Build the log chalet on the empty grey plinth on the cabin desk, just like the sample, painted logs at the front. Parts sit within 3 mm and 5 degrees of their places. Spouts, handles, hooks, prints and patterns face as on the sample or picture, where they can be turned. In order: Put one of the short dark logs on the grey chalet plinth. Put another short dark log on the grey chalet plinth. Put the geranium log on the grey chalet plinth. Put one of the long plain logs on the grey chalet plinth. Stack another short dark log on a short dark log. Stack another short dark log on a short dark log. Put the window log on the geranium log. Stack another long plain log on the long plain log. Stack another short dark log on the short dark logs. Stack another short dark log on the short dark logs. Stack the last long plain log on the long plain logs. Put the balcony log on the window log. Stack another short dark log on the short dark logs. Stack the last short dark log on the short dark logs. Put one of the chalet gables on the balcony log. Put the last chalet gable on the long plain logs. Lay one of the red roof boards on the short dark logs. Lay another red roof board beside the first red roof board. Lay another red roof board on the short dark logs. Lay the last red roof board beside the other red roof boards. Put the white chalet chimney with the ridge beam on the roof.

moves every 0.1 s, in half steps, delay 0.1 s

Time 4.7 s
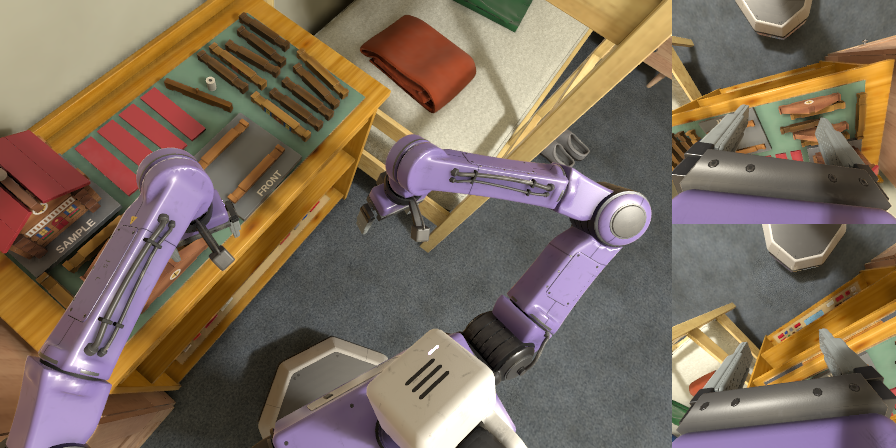C568 R548686330500600500411500454094e631638317 L465671309500600500411500455094e442624228

hold
R497502500
R487508502496500499500e486488501
R469520508491498498500e463474502
R449536519489498498500e436456500
R431550533489498498500e412444497
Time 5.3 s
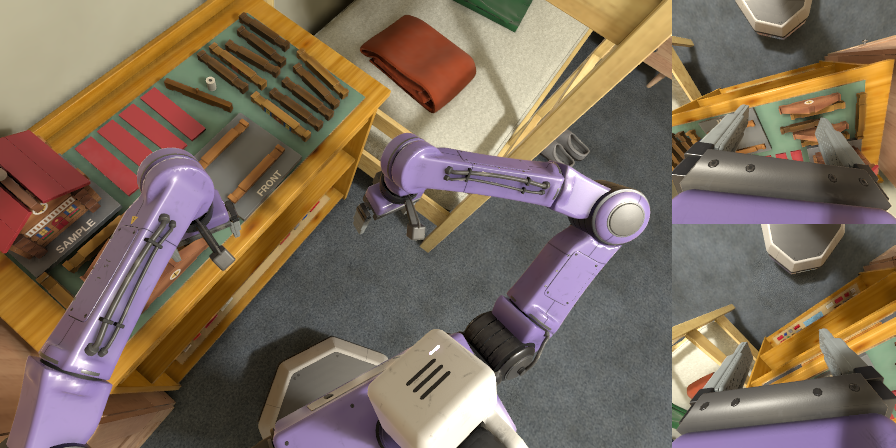C568 R546688331501600498411499454094e629637317 L466671309500600500411500455094e442624229

R421560550e393438491
R422564567500500500500e383440485
R431558581509502502500e386448482
R445546580514500502500e401458479
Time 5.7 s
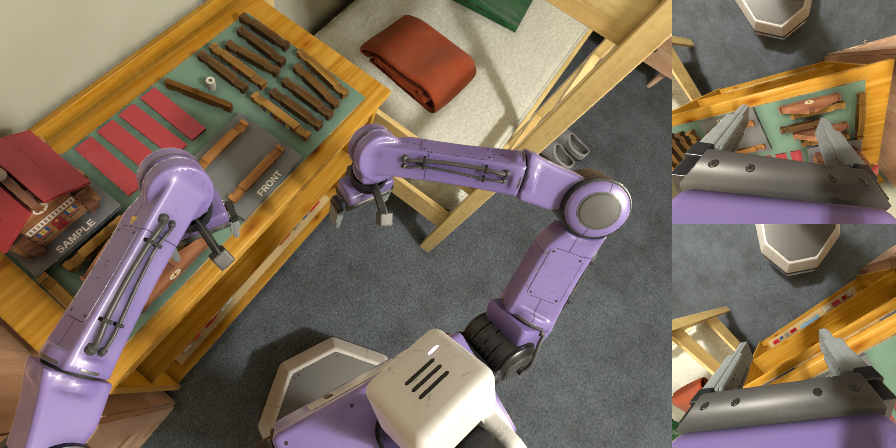C568 R534697338502600493412499453094e614628316 L465671309500600500411500455094e442624229

R462530568514500502500e427470480
R479518545511500502500e455482487
hold
hold
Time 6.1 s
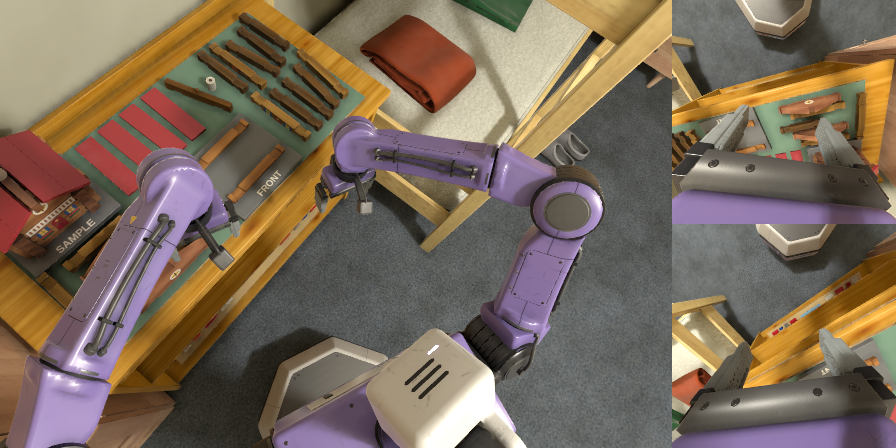C568 R528702347502600499411501454094e601623314 L465671309500600500411500455094e442624229

hold
hold
hold
B500500499
B500500495
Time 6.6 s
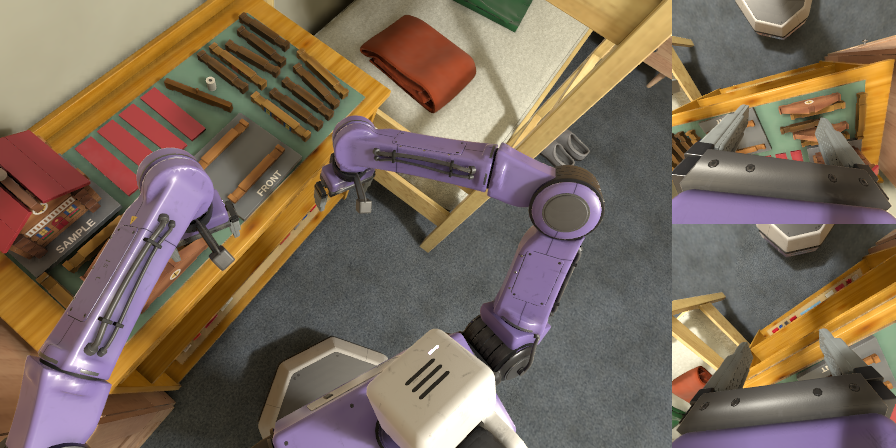C568 R528702348501600500411501454094e600622313 L465671309500600500411500455094e441624229

B500500488
B500500480
B500500472
B500500465
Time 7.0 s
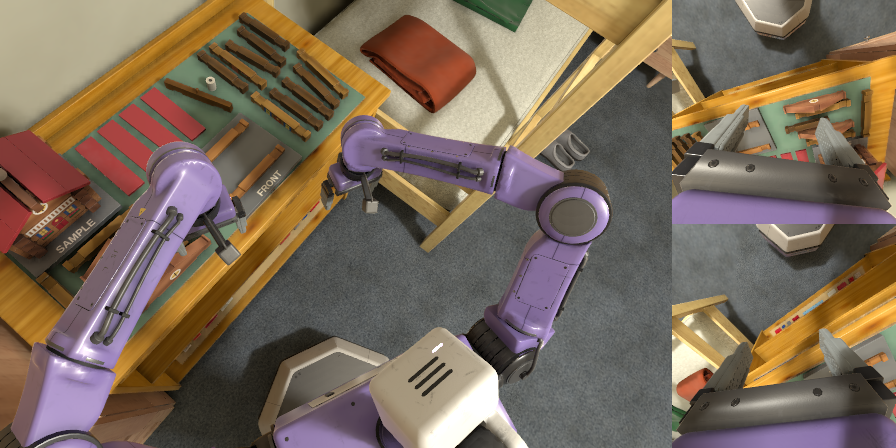C568 R533702349501600500410501457094e603622312 L469671312500600500409500458094e442624232

R503500500 L501500501 B500500458
B500500452
B500500445
L503500500 B500500439
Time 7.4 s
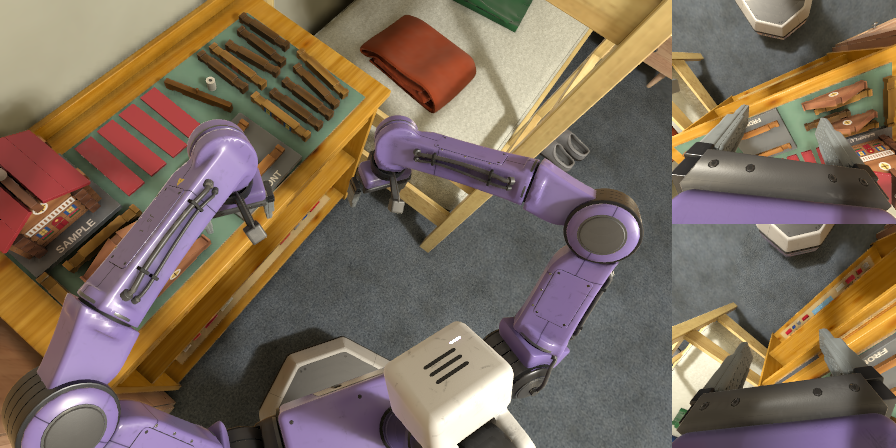C568 R549702350501600500405501469094e613622305 L480671321500600500405500470094e443624244

B500500434
L503498500 B500500429
B500500425
R501498499 B500500421
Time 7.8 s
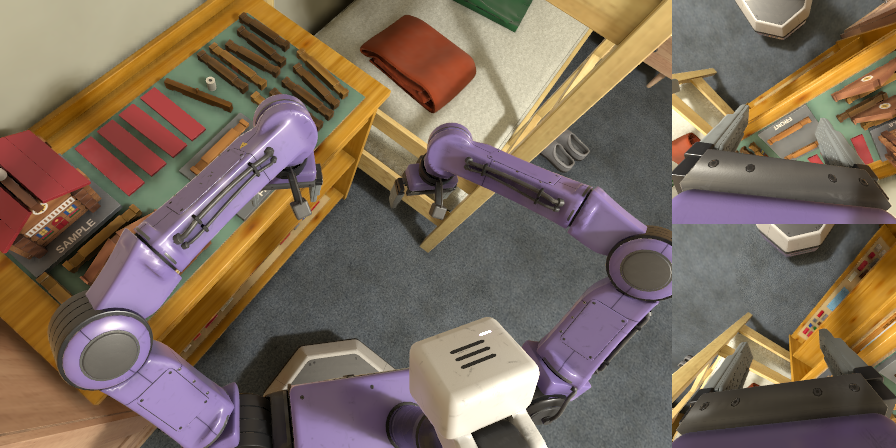C568 R574702347501600500401501488094e627622291 L501671333500600500401500489094e449624264

B500500418
B500500415
R501500499 B500500414
B500500413
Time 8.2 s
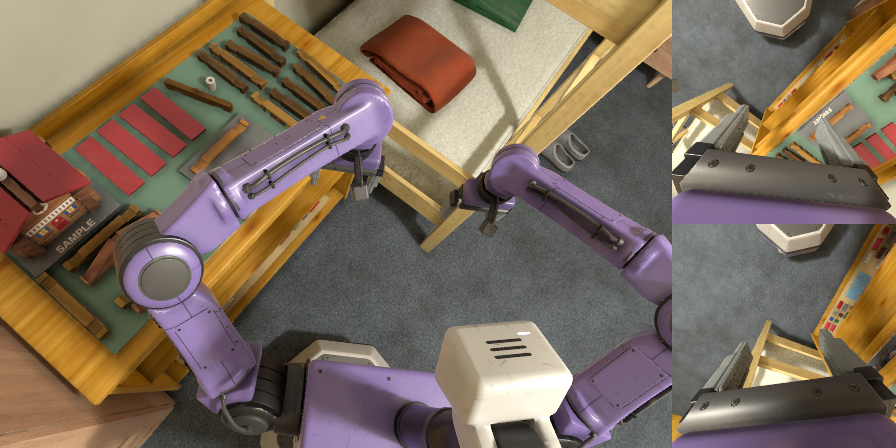C568 R603702338501600500401501512094e641622271 L529671341500600500401500513094e461624286

B500500412
L501500499 B500500412
B500500414
B500500416
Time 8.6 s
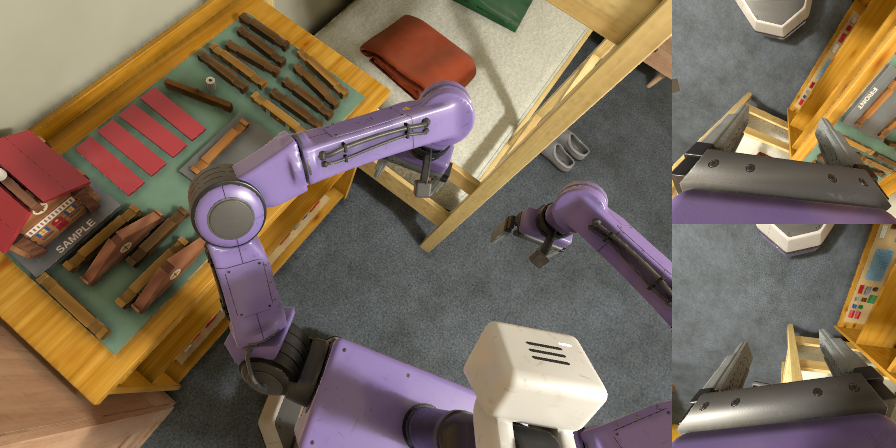C568 R630702321501600500407501537094e650622247 L559671343500600500407500538094e480624306

B500500418
B500500421
B500500425
L499500501 B500500429
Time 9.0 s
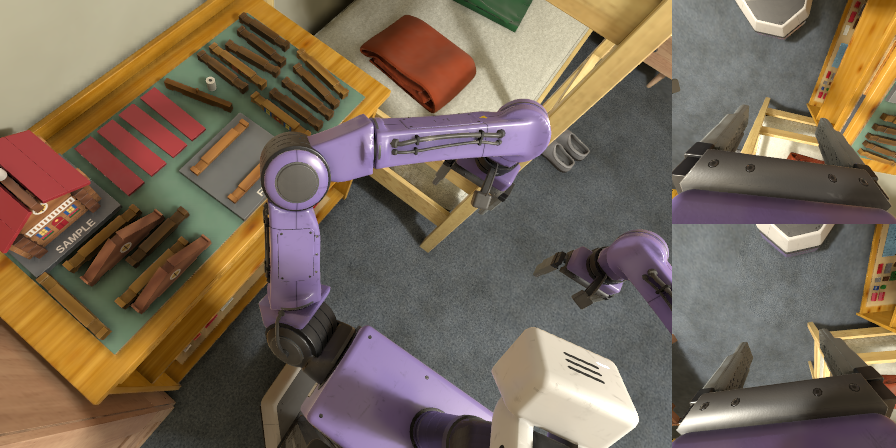C568 R650702299501600499418501557094e652622222 L586671337500600500419500558094e502624321

B500500434
B500500439
R499500501 B500500445
B500500452
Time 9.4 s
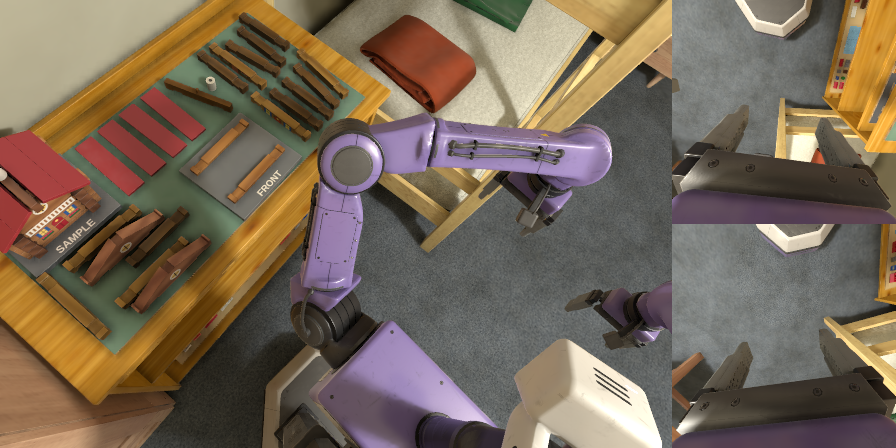C568 R662702279501600499430501572094e650622202 L607671328500600500431500573094e521624328

L497500500 B500500459
B500500465
R499498501 B500500472
B500500480
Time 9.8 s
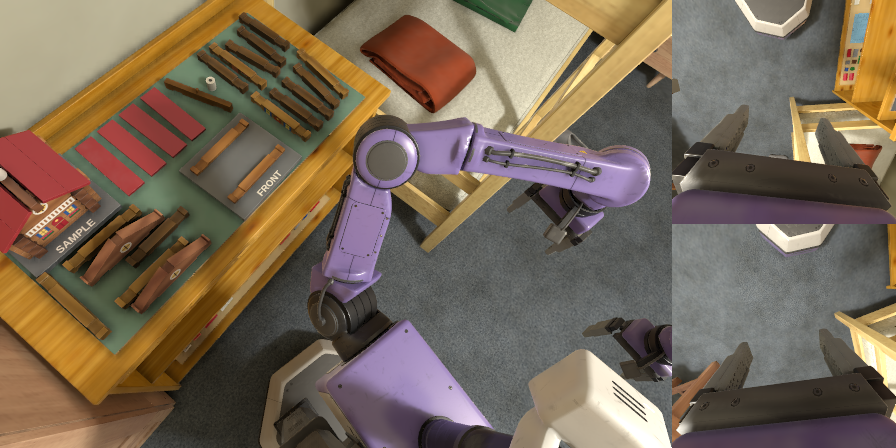C568 R668702266501600499439501579094e646622190 L618671321500600500440500580094e534624331

B500500488
R500500503 L497500503
B501500503
B503500510
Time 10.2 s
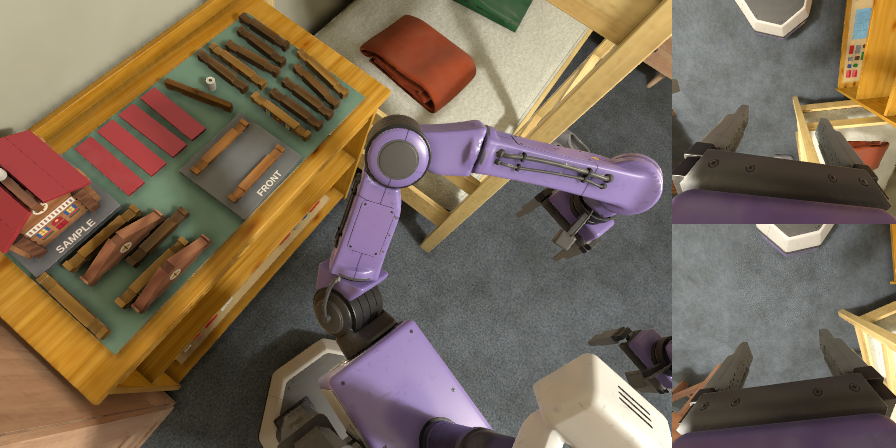C568 R669702262501600499442501581094e645622186 L621671319500600500443500582094e539624331

B506500517
B508500523
R500500503 B510500528
B512500534
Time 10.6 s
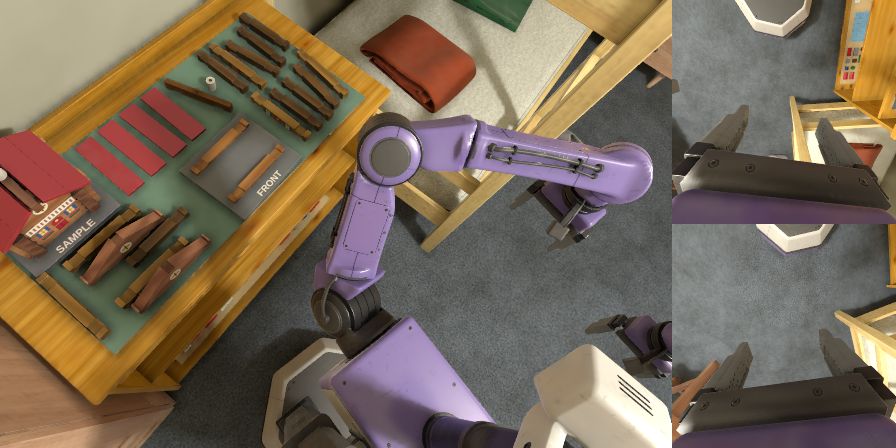C568 R669702270501600499438501578094e648622191 L618671324500600500439500579094e536624332

B514500540
R499500501 L499500501 B516501546
B518501551
B520501555
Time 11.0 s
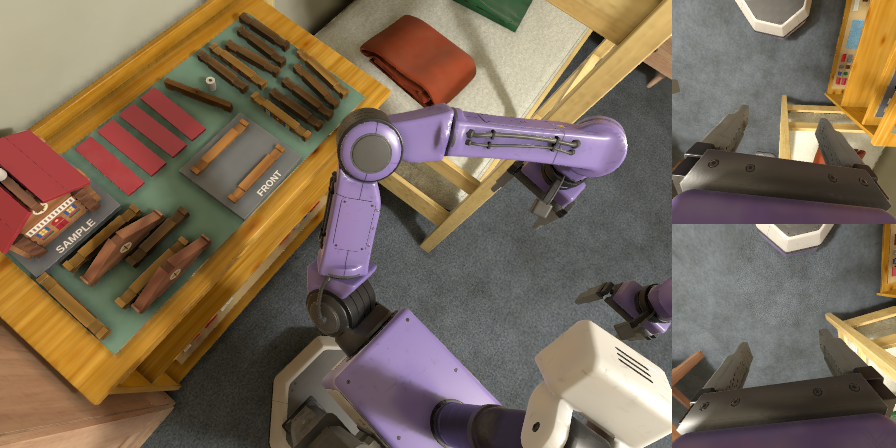C568 R667702288501600499429501570094e655622206 L610671335500600500429500571094e528624333

R499500501 B522501559
B523501564
B525502569
L497500500 B526502573
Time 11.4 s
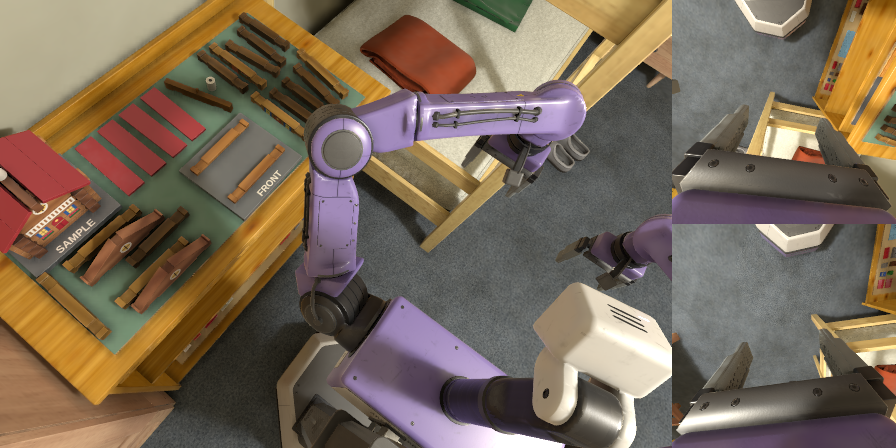C568 R661702314501600499418501557094e663622230 L597671350500600500418500557094e517624334

B528502576
R499500501 B528502578
B529502582
B530502584
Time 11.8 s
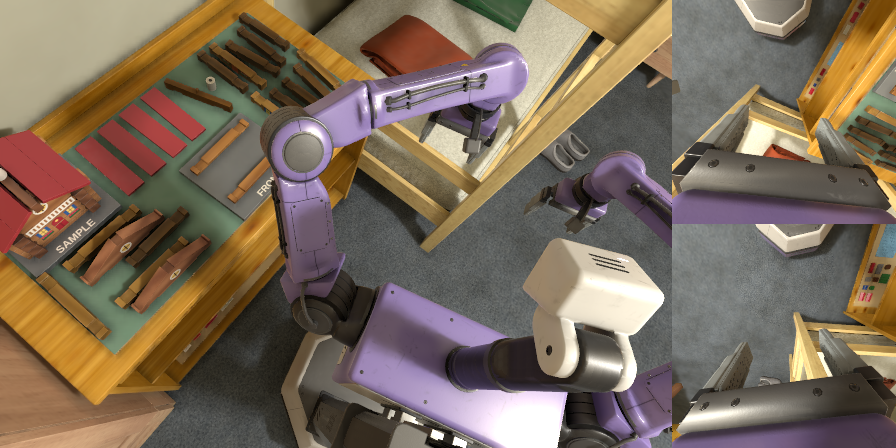C568 R647702344501600499407501537094e668622263 L576671366500600500407500538094e502624332

B531503586
R499500501500498500500 B532503588
B532503588
B532503587
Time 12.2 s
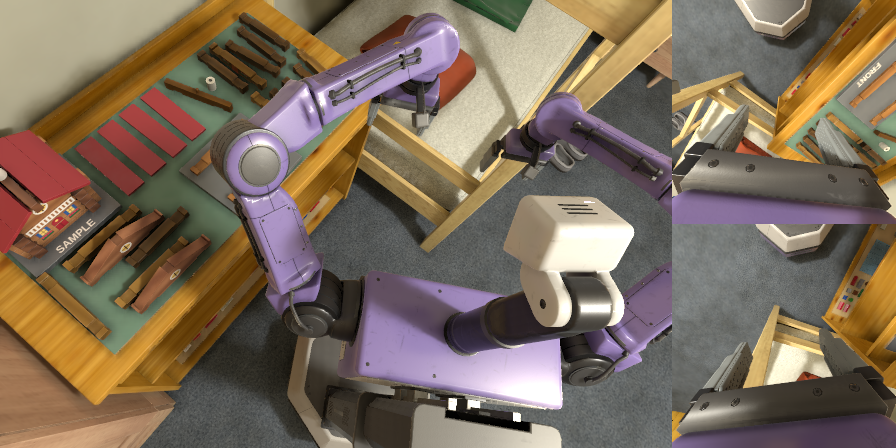C568 R623702374501600500401501512094e664622300 L549671377500600500401500513094e486624325

B532503588
B532503587
B532503587
B531503586
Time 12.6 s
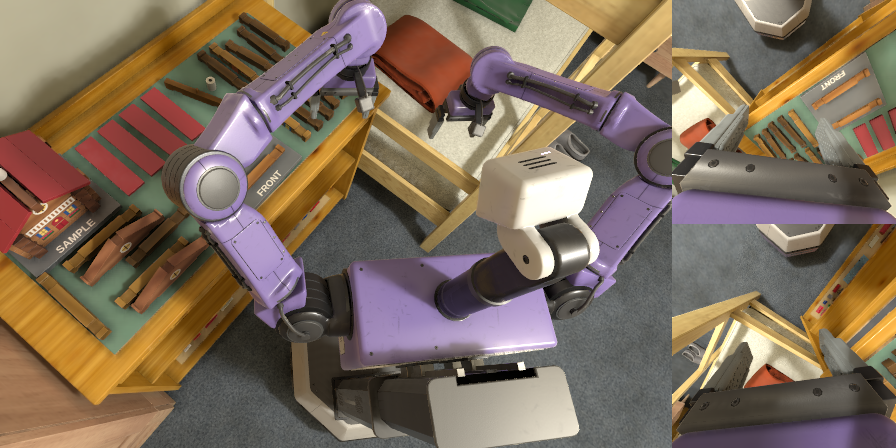C568 R592702397501600500401501485094e651622336 L520671381500600500401500487094e472624314

B531503584
B530503582
B529503579
B527503576
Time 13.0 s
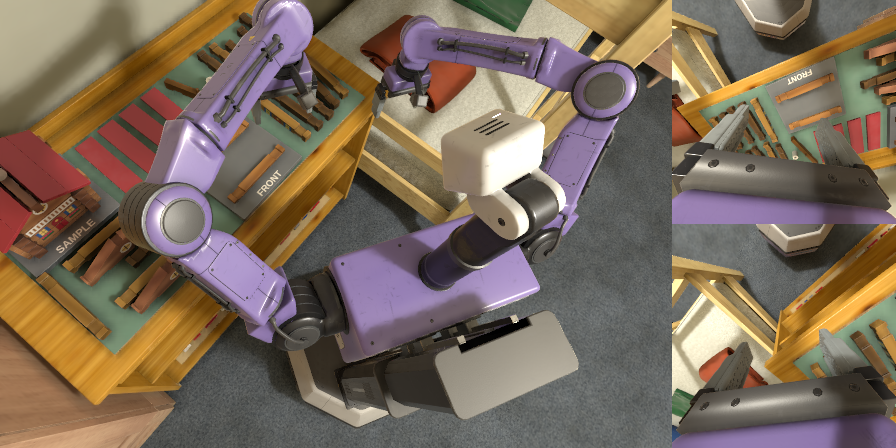C568 R558702411501600500408501461094e629622367 L492671377500600500407500463094e462624301

B526502572
R501498499 B525502569
B524502566
B523502563
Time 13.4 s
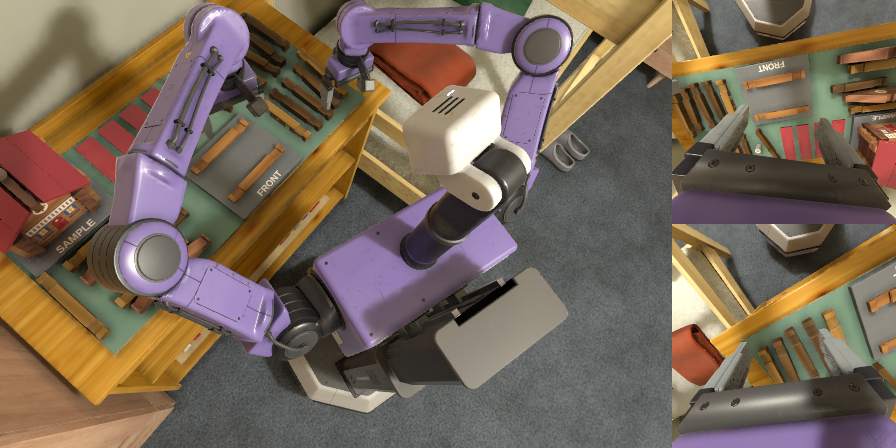C568 R527702416501600500418501443094e605622388 L469671369500600500417500444094e455624288

B521502558
B519502553
B517502547
B515502542
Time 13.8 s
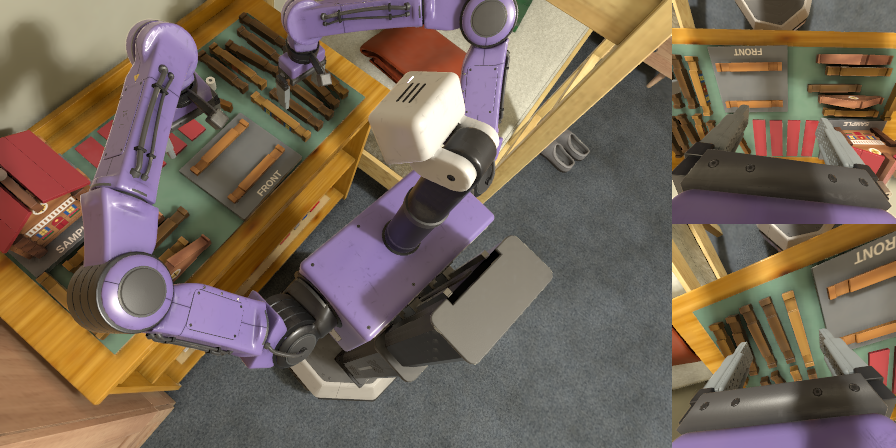C568 R501702415501600501429501430094e583622401 L453671359500600500427500431094e453624277

R503500500 L501500501 B513501537
B511501531
B509501525
L501498501 B506501520
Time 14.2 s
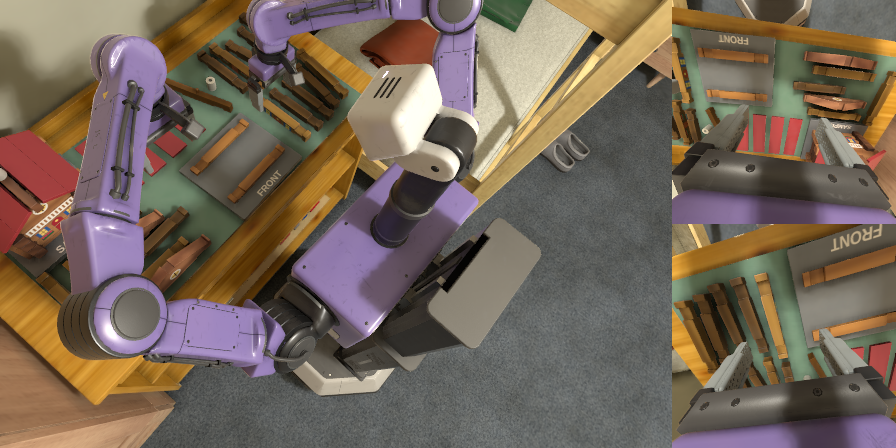C568 R487702412501600501436501423094e568622407 L444671352500600500434500424094e452624269

R501498501500502500500 B504501515
R504498501 L501498501
hold
R501500501 L501500501
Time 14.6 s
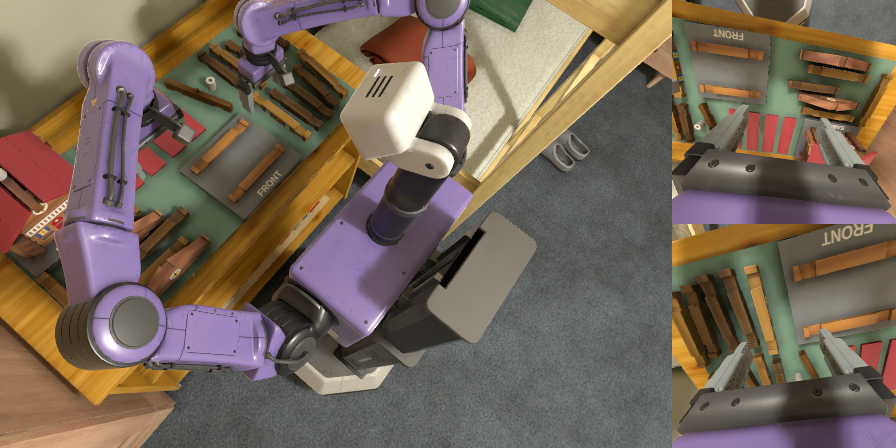C568 R482702411501600501438501422094e562622409 L441671350500600500437500422094e452624267

hold
hold
hold
hold
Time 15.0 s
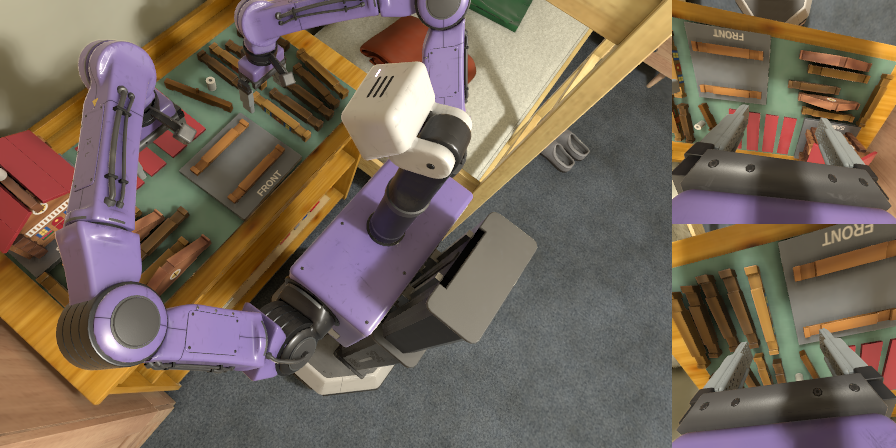C568 R483702411501600501438501422094e562622409 L441671350500600500437500422094e452624267

hold
R499500501 L500502500 B500500500
R491506510501500501500 L499514499
R480512525503500503500 L498532496
R459526552503500505500 L497566495500498500500
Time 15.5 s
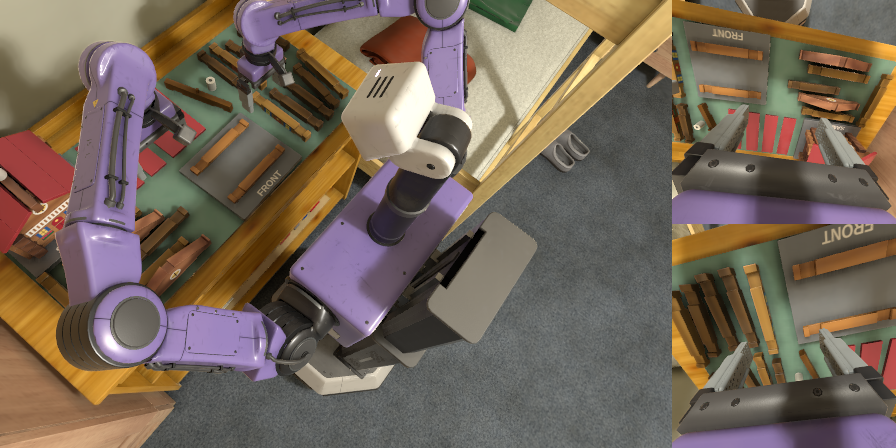C568 R482702412501600501438501422094e562622409 L441672350500600500437500422094e452624267

R437538578506500508500 L495596490e469530486
R420548600506502511500 L495624490500496500500e462538485
R409554612509502514460 L494640489500496500460e458546487
R404558618509502514460 L495646488500496500460e458546493
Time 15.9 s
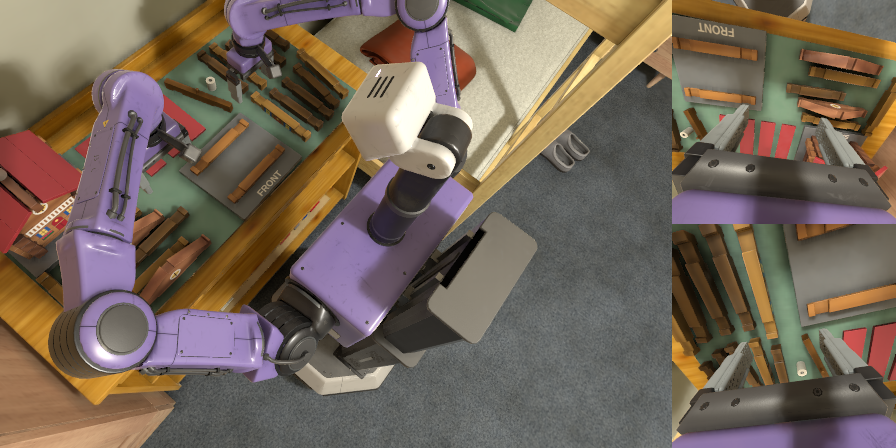C568 R473707423497600503438501422094e555627411 L440686348500600500438500421094e448628265

R404558621511500515460 L496648486500496500460e460548497
R409554615511500512477 L496638486500496500460e465546501
R418550601511500512500 L495624488501496499469
R438540576508500509500 L498596490
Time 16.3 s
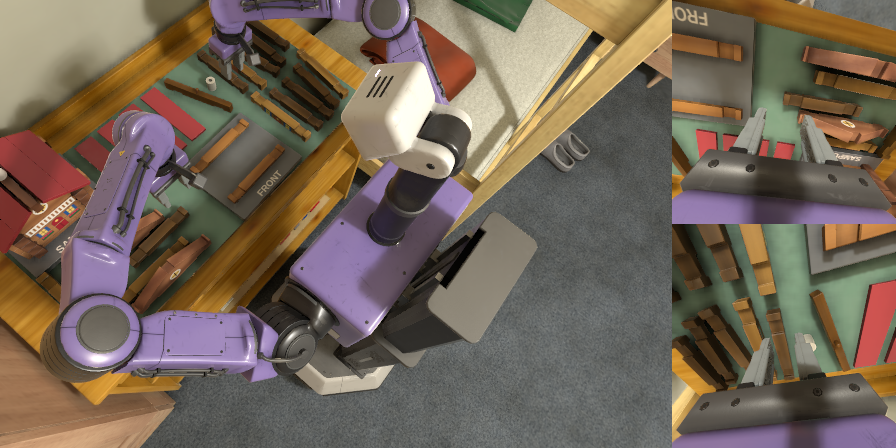C568 R458716441491599508437500422032e543638416 L439708347500600500440499420034e442635265

R458532551506500508500 L498568493
R476522530 L501542496
R488516513 L500524497
hold
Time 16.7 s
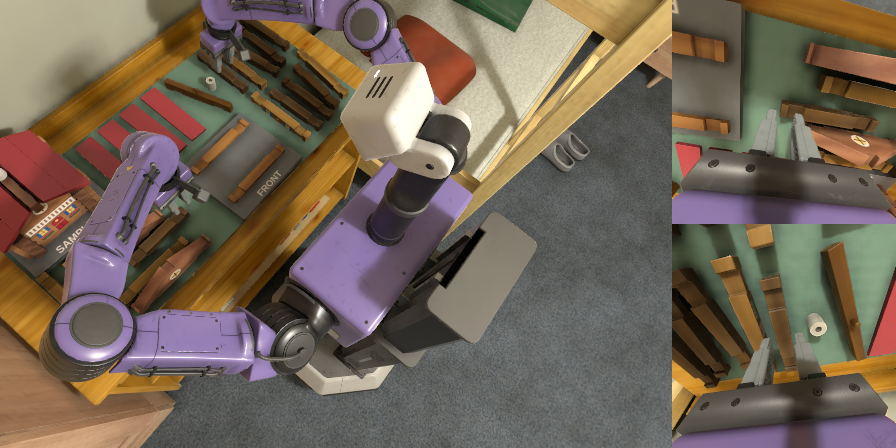C568 R452721449487599510437500422032e536647416 L439719346500600500441500419023e439639265

L500506500
hold
hold
hold
R499514501
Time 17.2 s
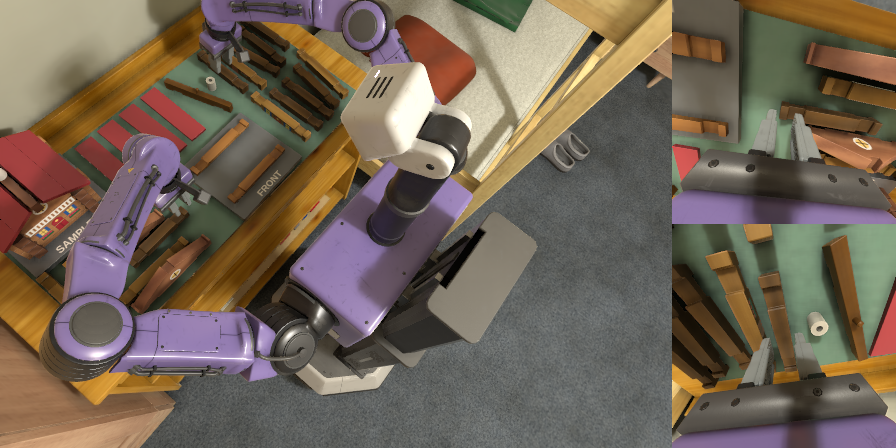C568 R451722449487598511437500422032e536648416 L439720345500600500441500419023e439639265

R499528501
R499538501
R499538501
R500528500
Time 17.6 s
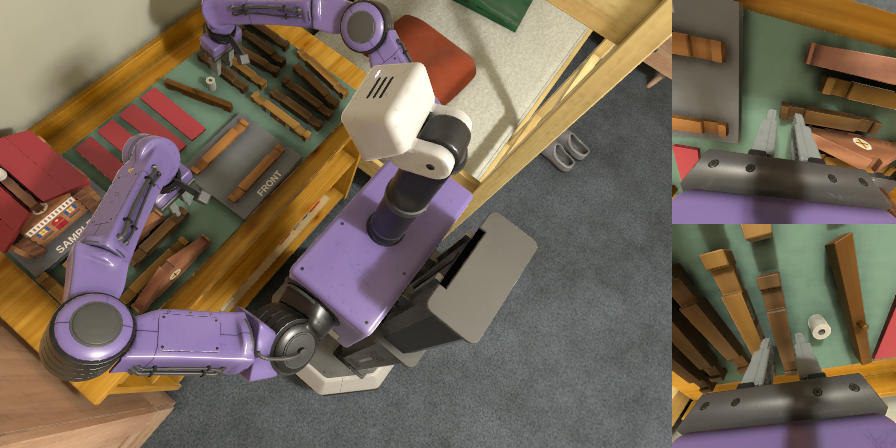C568 R451725450487598511437500422032e535649417 L439720345500600500441500419023e439639265

hold
R500506500
hold
hold
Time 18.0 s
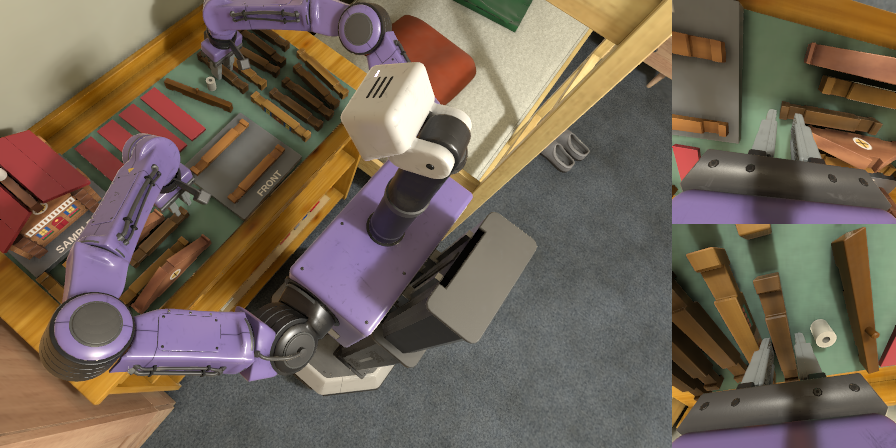C568 R451728450487598511437500422032e534650417 L439720346500600500441500419023e439639265

R500500500500500500469
hold
hold
hold
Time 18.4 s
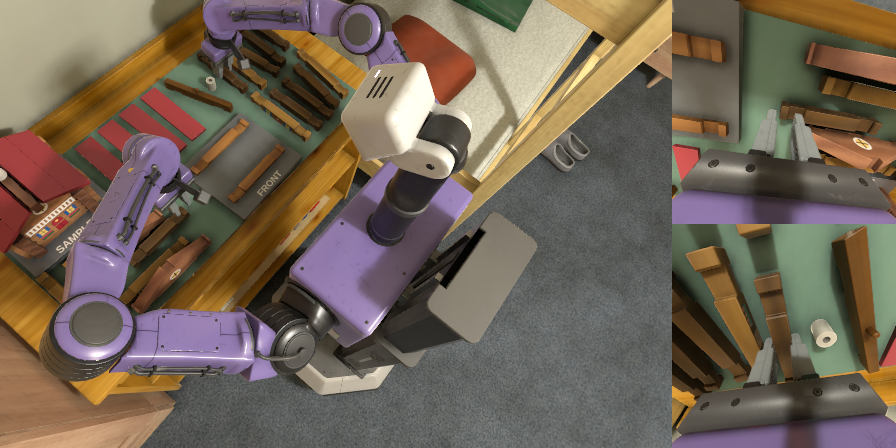C568 R451728450487598511437500422023e534651417 L439720346500600500441500419023e439639265

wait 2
R500484500
R501466496
R511438478e525462498
R525424450
R543432412500498500500
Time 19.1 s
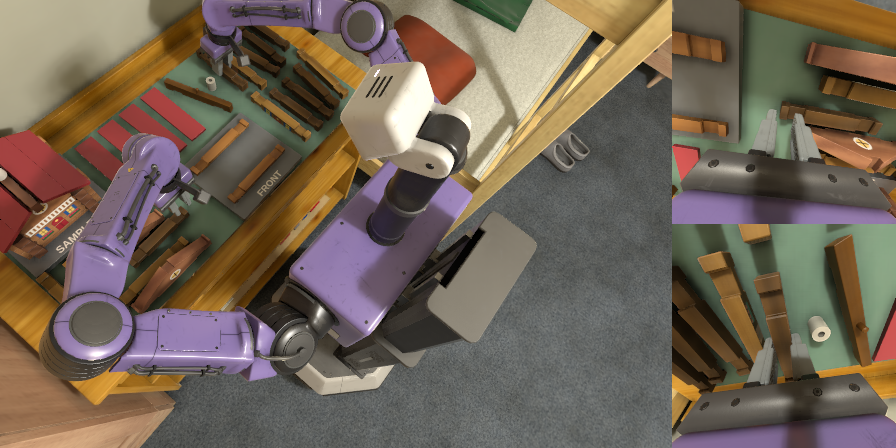C568 R452723448486598511437500422023e535648417 L439720346500600500441500419023e439639265

R559452382500496500500
R569476361
R574492352499496499500e564420466
R577500349499496499500e557430462
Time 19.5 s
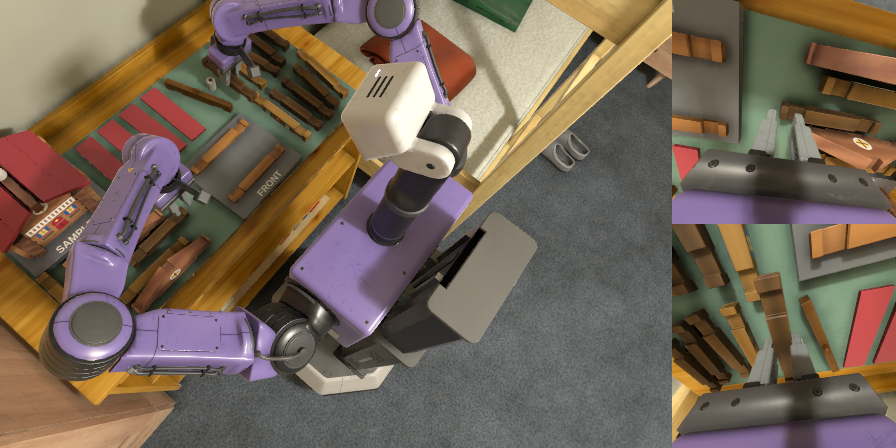C568 R460716431485598512438500421023e545635414 L439720346500600500441500419023e439639266

R577504349499496499500e551438460
R577508352499494499500
R572514361
R560518387
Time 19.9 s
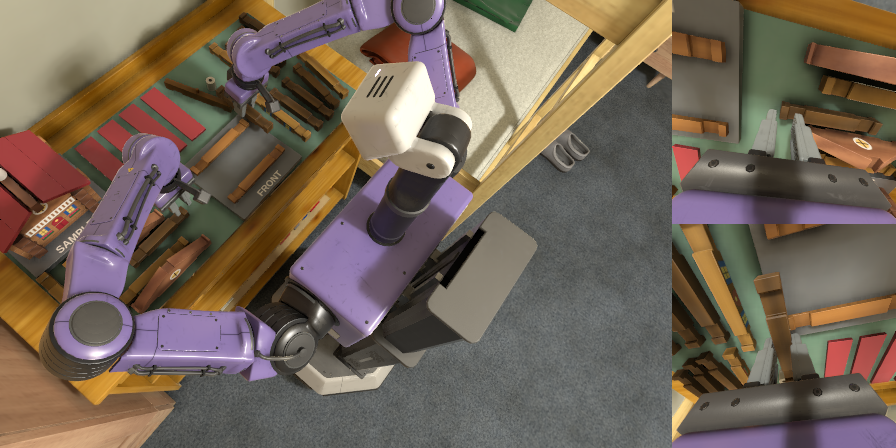C568 R471716409485598511440500420023e553625408 L439720346500600500441500419023e439639266

R543520418
R527520452499498499500
R513522477
R505518491
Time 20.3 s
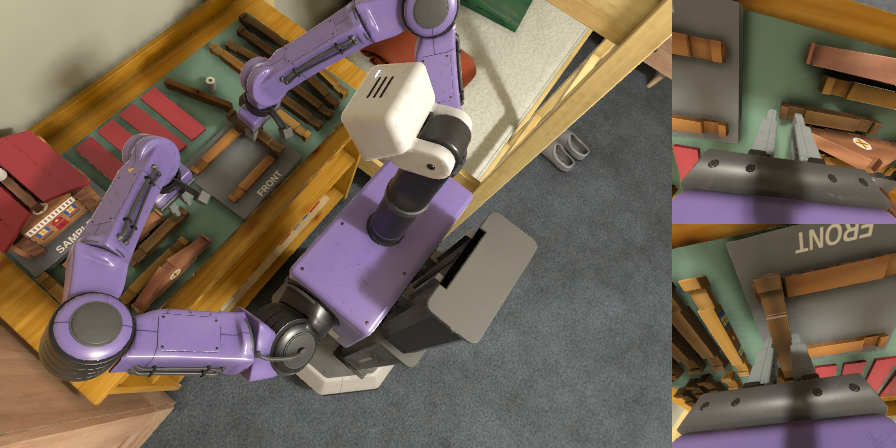C568 R478719396486598511441500419023e555619401 L439720345500600500441500419023e439639266

R501514496
hold
hold
hold
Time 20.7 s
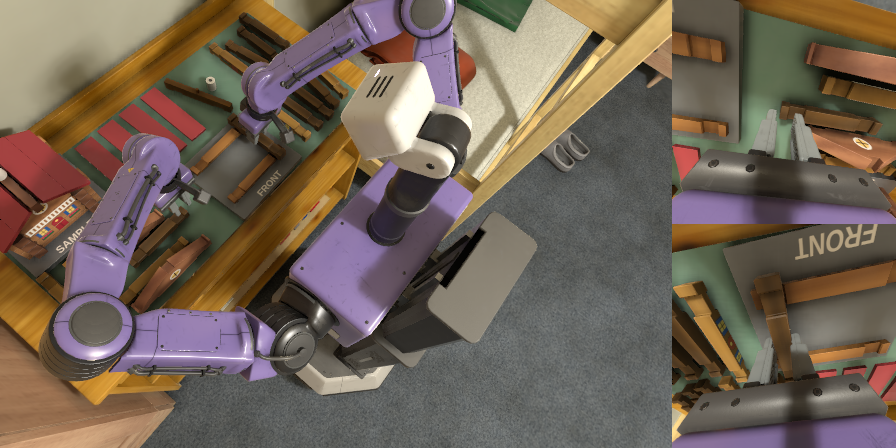C568 R478721396486598510441500419023e554620401 L439720346500600500441500419023e439639266

hold
R500502500 L500506500
R500506500 L500514500
R500512500 L500526500
R500518500e492508506 L500534500
R500520500 L500534500
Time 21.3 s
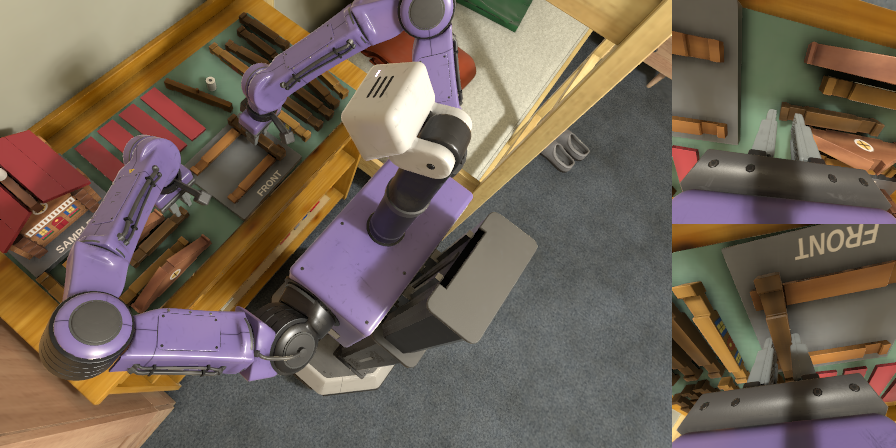C568 R478722396486598510441500419023e554620401 L439722346500600500441500419023e439640266

R500518500 L500530500
L500518500
R501506499
hold
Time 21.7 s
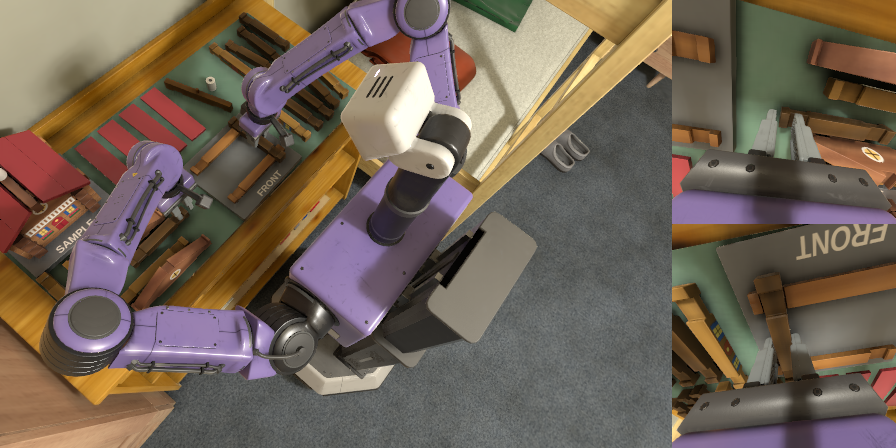C568 R478725396486598510441500419023e552621402 L439727346500600500441500419023e438641267

L500502500
hold
hold
R500500500
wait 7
R500500500500500500511 L500500500500500500477
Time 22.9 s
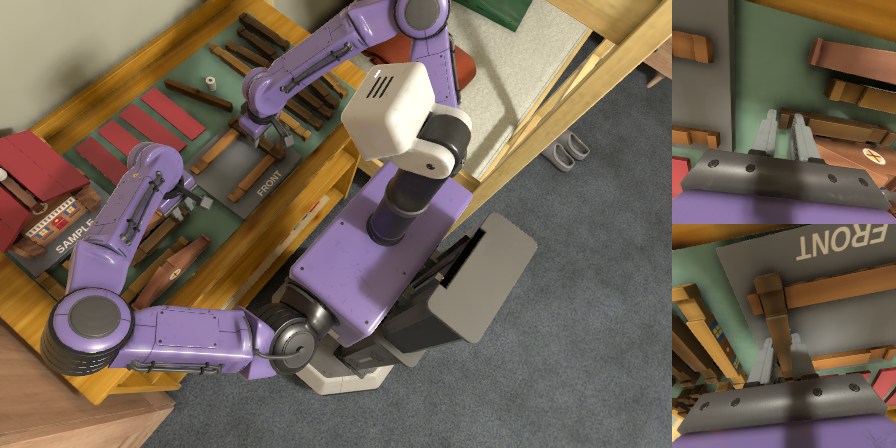C568 R478725396486598510441500419023e552621402 L439727346500600500441500419023e438641267

hold
hold
hold
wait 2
R500486500 L500482500
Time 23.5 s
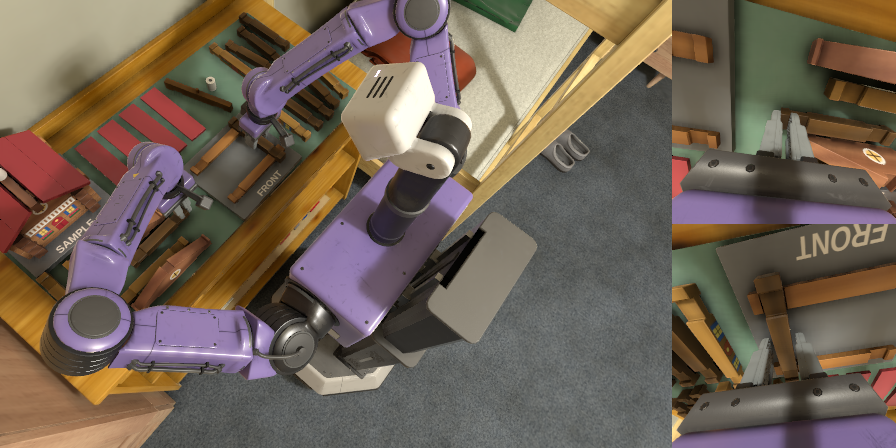C568 R478725396486598510441500419034e552621402 L439727346500600500441500420012e438641267

R500472500 L500460500
R500456506 L500418500
R497448519499500499500 L502386504499494501500e529460483
R485456556498502496500 L503384521499472501500
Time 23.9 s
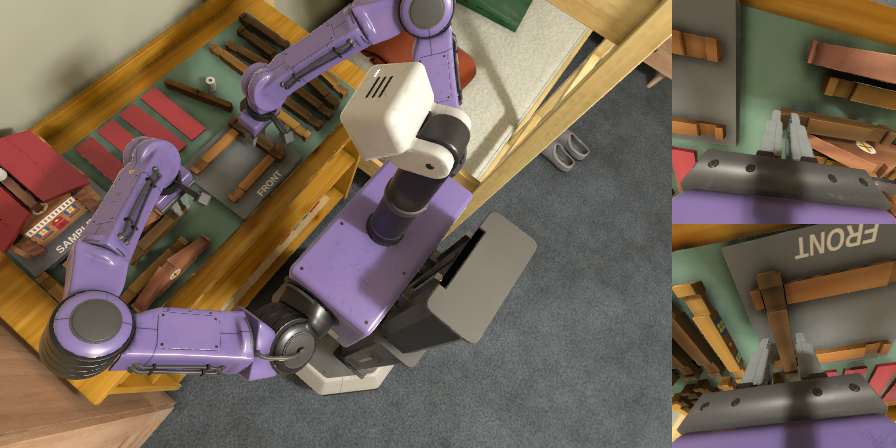C568 R478721396486598510441500419034e554620401 L439720346500600500441501419012e439639266

R473472597495502493500 L505406539499446501500
R464490631492504491500e484550561 L506442556500424500500
R461504650491504489500e474562565 L506470566500412500500
R460510654492504491500e464570562 L507496570500406500500
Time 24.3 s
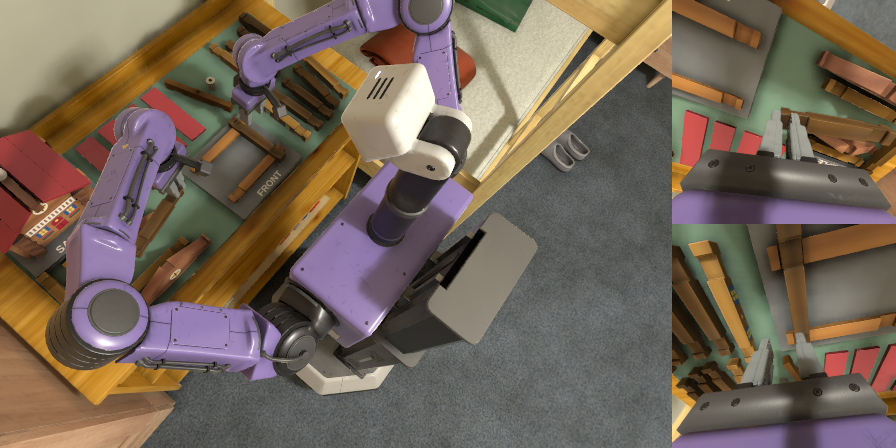C568 R474716410489599508440500420034e555623407 L440707351500600500465500406012e445632269

R460516654494502489500e455574554 L507510570500404500500
R460518654494502489500e446580546 L507524570500404500500e534484586
R460518654494502489500e439586536 L506530569501404501500e534490586
R462518645494504492500e434590527 L506536569501404501500e535496584
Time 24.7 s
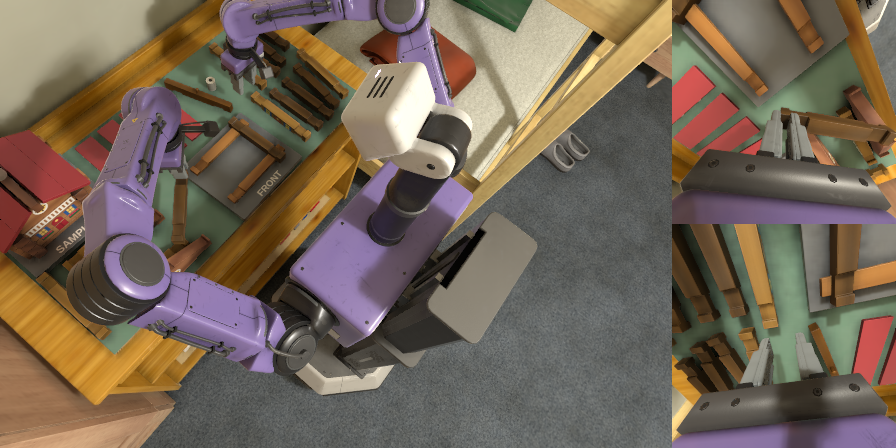C568 R467718433495600503439500421034e549634416 L441708362500600499515499401012e450627281

R465516627495504493500e433590516 L507536568501404501500e538500584
R473516597497502495500 L507534568501406501500e539506583
R481514564 L507532565501412501500e537510578
R489512536 L505530552501430501500
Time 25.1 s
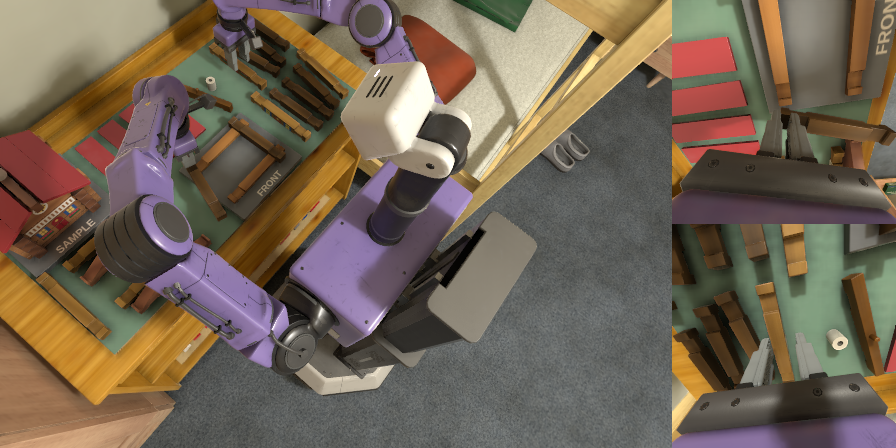C568 R462720452500600500438500422034e539648419 L442713372500600500561500421012e456627294

R494510516 L505526537500448500500
R498506506 L503522521
L502520510500484500500
L500518503
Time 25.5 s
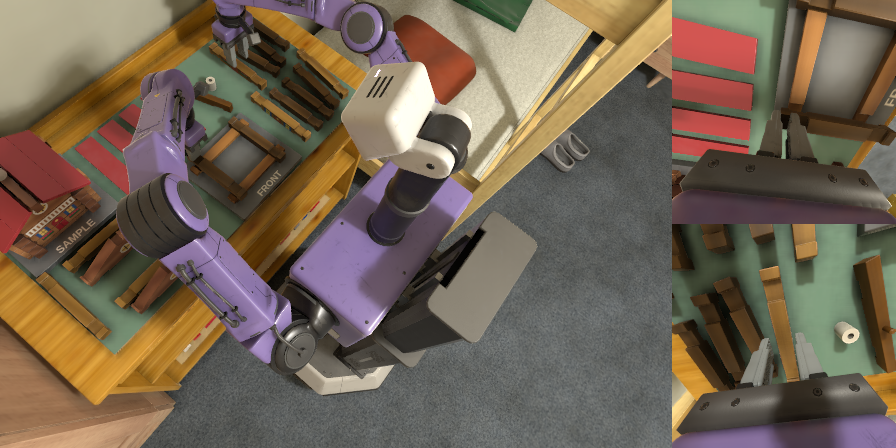C568 R461722455500600500438500421034e536652419 L442718378500600500580500440012e460628303

hold
L500506500
hold
hold
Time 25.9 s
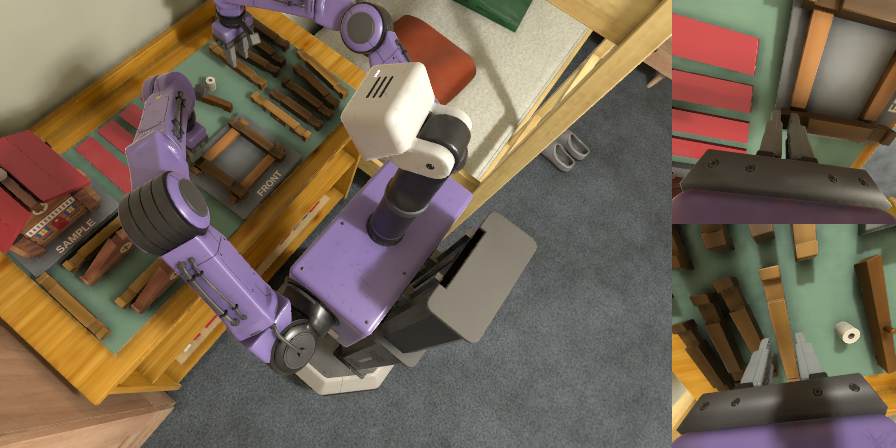C568 R461722455500600500438500421034e536652419 L442720379500600500581500442012e460629304

hold
R497506500 L500504500500502500500
R497514500 L500506500
R497526500 L500512500
R499532501 L500516500
R500532500 L500518500
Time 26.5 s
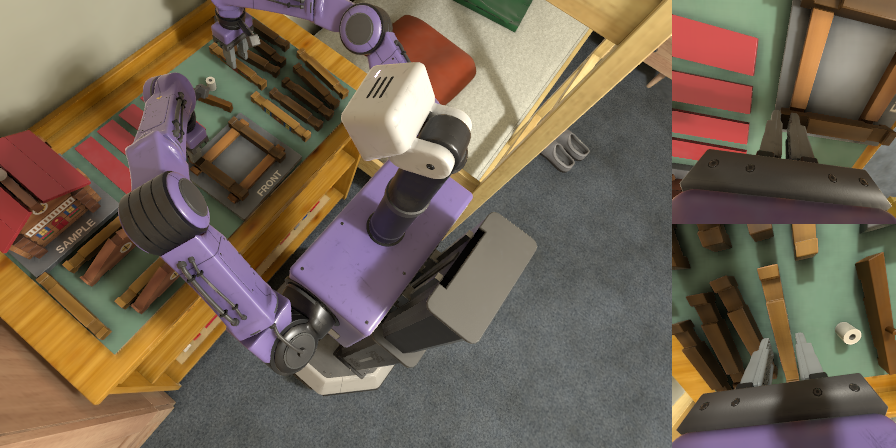C568 R461724455500600500438500422034e535653419 L442720379500600500581500441012e460629305

R500528500 L501516501
R500520500
R500510500 L501506499
hold
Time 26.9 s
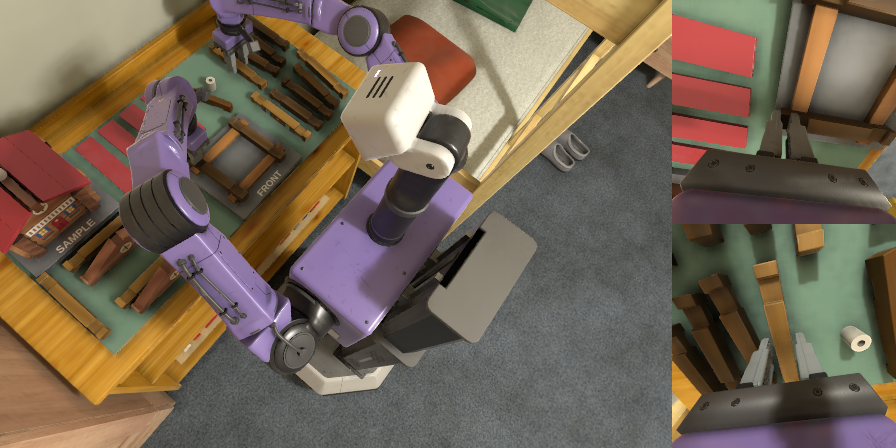C568 R461728455500600500438500422034e535655420 L442723379500600500581500441012e459630306

hold
hold
R500500500500500500467 L500498500
hold
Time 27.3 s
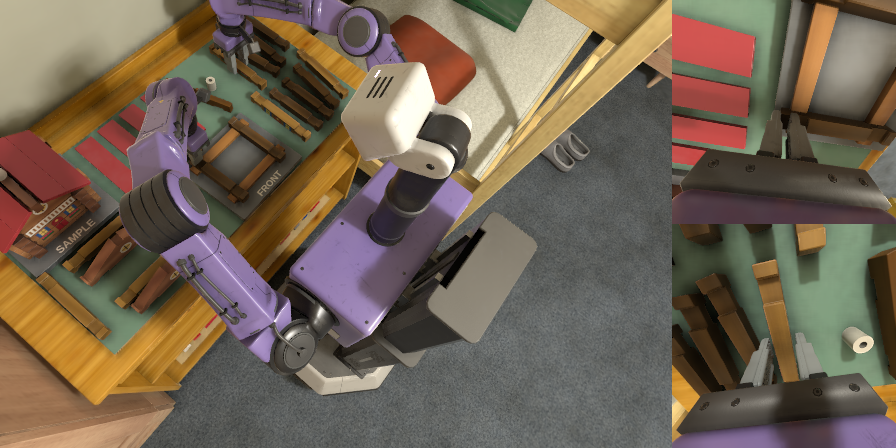C568 R461729455500600500438500421034e535655420 L442723379500600500581500441012e459630306

L500496500
L500498500500500500510
L500498500500500500509
hold
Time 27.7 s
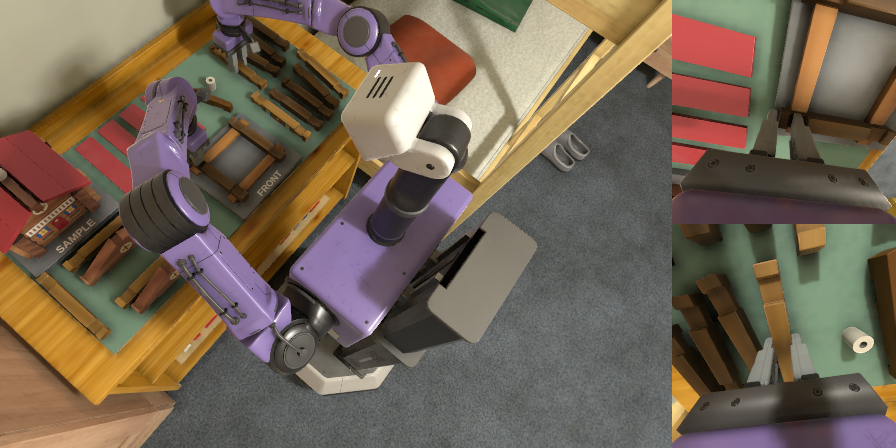C568 R461729455500600500438500421023e535655420 L442723379500600500581500441022e460630306

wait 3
R500484500 L500484500
R501464496500496500500 L500470500500502500500
R505438473500486500500 L495460493500510500500
R512422444500470500500 L488462484499522501500e488490474
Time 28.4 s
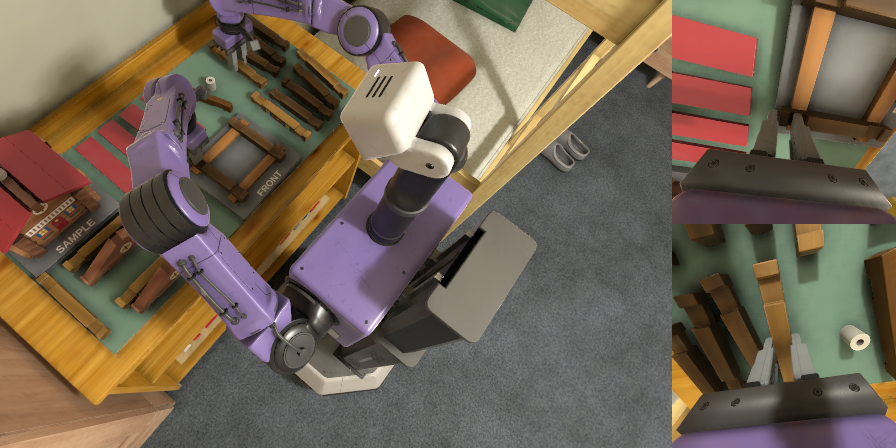C568 R461726455500600500439500421023e535655419 L442721379500600500580500441021e460630305

R522430405500448500500 L472472465497546503500e473496461
R529450374500430500500e564428497 L457484449495568506500e461500450
R535470352499418499500e565438499 L445494435493584507500e455506439
R536480342499412499500e558450498 L439500433495592509500e452508431
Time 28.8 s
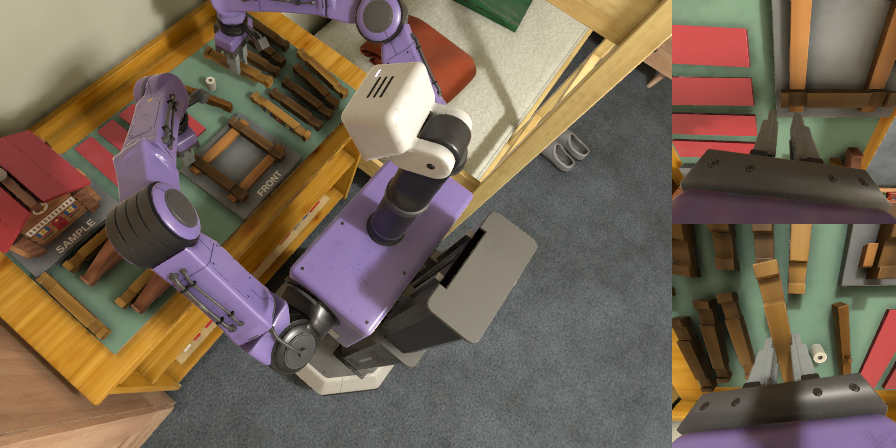C568 R464717442500600501461500408023e541644418 L438716374498600499564500423021e457628300

R537484338499410499500e549458496 L439504430495594509500e451512425
R538488336499410499500e539466495 L439506430496596510500e451516419
R538492336499408499500e529474494 L439506430496596510500e452520415
R539496337499408499500e519480493 L438506432498596511500e452526409
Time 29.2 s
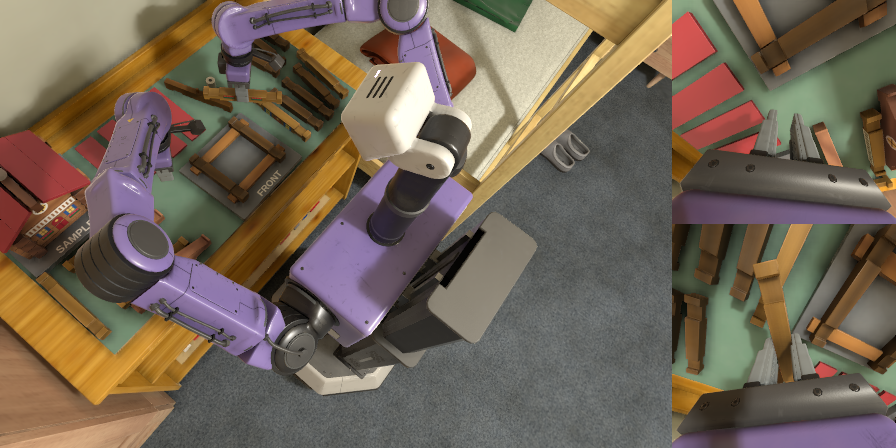C568 R469714417500600500507500400023e550637418 L429717363492600499519501402021e450630289

R538498336499408499500e508486491 L438506434501596511500
R537500338499410499500e498488490 L439506436502596510500
R537502340499412499500e487494488 L444506440502590510500
R536508350500416500500 L450504445503580508500
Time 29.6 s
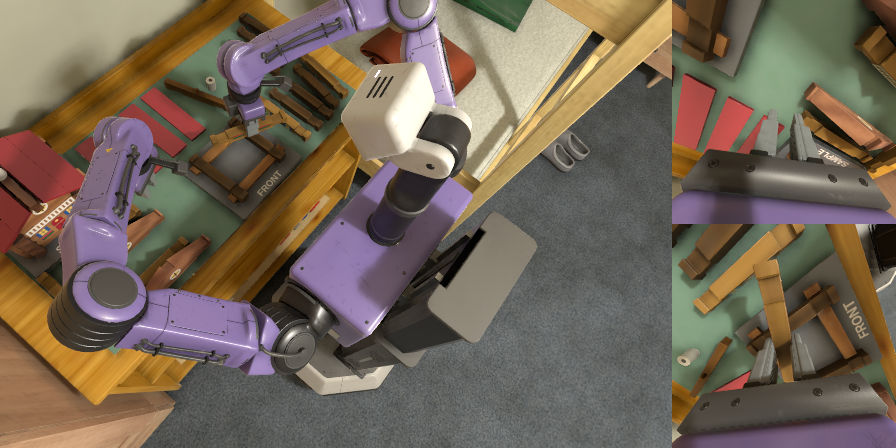C568 R475714393500600500552500415023e552634417 L419718353488599505469501405021e442635274

R531514378499432499500 L462506458502562507500
R521518412500450500500 L475508470502542504500
R514520448499470499500 L485510484500524503500
R507522474 L494510492
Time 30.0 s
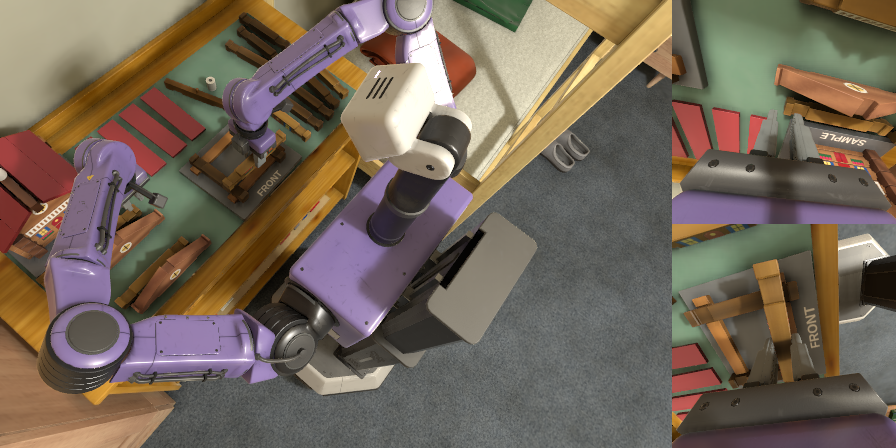C568 R479716375500600501578500438023e549633414 L413719346487599511440501420021e438641263

R504518490 L497508497
R500512497
hold
R500502500
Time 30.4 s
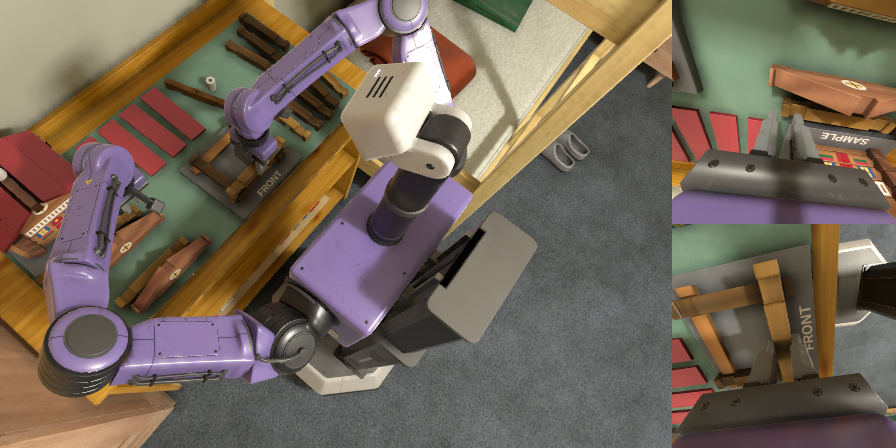C568 R480718373500600500581500441023e547634414 L413720346487599511438500422021e438642261

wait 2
R500504500 L500506500
R499506499 L499512499500502500500
R499514499 L499524499
R499518499 L499532499
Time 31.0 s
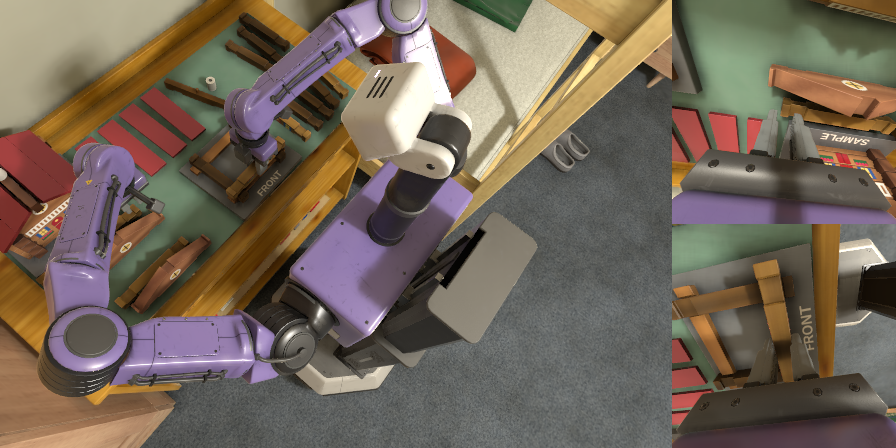C568 R480719373500600500581500441023e546634414 L413721346487599511438500422021e438642261

R500520500 L499534499
R500518500 L501530499
hold
hold
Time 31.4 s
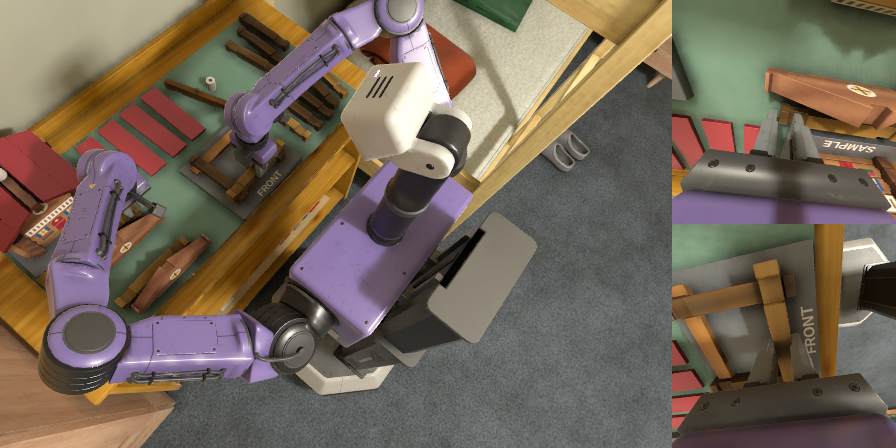C568 R480722373500600500581500441023e545635414 L412725345487599511437500422021e437643262

hold
hold
hold
R500500500
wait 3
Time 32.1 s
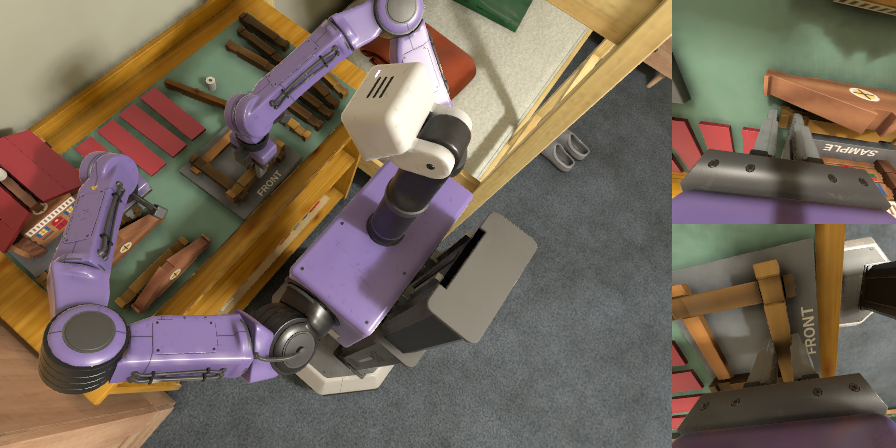C568 R480722373500600500581500441023e545635414 L412727345487599511437500422021e437644262

R500500500500500500511 L500500500500500500479
hold
hold
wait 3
R500486500 L500486500
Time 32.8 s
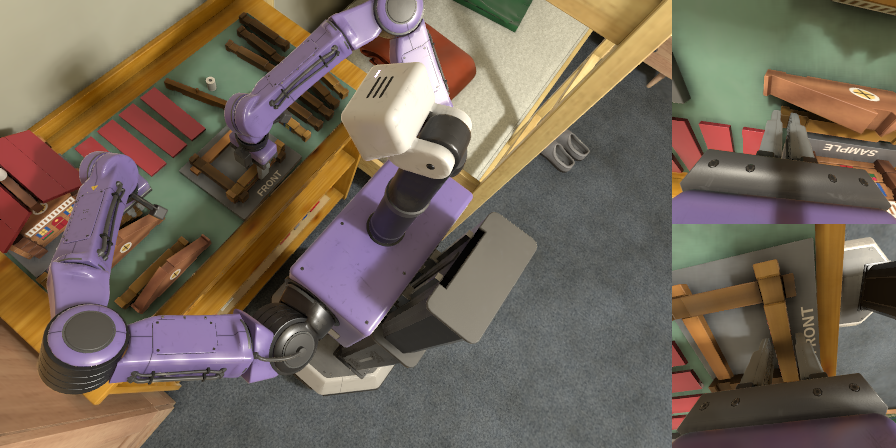C568 R480722373500600500581500441034e545635414 L412726345487599511437500422012e437644262

R501472501 L503468505
R501456508500504500500 L524446527
R500450521500510500500 L549432554500498500500
R495458563500530500500 L573426580e527454564
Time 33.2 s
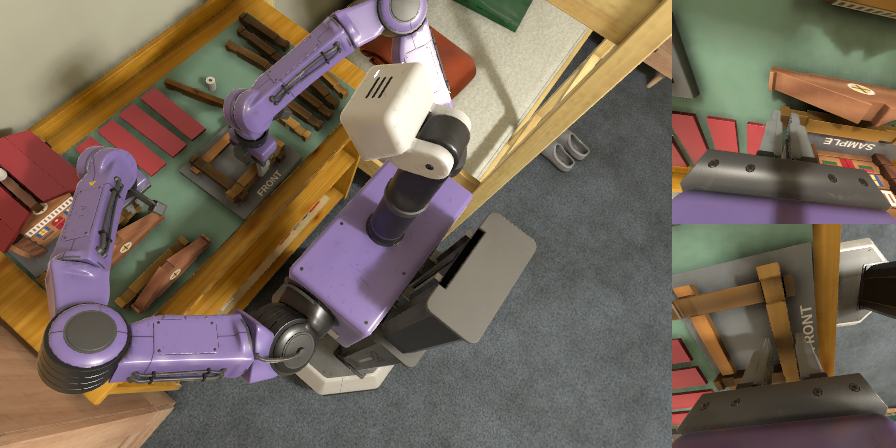C568 R480718373500600500580500441034e546634414 L414722347487599511437500422012e438642262

R491474607500550500500 L590424598499498501500e533452580
R489490642500566500500 L599430606500498500500e537456591
R486502658500574500500 L602438611500498500500e543460597
R486510664500576500500 L606460615500498500500e545470606
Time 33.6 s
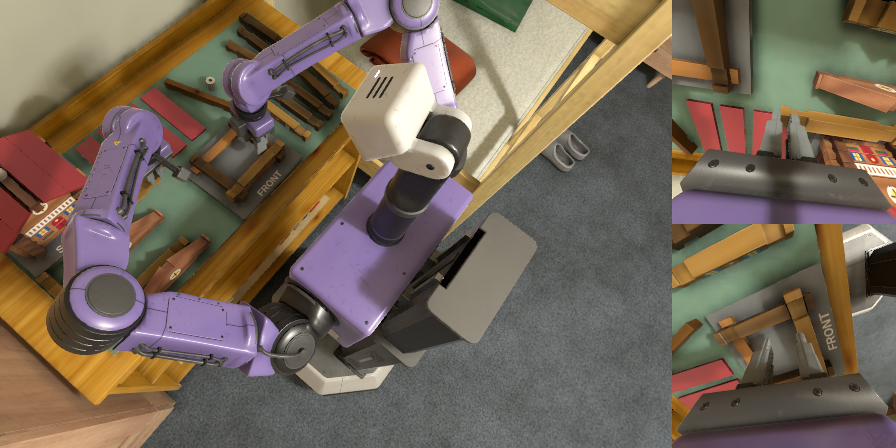C568 R478714388500600500563500423034e552633416 L427711361486599510438500421012e442635273

R486514667501578501500 L609482618500496500500e548482615
R485516668501578501500 L611504619e551494620
R485516668503578500500 L612516621e554504623
R485516668503578500500 L612522621503498500500e559514621
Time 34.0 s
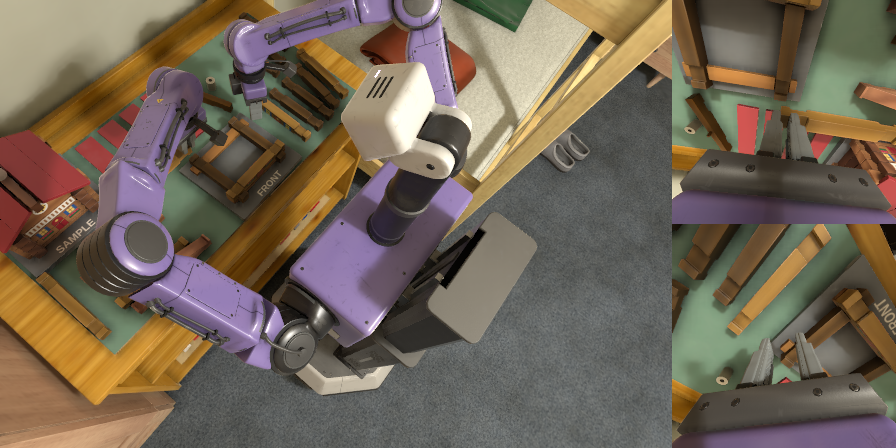C568 R476716413500600499527499404034e555635420 L443707379486599510440499420012e449631291

R486516667503578500500 L611524619e563524619
R486518667501578501500 L611524616503498500500e569532615
R485518665501576501500 L603524610e570540608
R486516655501572501500 L584522590500498500500e561540588
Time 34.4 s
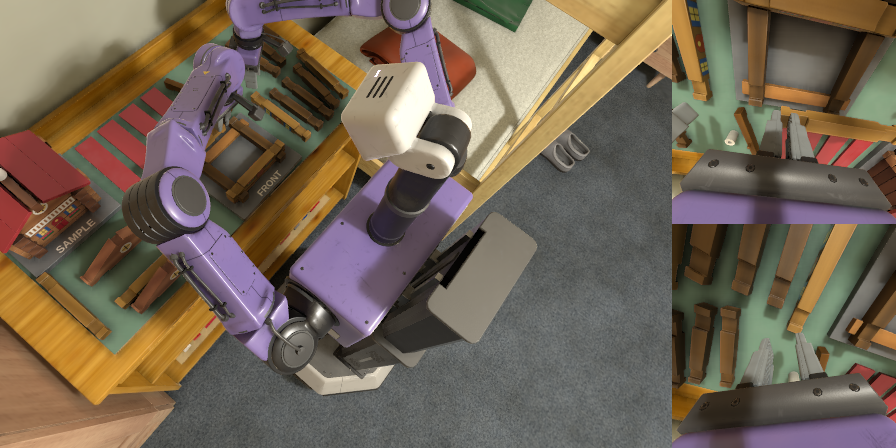C568 R473718439500600500486500401034e553640422 L460711397486599510441500420012e459634309

R487514638503564500500 L559520566
R491512604503550500500 L534520538
R492512570503534500500 L517520517
R495512539 L506518505
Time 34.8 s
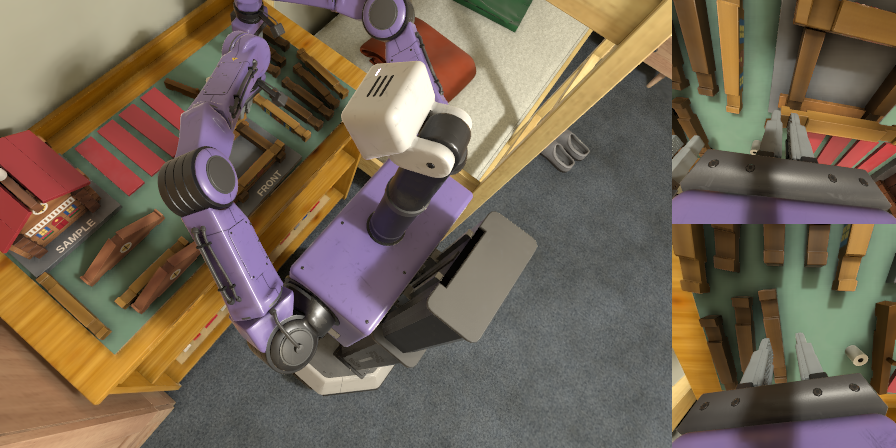C568 R472720459500600500455500411034e546647423 L469714408486599509441499419012e467639321

R495510517 L501512501
R499508507500504500500 L499506499501500501500
hold
L499500499
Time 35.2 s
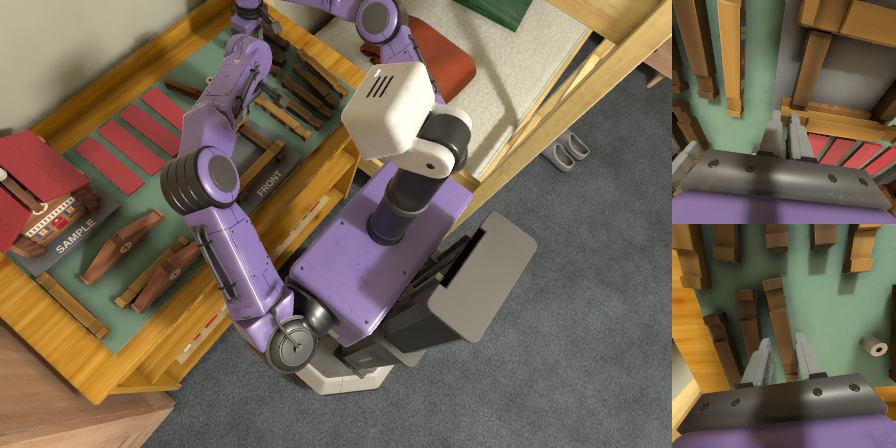C568 R471722463500600500450500414034e543650423 L470716408486598510441500419012e467640322

hold
L500500500
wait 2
R497506500 L501502499
R497512500500498500500 L501506499
R497524500 L501512499497500500500
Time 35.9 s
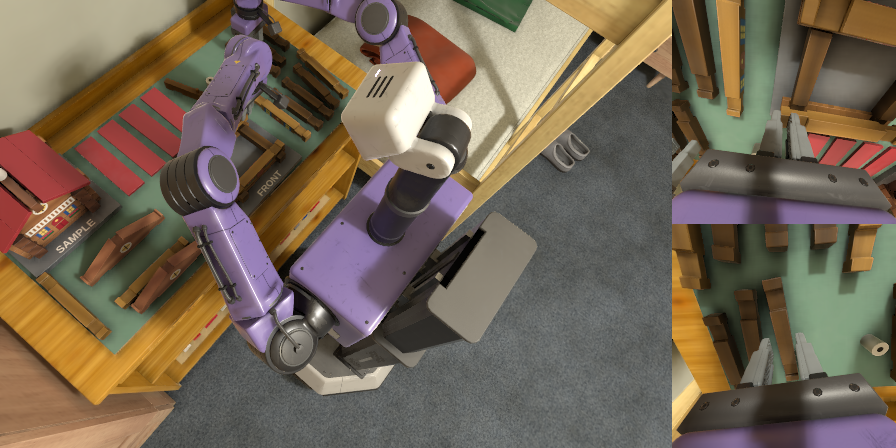C568 R471722463500600500449500414034e543651423 L469716408486598510441500419012e467640322

R497532500 L500516500
R499534499 L500518500
R500528500 L500516500
R500518500
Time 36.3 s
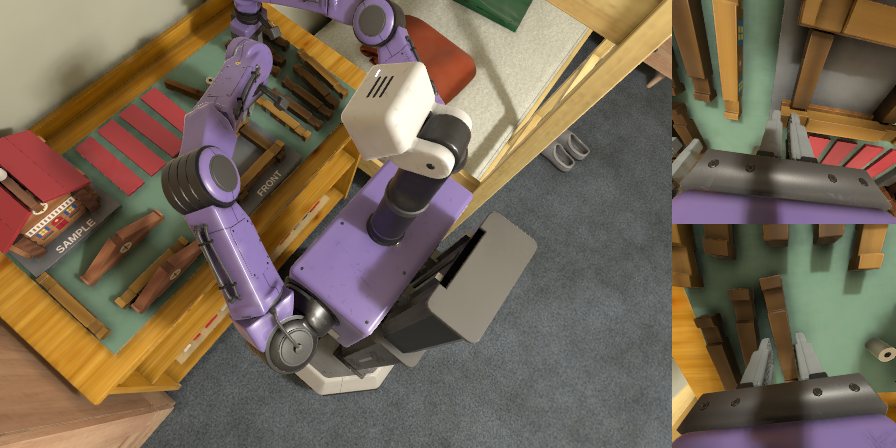C568 R470726463500600500450500413034e542653424 L470718408486599509441499419012e467641323

R500510500
hold
hold
hold
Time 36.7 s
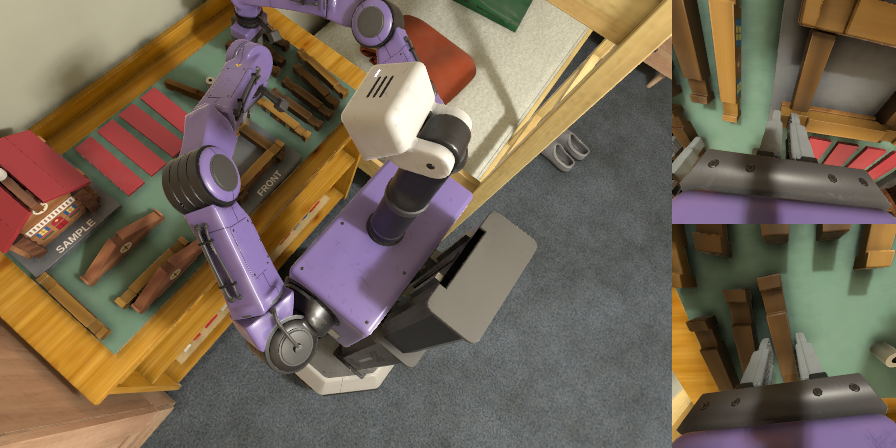C568 R470729463500600500450500413034e542653424 L469720408486599509441499419012e467641323

R500500500500500500467
L500498500
hold
L500498500500500500510
L500498500500500500509
hold
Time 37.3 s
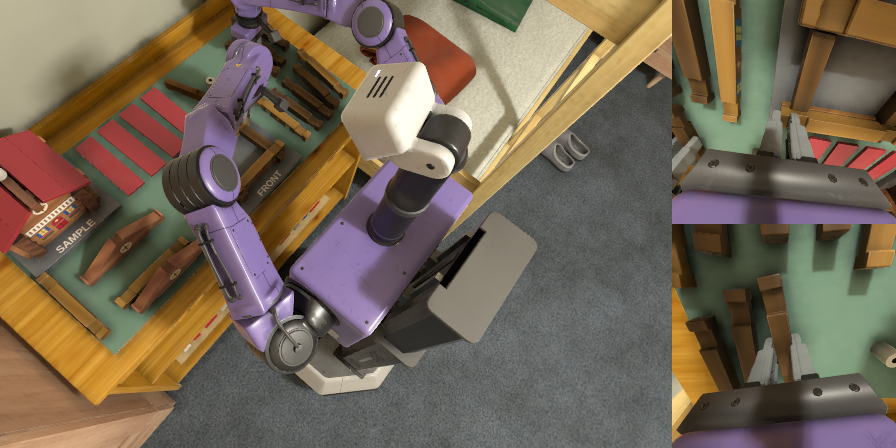C568 R470729463500600500450500413023e542654424 L470720408486599509441499419012e467641323

hold
hold
hold
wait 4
R501482499 L501484499
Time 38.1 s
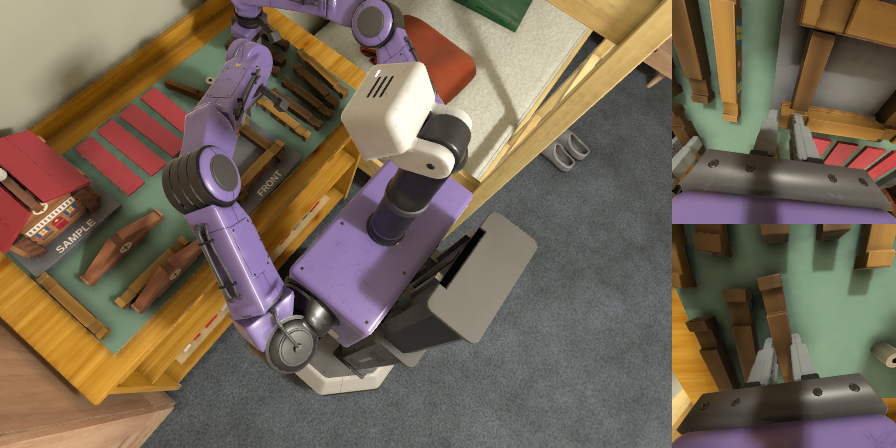C568 R470729463500600500450500413023e542654424 L470719408486599509441499419021e467641323

R501464493 L500470497
R505440464500502500500e527458494 L492460485
R508426424500504500500 L478460465500500497500e475476465
R513430383500506500500 L453468429498500496500e449466434
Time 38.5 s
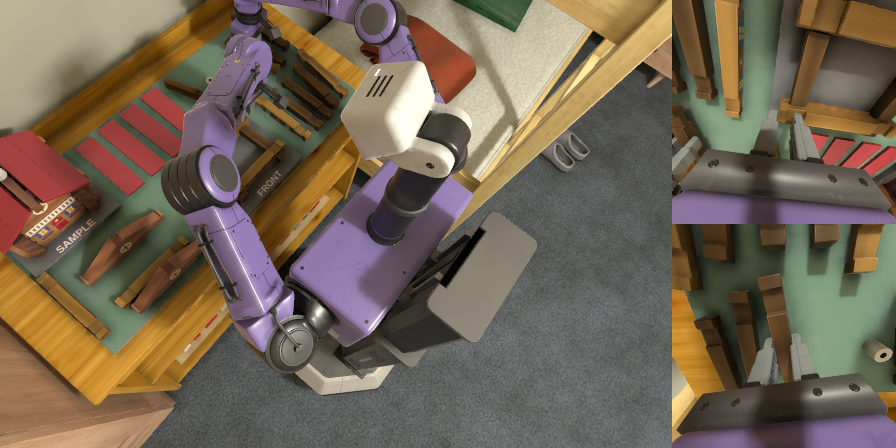C568 R471724461500600500450500414023e543651423 L469716407486599509441499419021e468640322

R516444349500506500500 L430478392495500493500e428464407
R519458330500508500500 L410486367492502491500
R521466319499508499500 L402490352491502489512
R523472317499508499500 L400492348491502489500e423482363
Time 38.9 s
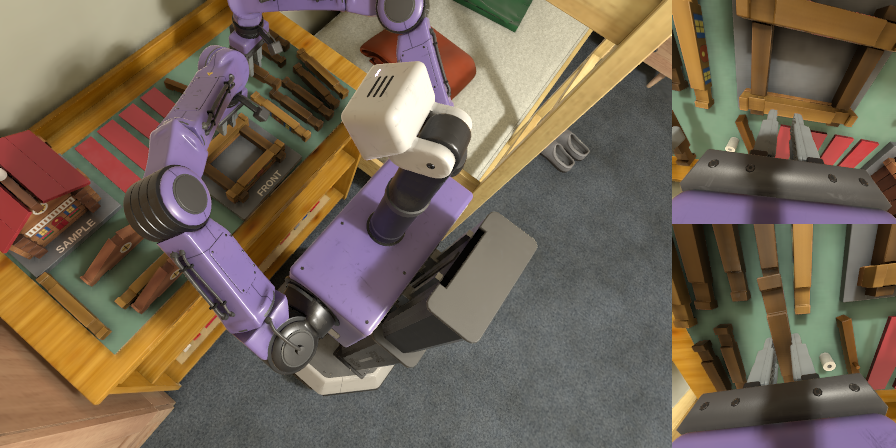C568 R473715439499600501447500415023e550638420 L459712392489599507441500419023e459634310

R523476317499508499500 L400494345491502489500e430492358
R524486321499508499500 L400494345491502489500e437504357
R522496330499508499500 L400494345492502488500e447510357
R518508361 L400494345491502489500e459518359
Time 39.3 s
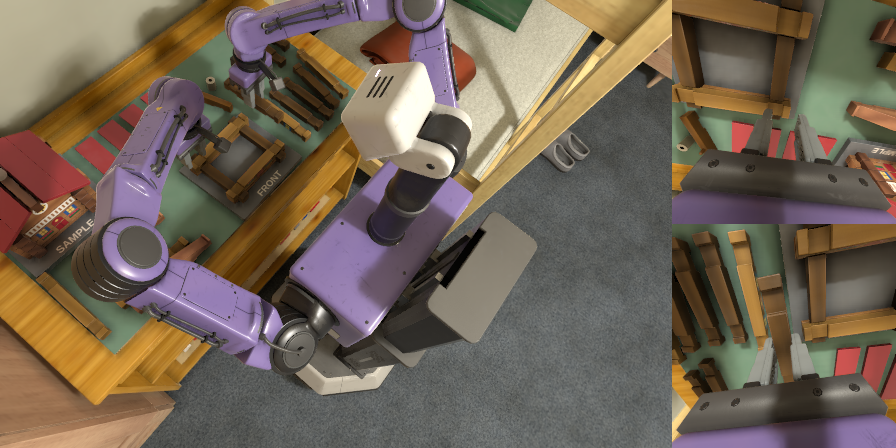C568 R476711412500600501443500418023e554627411 L443711369495600504440500420033e448632289

R514516400 L400494345491500489500e467524362
R509520441 L400496345489500488500e476532367
R505520470 L398496346489502488500e484538373
R502518489500502500500 L398496346489502488500e490542382
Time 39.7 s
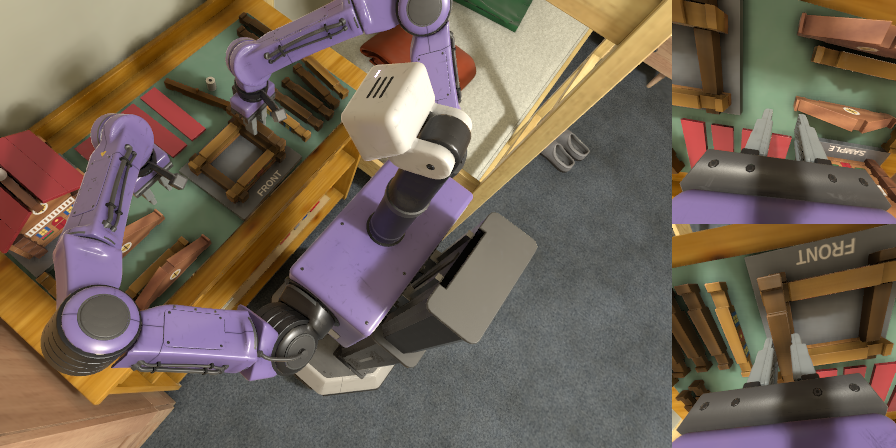C568 R478714397500600500442500419023e554622405 L428709345501600500440500420033e442635267

L400498345491502489500e496546390
L400502345490502491500e501548399
R500502500 L400510345490502491500e503552409
L400526348490502491500e501556423
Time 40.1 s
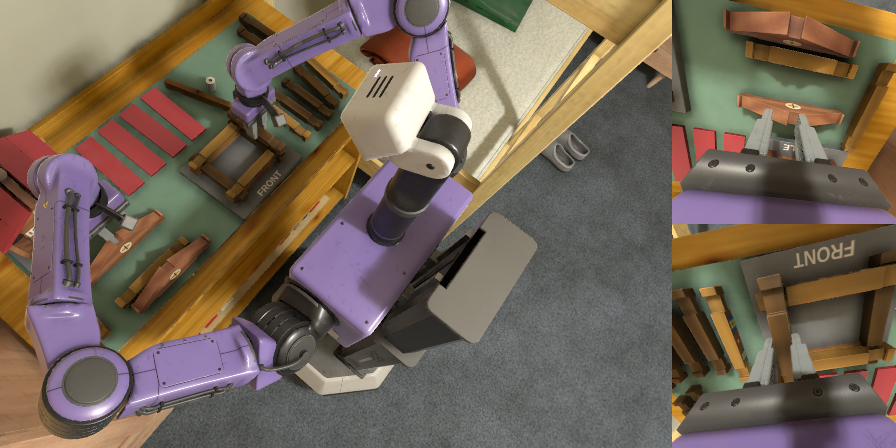C568 R478716396500600500441500419023e553622404 L413709322506600496439501421033e441642249

L403544353490502491500e499560435
L409556364491502492500
L420558379491502492500
L440550407
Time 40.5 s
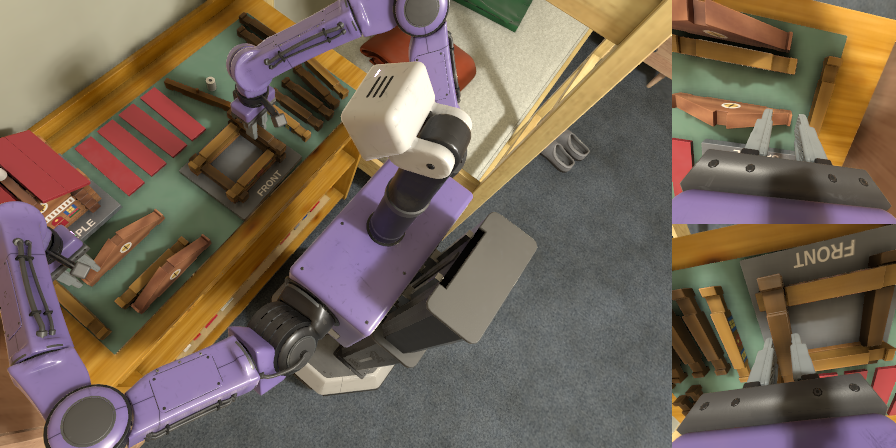C568 R478716396500600501441500419023e553622404 L398715301511599492438501422033e441651238

L461538436496500496500
L476526463
L489516482
L495510493
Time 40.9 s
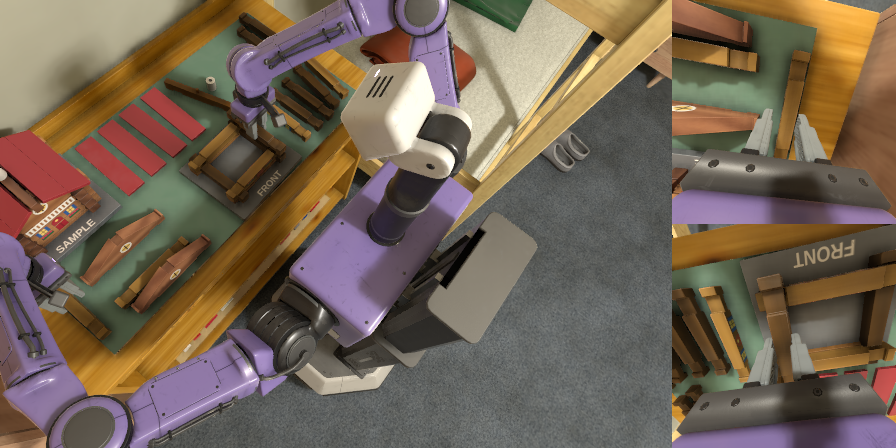C568 R478716396500600501441500419023e552622404 L392721291514599490438501422033e440656235

hold
hold
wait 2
R500506497
R500512497
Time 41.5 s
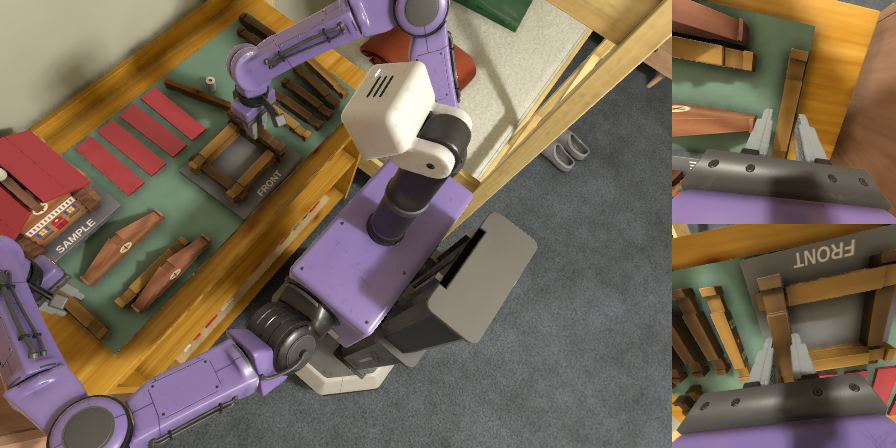C568 R478716396500600501441500419023e552622404 L392722290514599490438500422033e440656235

R500520497
R500524500
hold
R500512500
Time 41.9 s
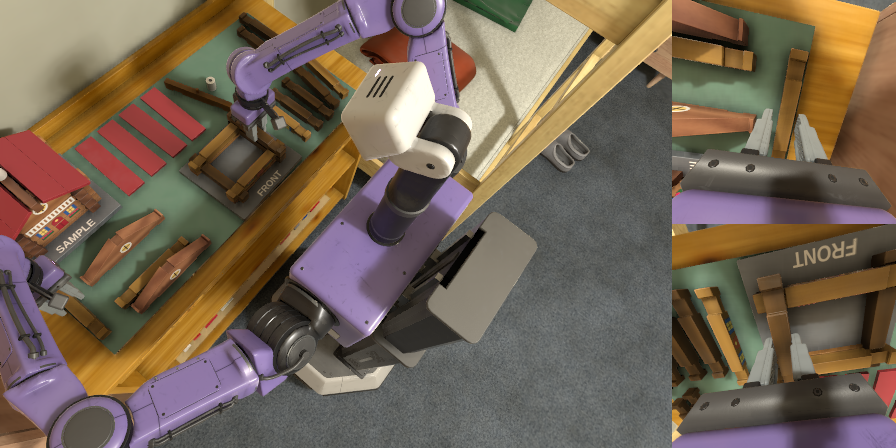C568 R478718395500600501441500419023e551623404 L392722290514599490438500422033e440656235

hold
hold
hold
R500502500500500500511
hold
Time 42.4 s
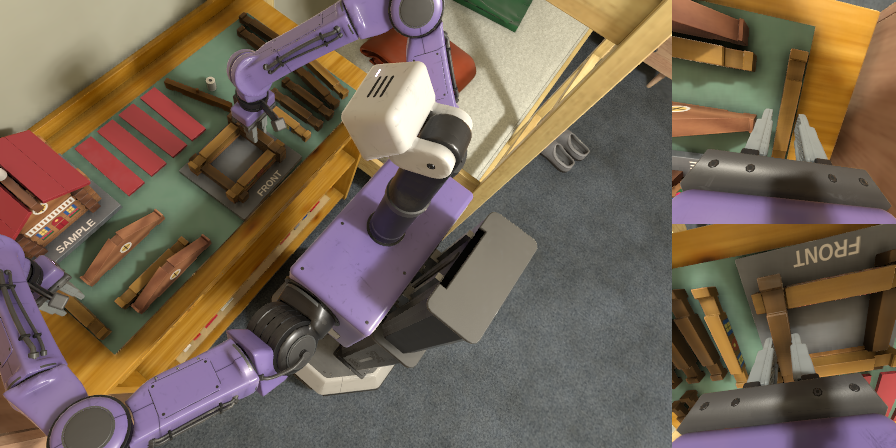C568 R478719395500600500441500419023e551623404 L392722290513599490438500422033e440656235

hold
hold
R500492500e507502507
R500476500
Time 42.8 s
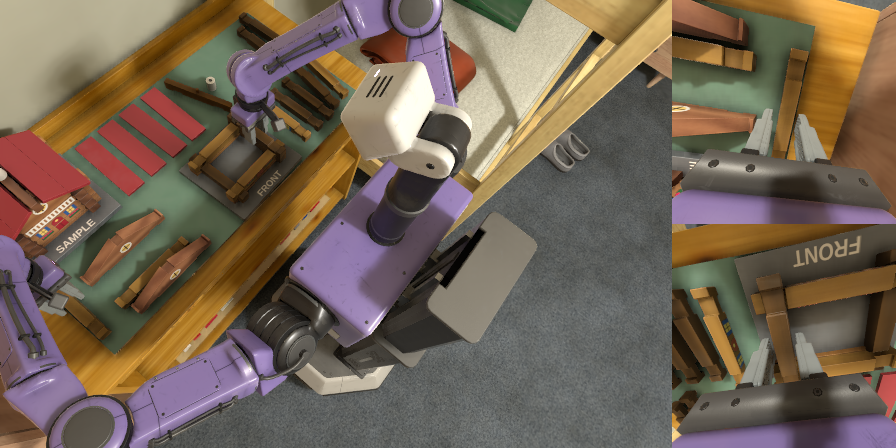C568 R478719395500600500441500419034e551623404 L392722290514599490438500422033e440656235

R503462503
R509450508499500499500
R527454529496500496500
R555470562492500491500
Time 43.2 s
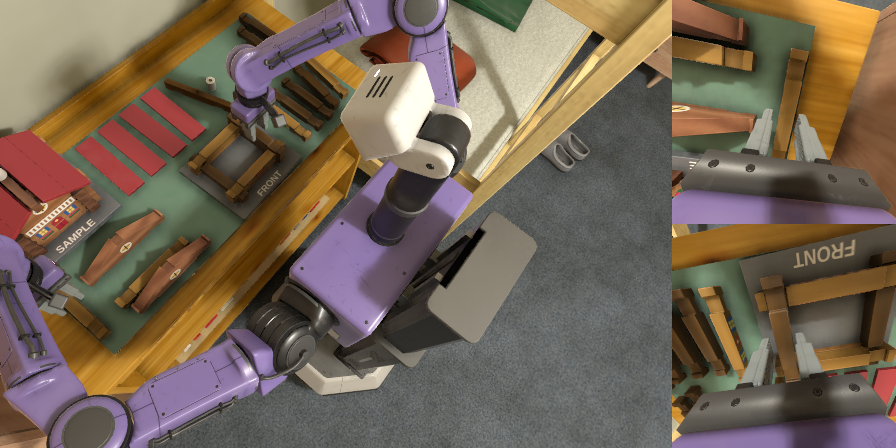C568 R479715396500600500441500419034e553622405 L392722290514599490438500422033e440656235

R581496593491502486500e565516550
R596522609488502484500e567528560
R598540610488502484500e562536560
R591548602489500485500e552538553
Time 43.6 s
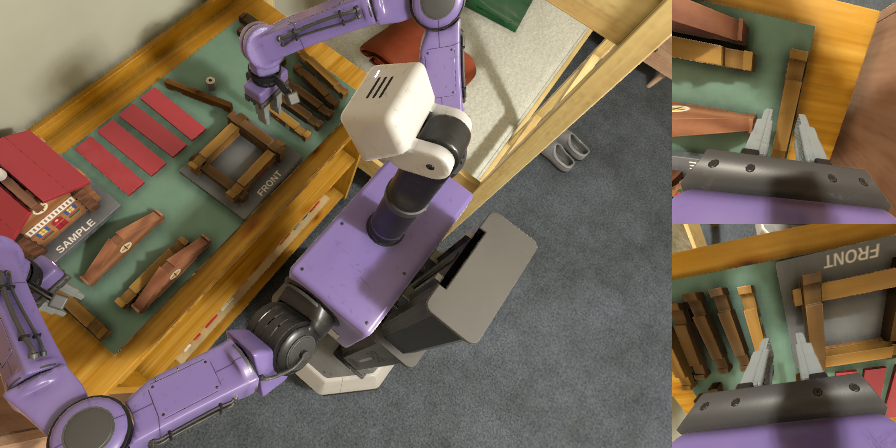C568 R488712407505600496441500420034e562624411 L392722290514599490438500422033e440656235

R575546582491500486500e538534542
R555540559e525526530
R535530536e511518518
R518520519498500496500e504510511
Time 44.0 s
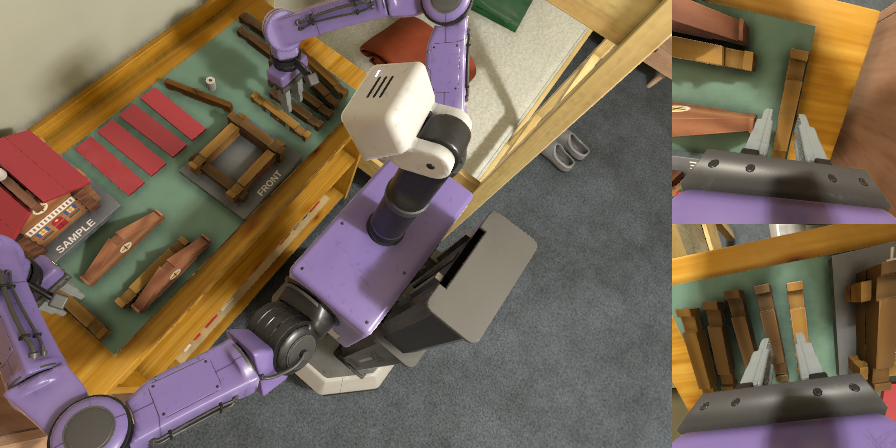C568 R500719421512599490441499420034e569629418 L392722290514599490438500422033e440656235

R509512508
hold
hold
hold
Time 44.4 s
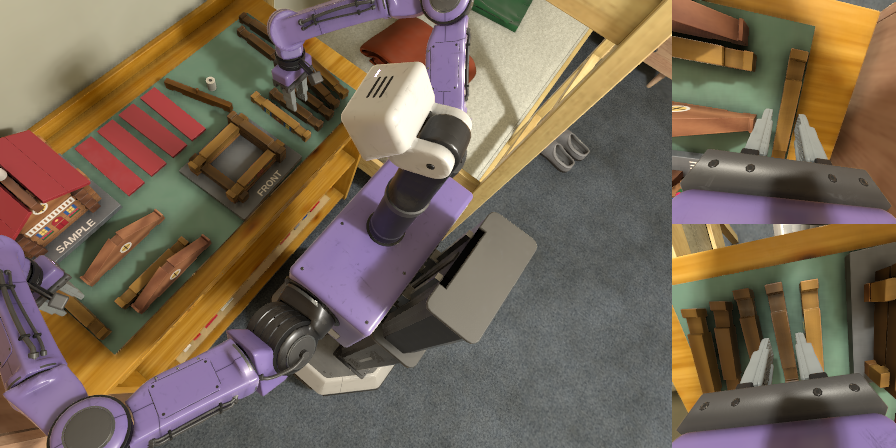C568 R503722423514598489441500420034e570630419 L392722290514599490438500422033e440656235

hold
R499516501
R499530501
R499540501
R500540500 L500500500
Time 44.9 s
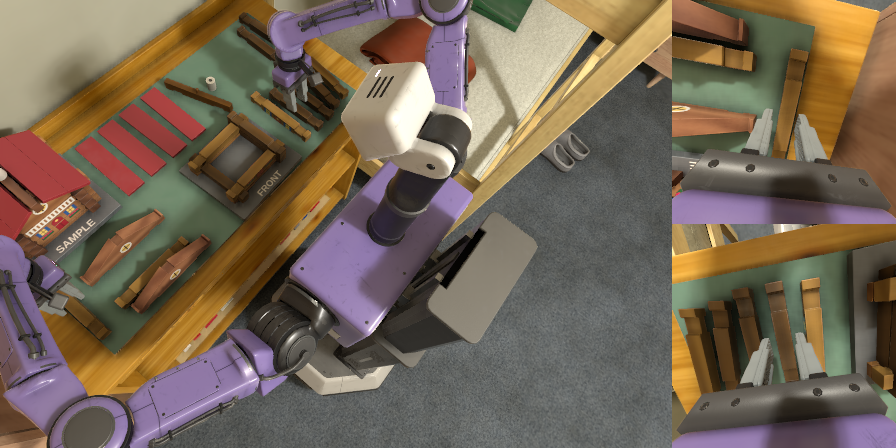C568 R502723423514598490441500420034e569631420 L392722290513599490438500422033e440656235

R500528500
hold
hold
hold
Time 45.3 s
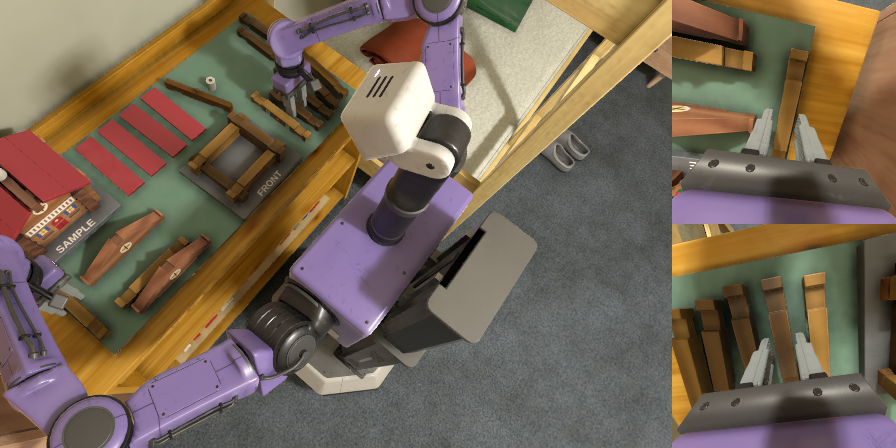C568 R502728423514598489440500420034e567632421 L392722290513599490438500422033e440656235

hold
R500500500500500500467
hold
hold
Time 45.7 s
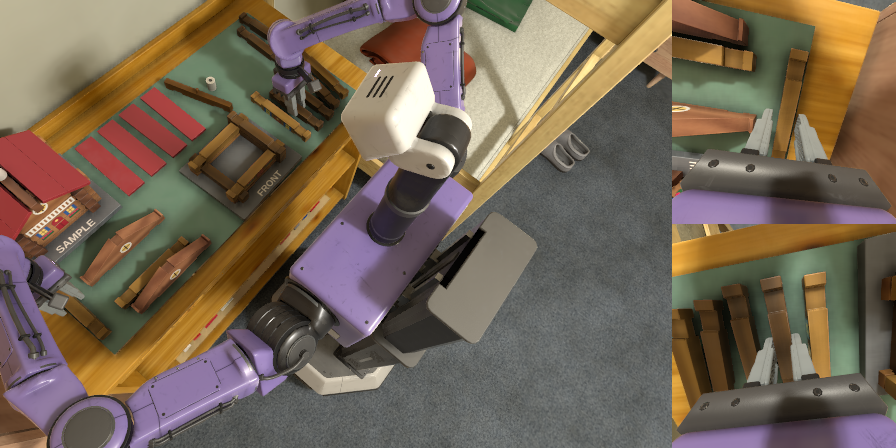C568 R502729423514598489440500420023e567632421 L392722290514599490438500422033e440656235

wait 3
R500484500
R497466497
R485436481e509478481
R469416459e497468470
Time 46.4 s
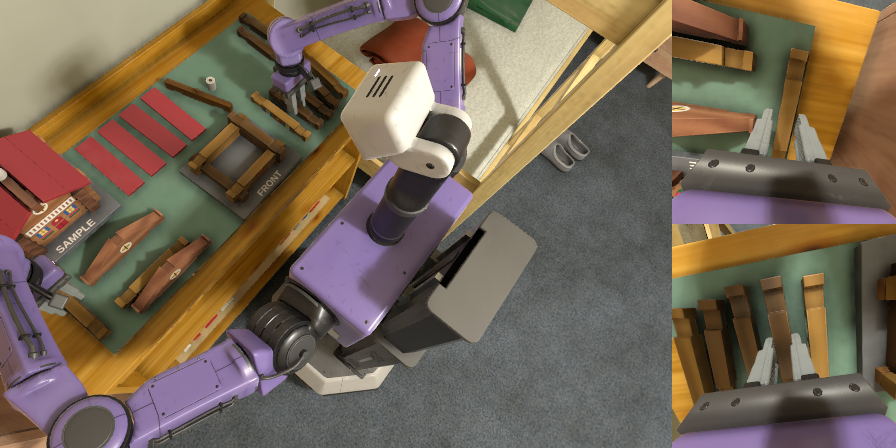C568 R502726423514598489440500420023e567632420 L392722290514599490438500422033e440656235

R445410430e473464458
R425420404e449464449
R409434385e427470444
R403450377e417476440
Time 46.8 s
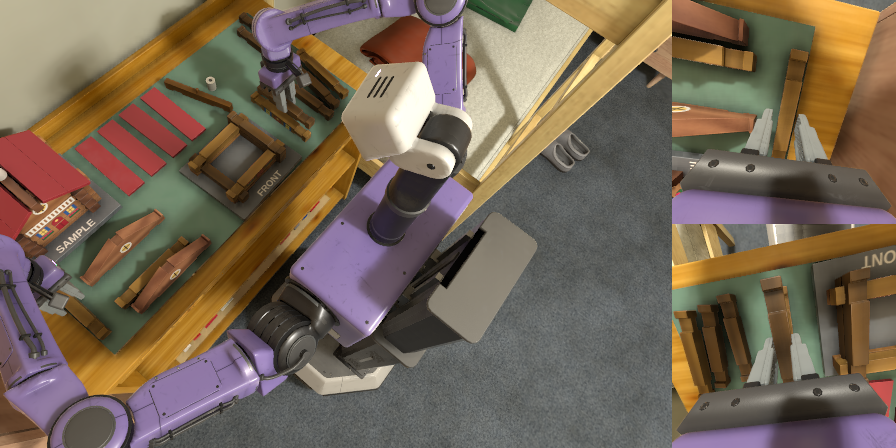C568 R494713413514598490440500420023e565627415 L392722290513599490438500422033e440656235

R400468372e408486438
R398484367e403496438
R397500366e397508436
R397512366499498501500e395520434
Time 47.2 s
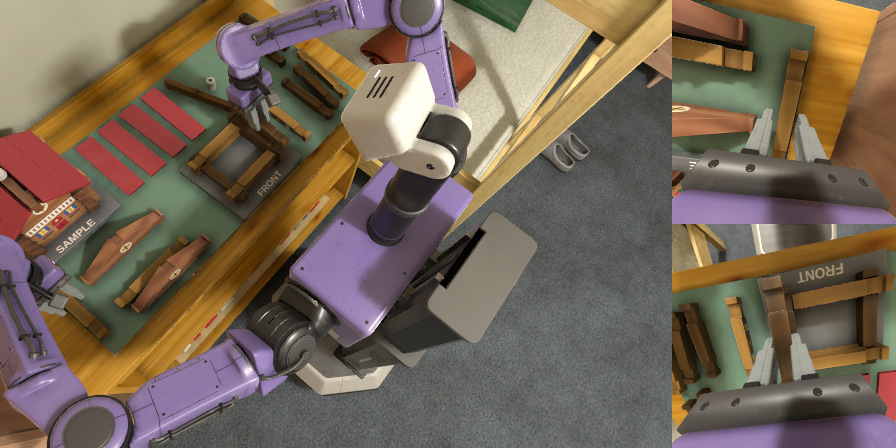C568 R479708394515598490441501420023e551624405 L392722290513599490438500422033e440656235

R400522369e398528431
R404526376e404536431
R423524400e423534442
R444524427e444530458
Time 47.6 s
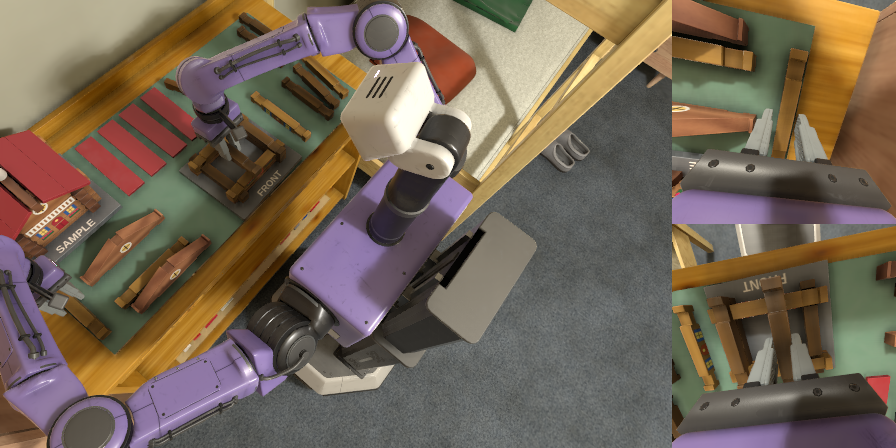C568 R464711374515598490441501419023e535627395 L392722290513599490438500422033e440656235

R468522458
R483522480
R493518493
hold
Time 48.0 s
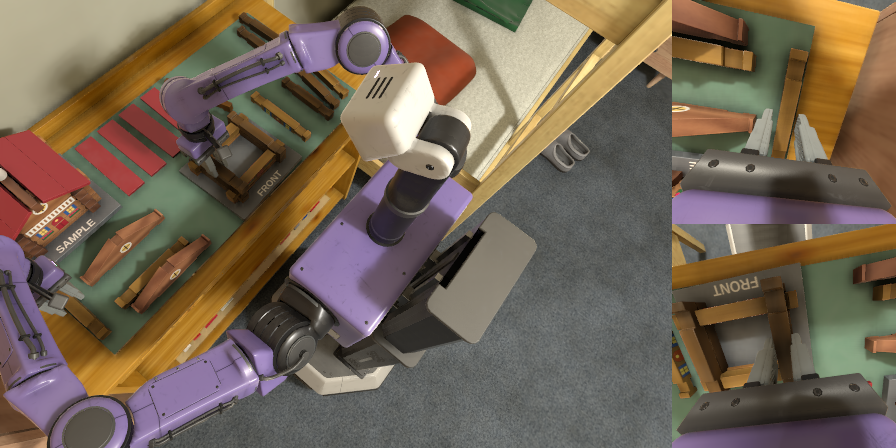C568 R458714367514598490441500419023e528631389 L392722290513599490438500422033e440657235

hold
hold
R501502501
hold
hold
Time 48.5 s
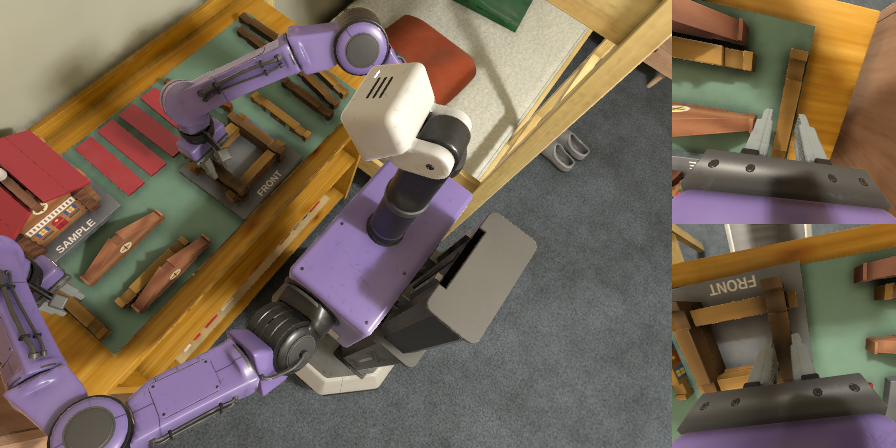C568 R458715367514598490441500419023e527632389 L392722290513599490438500422033e440657235

hold
R500506500
R499512499
R499518499
R499522499
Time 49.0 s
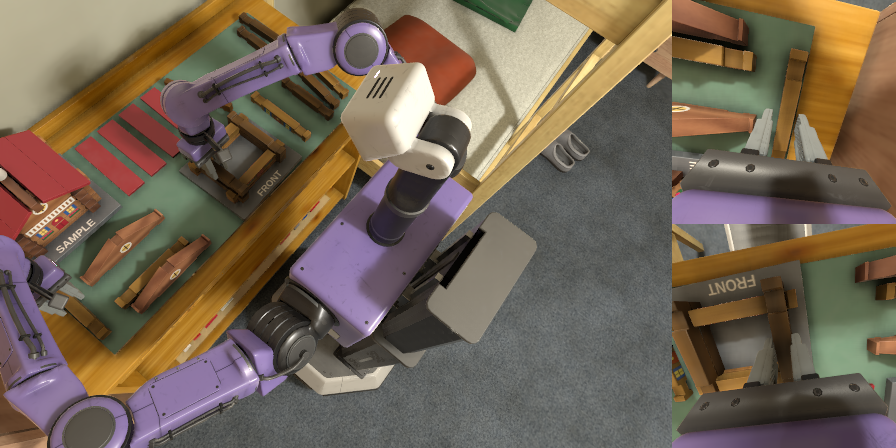C568 R458716367514598490441500419023e527632389 L392722290513599490438500422033e440657235

R501518499
hold
hold
hold
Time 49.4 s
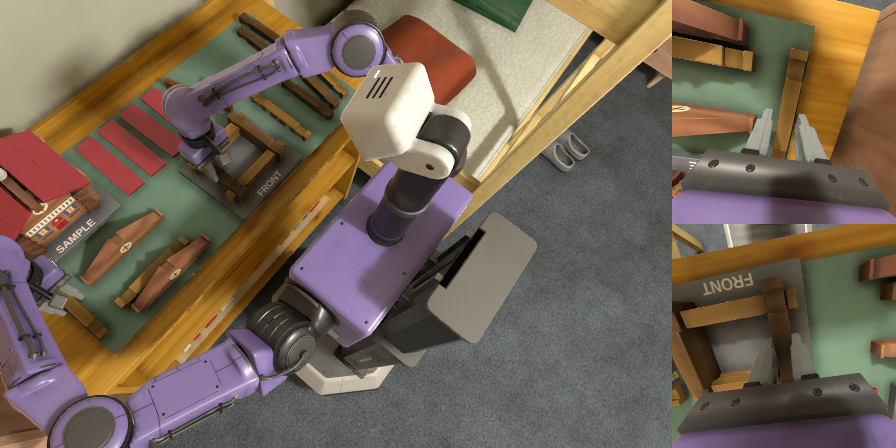C568 R458719367514598490441500419023e526633389 L392722290513599490438500422033e440657235

hold
R500502500500500500511
hold
hold
hold
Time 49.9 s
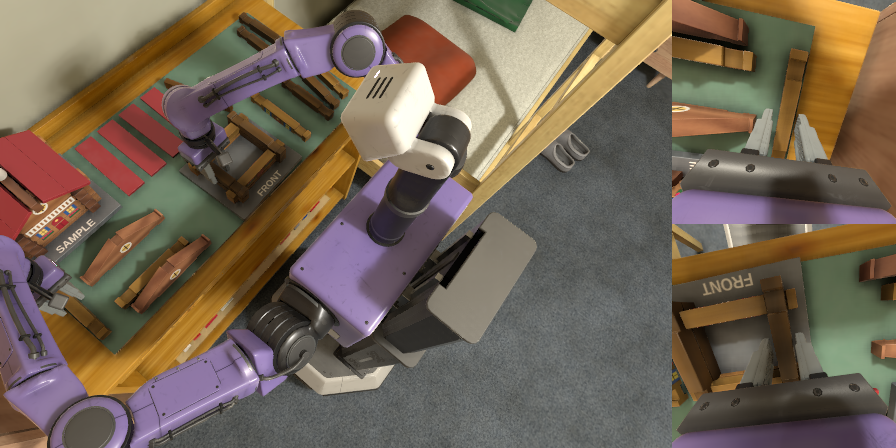C568 R458719367514598490441500419034e526633389 L392722290514599490438500422033e440657235

R500490500
R500476500
R502460504
R508448509501500501500
R523452534504502504500
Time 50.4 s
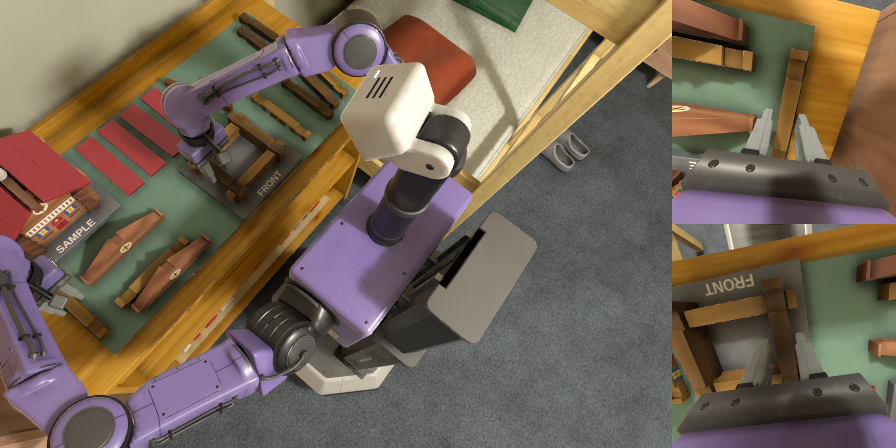C568 R458717367514598490441500419034e527632389 L392722290514599490438500422033e440657235

R548464569509502511500e570456535
R570480602512502516500e595450552
R586490624514502520500e613450560
R592496632516502522500e620456558
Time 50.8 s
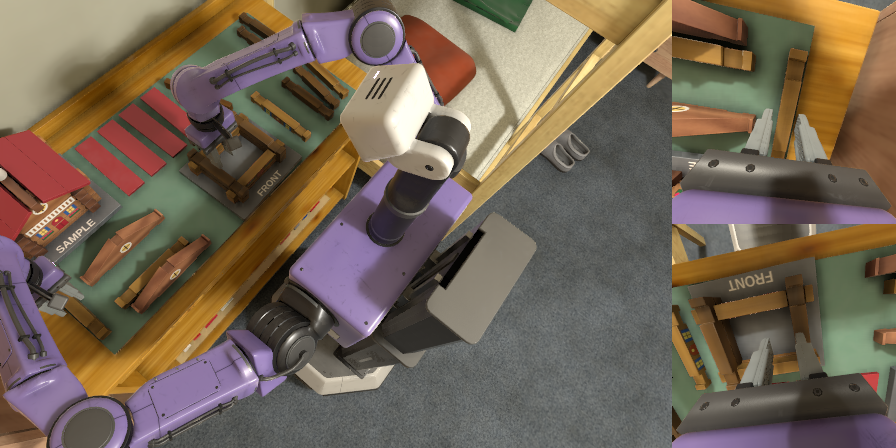C568 R463710375510599493440500420034e535626393 L391722290514599490438501422033e440657235

R593500633517504520500e622464552
R593506633517504520500e622476546
R592518632517502520500e617486542
R586534624515502519500e603498540
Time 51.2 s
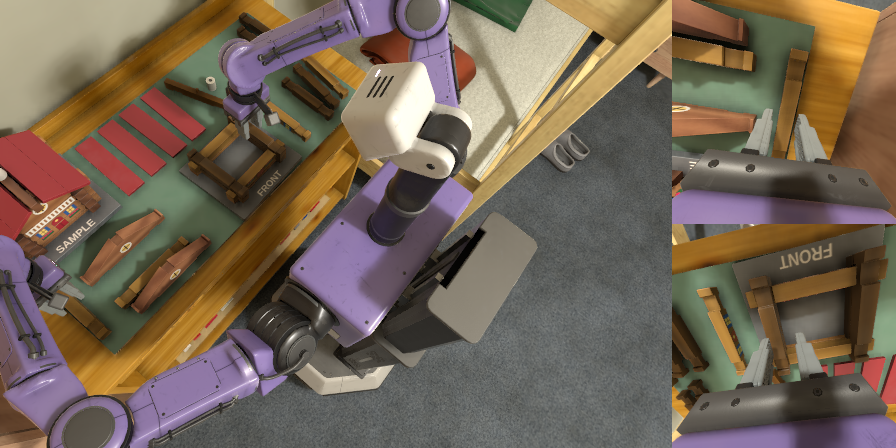C568 R477710395498600501439500421034e554620402 L392722290514599490438500422033e440656235

R576552607514502515500e580506536
R559556581511502512500
R540552557509502508500
R523538534
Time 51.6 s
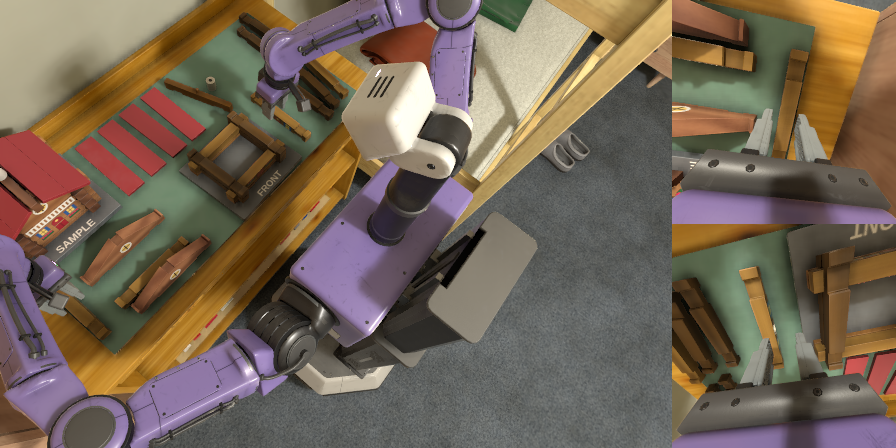C568 R489716413489599508438499421034e568620408 L392722290514599490438500422033e440656235

R513526519
hold
hold
hold
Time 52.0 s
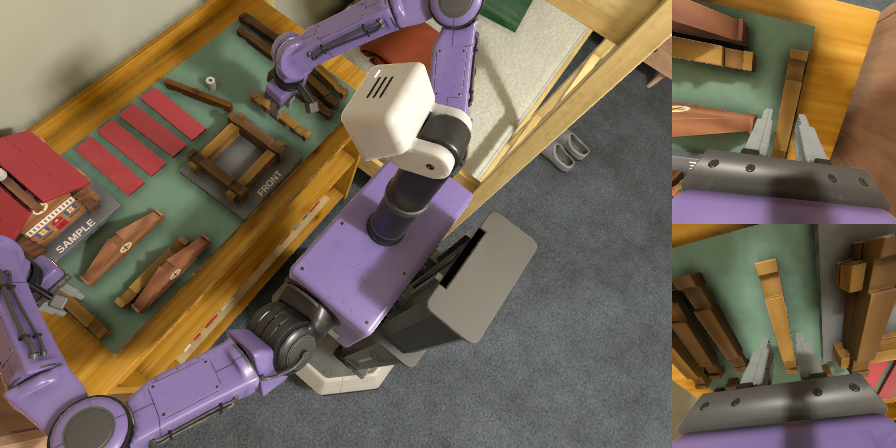C568 R492721417487598511438500422034e569621409 L392722290514599490438500422033e440656235

hold
hold
R501516499
R501530499
R501540499
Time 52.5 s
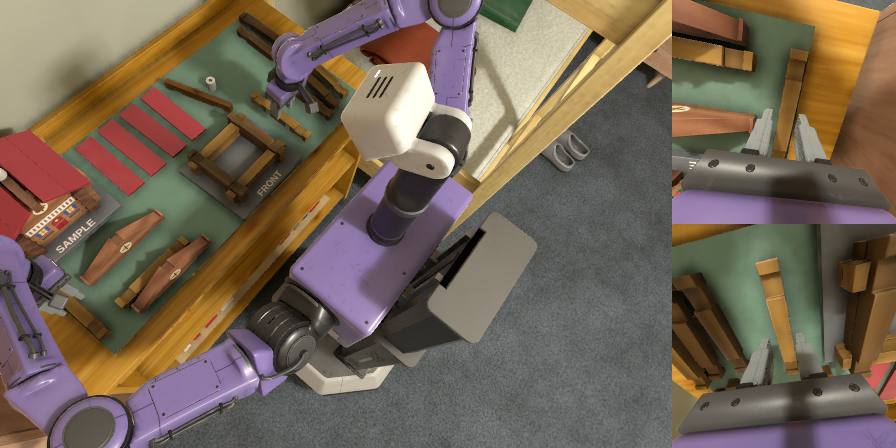C568 R492722417487598511438500422034e569621409 L392722290513599490438500422033e440656235

R501540499
R500530497
hold
hold
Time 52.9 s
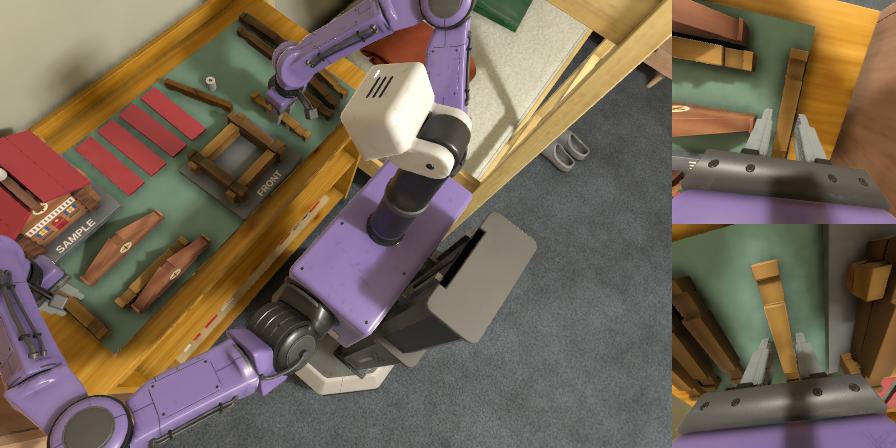C568 R492728417487598511438500422034e566622409 L392722290513599490438500422033e440656235

hold
hold
R500500500500500500467
hold
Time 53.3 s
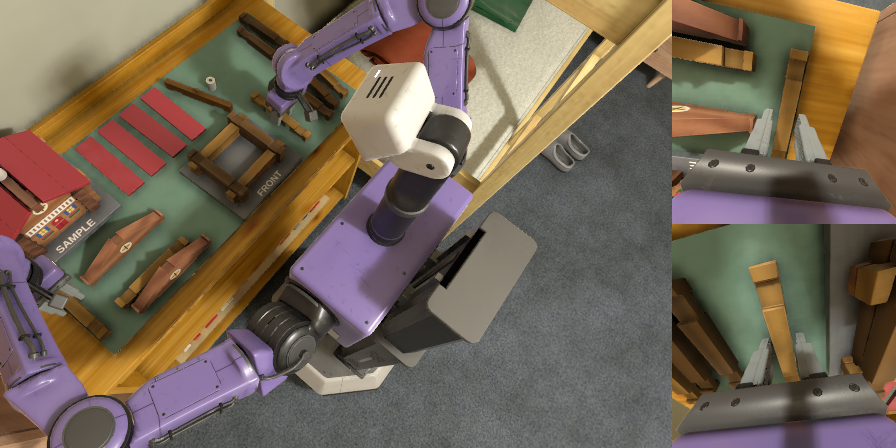C568 R492729417487598511438500422034e565622409 L392722290513599490438500422033e440656235

hold
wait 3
R500484500
R499466499500496500500e524498503
R495434482500478500500e544496504
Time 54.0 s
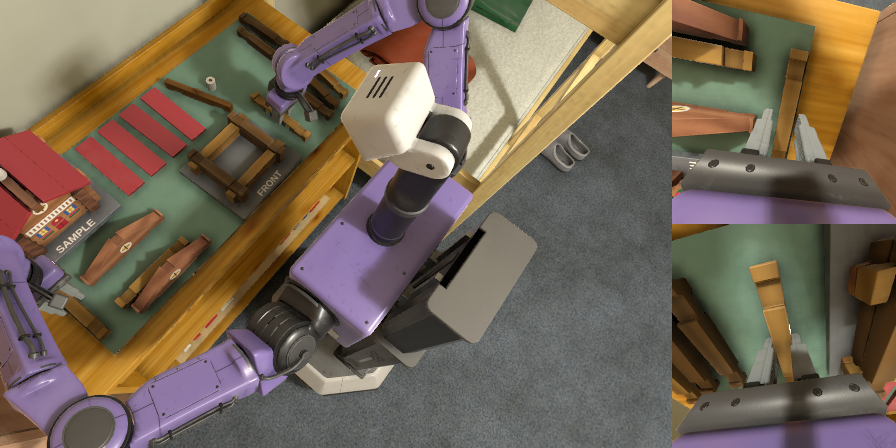C568 R492729417487599511438500422023e565622409 L392722290514599490438500422033e440656235

R489408461500458500500e554498508
R482396442500438500500
R478402428500426500500
R477428421500418500500
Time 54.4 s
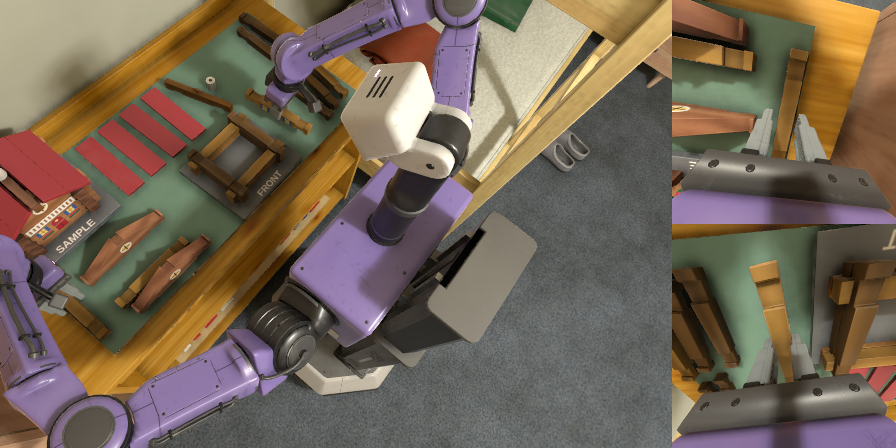C568 R491717413485598509452500412023e572621410 L392722290514599490438500422033e440656235

R476456418500414500500
R476480418499414499500e485526529
R478492416497414500500
R476498415497414500500
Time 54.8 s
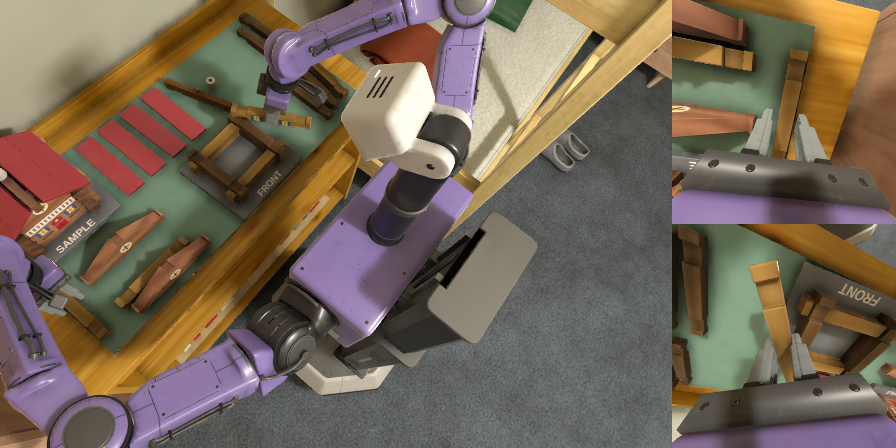C568 R487708400483599502494501400023e574623412 L392722290514599490438500422033e440656235

R478498416499414501500
R478500416499414501500
R478500416499414501500
R478506419500416500500e444530515
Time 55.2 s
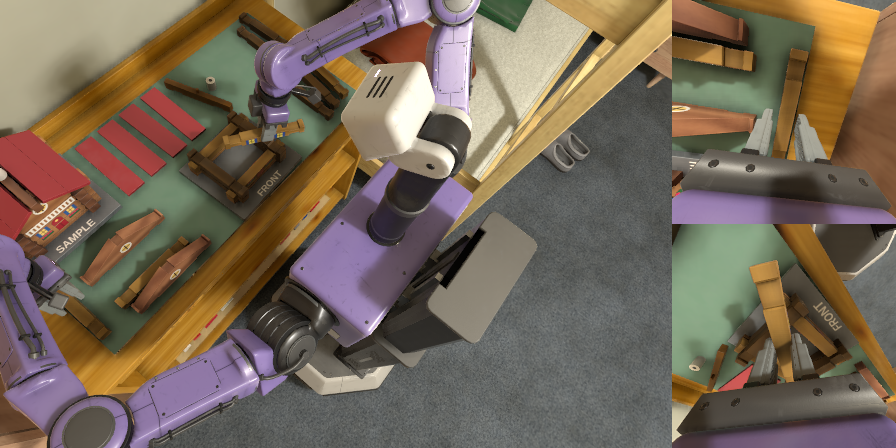C568 R484708387484599494538500408023e568627416 L392722290513599490438500422033e440656235

R481510425500420500500
R485514439500436500500
R489514455499452501500
R494516473
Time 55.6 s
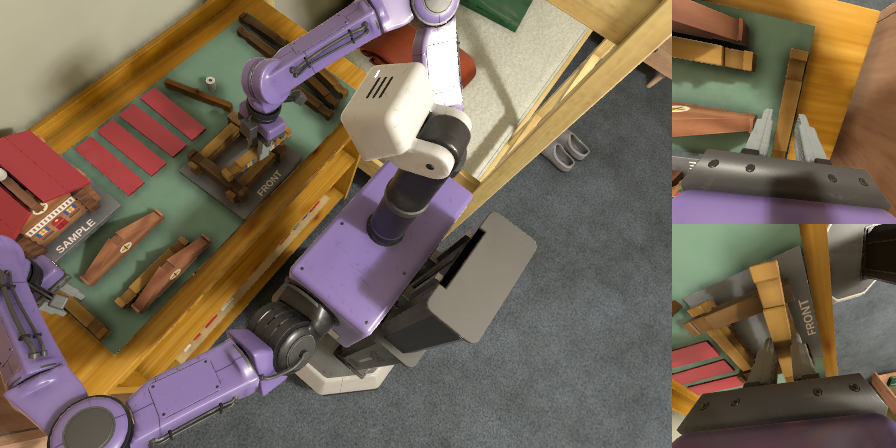C568 R481709376488599488573500432023e560631418 L392722290513599490438500422033e440657234

R498518487
R500516494
R501514499500498500500
R500508500
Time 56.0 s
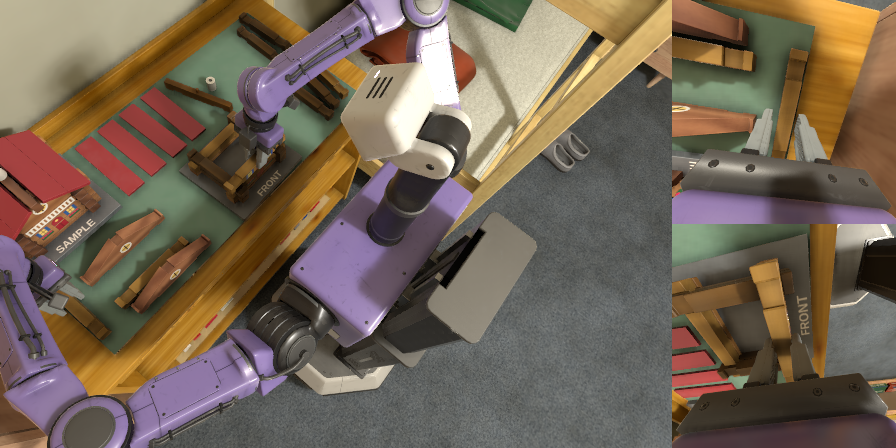C568 R480711372489598486581500441023e557633418 L392722290513599490438500422033e440657235

hold
hold
hold
R501502501 L497506497
R501506501 L494514495
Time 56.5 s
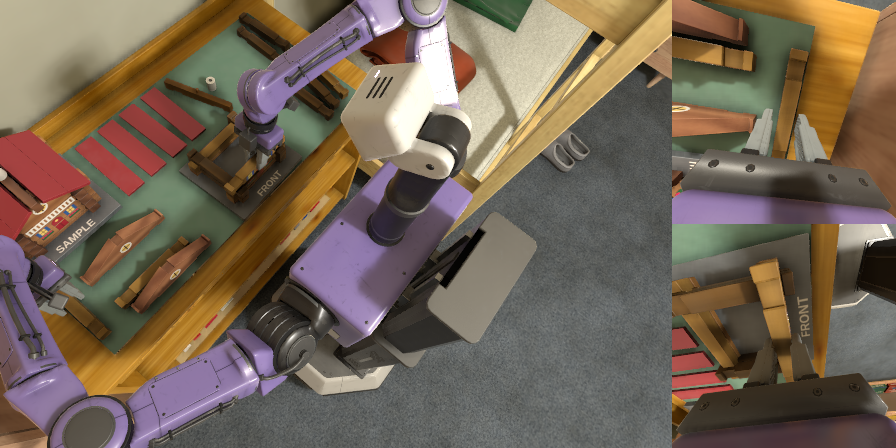C568 R480713372490598486581500441023e556633418 L392722290514599490438500422033e440657235

R501512501 L494524495
R499516501 L496532496
R500518500 L499530499
R500516500 L500526500
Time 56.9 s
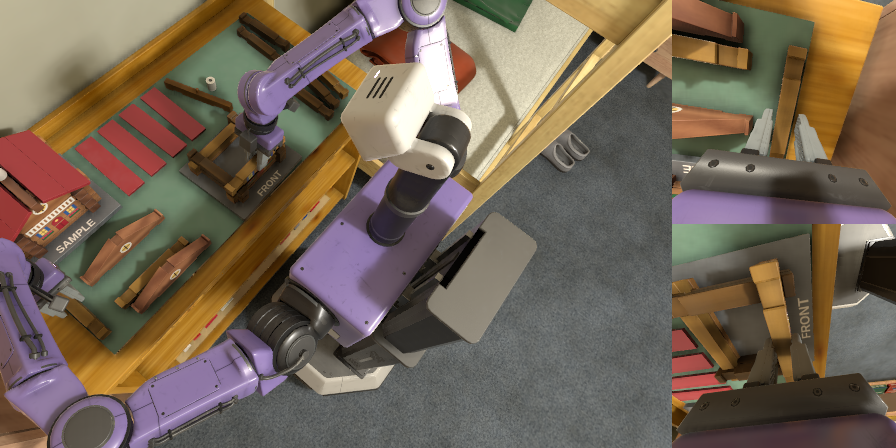C568 R480714373489598486581500441023e556634418 L391725290514599490438500422033e440657235

R501512499 L501518499
hold
hold
hold
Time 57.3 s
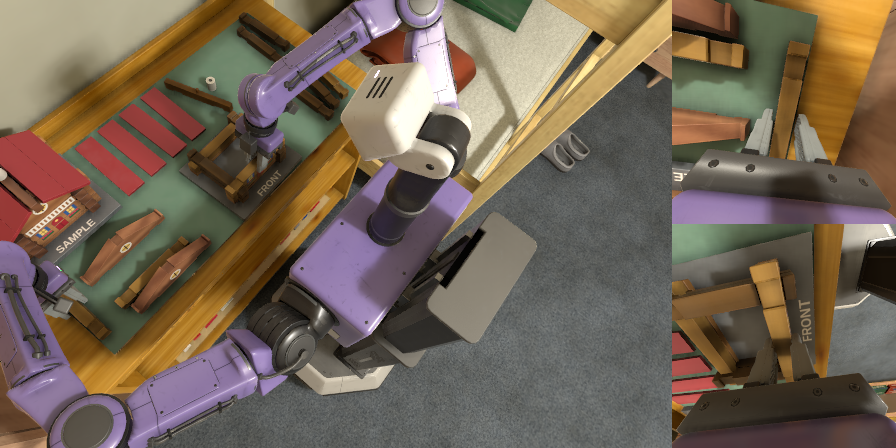C568 R480716373490599486581500441023e555634418 L391728290514599490438500422033e440658235

hold
R500502500499500499511 L500500500500500500467
hold
hold
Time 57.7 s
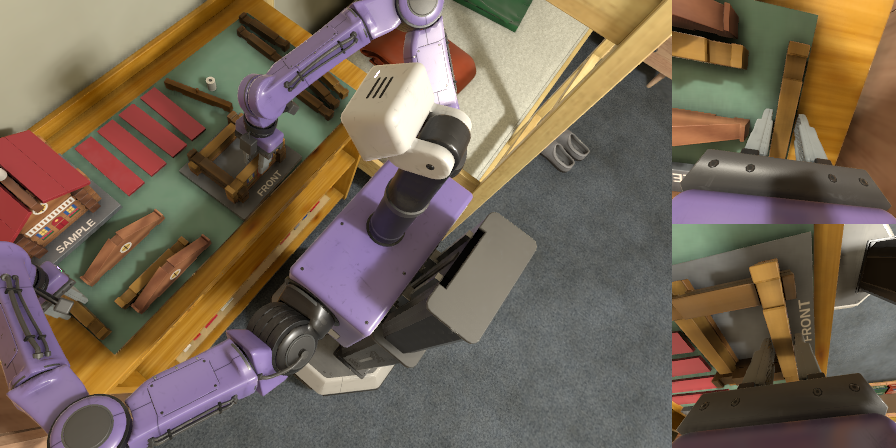C568 R480716372490599486581500441034e555634418 L391728289514599490438500422023e440658235

hold
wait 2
R500484500 L500482500
R501468501 L503462505500502500500
R503450508503504500500 L517434526500512500500e503476508
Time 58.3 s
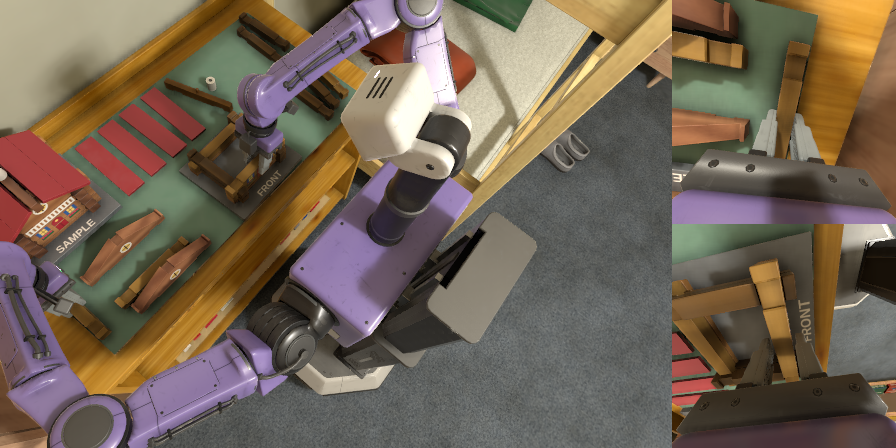C568 R480716373490599486581500441034e555634418 L391728289514599490438500422022e440658235

R511446521504514498500 L537416554500524500500e501462523
R526456555508536494500e546476496 L558410589499538501500e500450540
R542474591511560488500 L575414614499548501500e497440558
R557488617513578482500 L587428631499556499500e495438575
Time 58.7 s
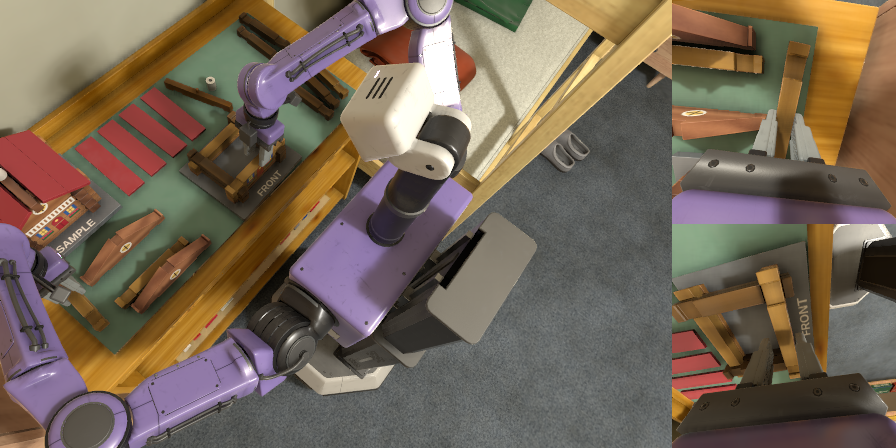C568 R481709375490599488577500436034e559631417 L395717296512599489431500428022e440654237

R563498631513588479500 L594442639499562499500e494442585
R568502632513592477500 L598464643500564497500e493452595
R569508633511594475500 L600480647501566499500e494460604
R571516632508594473500 L601494651501566499500e494468615
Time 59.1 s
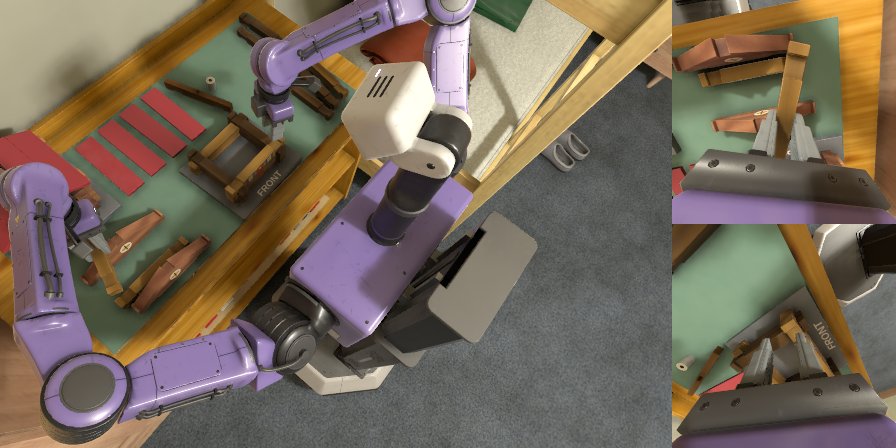C568 R490707394497600497544499410034e569628417 L408707316508598484412499453022e439644249

R571526632505594473500 L600500652501566499500e496476622
R572534630503592473500 L602504654501566499500e501484629
R570538629500592473500 L602506654501566499500e508492633
R570540626496592475500 L602506654503568500500e516500636
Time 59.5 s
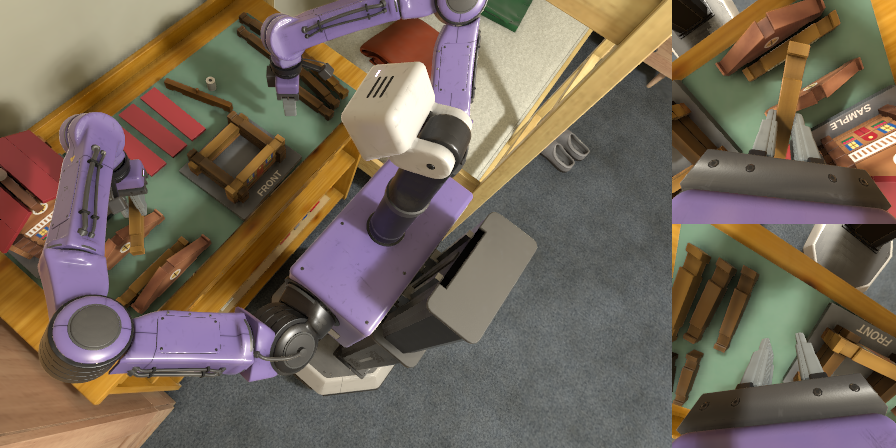C568 R500711413510600499496499400034e573626416 L423706339502598482401500485022e439640267

R567540623493592475500 L602504654503568500500e524506639
R562538614490586478500 L602504654503568500500e533514641
R554534601490576481500 L602506654501566499500e540524642
R543528578492558485500 L599508651501564499500e550530640
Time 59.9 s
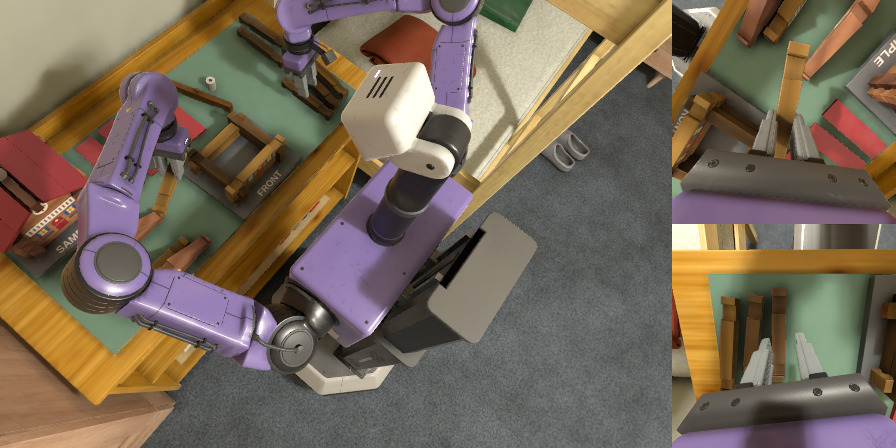C568 R510717432520597488450499414034e573629419 L438707362496598482402500521022e442640289

R530522553495540490500 L594512642501562499500e555538631
R516518530497524495500 L575516614503550500500
R507512514 L555518583503536500500
R502508504 L531520549503520500500
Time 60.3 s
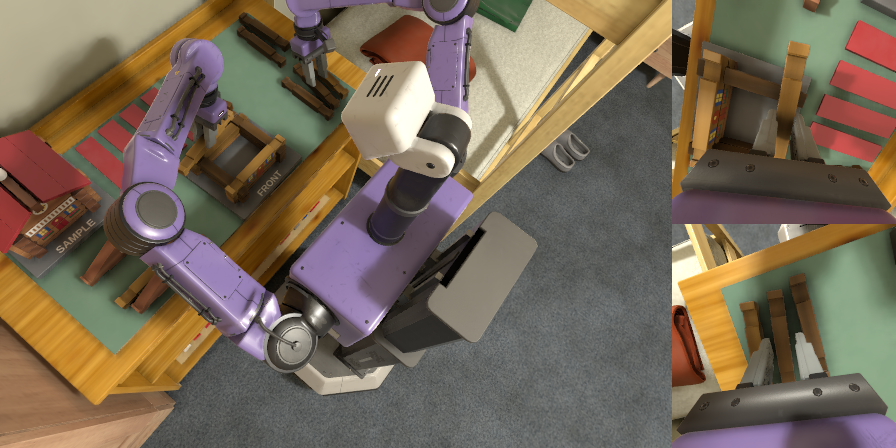C568 R515721443521595478429500430034e572632421 L452708384491598484414501551022e449644309

L513520525
L503518508
L500512503
hold
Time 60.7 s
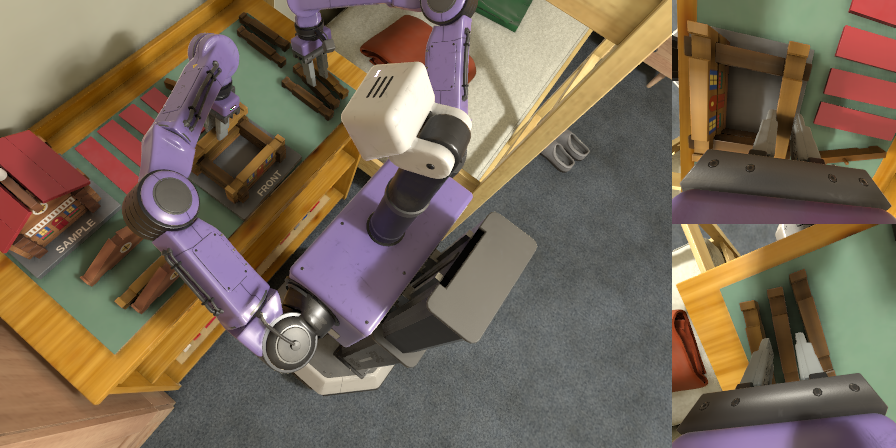C568 R516722443521595478427500432034e572633422 L456712390490598486419500558022e452647315

hold
L500502500
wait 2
R500506500 L499502499500502500500
R499514501500498500500 L498506496
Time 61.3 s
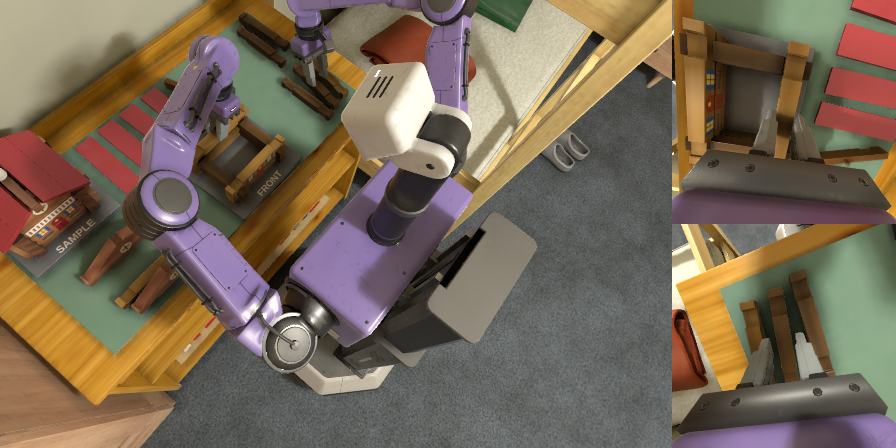C568 R516722443521595478427500431034e572633422 L456713390490598486419500558022e452648315

R499524501 L497512497
R499532501 L499516499
R500532500 L499518499
R500528500 L501516499
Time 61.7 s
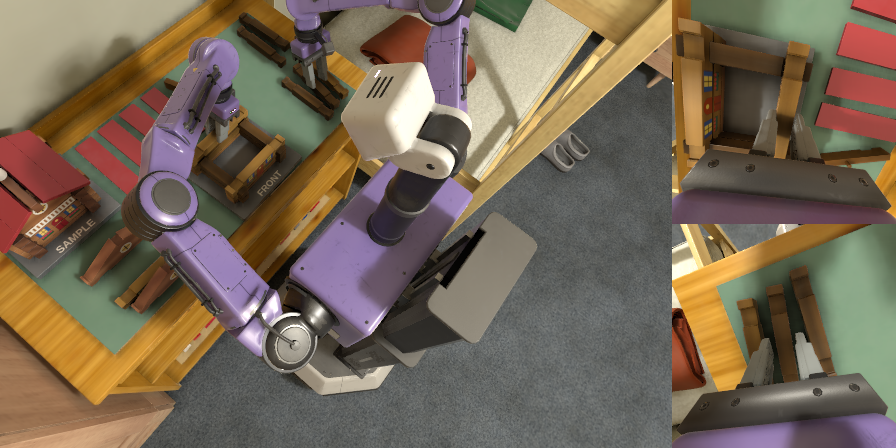C568 R515725443522595478428500431034e571634422 L456714390490598486419500559022e451648315

R500518500
L500506500
hold
hold
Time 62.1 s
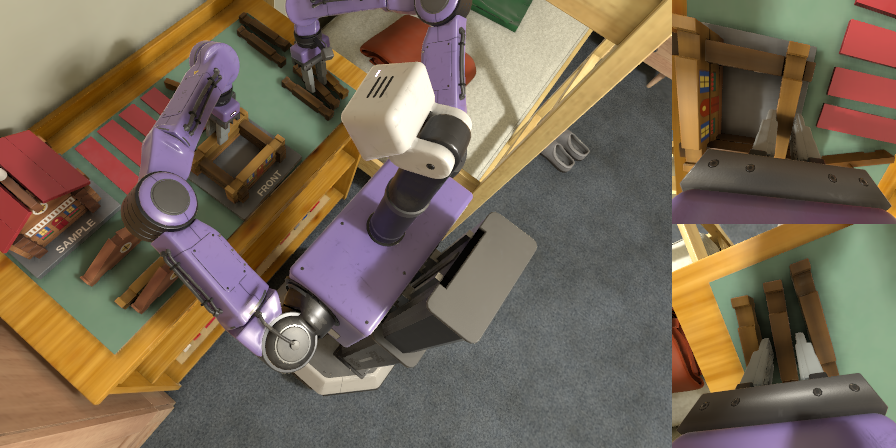C568 R515728443522595478428500431034e570635423 L456716389490599486419500559022e451649315

R500500500500500500467 L500504500500500500511
hold
hold
hold
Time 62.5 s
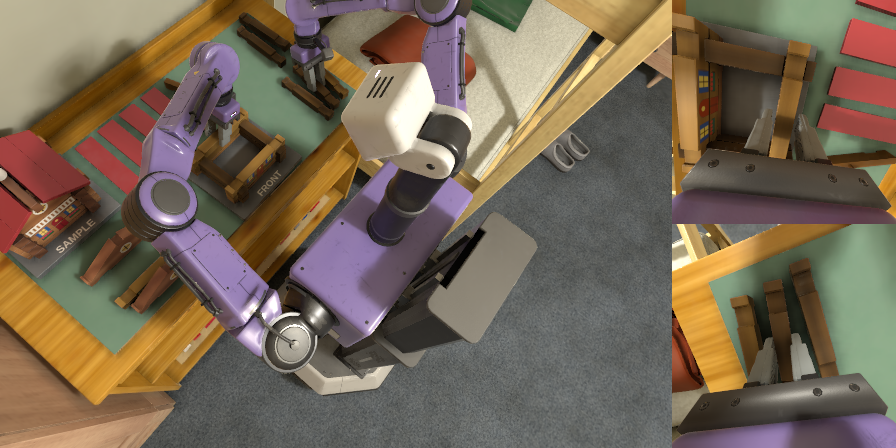C568 R515728443521595478428500431023e570635423 L456716390490599486419500559033e451649315

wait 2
R500484500 L499482499
R498466496 L499468499
R485436481500498500500 L497452492500496500500e502480489
R469416457500496500500 L491448476500490500500e496476478
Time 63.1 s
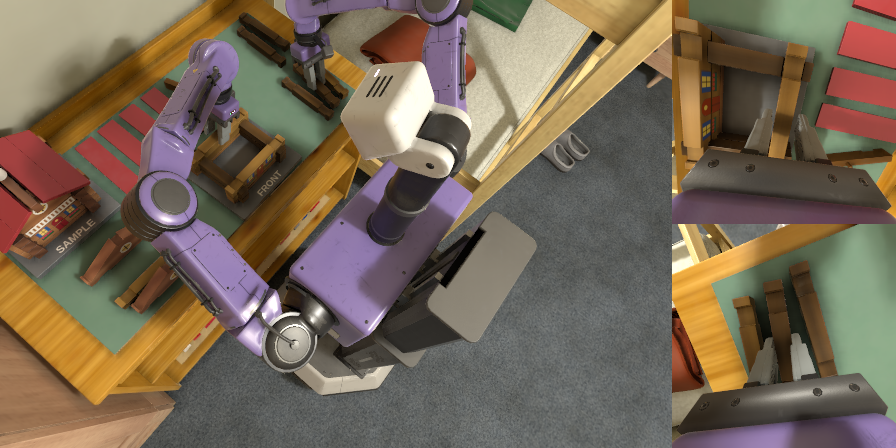C568 R515726443521595478428500431023e570635423 L456714390490599486419500559033e451648314

R443416423500492500500 L473456436499474501500e478464446
R421430396500490500500 L454470395496454502500e465456413
R407444378500486500500 L439486364495440503500e456454387
R400452369500486500500 L434496345493432502489e457460374
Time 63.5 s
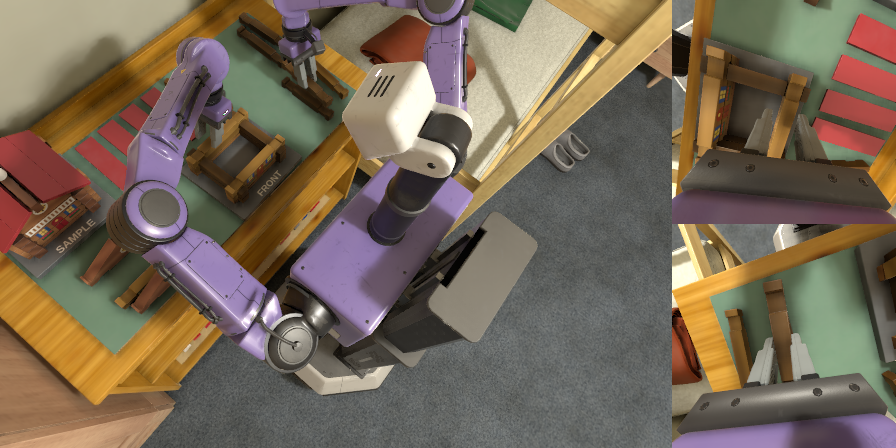C568 R507714432522595479431500428023e568629417 L452707380491598484412500547033e449643308

R400456366499486499500 L433506340493428502500e461468366
R401460364497486500500 L435512338492428501500e467478365
R402472366499486501500 L435516338493428499500e473486364
R407484373499488501500 L435520341491428498500e480494365
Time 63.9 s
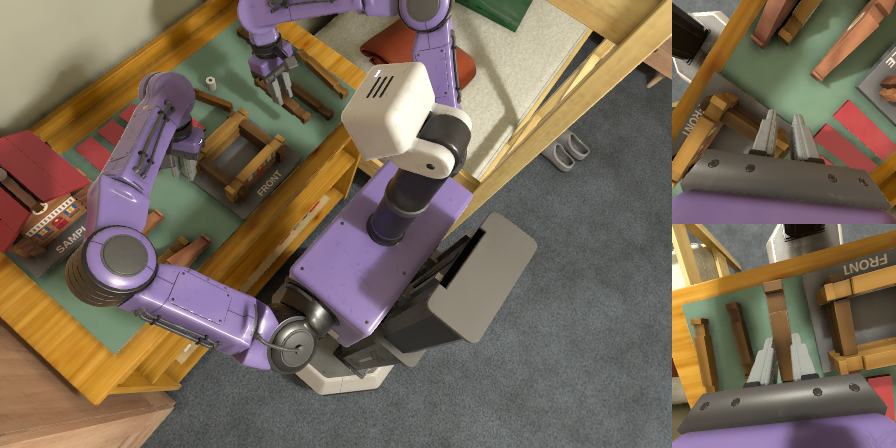C568 R492707412524595481436501423023e557624409 L441708356497598479401499512022e443638288

R423498397499490501500 L435520341491426498500e486502365
R444510424 L435522341491426498500e493512366
R466518457499496501500 L436524342491428498500e499520365
R483520480 L436526342491428498500e506530366
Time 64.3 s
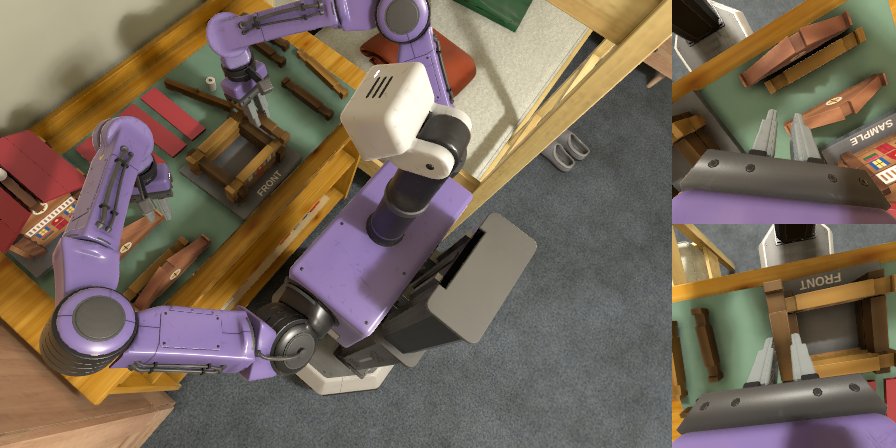C568 R480706397525595482441500420023e546624402 L431711332507597477404500474022e440638267

R494516492 L438528344493428496500e510538370
R500512497 L438528347493430496500e515546374
L443528356494434495500e519550388
R500504500 L448526371494442495500e520550405
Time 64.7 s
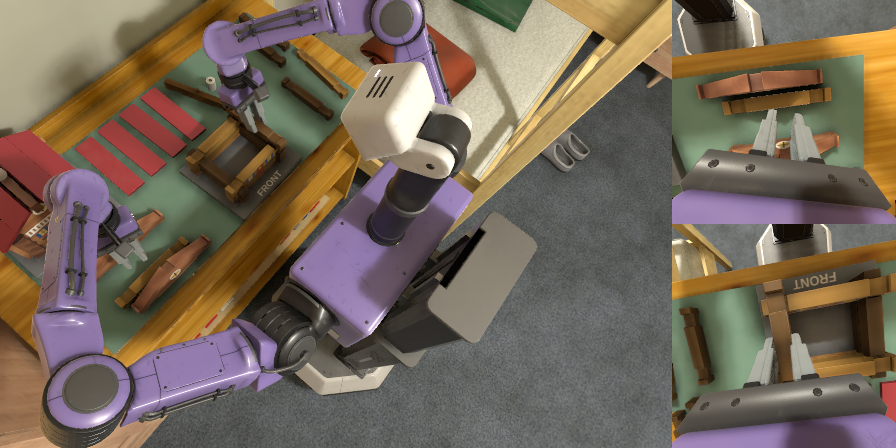C568 R479709395525595482441500419023e543625402 L421715309517596478420501440022e441643247

L461524402494454498500e517542430
L472520432496468499500
L483518461496482499500
L492514479
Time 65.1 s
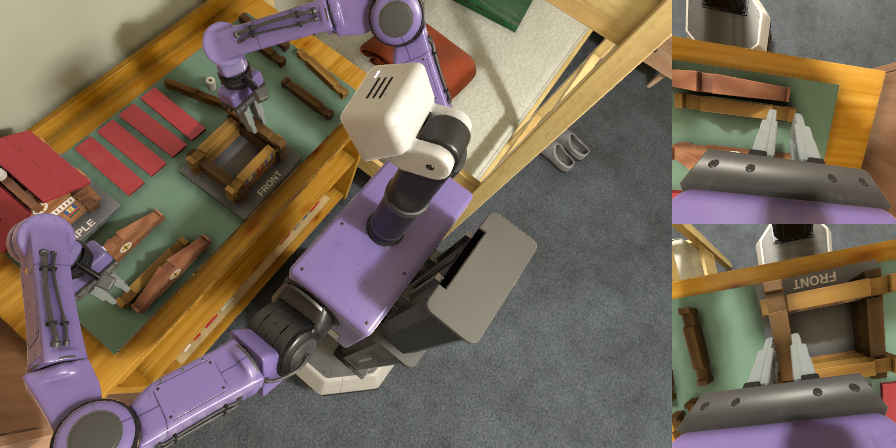C568 R479709395525595482441500419023e543626402 L415718294524595481437501423022e444650234

L497508492
hold
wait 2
R500506500
R499512501
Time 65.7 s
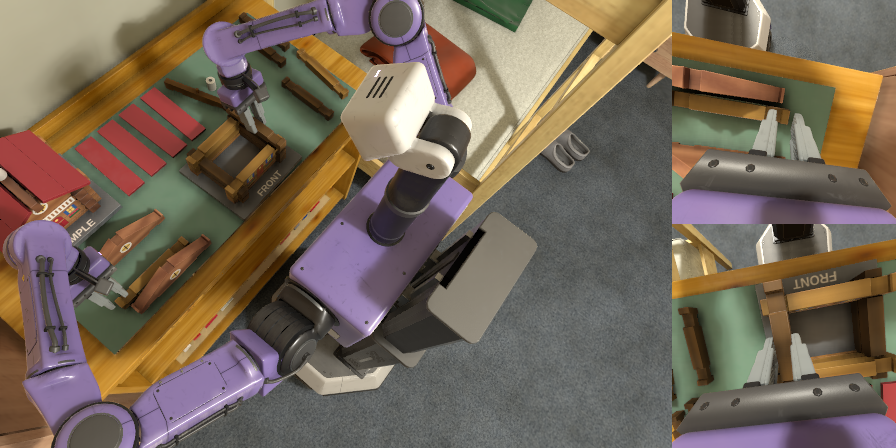C568 R479709395525595482441500419023e543626402 L415719292525595481438500421022e444651233

R499518501
R499522501
hold
R500512500
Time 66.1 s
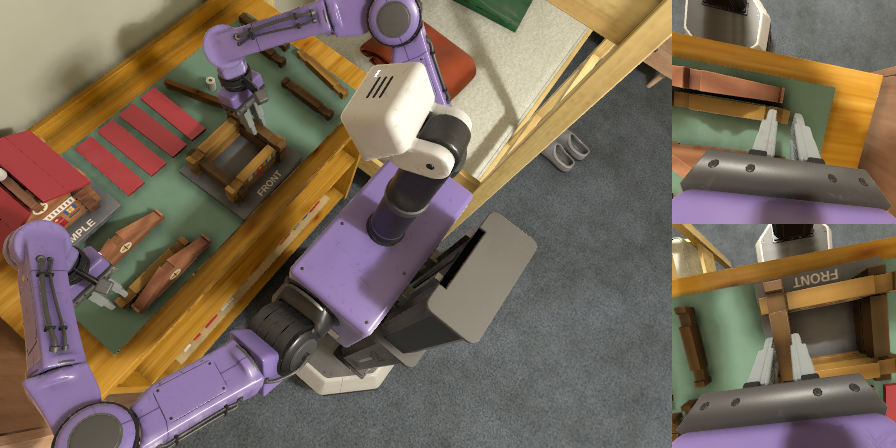C568 R479712395525595482441500419023e542626402 L415719292525595481438500421022e444651233

hold
hold
hold
R500500500
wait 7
R500500500500500500511
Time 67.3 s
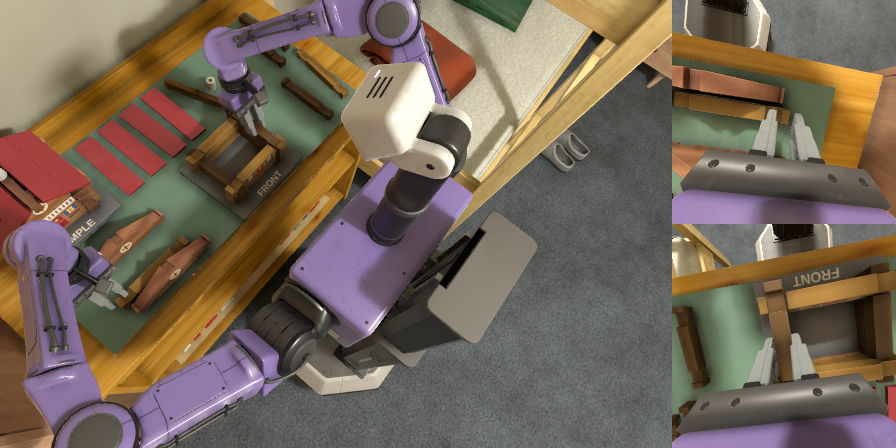C568 R479712395525595482441500419023e542627402 L415719292525595481438500421022e444651233

hold
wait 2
R500496500
R500484500
R501470501
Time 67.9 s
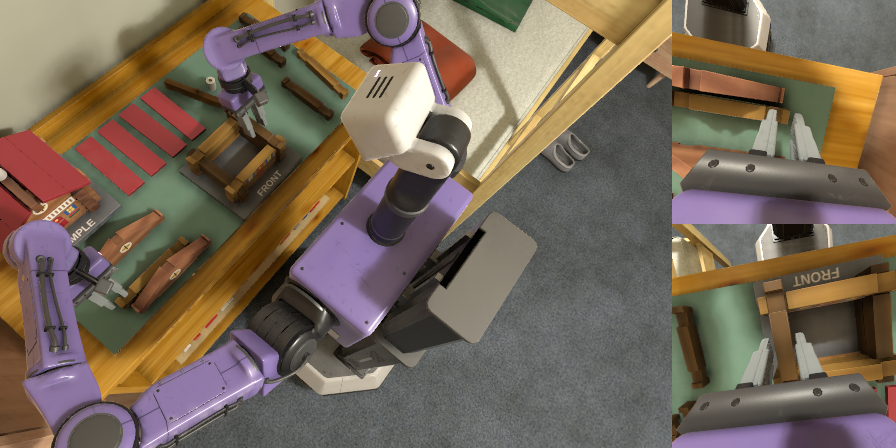C568 R479712395525595482441500419034e542627402 L415719292525595481438500421022e444651233

R505456507
R515452519501500501500
R543464551503502503500
R572488582505502507500
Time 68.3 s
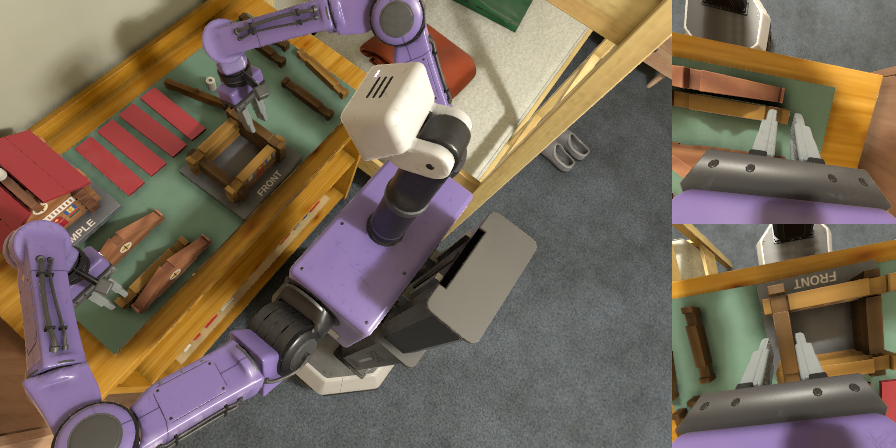C568 R479707396525595482441500419034e544625401 L415719292525595481438500421022e444651233

R590516606506504508500e594492548
R599540614508504509500e596502555
R599556617508504509500e593512555
R598564613508502509500e588518551
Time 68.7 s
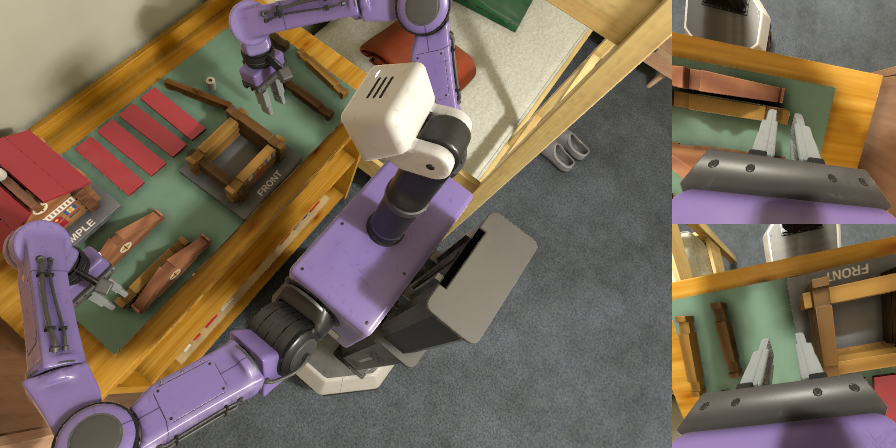C568 R491707410520597484440500420034e557623407 L415719292525595481438500421022e444651233

R592562605508502509500e579522546
R581558593507502507500e569522540
R561546570506502505500
R541536547
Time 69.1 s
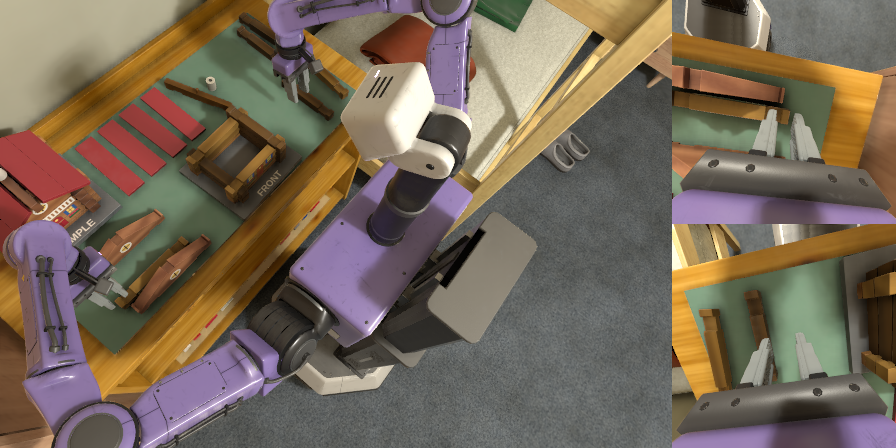C568 R505716427515598488438499421034e569626415 L415719292525595481438500421022e444651233

R521524524
R509516511
hold
hold
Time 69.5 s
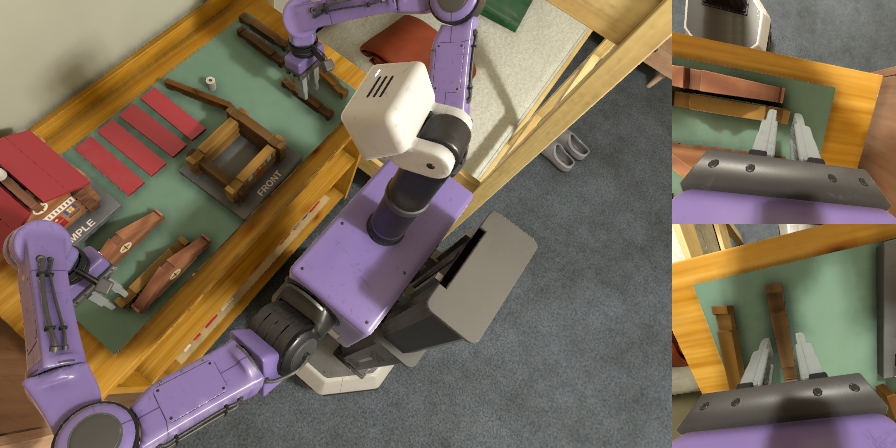C568 R510721432514598489438500422034e573628417 L415719292525595481438500421022e444651233

hold
hold
R500514500
R499528501
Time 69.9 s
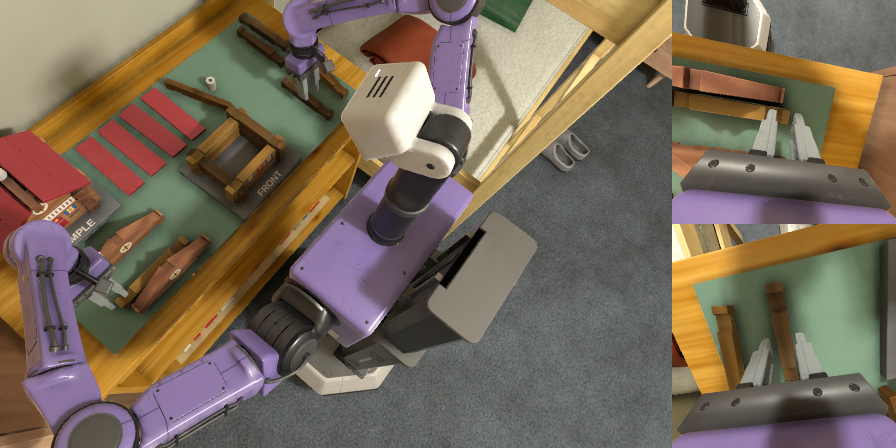C568 R510722433514598489438500422034e573628417 L415719292525595481438500421022e444651233

R500540503
R500540503
R500530500
hold
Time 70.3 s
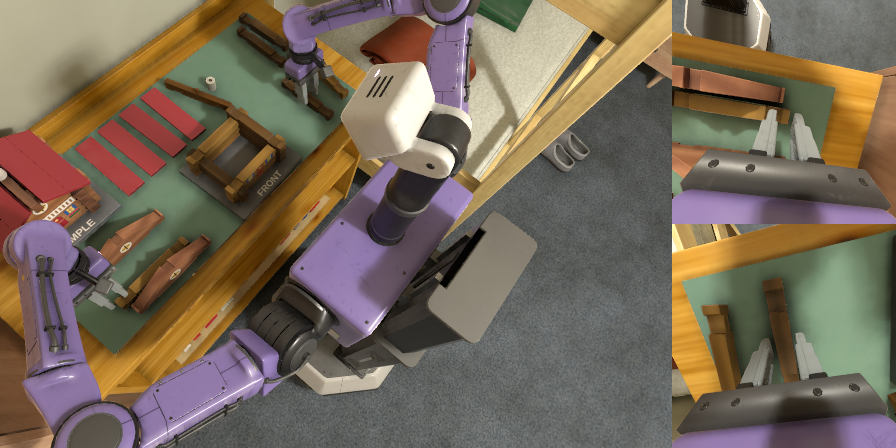C568 R510727433514598489438500422034e571629419 L415719292525595481438500421022e444651233

hold
hold
hold
R500500500500500500467
hold
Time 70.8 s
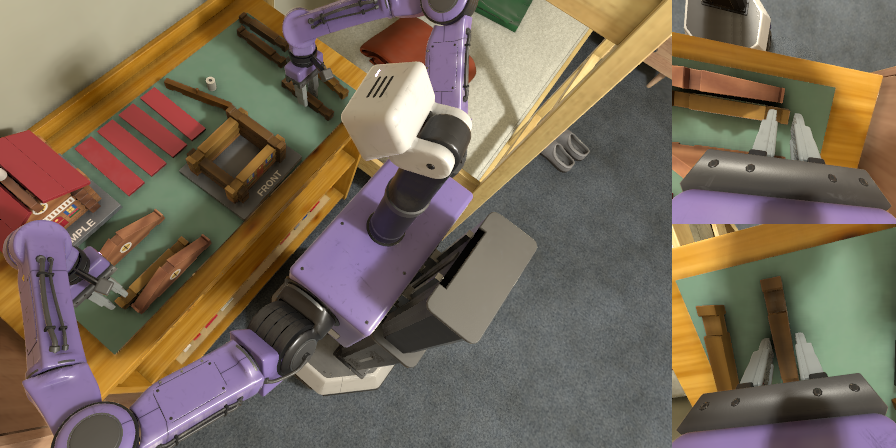C568 R510729433514598489438500422034e570630419 L415719292525595481438500421022e444651233

hold
hold
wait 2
R500484500
R497466495
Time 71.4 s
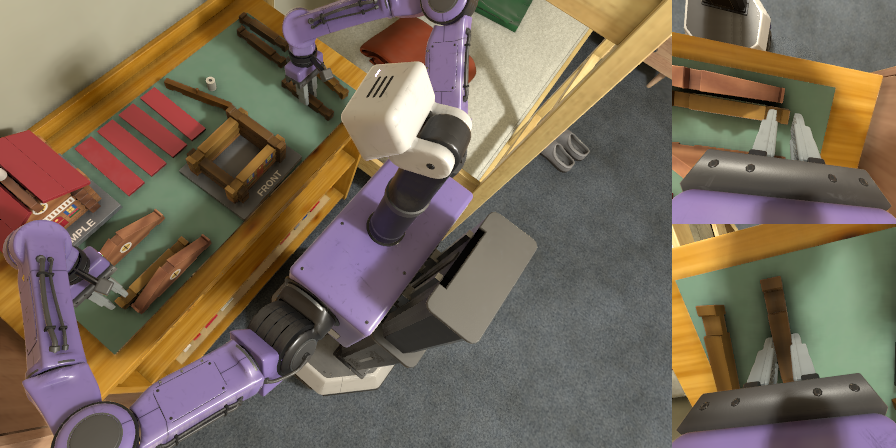C568 R510729433514598489438500422023e570630419 L415719292525595481438500421022e444651233

R478444473e504480480
R455430445
R434422418500498500500
R419420399
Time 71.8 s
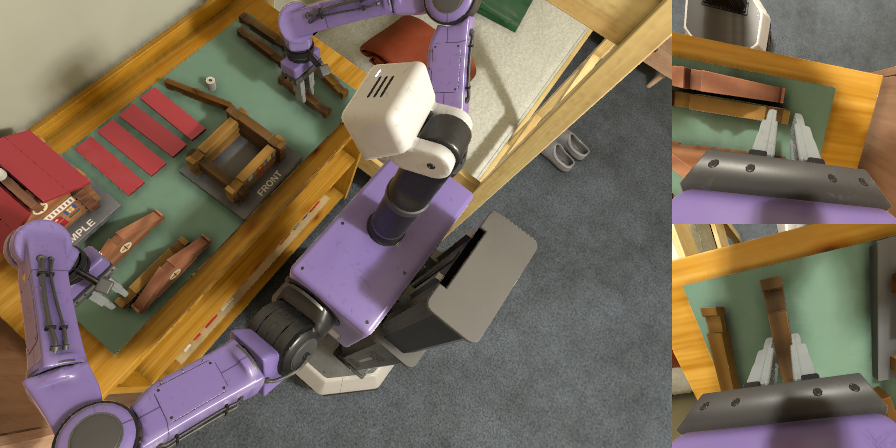C568 R506721428514598489438500422023e571627417 L415719292524595481438500421022e444651233

R412422388e448466447
R411424384499498501500e444470445
R409430382499498501500e439476446
R406438380e431482442
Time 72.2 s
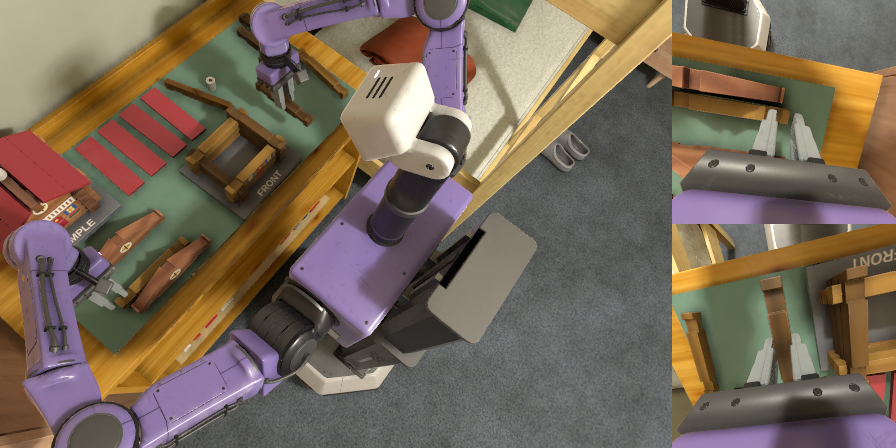C568 R493709412514599490439501421023e563622408 L415719292525595481438500421022e444651233

R403458374499498501500e420492440
R400478372e413502439
R400498369500496500500e404512439
R398512370
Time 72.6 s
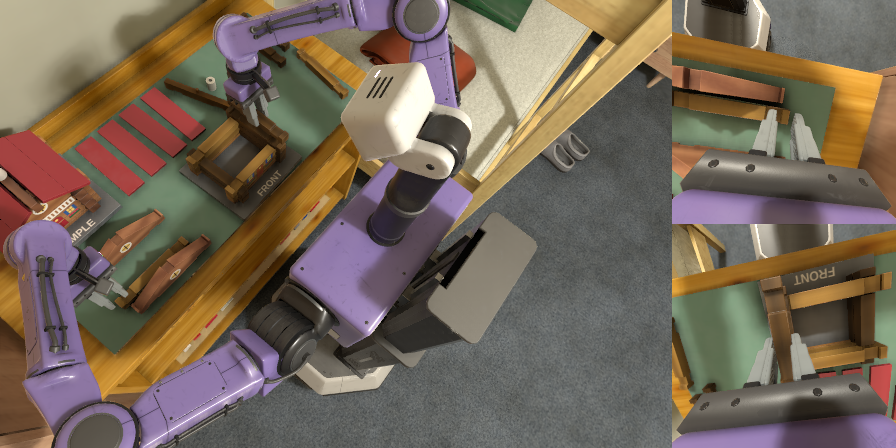C568 R478702393514599490440501420023e552620399 L415719292525595481438500421022e444651233

R401522373
R406526380499498501500
R424524401
R446522428
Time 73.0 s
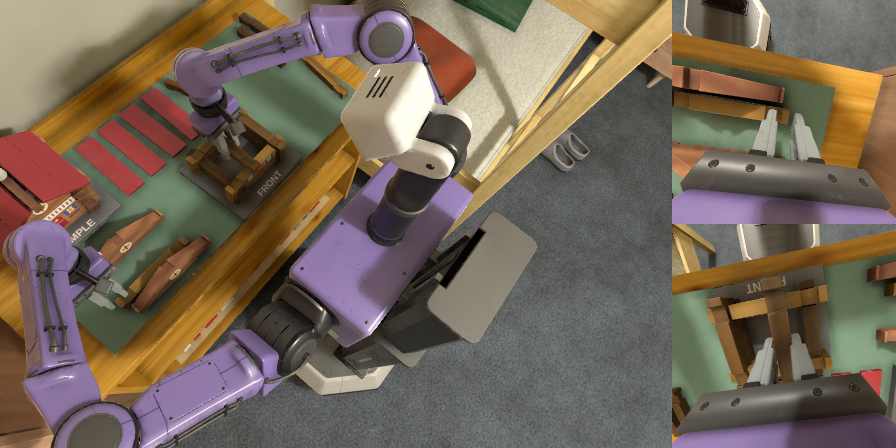C568 R464705374515598491441501419023e536623389 L415719292525595481438500421022e444651233

R468522461
R485522481
R494518495
R499512499
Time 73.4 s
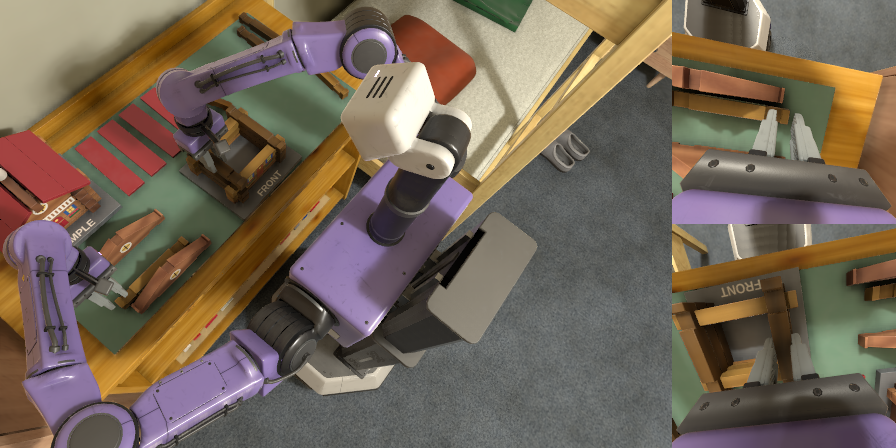C568 R458708367514598490441500419023e529627384 L415719292525595481438500421022e444651233

hold
hold
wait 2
R500506500
R499512499
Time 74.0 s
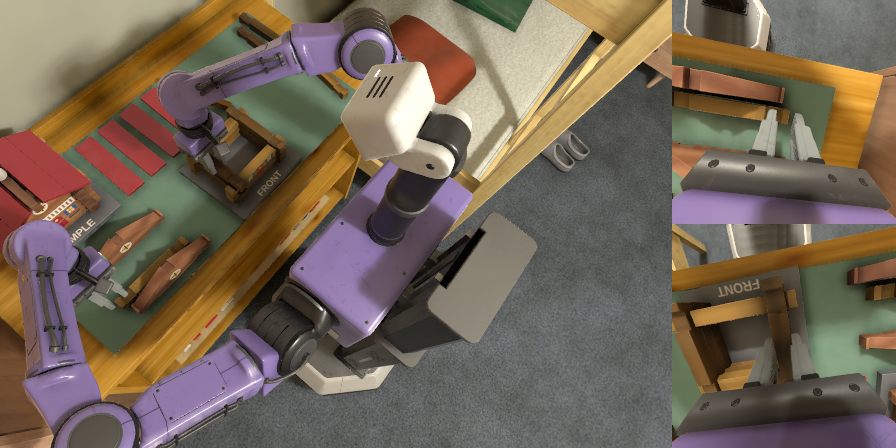C568 R458710367514599490441500419023e529628384 L415719292525595481438500421022e444651233

R499520499
R499524499
R500520500
hold
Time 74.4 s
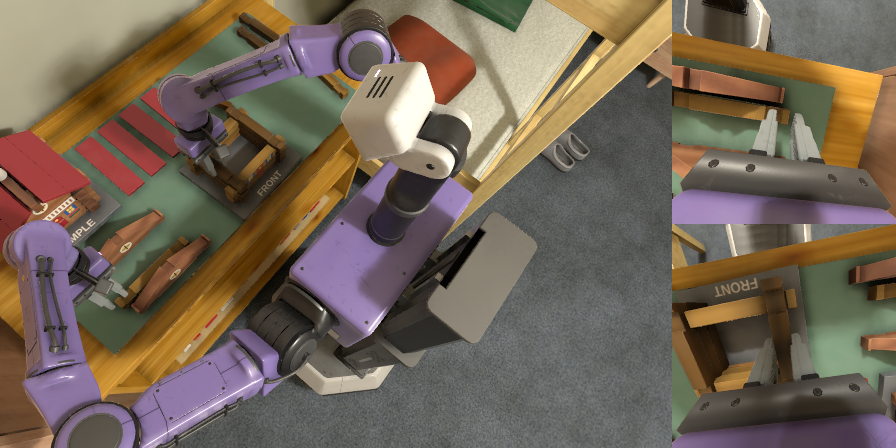C568 R458712367514598490441500419023e528628384 L415719292525595481438500421022e444651233

hold
hold
R500502500500498500511
hold
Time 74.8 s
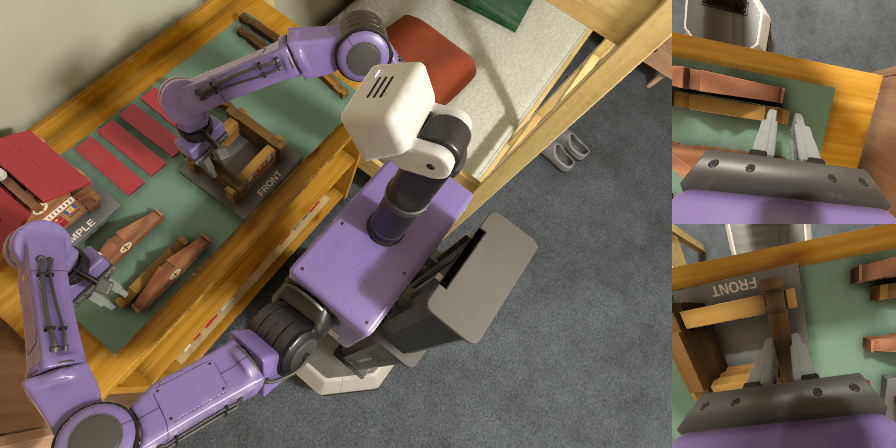C568 R458713367514598490441500419023e528629384 L415719292525595481438500421022e444651233

hold
hold
R500496500
R501484501
R500468503
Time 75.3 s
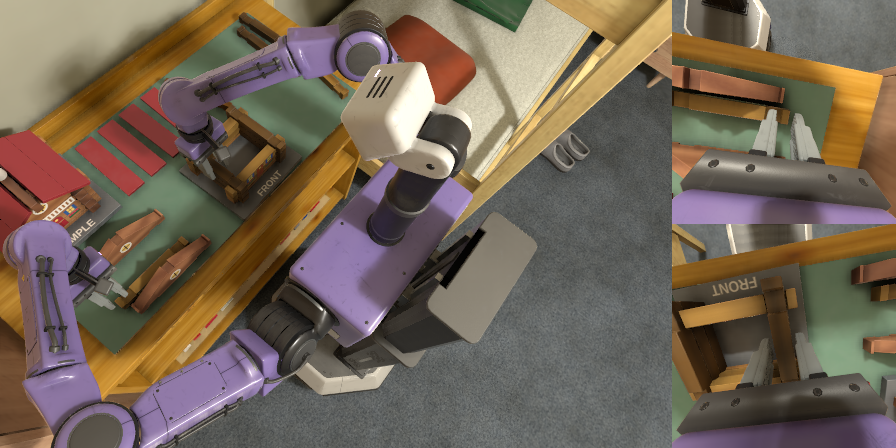C568 R458713367515598490442500419034e527629384 L415719292525595481438500421022e444651233

R505454510
R513446522500502500500
R536456559499504499500e543478536
R561470597497506497500e562476560
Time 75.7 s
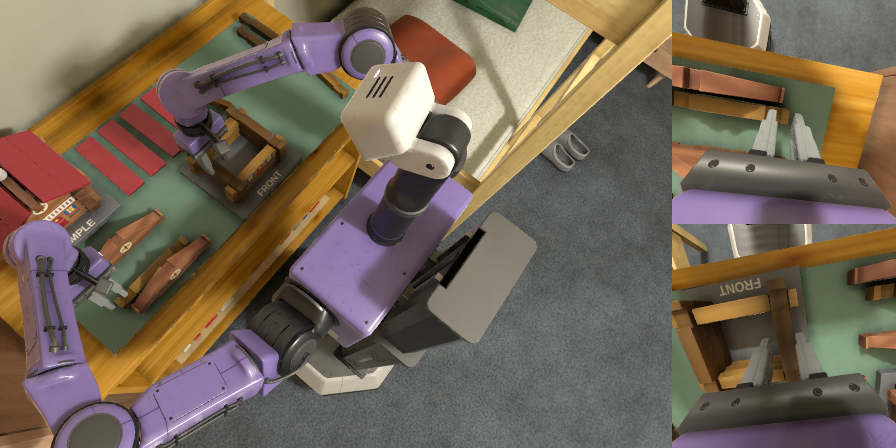C568 R458708368514598490441500419034e530627384 L415719292525595481438500421022e444651233

R582484631496508496500e574478576
R591494645495508493500e580482579
R596498651495508493500e581490577
R596502651495508493500e578498574
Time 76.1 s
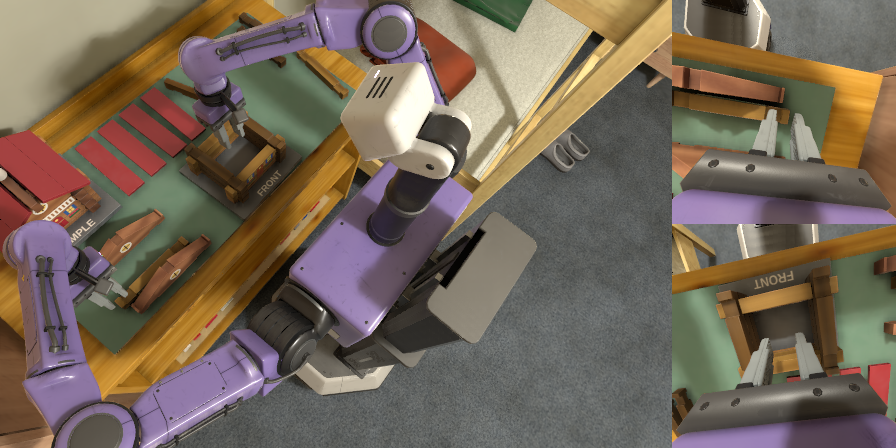C568 R468704384515598488438499421034e540623394 L415719292525595481438500421022e444651233

R596510651497508495500e577506570
R596522651497508495500e571514568
R596532651497508495500e565522565
R594540650495508493500e558528564
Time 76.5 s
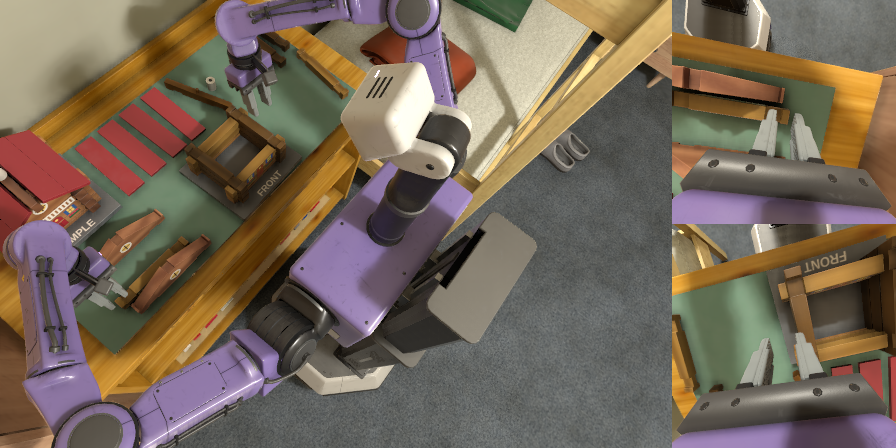C568 R483705407517597485435499424034e552624405 L415719292525595481438500421022e444651233

R593544649495508493500e552534562
R593546649497508495500e548538558
R593548649497508495500e543542554
R593546646497508495500e537546552
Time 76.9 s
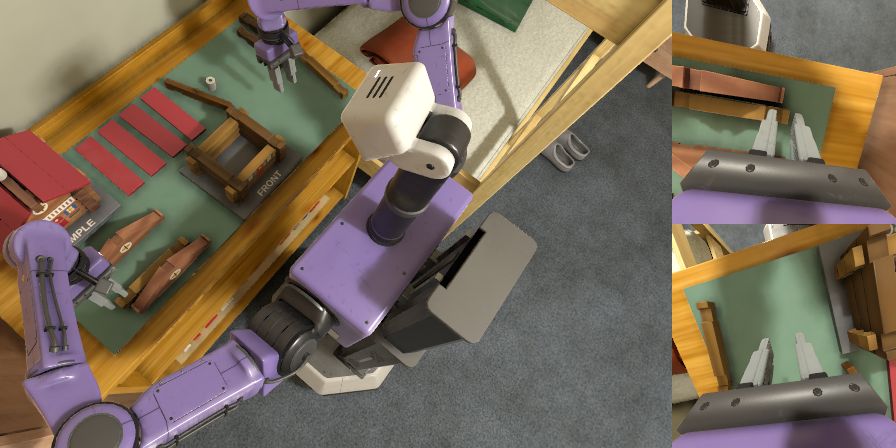C568 R496711430519596481432499427034e560628415 L415719292525595481438500421022e444651233

R589544638498508493500e530548548
R578538623
R561532594498506496500
R541526565
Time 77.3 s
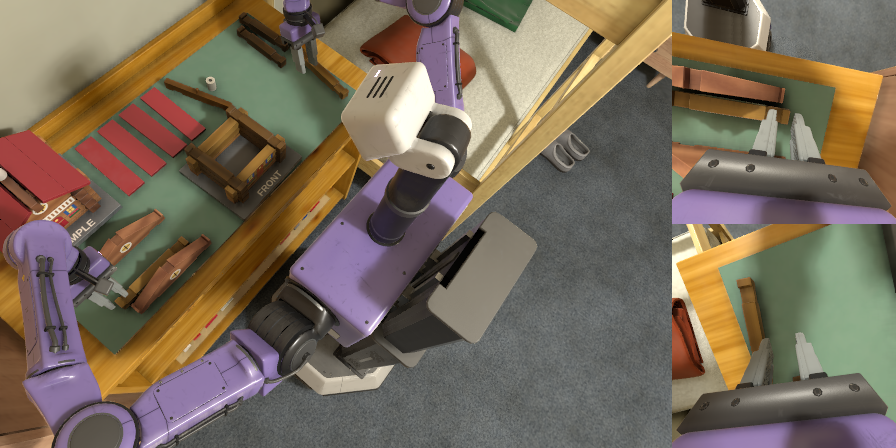C568 R510718451520595478429499430034e566635423 L415719292525595481438500421022e444651233

R524520537
R511514518
hold
R500504503
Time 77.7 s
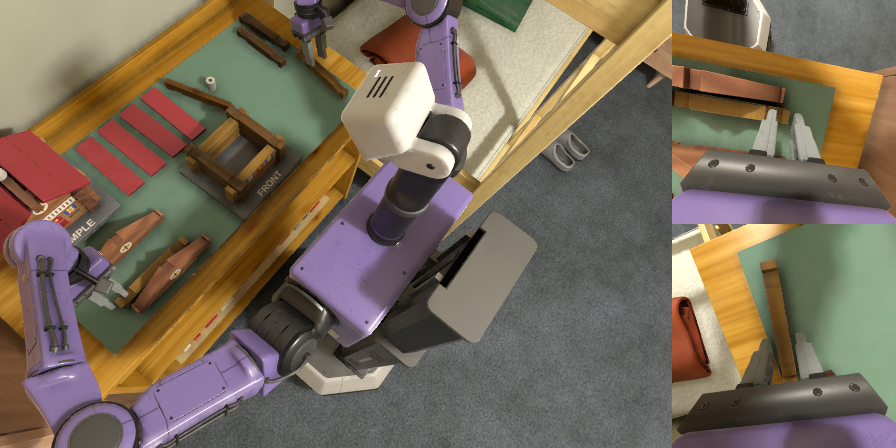C568 R515721459521595477428499431034e566639426 L415719292525595481438500421022e444651233

hold
hold
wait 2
R499506501
R496514504
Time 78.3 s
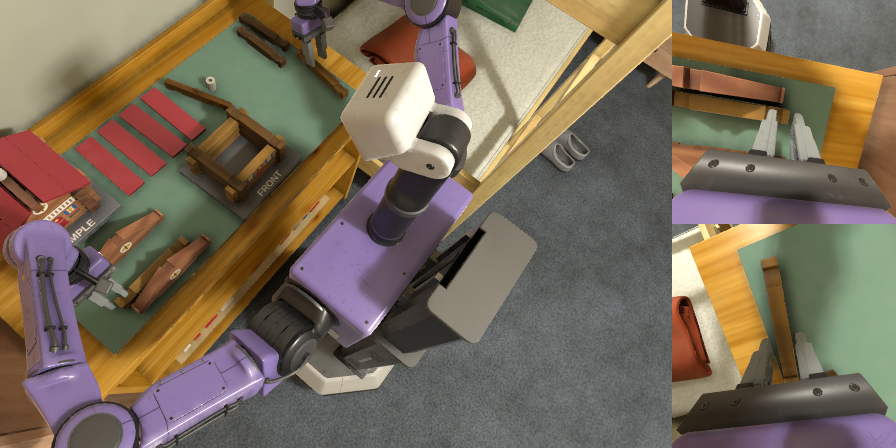C568 R515722460521595477428500431034e566639426 L415719292525595481438500421022e444651233

R496524504
R497532503
R499532501
R500528500
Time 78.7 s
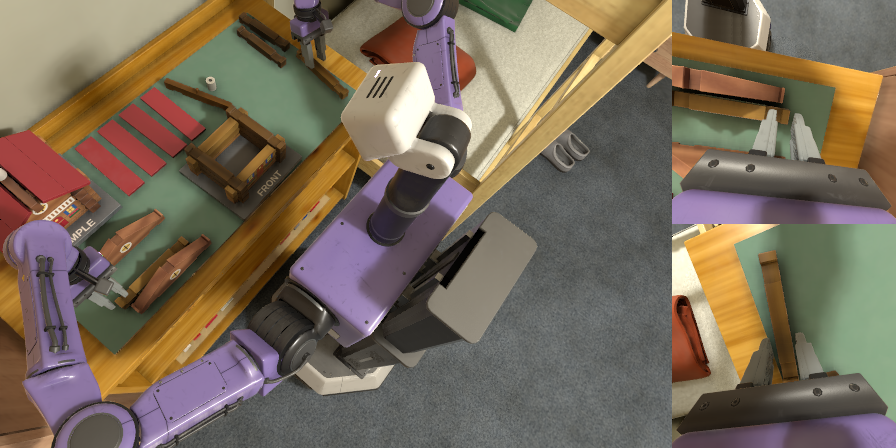C568 R514725460521595477428500431034e565641426 L415719292525595481438500421022e444651233

hold
hold
R500504500
hold
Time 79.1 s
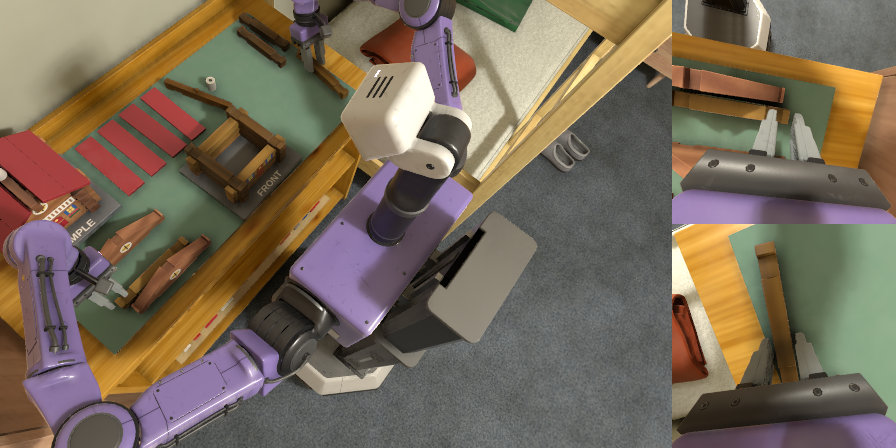C568 R514728460521595477428500431034e564642427 L415719292525595481438500421022e444651233

hold
hold
R500500500500500500467
hold
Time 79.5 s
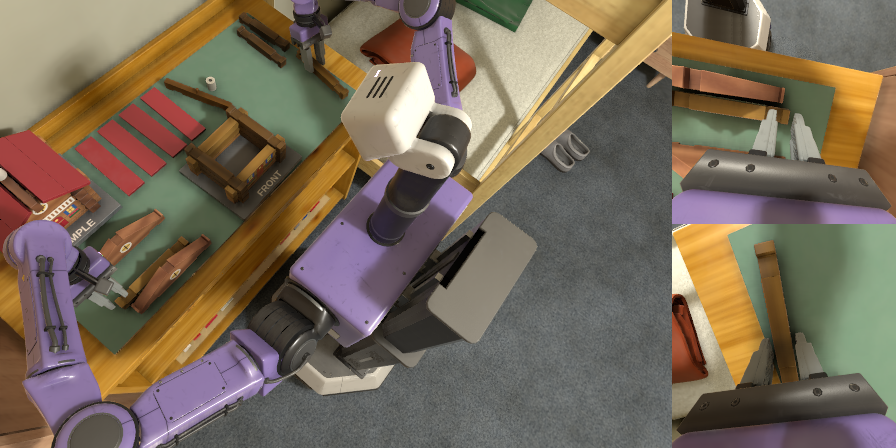C568 R514728460521595477428500431034e564642427 L415719292525595481438500421022e444651233

hold
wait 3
R501484499
R497466495500496500500
R480442471500482500500
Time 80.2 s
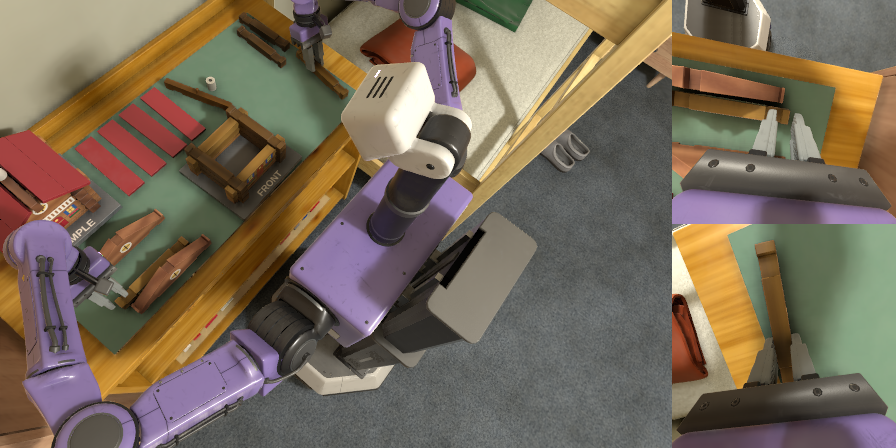C568 R514728460521595477428500431023e564642427 L415719292525595481438500421022e444651233

R458426444500464500500e488464474
R434424415500446500500e477460466
R418428396501432499500e464462463
R409436385500424500500
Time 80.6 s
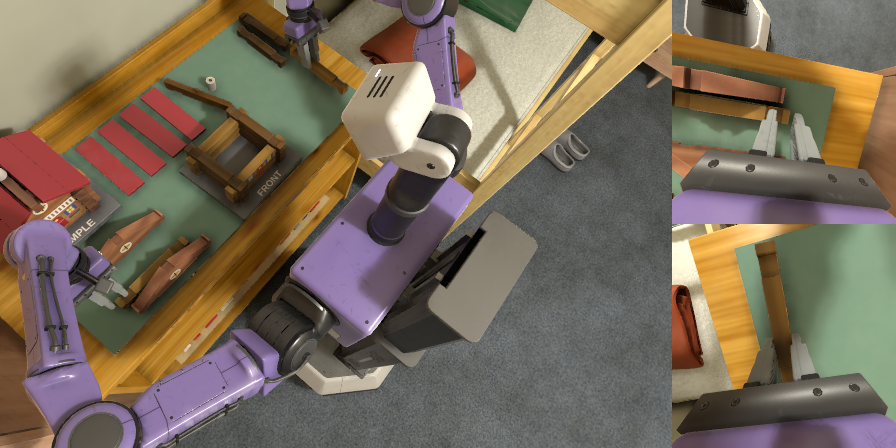C568 R509719454524595481438500421023e563637423 L415719292525595481438500421022e444651233

R405442381500420500500
R405446378499420499500
R403448377499420499500
R402454376500420500500e432486450
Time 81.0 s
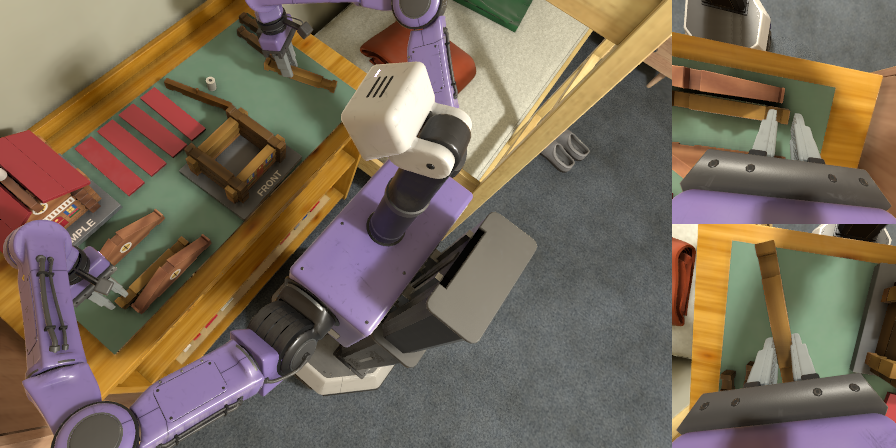C568 R495709437530595493475500403023e555632417 L415719292525595481438500421022e444651233

R399460376500418500500e430494449
R397472375500416500500e425504449
R396484373499416501500e420512445
R394492372499416501500e417518443
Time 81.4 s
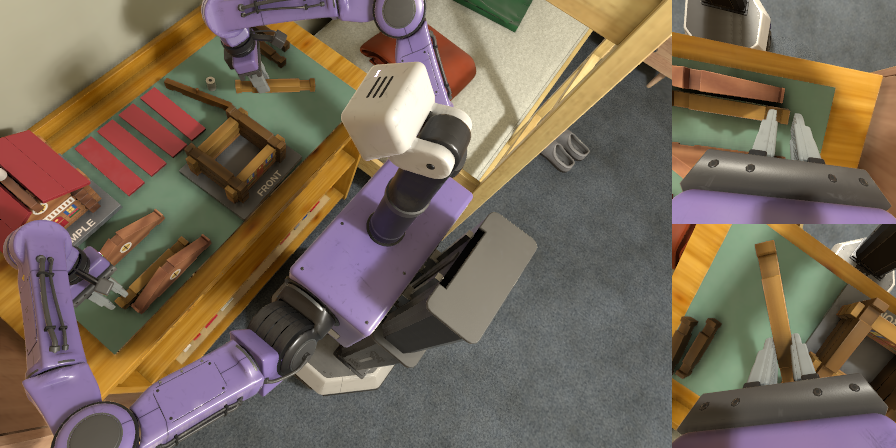C568 R480702418531595506518501402023e545630409 L415719292525595481438500421022e444651233

R393498371499416501500e415526439
R396502373500418500500e417532437
R400508380500422500500
R420514403500436500500
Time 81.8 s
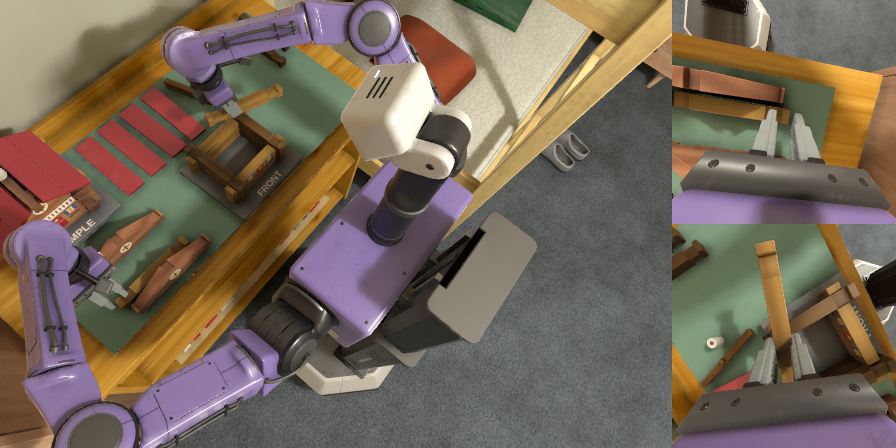C568 R464701398525595518559500419023e532633399 L415719292524595481438500421022e444651233

R442518430499454501500
R466520460499474501500
R483520483
R493518493
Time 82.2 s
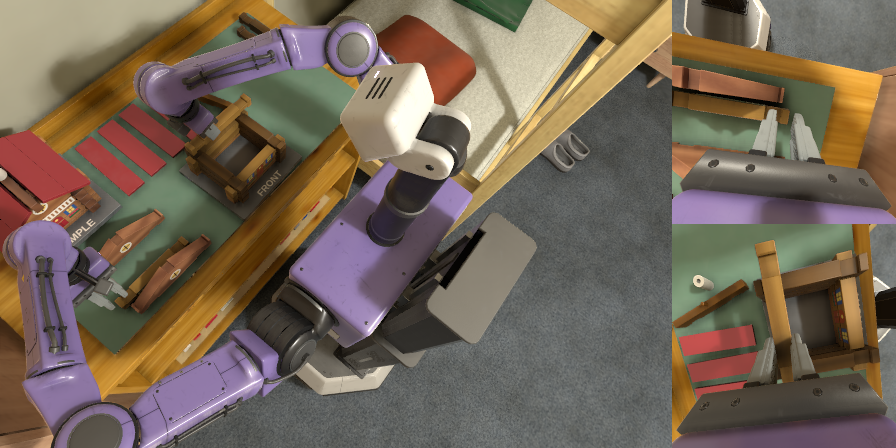C568 R453704385519595525579500439023e523638392 L415719292525595481438500421022e444651233

R499514499
R500508500
hold
hold
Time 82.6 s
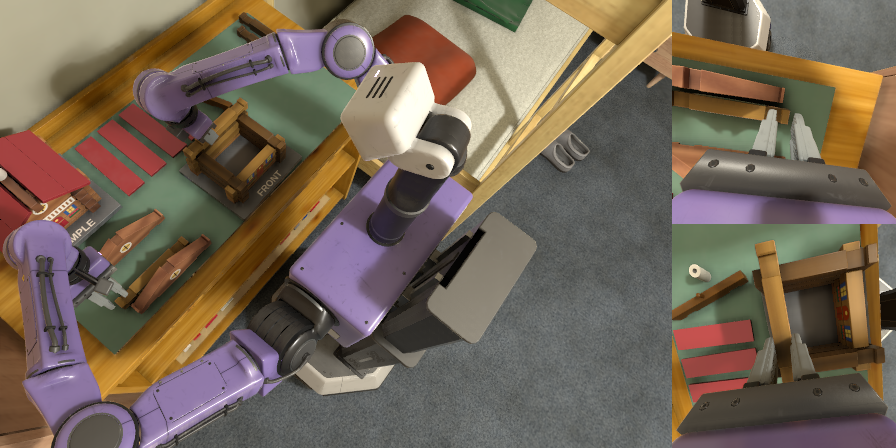C568 R452706384518595525581500441023e522639392 L415719292525595481438500421022e444651233

hold
R499502499500498500500 L498506496
R497506500 L497514495
R497512497 L495526493
R499518499 L497534495
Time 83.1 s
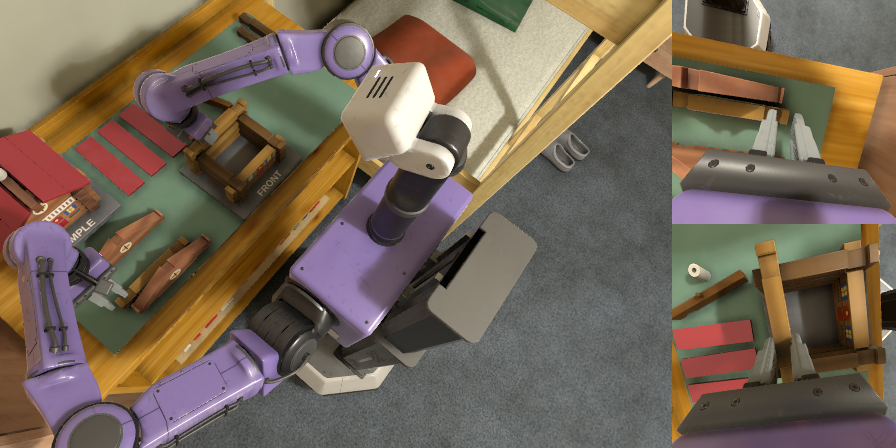C568 R452707384518595525581500441023e522639392 L414720292525595481438500421022e444651232

R500520500 L499534499
R500518500 L500528500
L501518501
R500506500
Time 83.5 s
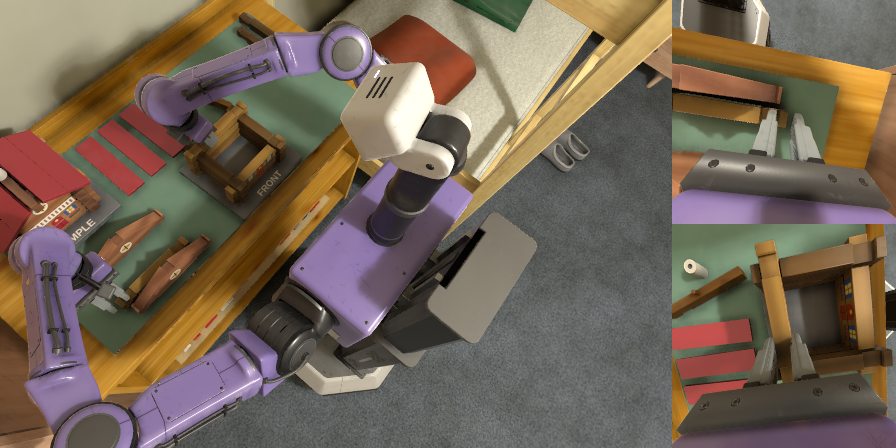C568 R452709384518595525581500442023e522640392 L414725291525595481438500421022e443653232

hold
hold
hold
R500500500
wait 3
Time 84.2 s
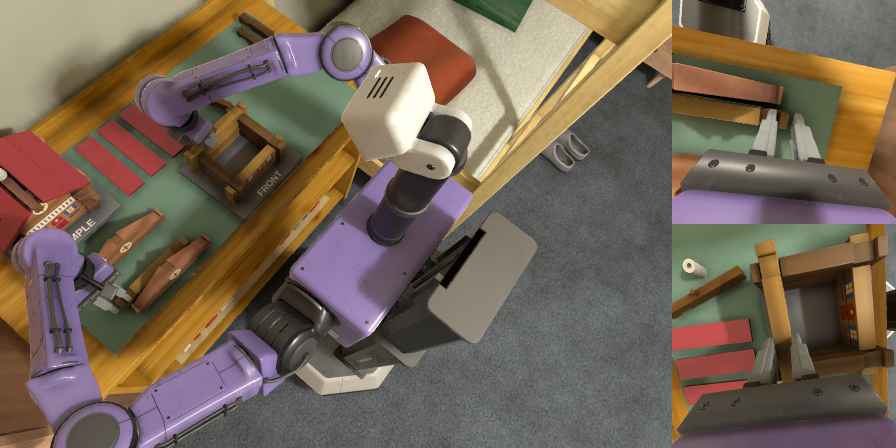C568 R452710384518595525581500442023e521640392 L414726292525595481438500421022e443653232

R500500500500500500511 L500500500500500500478
hold
hold
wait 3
R500486500 L500482500
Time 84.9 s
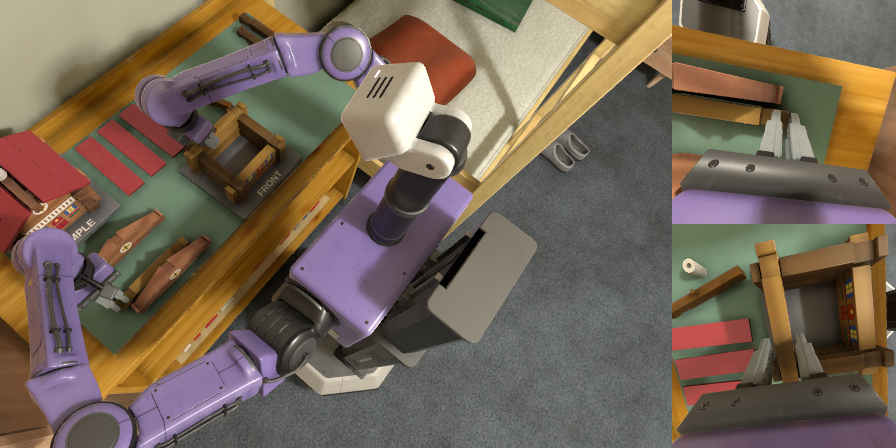C568 R452710384518595525581500442034e521640392 L414726291525595481438500421012e443653232

R501472501 L500462500
R503454508499504501500 L500420500
R509448524497510503500 L506388505e524452503
R519456563495528506500 L528378532e525434520
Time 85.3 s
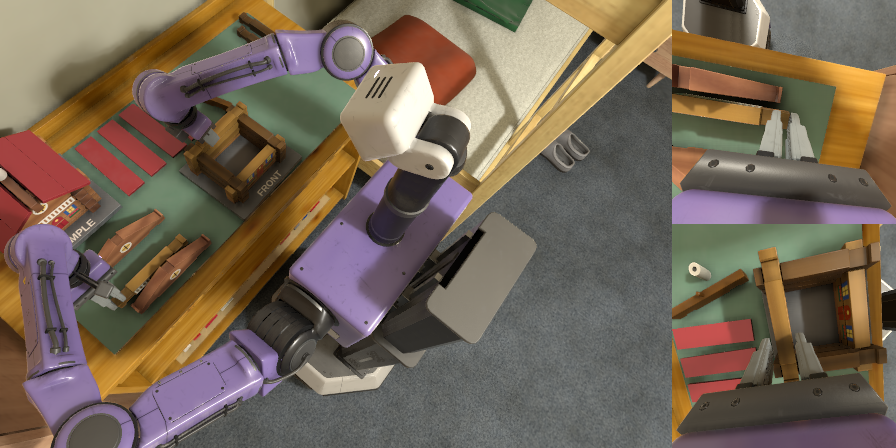C568 R452706385518595525581500441034e522639391 L414720291524595481438500421012e444651232

R531472607491548510500 L555388565500498500500e522426538
R539488641487562515500 L583418600e516422560
R543500660485570516500 L601444621e510426576
R544510664486572519500 L613464632e507434589
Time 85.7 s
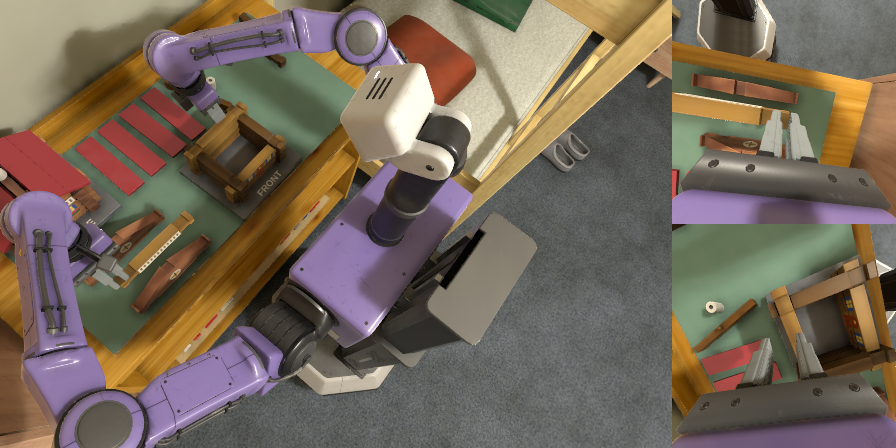C568 R456701400518597516565501424034e528636398 L422703301524595481439500421012e447641237

R544520664488574519500 L618476636501498499500e506440599
R544530664493574520500 L619486637e508446606
R543536666494572522500 L619494640501496499500e511454614
R543542666496572523500 L619498640e513460621
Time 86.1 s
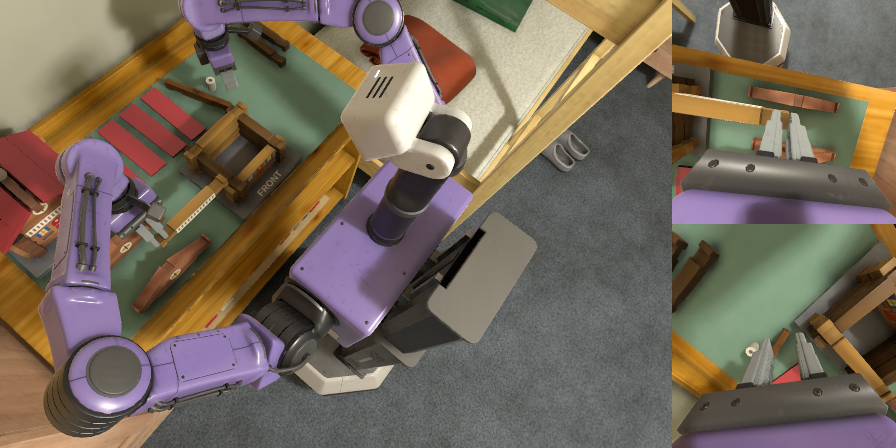C568 R462704425511599504531500405034e538638411 L439699321524595481439499420012e449631251

R540544666499572523500 L619502640e518468625
R540546666500572521500 L616506637e522476626
R540544669503572521500 L610512629503498497500e524486620
R540544669504572522500 L590516604e522494599
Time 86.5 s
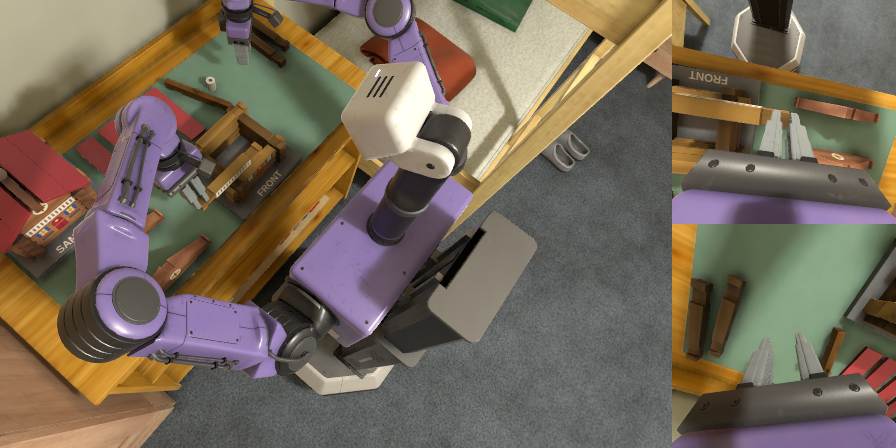C568 R468711450500600500493500400034e545643420 L456699343524595481440499420012e451625270

R542542667507570522500 L566518577e516500573
R540540658510566519500 L538520544503498500500e507504543
R534534640510560516500 L518520522
R525528608509546514500 L506518508
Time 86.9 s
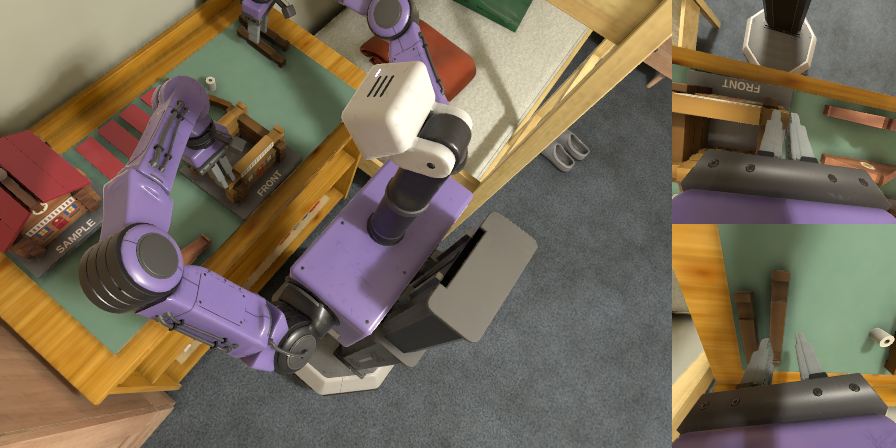C568 R474717476490599504457499410034e549650426 L467702354525595481441500419012e454624284

R516522576508532509500
R508518542
R504514520 L500504500
hold
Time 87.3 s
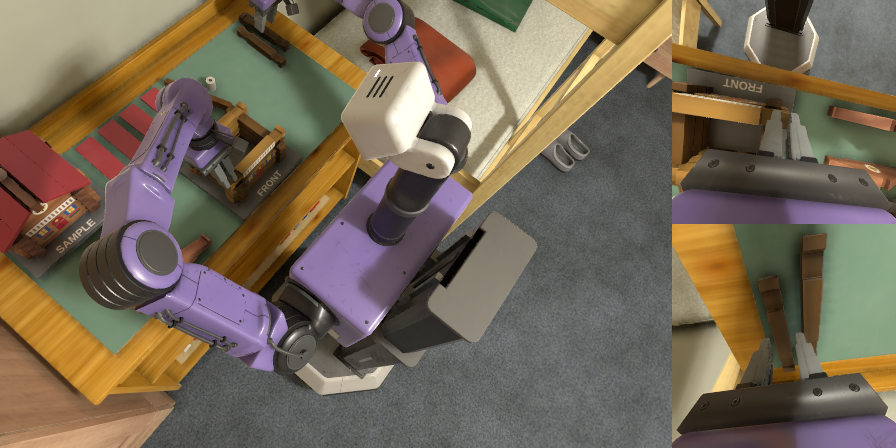C568 R477721487486599510442500418034e548655428 L467704355525595482441500419012e454625285

hold
hold
hold
R497506503 L500502497
R496514504 L498504496
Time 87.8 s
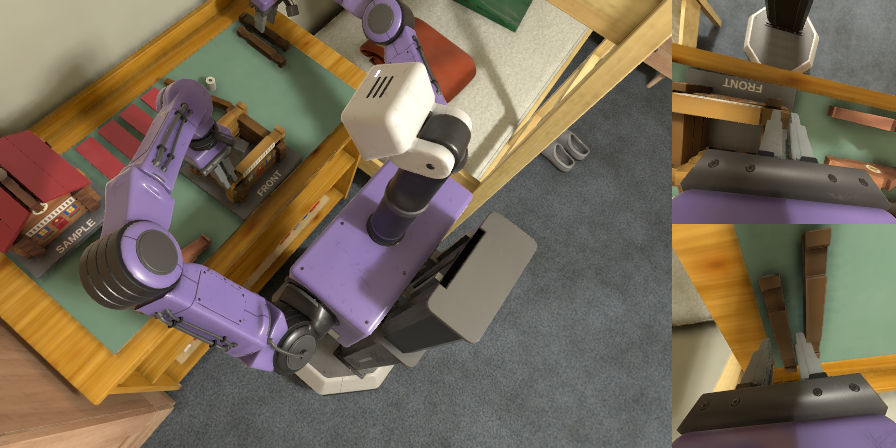C568 R477722488486598510442500419034e548656428 L467704355525595482441500419012e454625285

R495524503 L498510496
R496532502 L499514499
R497532500 L500516500
R499528501 L500514500
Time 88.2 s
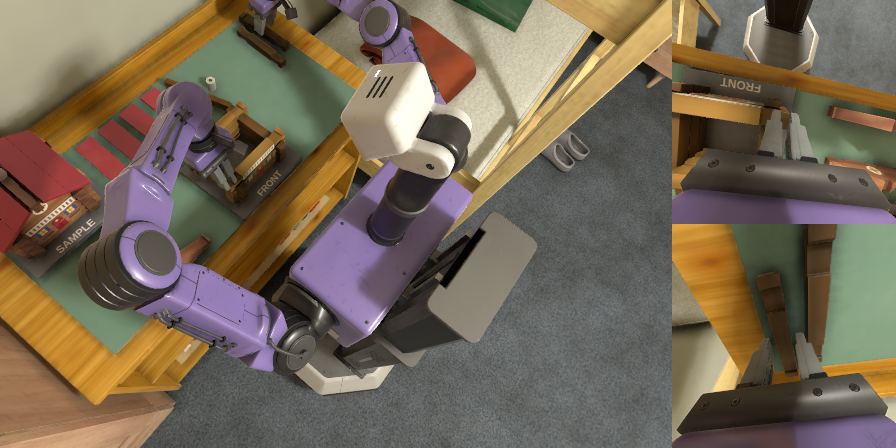C568 R477725488486598510442500419034e547658428 L467706354525595482441500419012e454625285

R500520500 L500510500
hold
hold
hold
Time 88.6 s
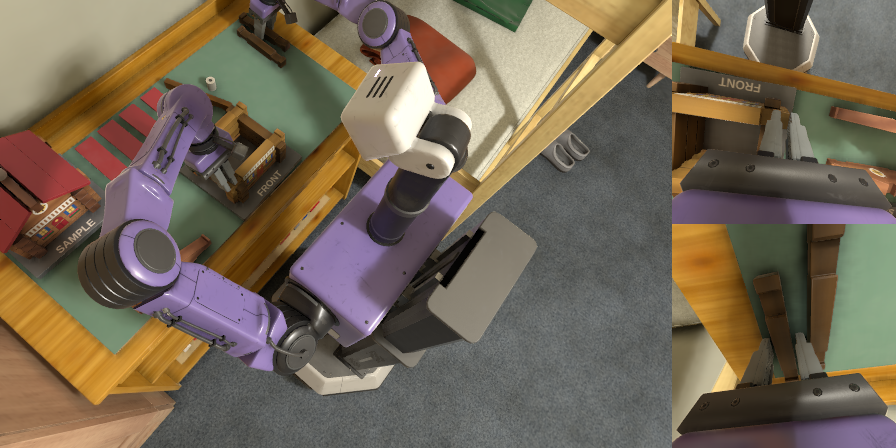C568 R476728489486598510442500419034e546659428 L467708354525595482441500419012e453625286

hold
R500500500500500500467 L500498500
L500496500
hold
L500498500500500500510
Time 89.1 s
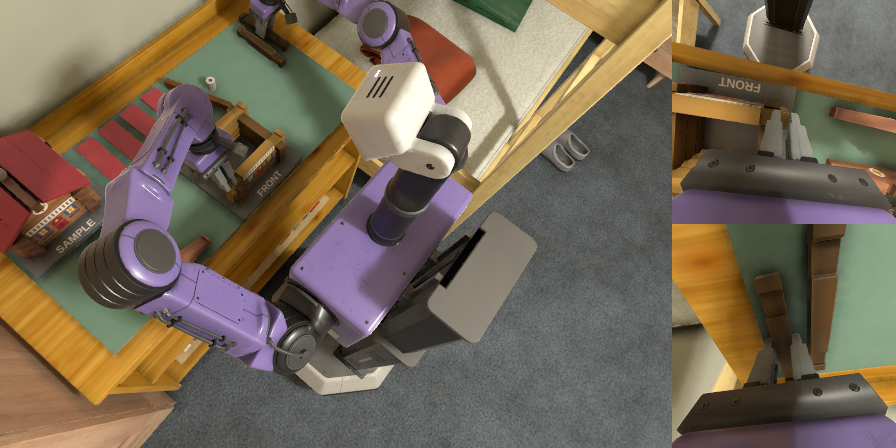C568 R476729489486598510442500419023e546659429 L467707354525595482441500419012e453625286

L500498500500500500509
hold
L500500500
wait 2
R500482500 L500484500
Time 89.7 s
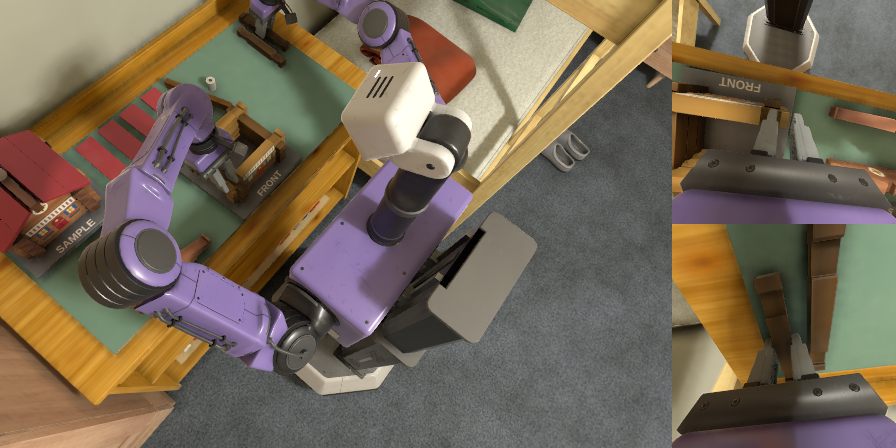C568 R476729489486598510442500419023e546659429 L467707354525595482441500419021e453625286

R500462494 L500470497500502500500
R501434469 L495460490500510500500
R503418433e546424490 L489462477501522501500
R503420391 L473476452503544503500e483504459
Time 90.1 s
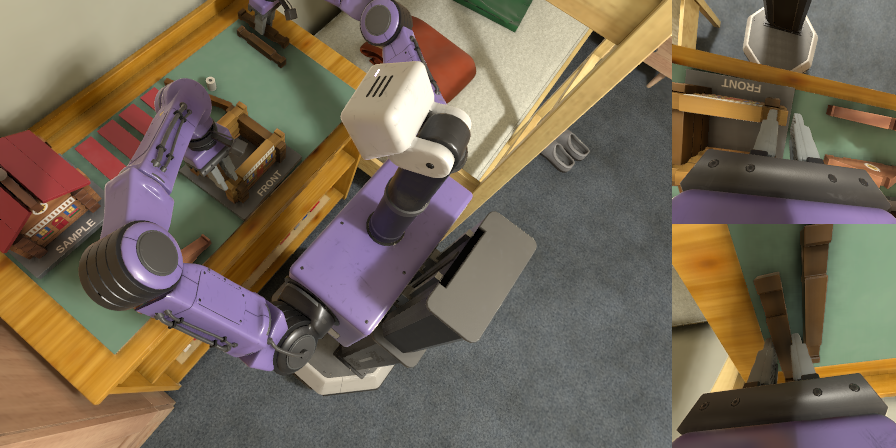C568 R476723487486598510442500419023e547657428 L466703354524595481439500421021e454624285

R502432355 L459488429504566504500e472512441
R502444334 L446502413504584504500e461522426
R503452324 L440512407507592504512e461530417
R504456320 L439520406507596504500e458540409
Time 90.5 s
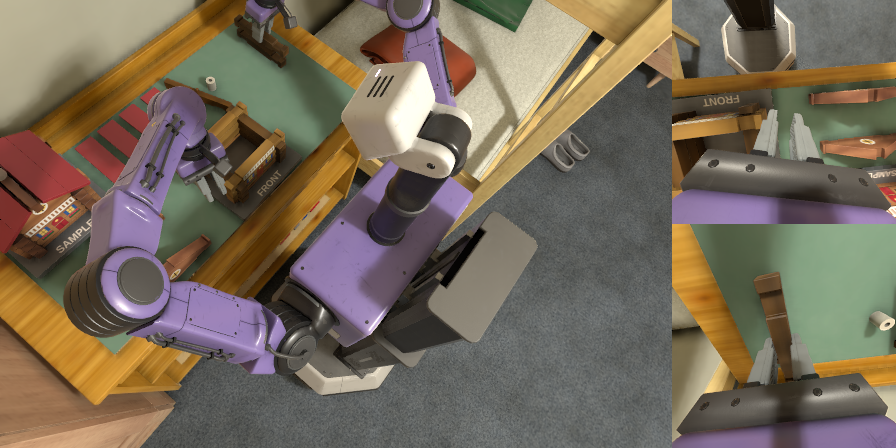C568 R476712466485598511442501419023e557642425 L460701344516596477417500445021e451625277

R506458318 L439524406507596504500e458550402
R506458318 L439524406507596504500e461560396
R506458318499502499500 L439526406507596501500e465570389
R506458318 L440526407507598501500e470582383
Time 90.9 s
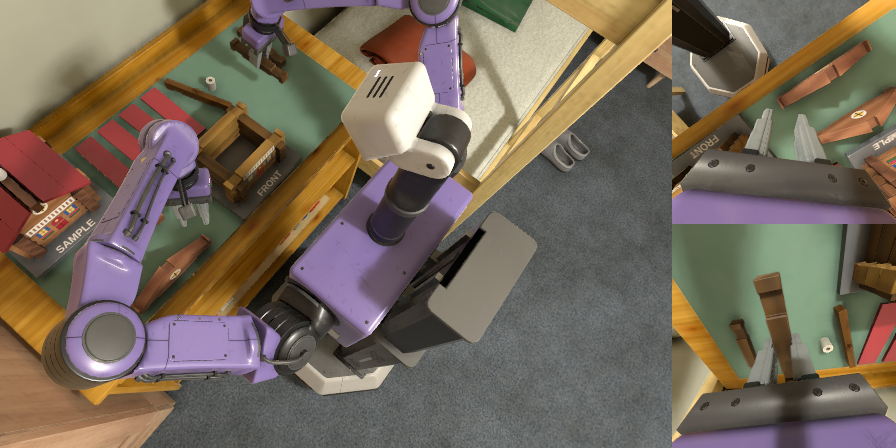C568 R477706439485598511442500419023e563629417 L451705330502597477400500492033e445632262

R504460320 L442526409507596498500
R503474321 L448524414506590500500
R504486330 L454522425506580500500
R504502362 L465520443504562498500
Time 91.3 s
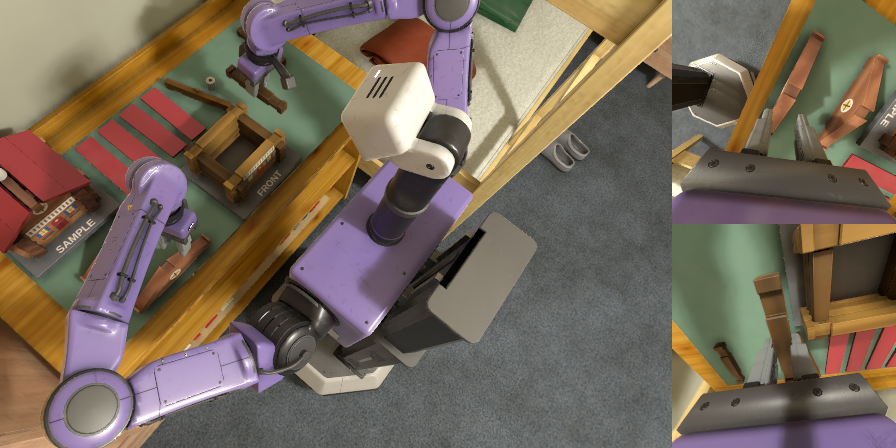C568 R478700412486598511441501419023e565619406 L442708316493598483409500540033e441645244

R504512399e489482464 L476518460501544499500
R502518443 L486516477
R501522472 L495512490500512500500
R501518490 L497508497
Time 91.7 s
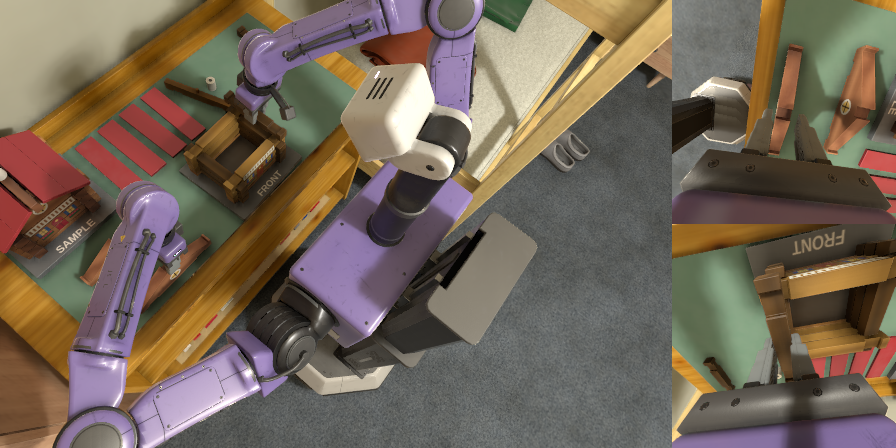C568 R478702396486598511441501419023e563615398 L438711309490599486420500561033e441655234

R500512494
R500506497
hold
hold
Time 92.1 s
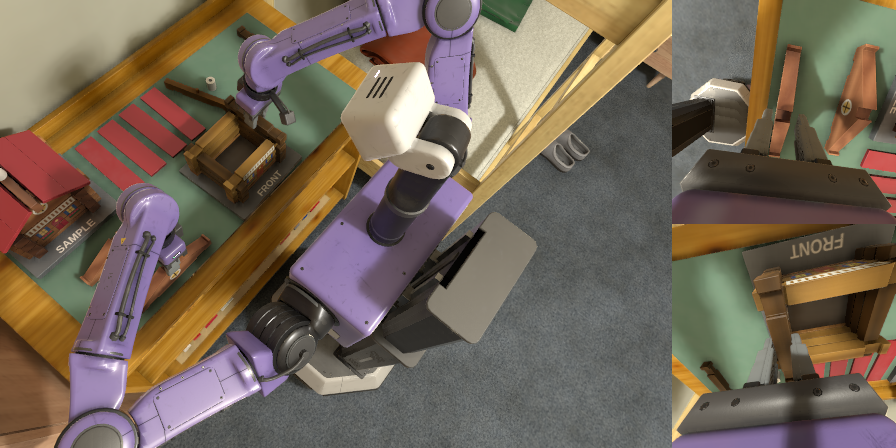C568 R478704395486598510441500419023e562616398 L438712309489599487421500562033e441657233

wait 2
R499506501
R497512500
R497518500
R497522500
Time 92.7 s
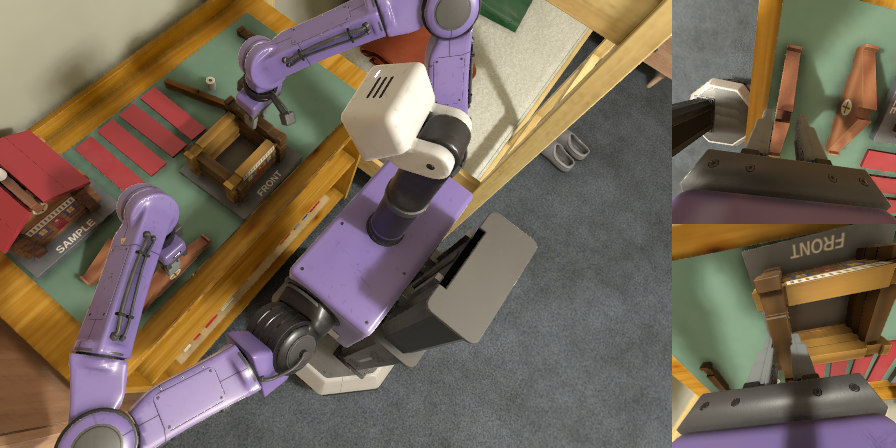C568 R478704396486598511441500419023e562616398 L438712309489599487421500562033e441657233

R500518500
hold
hold
hold
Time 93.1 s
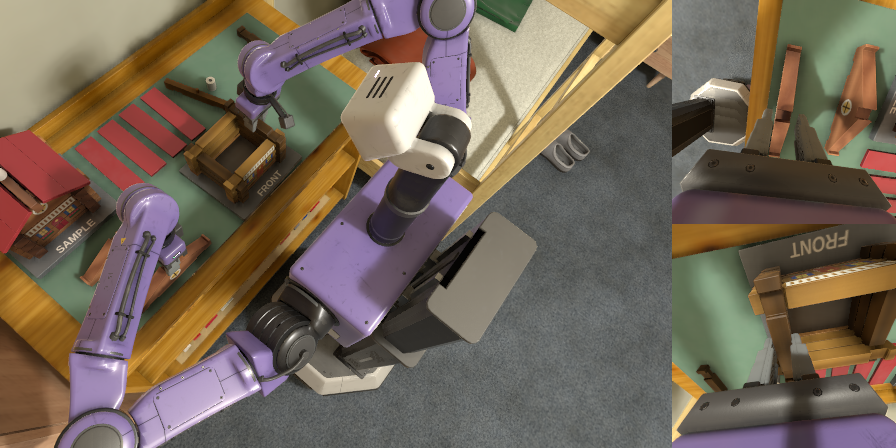C568 R478707396486598511441500419023e560616398 L438712309489599487421500562033e441657233

R500502500500502500511
hold
hold
hold
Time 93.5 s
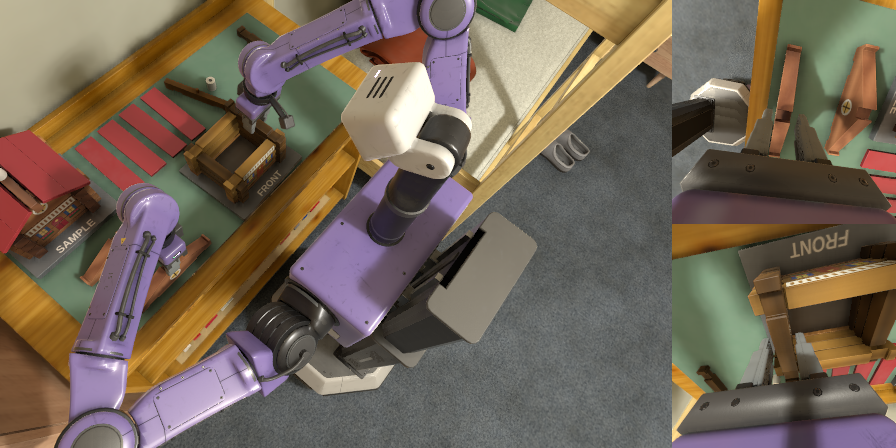C568 R478708396486598510441500419034e560616398 L438712309489599487421500562033e441657233

R500496500
R500484500
R501468501
R501454508
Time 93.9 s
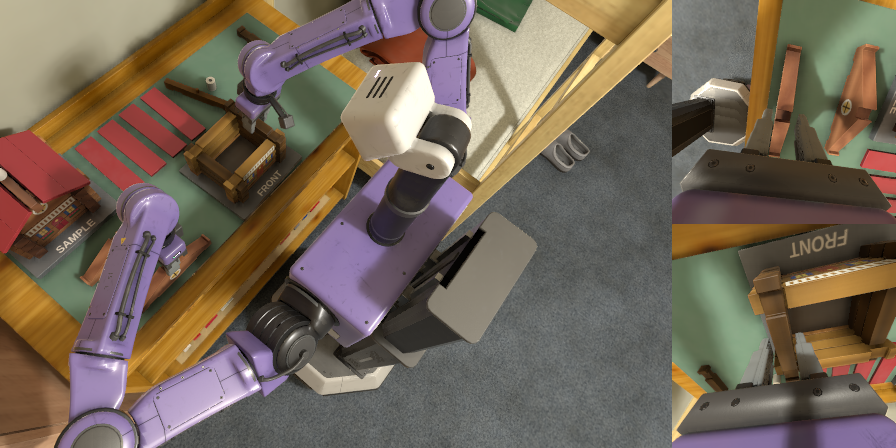C568 R478706396486598511441500420034e560616398 L438712309489599487421500562033e441657233

R500448524499500499500
R499460568497500497500
R499480613494502495500e508530555
R498508647494502492500e496544571
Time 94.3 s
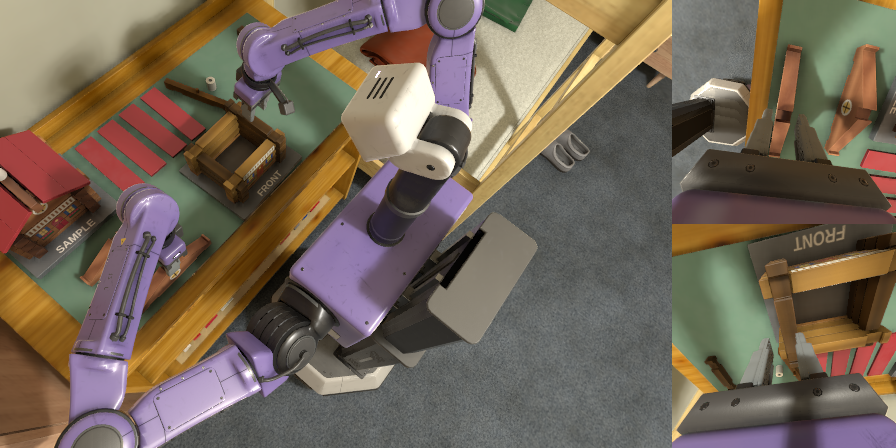C568 R478699401487599510441500420034e563616399 L438712309489599487421500562033e441657233

R499530664494504492500e485554575
R499546667495504490500e476560572
R499554667495504490500
R499558667495504490500
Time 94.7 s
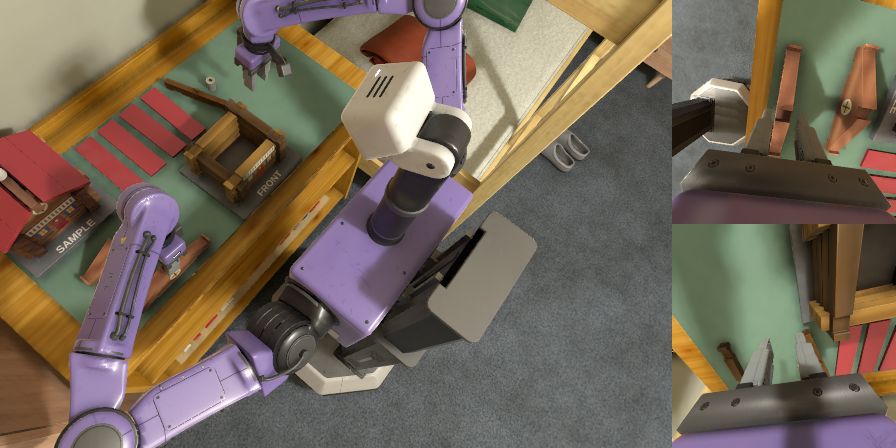C568 R477703425491599506439499421034e562623409 L438712309489599487421500562033e441657233

R499560667494504492500
R501562669495504493500
R500560666495504493500
R500556654495504493500
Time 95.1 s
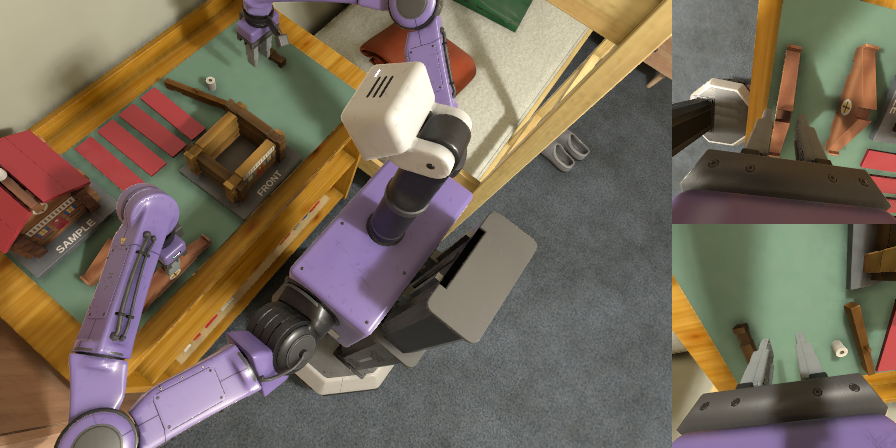C568 R477712450496600502438499422034e555634419 L438712309489599487421500562033e441657233

R499550638497502495500
R498542605498502496500
R499532571
R498522538501500499500
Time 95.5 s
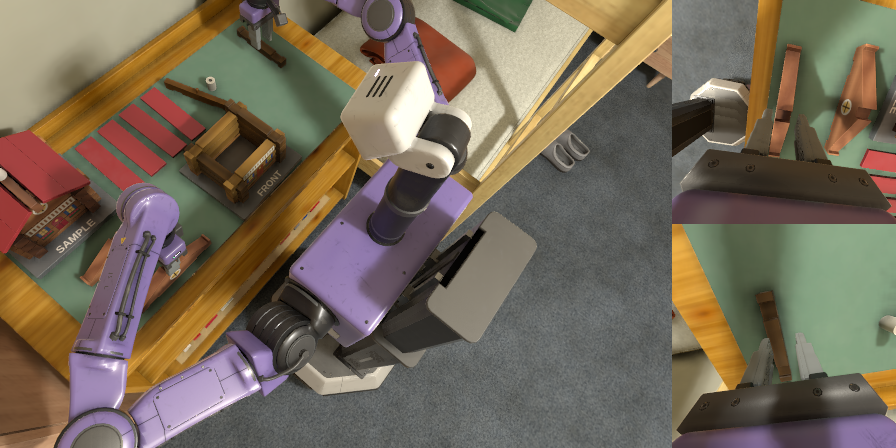C568 R477720471500600499436499423034e546648424 L438712309489599487421500562033e441657233

R498514517
hold
hold
hold
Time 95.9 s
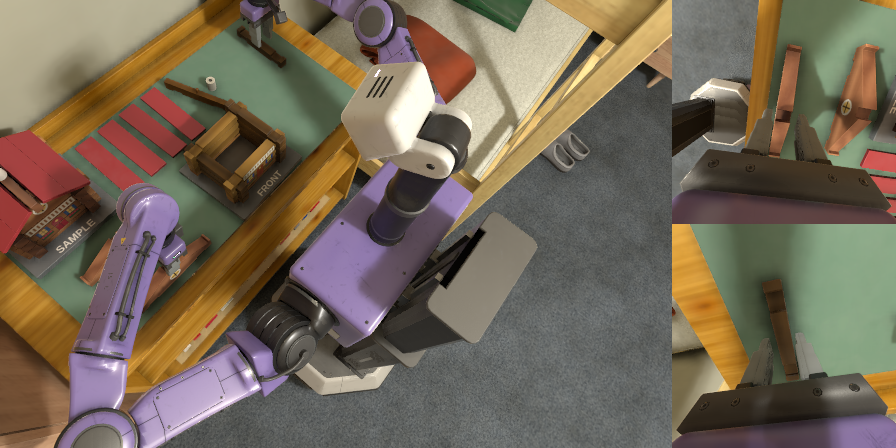C568 R476722474500600500436500423034e543653425 L438712309489599487421500562033e441657233

hold
R496508502
R493514505500498500500
R493526505
R495532503
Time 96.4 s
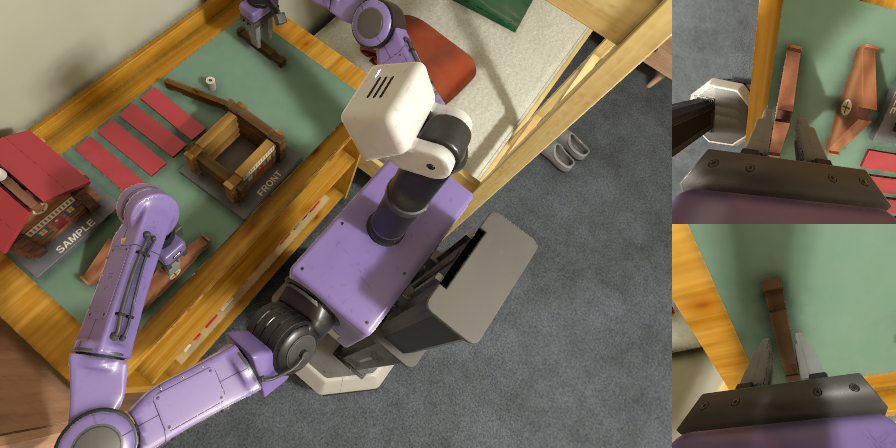C568 R476723474500600500437500423034e542654425 L438712309489599487421500562033e441657233

R499534501
R500528500
R500518500
hold
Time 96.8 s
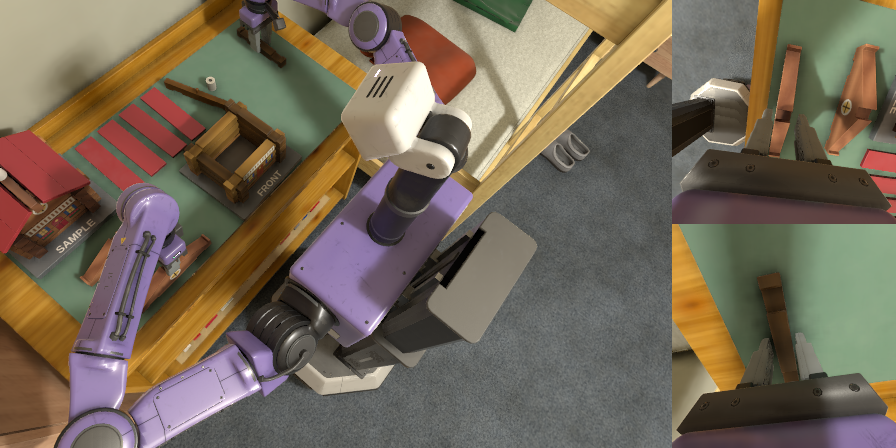C568 R475728475500600500437500422034e541657425 L438712309489599487421500562033e441657233

hold
hold
hold
R500500500500500500467
hold
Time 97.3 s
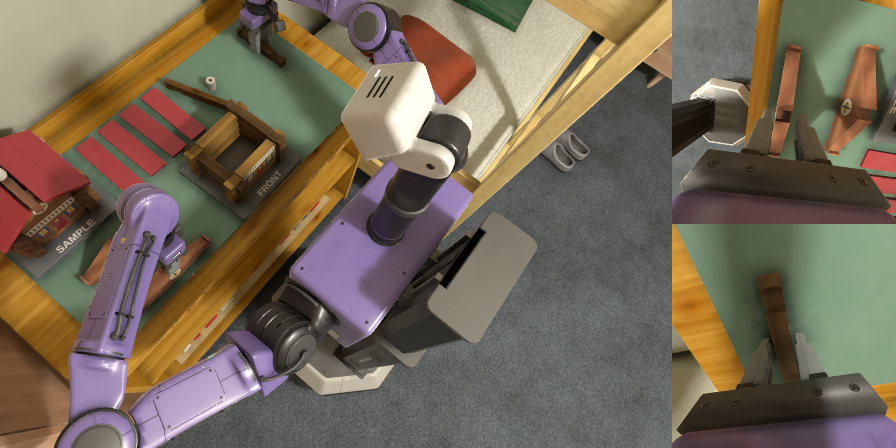C568 R475729475500600500437500422034e541657425 L438712309489599487421500562033e441657233

hold
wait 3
R500484497
R498466490
R492444455e522454493
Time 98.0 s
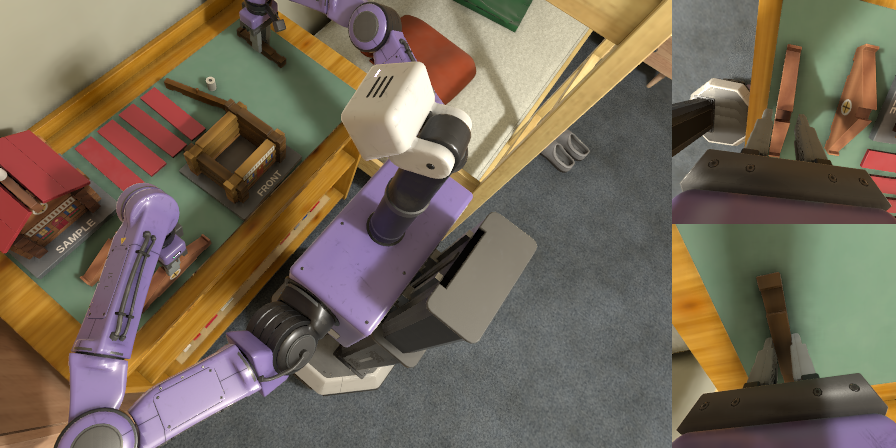C568 R475728475500600500437500422023e541657425 L438712309489599487421500562033e441657233

R486430413
R479422375500498500500
R477420351
R474420339
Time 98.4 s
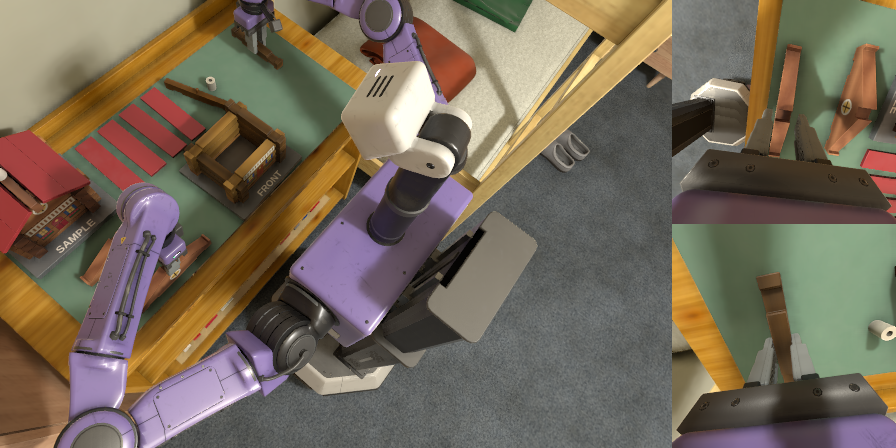C568 R473718462500600501437500422023e545648423 L438712309489599487421500562033e441656233

R474422333499498499500
R474422330e511426443
R474424330499498499500
R474430327
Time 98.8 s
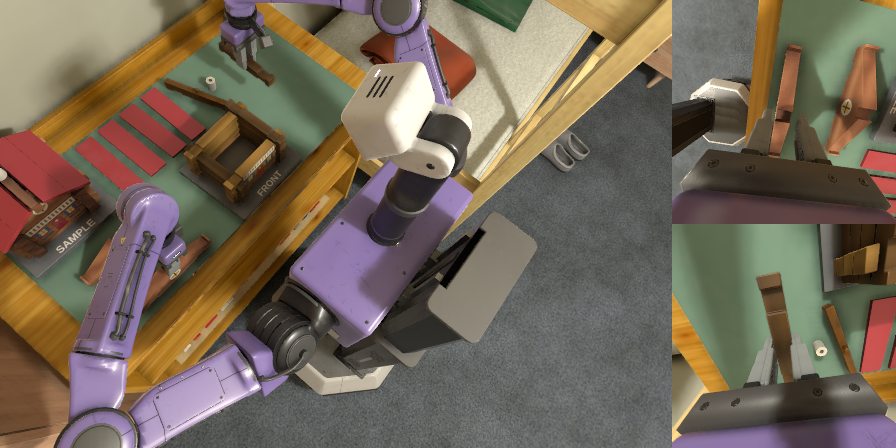C568 R469706437500600501438500421023e548634415 L438712309490599487421500562033e441656233

R474438325499498499500
R472458320499496499500e484456430
R472476318e476466431
R470498316
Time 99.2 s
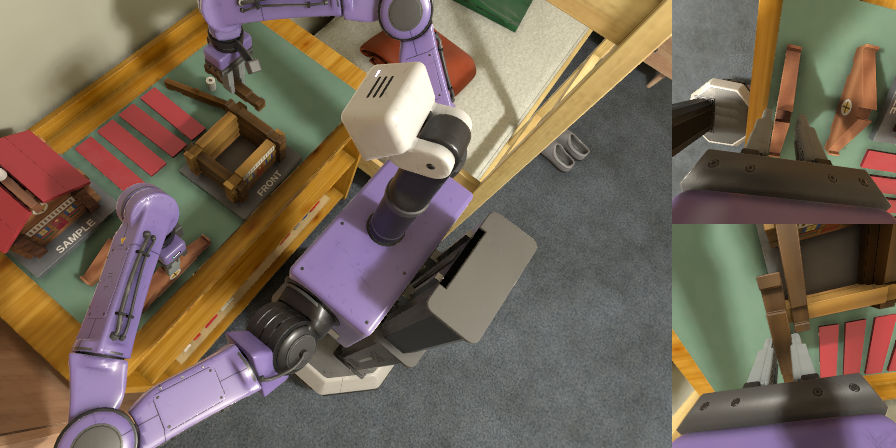C568 R465697411500600501439501421023e547625404 L438712309489599487421500562033e441656233

R469510318499498501500
R471520322499498501500
R473524332
R479524364e461502441
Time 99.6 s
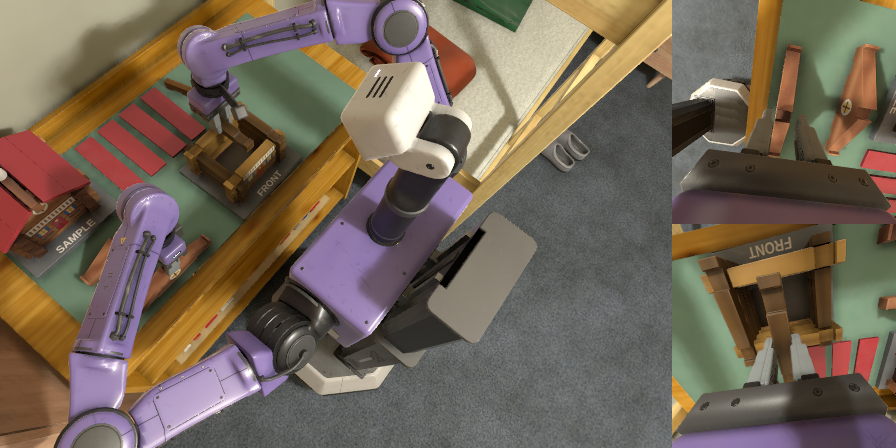C568 R460698383500600501440501420023e542621393 L438712309489599487421500562033e441656233

R484522400497498500500
R491522441
R495520472
R499518489
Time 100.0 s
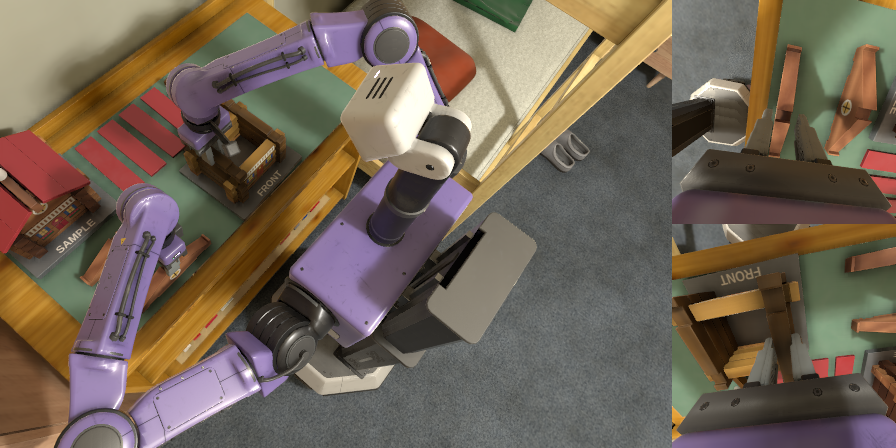C568 R458702368500600500441500419023e537622385 L438712309489599487421500562033e441657233

R500512497500500500500
hold
hold
hold
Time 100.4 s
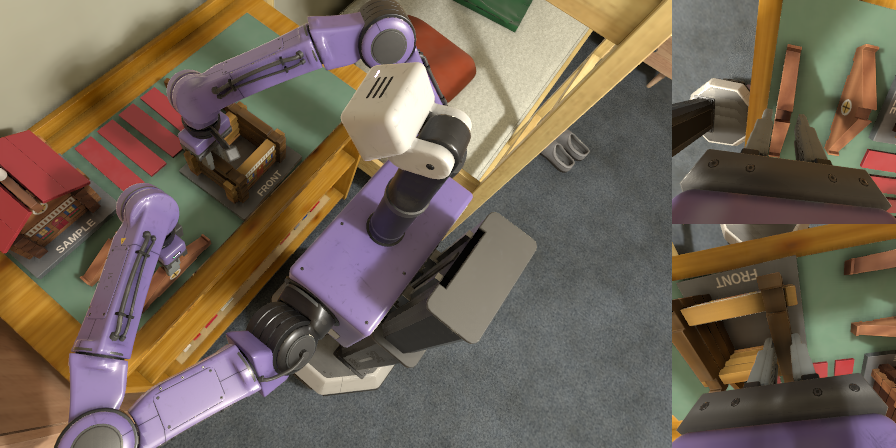C568 R458704367500600500441500419023e536622385 L438712309489599487421500562033e441657233

hold
R499504499 L500508497
R497506500 L497518495
R497514500 L497532495
R497518500 L498540496
R500520500 L500542497
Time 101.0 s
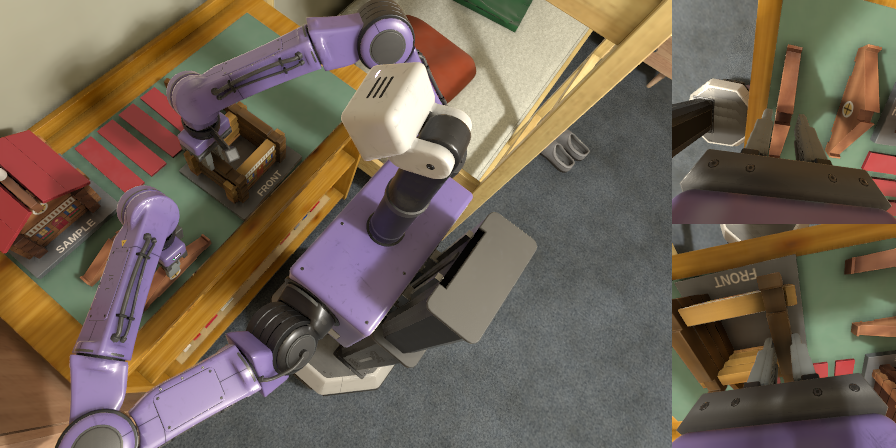C568 R457705367500600500441500419023e535623385 L438714309489599487421500561033e441658232

R500516500 L501536499
hold
R500506500
L500504500
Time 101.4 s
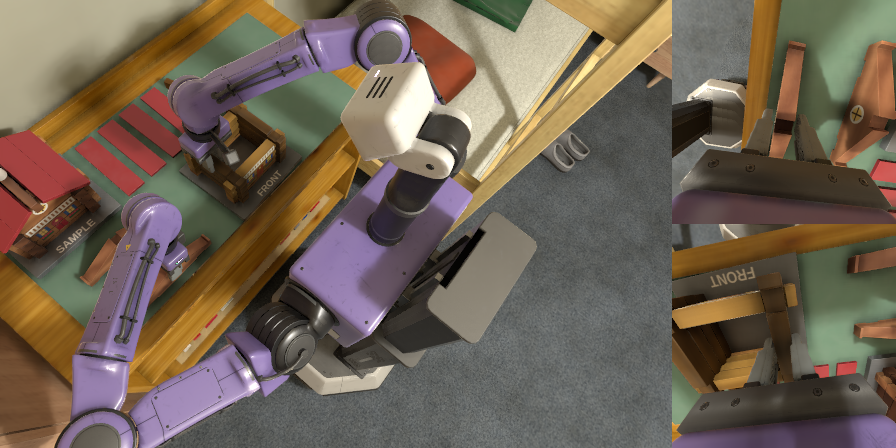C568 R457707367500600500441500419023e534623384 L438720308490599487421500562033e441660232

hold
hold
hold
R500500500
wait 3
R500500500500500500511 L500500500500500500467
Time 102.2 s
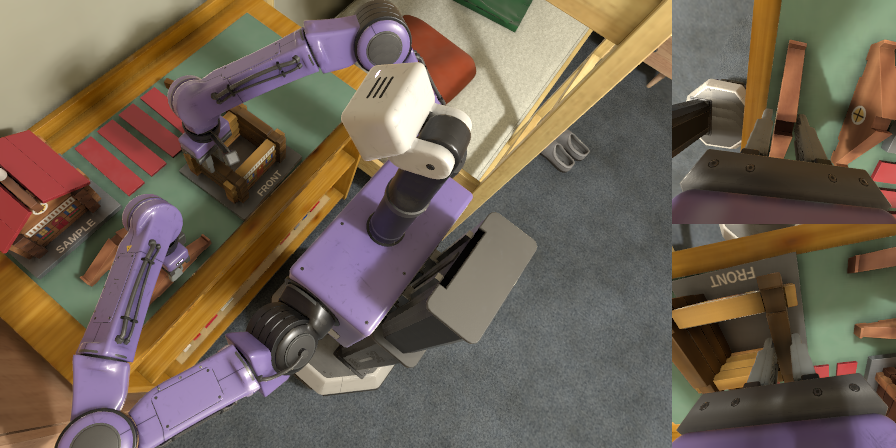C568 R457707367500600500441500419023e534623384 L438720308489599487421500562033e441660232

hold
hold
hold
hold
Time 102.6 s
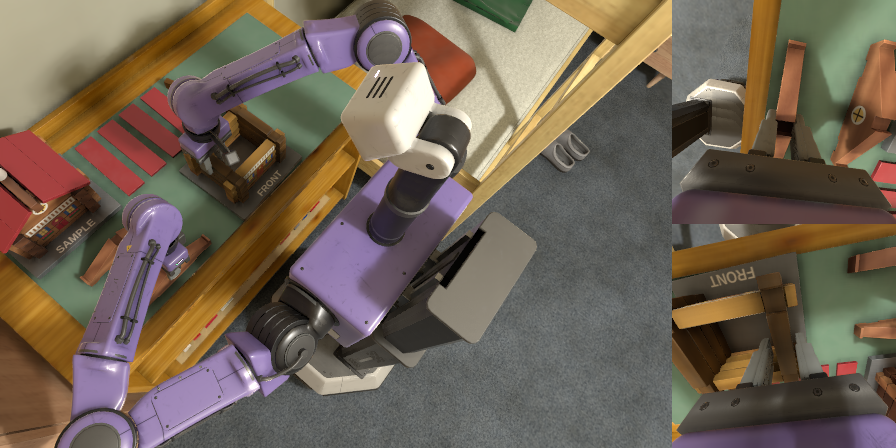C568 R457708367500600500441500419034e534623384 L438720308489599487421500562023e441660232

hold
R500486500 L501482501
R501472501 L505462507
R503456508 L519428530
R507450519 L536402556
R516458560 L553380582499498501500
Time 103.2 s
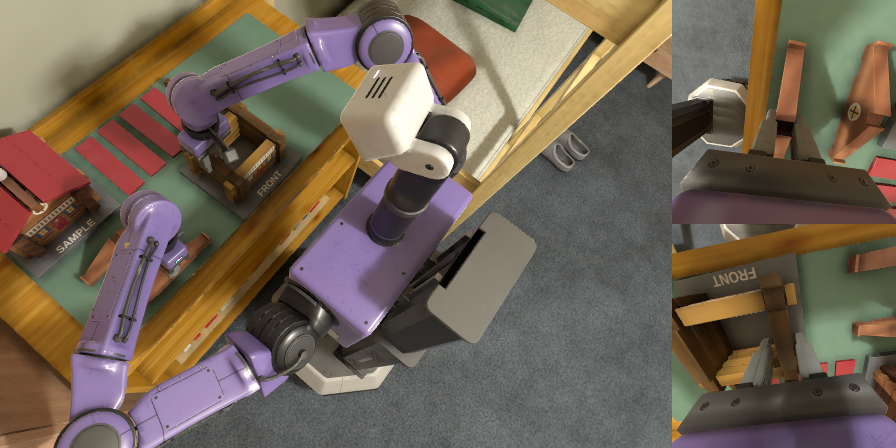C568 R457704367500600500441500419034e535623384 L438716309490599487421500561023e441658233

R528472602 L566372598e519380602
R537486634 L575378612500498500500e528384616
R542494649 L583392624e535394627
R542498655 L592424637501498499500e539410644
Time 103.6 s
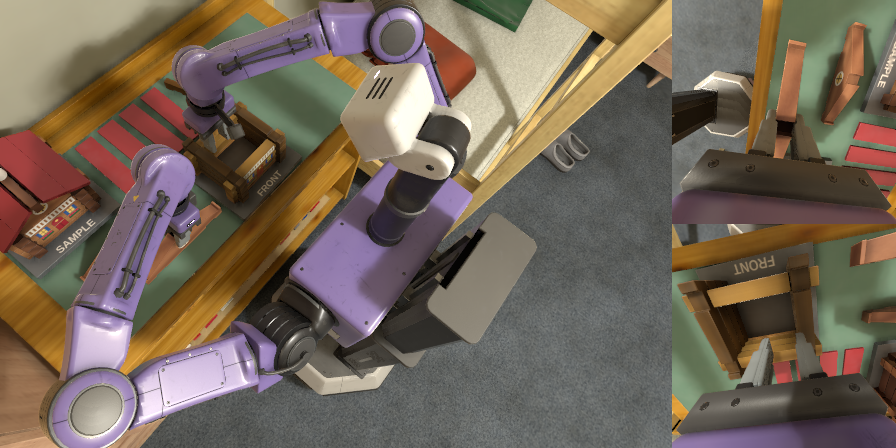C568 R460699379500600500441500419034e540621390 L447698323489598486421500561023e443640247

R542502655 L600456647e541428656
R542504657 L604482654501498499500e544448667
R542506657 L606494658e552464668
R544516656 L603504655501498499500e557482665
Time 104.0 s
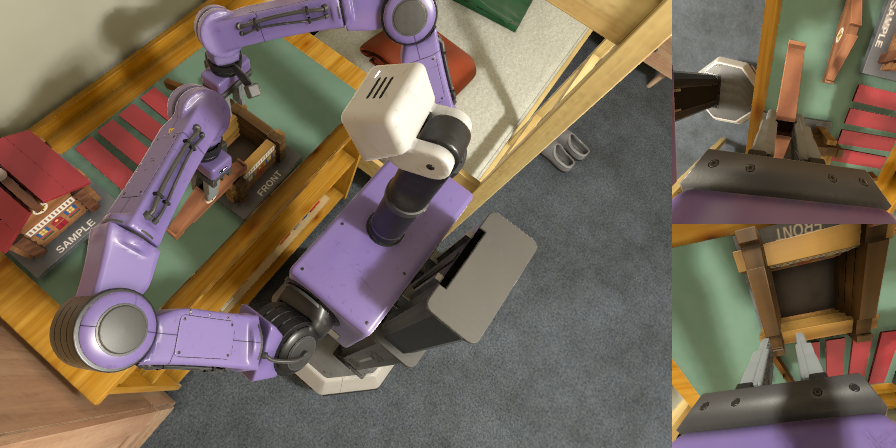C568 R466699403500600500441500419034e548623401 L461688344489598485420500560023e449627270

R542526652 L598510646e562496653
R540532639 L580516618503498500500e553506624
R535534624 L558520586
R527530593 L533522550
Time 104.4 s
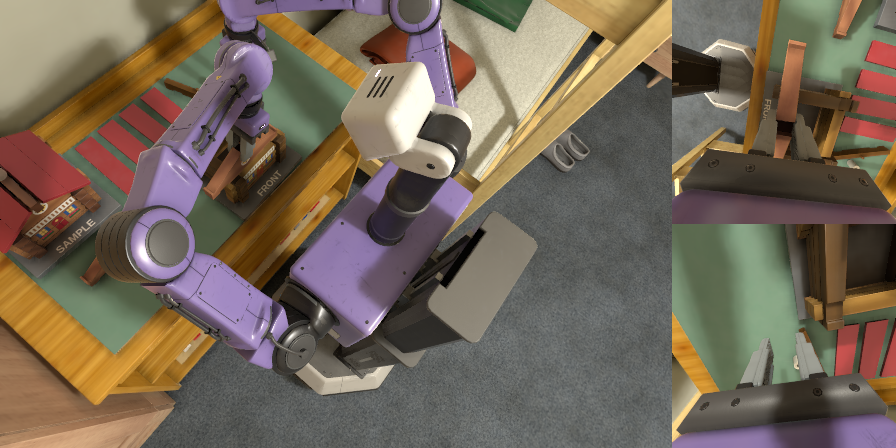C568 R473702426500600499441499419034e553627411 L475689366490598485419501559023e458625294

R517524563 L516520525
R508516534 L505516510
R504508517 L500512503
L500508500
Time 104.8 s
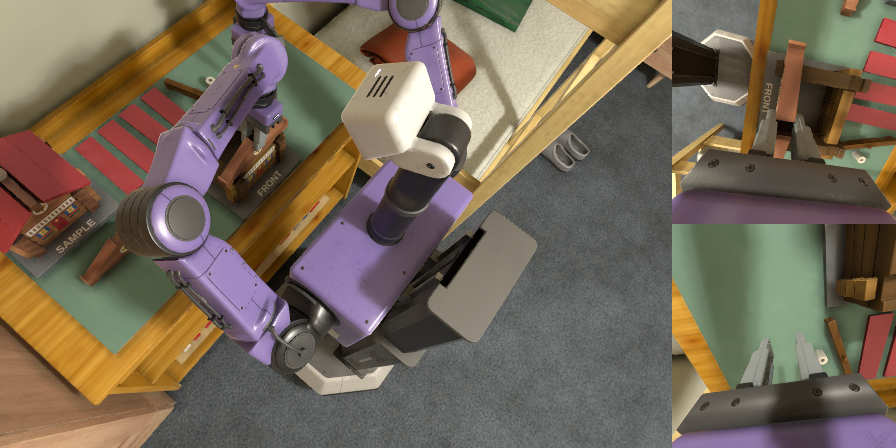C568 R476706438500600500441500419034e554631415 L480692372490598486419500559023e461626301

hold
hold
hold
L500504497
L498510496
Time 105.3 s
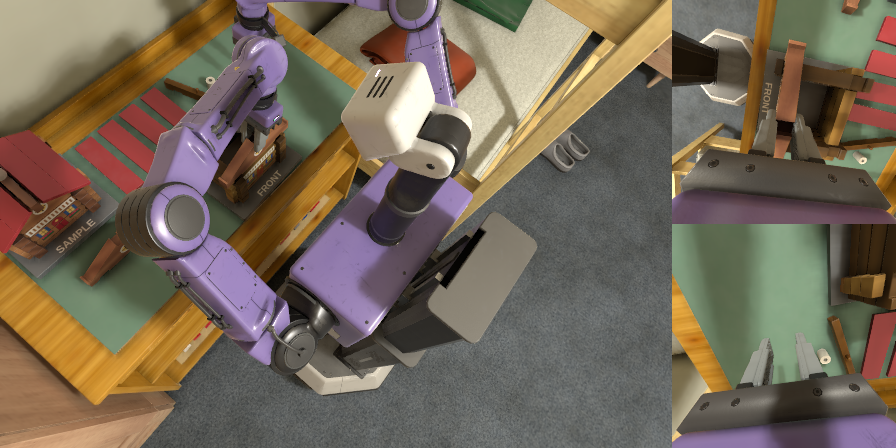C568 R476706439500600500441500419034e554631415 L480693373490599486419500559023e460626301

L500518497
L500520497
L500516500
L500510500
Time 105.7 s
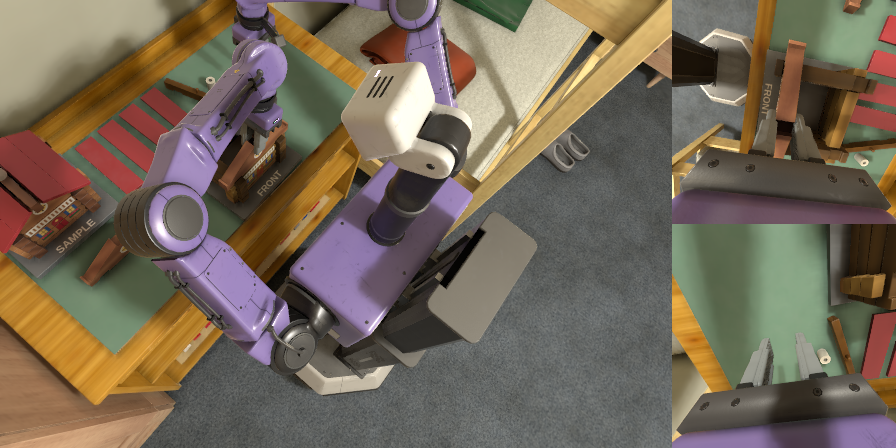C568 R476706439500600500441500419034e554631415 L480695372490599486419500559023e460627301

hold
hold
hold
L500500500
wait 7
L500500500500500500510
hold
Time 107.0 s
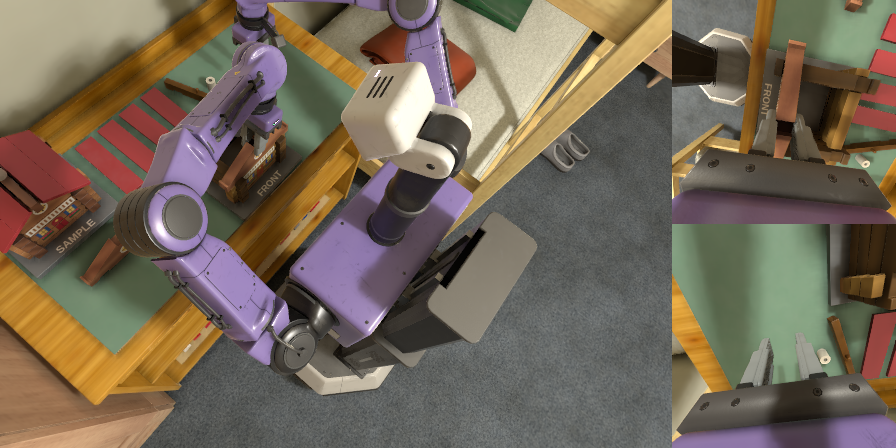C568 R476706439500600500441500419034e554631415 L480696372490599486419500559023e460627301

hold
hold
L500496500
L500478500
L499458499
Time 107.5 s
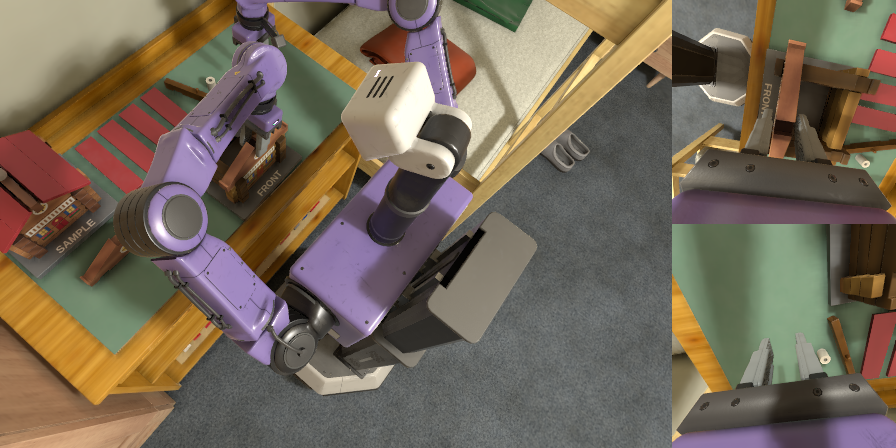C568 R476706439500600500441500419034e554631415 L480696372490599486419500559033e460627301

L497442497
L487440488
L451456465e482492454
L414480440500502500500e453504429
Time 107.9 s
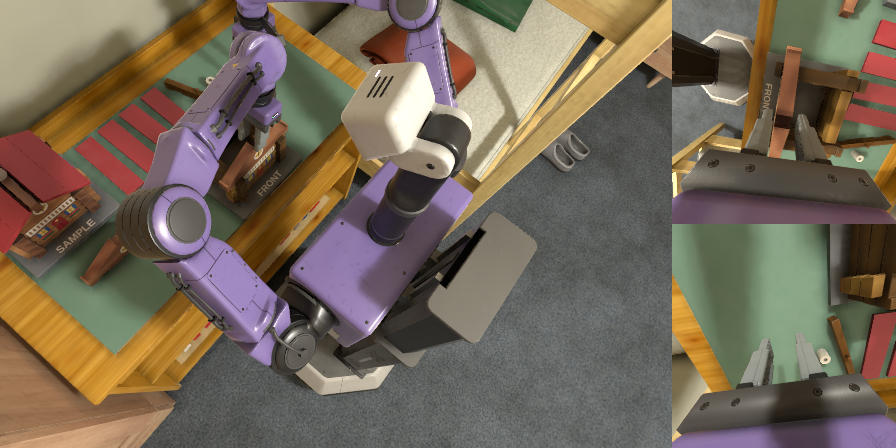C568 R476706439500600500441500419034e554631415 L479689372490599486419500559033e461625299

L386510421e432518414
L375532411e426528405
L372546409e427538404
L374552410497502500500e433546404
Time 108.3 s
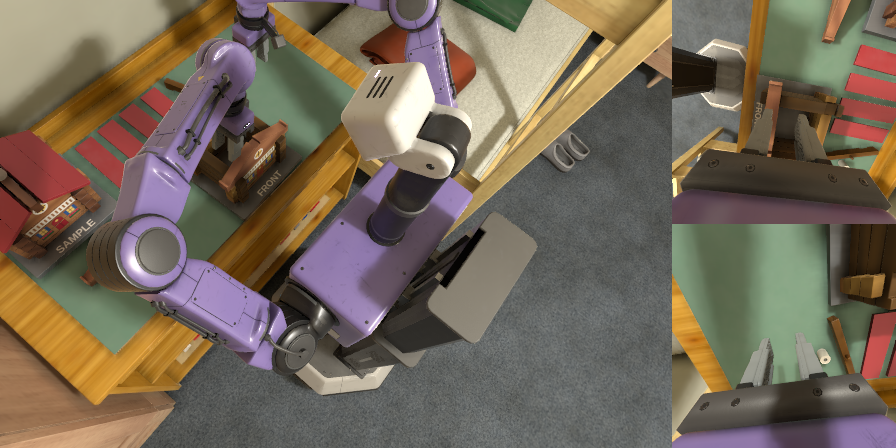C568 R476706439500600500441500419034e554631415 L465688362490599487420500559033e453626287

L372554409e439552403
L372554409e446556404
L371556407499502501500e453560405
L371556407e460562406
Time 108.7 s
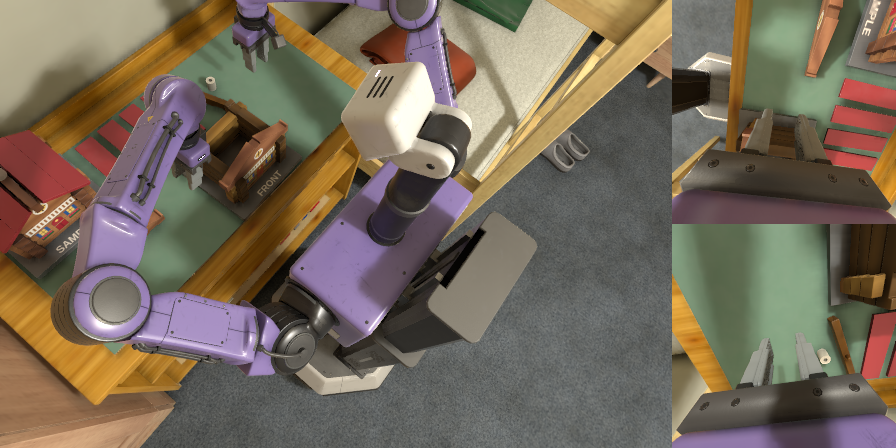C568 R476706439500600500441500419034e554631415 L445695348490599486420500560033e443633272

L372556409e467566410
L374554410e475566417
L381550417e481562425
L395546426499502501500
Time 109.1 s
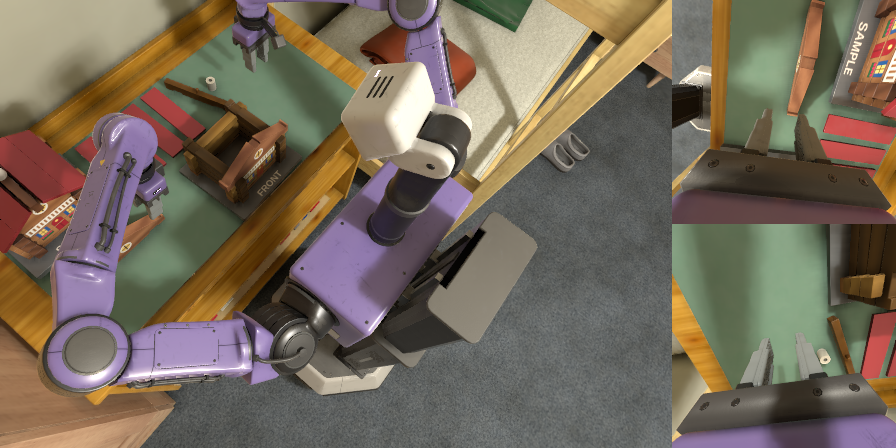C568 R476706439500600500441500419034e554631415 L426704334490599487420500561033e438643258

L420536443
L447528461
L470520479
L487514491
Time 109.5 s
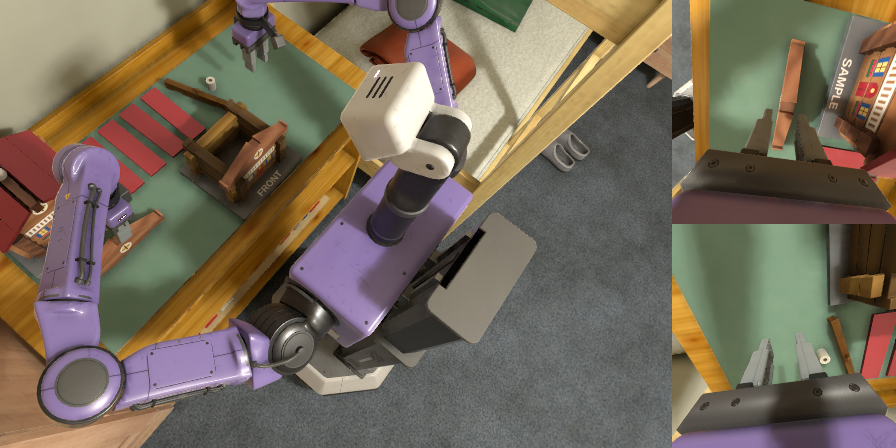C568 R476706439500600500441500419034e554631415 L412710324490599487421500561033e436650250

L494508498500500500500
L499504499
hold
hold
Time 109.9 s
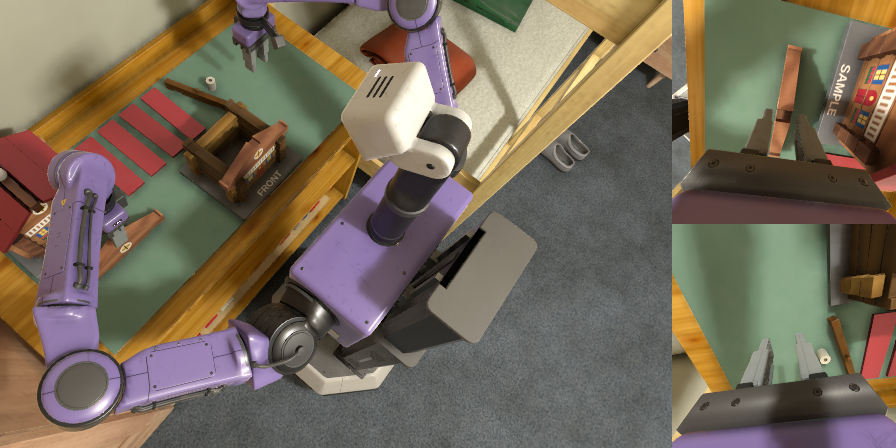C568 R476706439500600500441500419034e554631415 L410712323489598486421500561033e436651249

L500502500
L499508499
L497518497
L498532496
L498542496
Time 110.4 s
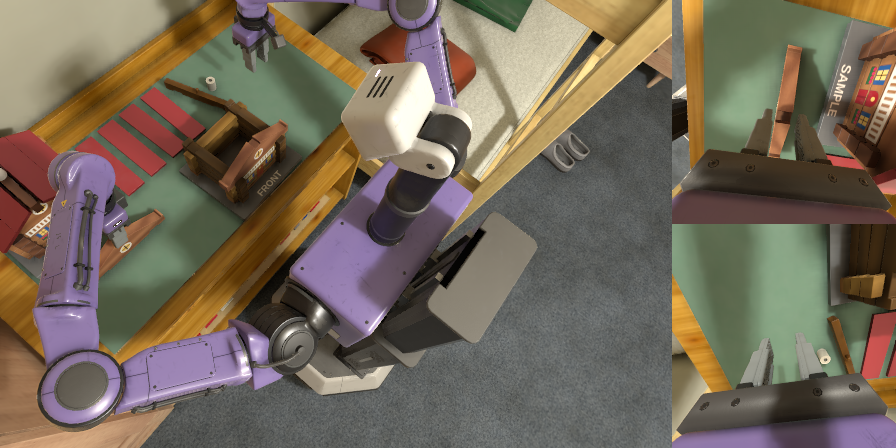C568 R476706439500600500441500419034e554631415 L410713323489598486421500561033e435652249

L499542499
L500536500
L500524500
hold
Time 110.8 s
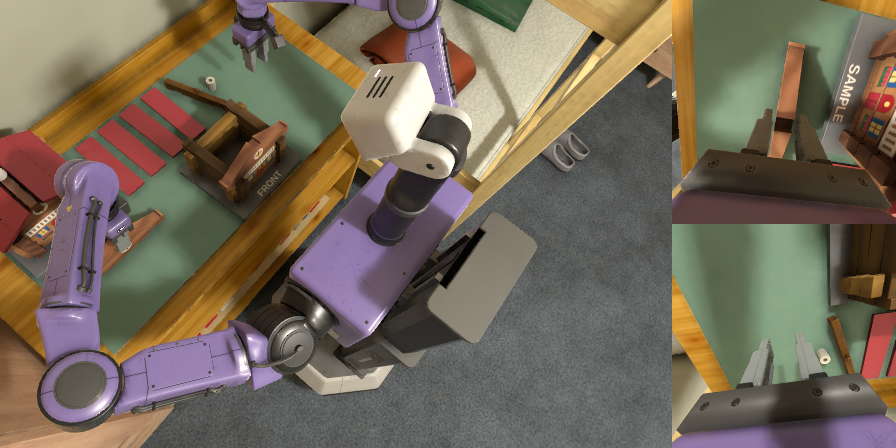C568 R476706439500600500441500419034e554631415 L410719323489598486421500561033e435654249

hold
hold
hold
L500500500500500500467
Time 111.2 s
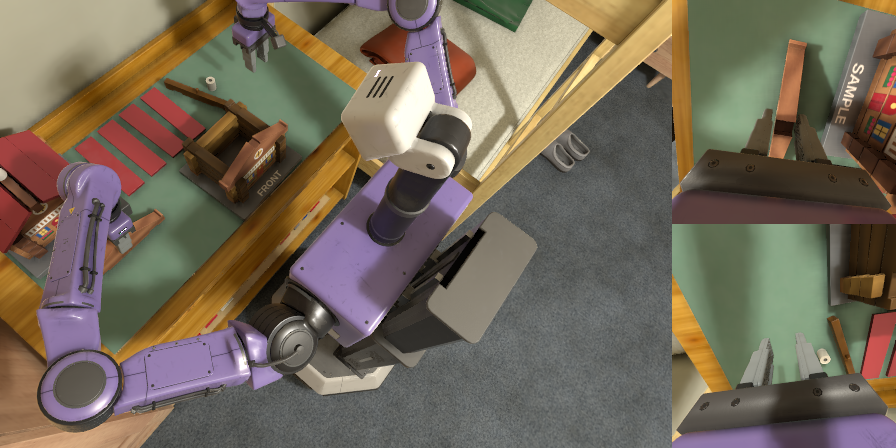C568 R476706439500600500441500419034e554631415 L410720323489599486421500561033e434655249

hold
hold
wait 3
L501484501
L503466505e503492503
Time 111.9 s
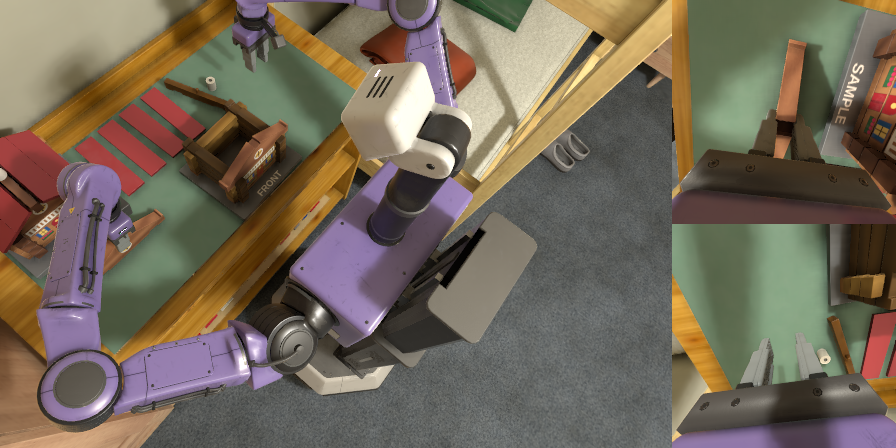C568 R476706439500600500441500419034e554631415 L410720323489599486421500561023e434655249

L519438527e504474522
L537416552e508454542
L554398577e513436567
L565392592500498500500e519426584
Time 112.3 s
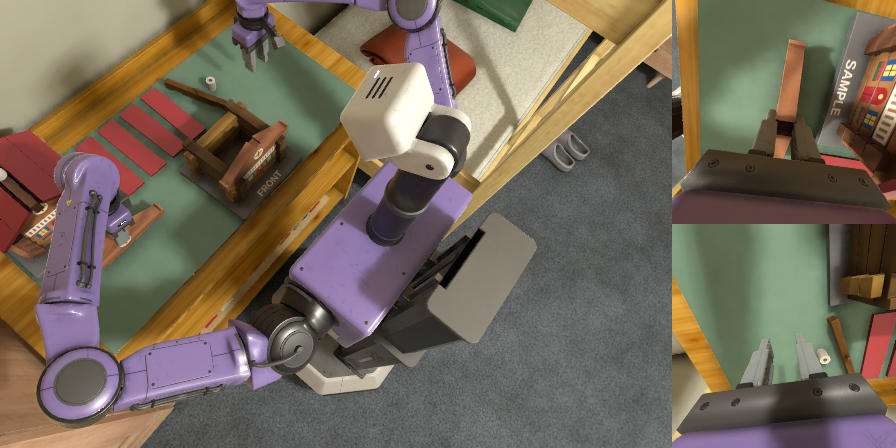C568 R476706439500600500441500419034e554631415 L412713326489599487421500561023e435652251

L572390603e527424593
L576394607500498500500e535426600
L581410614e541436608
L585430621e544446616
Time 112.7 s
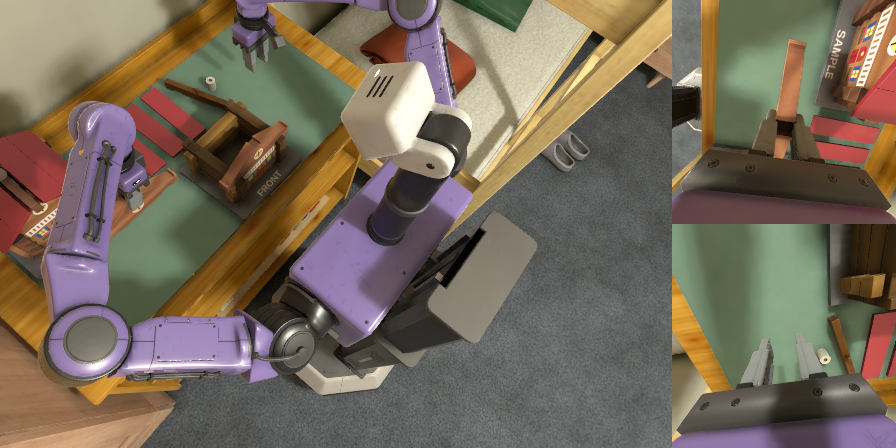C568 R476706439500600500441500419034e554631415 L422697340490598486420500561023e438640265

L592456629500498500500e546462623
L595478634e548476630
L598492637e552488634
L598500637e558500634
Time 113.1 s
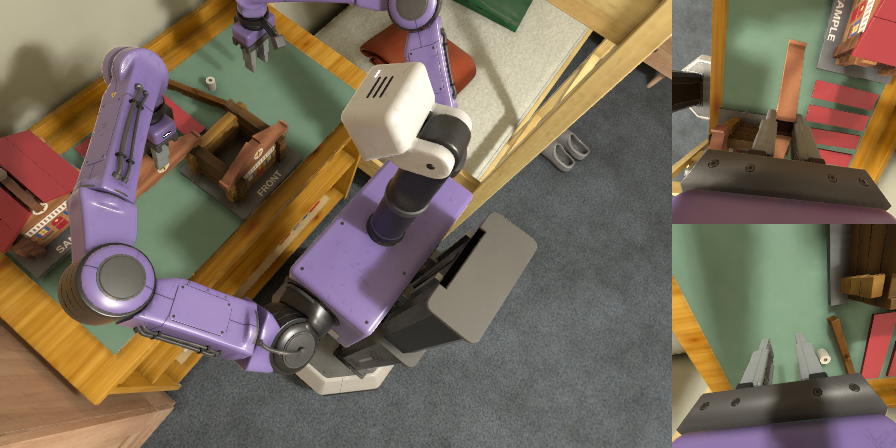C568 R476706439500600500441500419034e554631415 L435688359490598485420500560023e445633284

L596506636503498500500e563510631
L591510626e567520623
L573514602e557524598
L553518573e541524571
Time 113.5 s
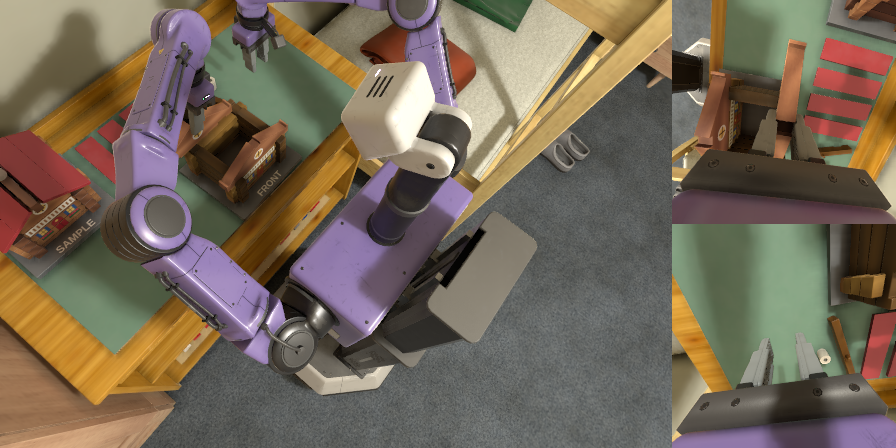C568 R476706439500600500441500419034e554631415 L449688380490598485419501559023e455633304

L530520542
L514520520
L503516508
L500512503
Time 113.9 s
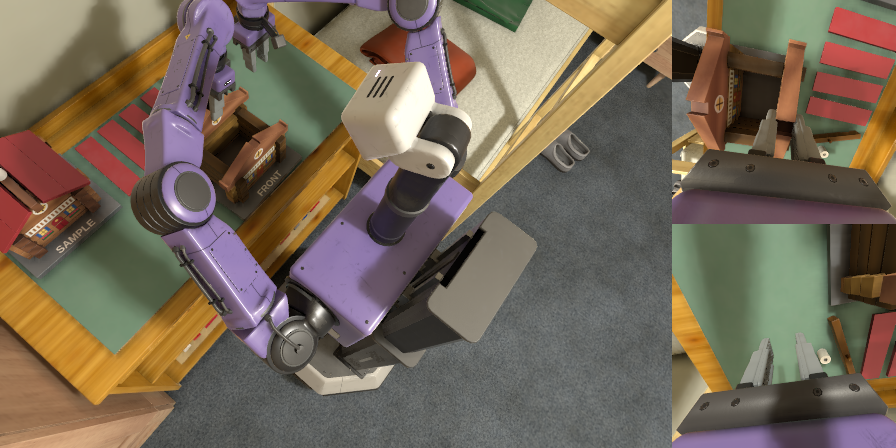C568 R476706439500600500441500419034e554631415 L456691389490599486419500559023e460636313

L500508500
hold
hold
hold
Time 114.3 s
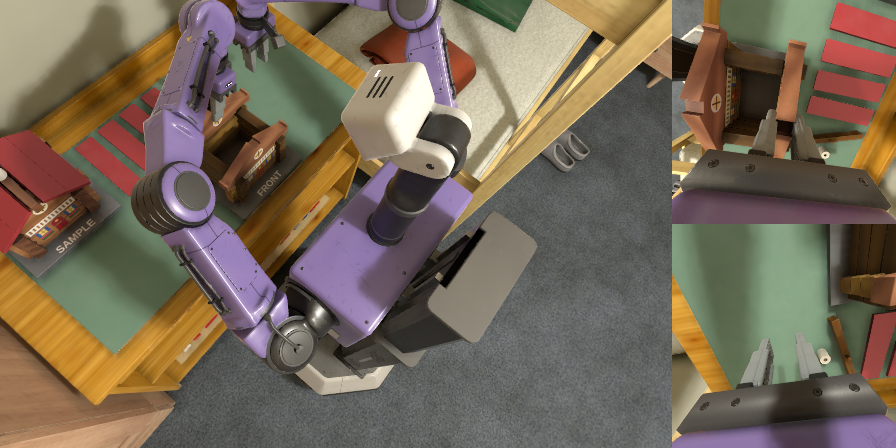C568 R476706439500600500441500419034e554631415 L456693390490599486419500559023e459637313

L499504499
L497510497
L497518497
L499522499
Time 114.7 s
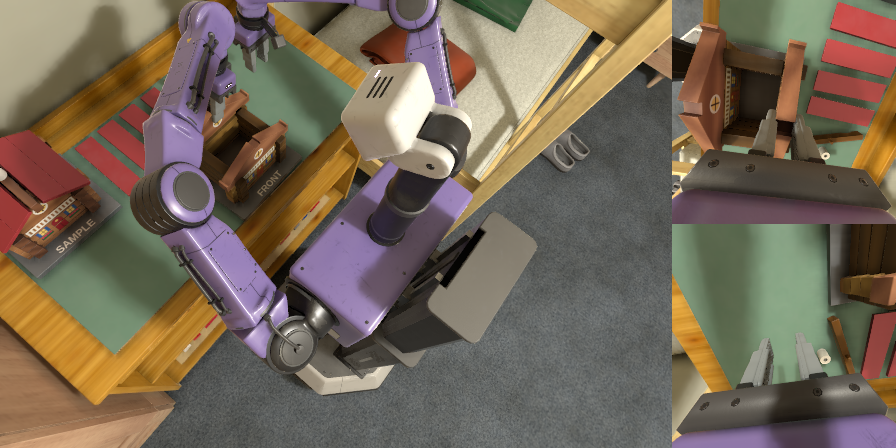C568 R476706439500600500441500419034e554631415 L456694390490599486419500559023e459637313

L500518500
hold
hold
hold
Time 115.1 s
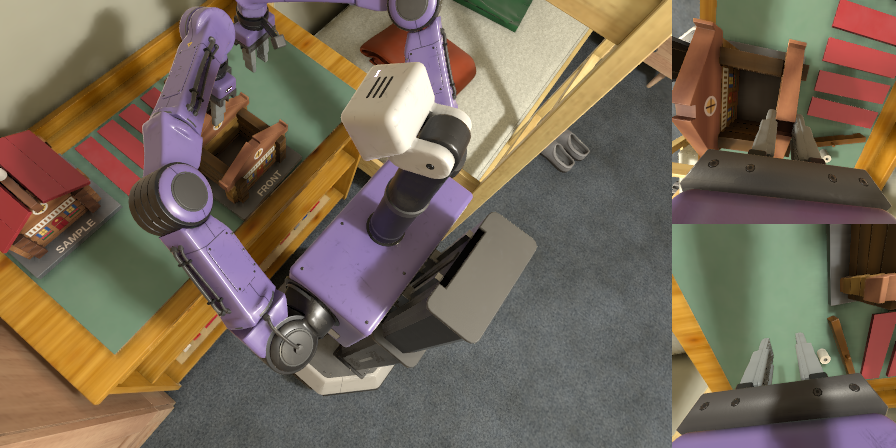C568 R476706439500600500441500419034e554631415 L456696390490599486419500559023e458638313

L500502500500500500510
hold
hold
hold
R499500499500498500500 L500496500
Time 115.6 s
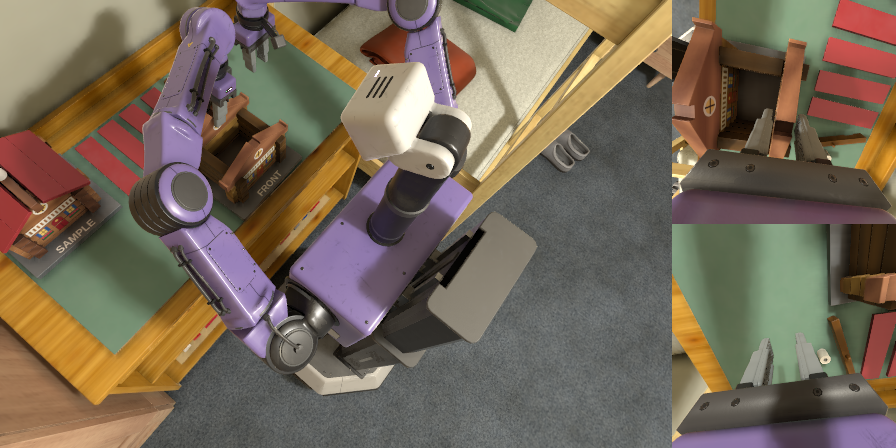C568 R476706439500600500441500419034e554631415 L456697390490599486419500559033e458638313

R496500496500490500500 L500478500
R488502492499480499500 L499456499
R477504487498460496500 L499440499500502500500
R465508482497440495500 L495434493500508500500
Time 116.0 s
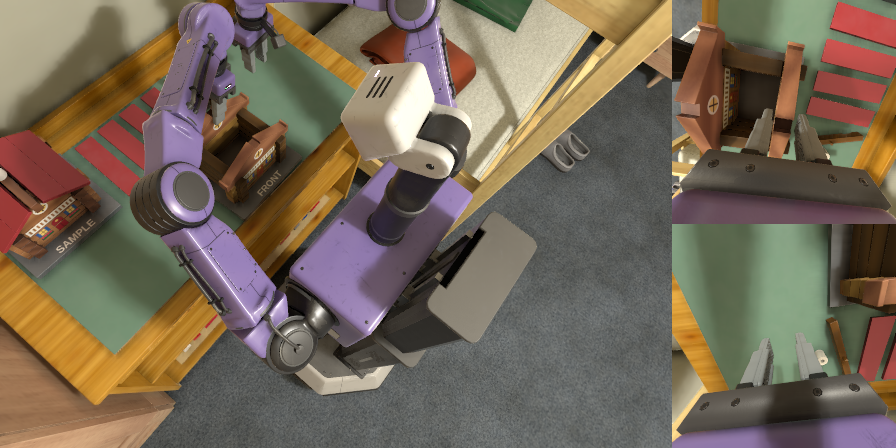C568 R475707439500600500446500416034e554632416 L456693390490599486419500559033e459637313

R455510479498422493500 L485448481501530499500e484488473
R450512475497412492524 L472464465504552496500
R449512473498408490500 L462484453505570494500
R446514474499406492500 L457496446505580491500
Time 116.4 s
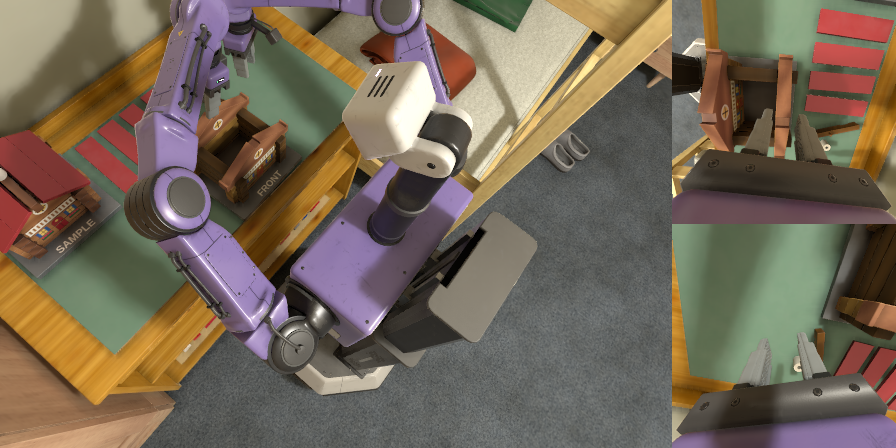C568 R469708436505600499482500402054e547636416 L453685387489599489430500571033e458635310

R447514475501404490500e444544494 L457506443504584493500e423528421
R446514476502404491500e444544491 L458512444504586493500e424540423
R446514476504404490500e445542486 L460518443502586491500e430548425
R445512478505404491500e448540481 L458520442502586491500e436552427
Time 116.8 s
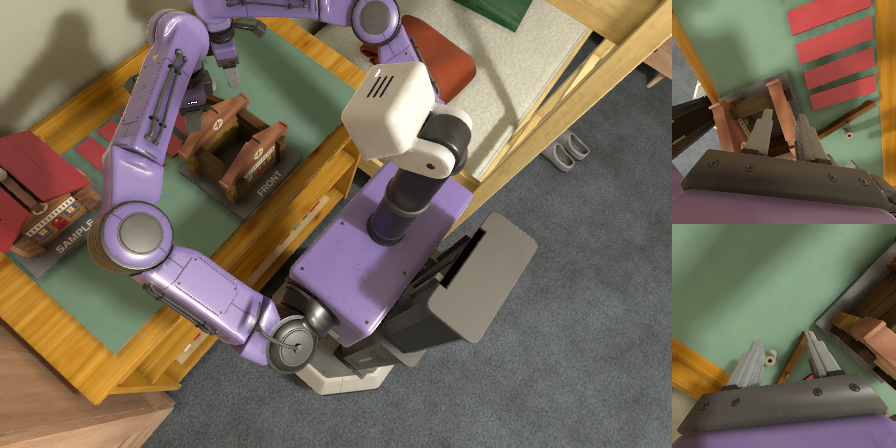C568 R461710432509600503532500405058e538642415 L447686378490599496467500594033e447638298

R445512475507404493500 L458520442501586490500e443554431
R443512477505404494500 L459520440499586492500e448558435
R443512477507404495500 L459520440498586490500
R442514478507404495500 L459520440497584492500
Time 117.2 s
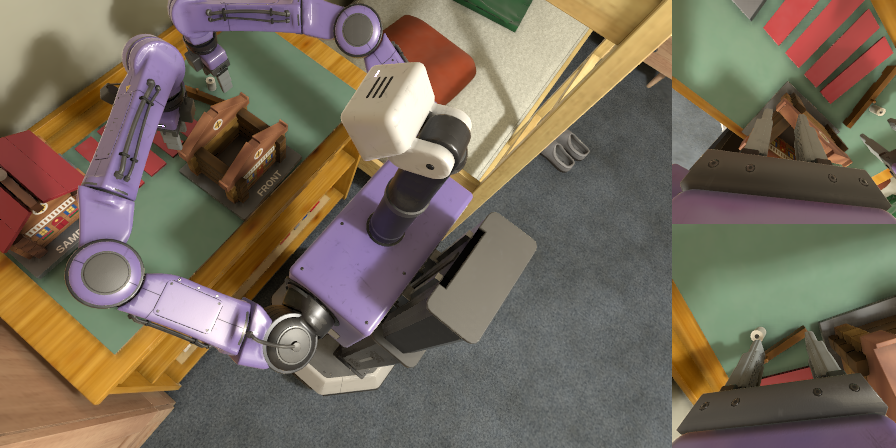C568 R452712428510599511574500433058e530648412 L441689369494600501512500599033e437646287

R442512478510404495500 L461518444497578492500
R440512477510404498500 L464516450497570495500
R440512477511404499500 L475514462497554495500
R439512475510404501500e481528491 L483514474497538497500
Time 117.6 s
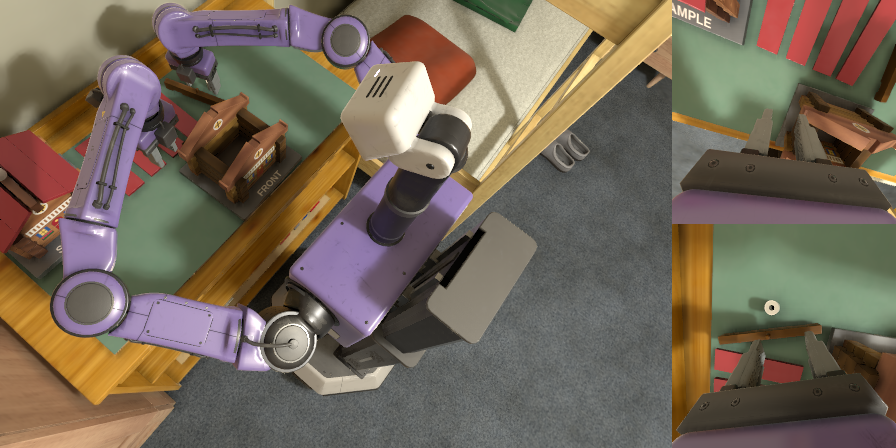C568 R443714425505598519598500478058e525653409 L435692361499600501551500586033e432653279

R439512475510406501500 L492510485499522499500
R439512475509404502500
R437518474510404504500
R439522473509406505500
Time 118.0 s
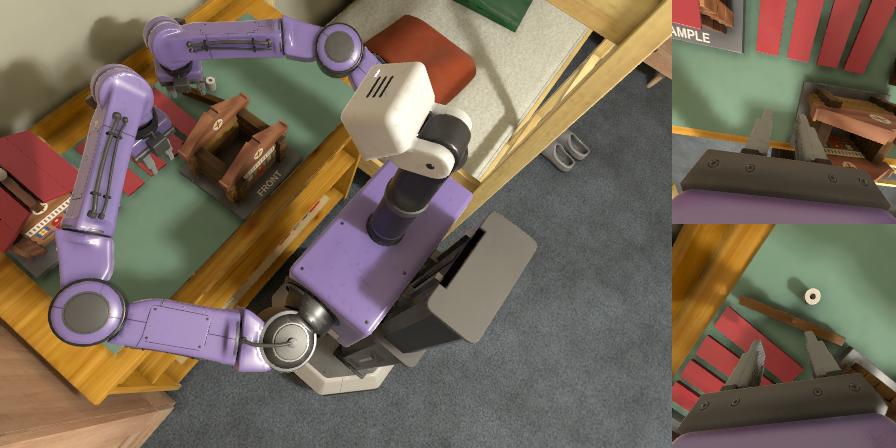C568 R434716421493597523596500528058e522657407 L433693358500600500561500579033e431656276

R443530474509412505500 L500500500
R449536476507420507500
R461536481506438505500e492534506
R472530486504458504500
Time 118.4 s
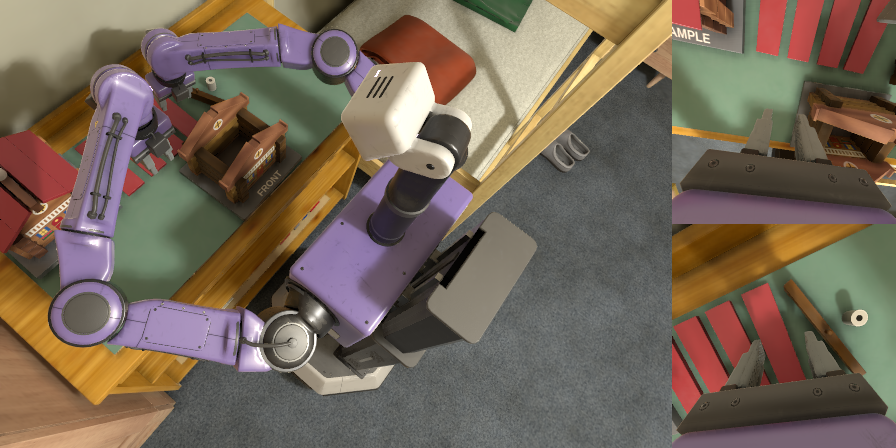C568 R425720417480596522574500568058e520661406 L433693358500600500562500579033e431657276

R484522494502476504500
R493516496
hold
hold
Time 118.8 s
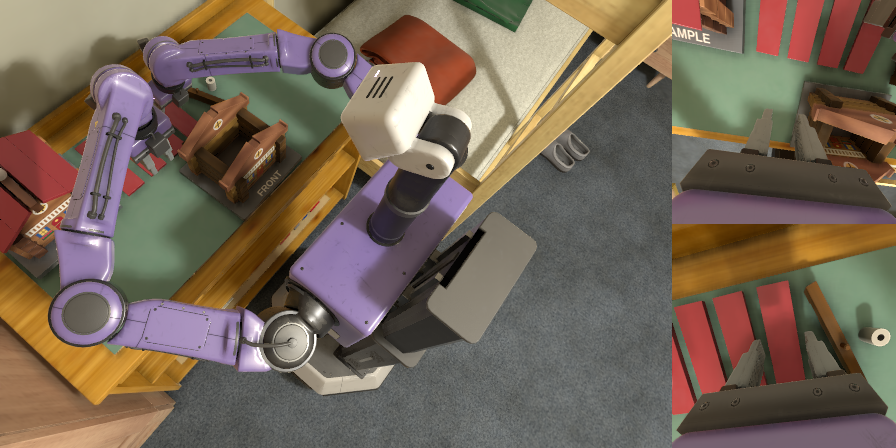C568 R422724416476595520563500577058e519665407 L433693358500600500561500579033e431657276

hold
hold
R497506500
R494512500500498500500
R494522500
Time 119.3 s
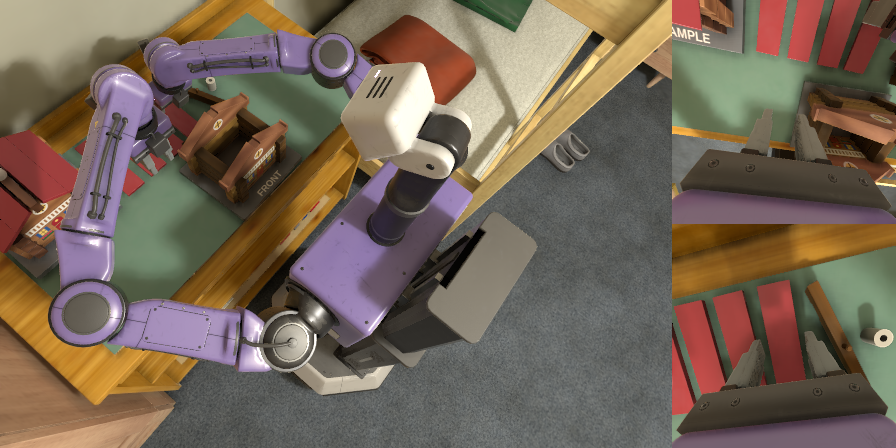C568 R422725415475595519563500578058e519665408 L433693358500600500561500579033e431657276

R496528499
R499528499
R500524500
hold
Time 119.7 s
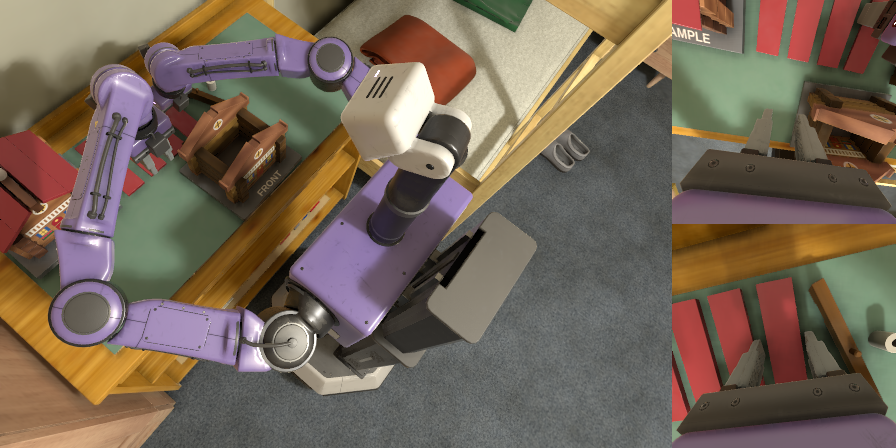C568 R422729415475595519562500578058e519667407 L433693358500600500561500579033e431657276

hold
hold
hold
hold
R500500500500500500460
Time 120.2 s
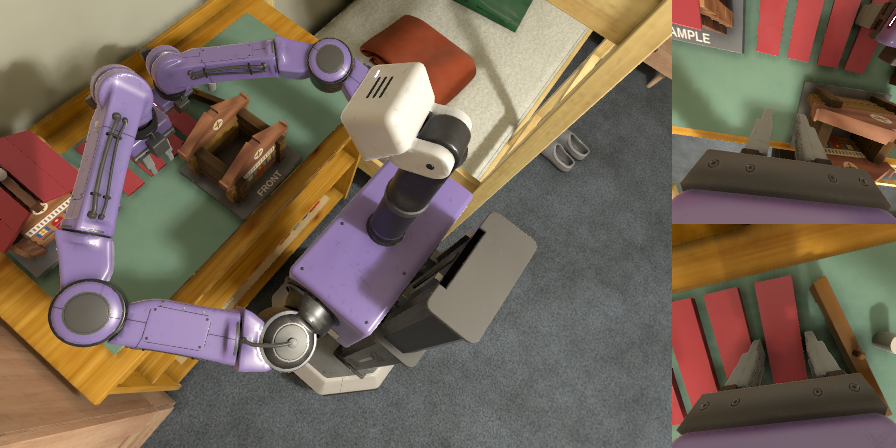C568 R422730416475595519562500578058e518667407 L433693358500600500561500579033e431657276

R500500500500500500460
R500500500500500500460
R500500500500500500490
R500500500500500500490
R500500500500500500490
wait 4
R500484500 L489502512
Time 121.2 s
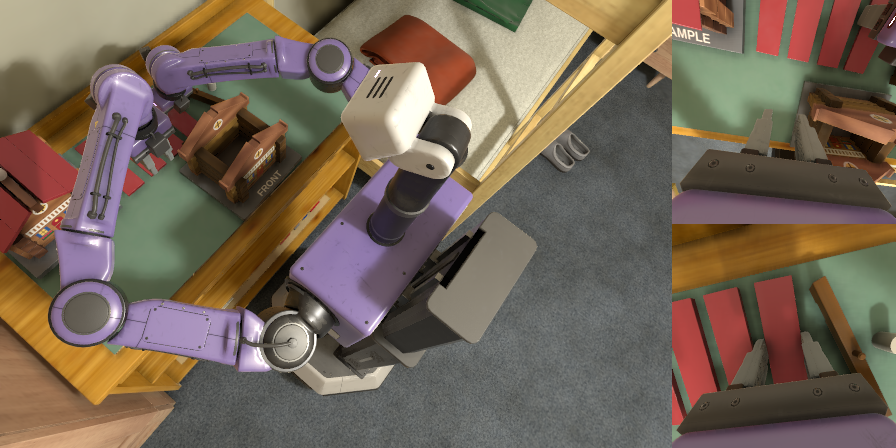C568 R422730416475595519562500578048e518668407 L433693358500600500561500579033e431657276

R503464500500504500500 L476508524501500501500
R514426499503518497500 L452526548503500505500e497530540
R528396498504538496500 L430546567508500509500
R545376494505560491500e506430476 L417572582509500511500
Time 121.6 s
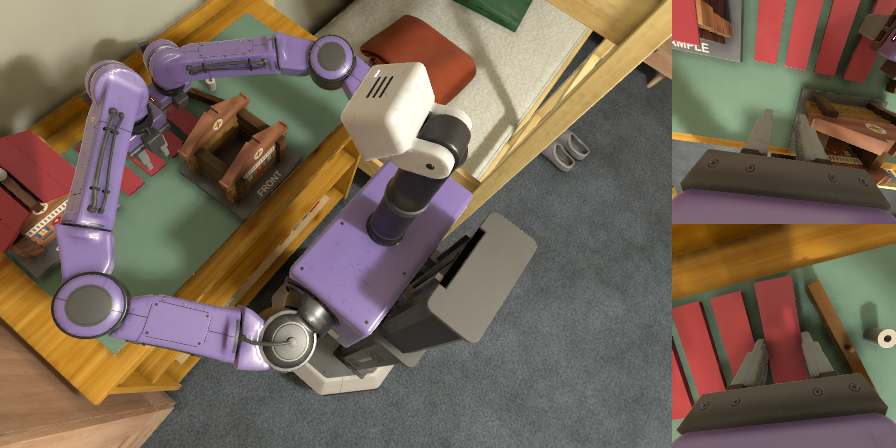C568 R422724416477595521566500575048e519665407 L429695363498600501562500579033e431658279

R558368492506576490500e502428464 L409588588511500512524
R565366490506584487500 L406600591511500512500
R569368491508588485500 L406604591509500514500
R572374488506590484500 L412600585509500514500
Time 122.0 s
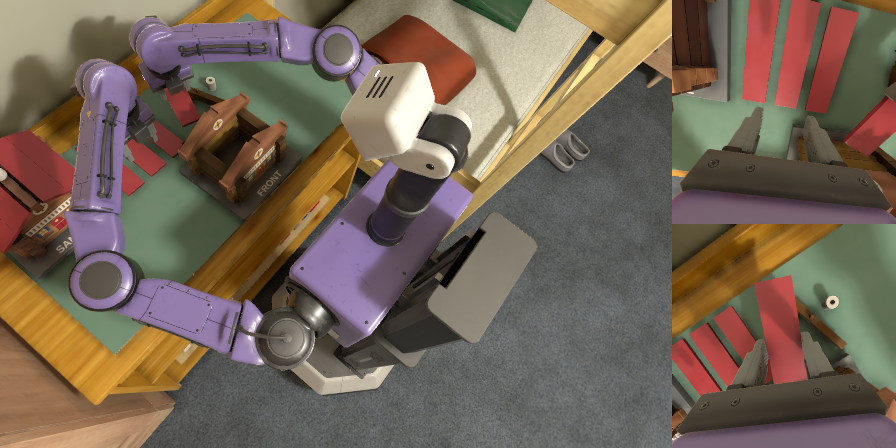C568 R431704415491595530589494546048e520654403 L415708376493600506561500579057e431667289

R571384486505592486500 L421590574509500514500
R571412483502592486500 L440572556
R570442481500592484500 L457552540506500508500e518534537
R570470481498590485500 L476534521
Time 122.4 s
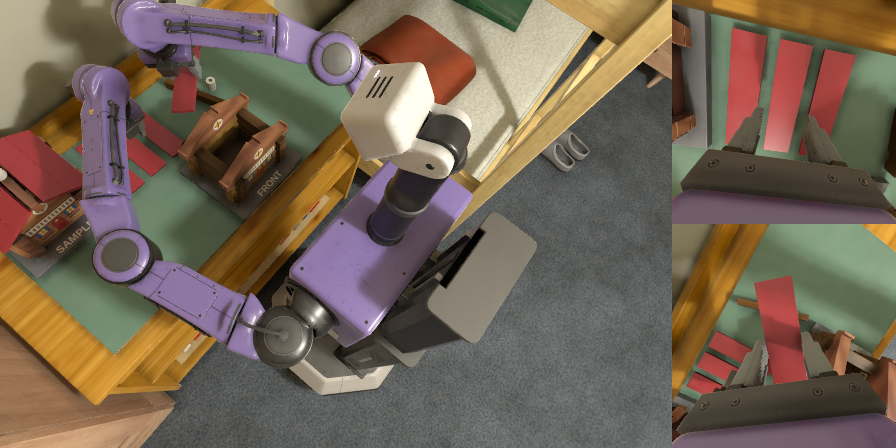C568 R441688413513594530599487500048e518647393 L404721387488599509561500579057e434674301

R570484481498590485500 L487522512
R568490480495590485500
R568494477493592486500
R567498476491592486500
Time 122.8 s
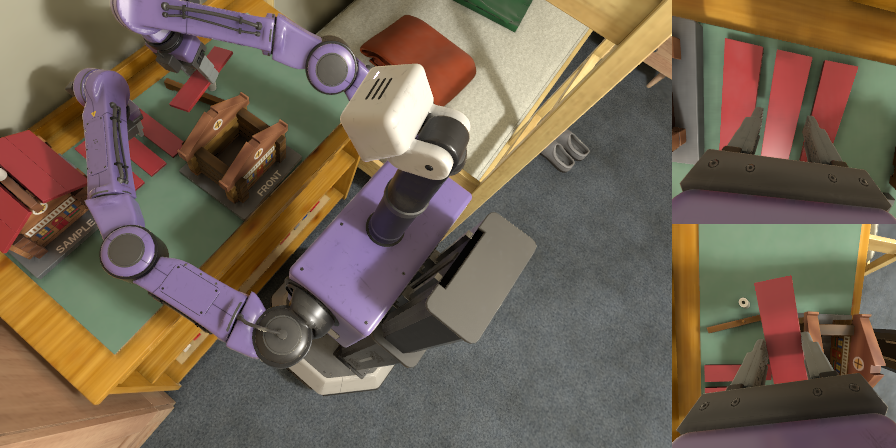C568 R452686410532593518587479455048e517647390 L402725389487599510561500579057e435677303

R565500475489592488500e533462532
R565502475488592489500
R562500475487592491500
R561502474485592492500
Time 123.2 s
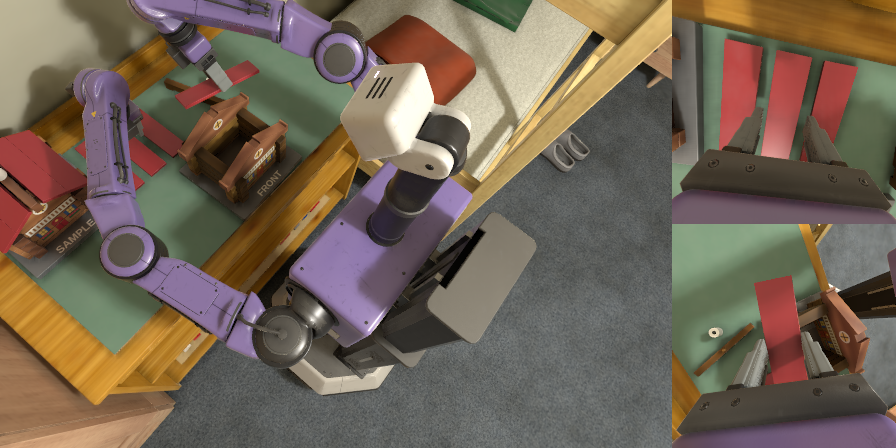C568 R461686406540591496555472422048e521643393 L401725389486599511561500579057e435677303

R558502474485592492500
R555504474486592495500
R555504474484594497500
R552510477484594500500e606446546
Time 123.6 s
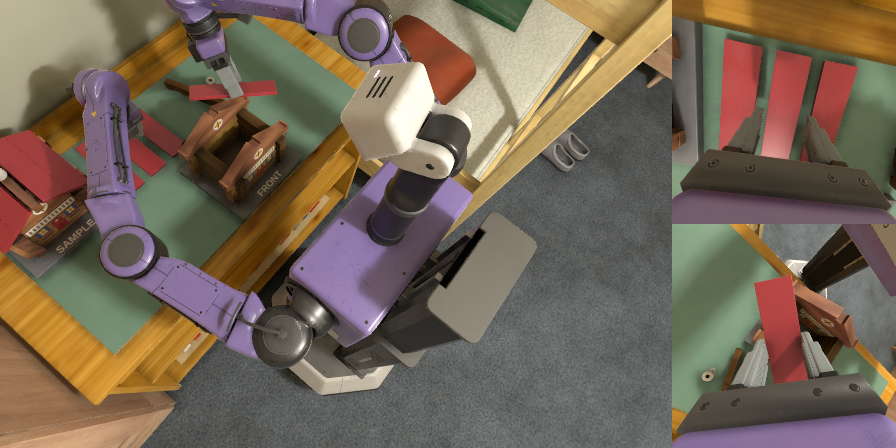C568 R470686402535589471513465407048e531634400 L401725389486599511561500579057e435677303

R551516478485592502500
R548524479483590504500
R543530482485584505500
R534530485489568504500
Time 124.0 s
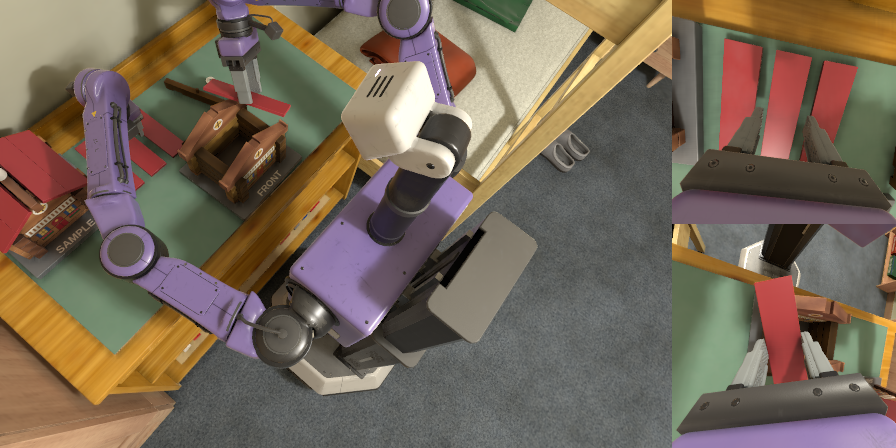C568 R478689399515586451469457415048e548626406 L402725389486599511561500579057e435677303

R525528490492548503500
R514524493496528502500
R507522498499514501500
R503518500 L500500500
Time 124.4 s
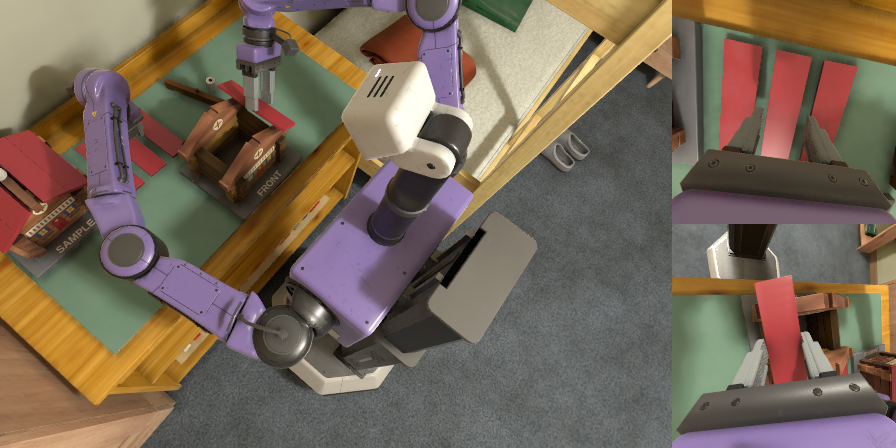C568 R481693397500584446449453428048e559622408 L402725389486598511561500579057e435677303

R500514500
hold
hold
hold
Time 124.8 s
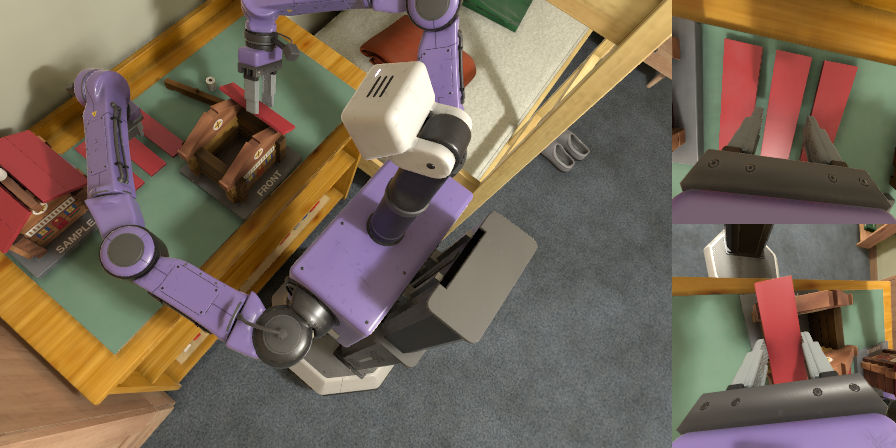C568 R482695397499584446448453429048e560622408 L402725389486598511561500579057e435677303

hold
R501502499 L499504499
R500504497 L496510499
R498508496 L496520499
R497512495 L497526500
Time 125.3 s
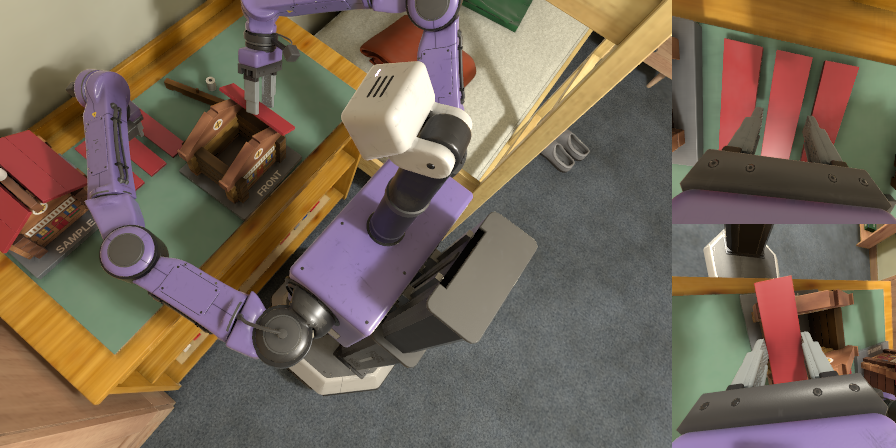C568 R482696397499584446448453429048e560623408 L401726389486598511561500579057e435677303

R495512493 L500528500
R497512495 L500524500
hold
hold
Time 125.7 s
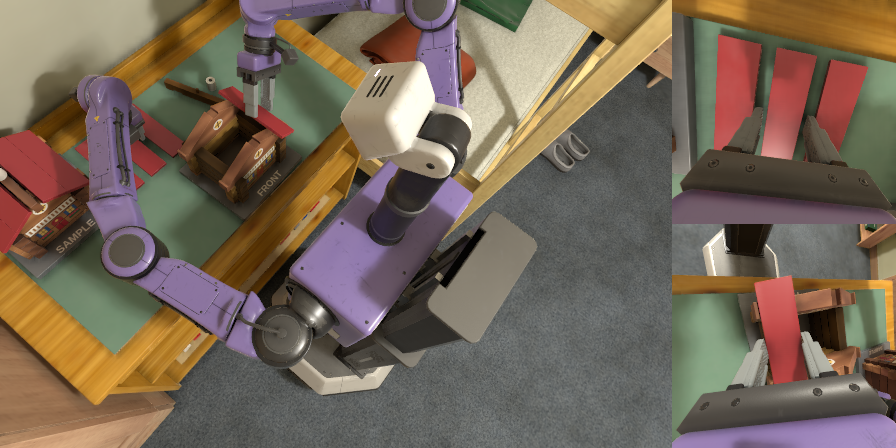C568 R481697396499584446448453429048e559623408 L401730389486599511561500579057e435679303

hold
hold
R500500500500500500510 L501500499500500500460
R499500499500500500504 L501500499500500500460
L500500500500500500460
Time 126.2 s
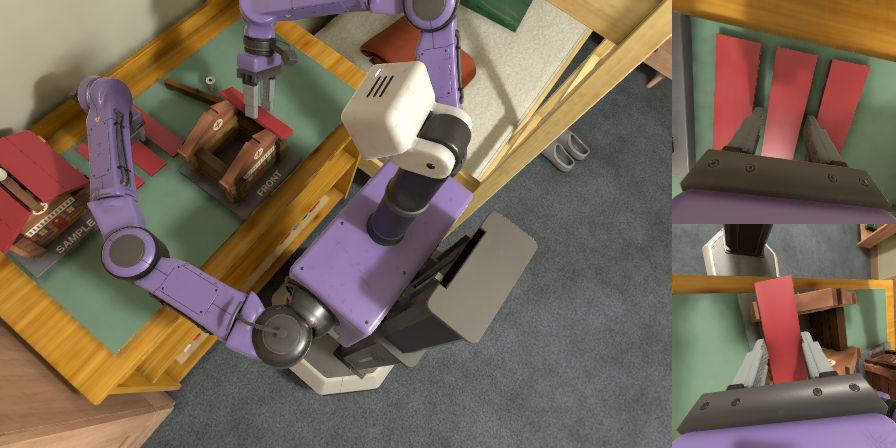C568 R481698396499584446448453429057e559623409 L401730389486598511561500579048e435679303

L500500500500500500490
L500500500500500500490
L500500500500500500490
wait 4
R503492503 L500484500
R506484508 L503462500e500492503
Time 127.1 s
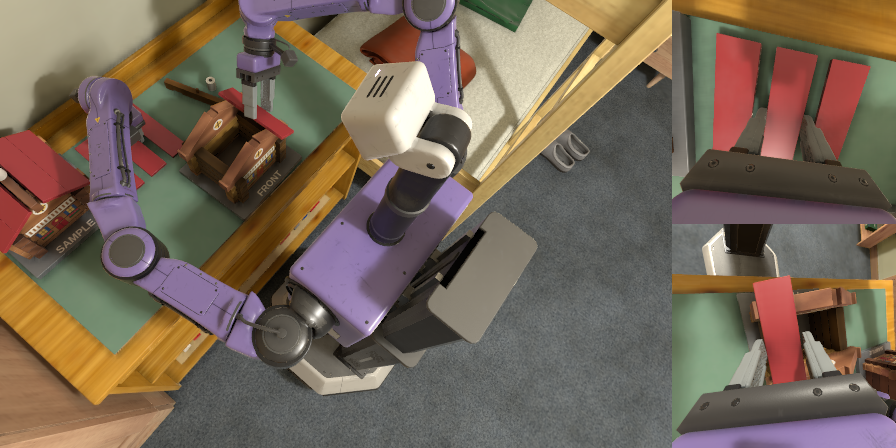C568 R481698396499584446448453429052e558623408 L401730389486598511561500579048e435679303

R511472512 L516424500497500503500
R512466516 L534392501496500504500
R512468529506496500500 L551364500492500506500
R511478547511490499500 L565352499491500508500e516420515
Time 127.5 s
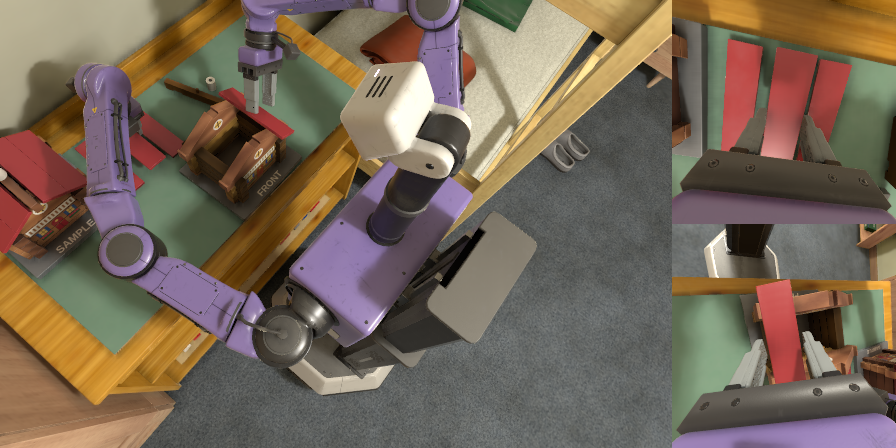C568 R482694398499584446448453428052e560622408 L404719389485598510561502579048e435676303

R514502584524480500500 L579348498486500509500e527416521
R518524622536472502500 L592354499485498511500
R521538652544464504500 L612372497481498513500
R522544666547460507500 L632394499478498516500
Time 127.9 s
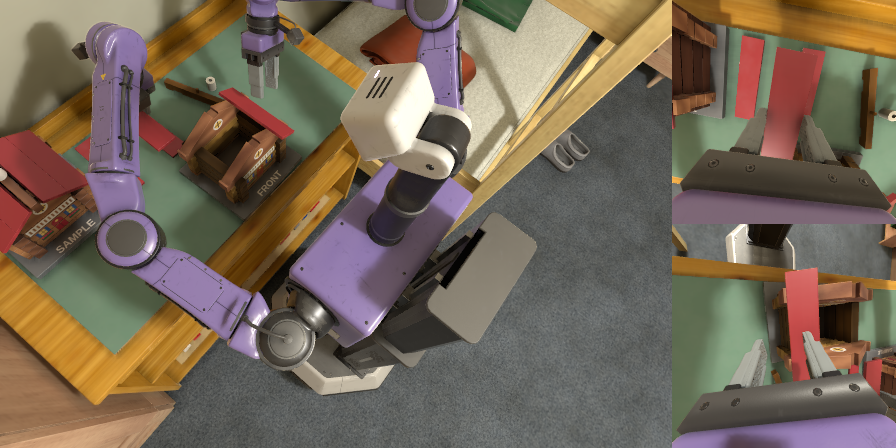C568 R484694411503590457456462418052e560623409 L415697389480598504561509579048e438663305

R522546671550460510500 L649418498476498519500
R520546670549460511500 L660438497473498519500
R520542662548462513500 L666458497471496520500e587424547
R516538645542466513500 L670476495471496520500
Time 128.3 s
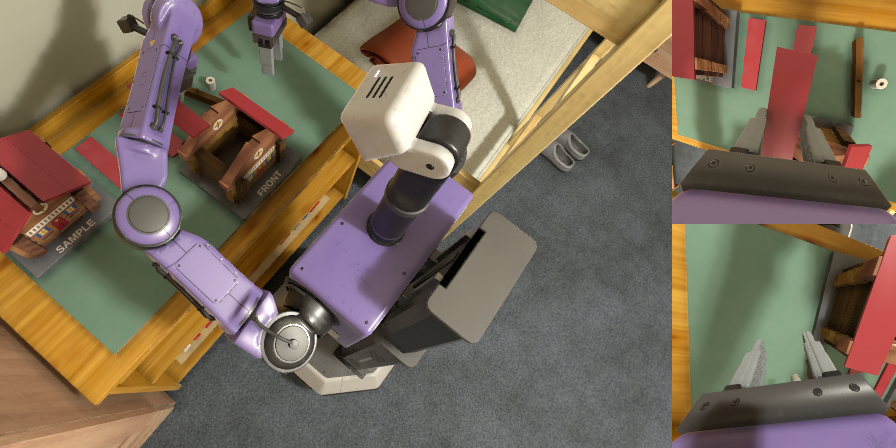C568 R487701436505598481476482404052e558626412 L437684389471595492559524577048e447649310

R511532611533474511500 L666498497471496520500
R508524576525482508500 L656516496473498519500
R503516542514488505500 L626526496480498514500
L591528497485498511500
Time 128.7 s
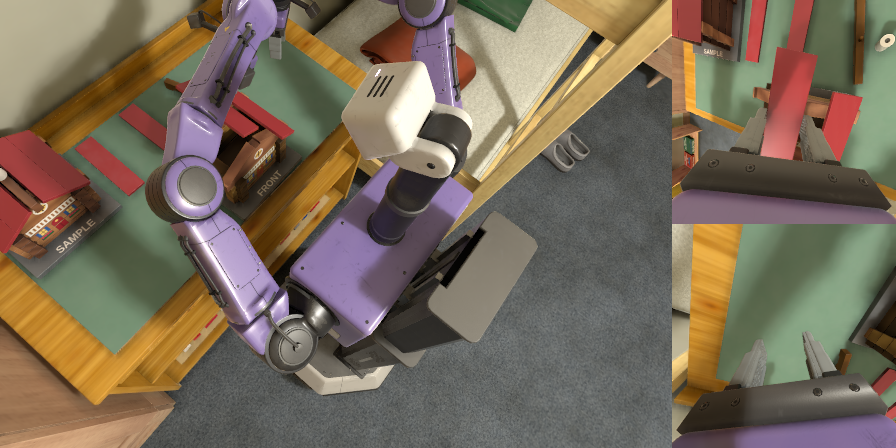C568 R489706453501600498490498401052e559629415 L462683388462590477554542573048e462640318

L551526497
L524524497
L510518498
R500500500 L503512500
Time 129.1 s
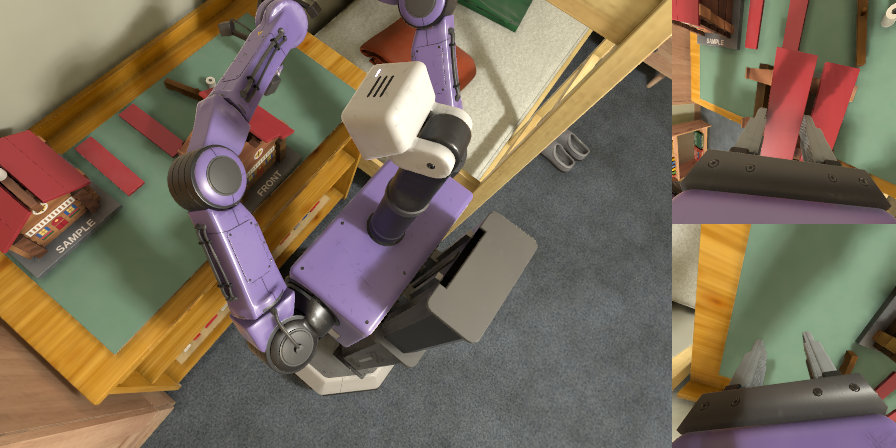C568 R489706455500600500492500400052e559629416 L471687388459587473552547571048e470638322

hold
hold
L500502500
hold
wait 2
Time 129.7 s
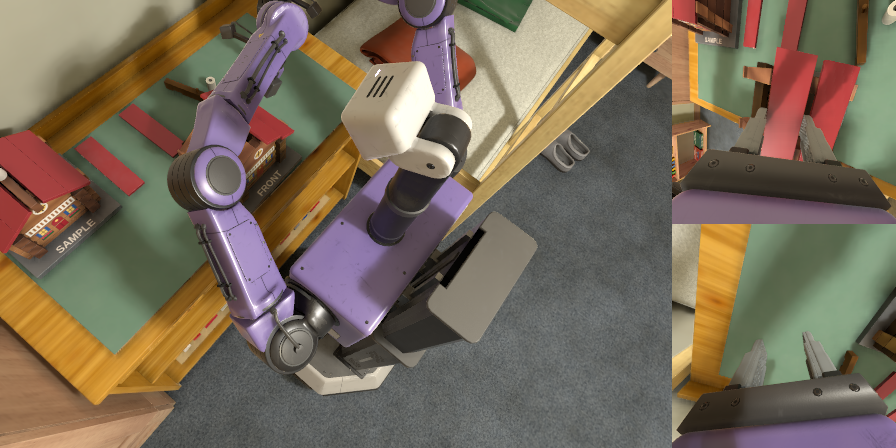C568 R489707455500600500492500400052e559629416 L471688388459587473552547571048e470639323

L500502497
L498508496
L495512493
L494516492e483510498
hold
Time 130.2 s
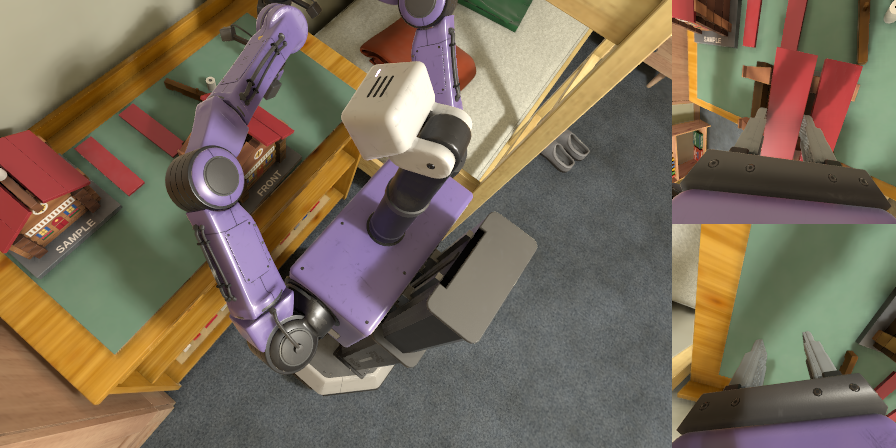C568 R489706455500600500492500400052e559629416 L471690388459587473552547571048e469639322

hold
hold
hold
L500500500500500500510
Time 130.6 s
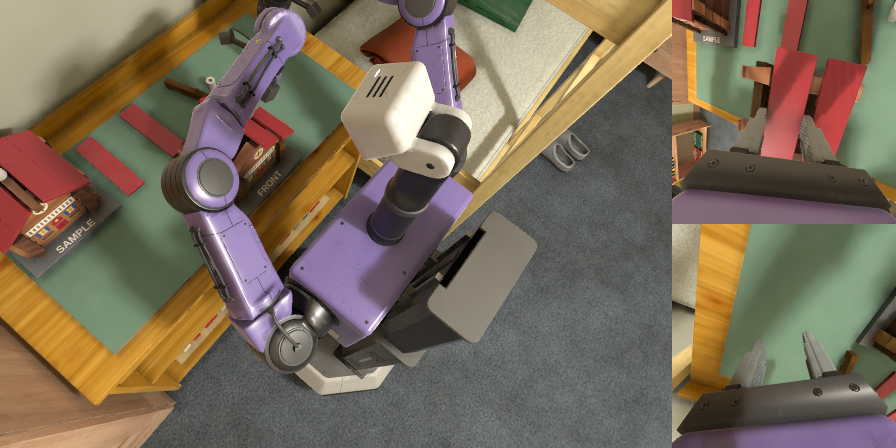C568 R489707455500600500492500400052e559629416 L470691387459587473552547571048e467640322

L500500500500500500504
R499500499
R488504495500500503500 L503494503
R471508490 L505484507
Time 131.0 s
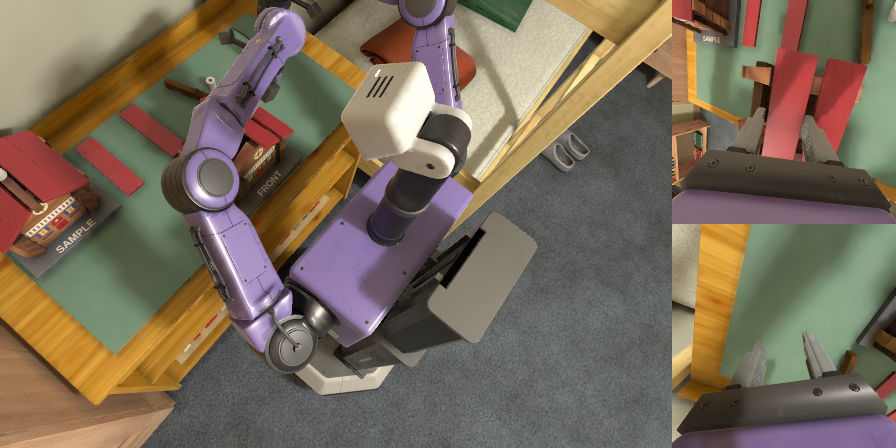C568 R489707455500600500492500400052e559629416 L470691387459587473552547571052e467640322

R440516477502500507500e466516502 L509472511
R412524467502500510500e446522498 L509464514500498500500
R387532456501500514500 L501462508501490499500
R374536453501500514482 L487462499503476497500
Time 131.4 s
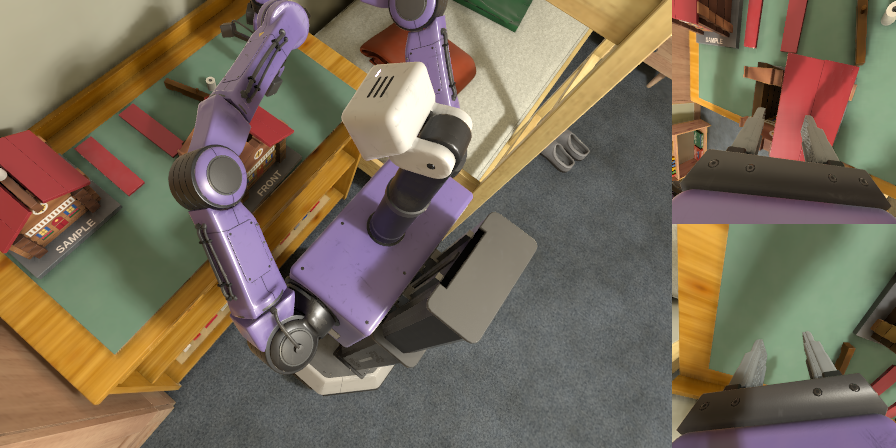C568 R480709451497600501492500400052e555631416 L472687389459587472551547572052e470639323

R365538447501500517500 L467466489505454494500
R362538448501500517500 L448470481508432491500
R369536449501500517500 L436474476511416491500
R384532456501500514500 L430478476514408491507
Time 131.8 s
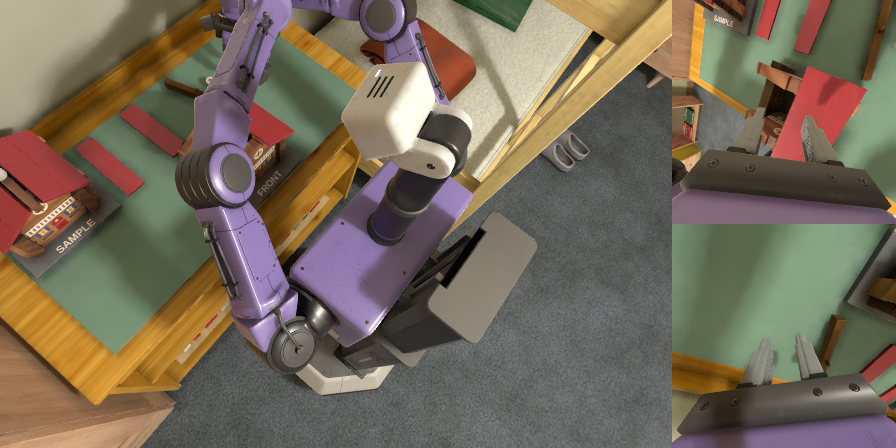C568 R460715444489599501492500400034e542636413 L467682387469589466534544583052e473637323

R411526464501500511500 L429486477514406493500
R439522475 L428496479515406495500e469506486
R465516485500500506500 L428510479515404498500e456508480
R484512494 L427524480517404499500
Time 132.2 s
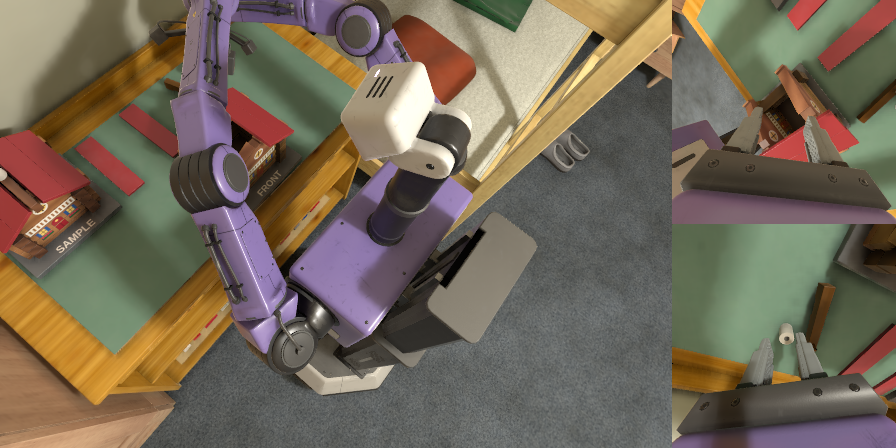C568 R446719439484599501492500400034e532643410 L456680384491592463491536593059e472636321

R493508499 L427538480516404500500
R497504500 L425546482514406502500
L424550483514406505500
L423550485516406506500
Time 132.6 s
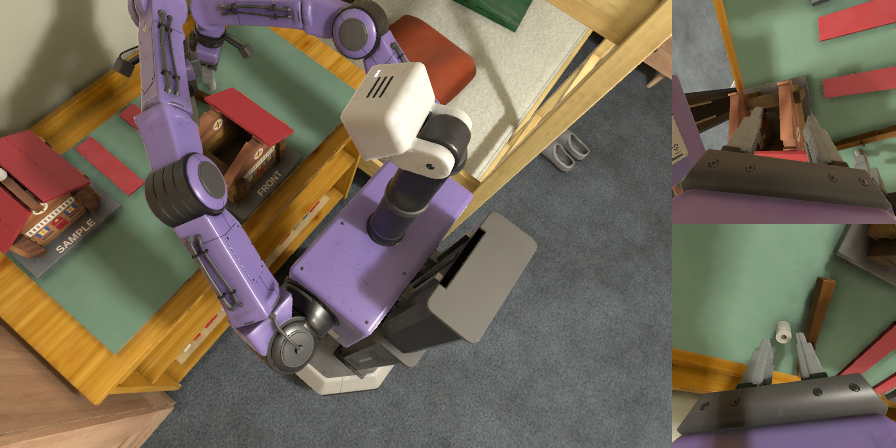C568 R445720438483598501492500400034e531644410 L445686381508595470446529579059e464637317

L420550485515404508500
L420552485513404509500
L418558484511404512500
L418564484509406514500
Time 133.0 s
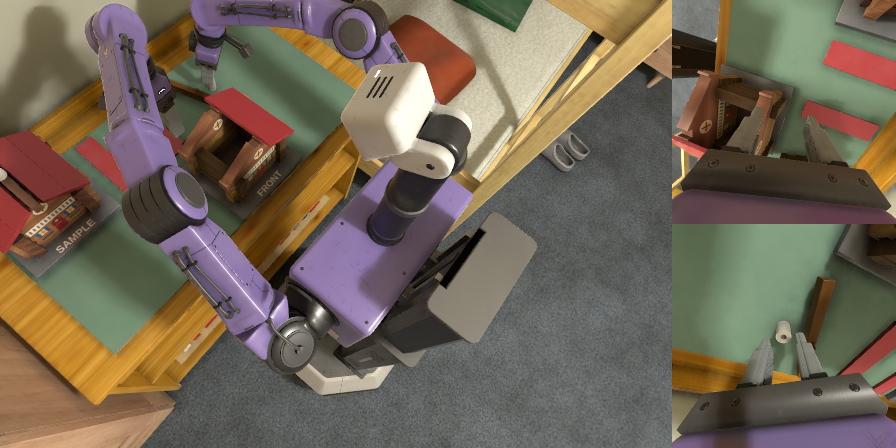C568 R445720438483598501492500400034e531644410 L433693378516597484413522544059e457636311

L415570484508406515500
L414574483508406515500
L412576481505404515500
L412576481504404517500e481512491
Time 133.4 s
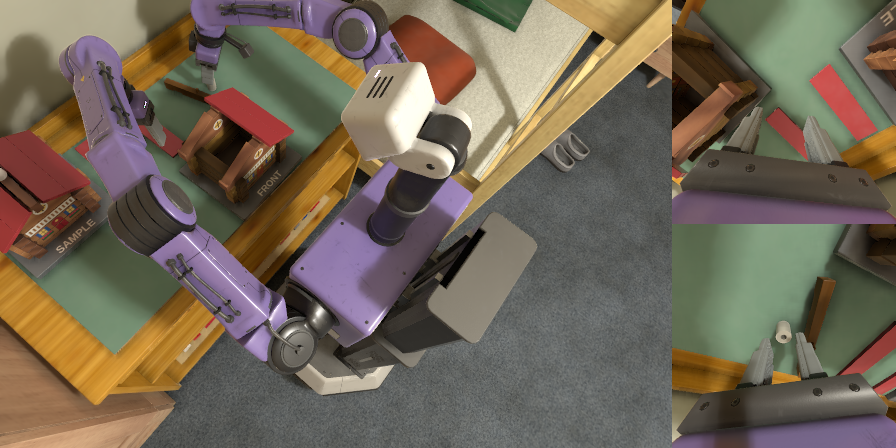C568 R445720438483598501492500400034e531644410 L420704376514599496401514497059e453637307

L414576480501404517500
L414574480498406517500
L419570480497412516500
L428562482497422513500
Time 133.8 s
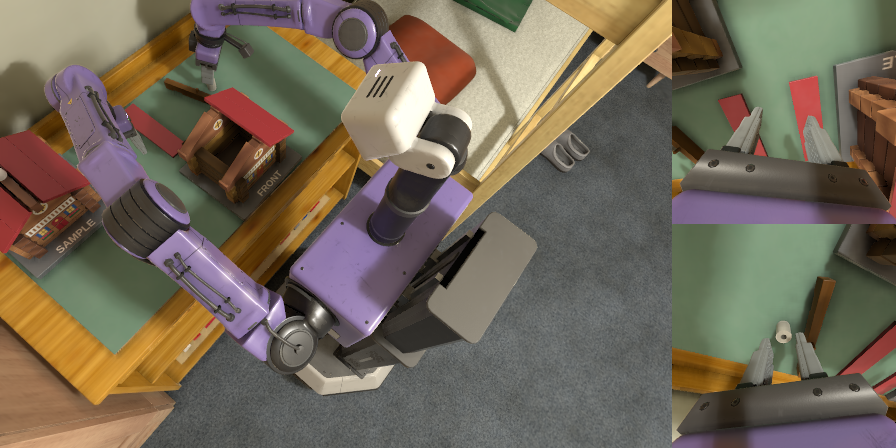C568 R445720438483598501492500400034e531644410 L407716373506600501414506449059e451639306

L445550486498440511500
L464538489498460509500
L480524493499478504500
L491516498
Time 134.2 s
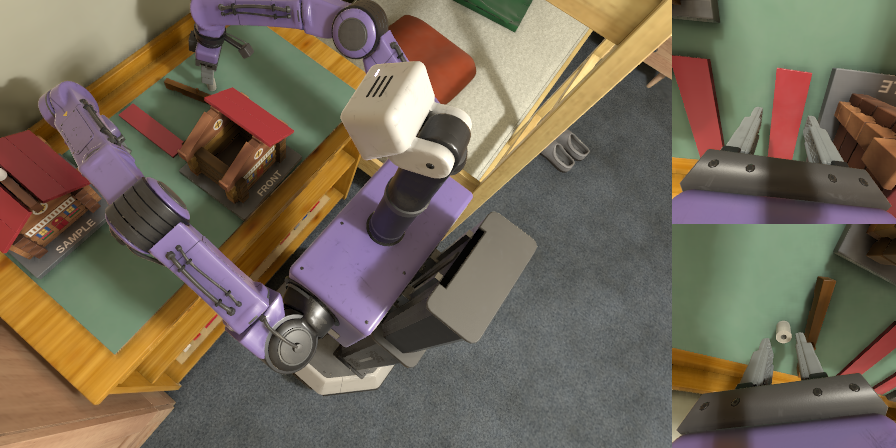C568 R445720438483598501492500400034e531644410 L398724371501600500435501424059e450643309

L496510499499496501500
hold
L500502500
hold
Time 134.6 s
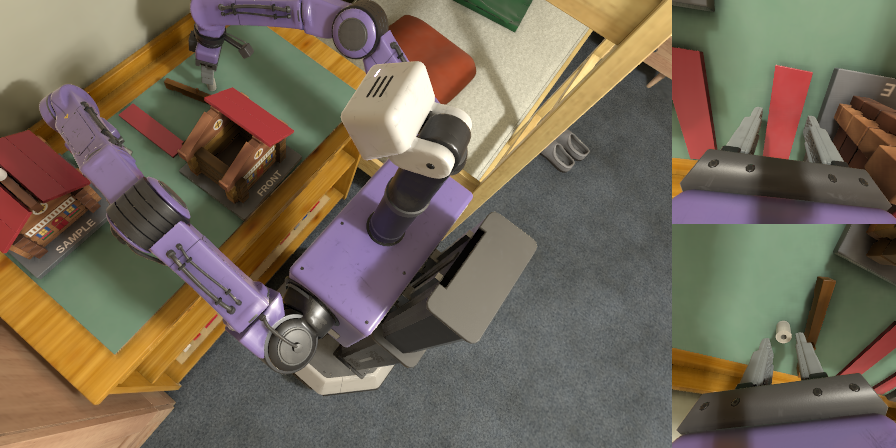C568 R445720438483598501492500400034e531644410 L397725370500600500437500422059e449645310

hold
L501510499
L500522497
L500530497
L499530499
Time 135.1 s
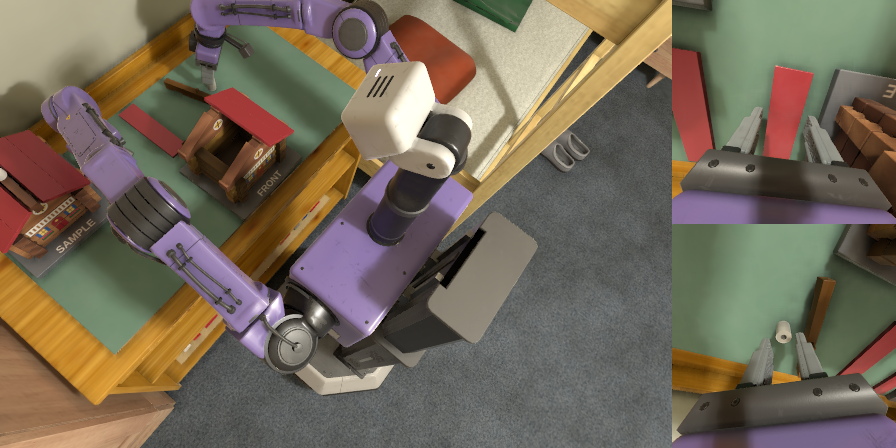C568 R445720438483598501492500400034e531644410 L397727370500600500437500422059e449645310

L499522499
L500514500
hold
hold
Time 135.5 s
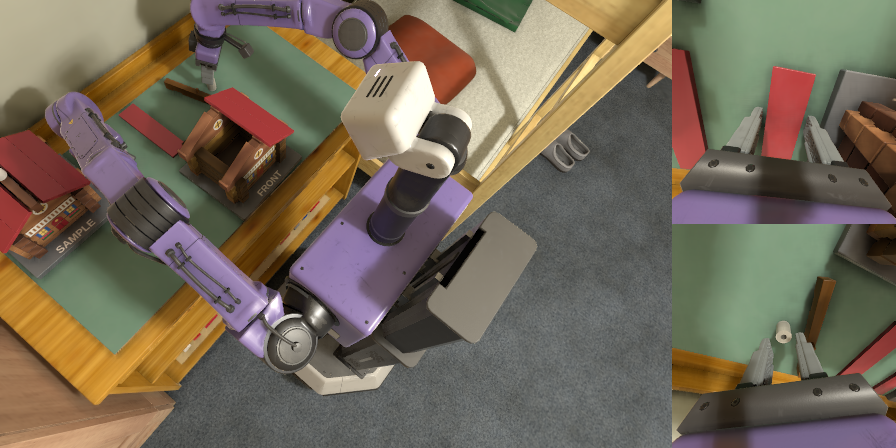C568 R445720438483598501492500400034e531644410 L397731370500600500437500422059e449647311

hold
hold
L500498500500500500460
L500498500500500500460
L500498500500500500460
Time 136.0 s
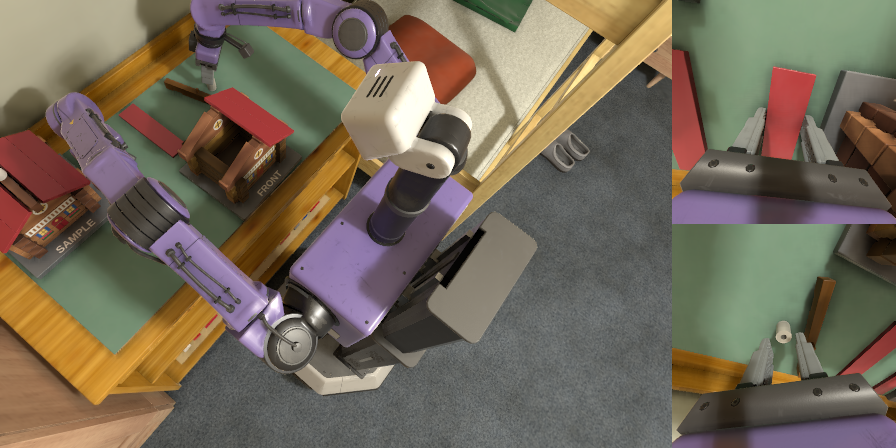C568 R445720438483598501492500400034e531644410 L397731370500600500437500423048e449647311

L500500500500500500490
L500500500500500500490
L500500500500500500490
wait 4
L501482499
L503460500
L506422500500508500500
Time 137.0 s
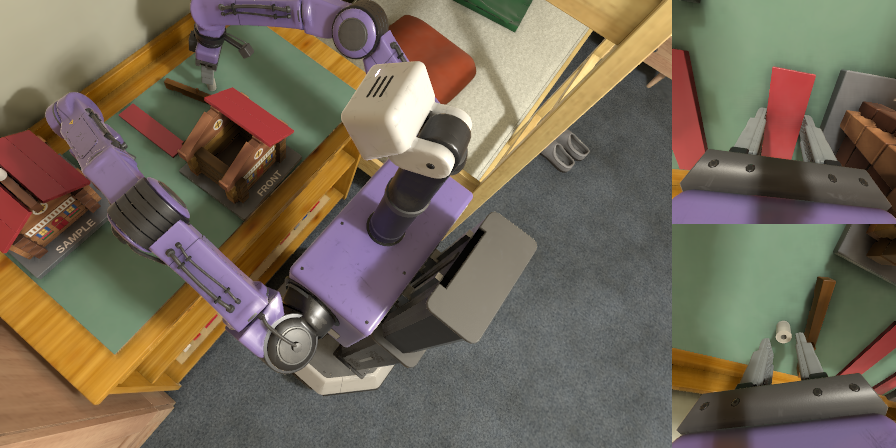C568 R445720438483598501492500400034e531644410 L397731370500600500437500423048e449647311

L513392498499520501500
L524390497496544504500
L537404495493566507500
L545424494492580512500
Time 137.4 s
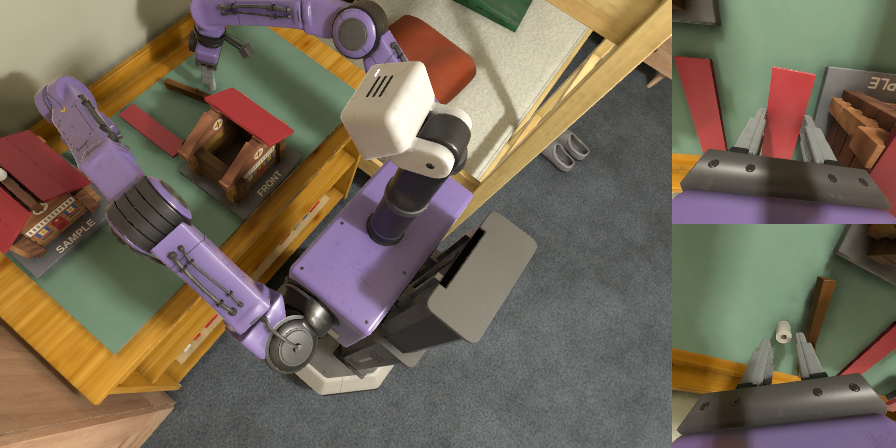C568 R445720438483598501492500400034e531644410 L399717370499600499430499428048e451640308

L548434494492588512500
L549438496494592513500
L549438496495592514500e522448450
L551438497498592514500
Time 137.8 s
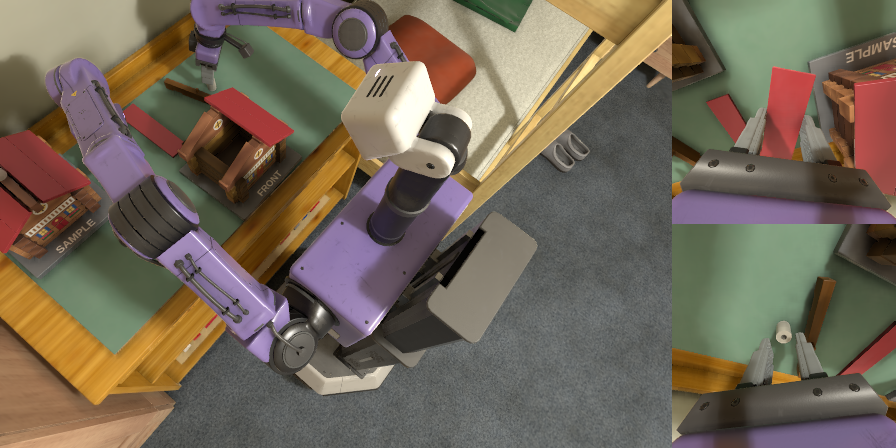C568 R445720438483598501492500400034e531644410 L406706369492600498407492465048e456631303

L552438498498592514500
L551438500501592514500
L552438501501592514500
L552438501504592514500
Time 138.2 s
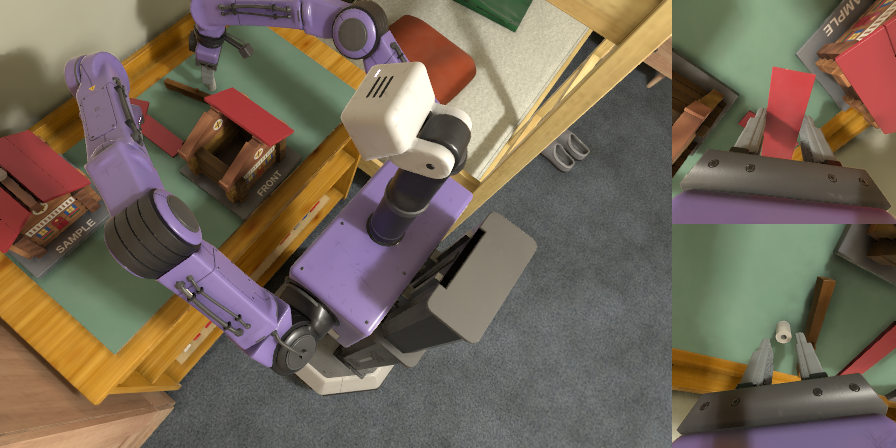C568 R445720438483598501492500400034e531644410 L413697369484599503402484513048e459624295

L552440501507592514500
L554446502508592512500
L554456502509592511500e475502422
L557474502510594509500e464514426
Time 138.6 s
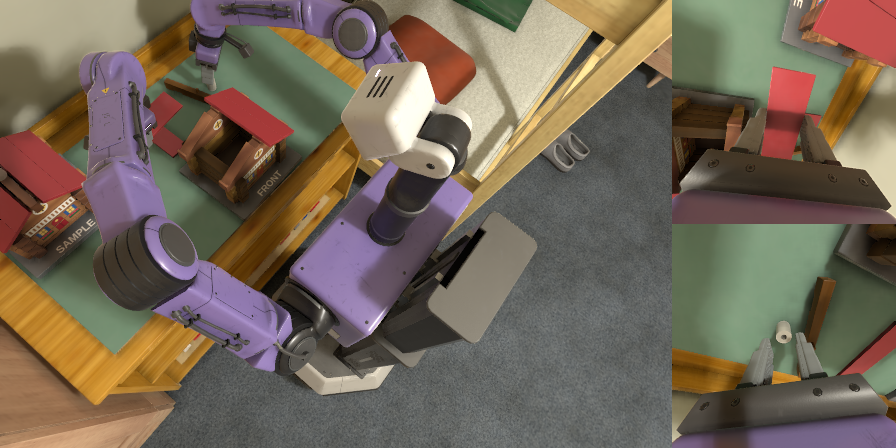C568 R445720438483598501492500400034e531644410 L421688369481597514421476557048e460620284

L557490502512594508500e454526428
L560504502513594506500e451536435
L560510502514592505500
L561514500516592503500
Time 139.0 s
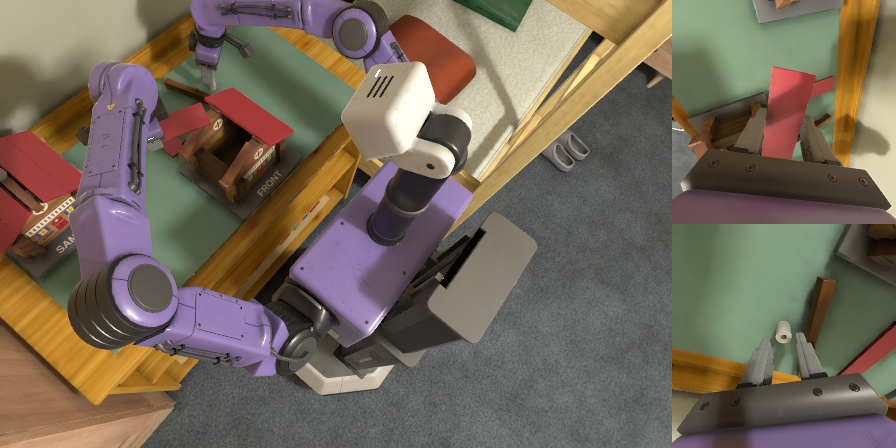C568 R445720438483598501492500400034e531644410 L430685370487595528459469586048e454623273

L561516500516592500500
L562518499516592500500
L564522497515592498500
L562526496514590496500
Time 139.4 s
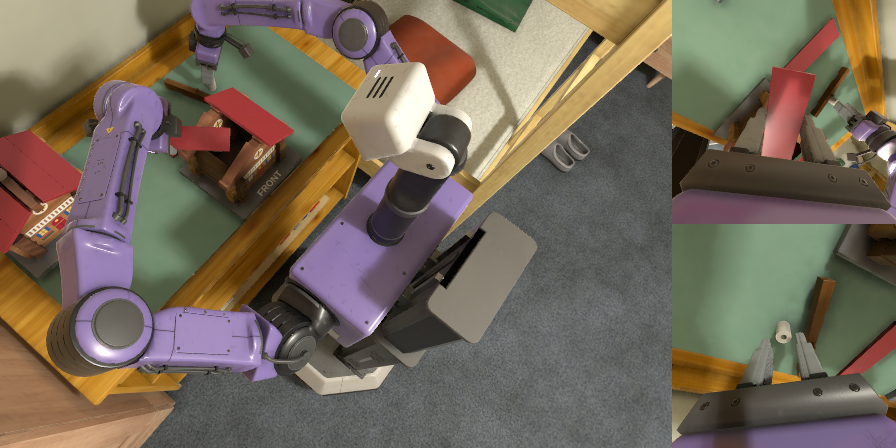C568 R445720438483598501492500400034e531644410 L439687370502592538504462592048e446630265

L559530496514586496500
L549530496511570496500
L535526496508550497500
L521522497505530497500
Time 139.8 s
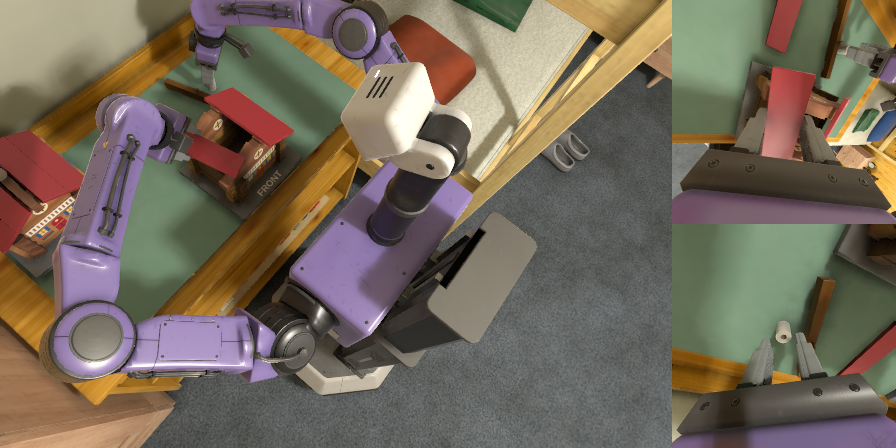C568 R445720438483598501492500400034e531644410 L448692369521589539543455579048e439639264

L510520498
L504518498
L501514499
hold
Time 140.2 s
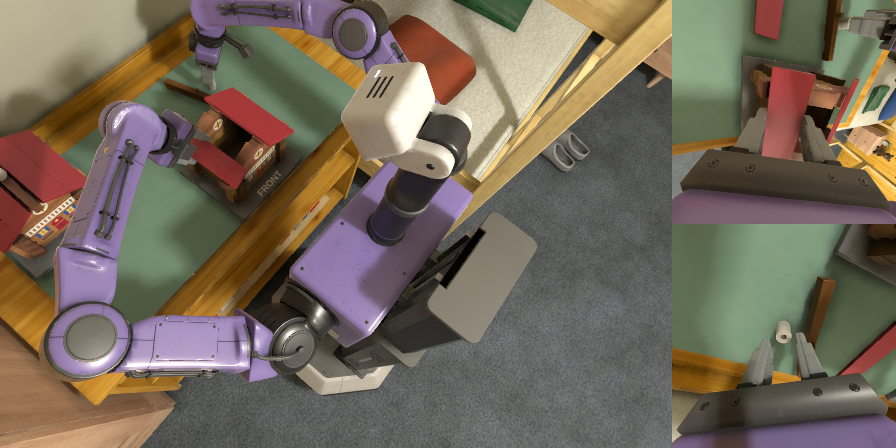C568 R445720438483598501492500400034e531644410 L451695369527588538552453571048e437642264

hold
hold
hold
L499504501499500499500
L499508504
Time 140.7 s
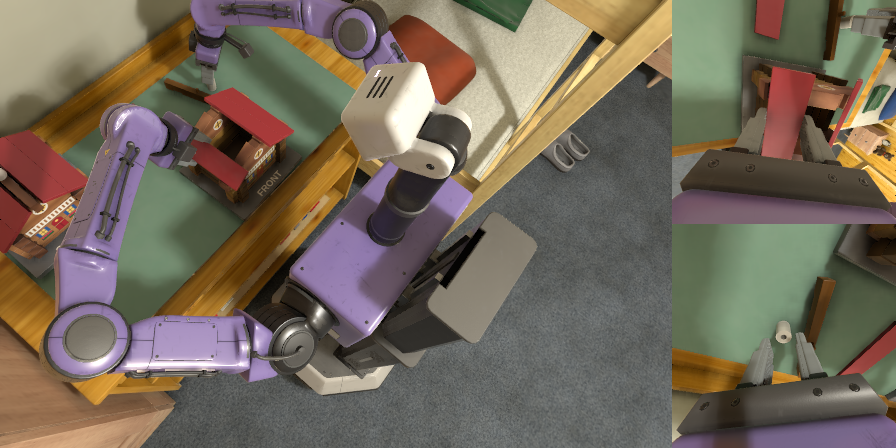C568 R445720438483598501492500400034e531644410 L451696369527588538552453571048e437643264

L500514506
L502516507
L503512505
hold
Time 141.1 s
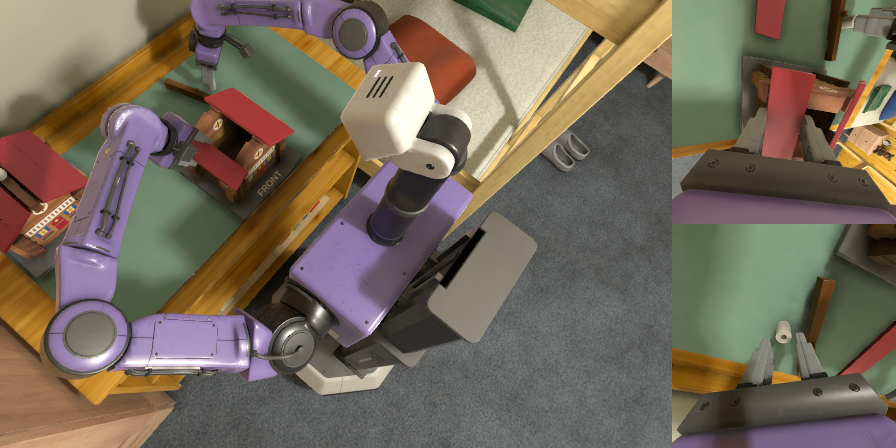C568 R445720438483598501492500400034e531644410 L451698370528588538552453572048e437643265

hold
hold
hold
L500500500500500500510
L500500500500500500504
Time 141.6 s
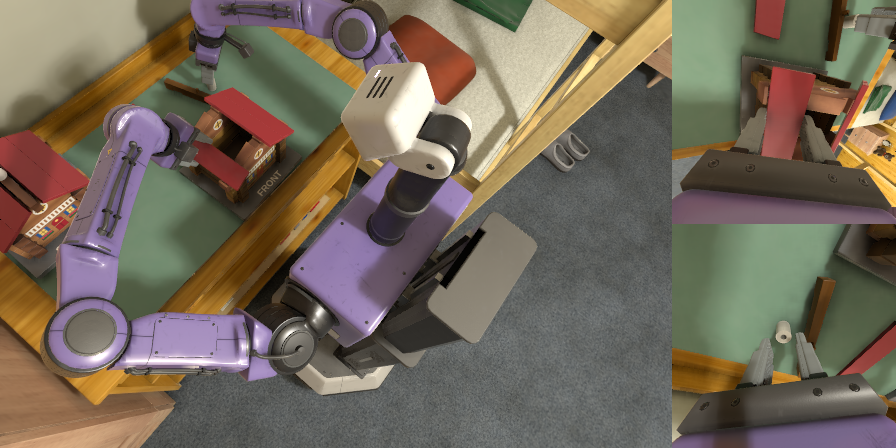C568 R445720438483598501492500400034e531644410 L451699370528588538552453572048e437643265

hold
hold
L499496499
L497488495
L494478492
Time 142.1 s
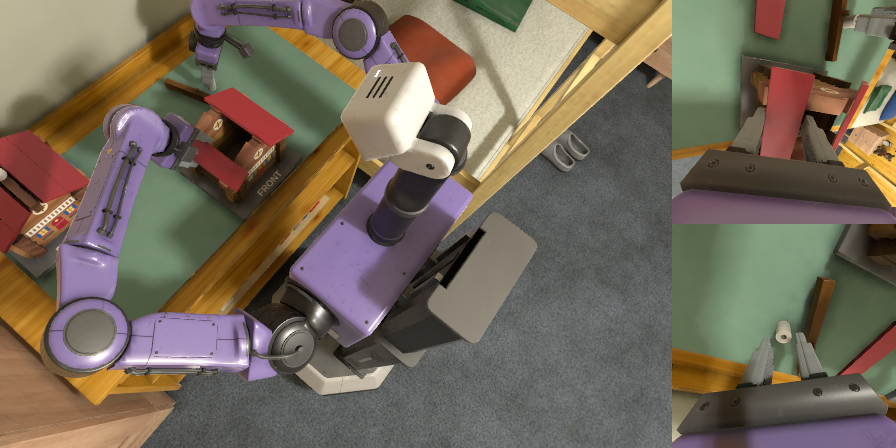C568 R445720438483598501492500400034e531644410 L451699370528588538552453572052e437643265

L491468486
L485466492499500501500
L476466506498500506500
L455474533491500513500e507484549
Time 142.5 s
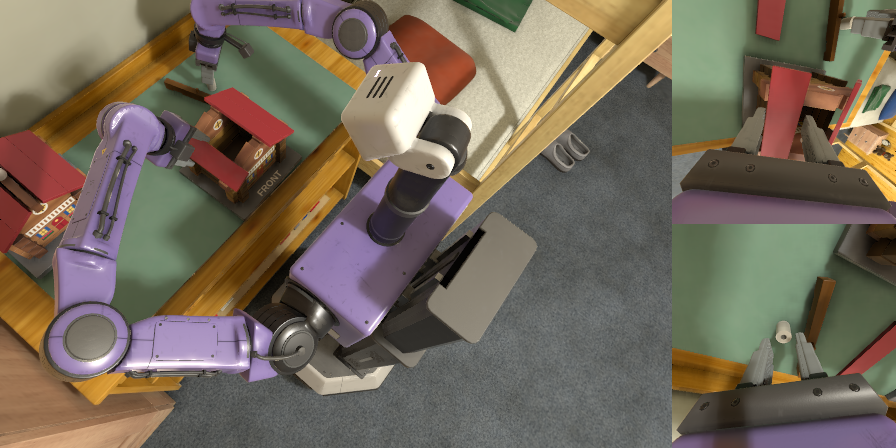C568 R445720438483598501492500400034e531644410 L450695369528588538552453572052e437642264

L430482564484498524500e513478591
L410502586479498530500
L400528596478498534500
L401558594478498534507
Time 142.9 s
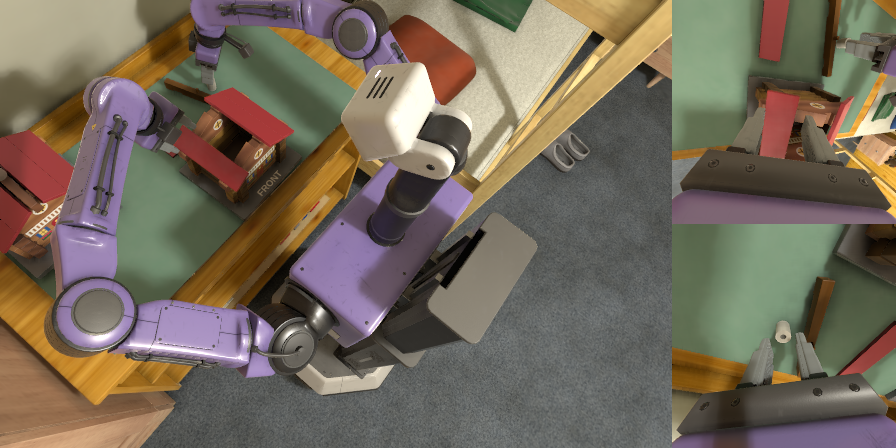C568 R445720438483598501492500400034e531644410 L441691375519593532555463575052e439640274

L408586587481498534500
L414606579482498532500
L418616575482498529500
L424614571483498528500
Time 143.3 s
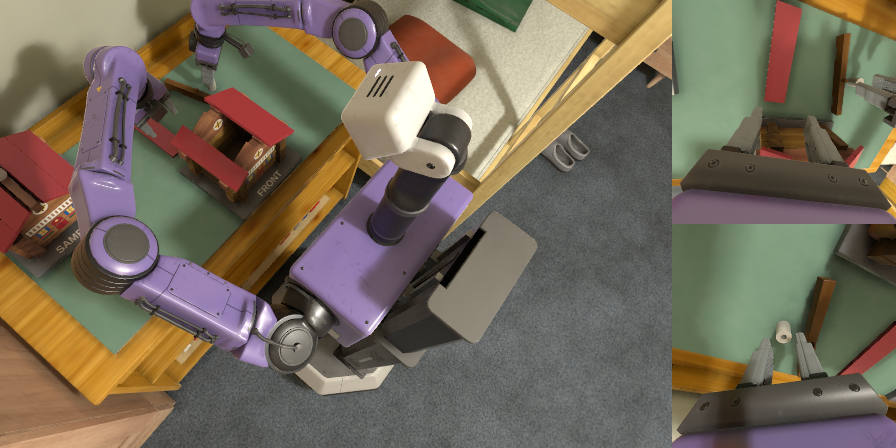C568 R445720438483598501492500400034e531644410 L426702389503598521559481578059e442643295

L429606565486498525500
L444590554489500522500
L460568537
L474546523496500510500
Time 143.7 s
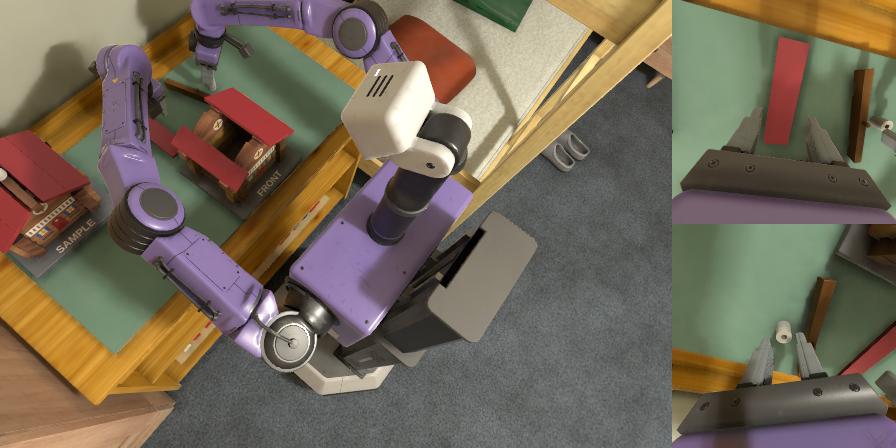C568 R445720438483598501492500400034e531644410 L415718399491599512560496580059e446654313

L487530512
L495518506
hold
hold
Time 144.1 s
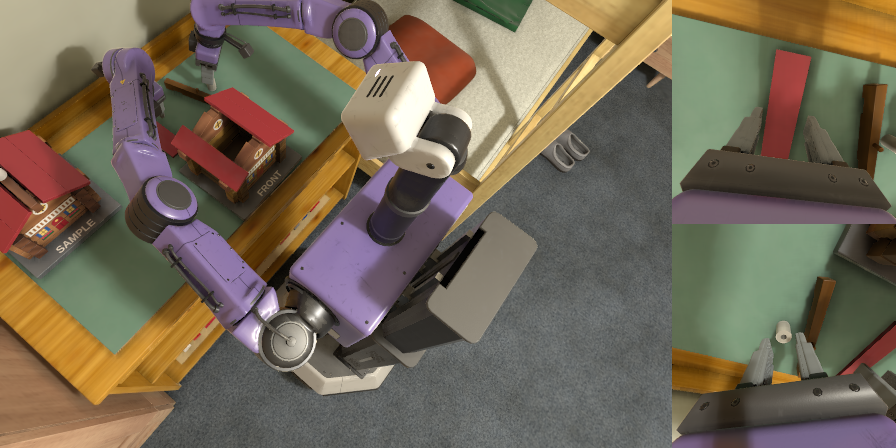C568 R445720438483598501492500400034e531644410 L412724402487599511560499580059e449660318

hold
hold
L499512499
L496522499
L496532499
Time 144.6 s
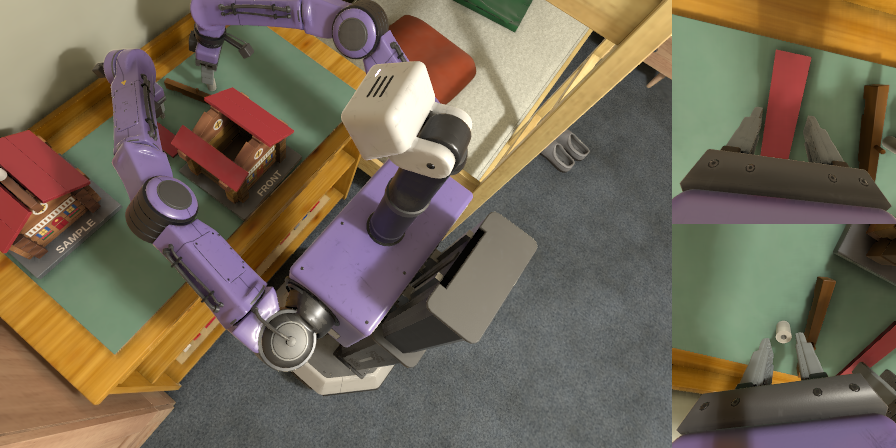C568 R445720438483598501492500400034e531644410 L412725402486598511560500580059e449660318

L496530499
L499522499
hold
hold
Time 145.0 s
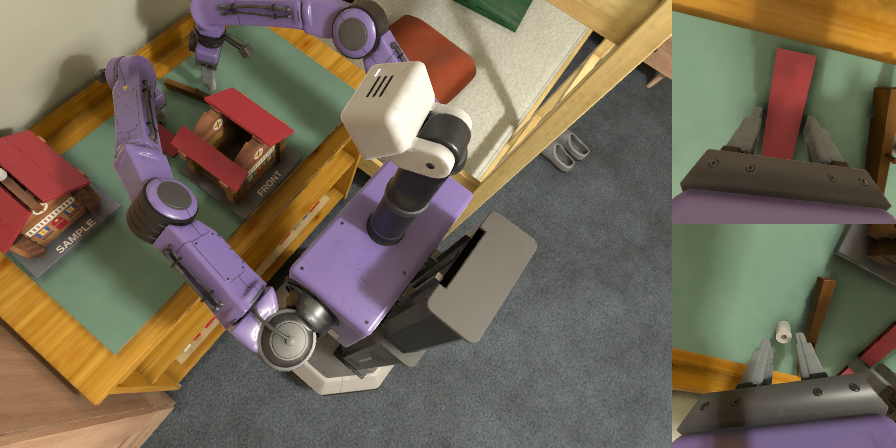C568 R445720438483598501492500400034e531644410 L412729402487599511560499580059e448662318

L500502500
hold
hold
L500500500499500501460
L500500500499500501460
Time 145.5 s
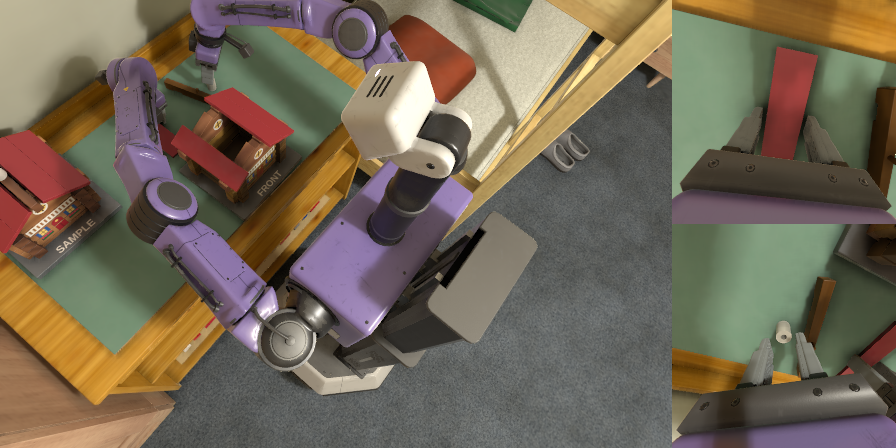C568 R445720438483598501492500400034e531644410 L411730402487598511560499580059e448663319

L500500500500500500460
L500500500500500500490
L500500500500500500490
L500500500500500500490
hold
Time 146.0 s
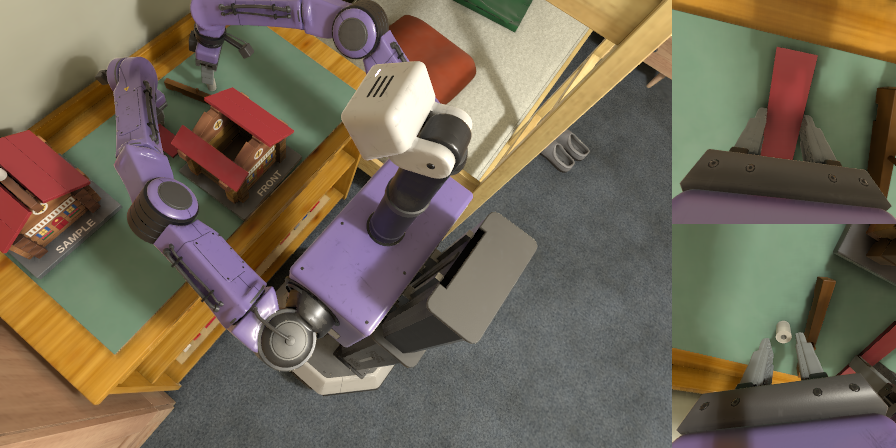C568 R445720438483598501492500400034e531644410 L411730402486598510560500580048e448663319

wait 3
L500482500
L501460499
L508418497501500499500e500464482
L516382490504500498500e497444476
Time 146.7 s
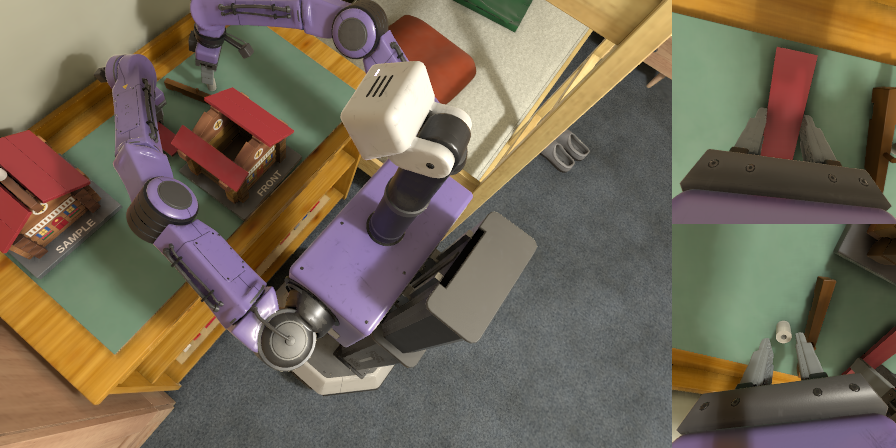C568 R445720438483598501492500400034e531644410 L411727402486598511560500580048e449662319

L525350487505500497500e502430467
L531332482507500495500e508420464
L547330477509500492500e507416453
L563340468513498488500
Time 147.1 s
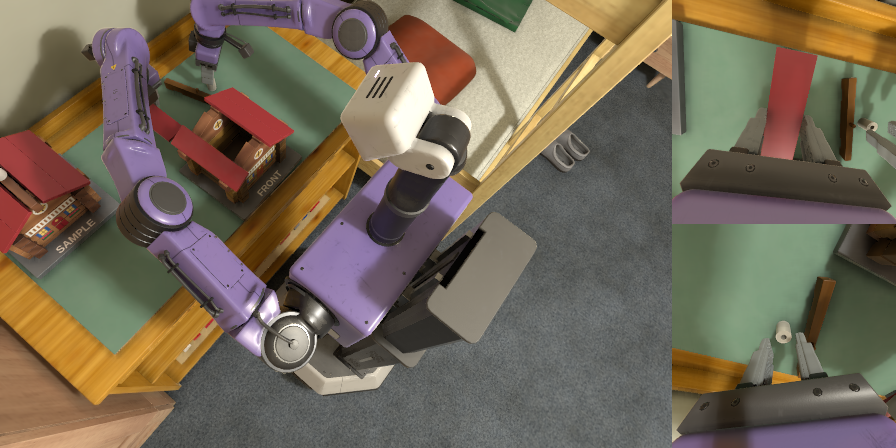C568 R445720438483598501492500400034e531645410 L415706400488598514560497580048e449652314

L596378452520498483500
L626418435527498478500
L651456423531500474500
L665478416534500471500e470458337
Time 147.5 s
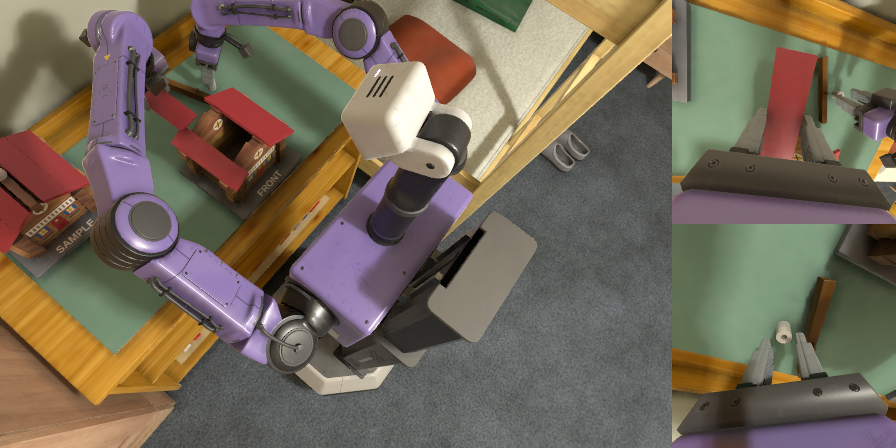C568 R445720438483598501492500400034e531645410 L429687394495597524558483579048e448638301

L668490416535500469500e473480346
L659496419534500471500e480494362
L630500434527500476500e488502393
L597506450520500483500e491506425
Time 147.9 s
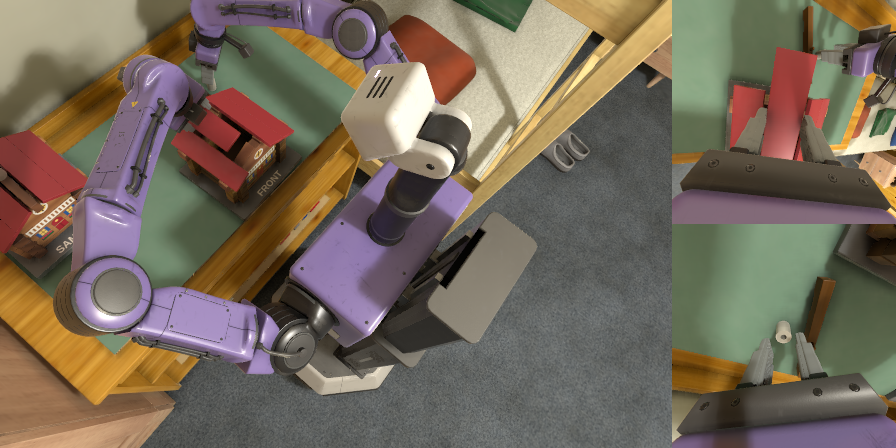C568 R445720438483598501492500400034e531645410 L453685381508590542554461574048e444633277

L559514469e495506458
L529518485
L512516495
L504512498
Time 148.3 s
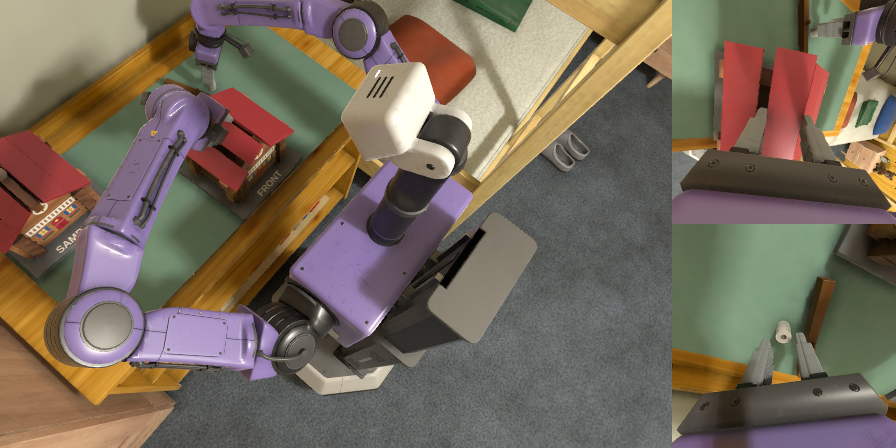C568 R445720438483598501492500400034e531644410 L462687377512587548552453572048e443633268

hold
hold
hold
hold
R499508499 L500502500
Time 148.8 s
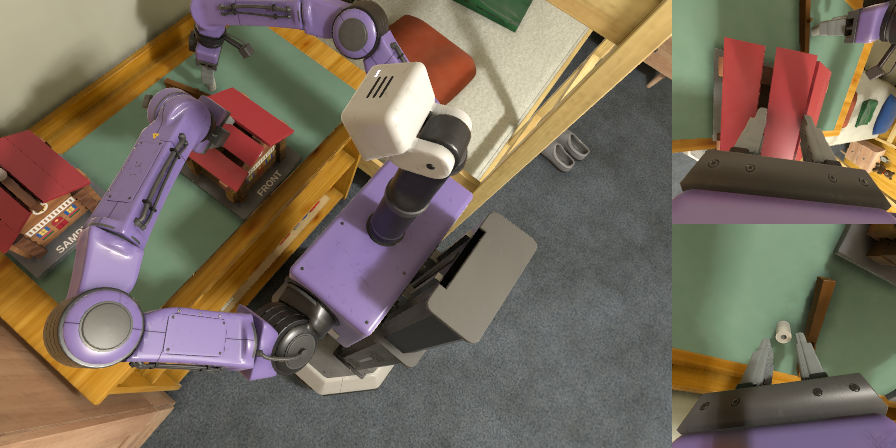C568 R445720438483598501492500400034e531644410 L463688376513587548552453571048e443634267

R499520499 L500506500
R499534499 L500510503500502500500
R499544499 L502514504
R500546500 L503514505
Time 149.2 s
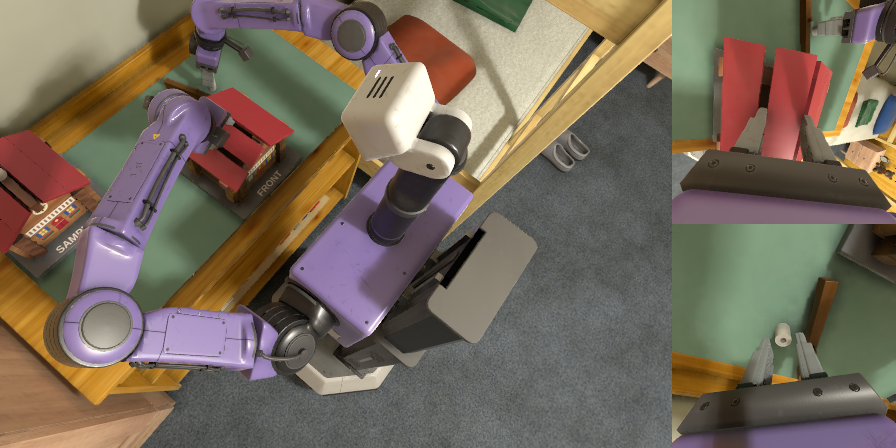C568 R445723438483598501492500400034e530645410 L463689377513587548552453571048e443634268

R500540500 L503512505
hold
hold
hold
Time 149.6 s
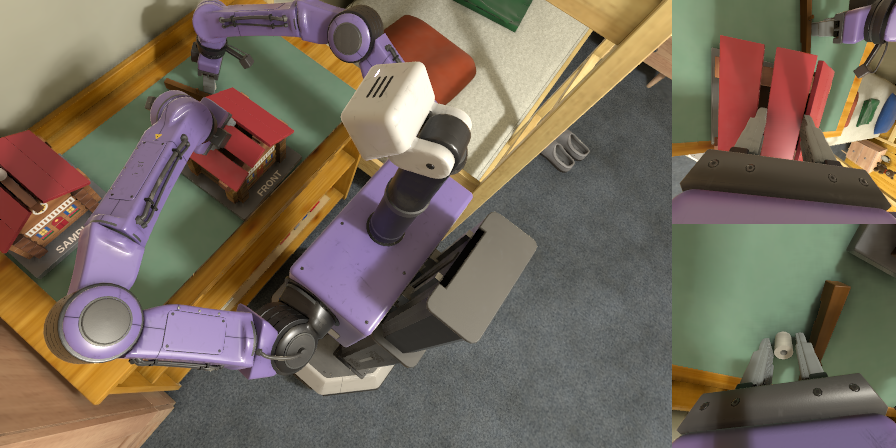C568 R445729438483598501492500400034e529648410 L463691377513587548552453571048e442634269

R500502500
hold
hold
R500500500500500500466 L500500500500500500510
L500500500500500500504
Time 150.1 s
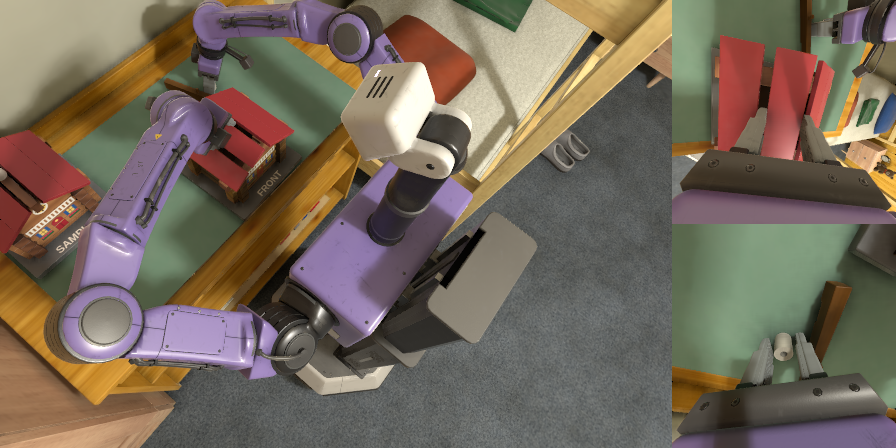C568 R445729438483598501492500400034e529648410 L463691377513587548552453571048e442634269

hold
hold
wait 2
R500486500 L500492497
R501468499500498500500 L497484492
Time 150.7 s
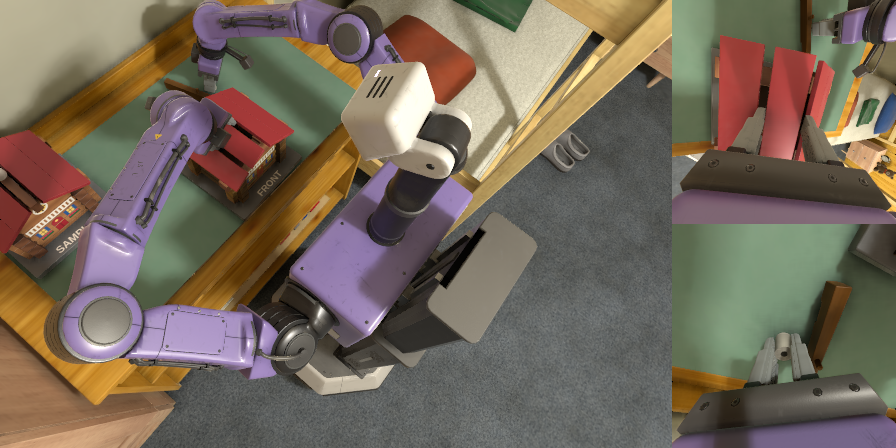C568 R445729438483598501492500400022e529648410 L463691377513587548552453571052e442634269

R497436495500490500500 L492472488
R494414489500476500500 L489466482
R487416481500458500500 L483470471493498502500
R483436474500440500500 L475480456480498504500
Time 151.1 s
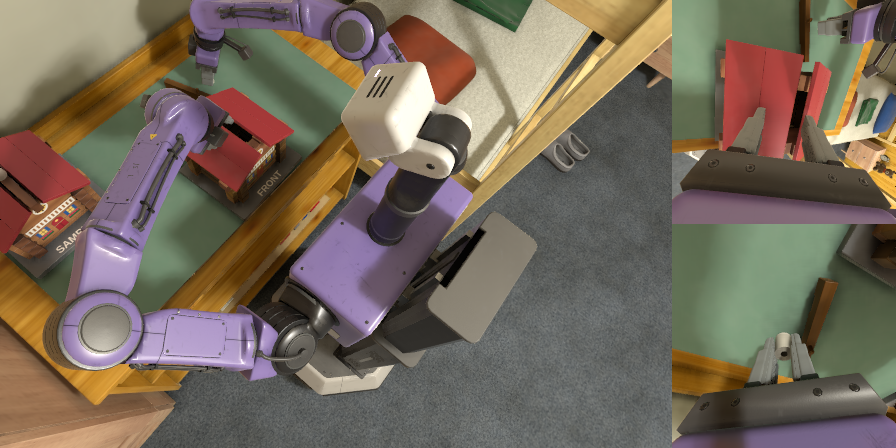C568 R444720437482598500499500400022e530646410 L462687376513587548552453571052e443634267

R478464470500430500500 L457502422460496510500
R475486468500424500500 L439522390441496515500
R475498468500424500500 L431532373433496518500
R478504467500426500500 L433534374434496517500
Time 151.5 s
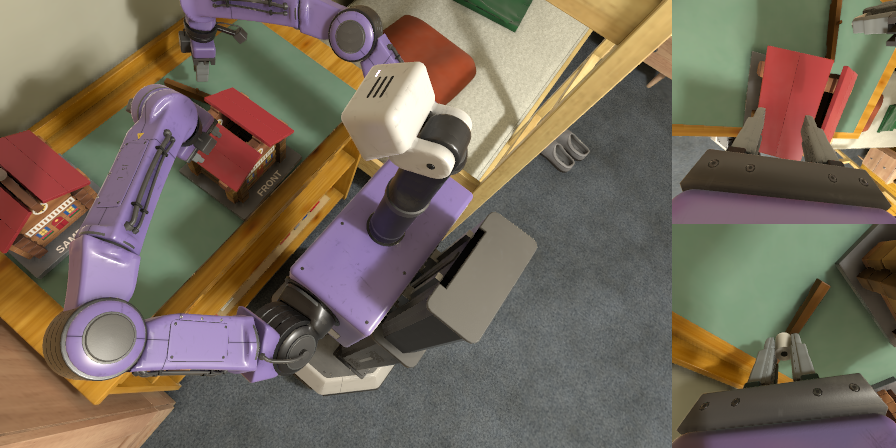C568 R441714433484599494534500406022e529647410 L455688364508595530553471580052e445632264

R483508474500440500500 L446528399447496515500
R487512481500458500500 L462522429462496509500
R494514489499476501500 L479514460476498506500
R497516495
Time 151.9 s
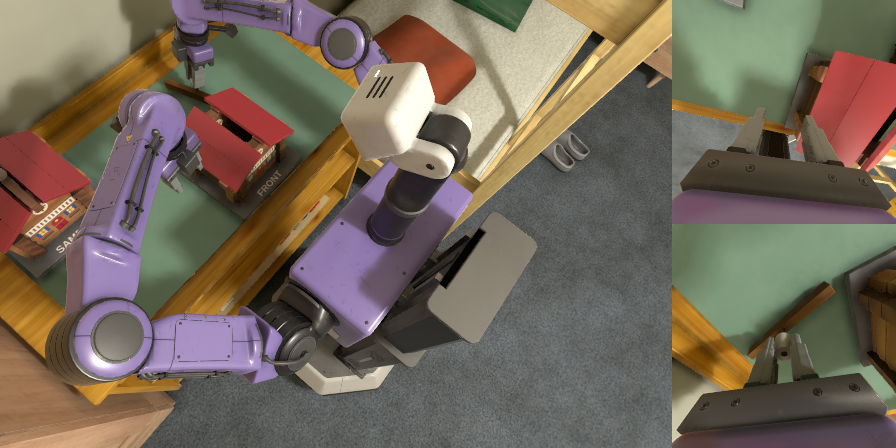C568 R438715429487599489561500421022e525652409 L447692349501600504552496585052e447629263

R500516497 L497504492
R500512500500498500500
R500508500
hold
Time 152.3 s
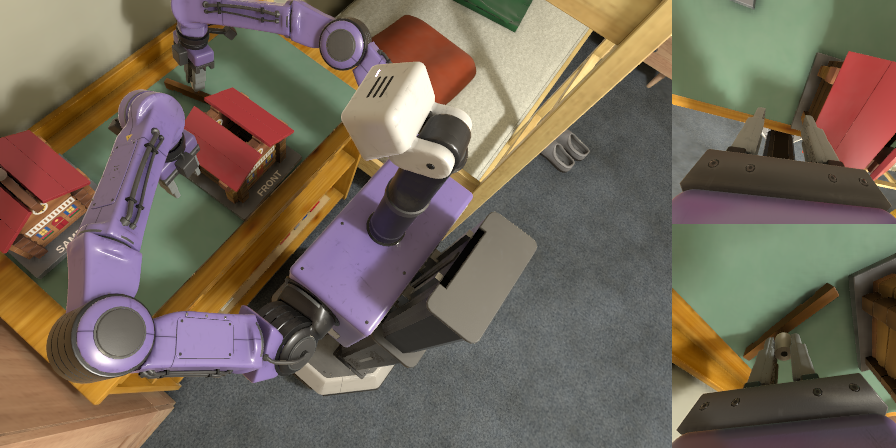C568 R438718428486598489564500423022e525653409 L447692347500600500552500585052e448628264

hold
hold
R500504500
R500510500500498500500
R500516500
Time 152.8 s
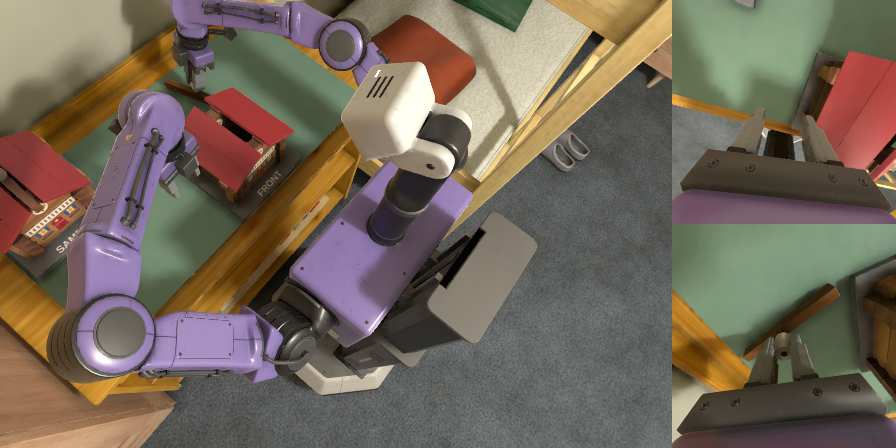C568 R438718428487598489564500423022e525654409 L447693347500600500552500585052e448628264

R500520500
R500522500
R500524500
R500524500e499514507
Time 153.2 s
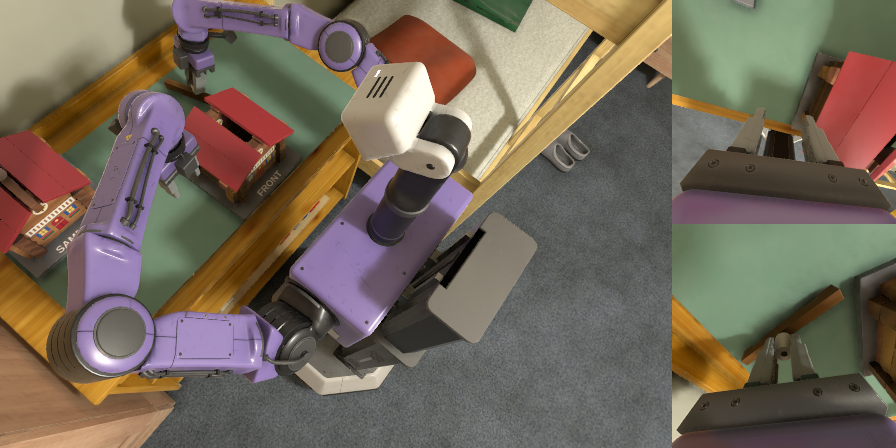C568 R438721428487598489565500424022e524655409 L447692347500600500552500585052e448628264

R500522500
R500518500
hold
hold
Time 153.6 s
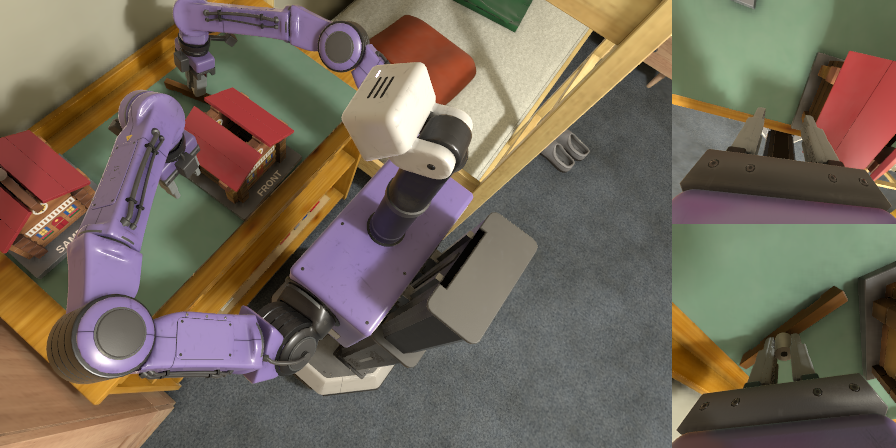C568 R438723428486598489565500424022e524656410 L447692347500600500552500585052e448628264

hold
R500502500
R500492500
R501470499
R501440499
R504396496
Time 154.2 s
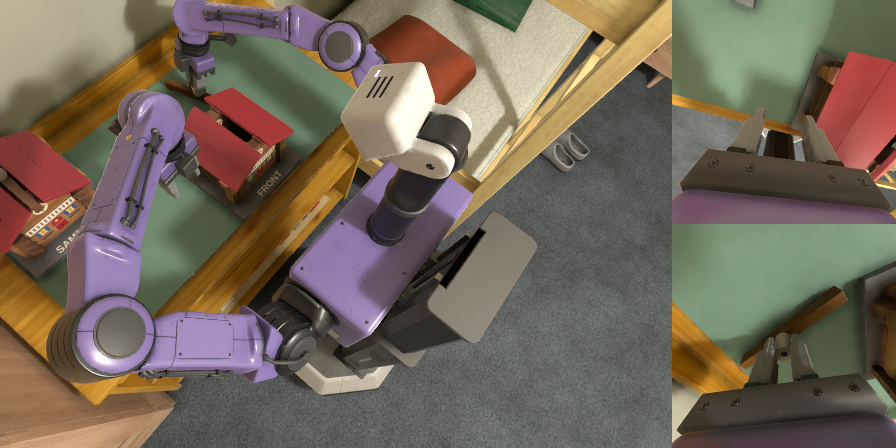C568 R438722428487598489565500424022e524656410 L447693347500600500552500585052e448628264

R505362491500502500500
R509338487
R513332479500504500500
R530344454500508500500
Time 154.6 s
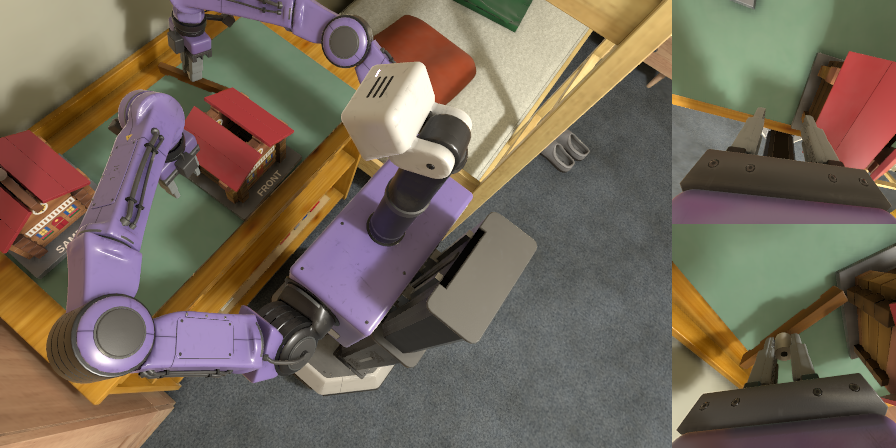C568 R438704427486598489564500423022e526650408 L447692347500600500552500585052e448628264

R548366425500512500500
R567394394500518500500e594386487
R580420373500522500500
R589446360499524499500
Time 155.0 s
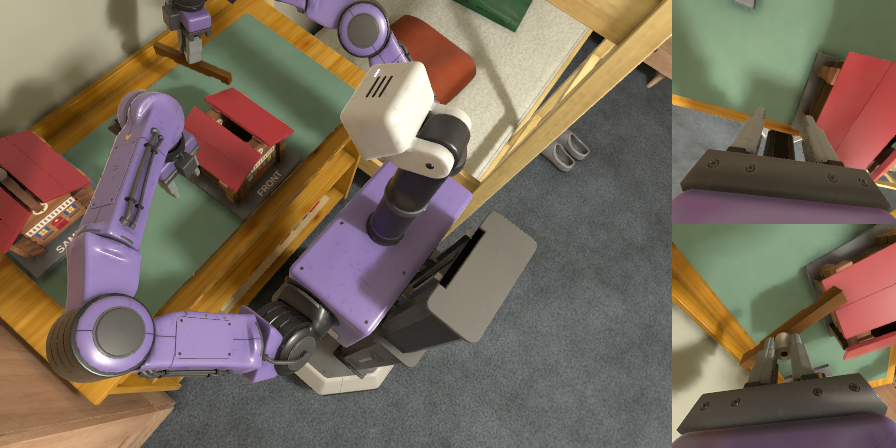C568 R444682419485598490560501420022e533636404 L447693347500600500552500585052e448628264

R594466354499524499500
R594486354499524499500
R591500361499524499500
R575512388499520499500
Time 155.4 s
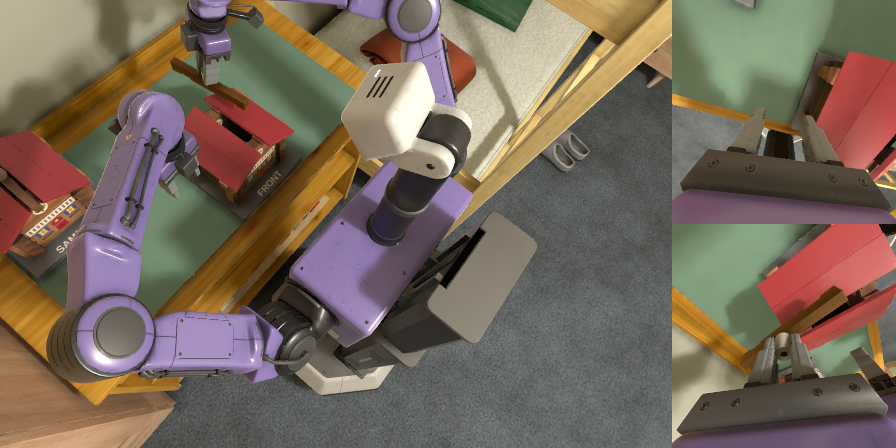C568 R457675397484598492549501413022e550620399 L447693347500600500552500585052e448628264

R554518417499514499500
R532522451
R516524476
R505518491
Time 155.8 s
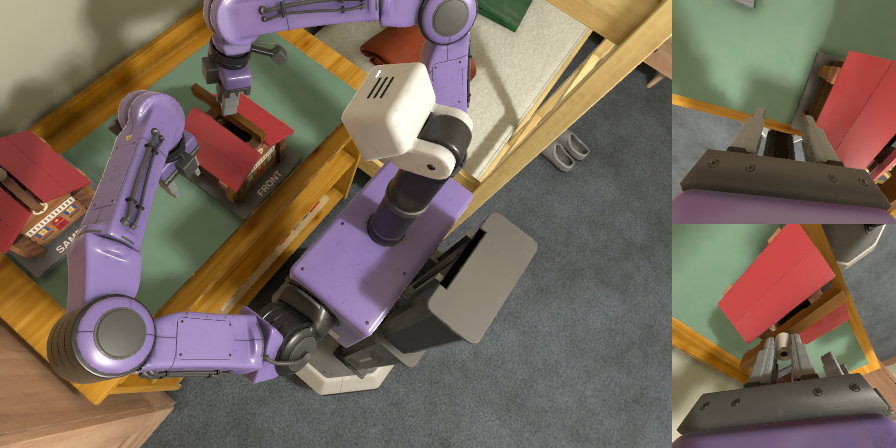C568 R467677382484598494541501409022e559614394 L447692347500600500552500585052e448628264

R503514497
hold
hold
hold
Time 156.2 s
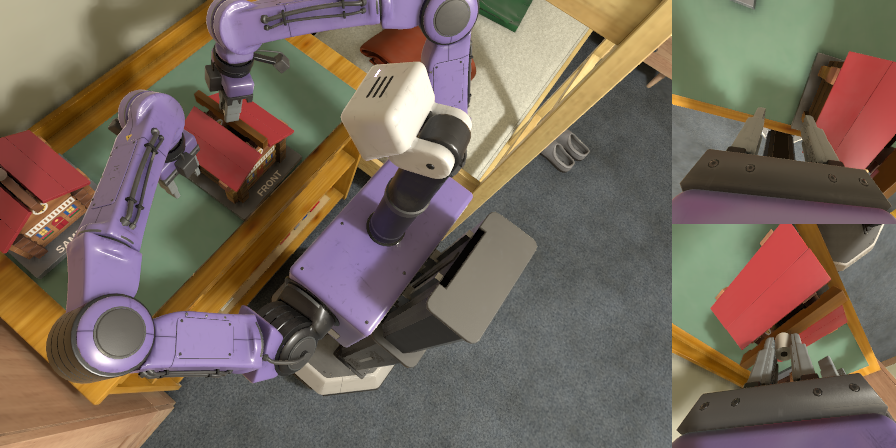C568 R468679381484598493541500409022e559614393 L447693347500600500552500585052e448628264

hold
R501504499500502500500
R501510499
R503520497
R501530499500502500500
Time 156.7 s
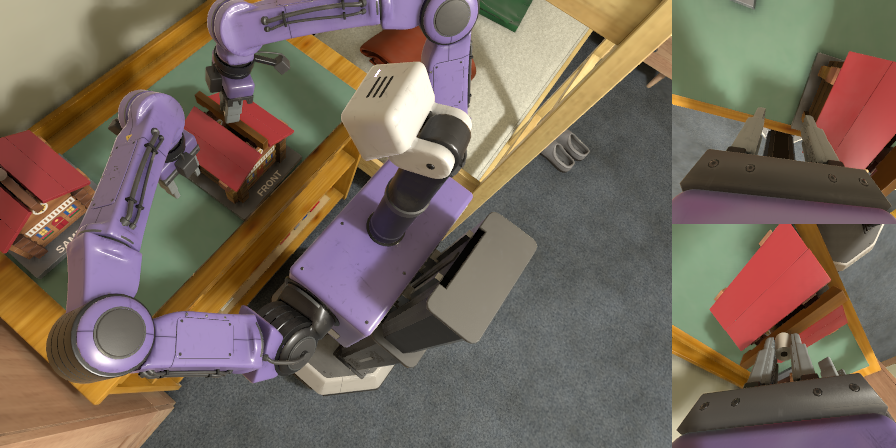C568 R468680381484598493540500409022e559614393 L447693347500600500552500585052e448628264

R500532500
R501530501
hold
hold
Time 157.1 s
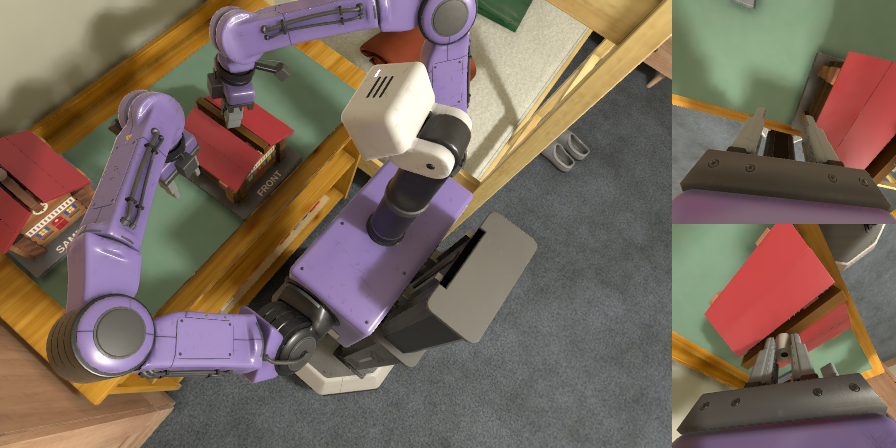C568 R468684381484598493540500408021e559614394 L447693347500600500552500585052e448628264

hold
hold
R500500500500500500500
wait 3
R500500500500500500521
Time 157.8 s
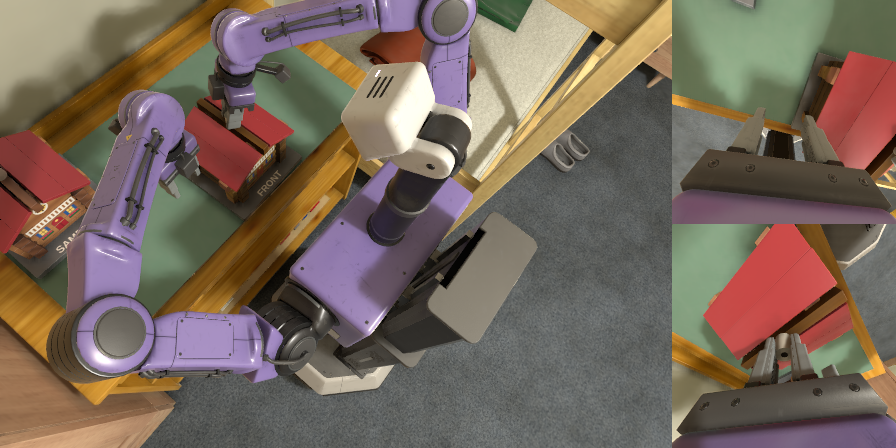C568 R468685381483598493540501408021e559614394 L447693347500600500552500585052e448628264

hold
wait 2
R500498500
R500484500 L495498488
R501466499 L485494471
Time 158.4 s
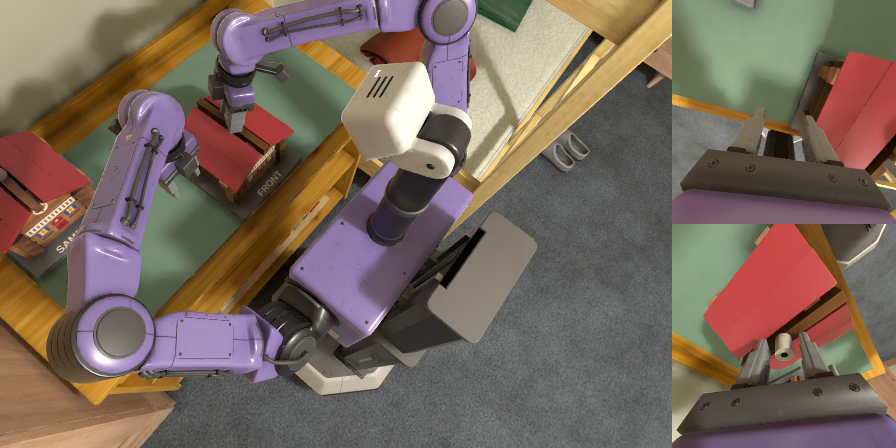C568 R468685381483598493540500408042e559614394 L447693347500600500552500585052e448628264

R501448501 L465486437
R504440504 L447478403
R519448533 L436474382e493548384
R538464568e543508538 L434474378e486572383
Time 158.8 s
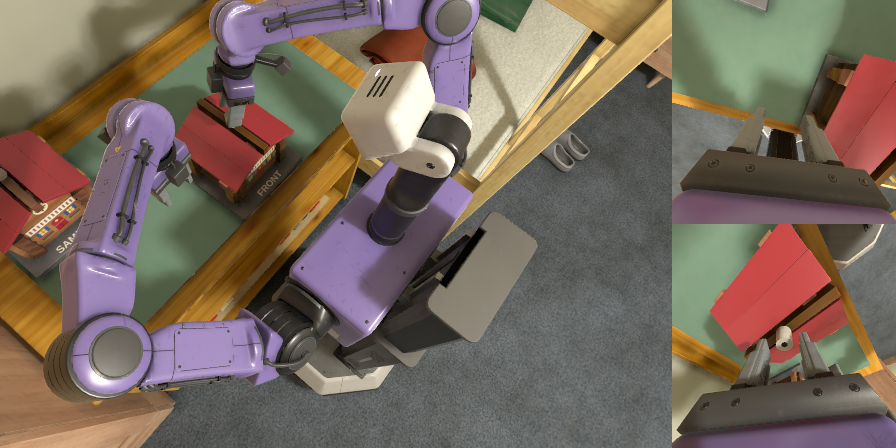C568 R468679381483598493540501408042e560614393 L443691340500600500552500585052e448630256

R556482603e558522567 L444482397e483576405
R566496622e566530577 L461490426e486564434
R570504629 L476496458
R572508630 L487500478
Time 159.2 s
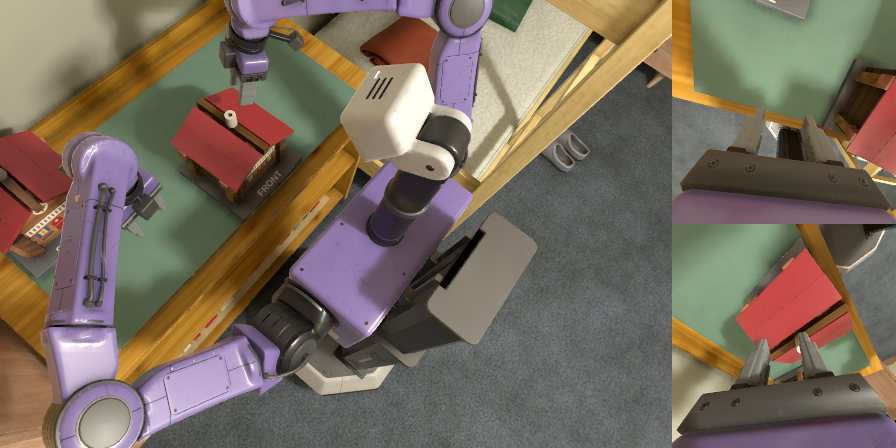C568 R475675393483598493539500408042e568616401 L434688323500600501552499585052e446640240

R569508622
R562508611 L498500496
R548508588
R534510562
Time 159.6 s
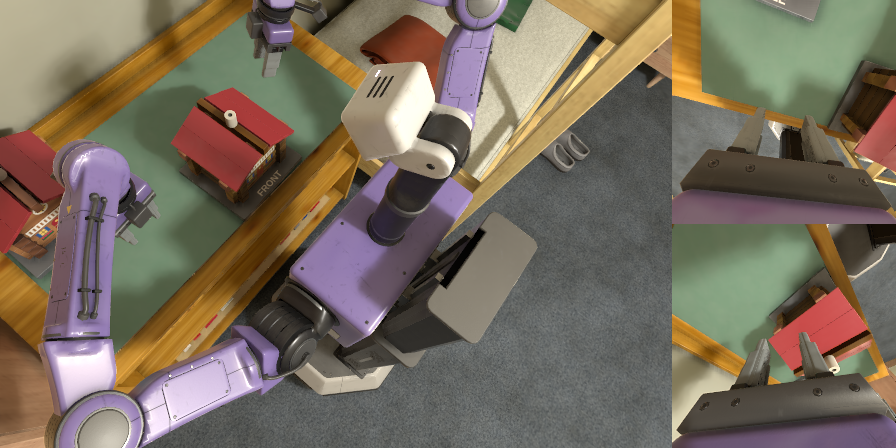C568 R485676413483598493540500408042e578620409 L432688321500600500552500585052e445643238

R519508536
R510506516501500499500
R505502507
hold
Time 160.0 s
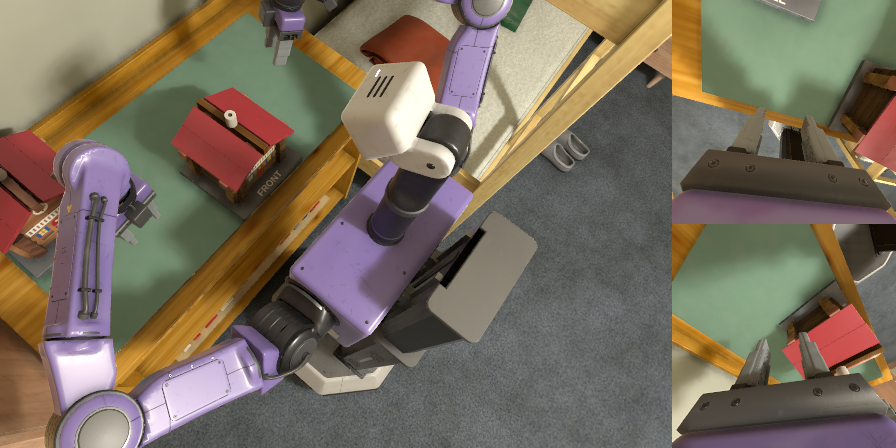C568 R489677420483598493540500408042e581623412 L432688321500600500552500585052e445643238

hold
hold
hold
hold
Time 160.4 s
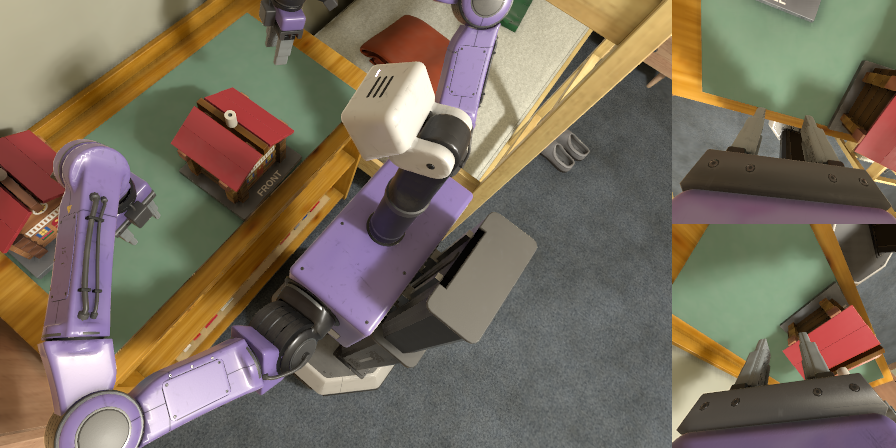C568 R489677421483598493540500408042e581623412 L432688321500600500552500585052e445643238

hold
hold
hold
hold
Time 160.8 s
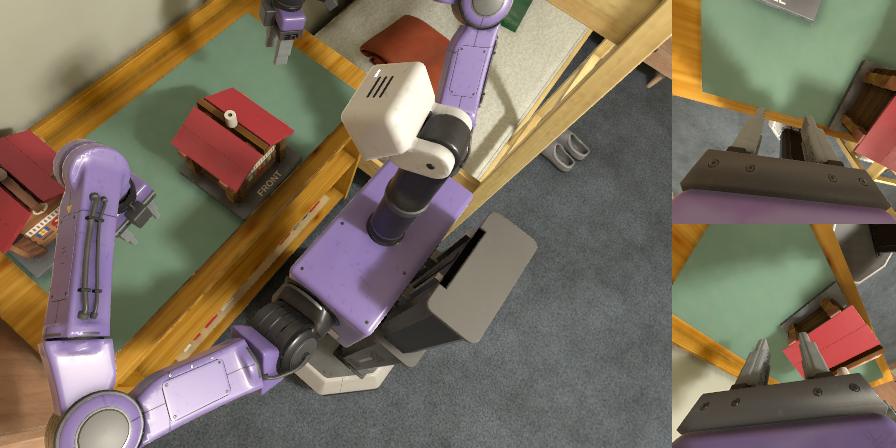C568 R489677421483598493540500408042e581622412 L432688321500600500552500585052e445643238

done
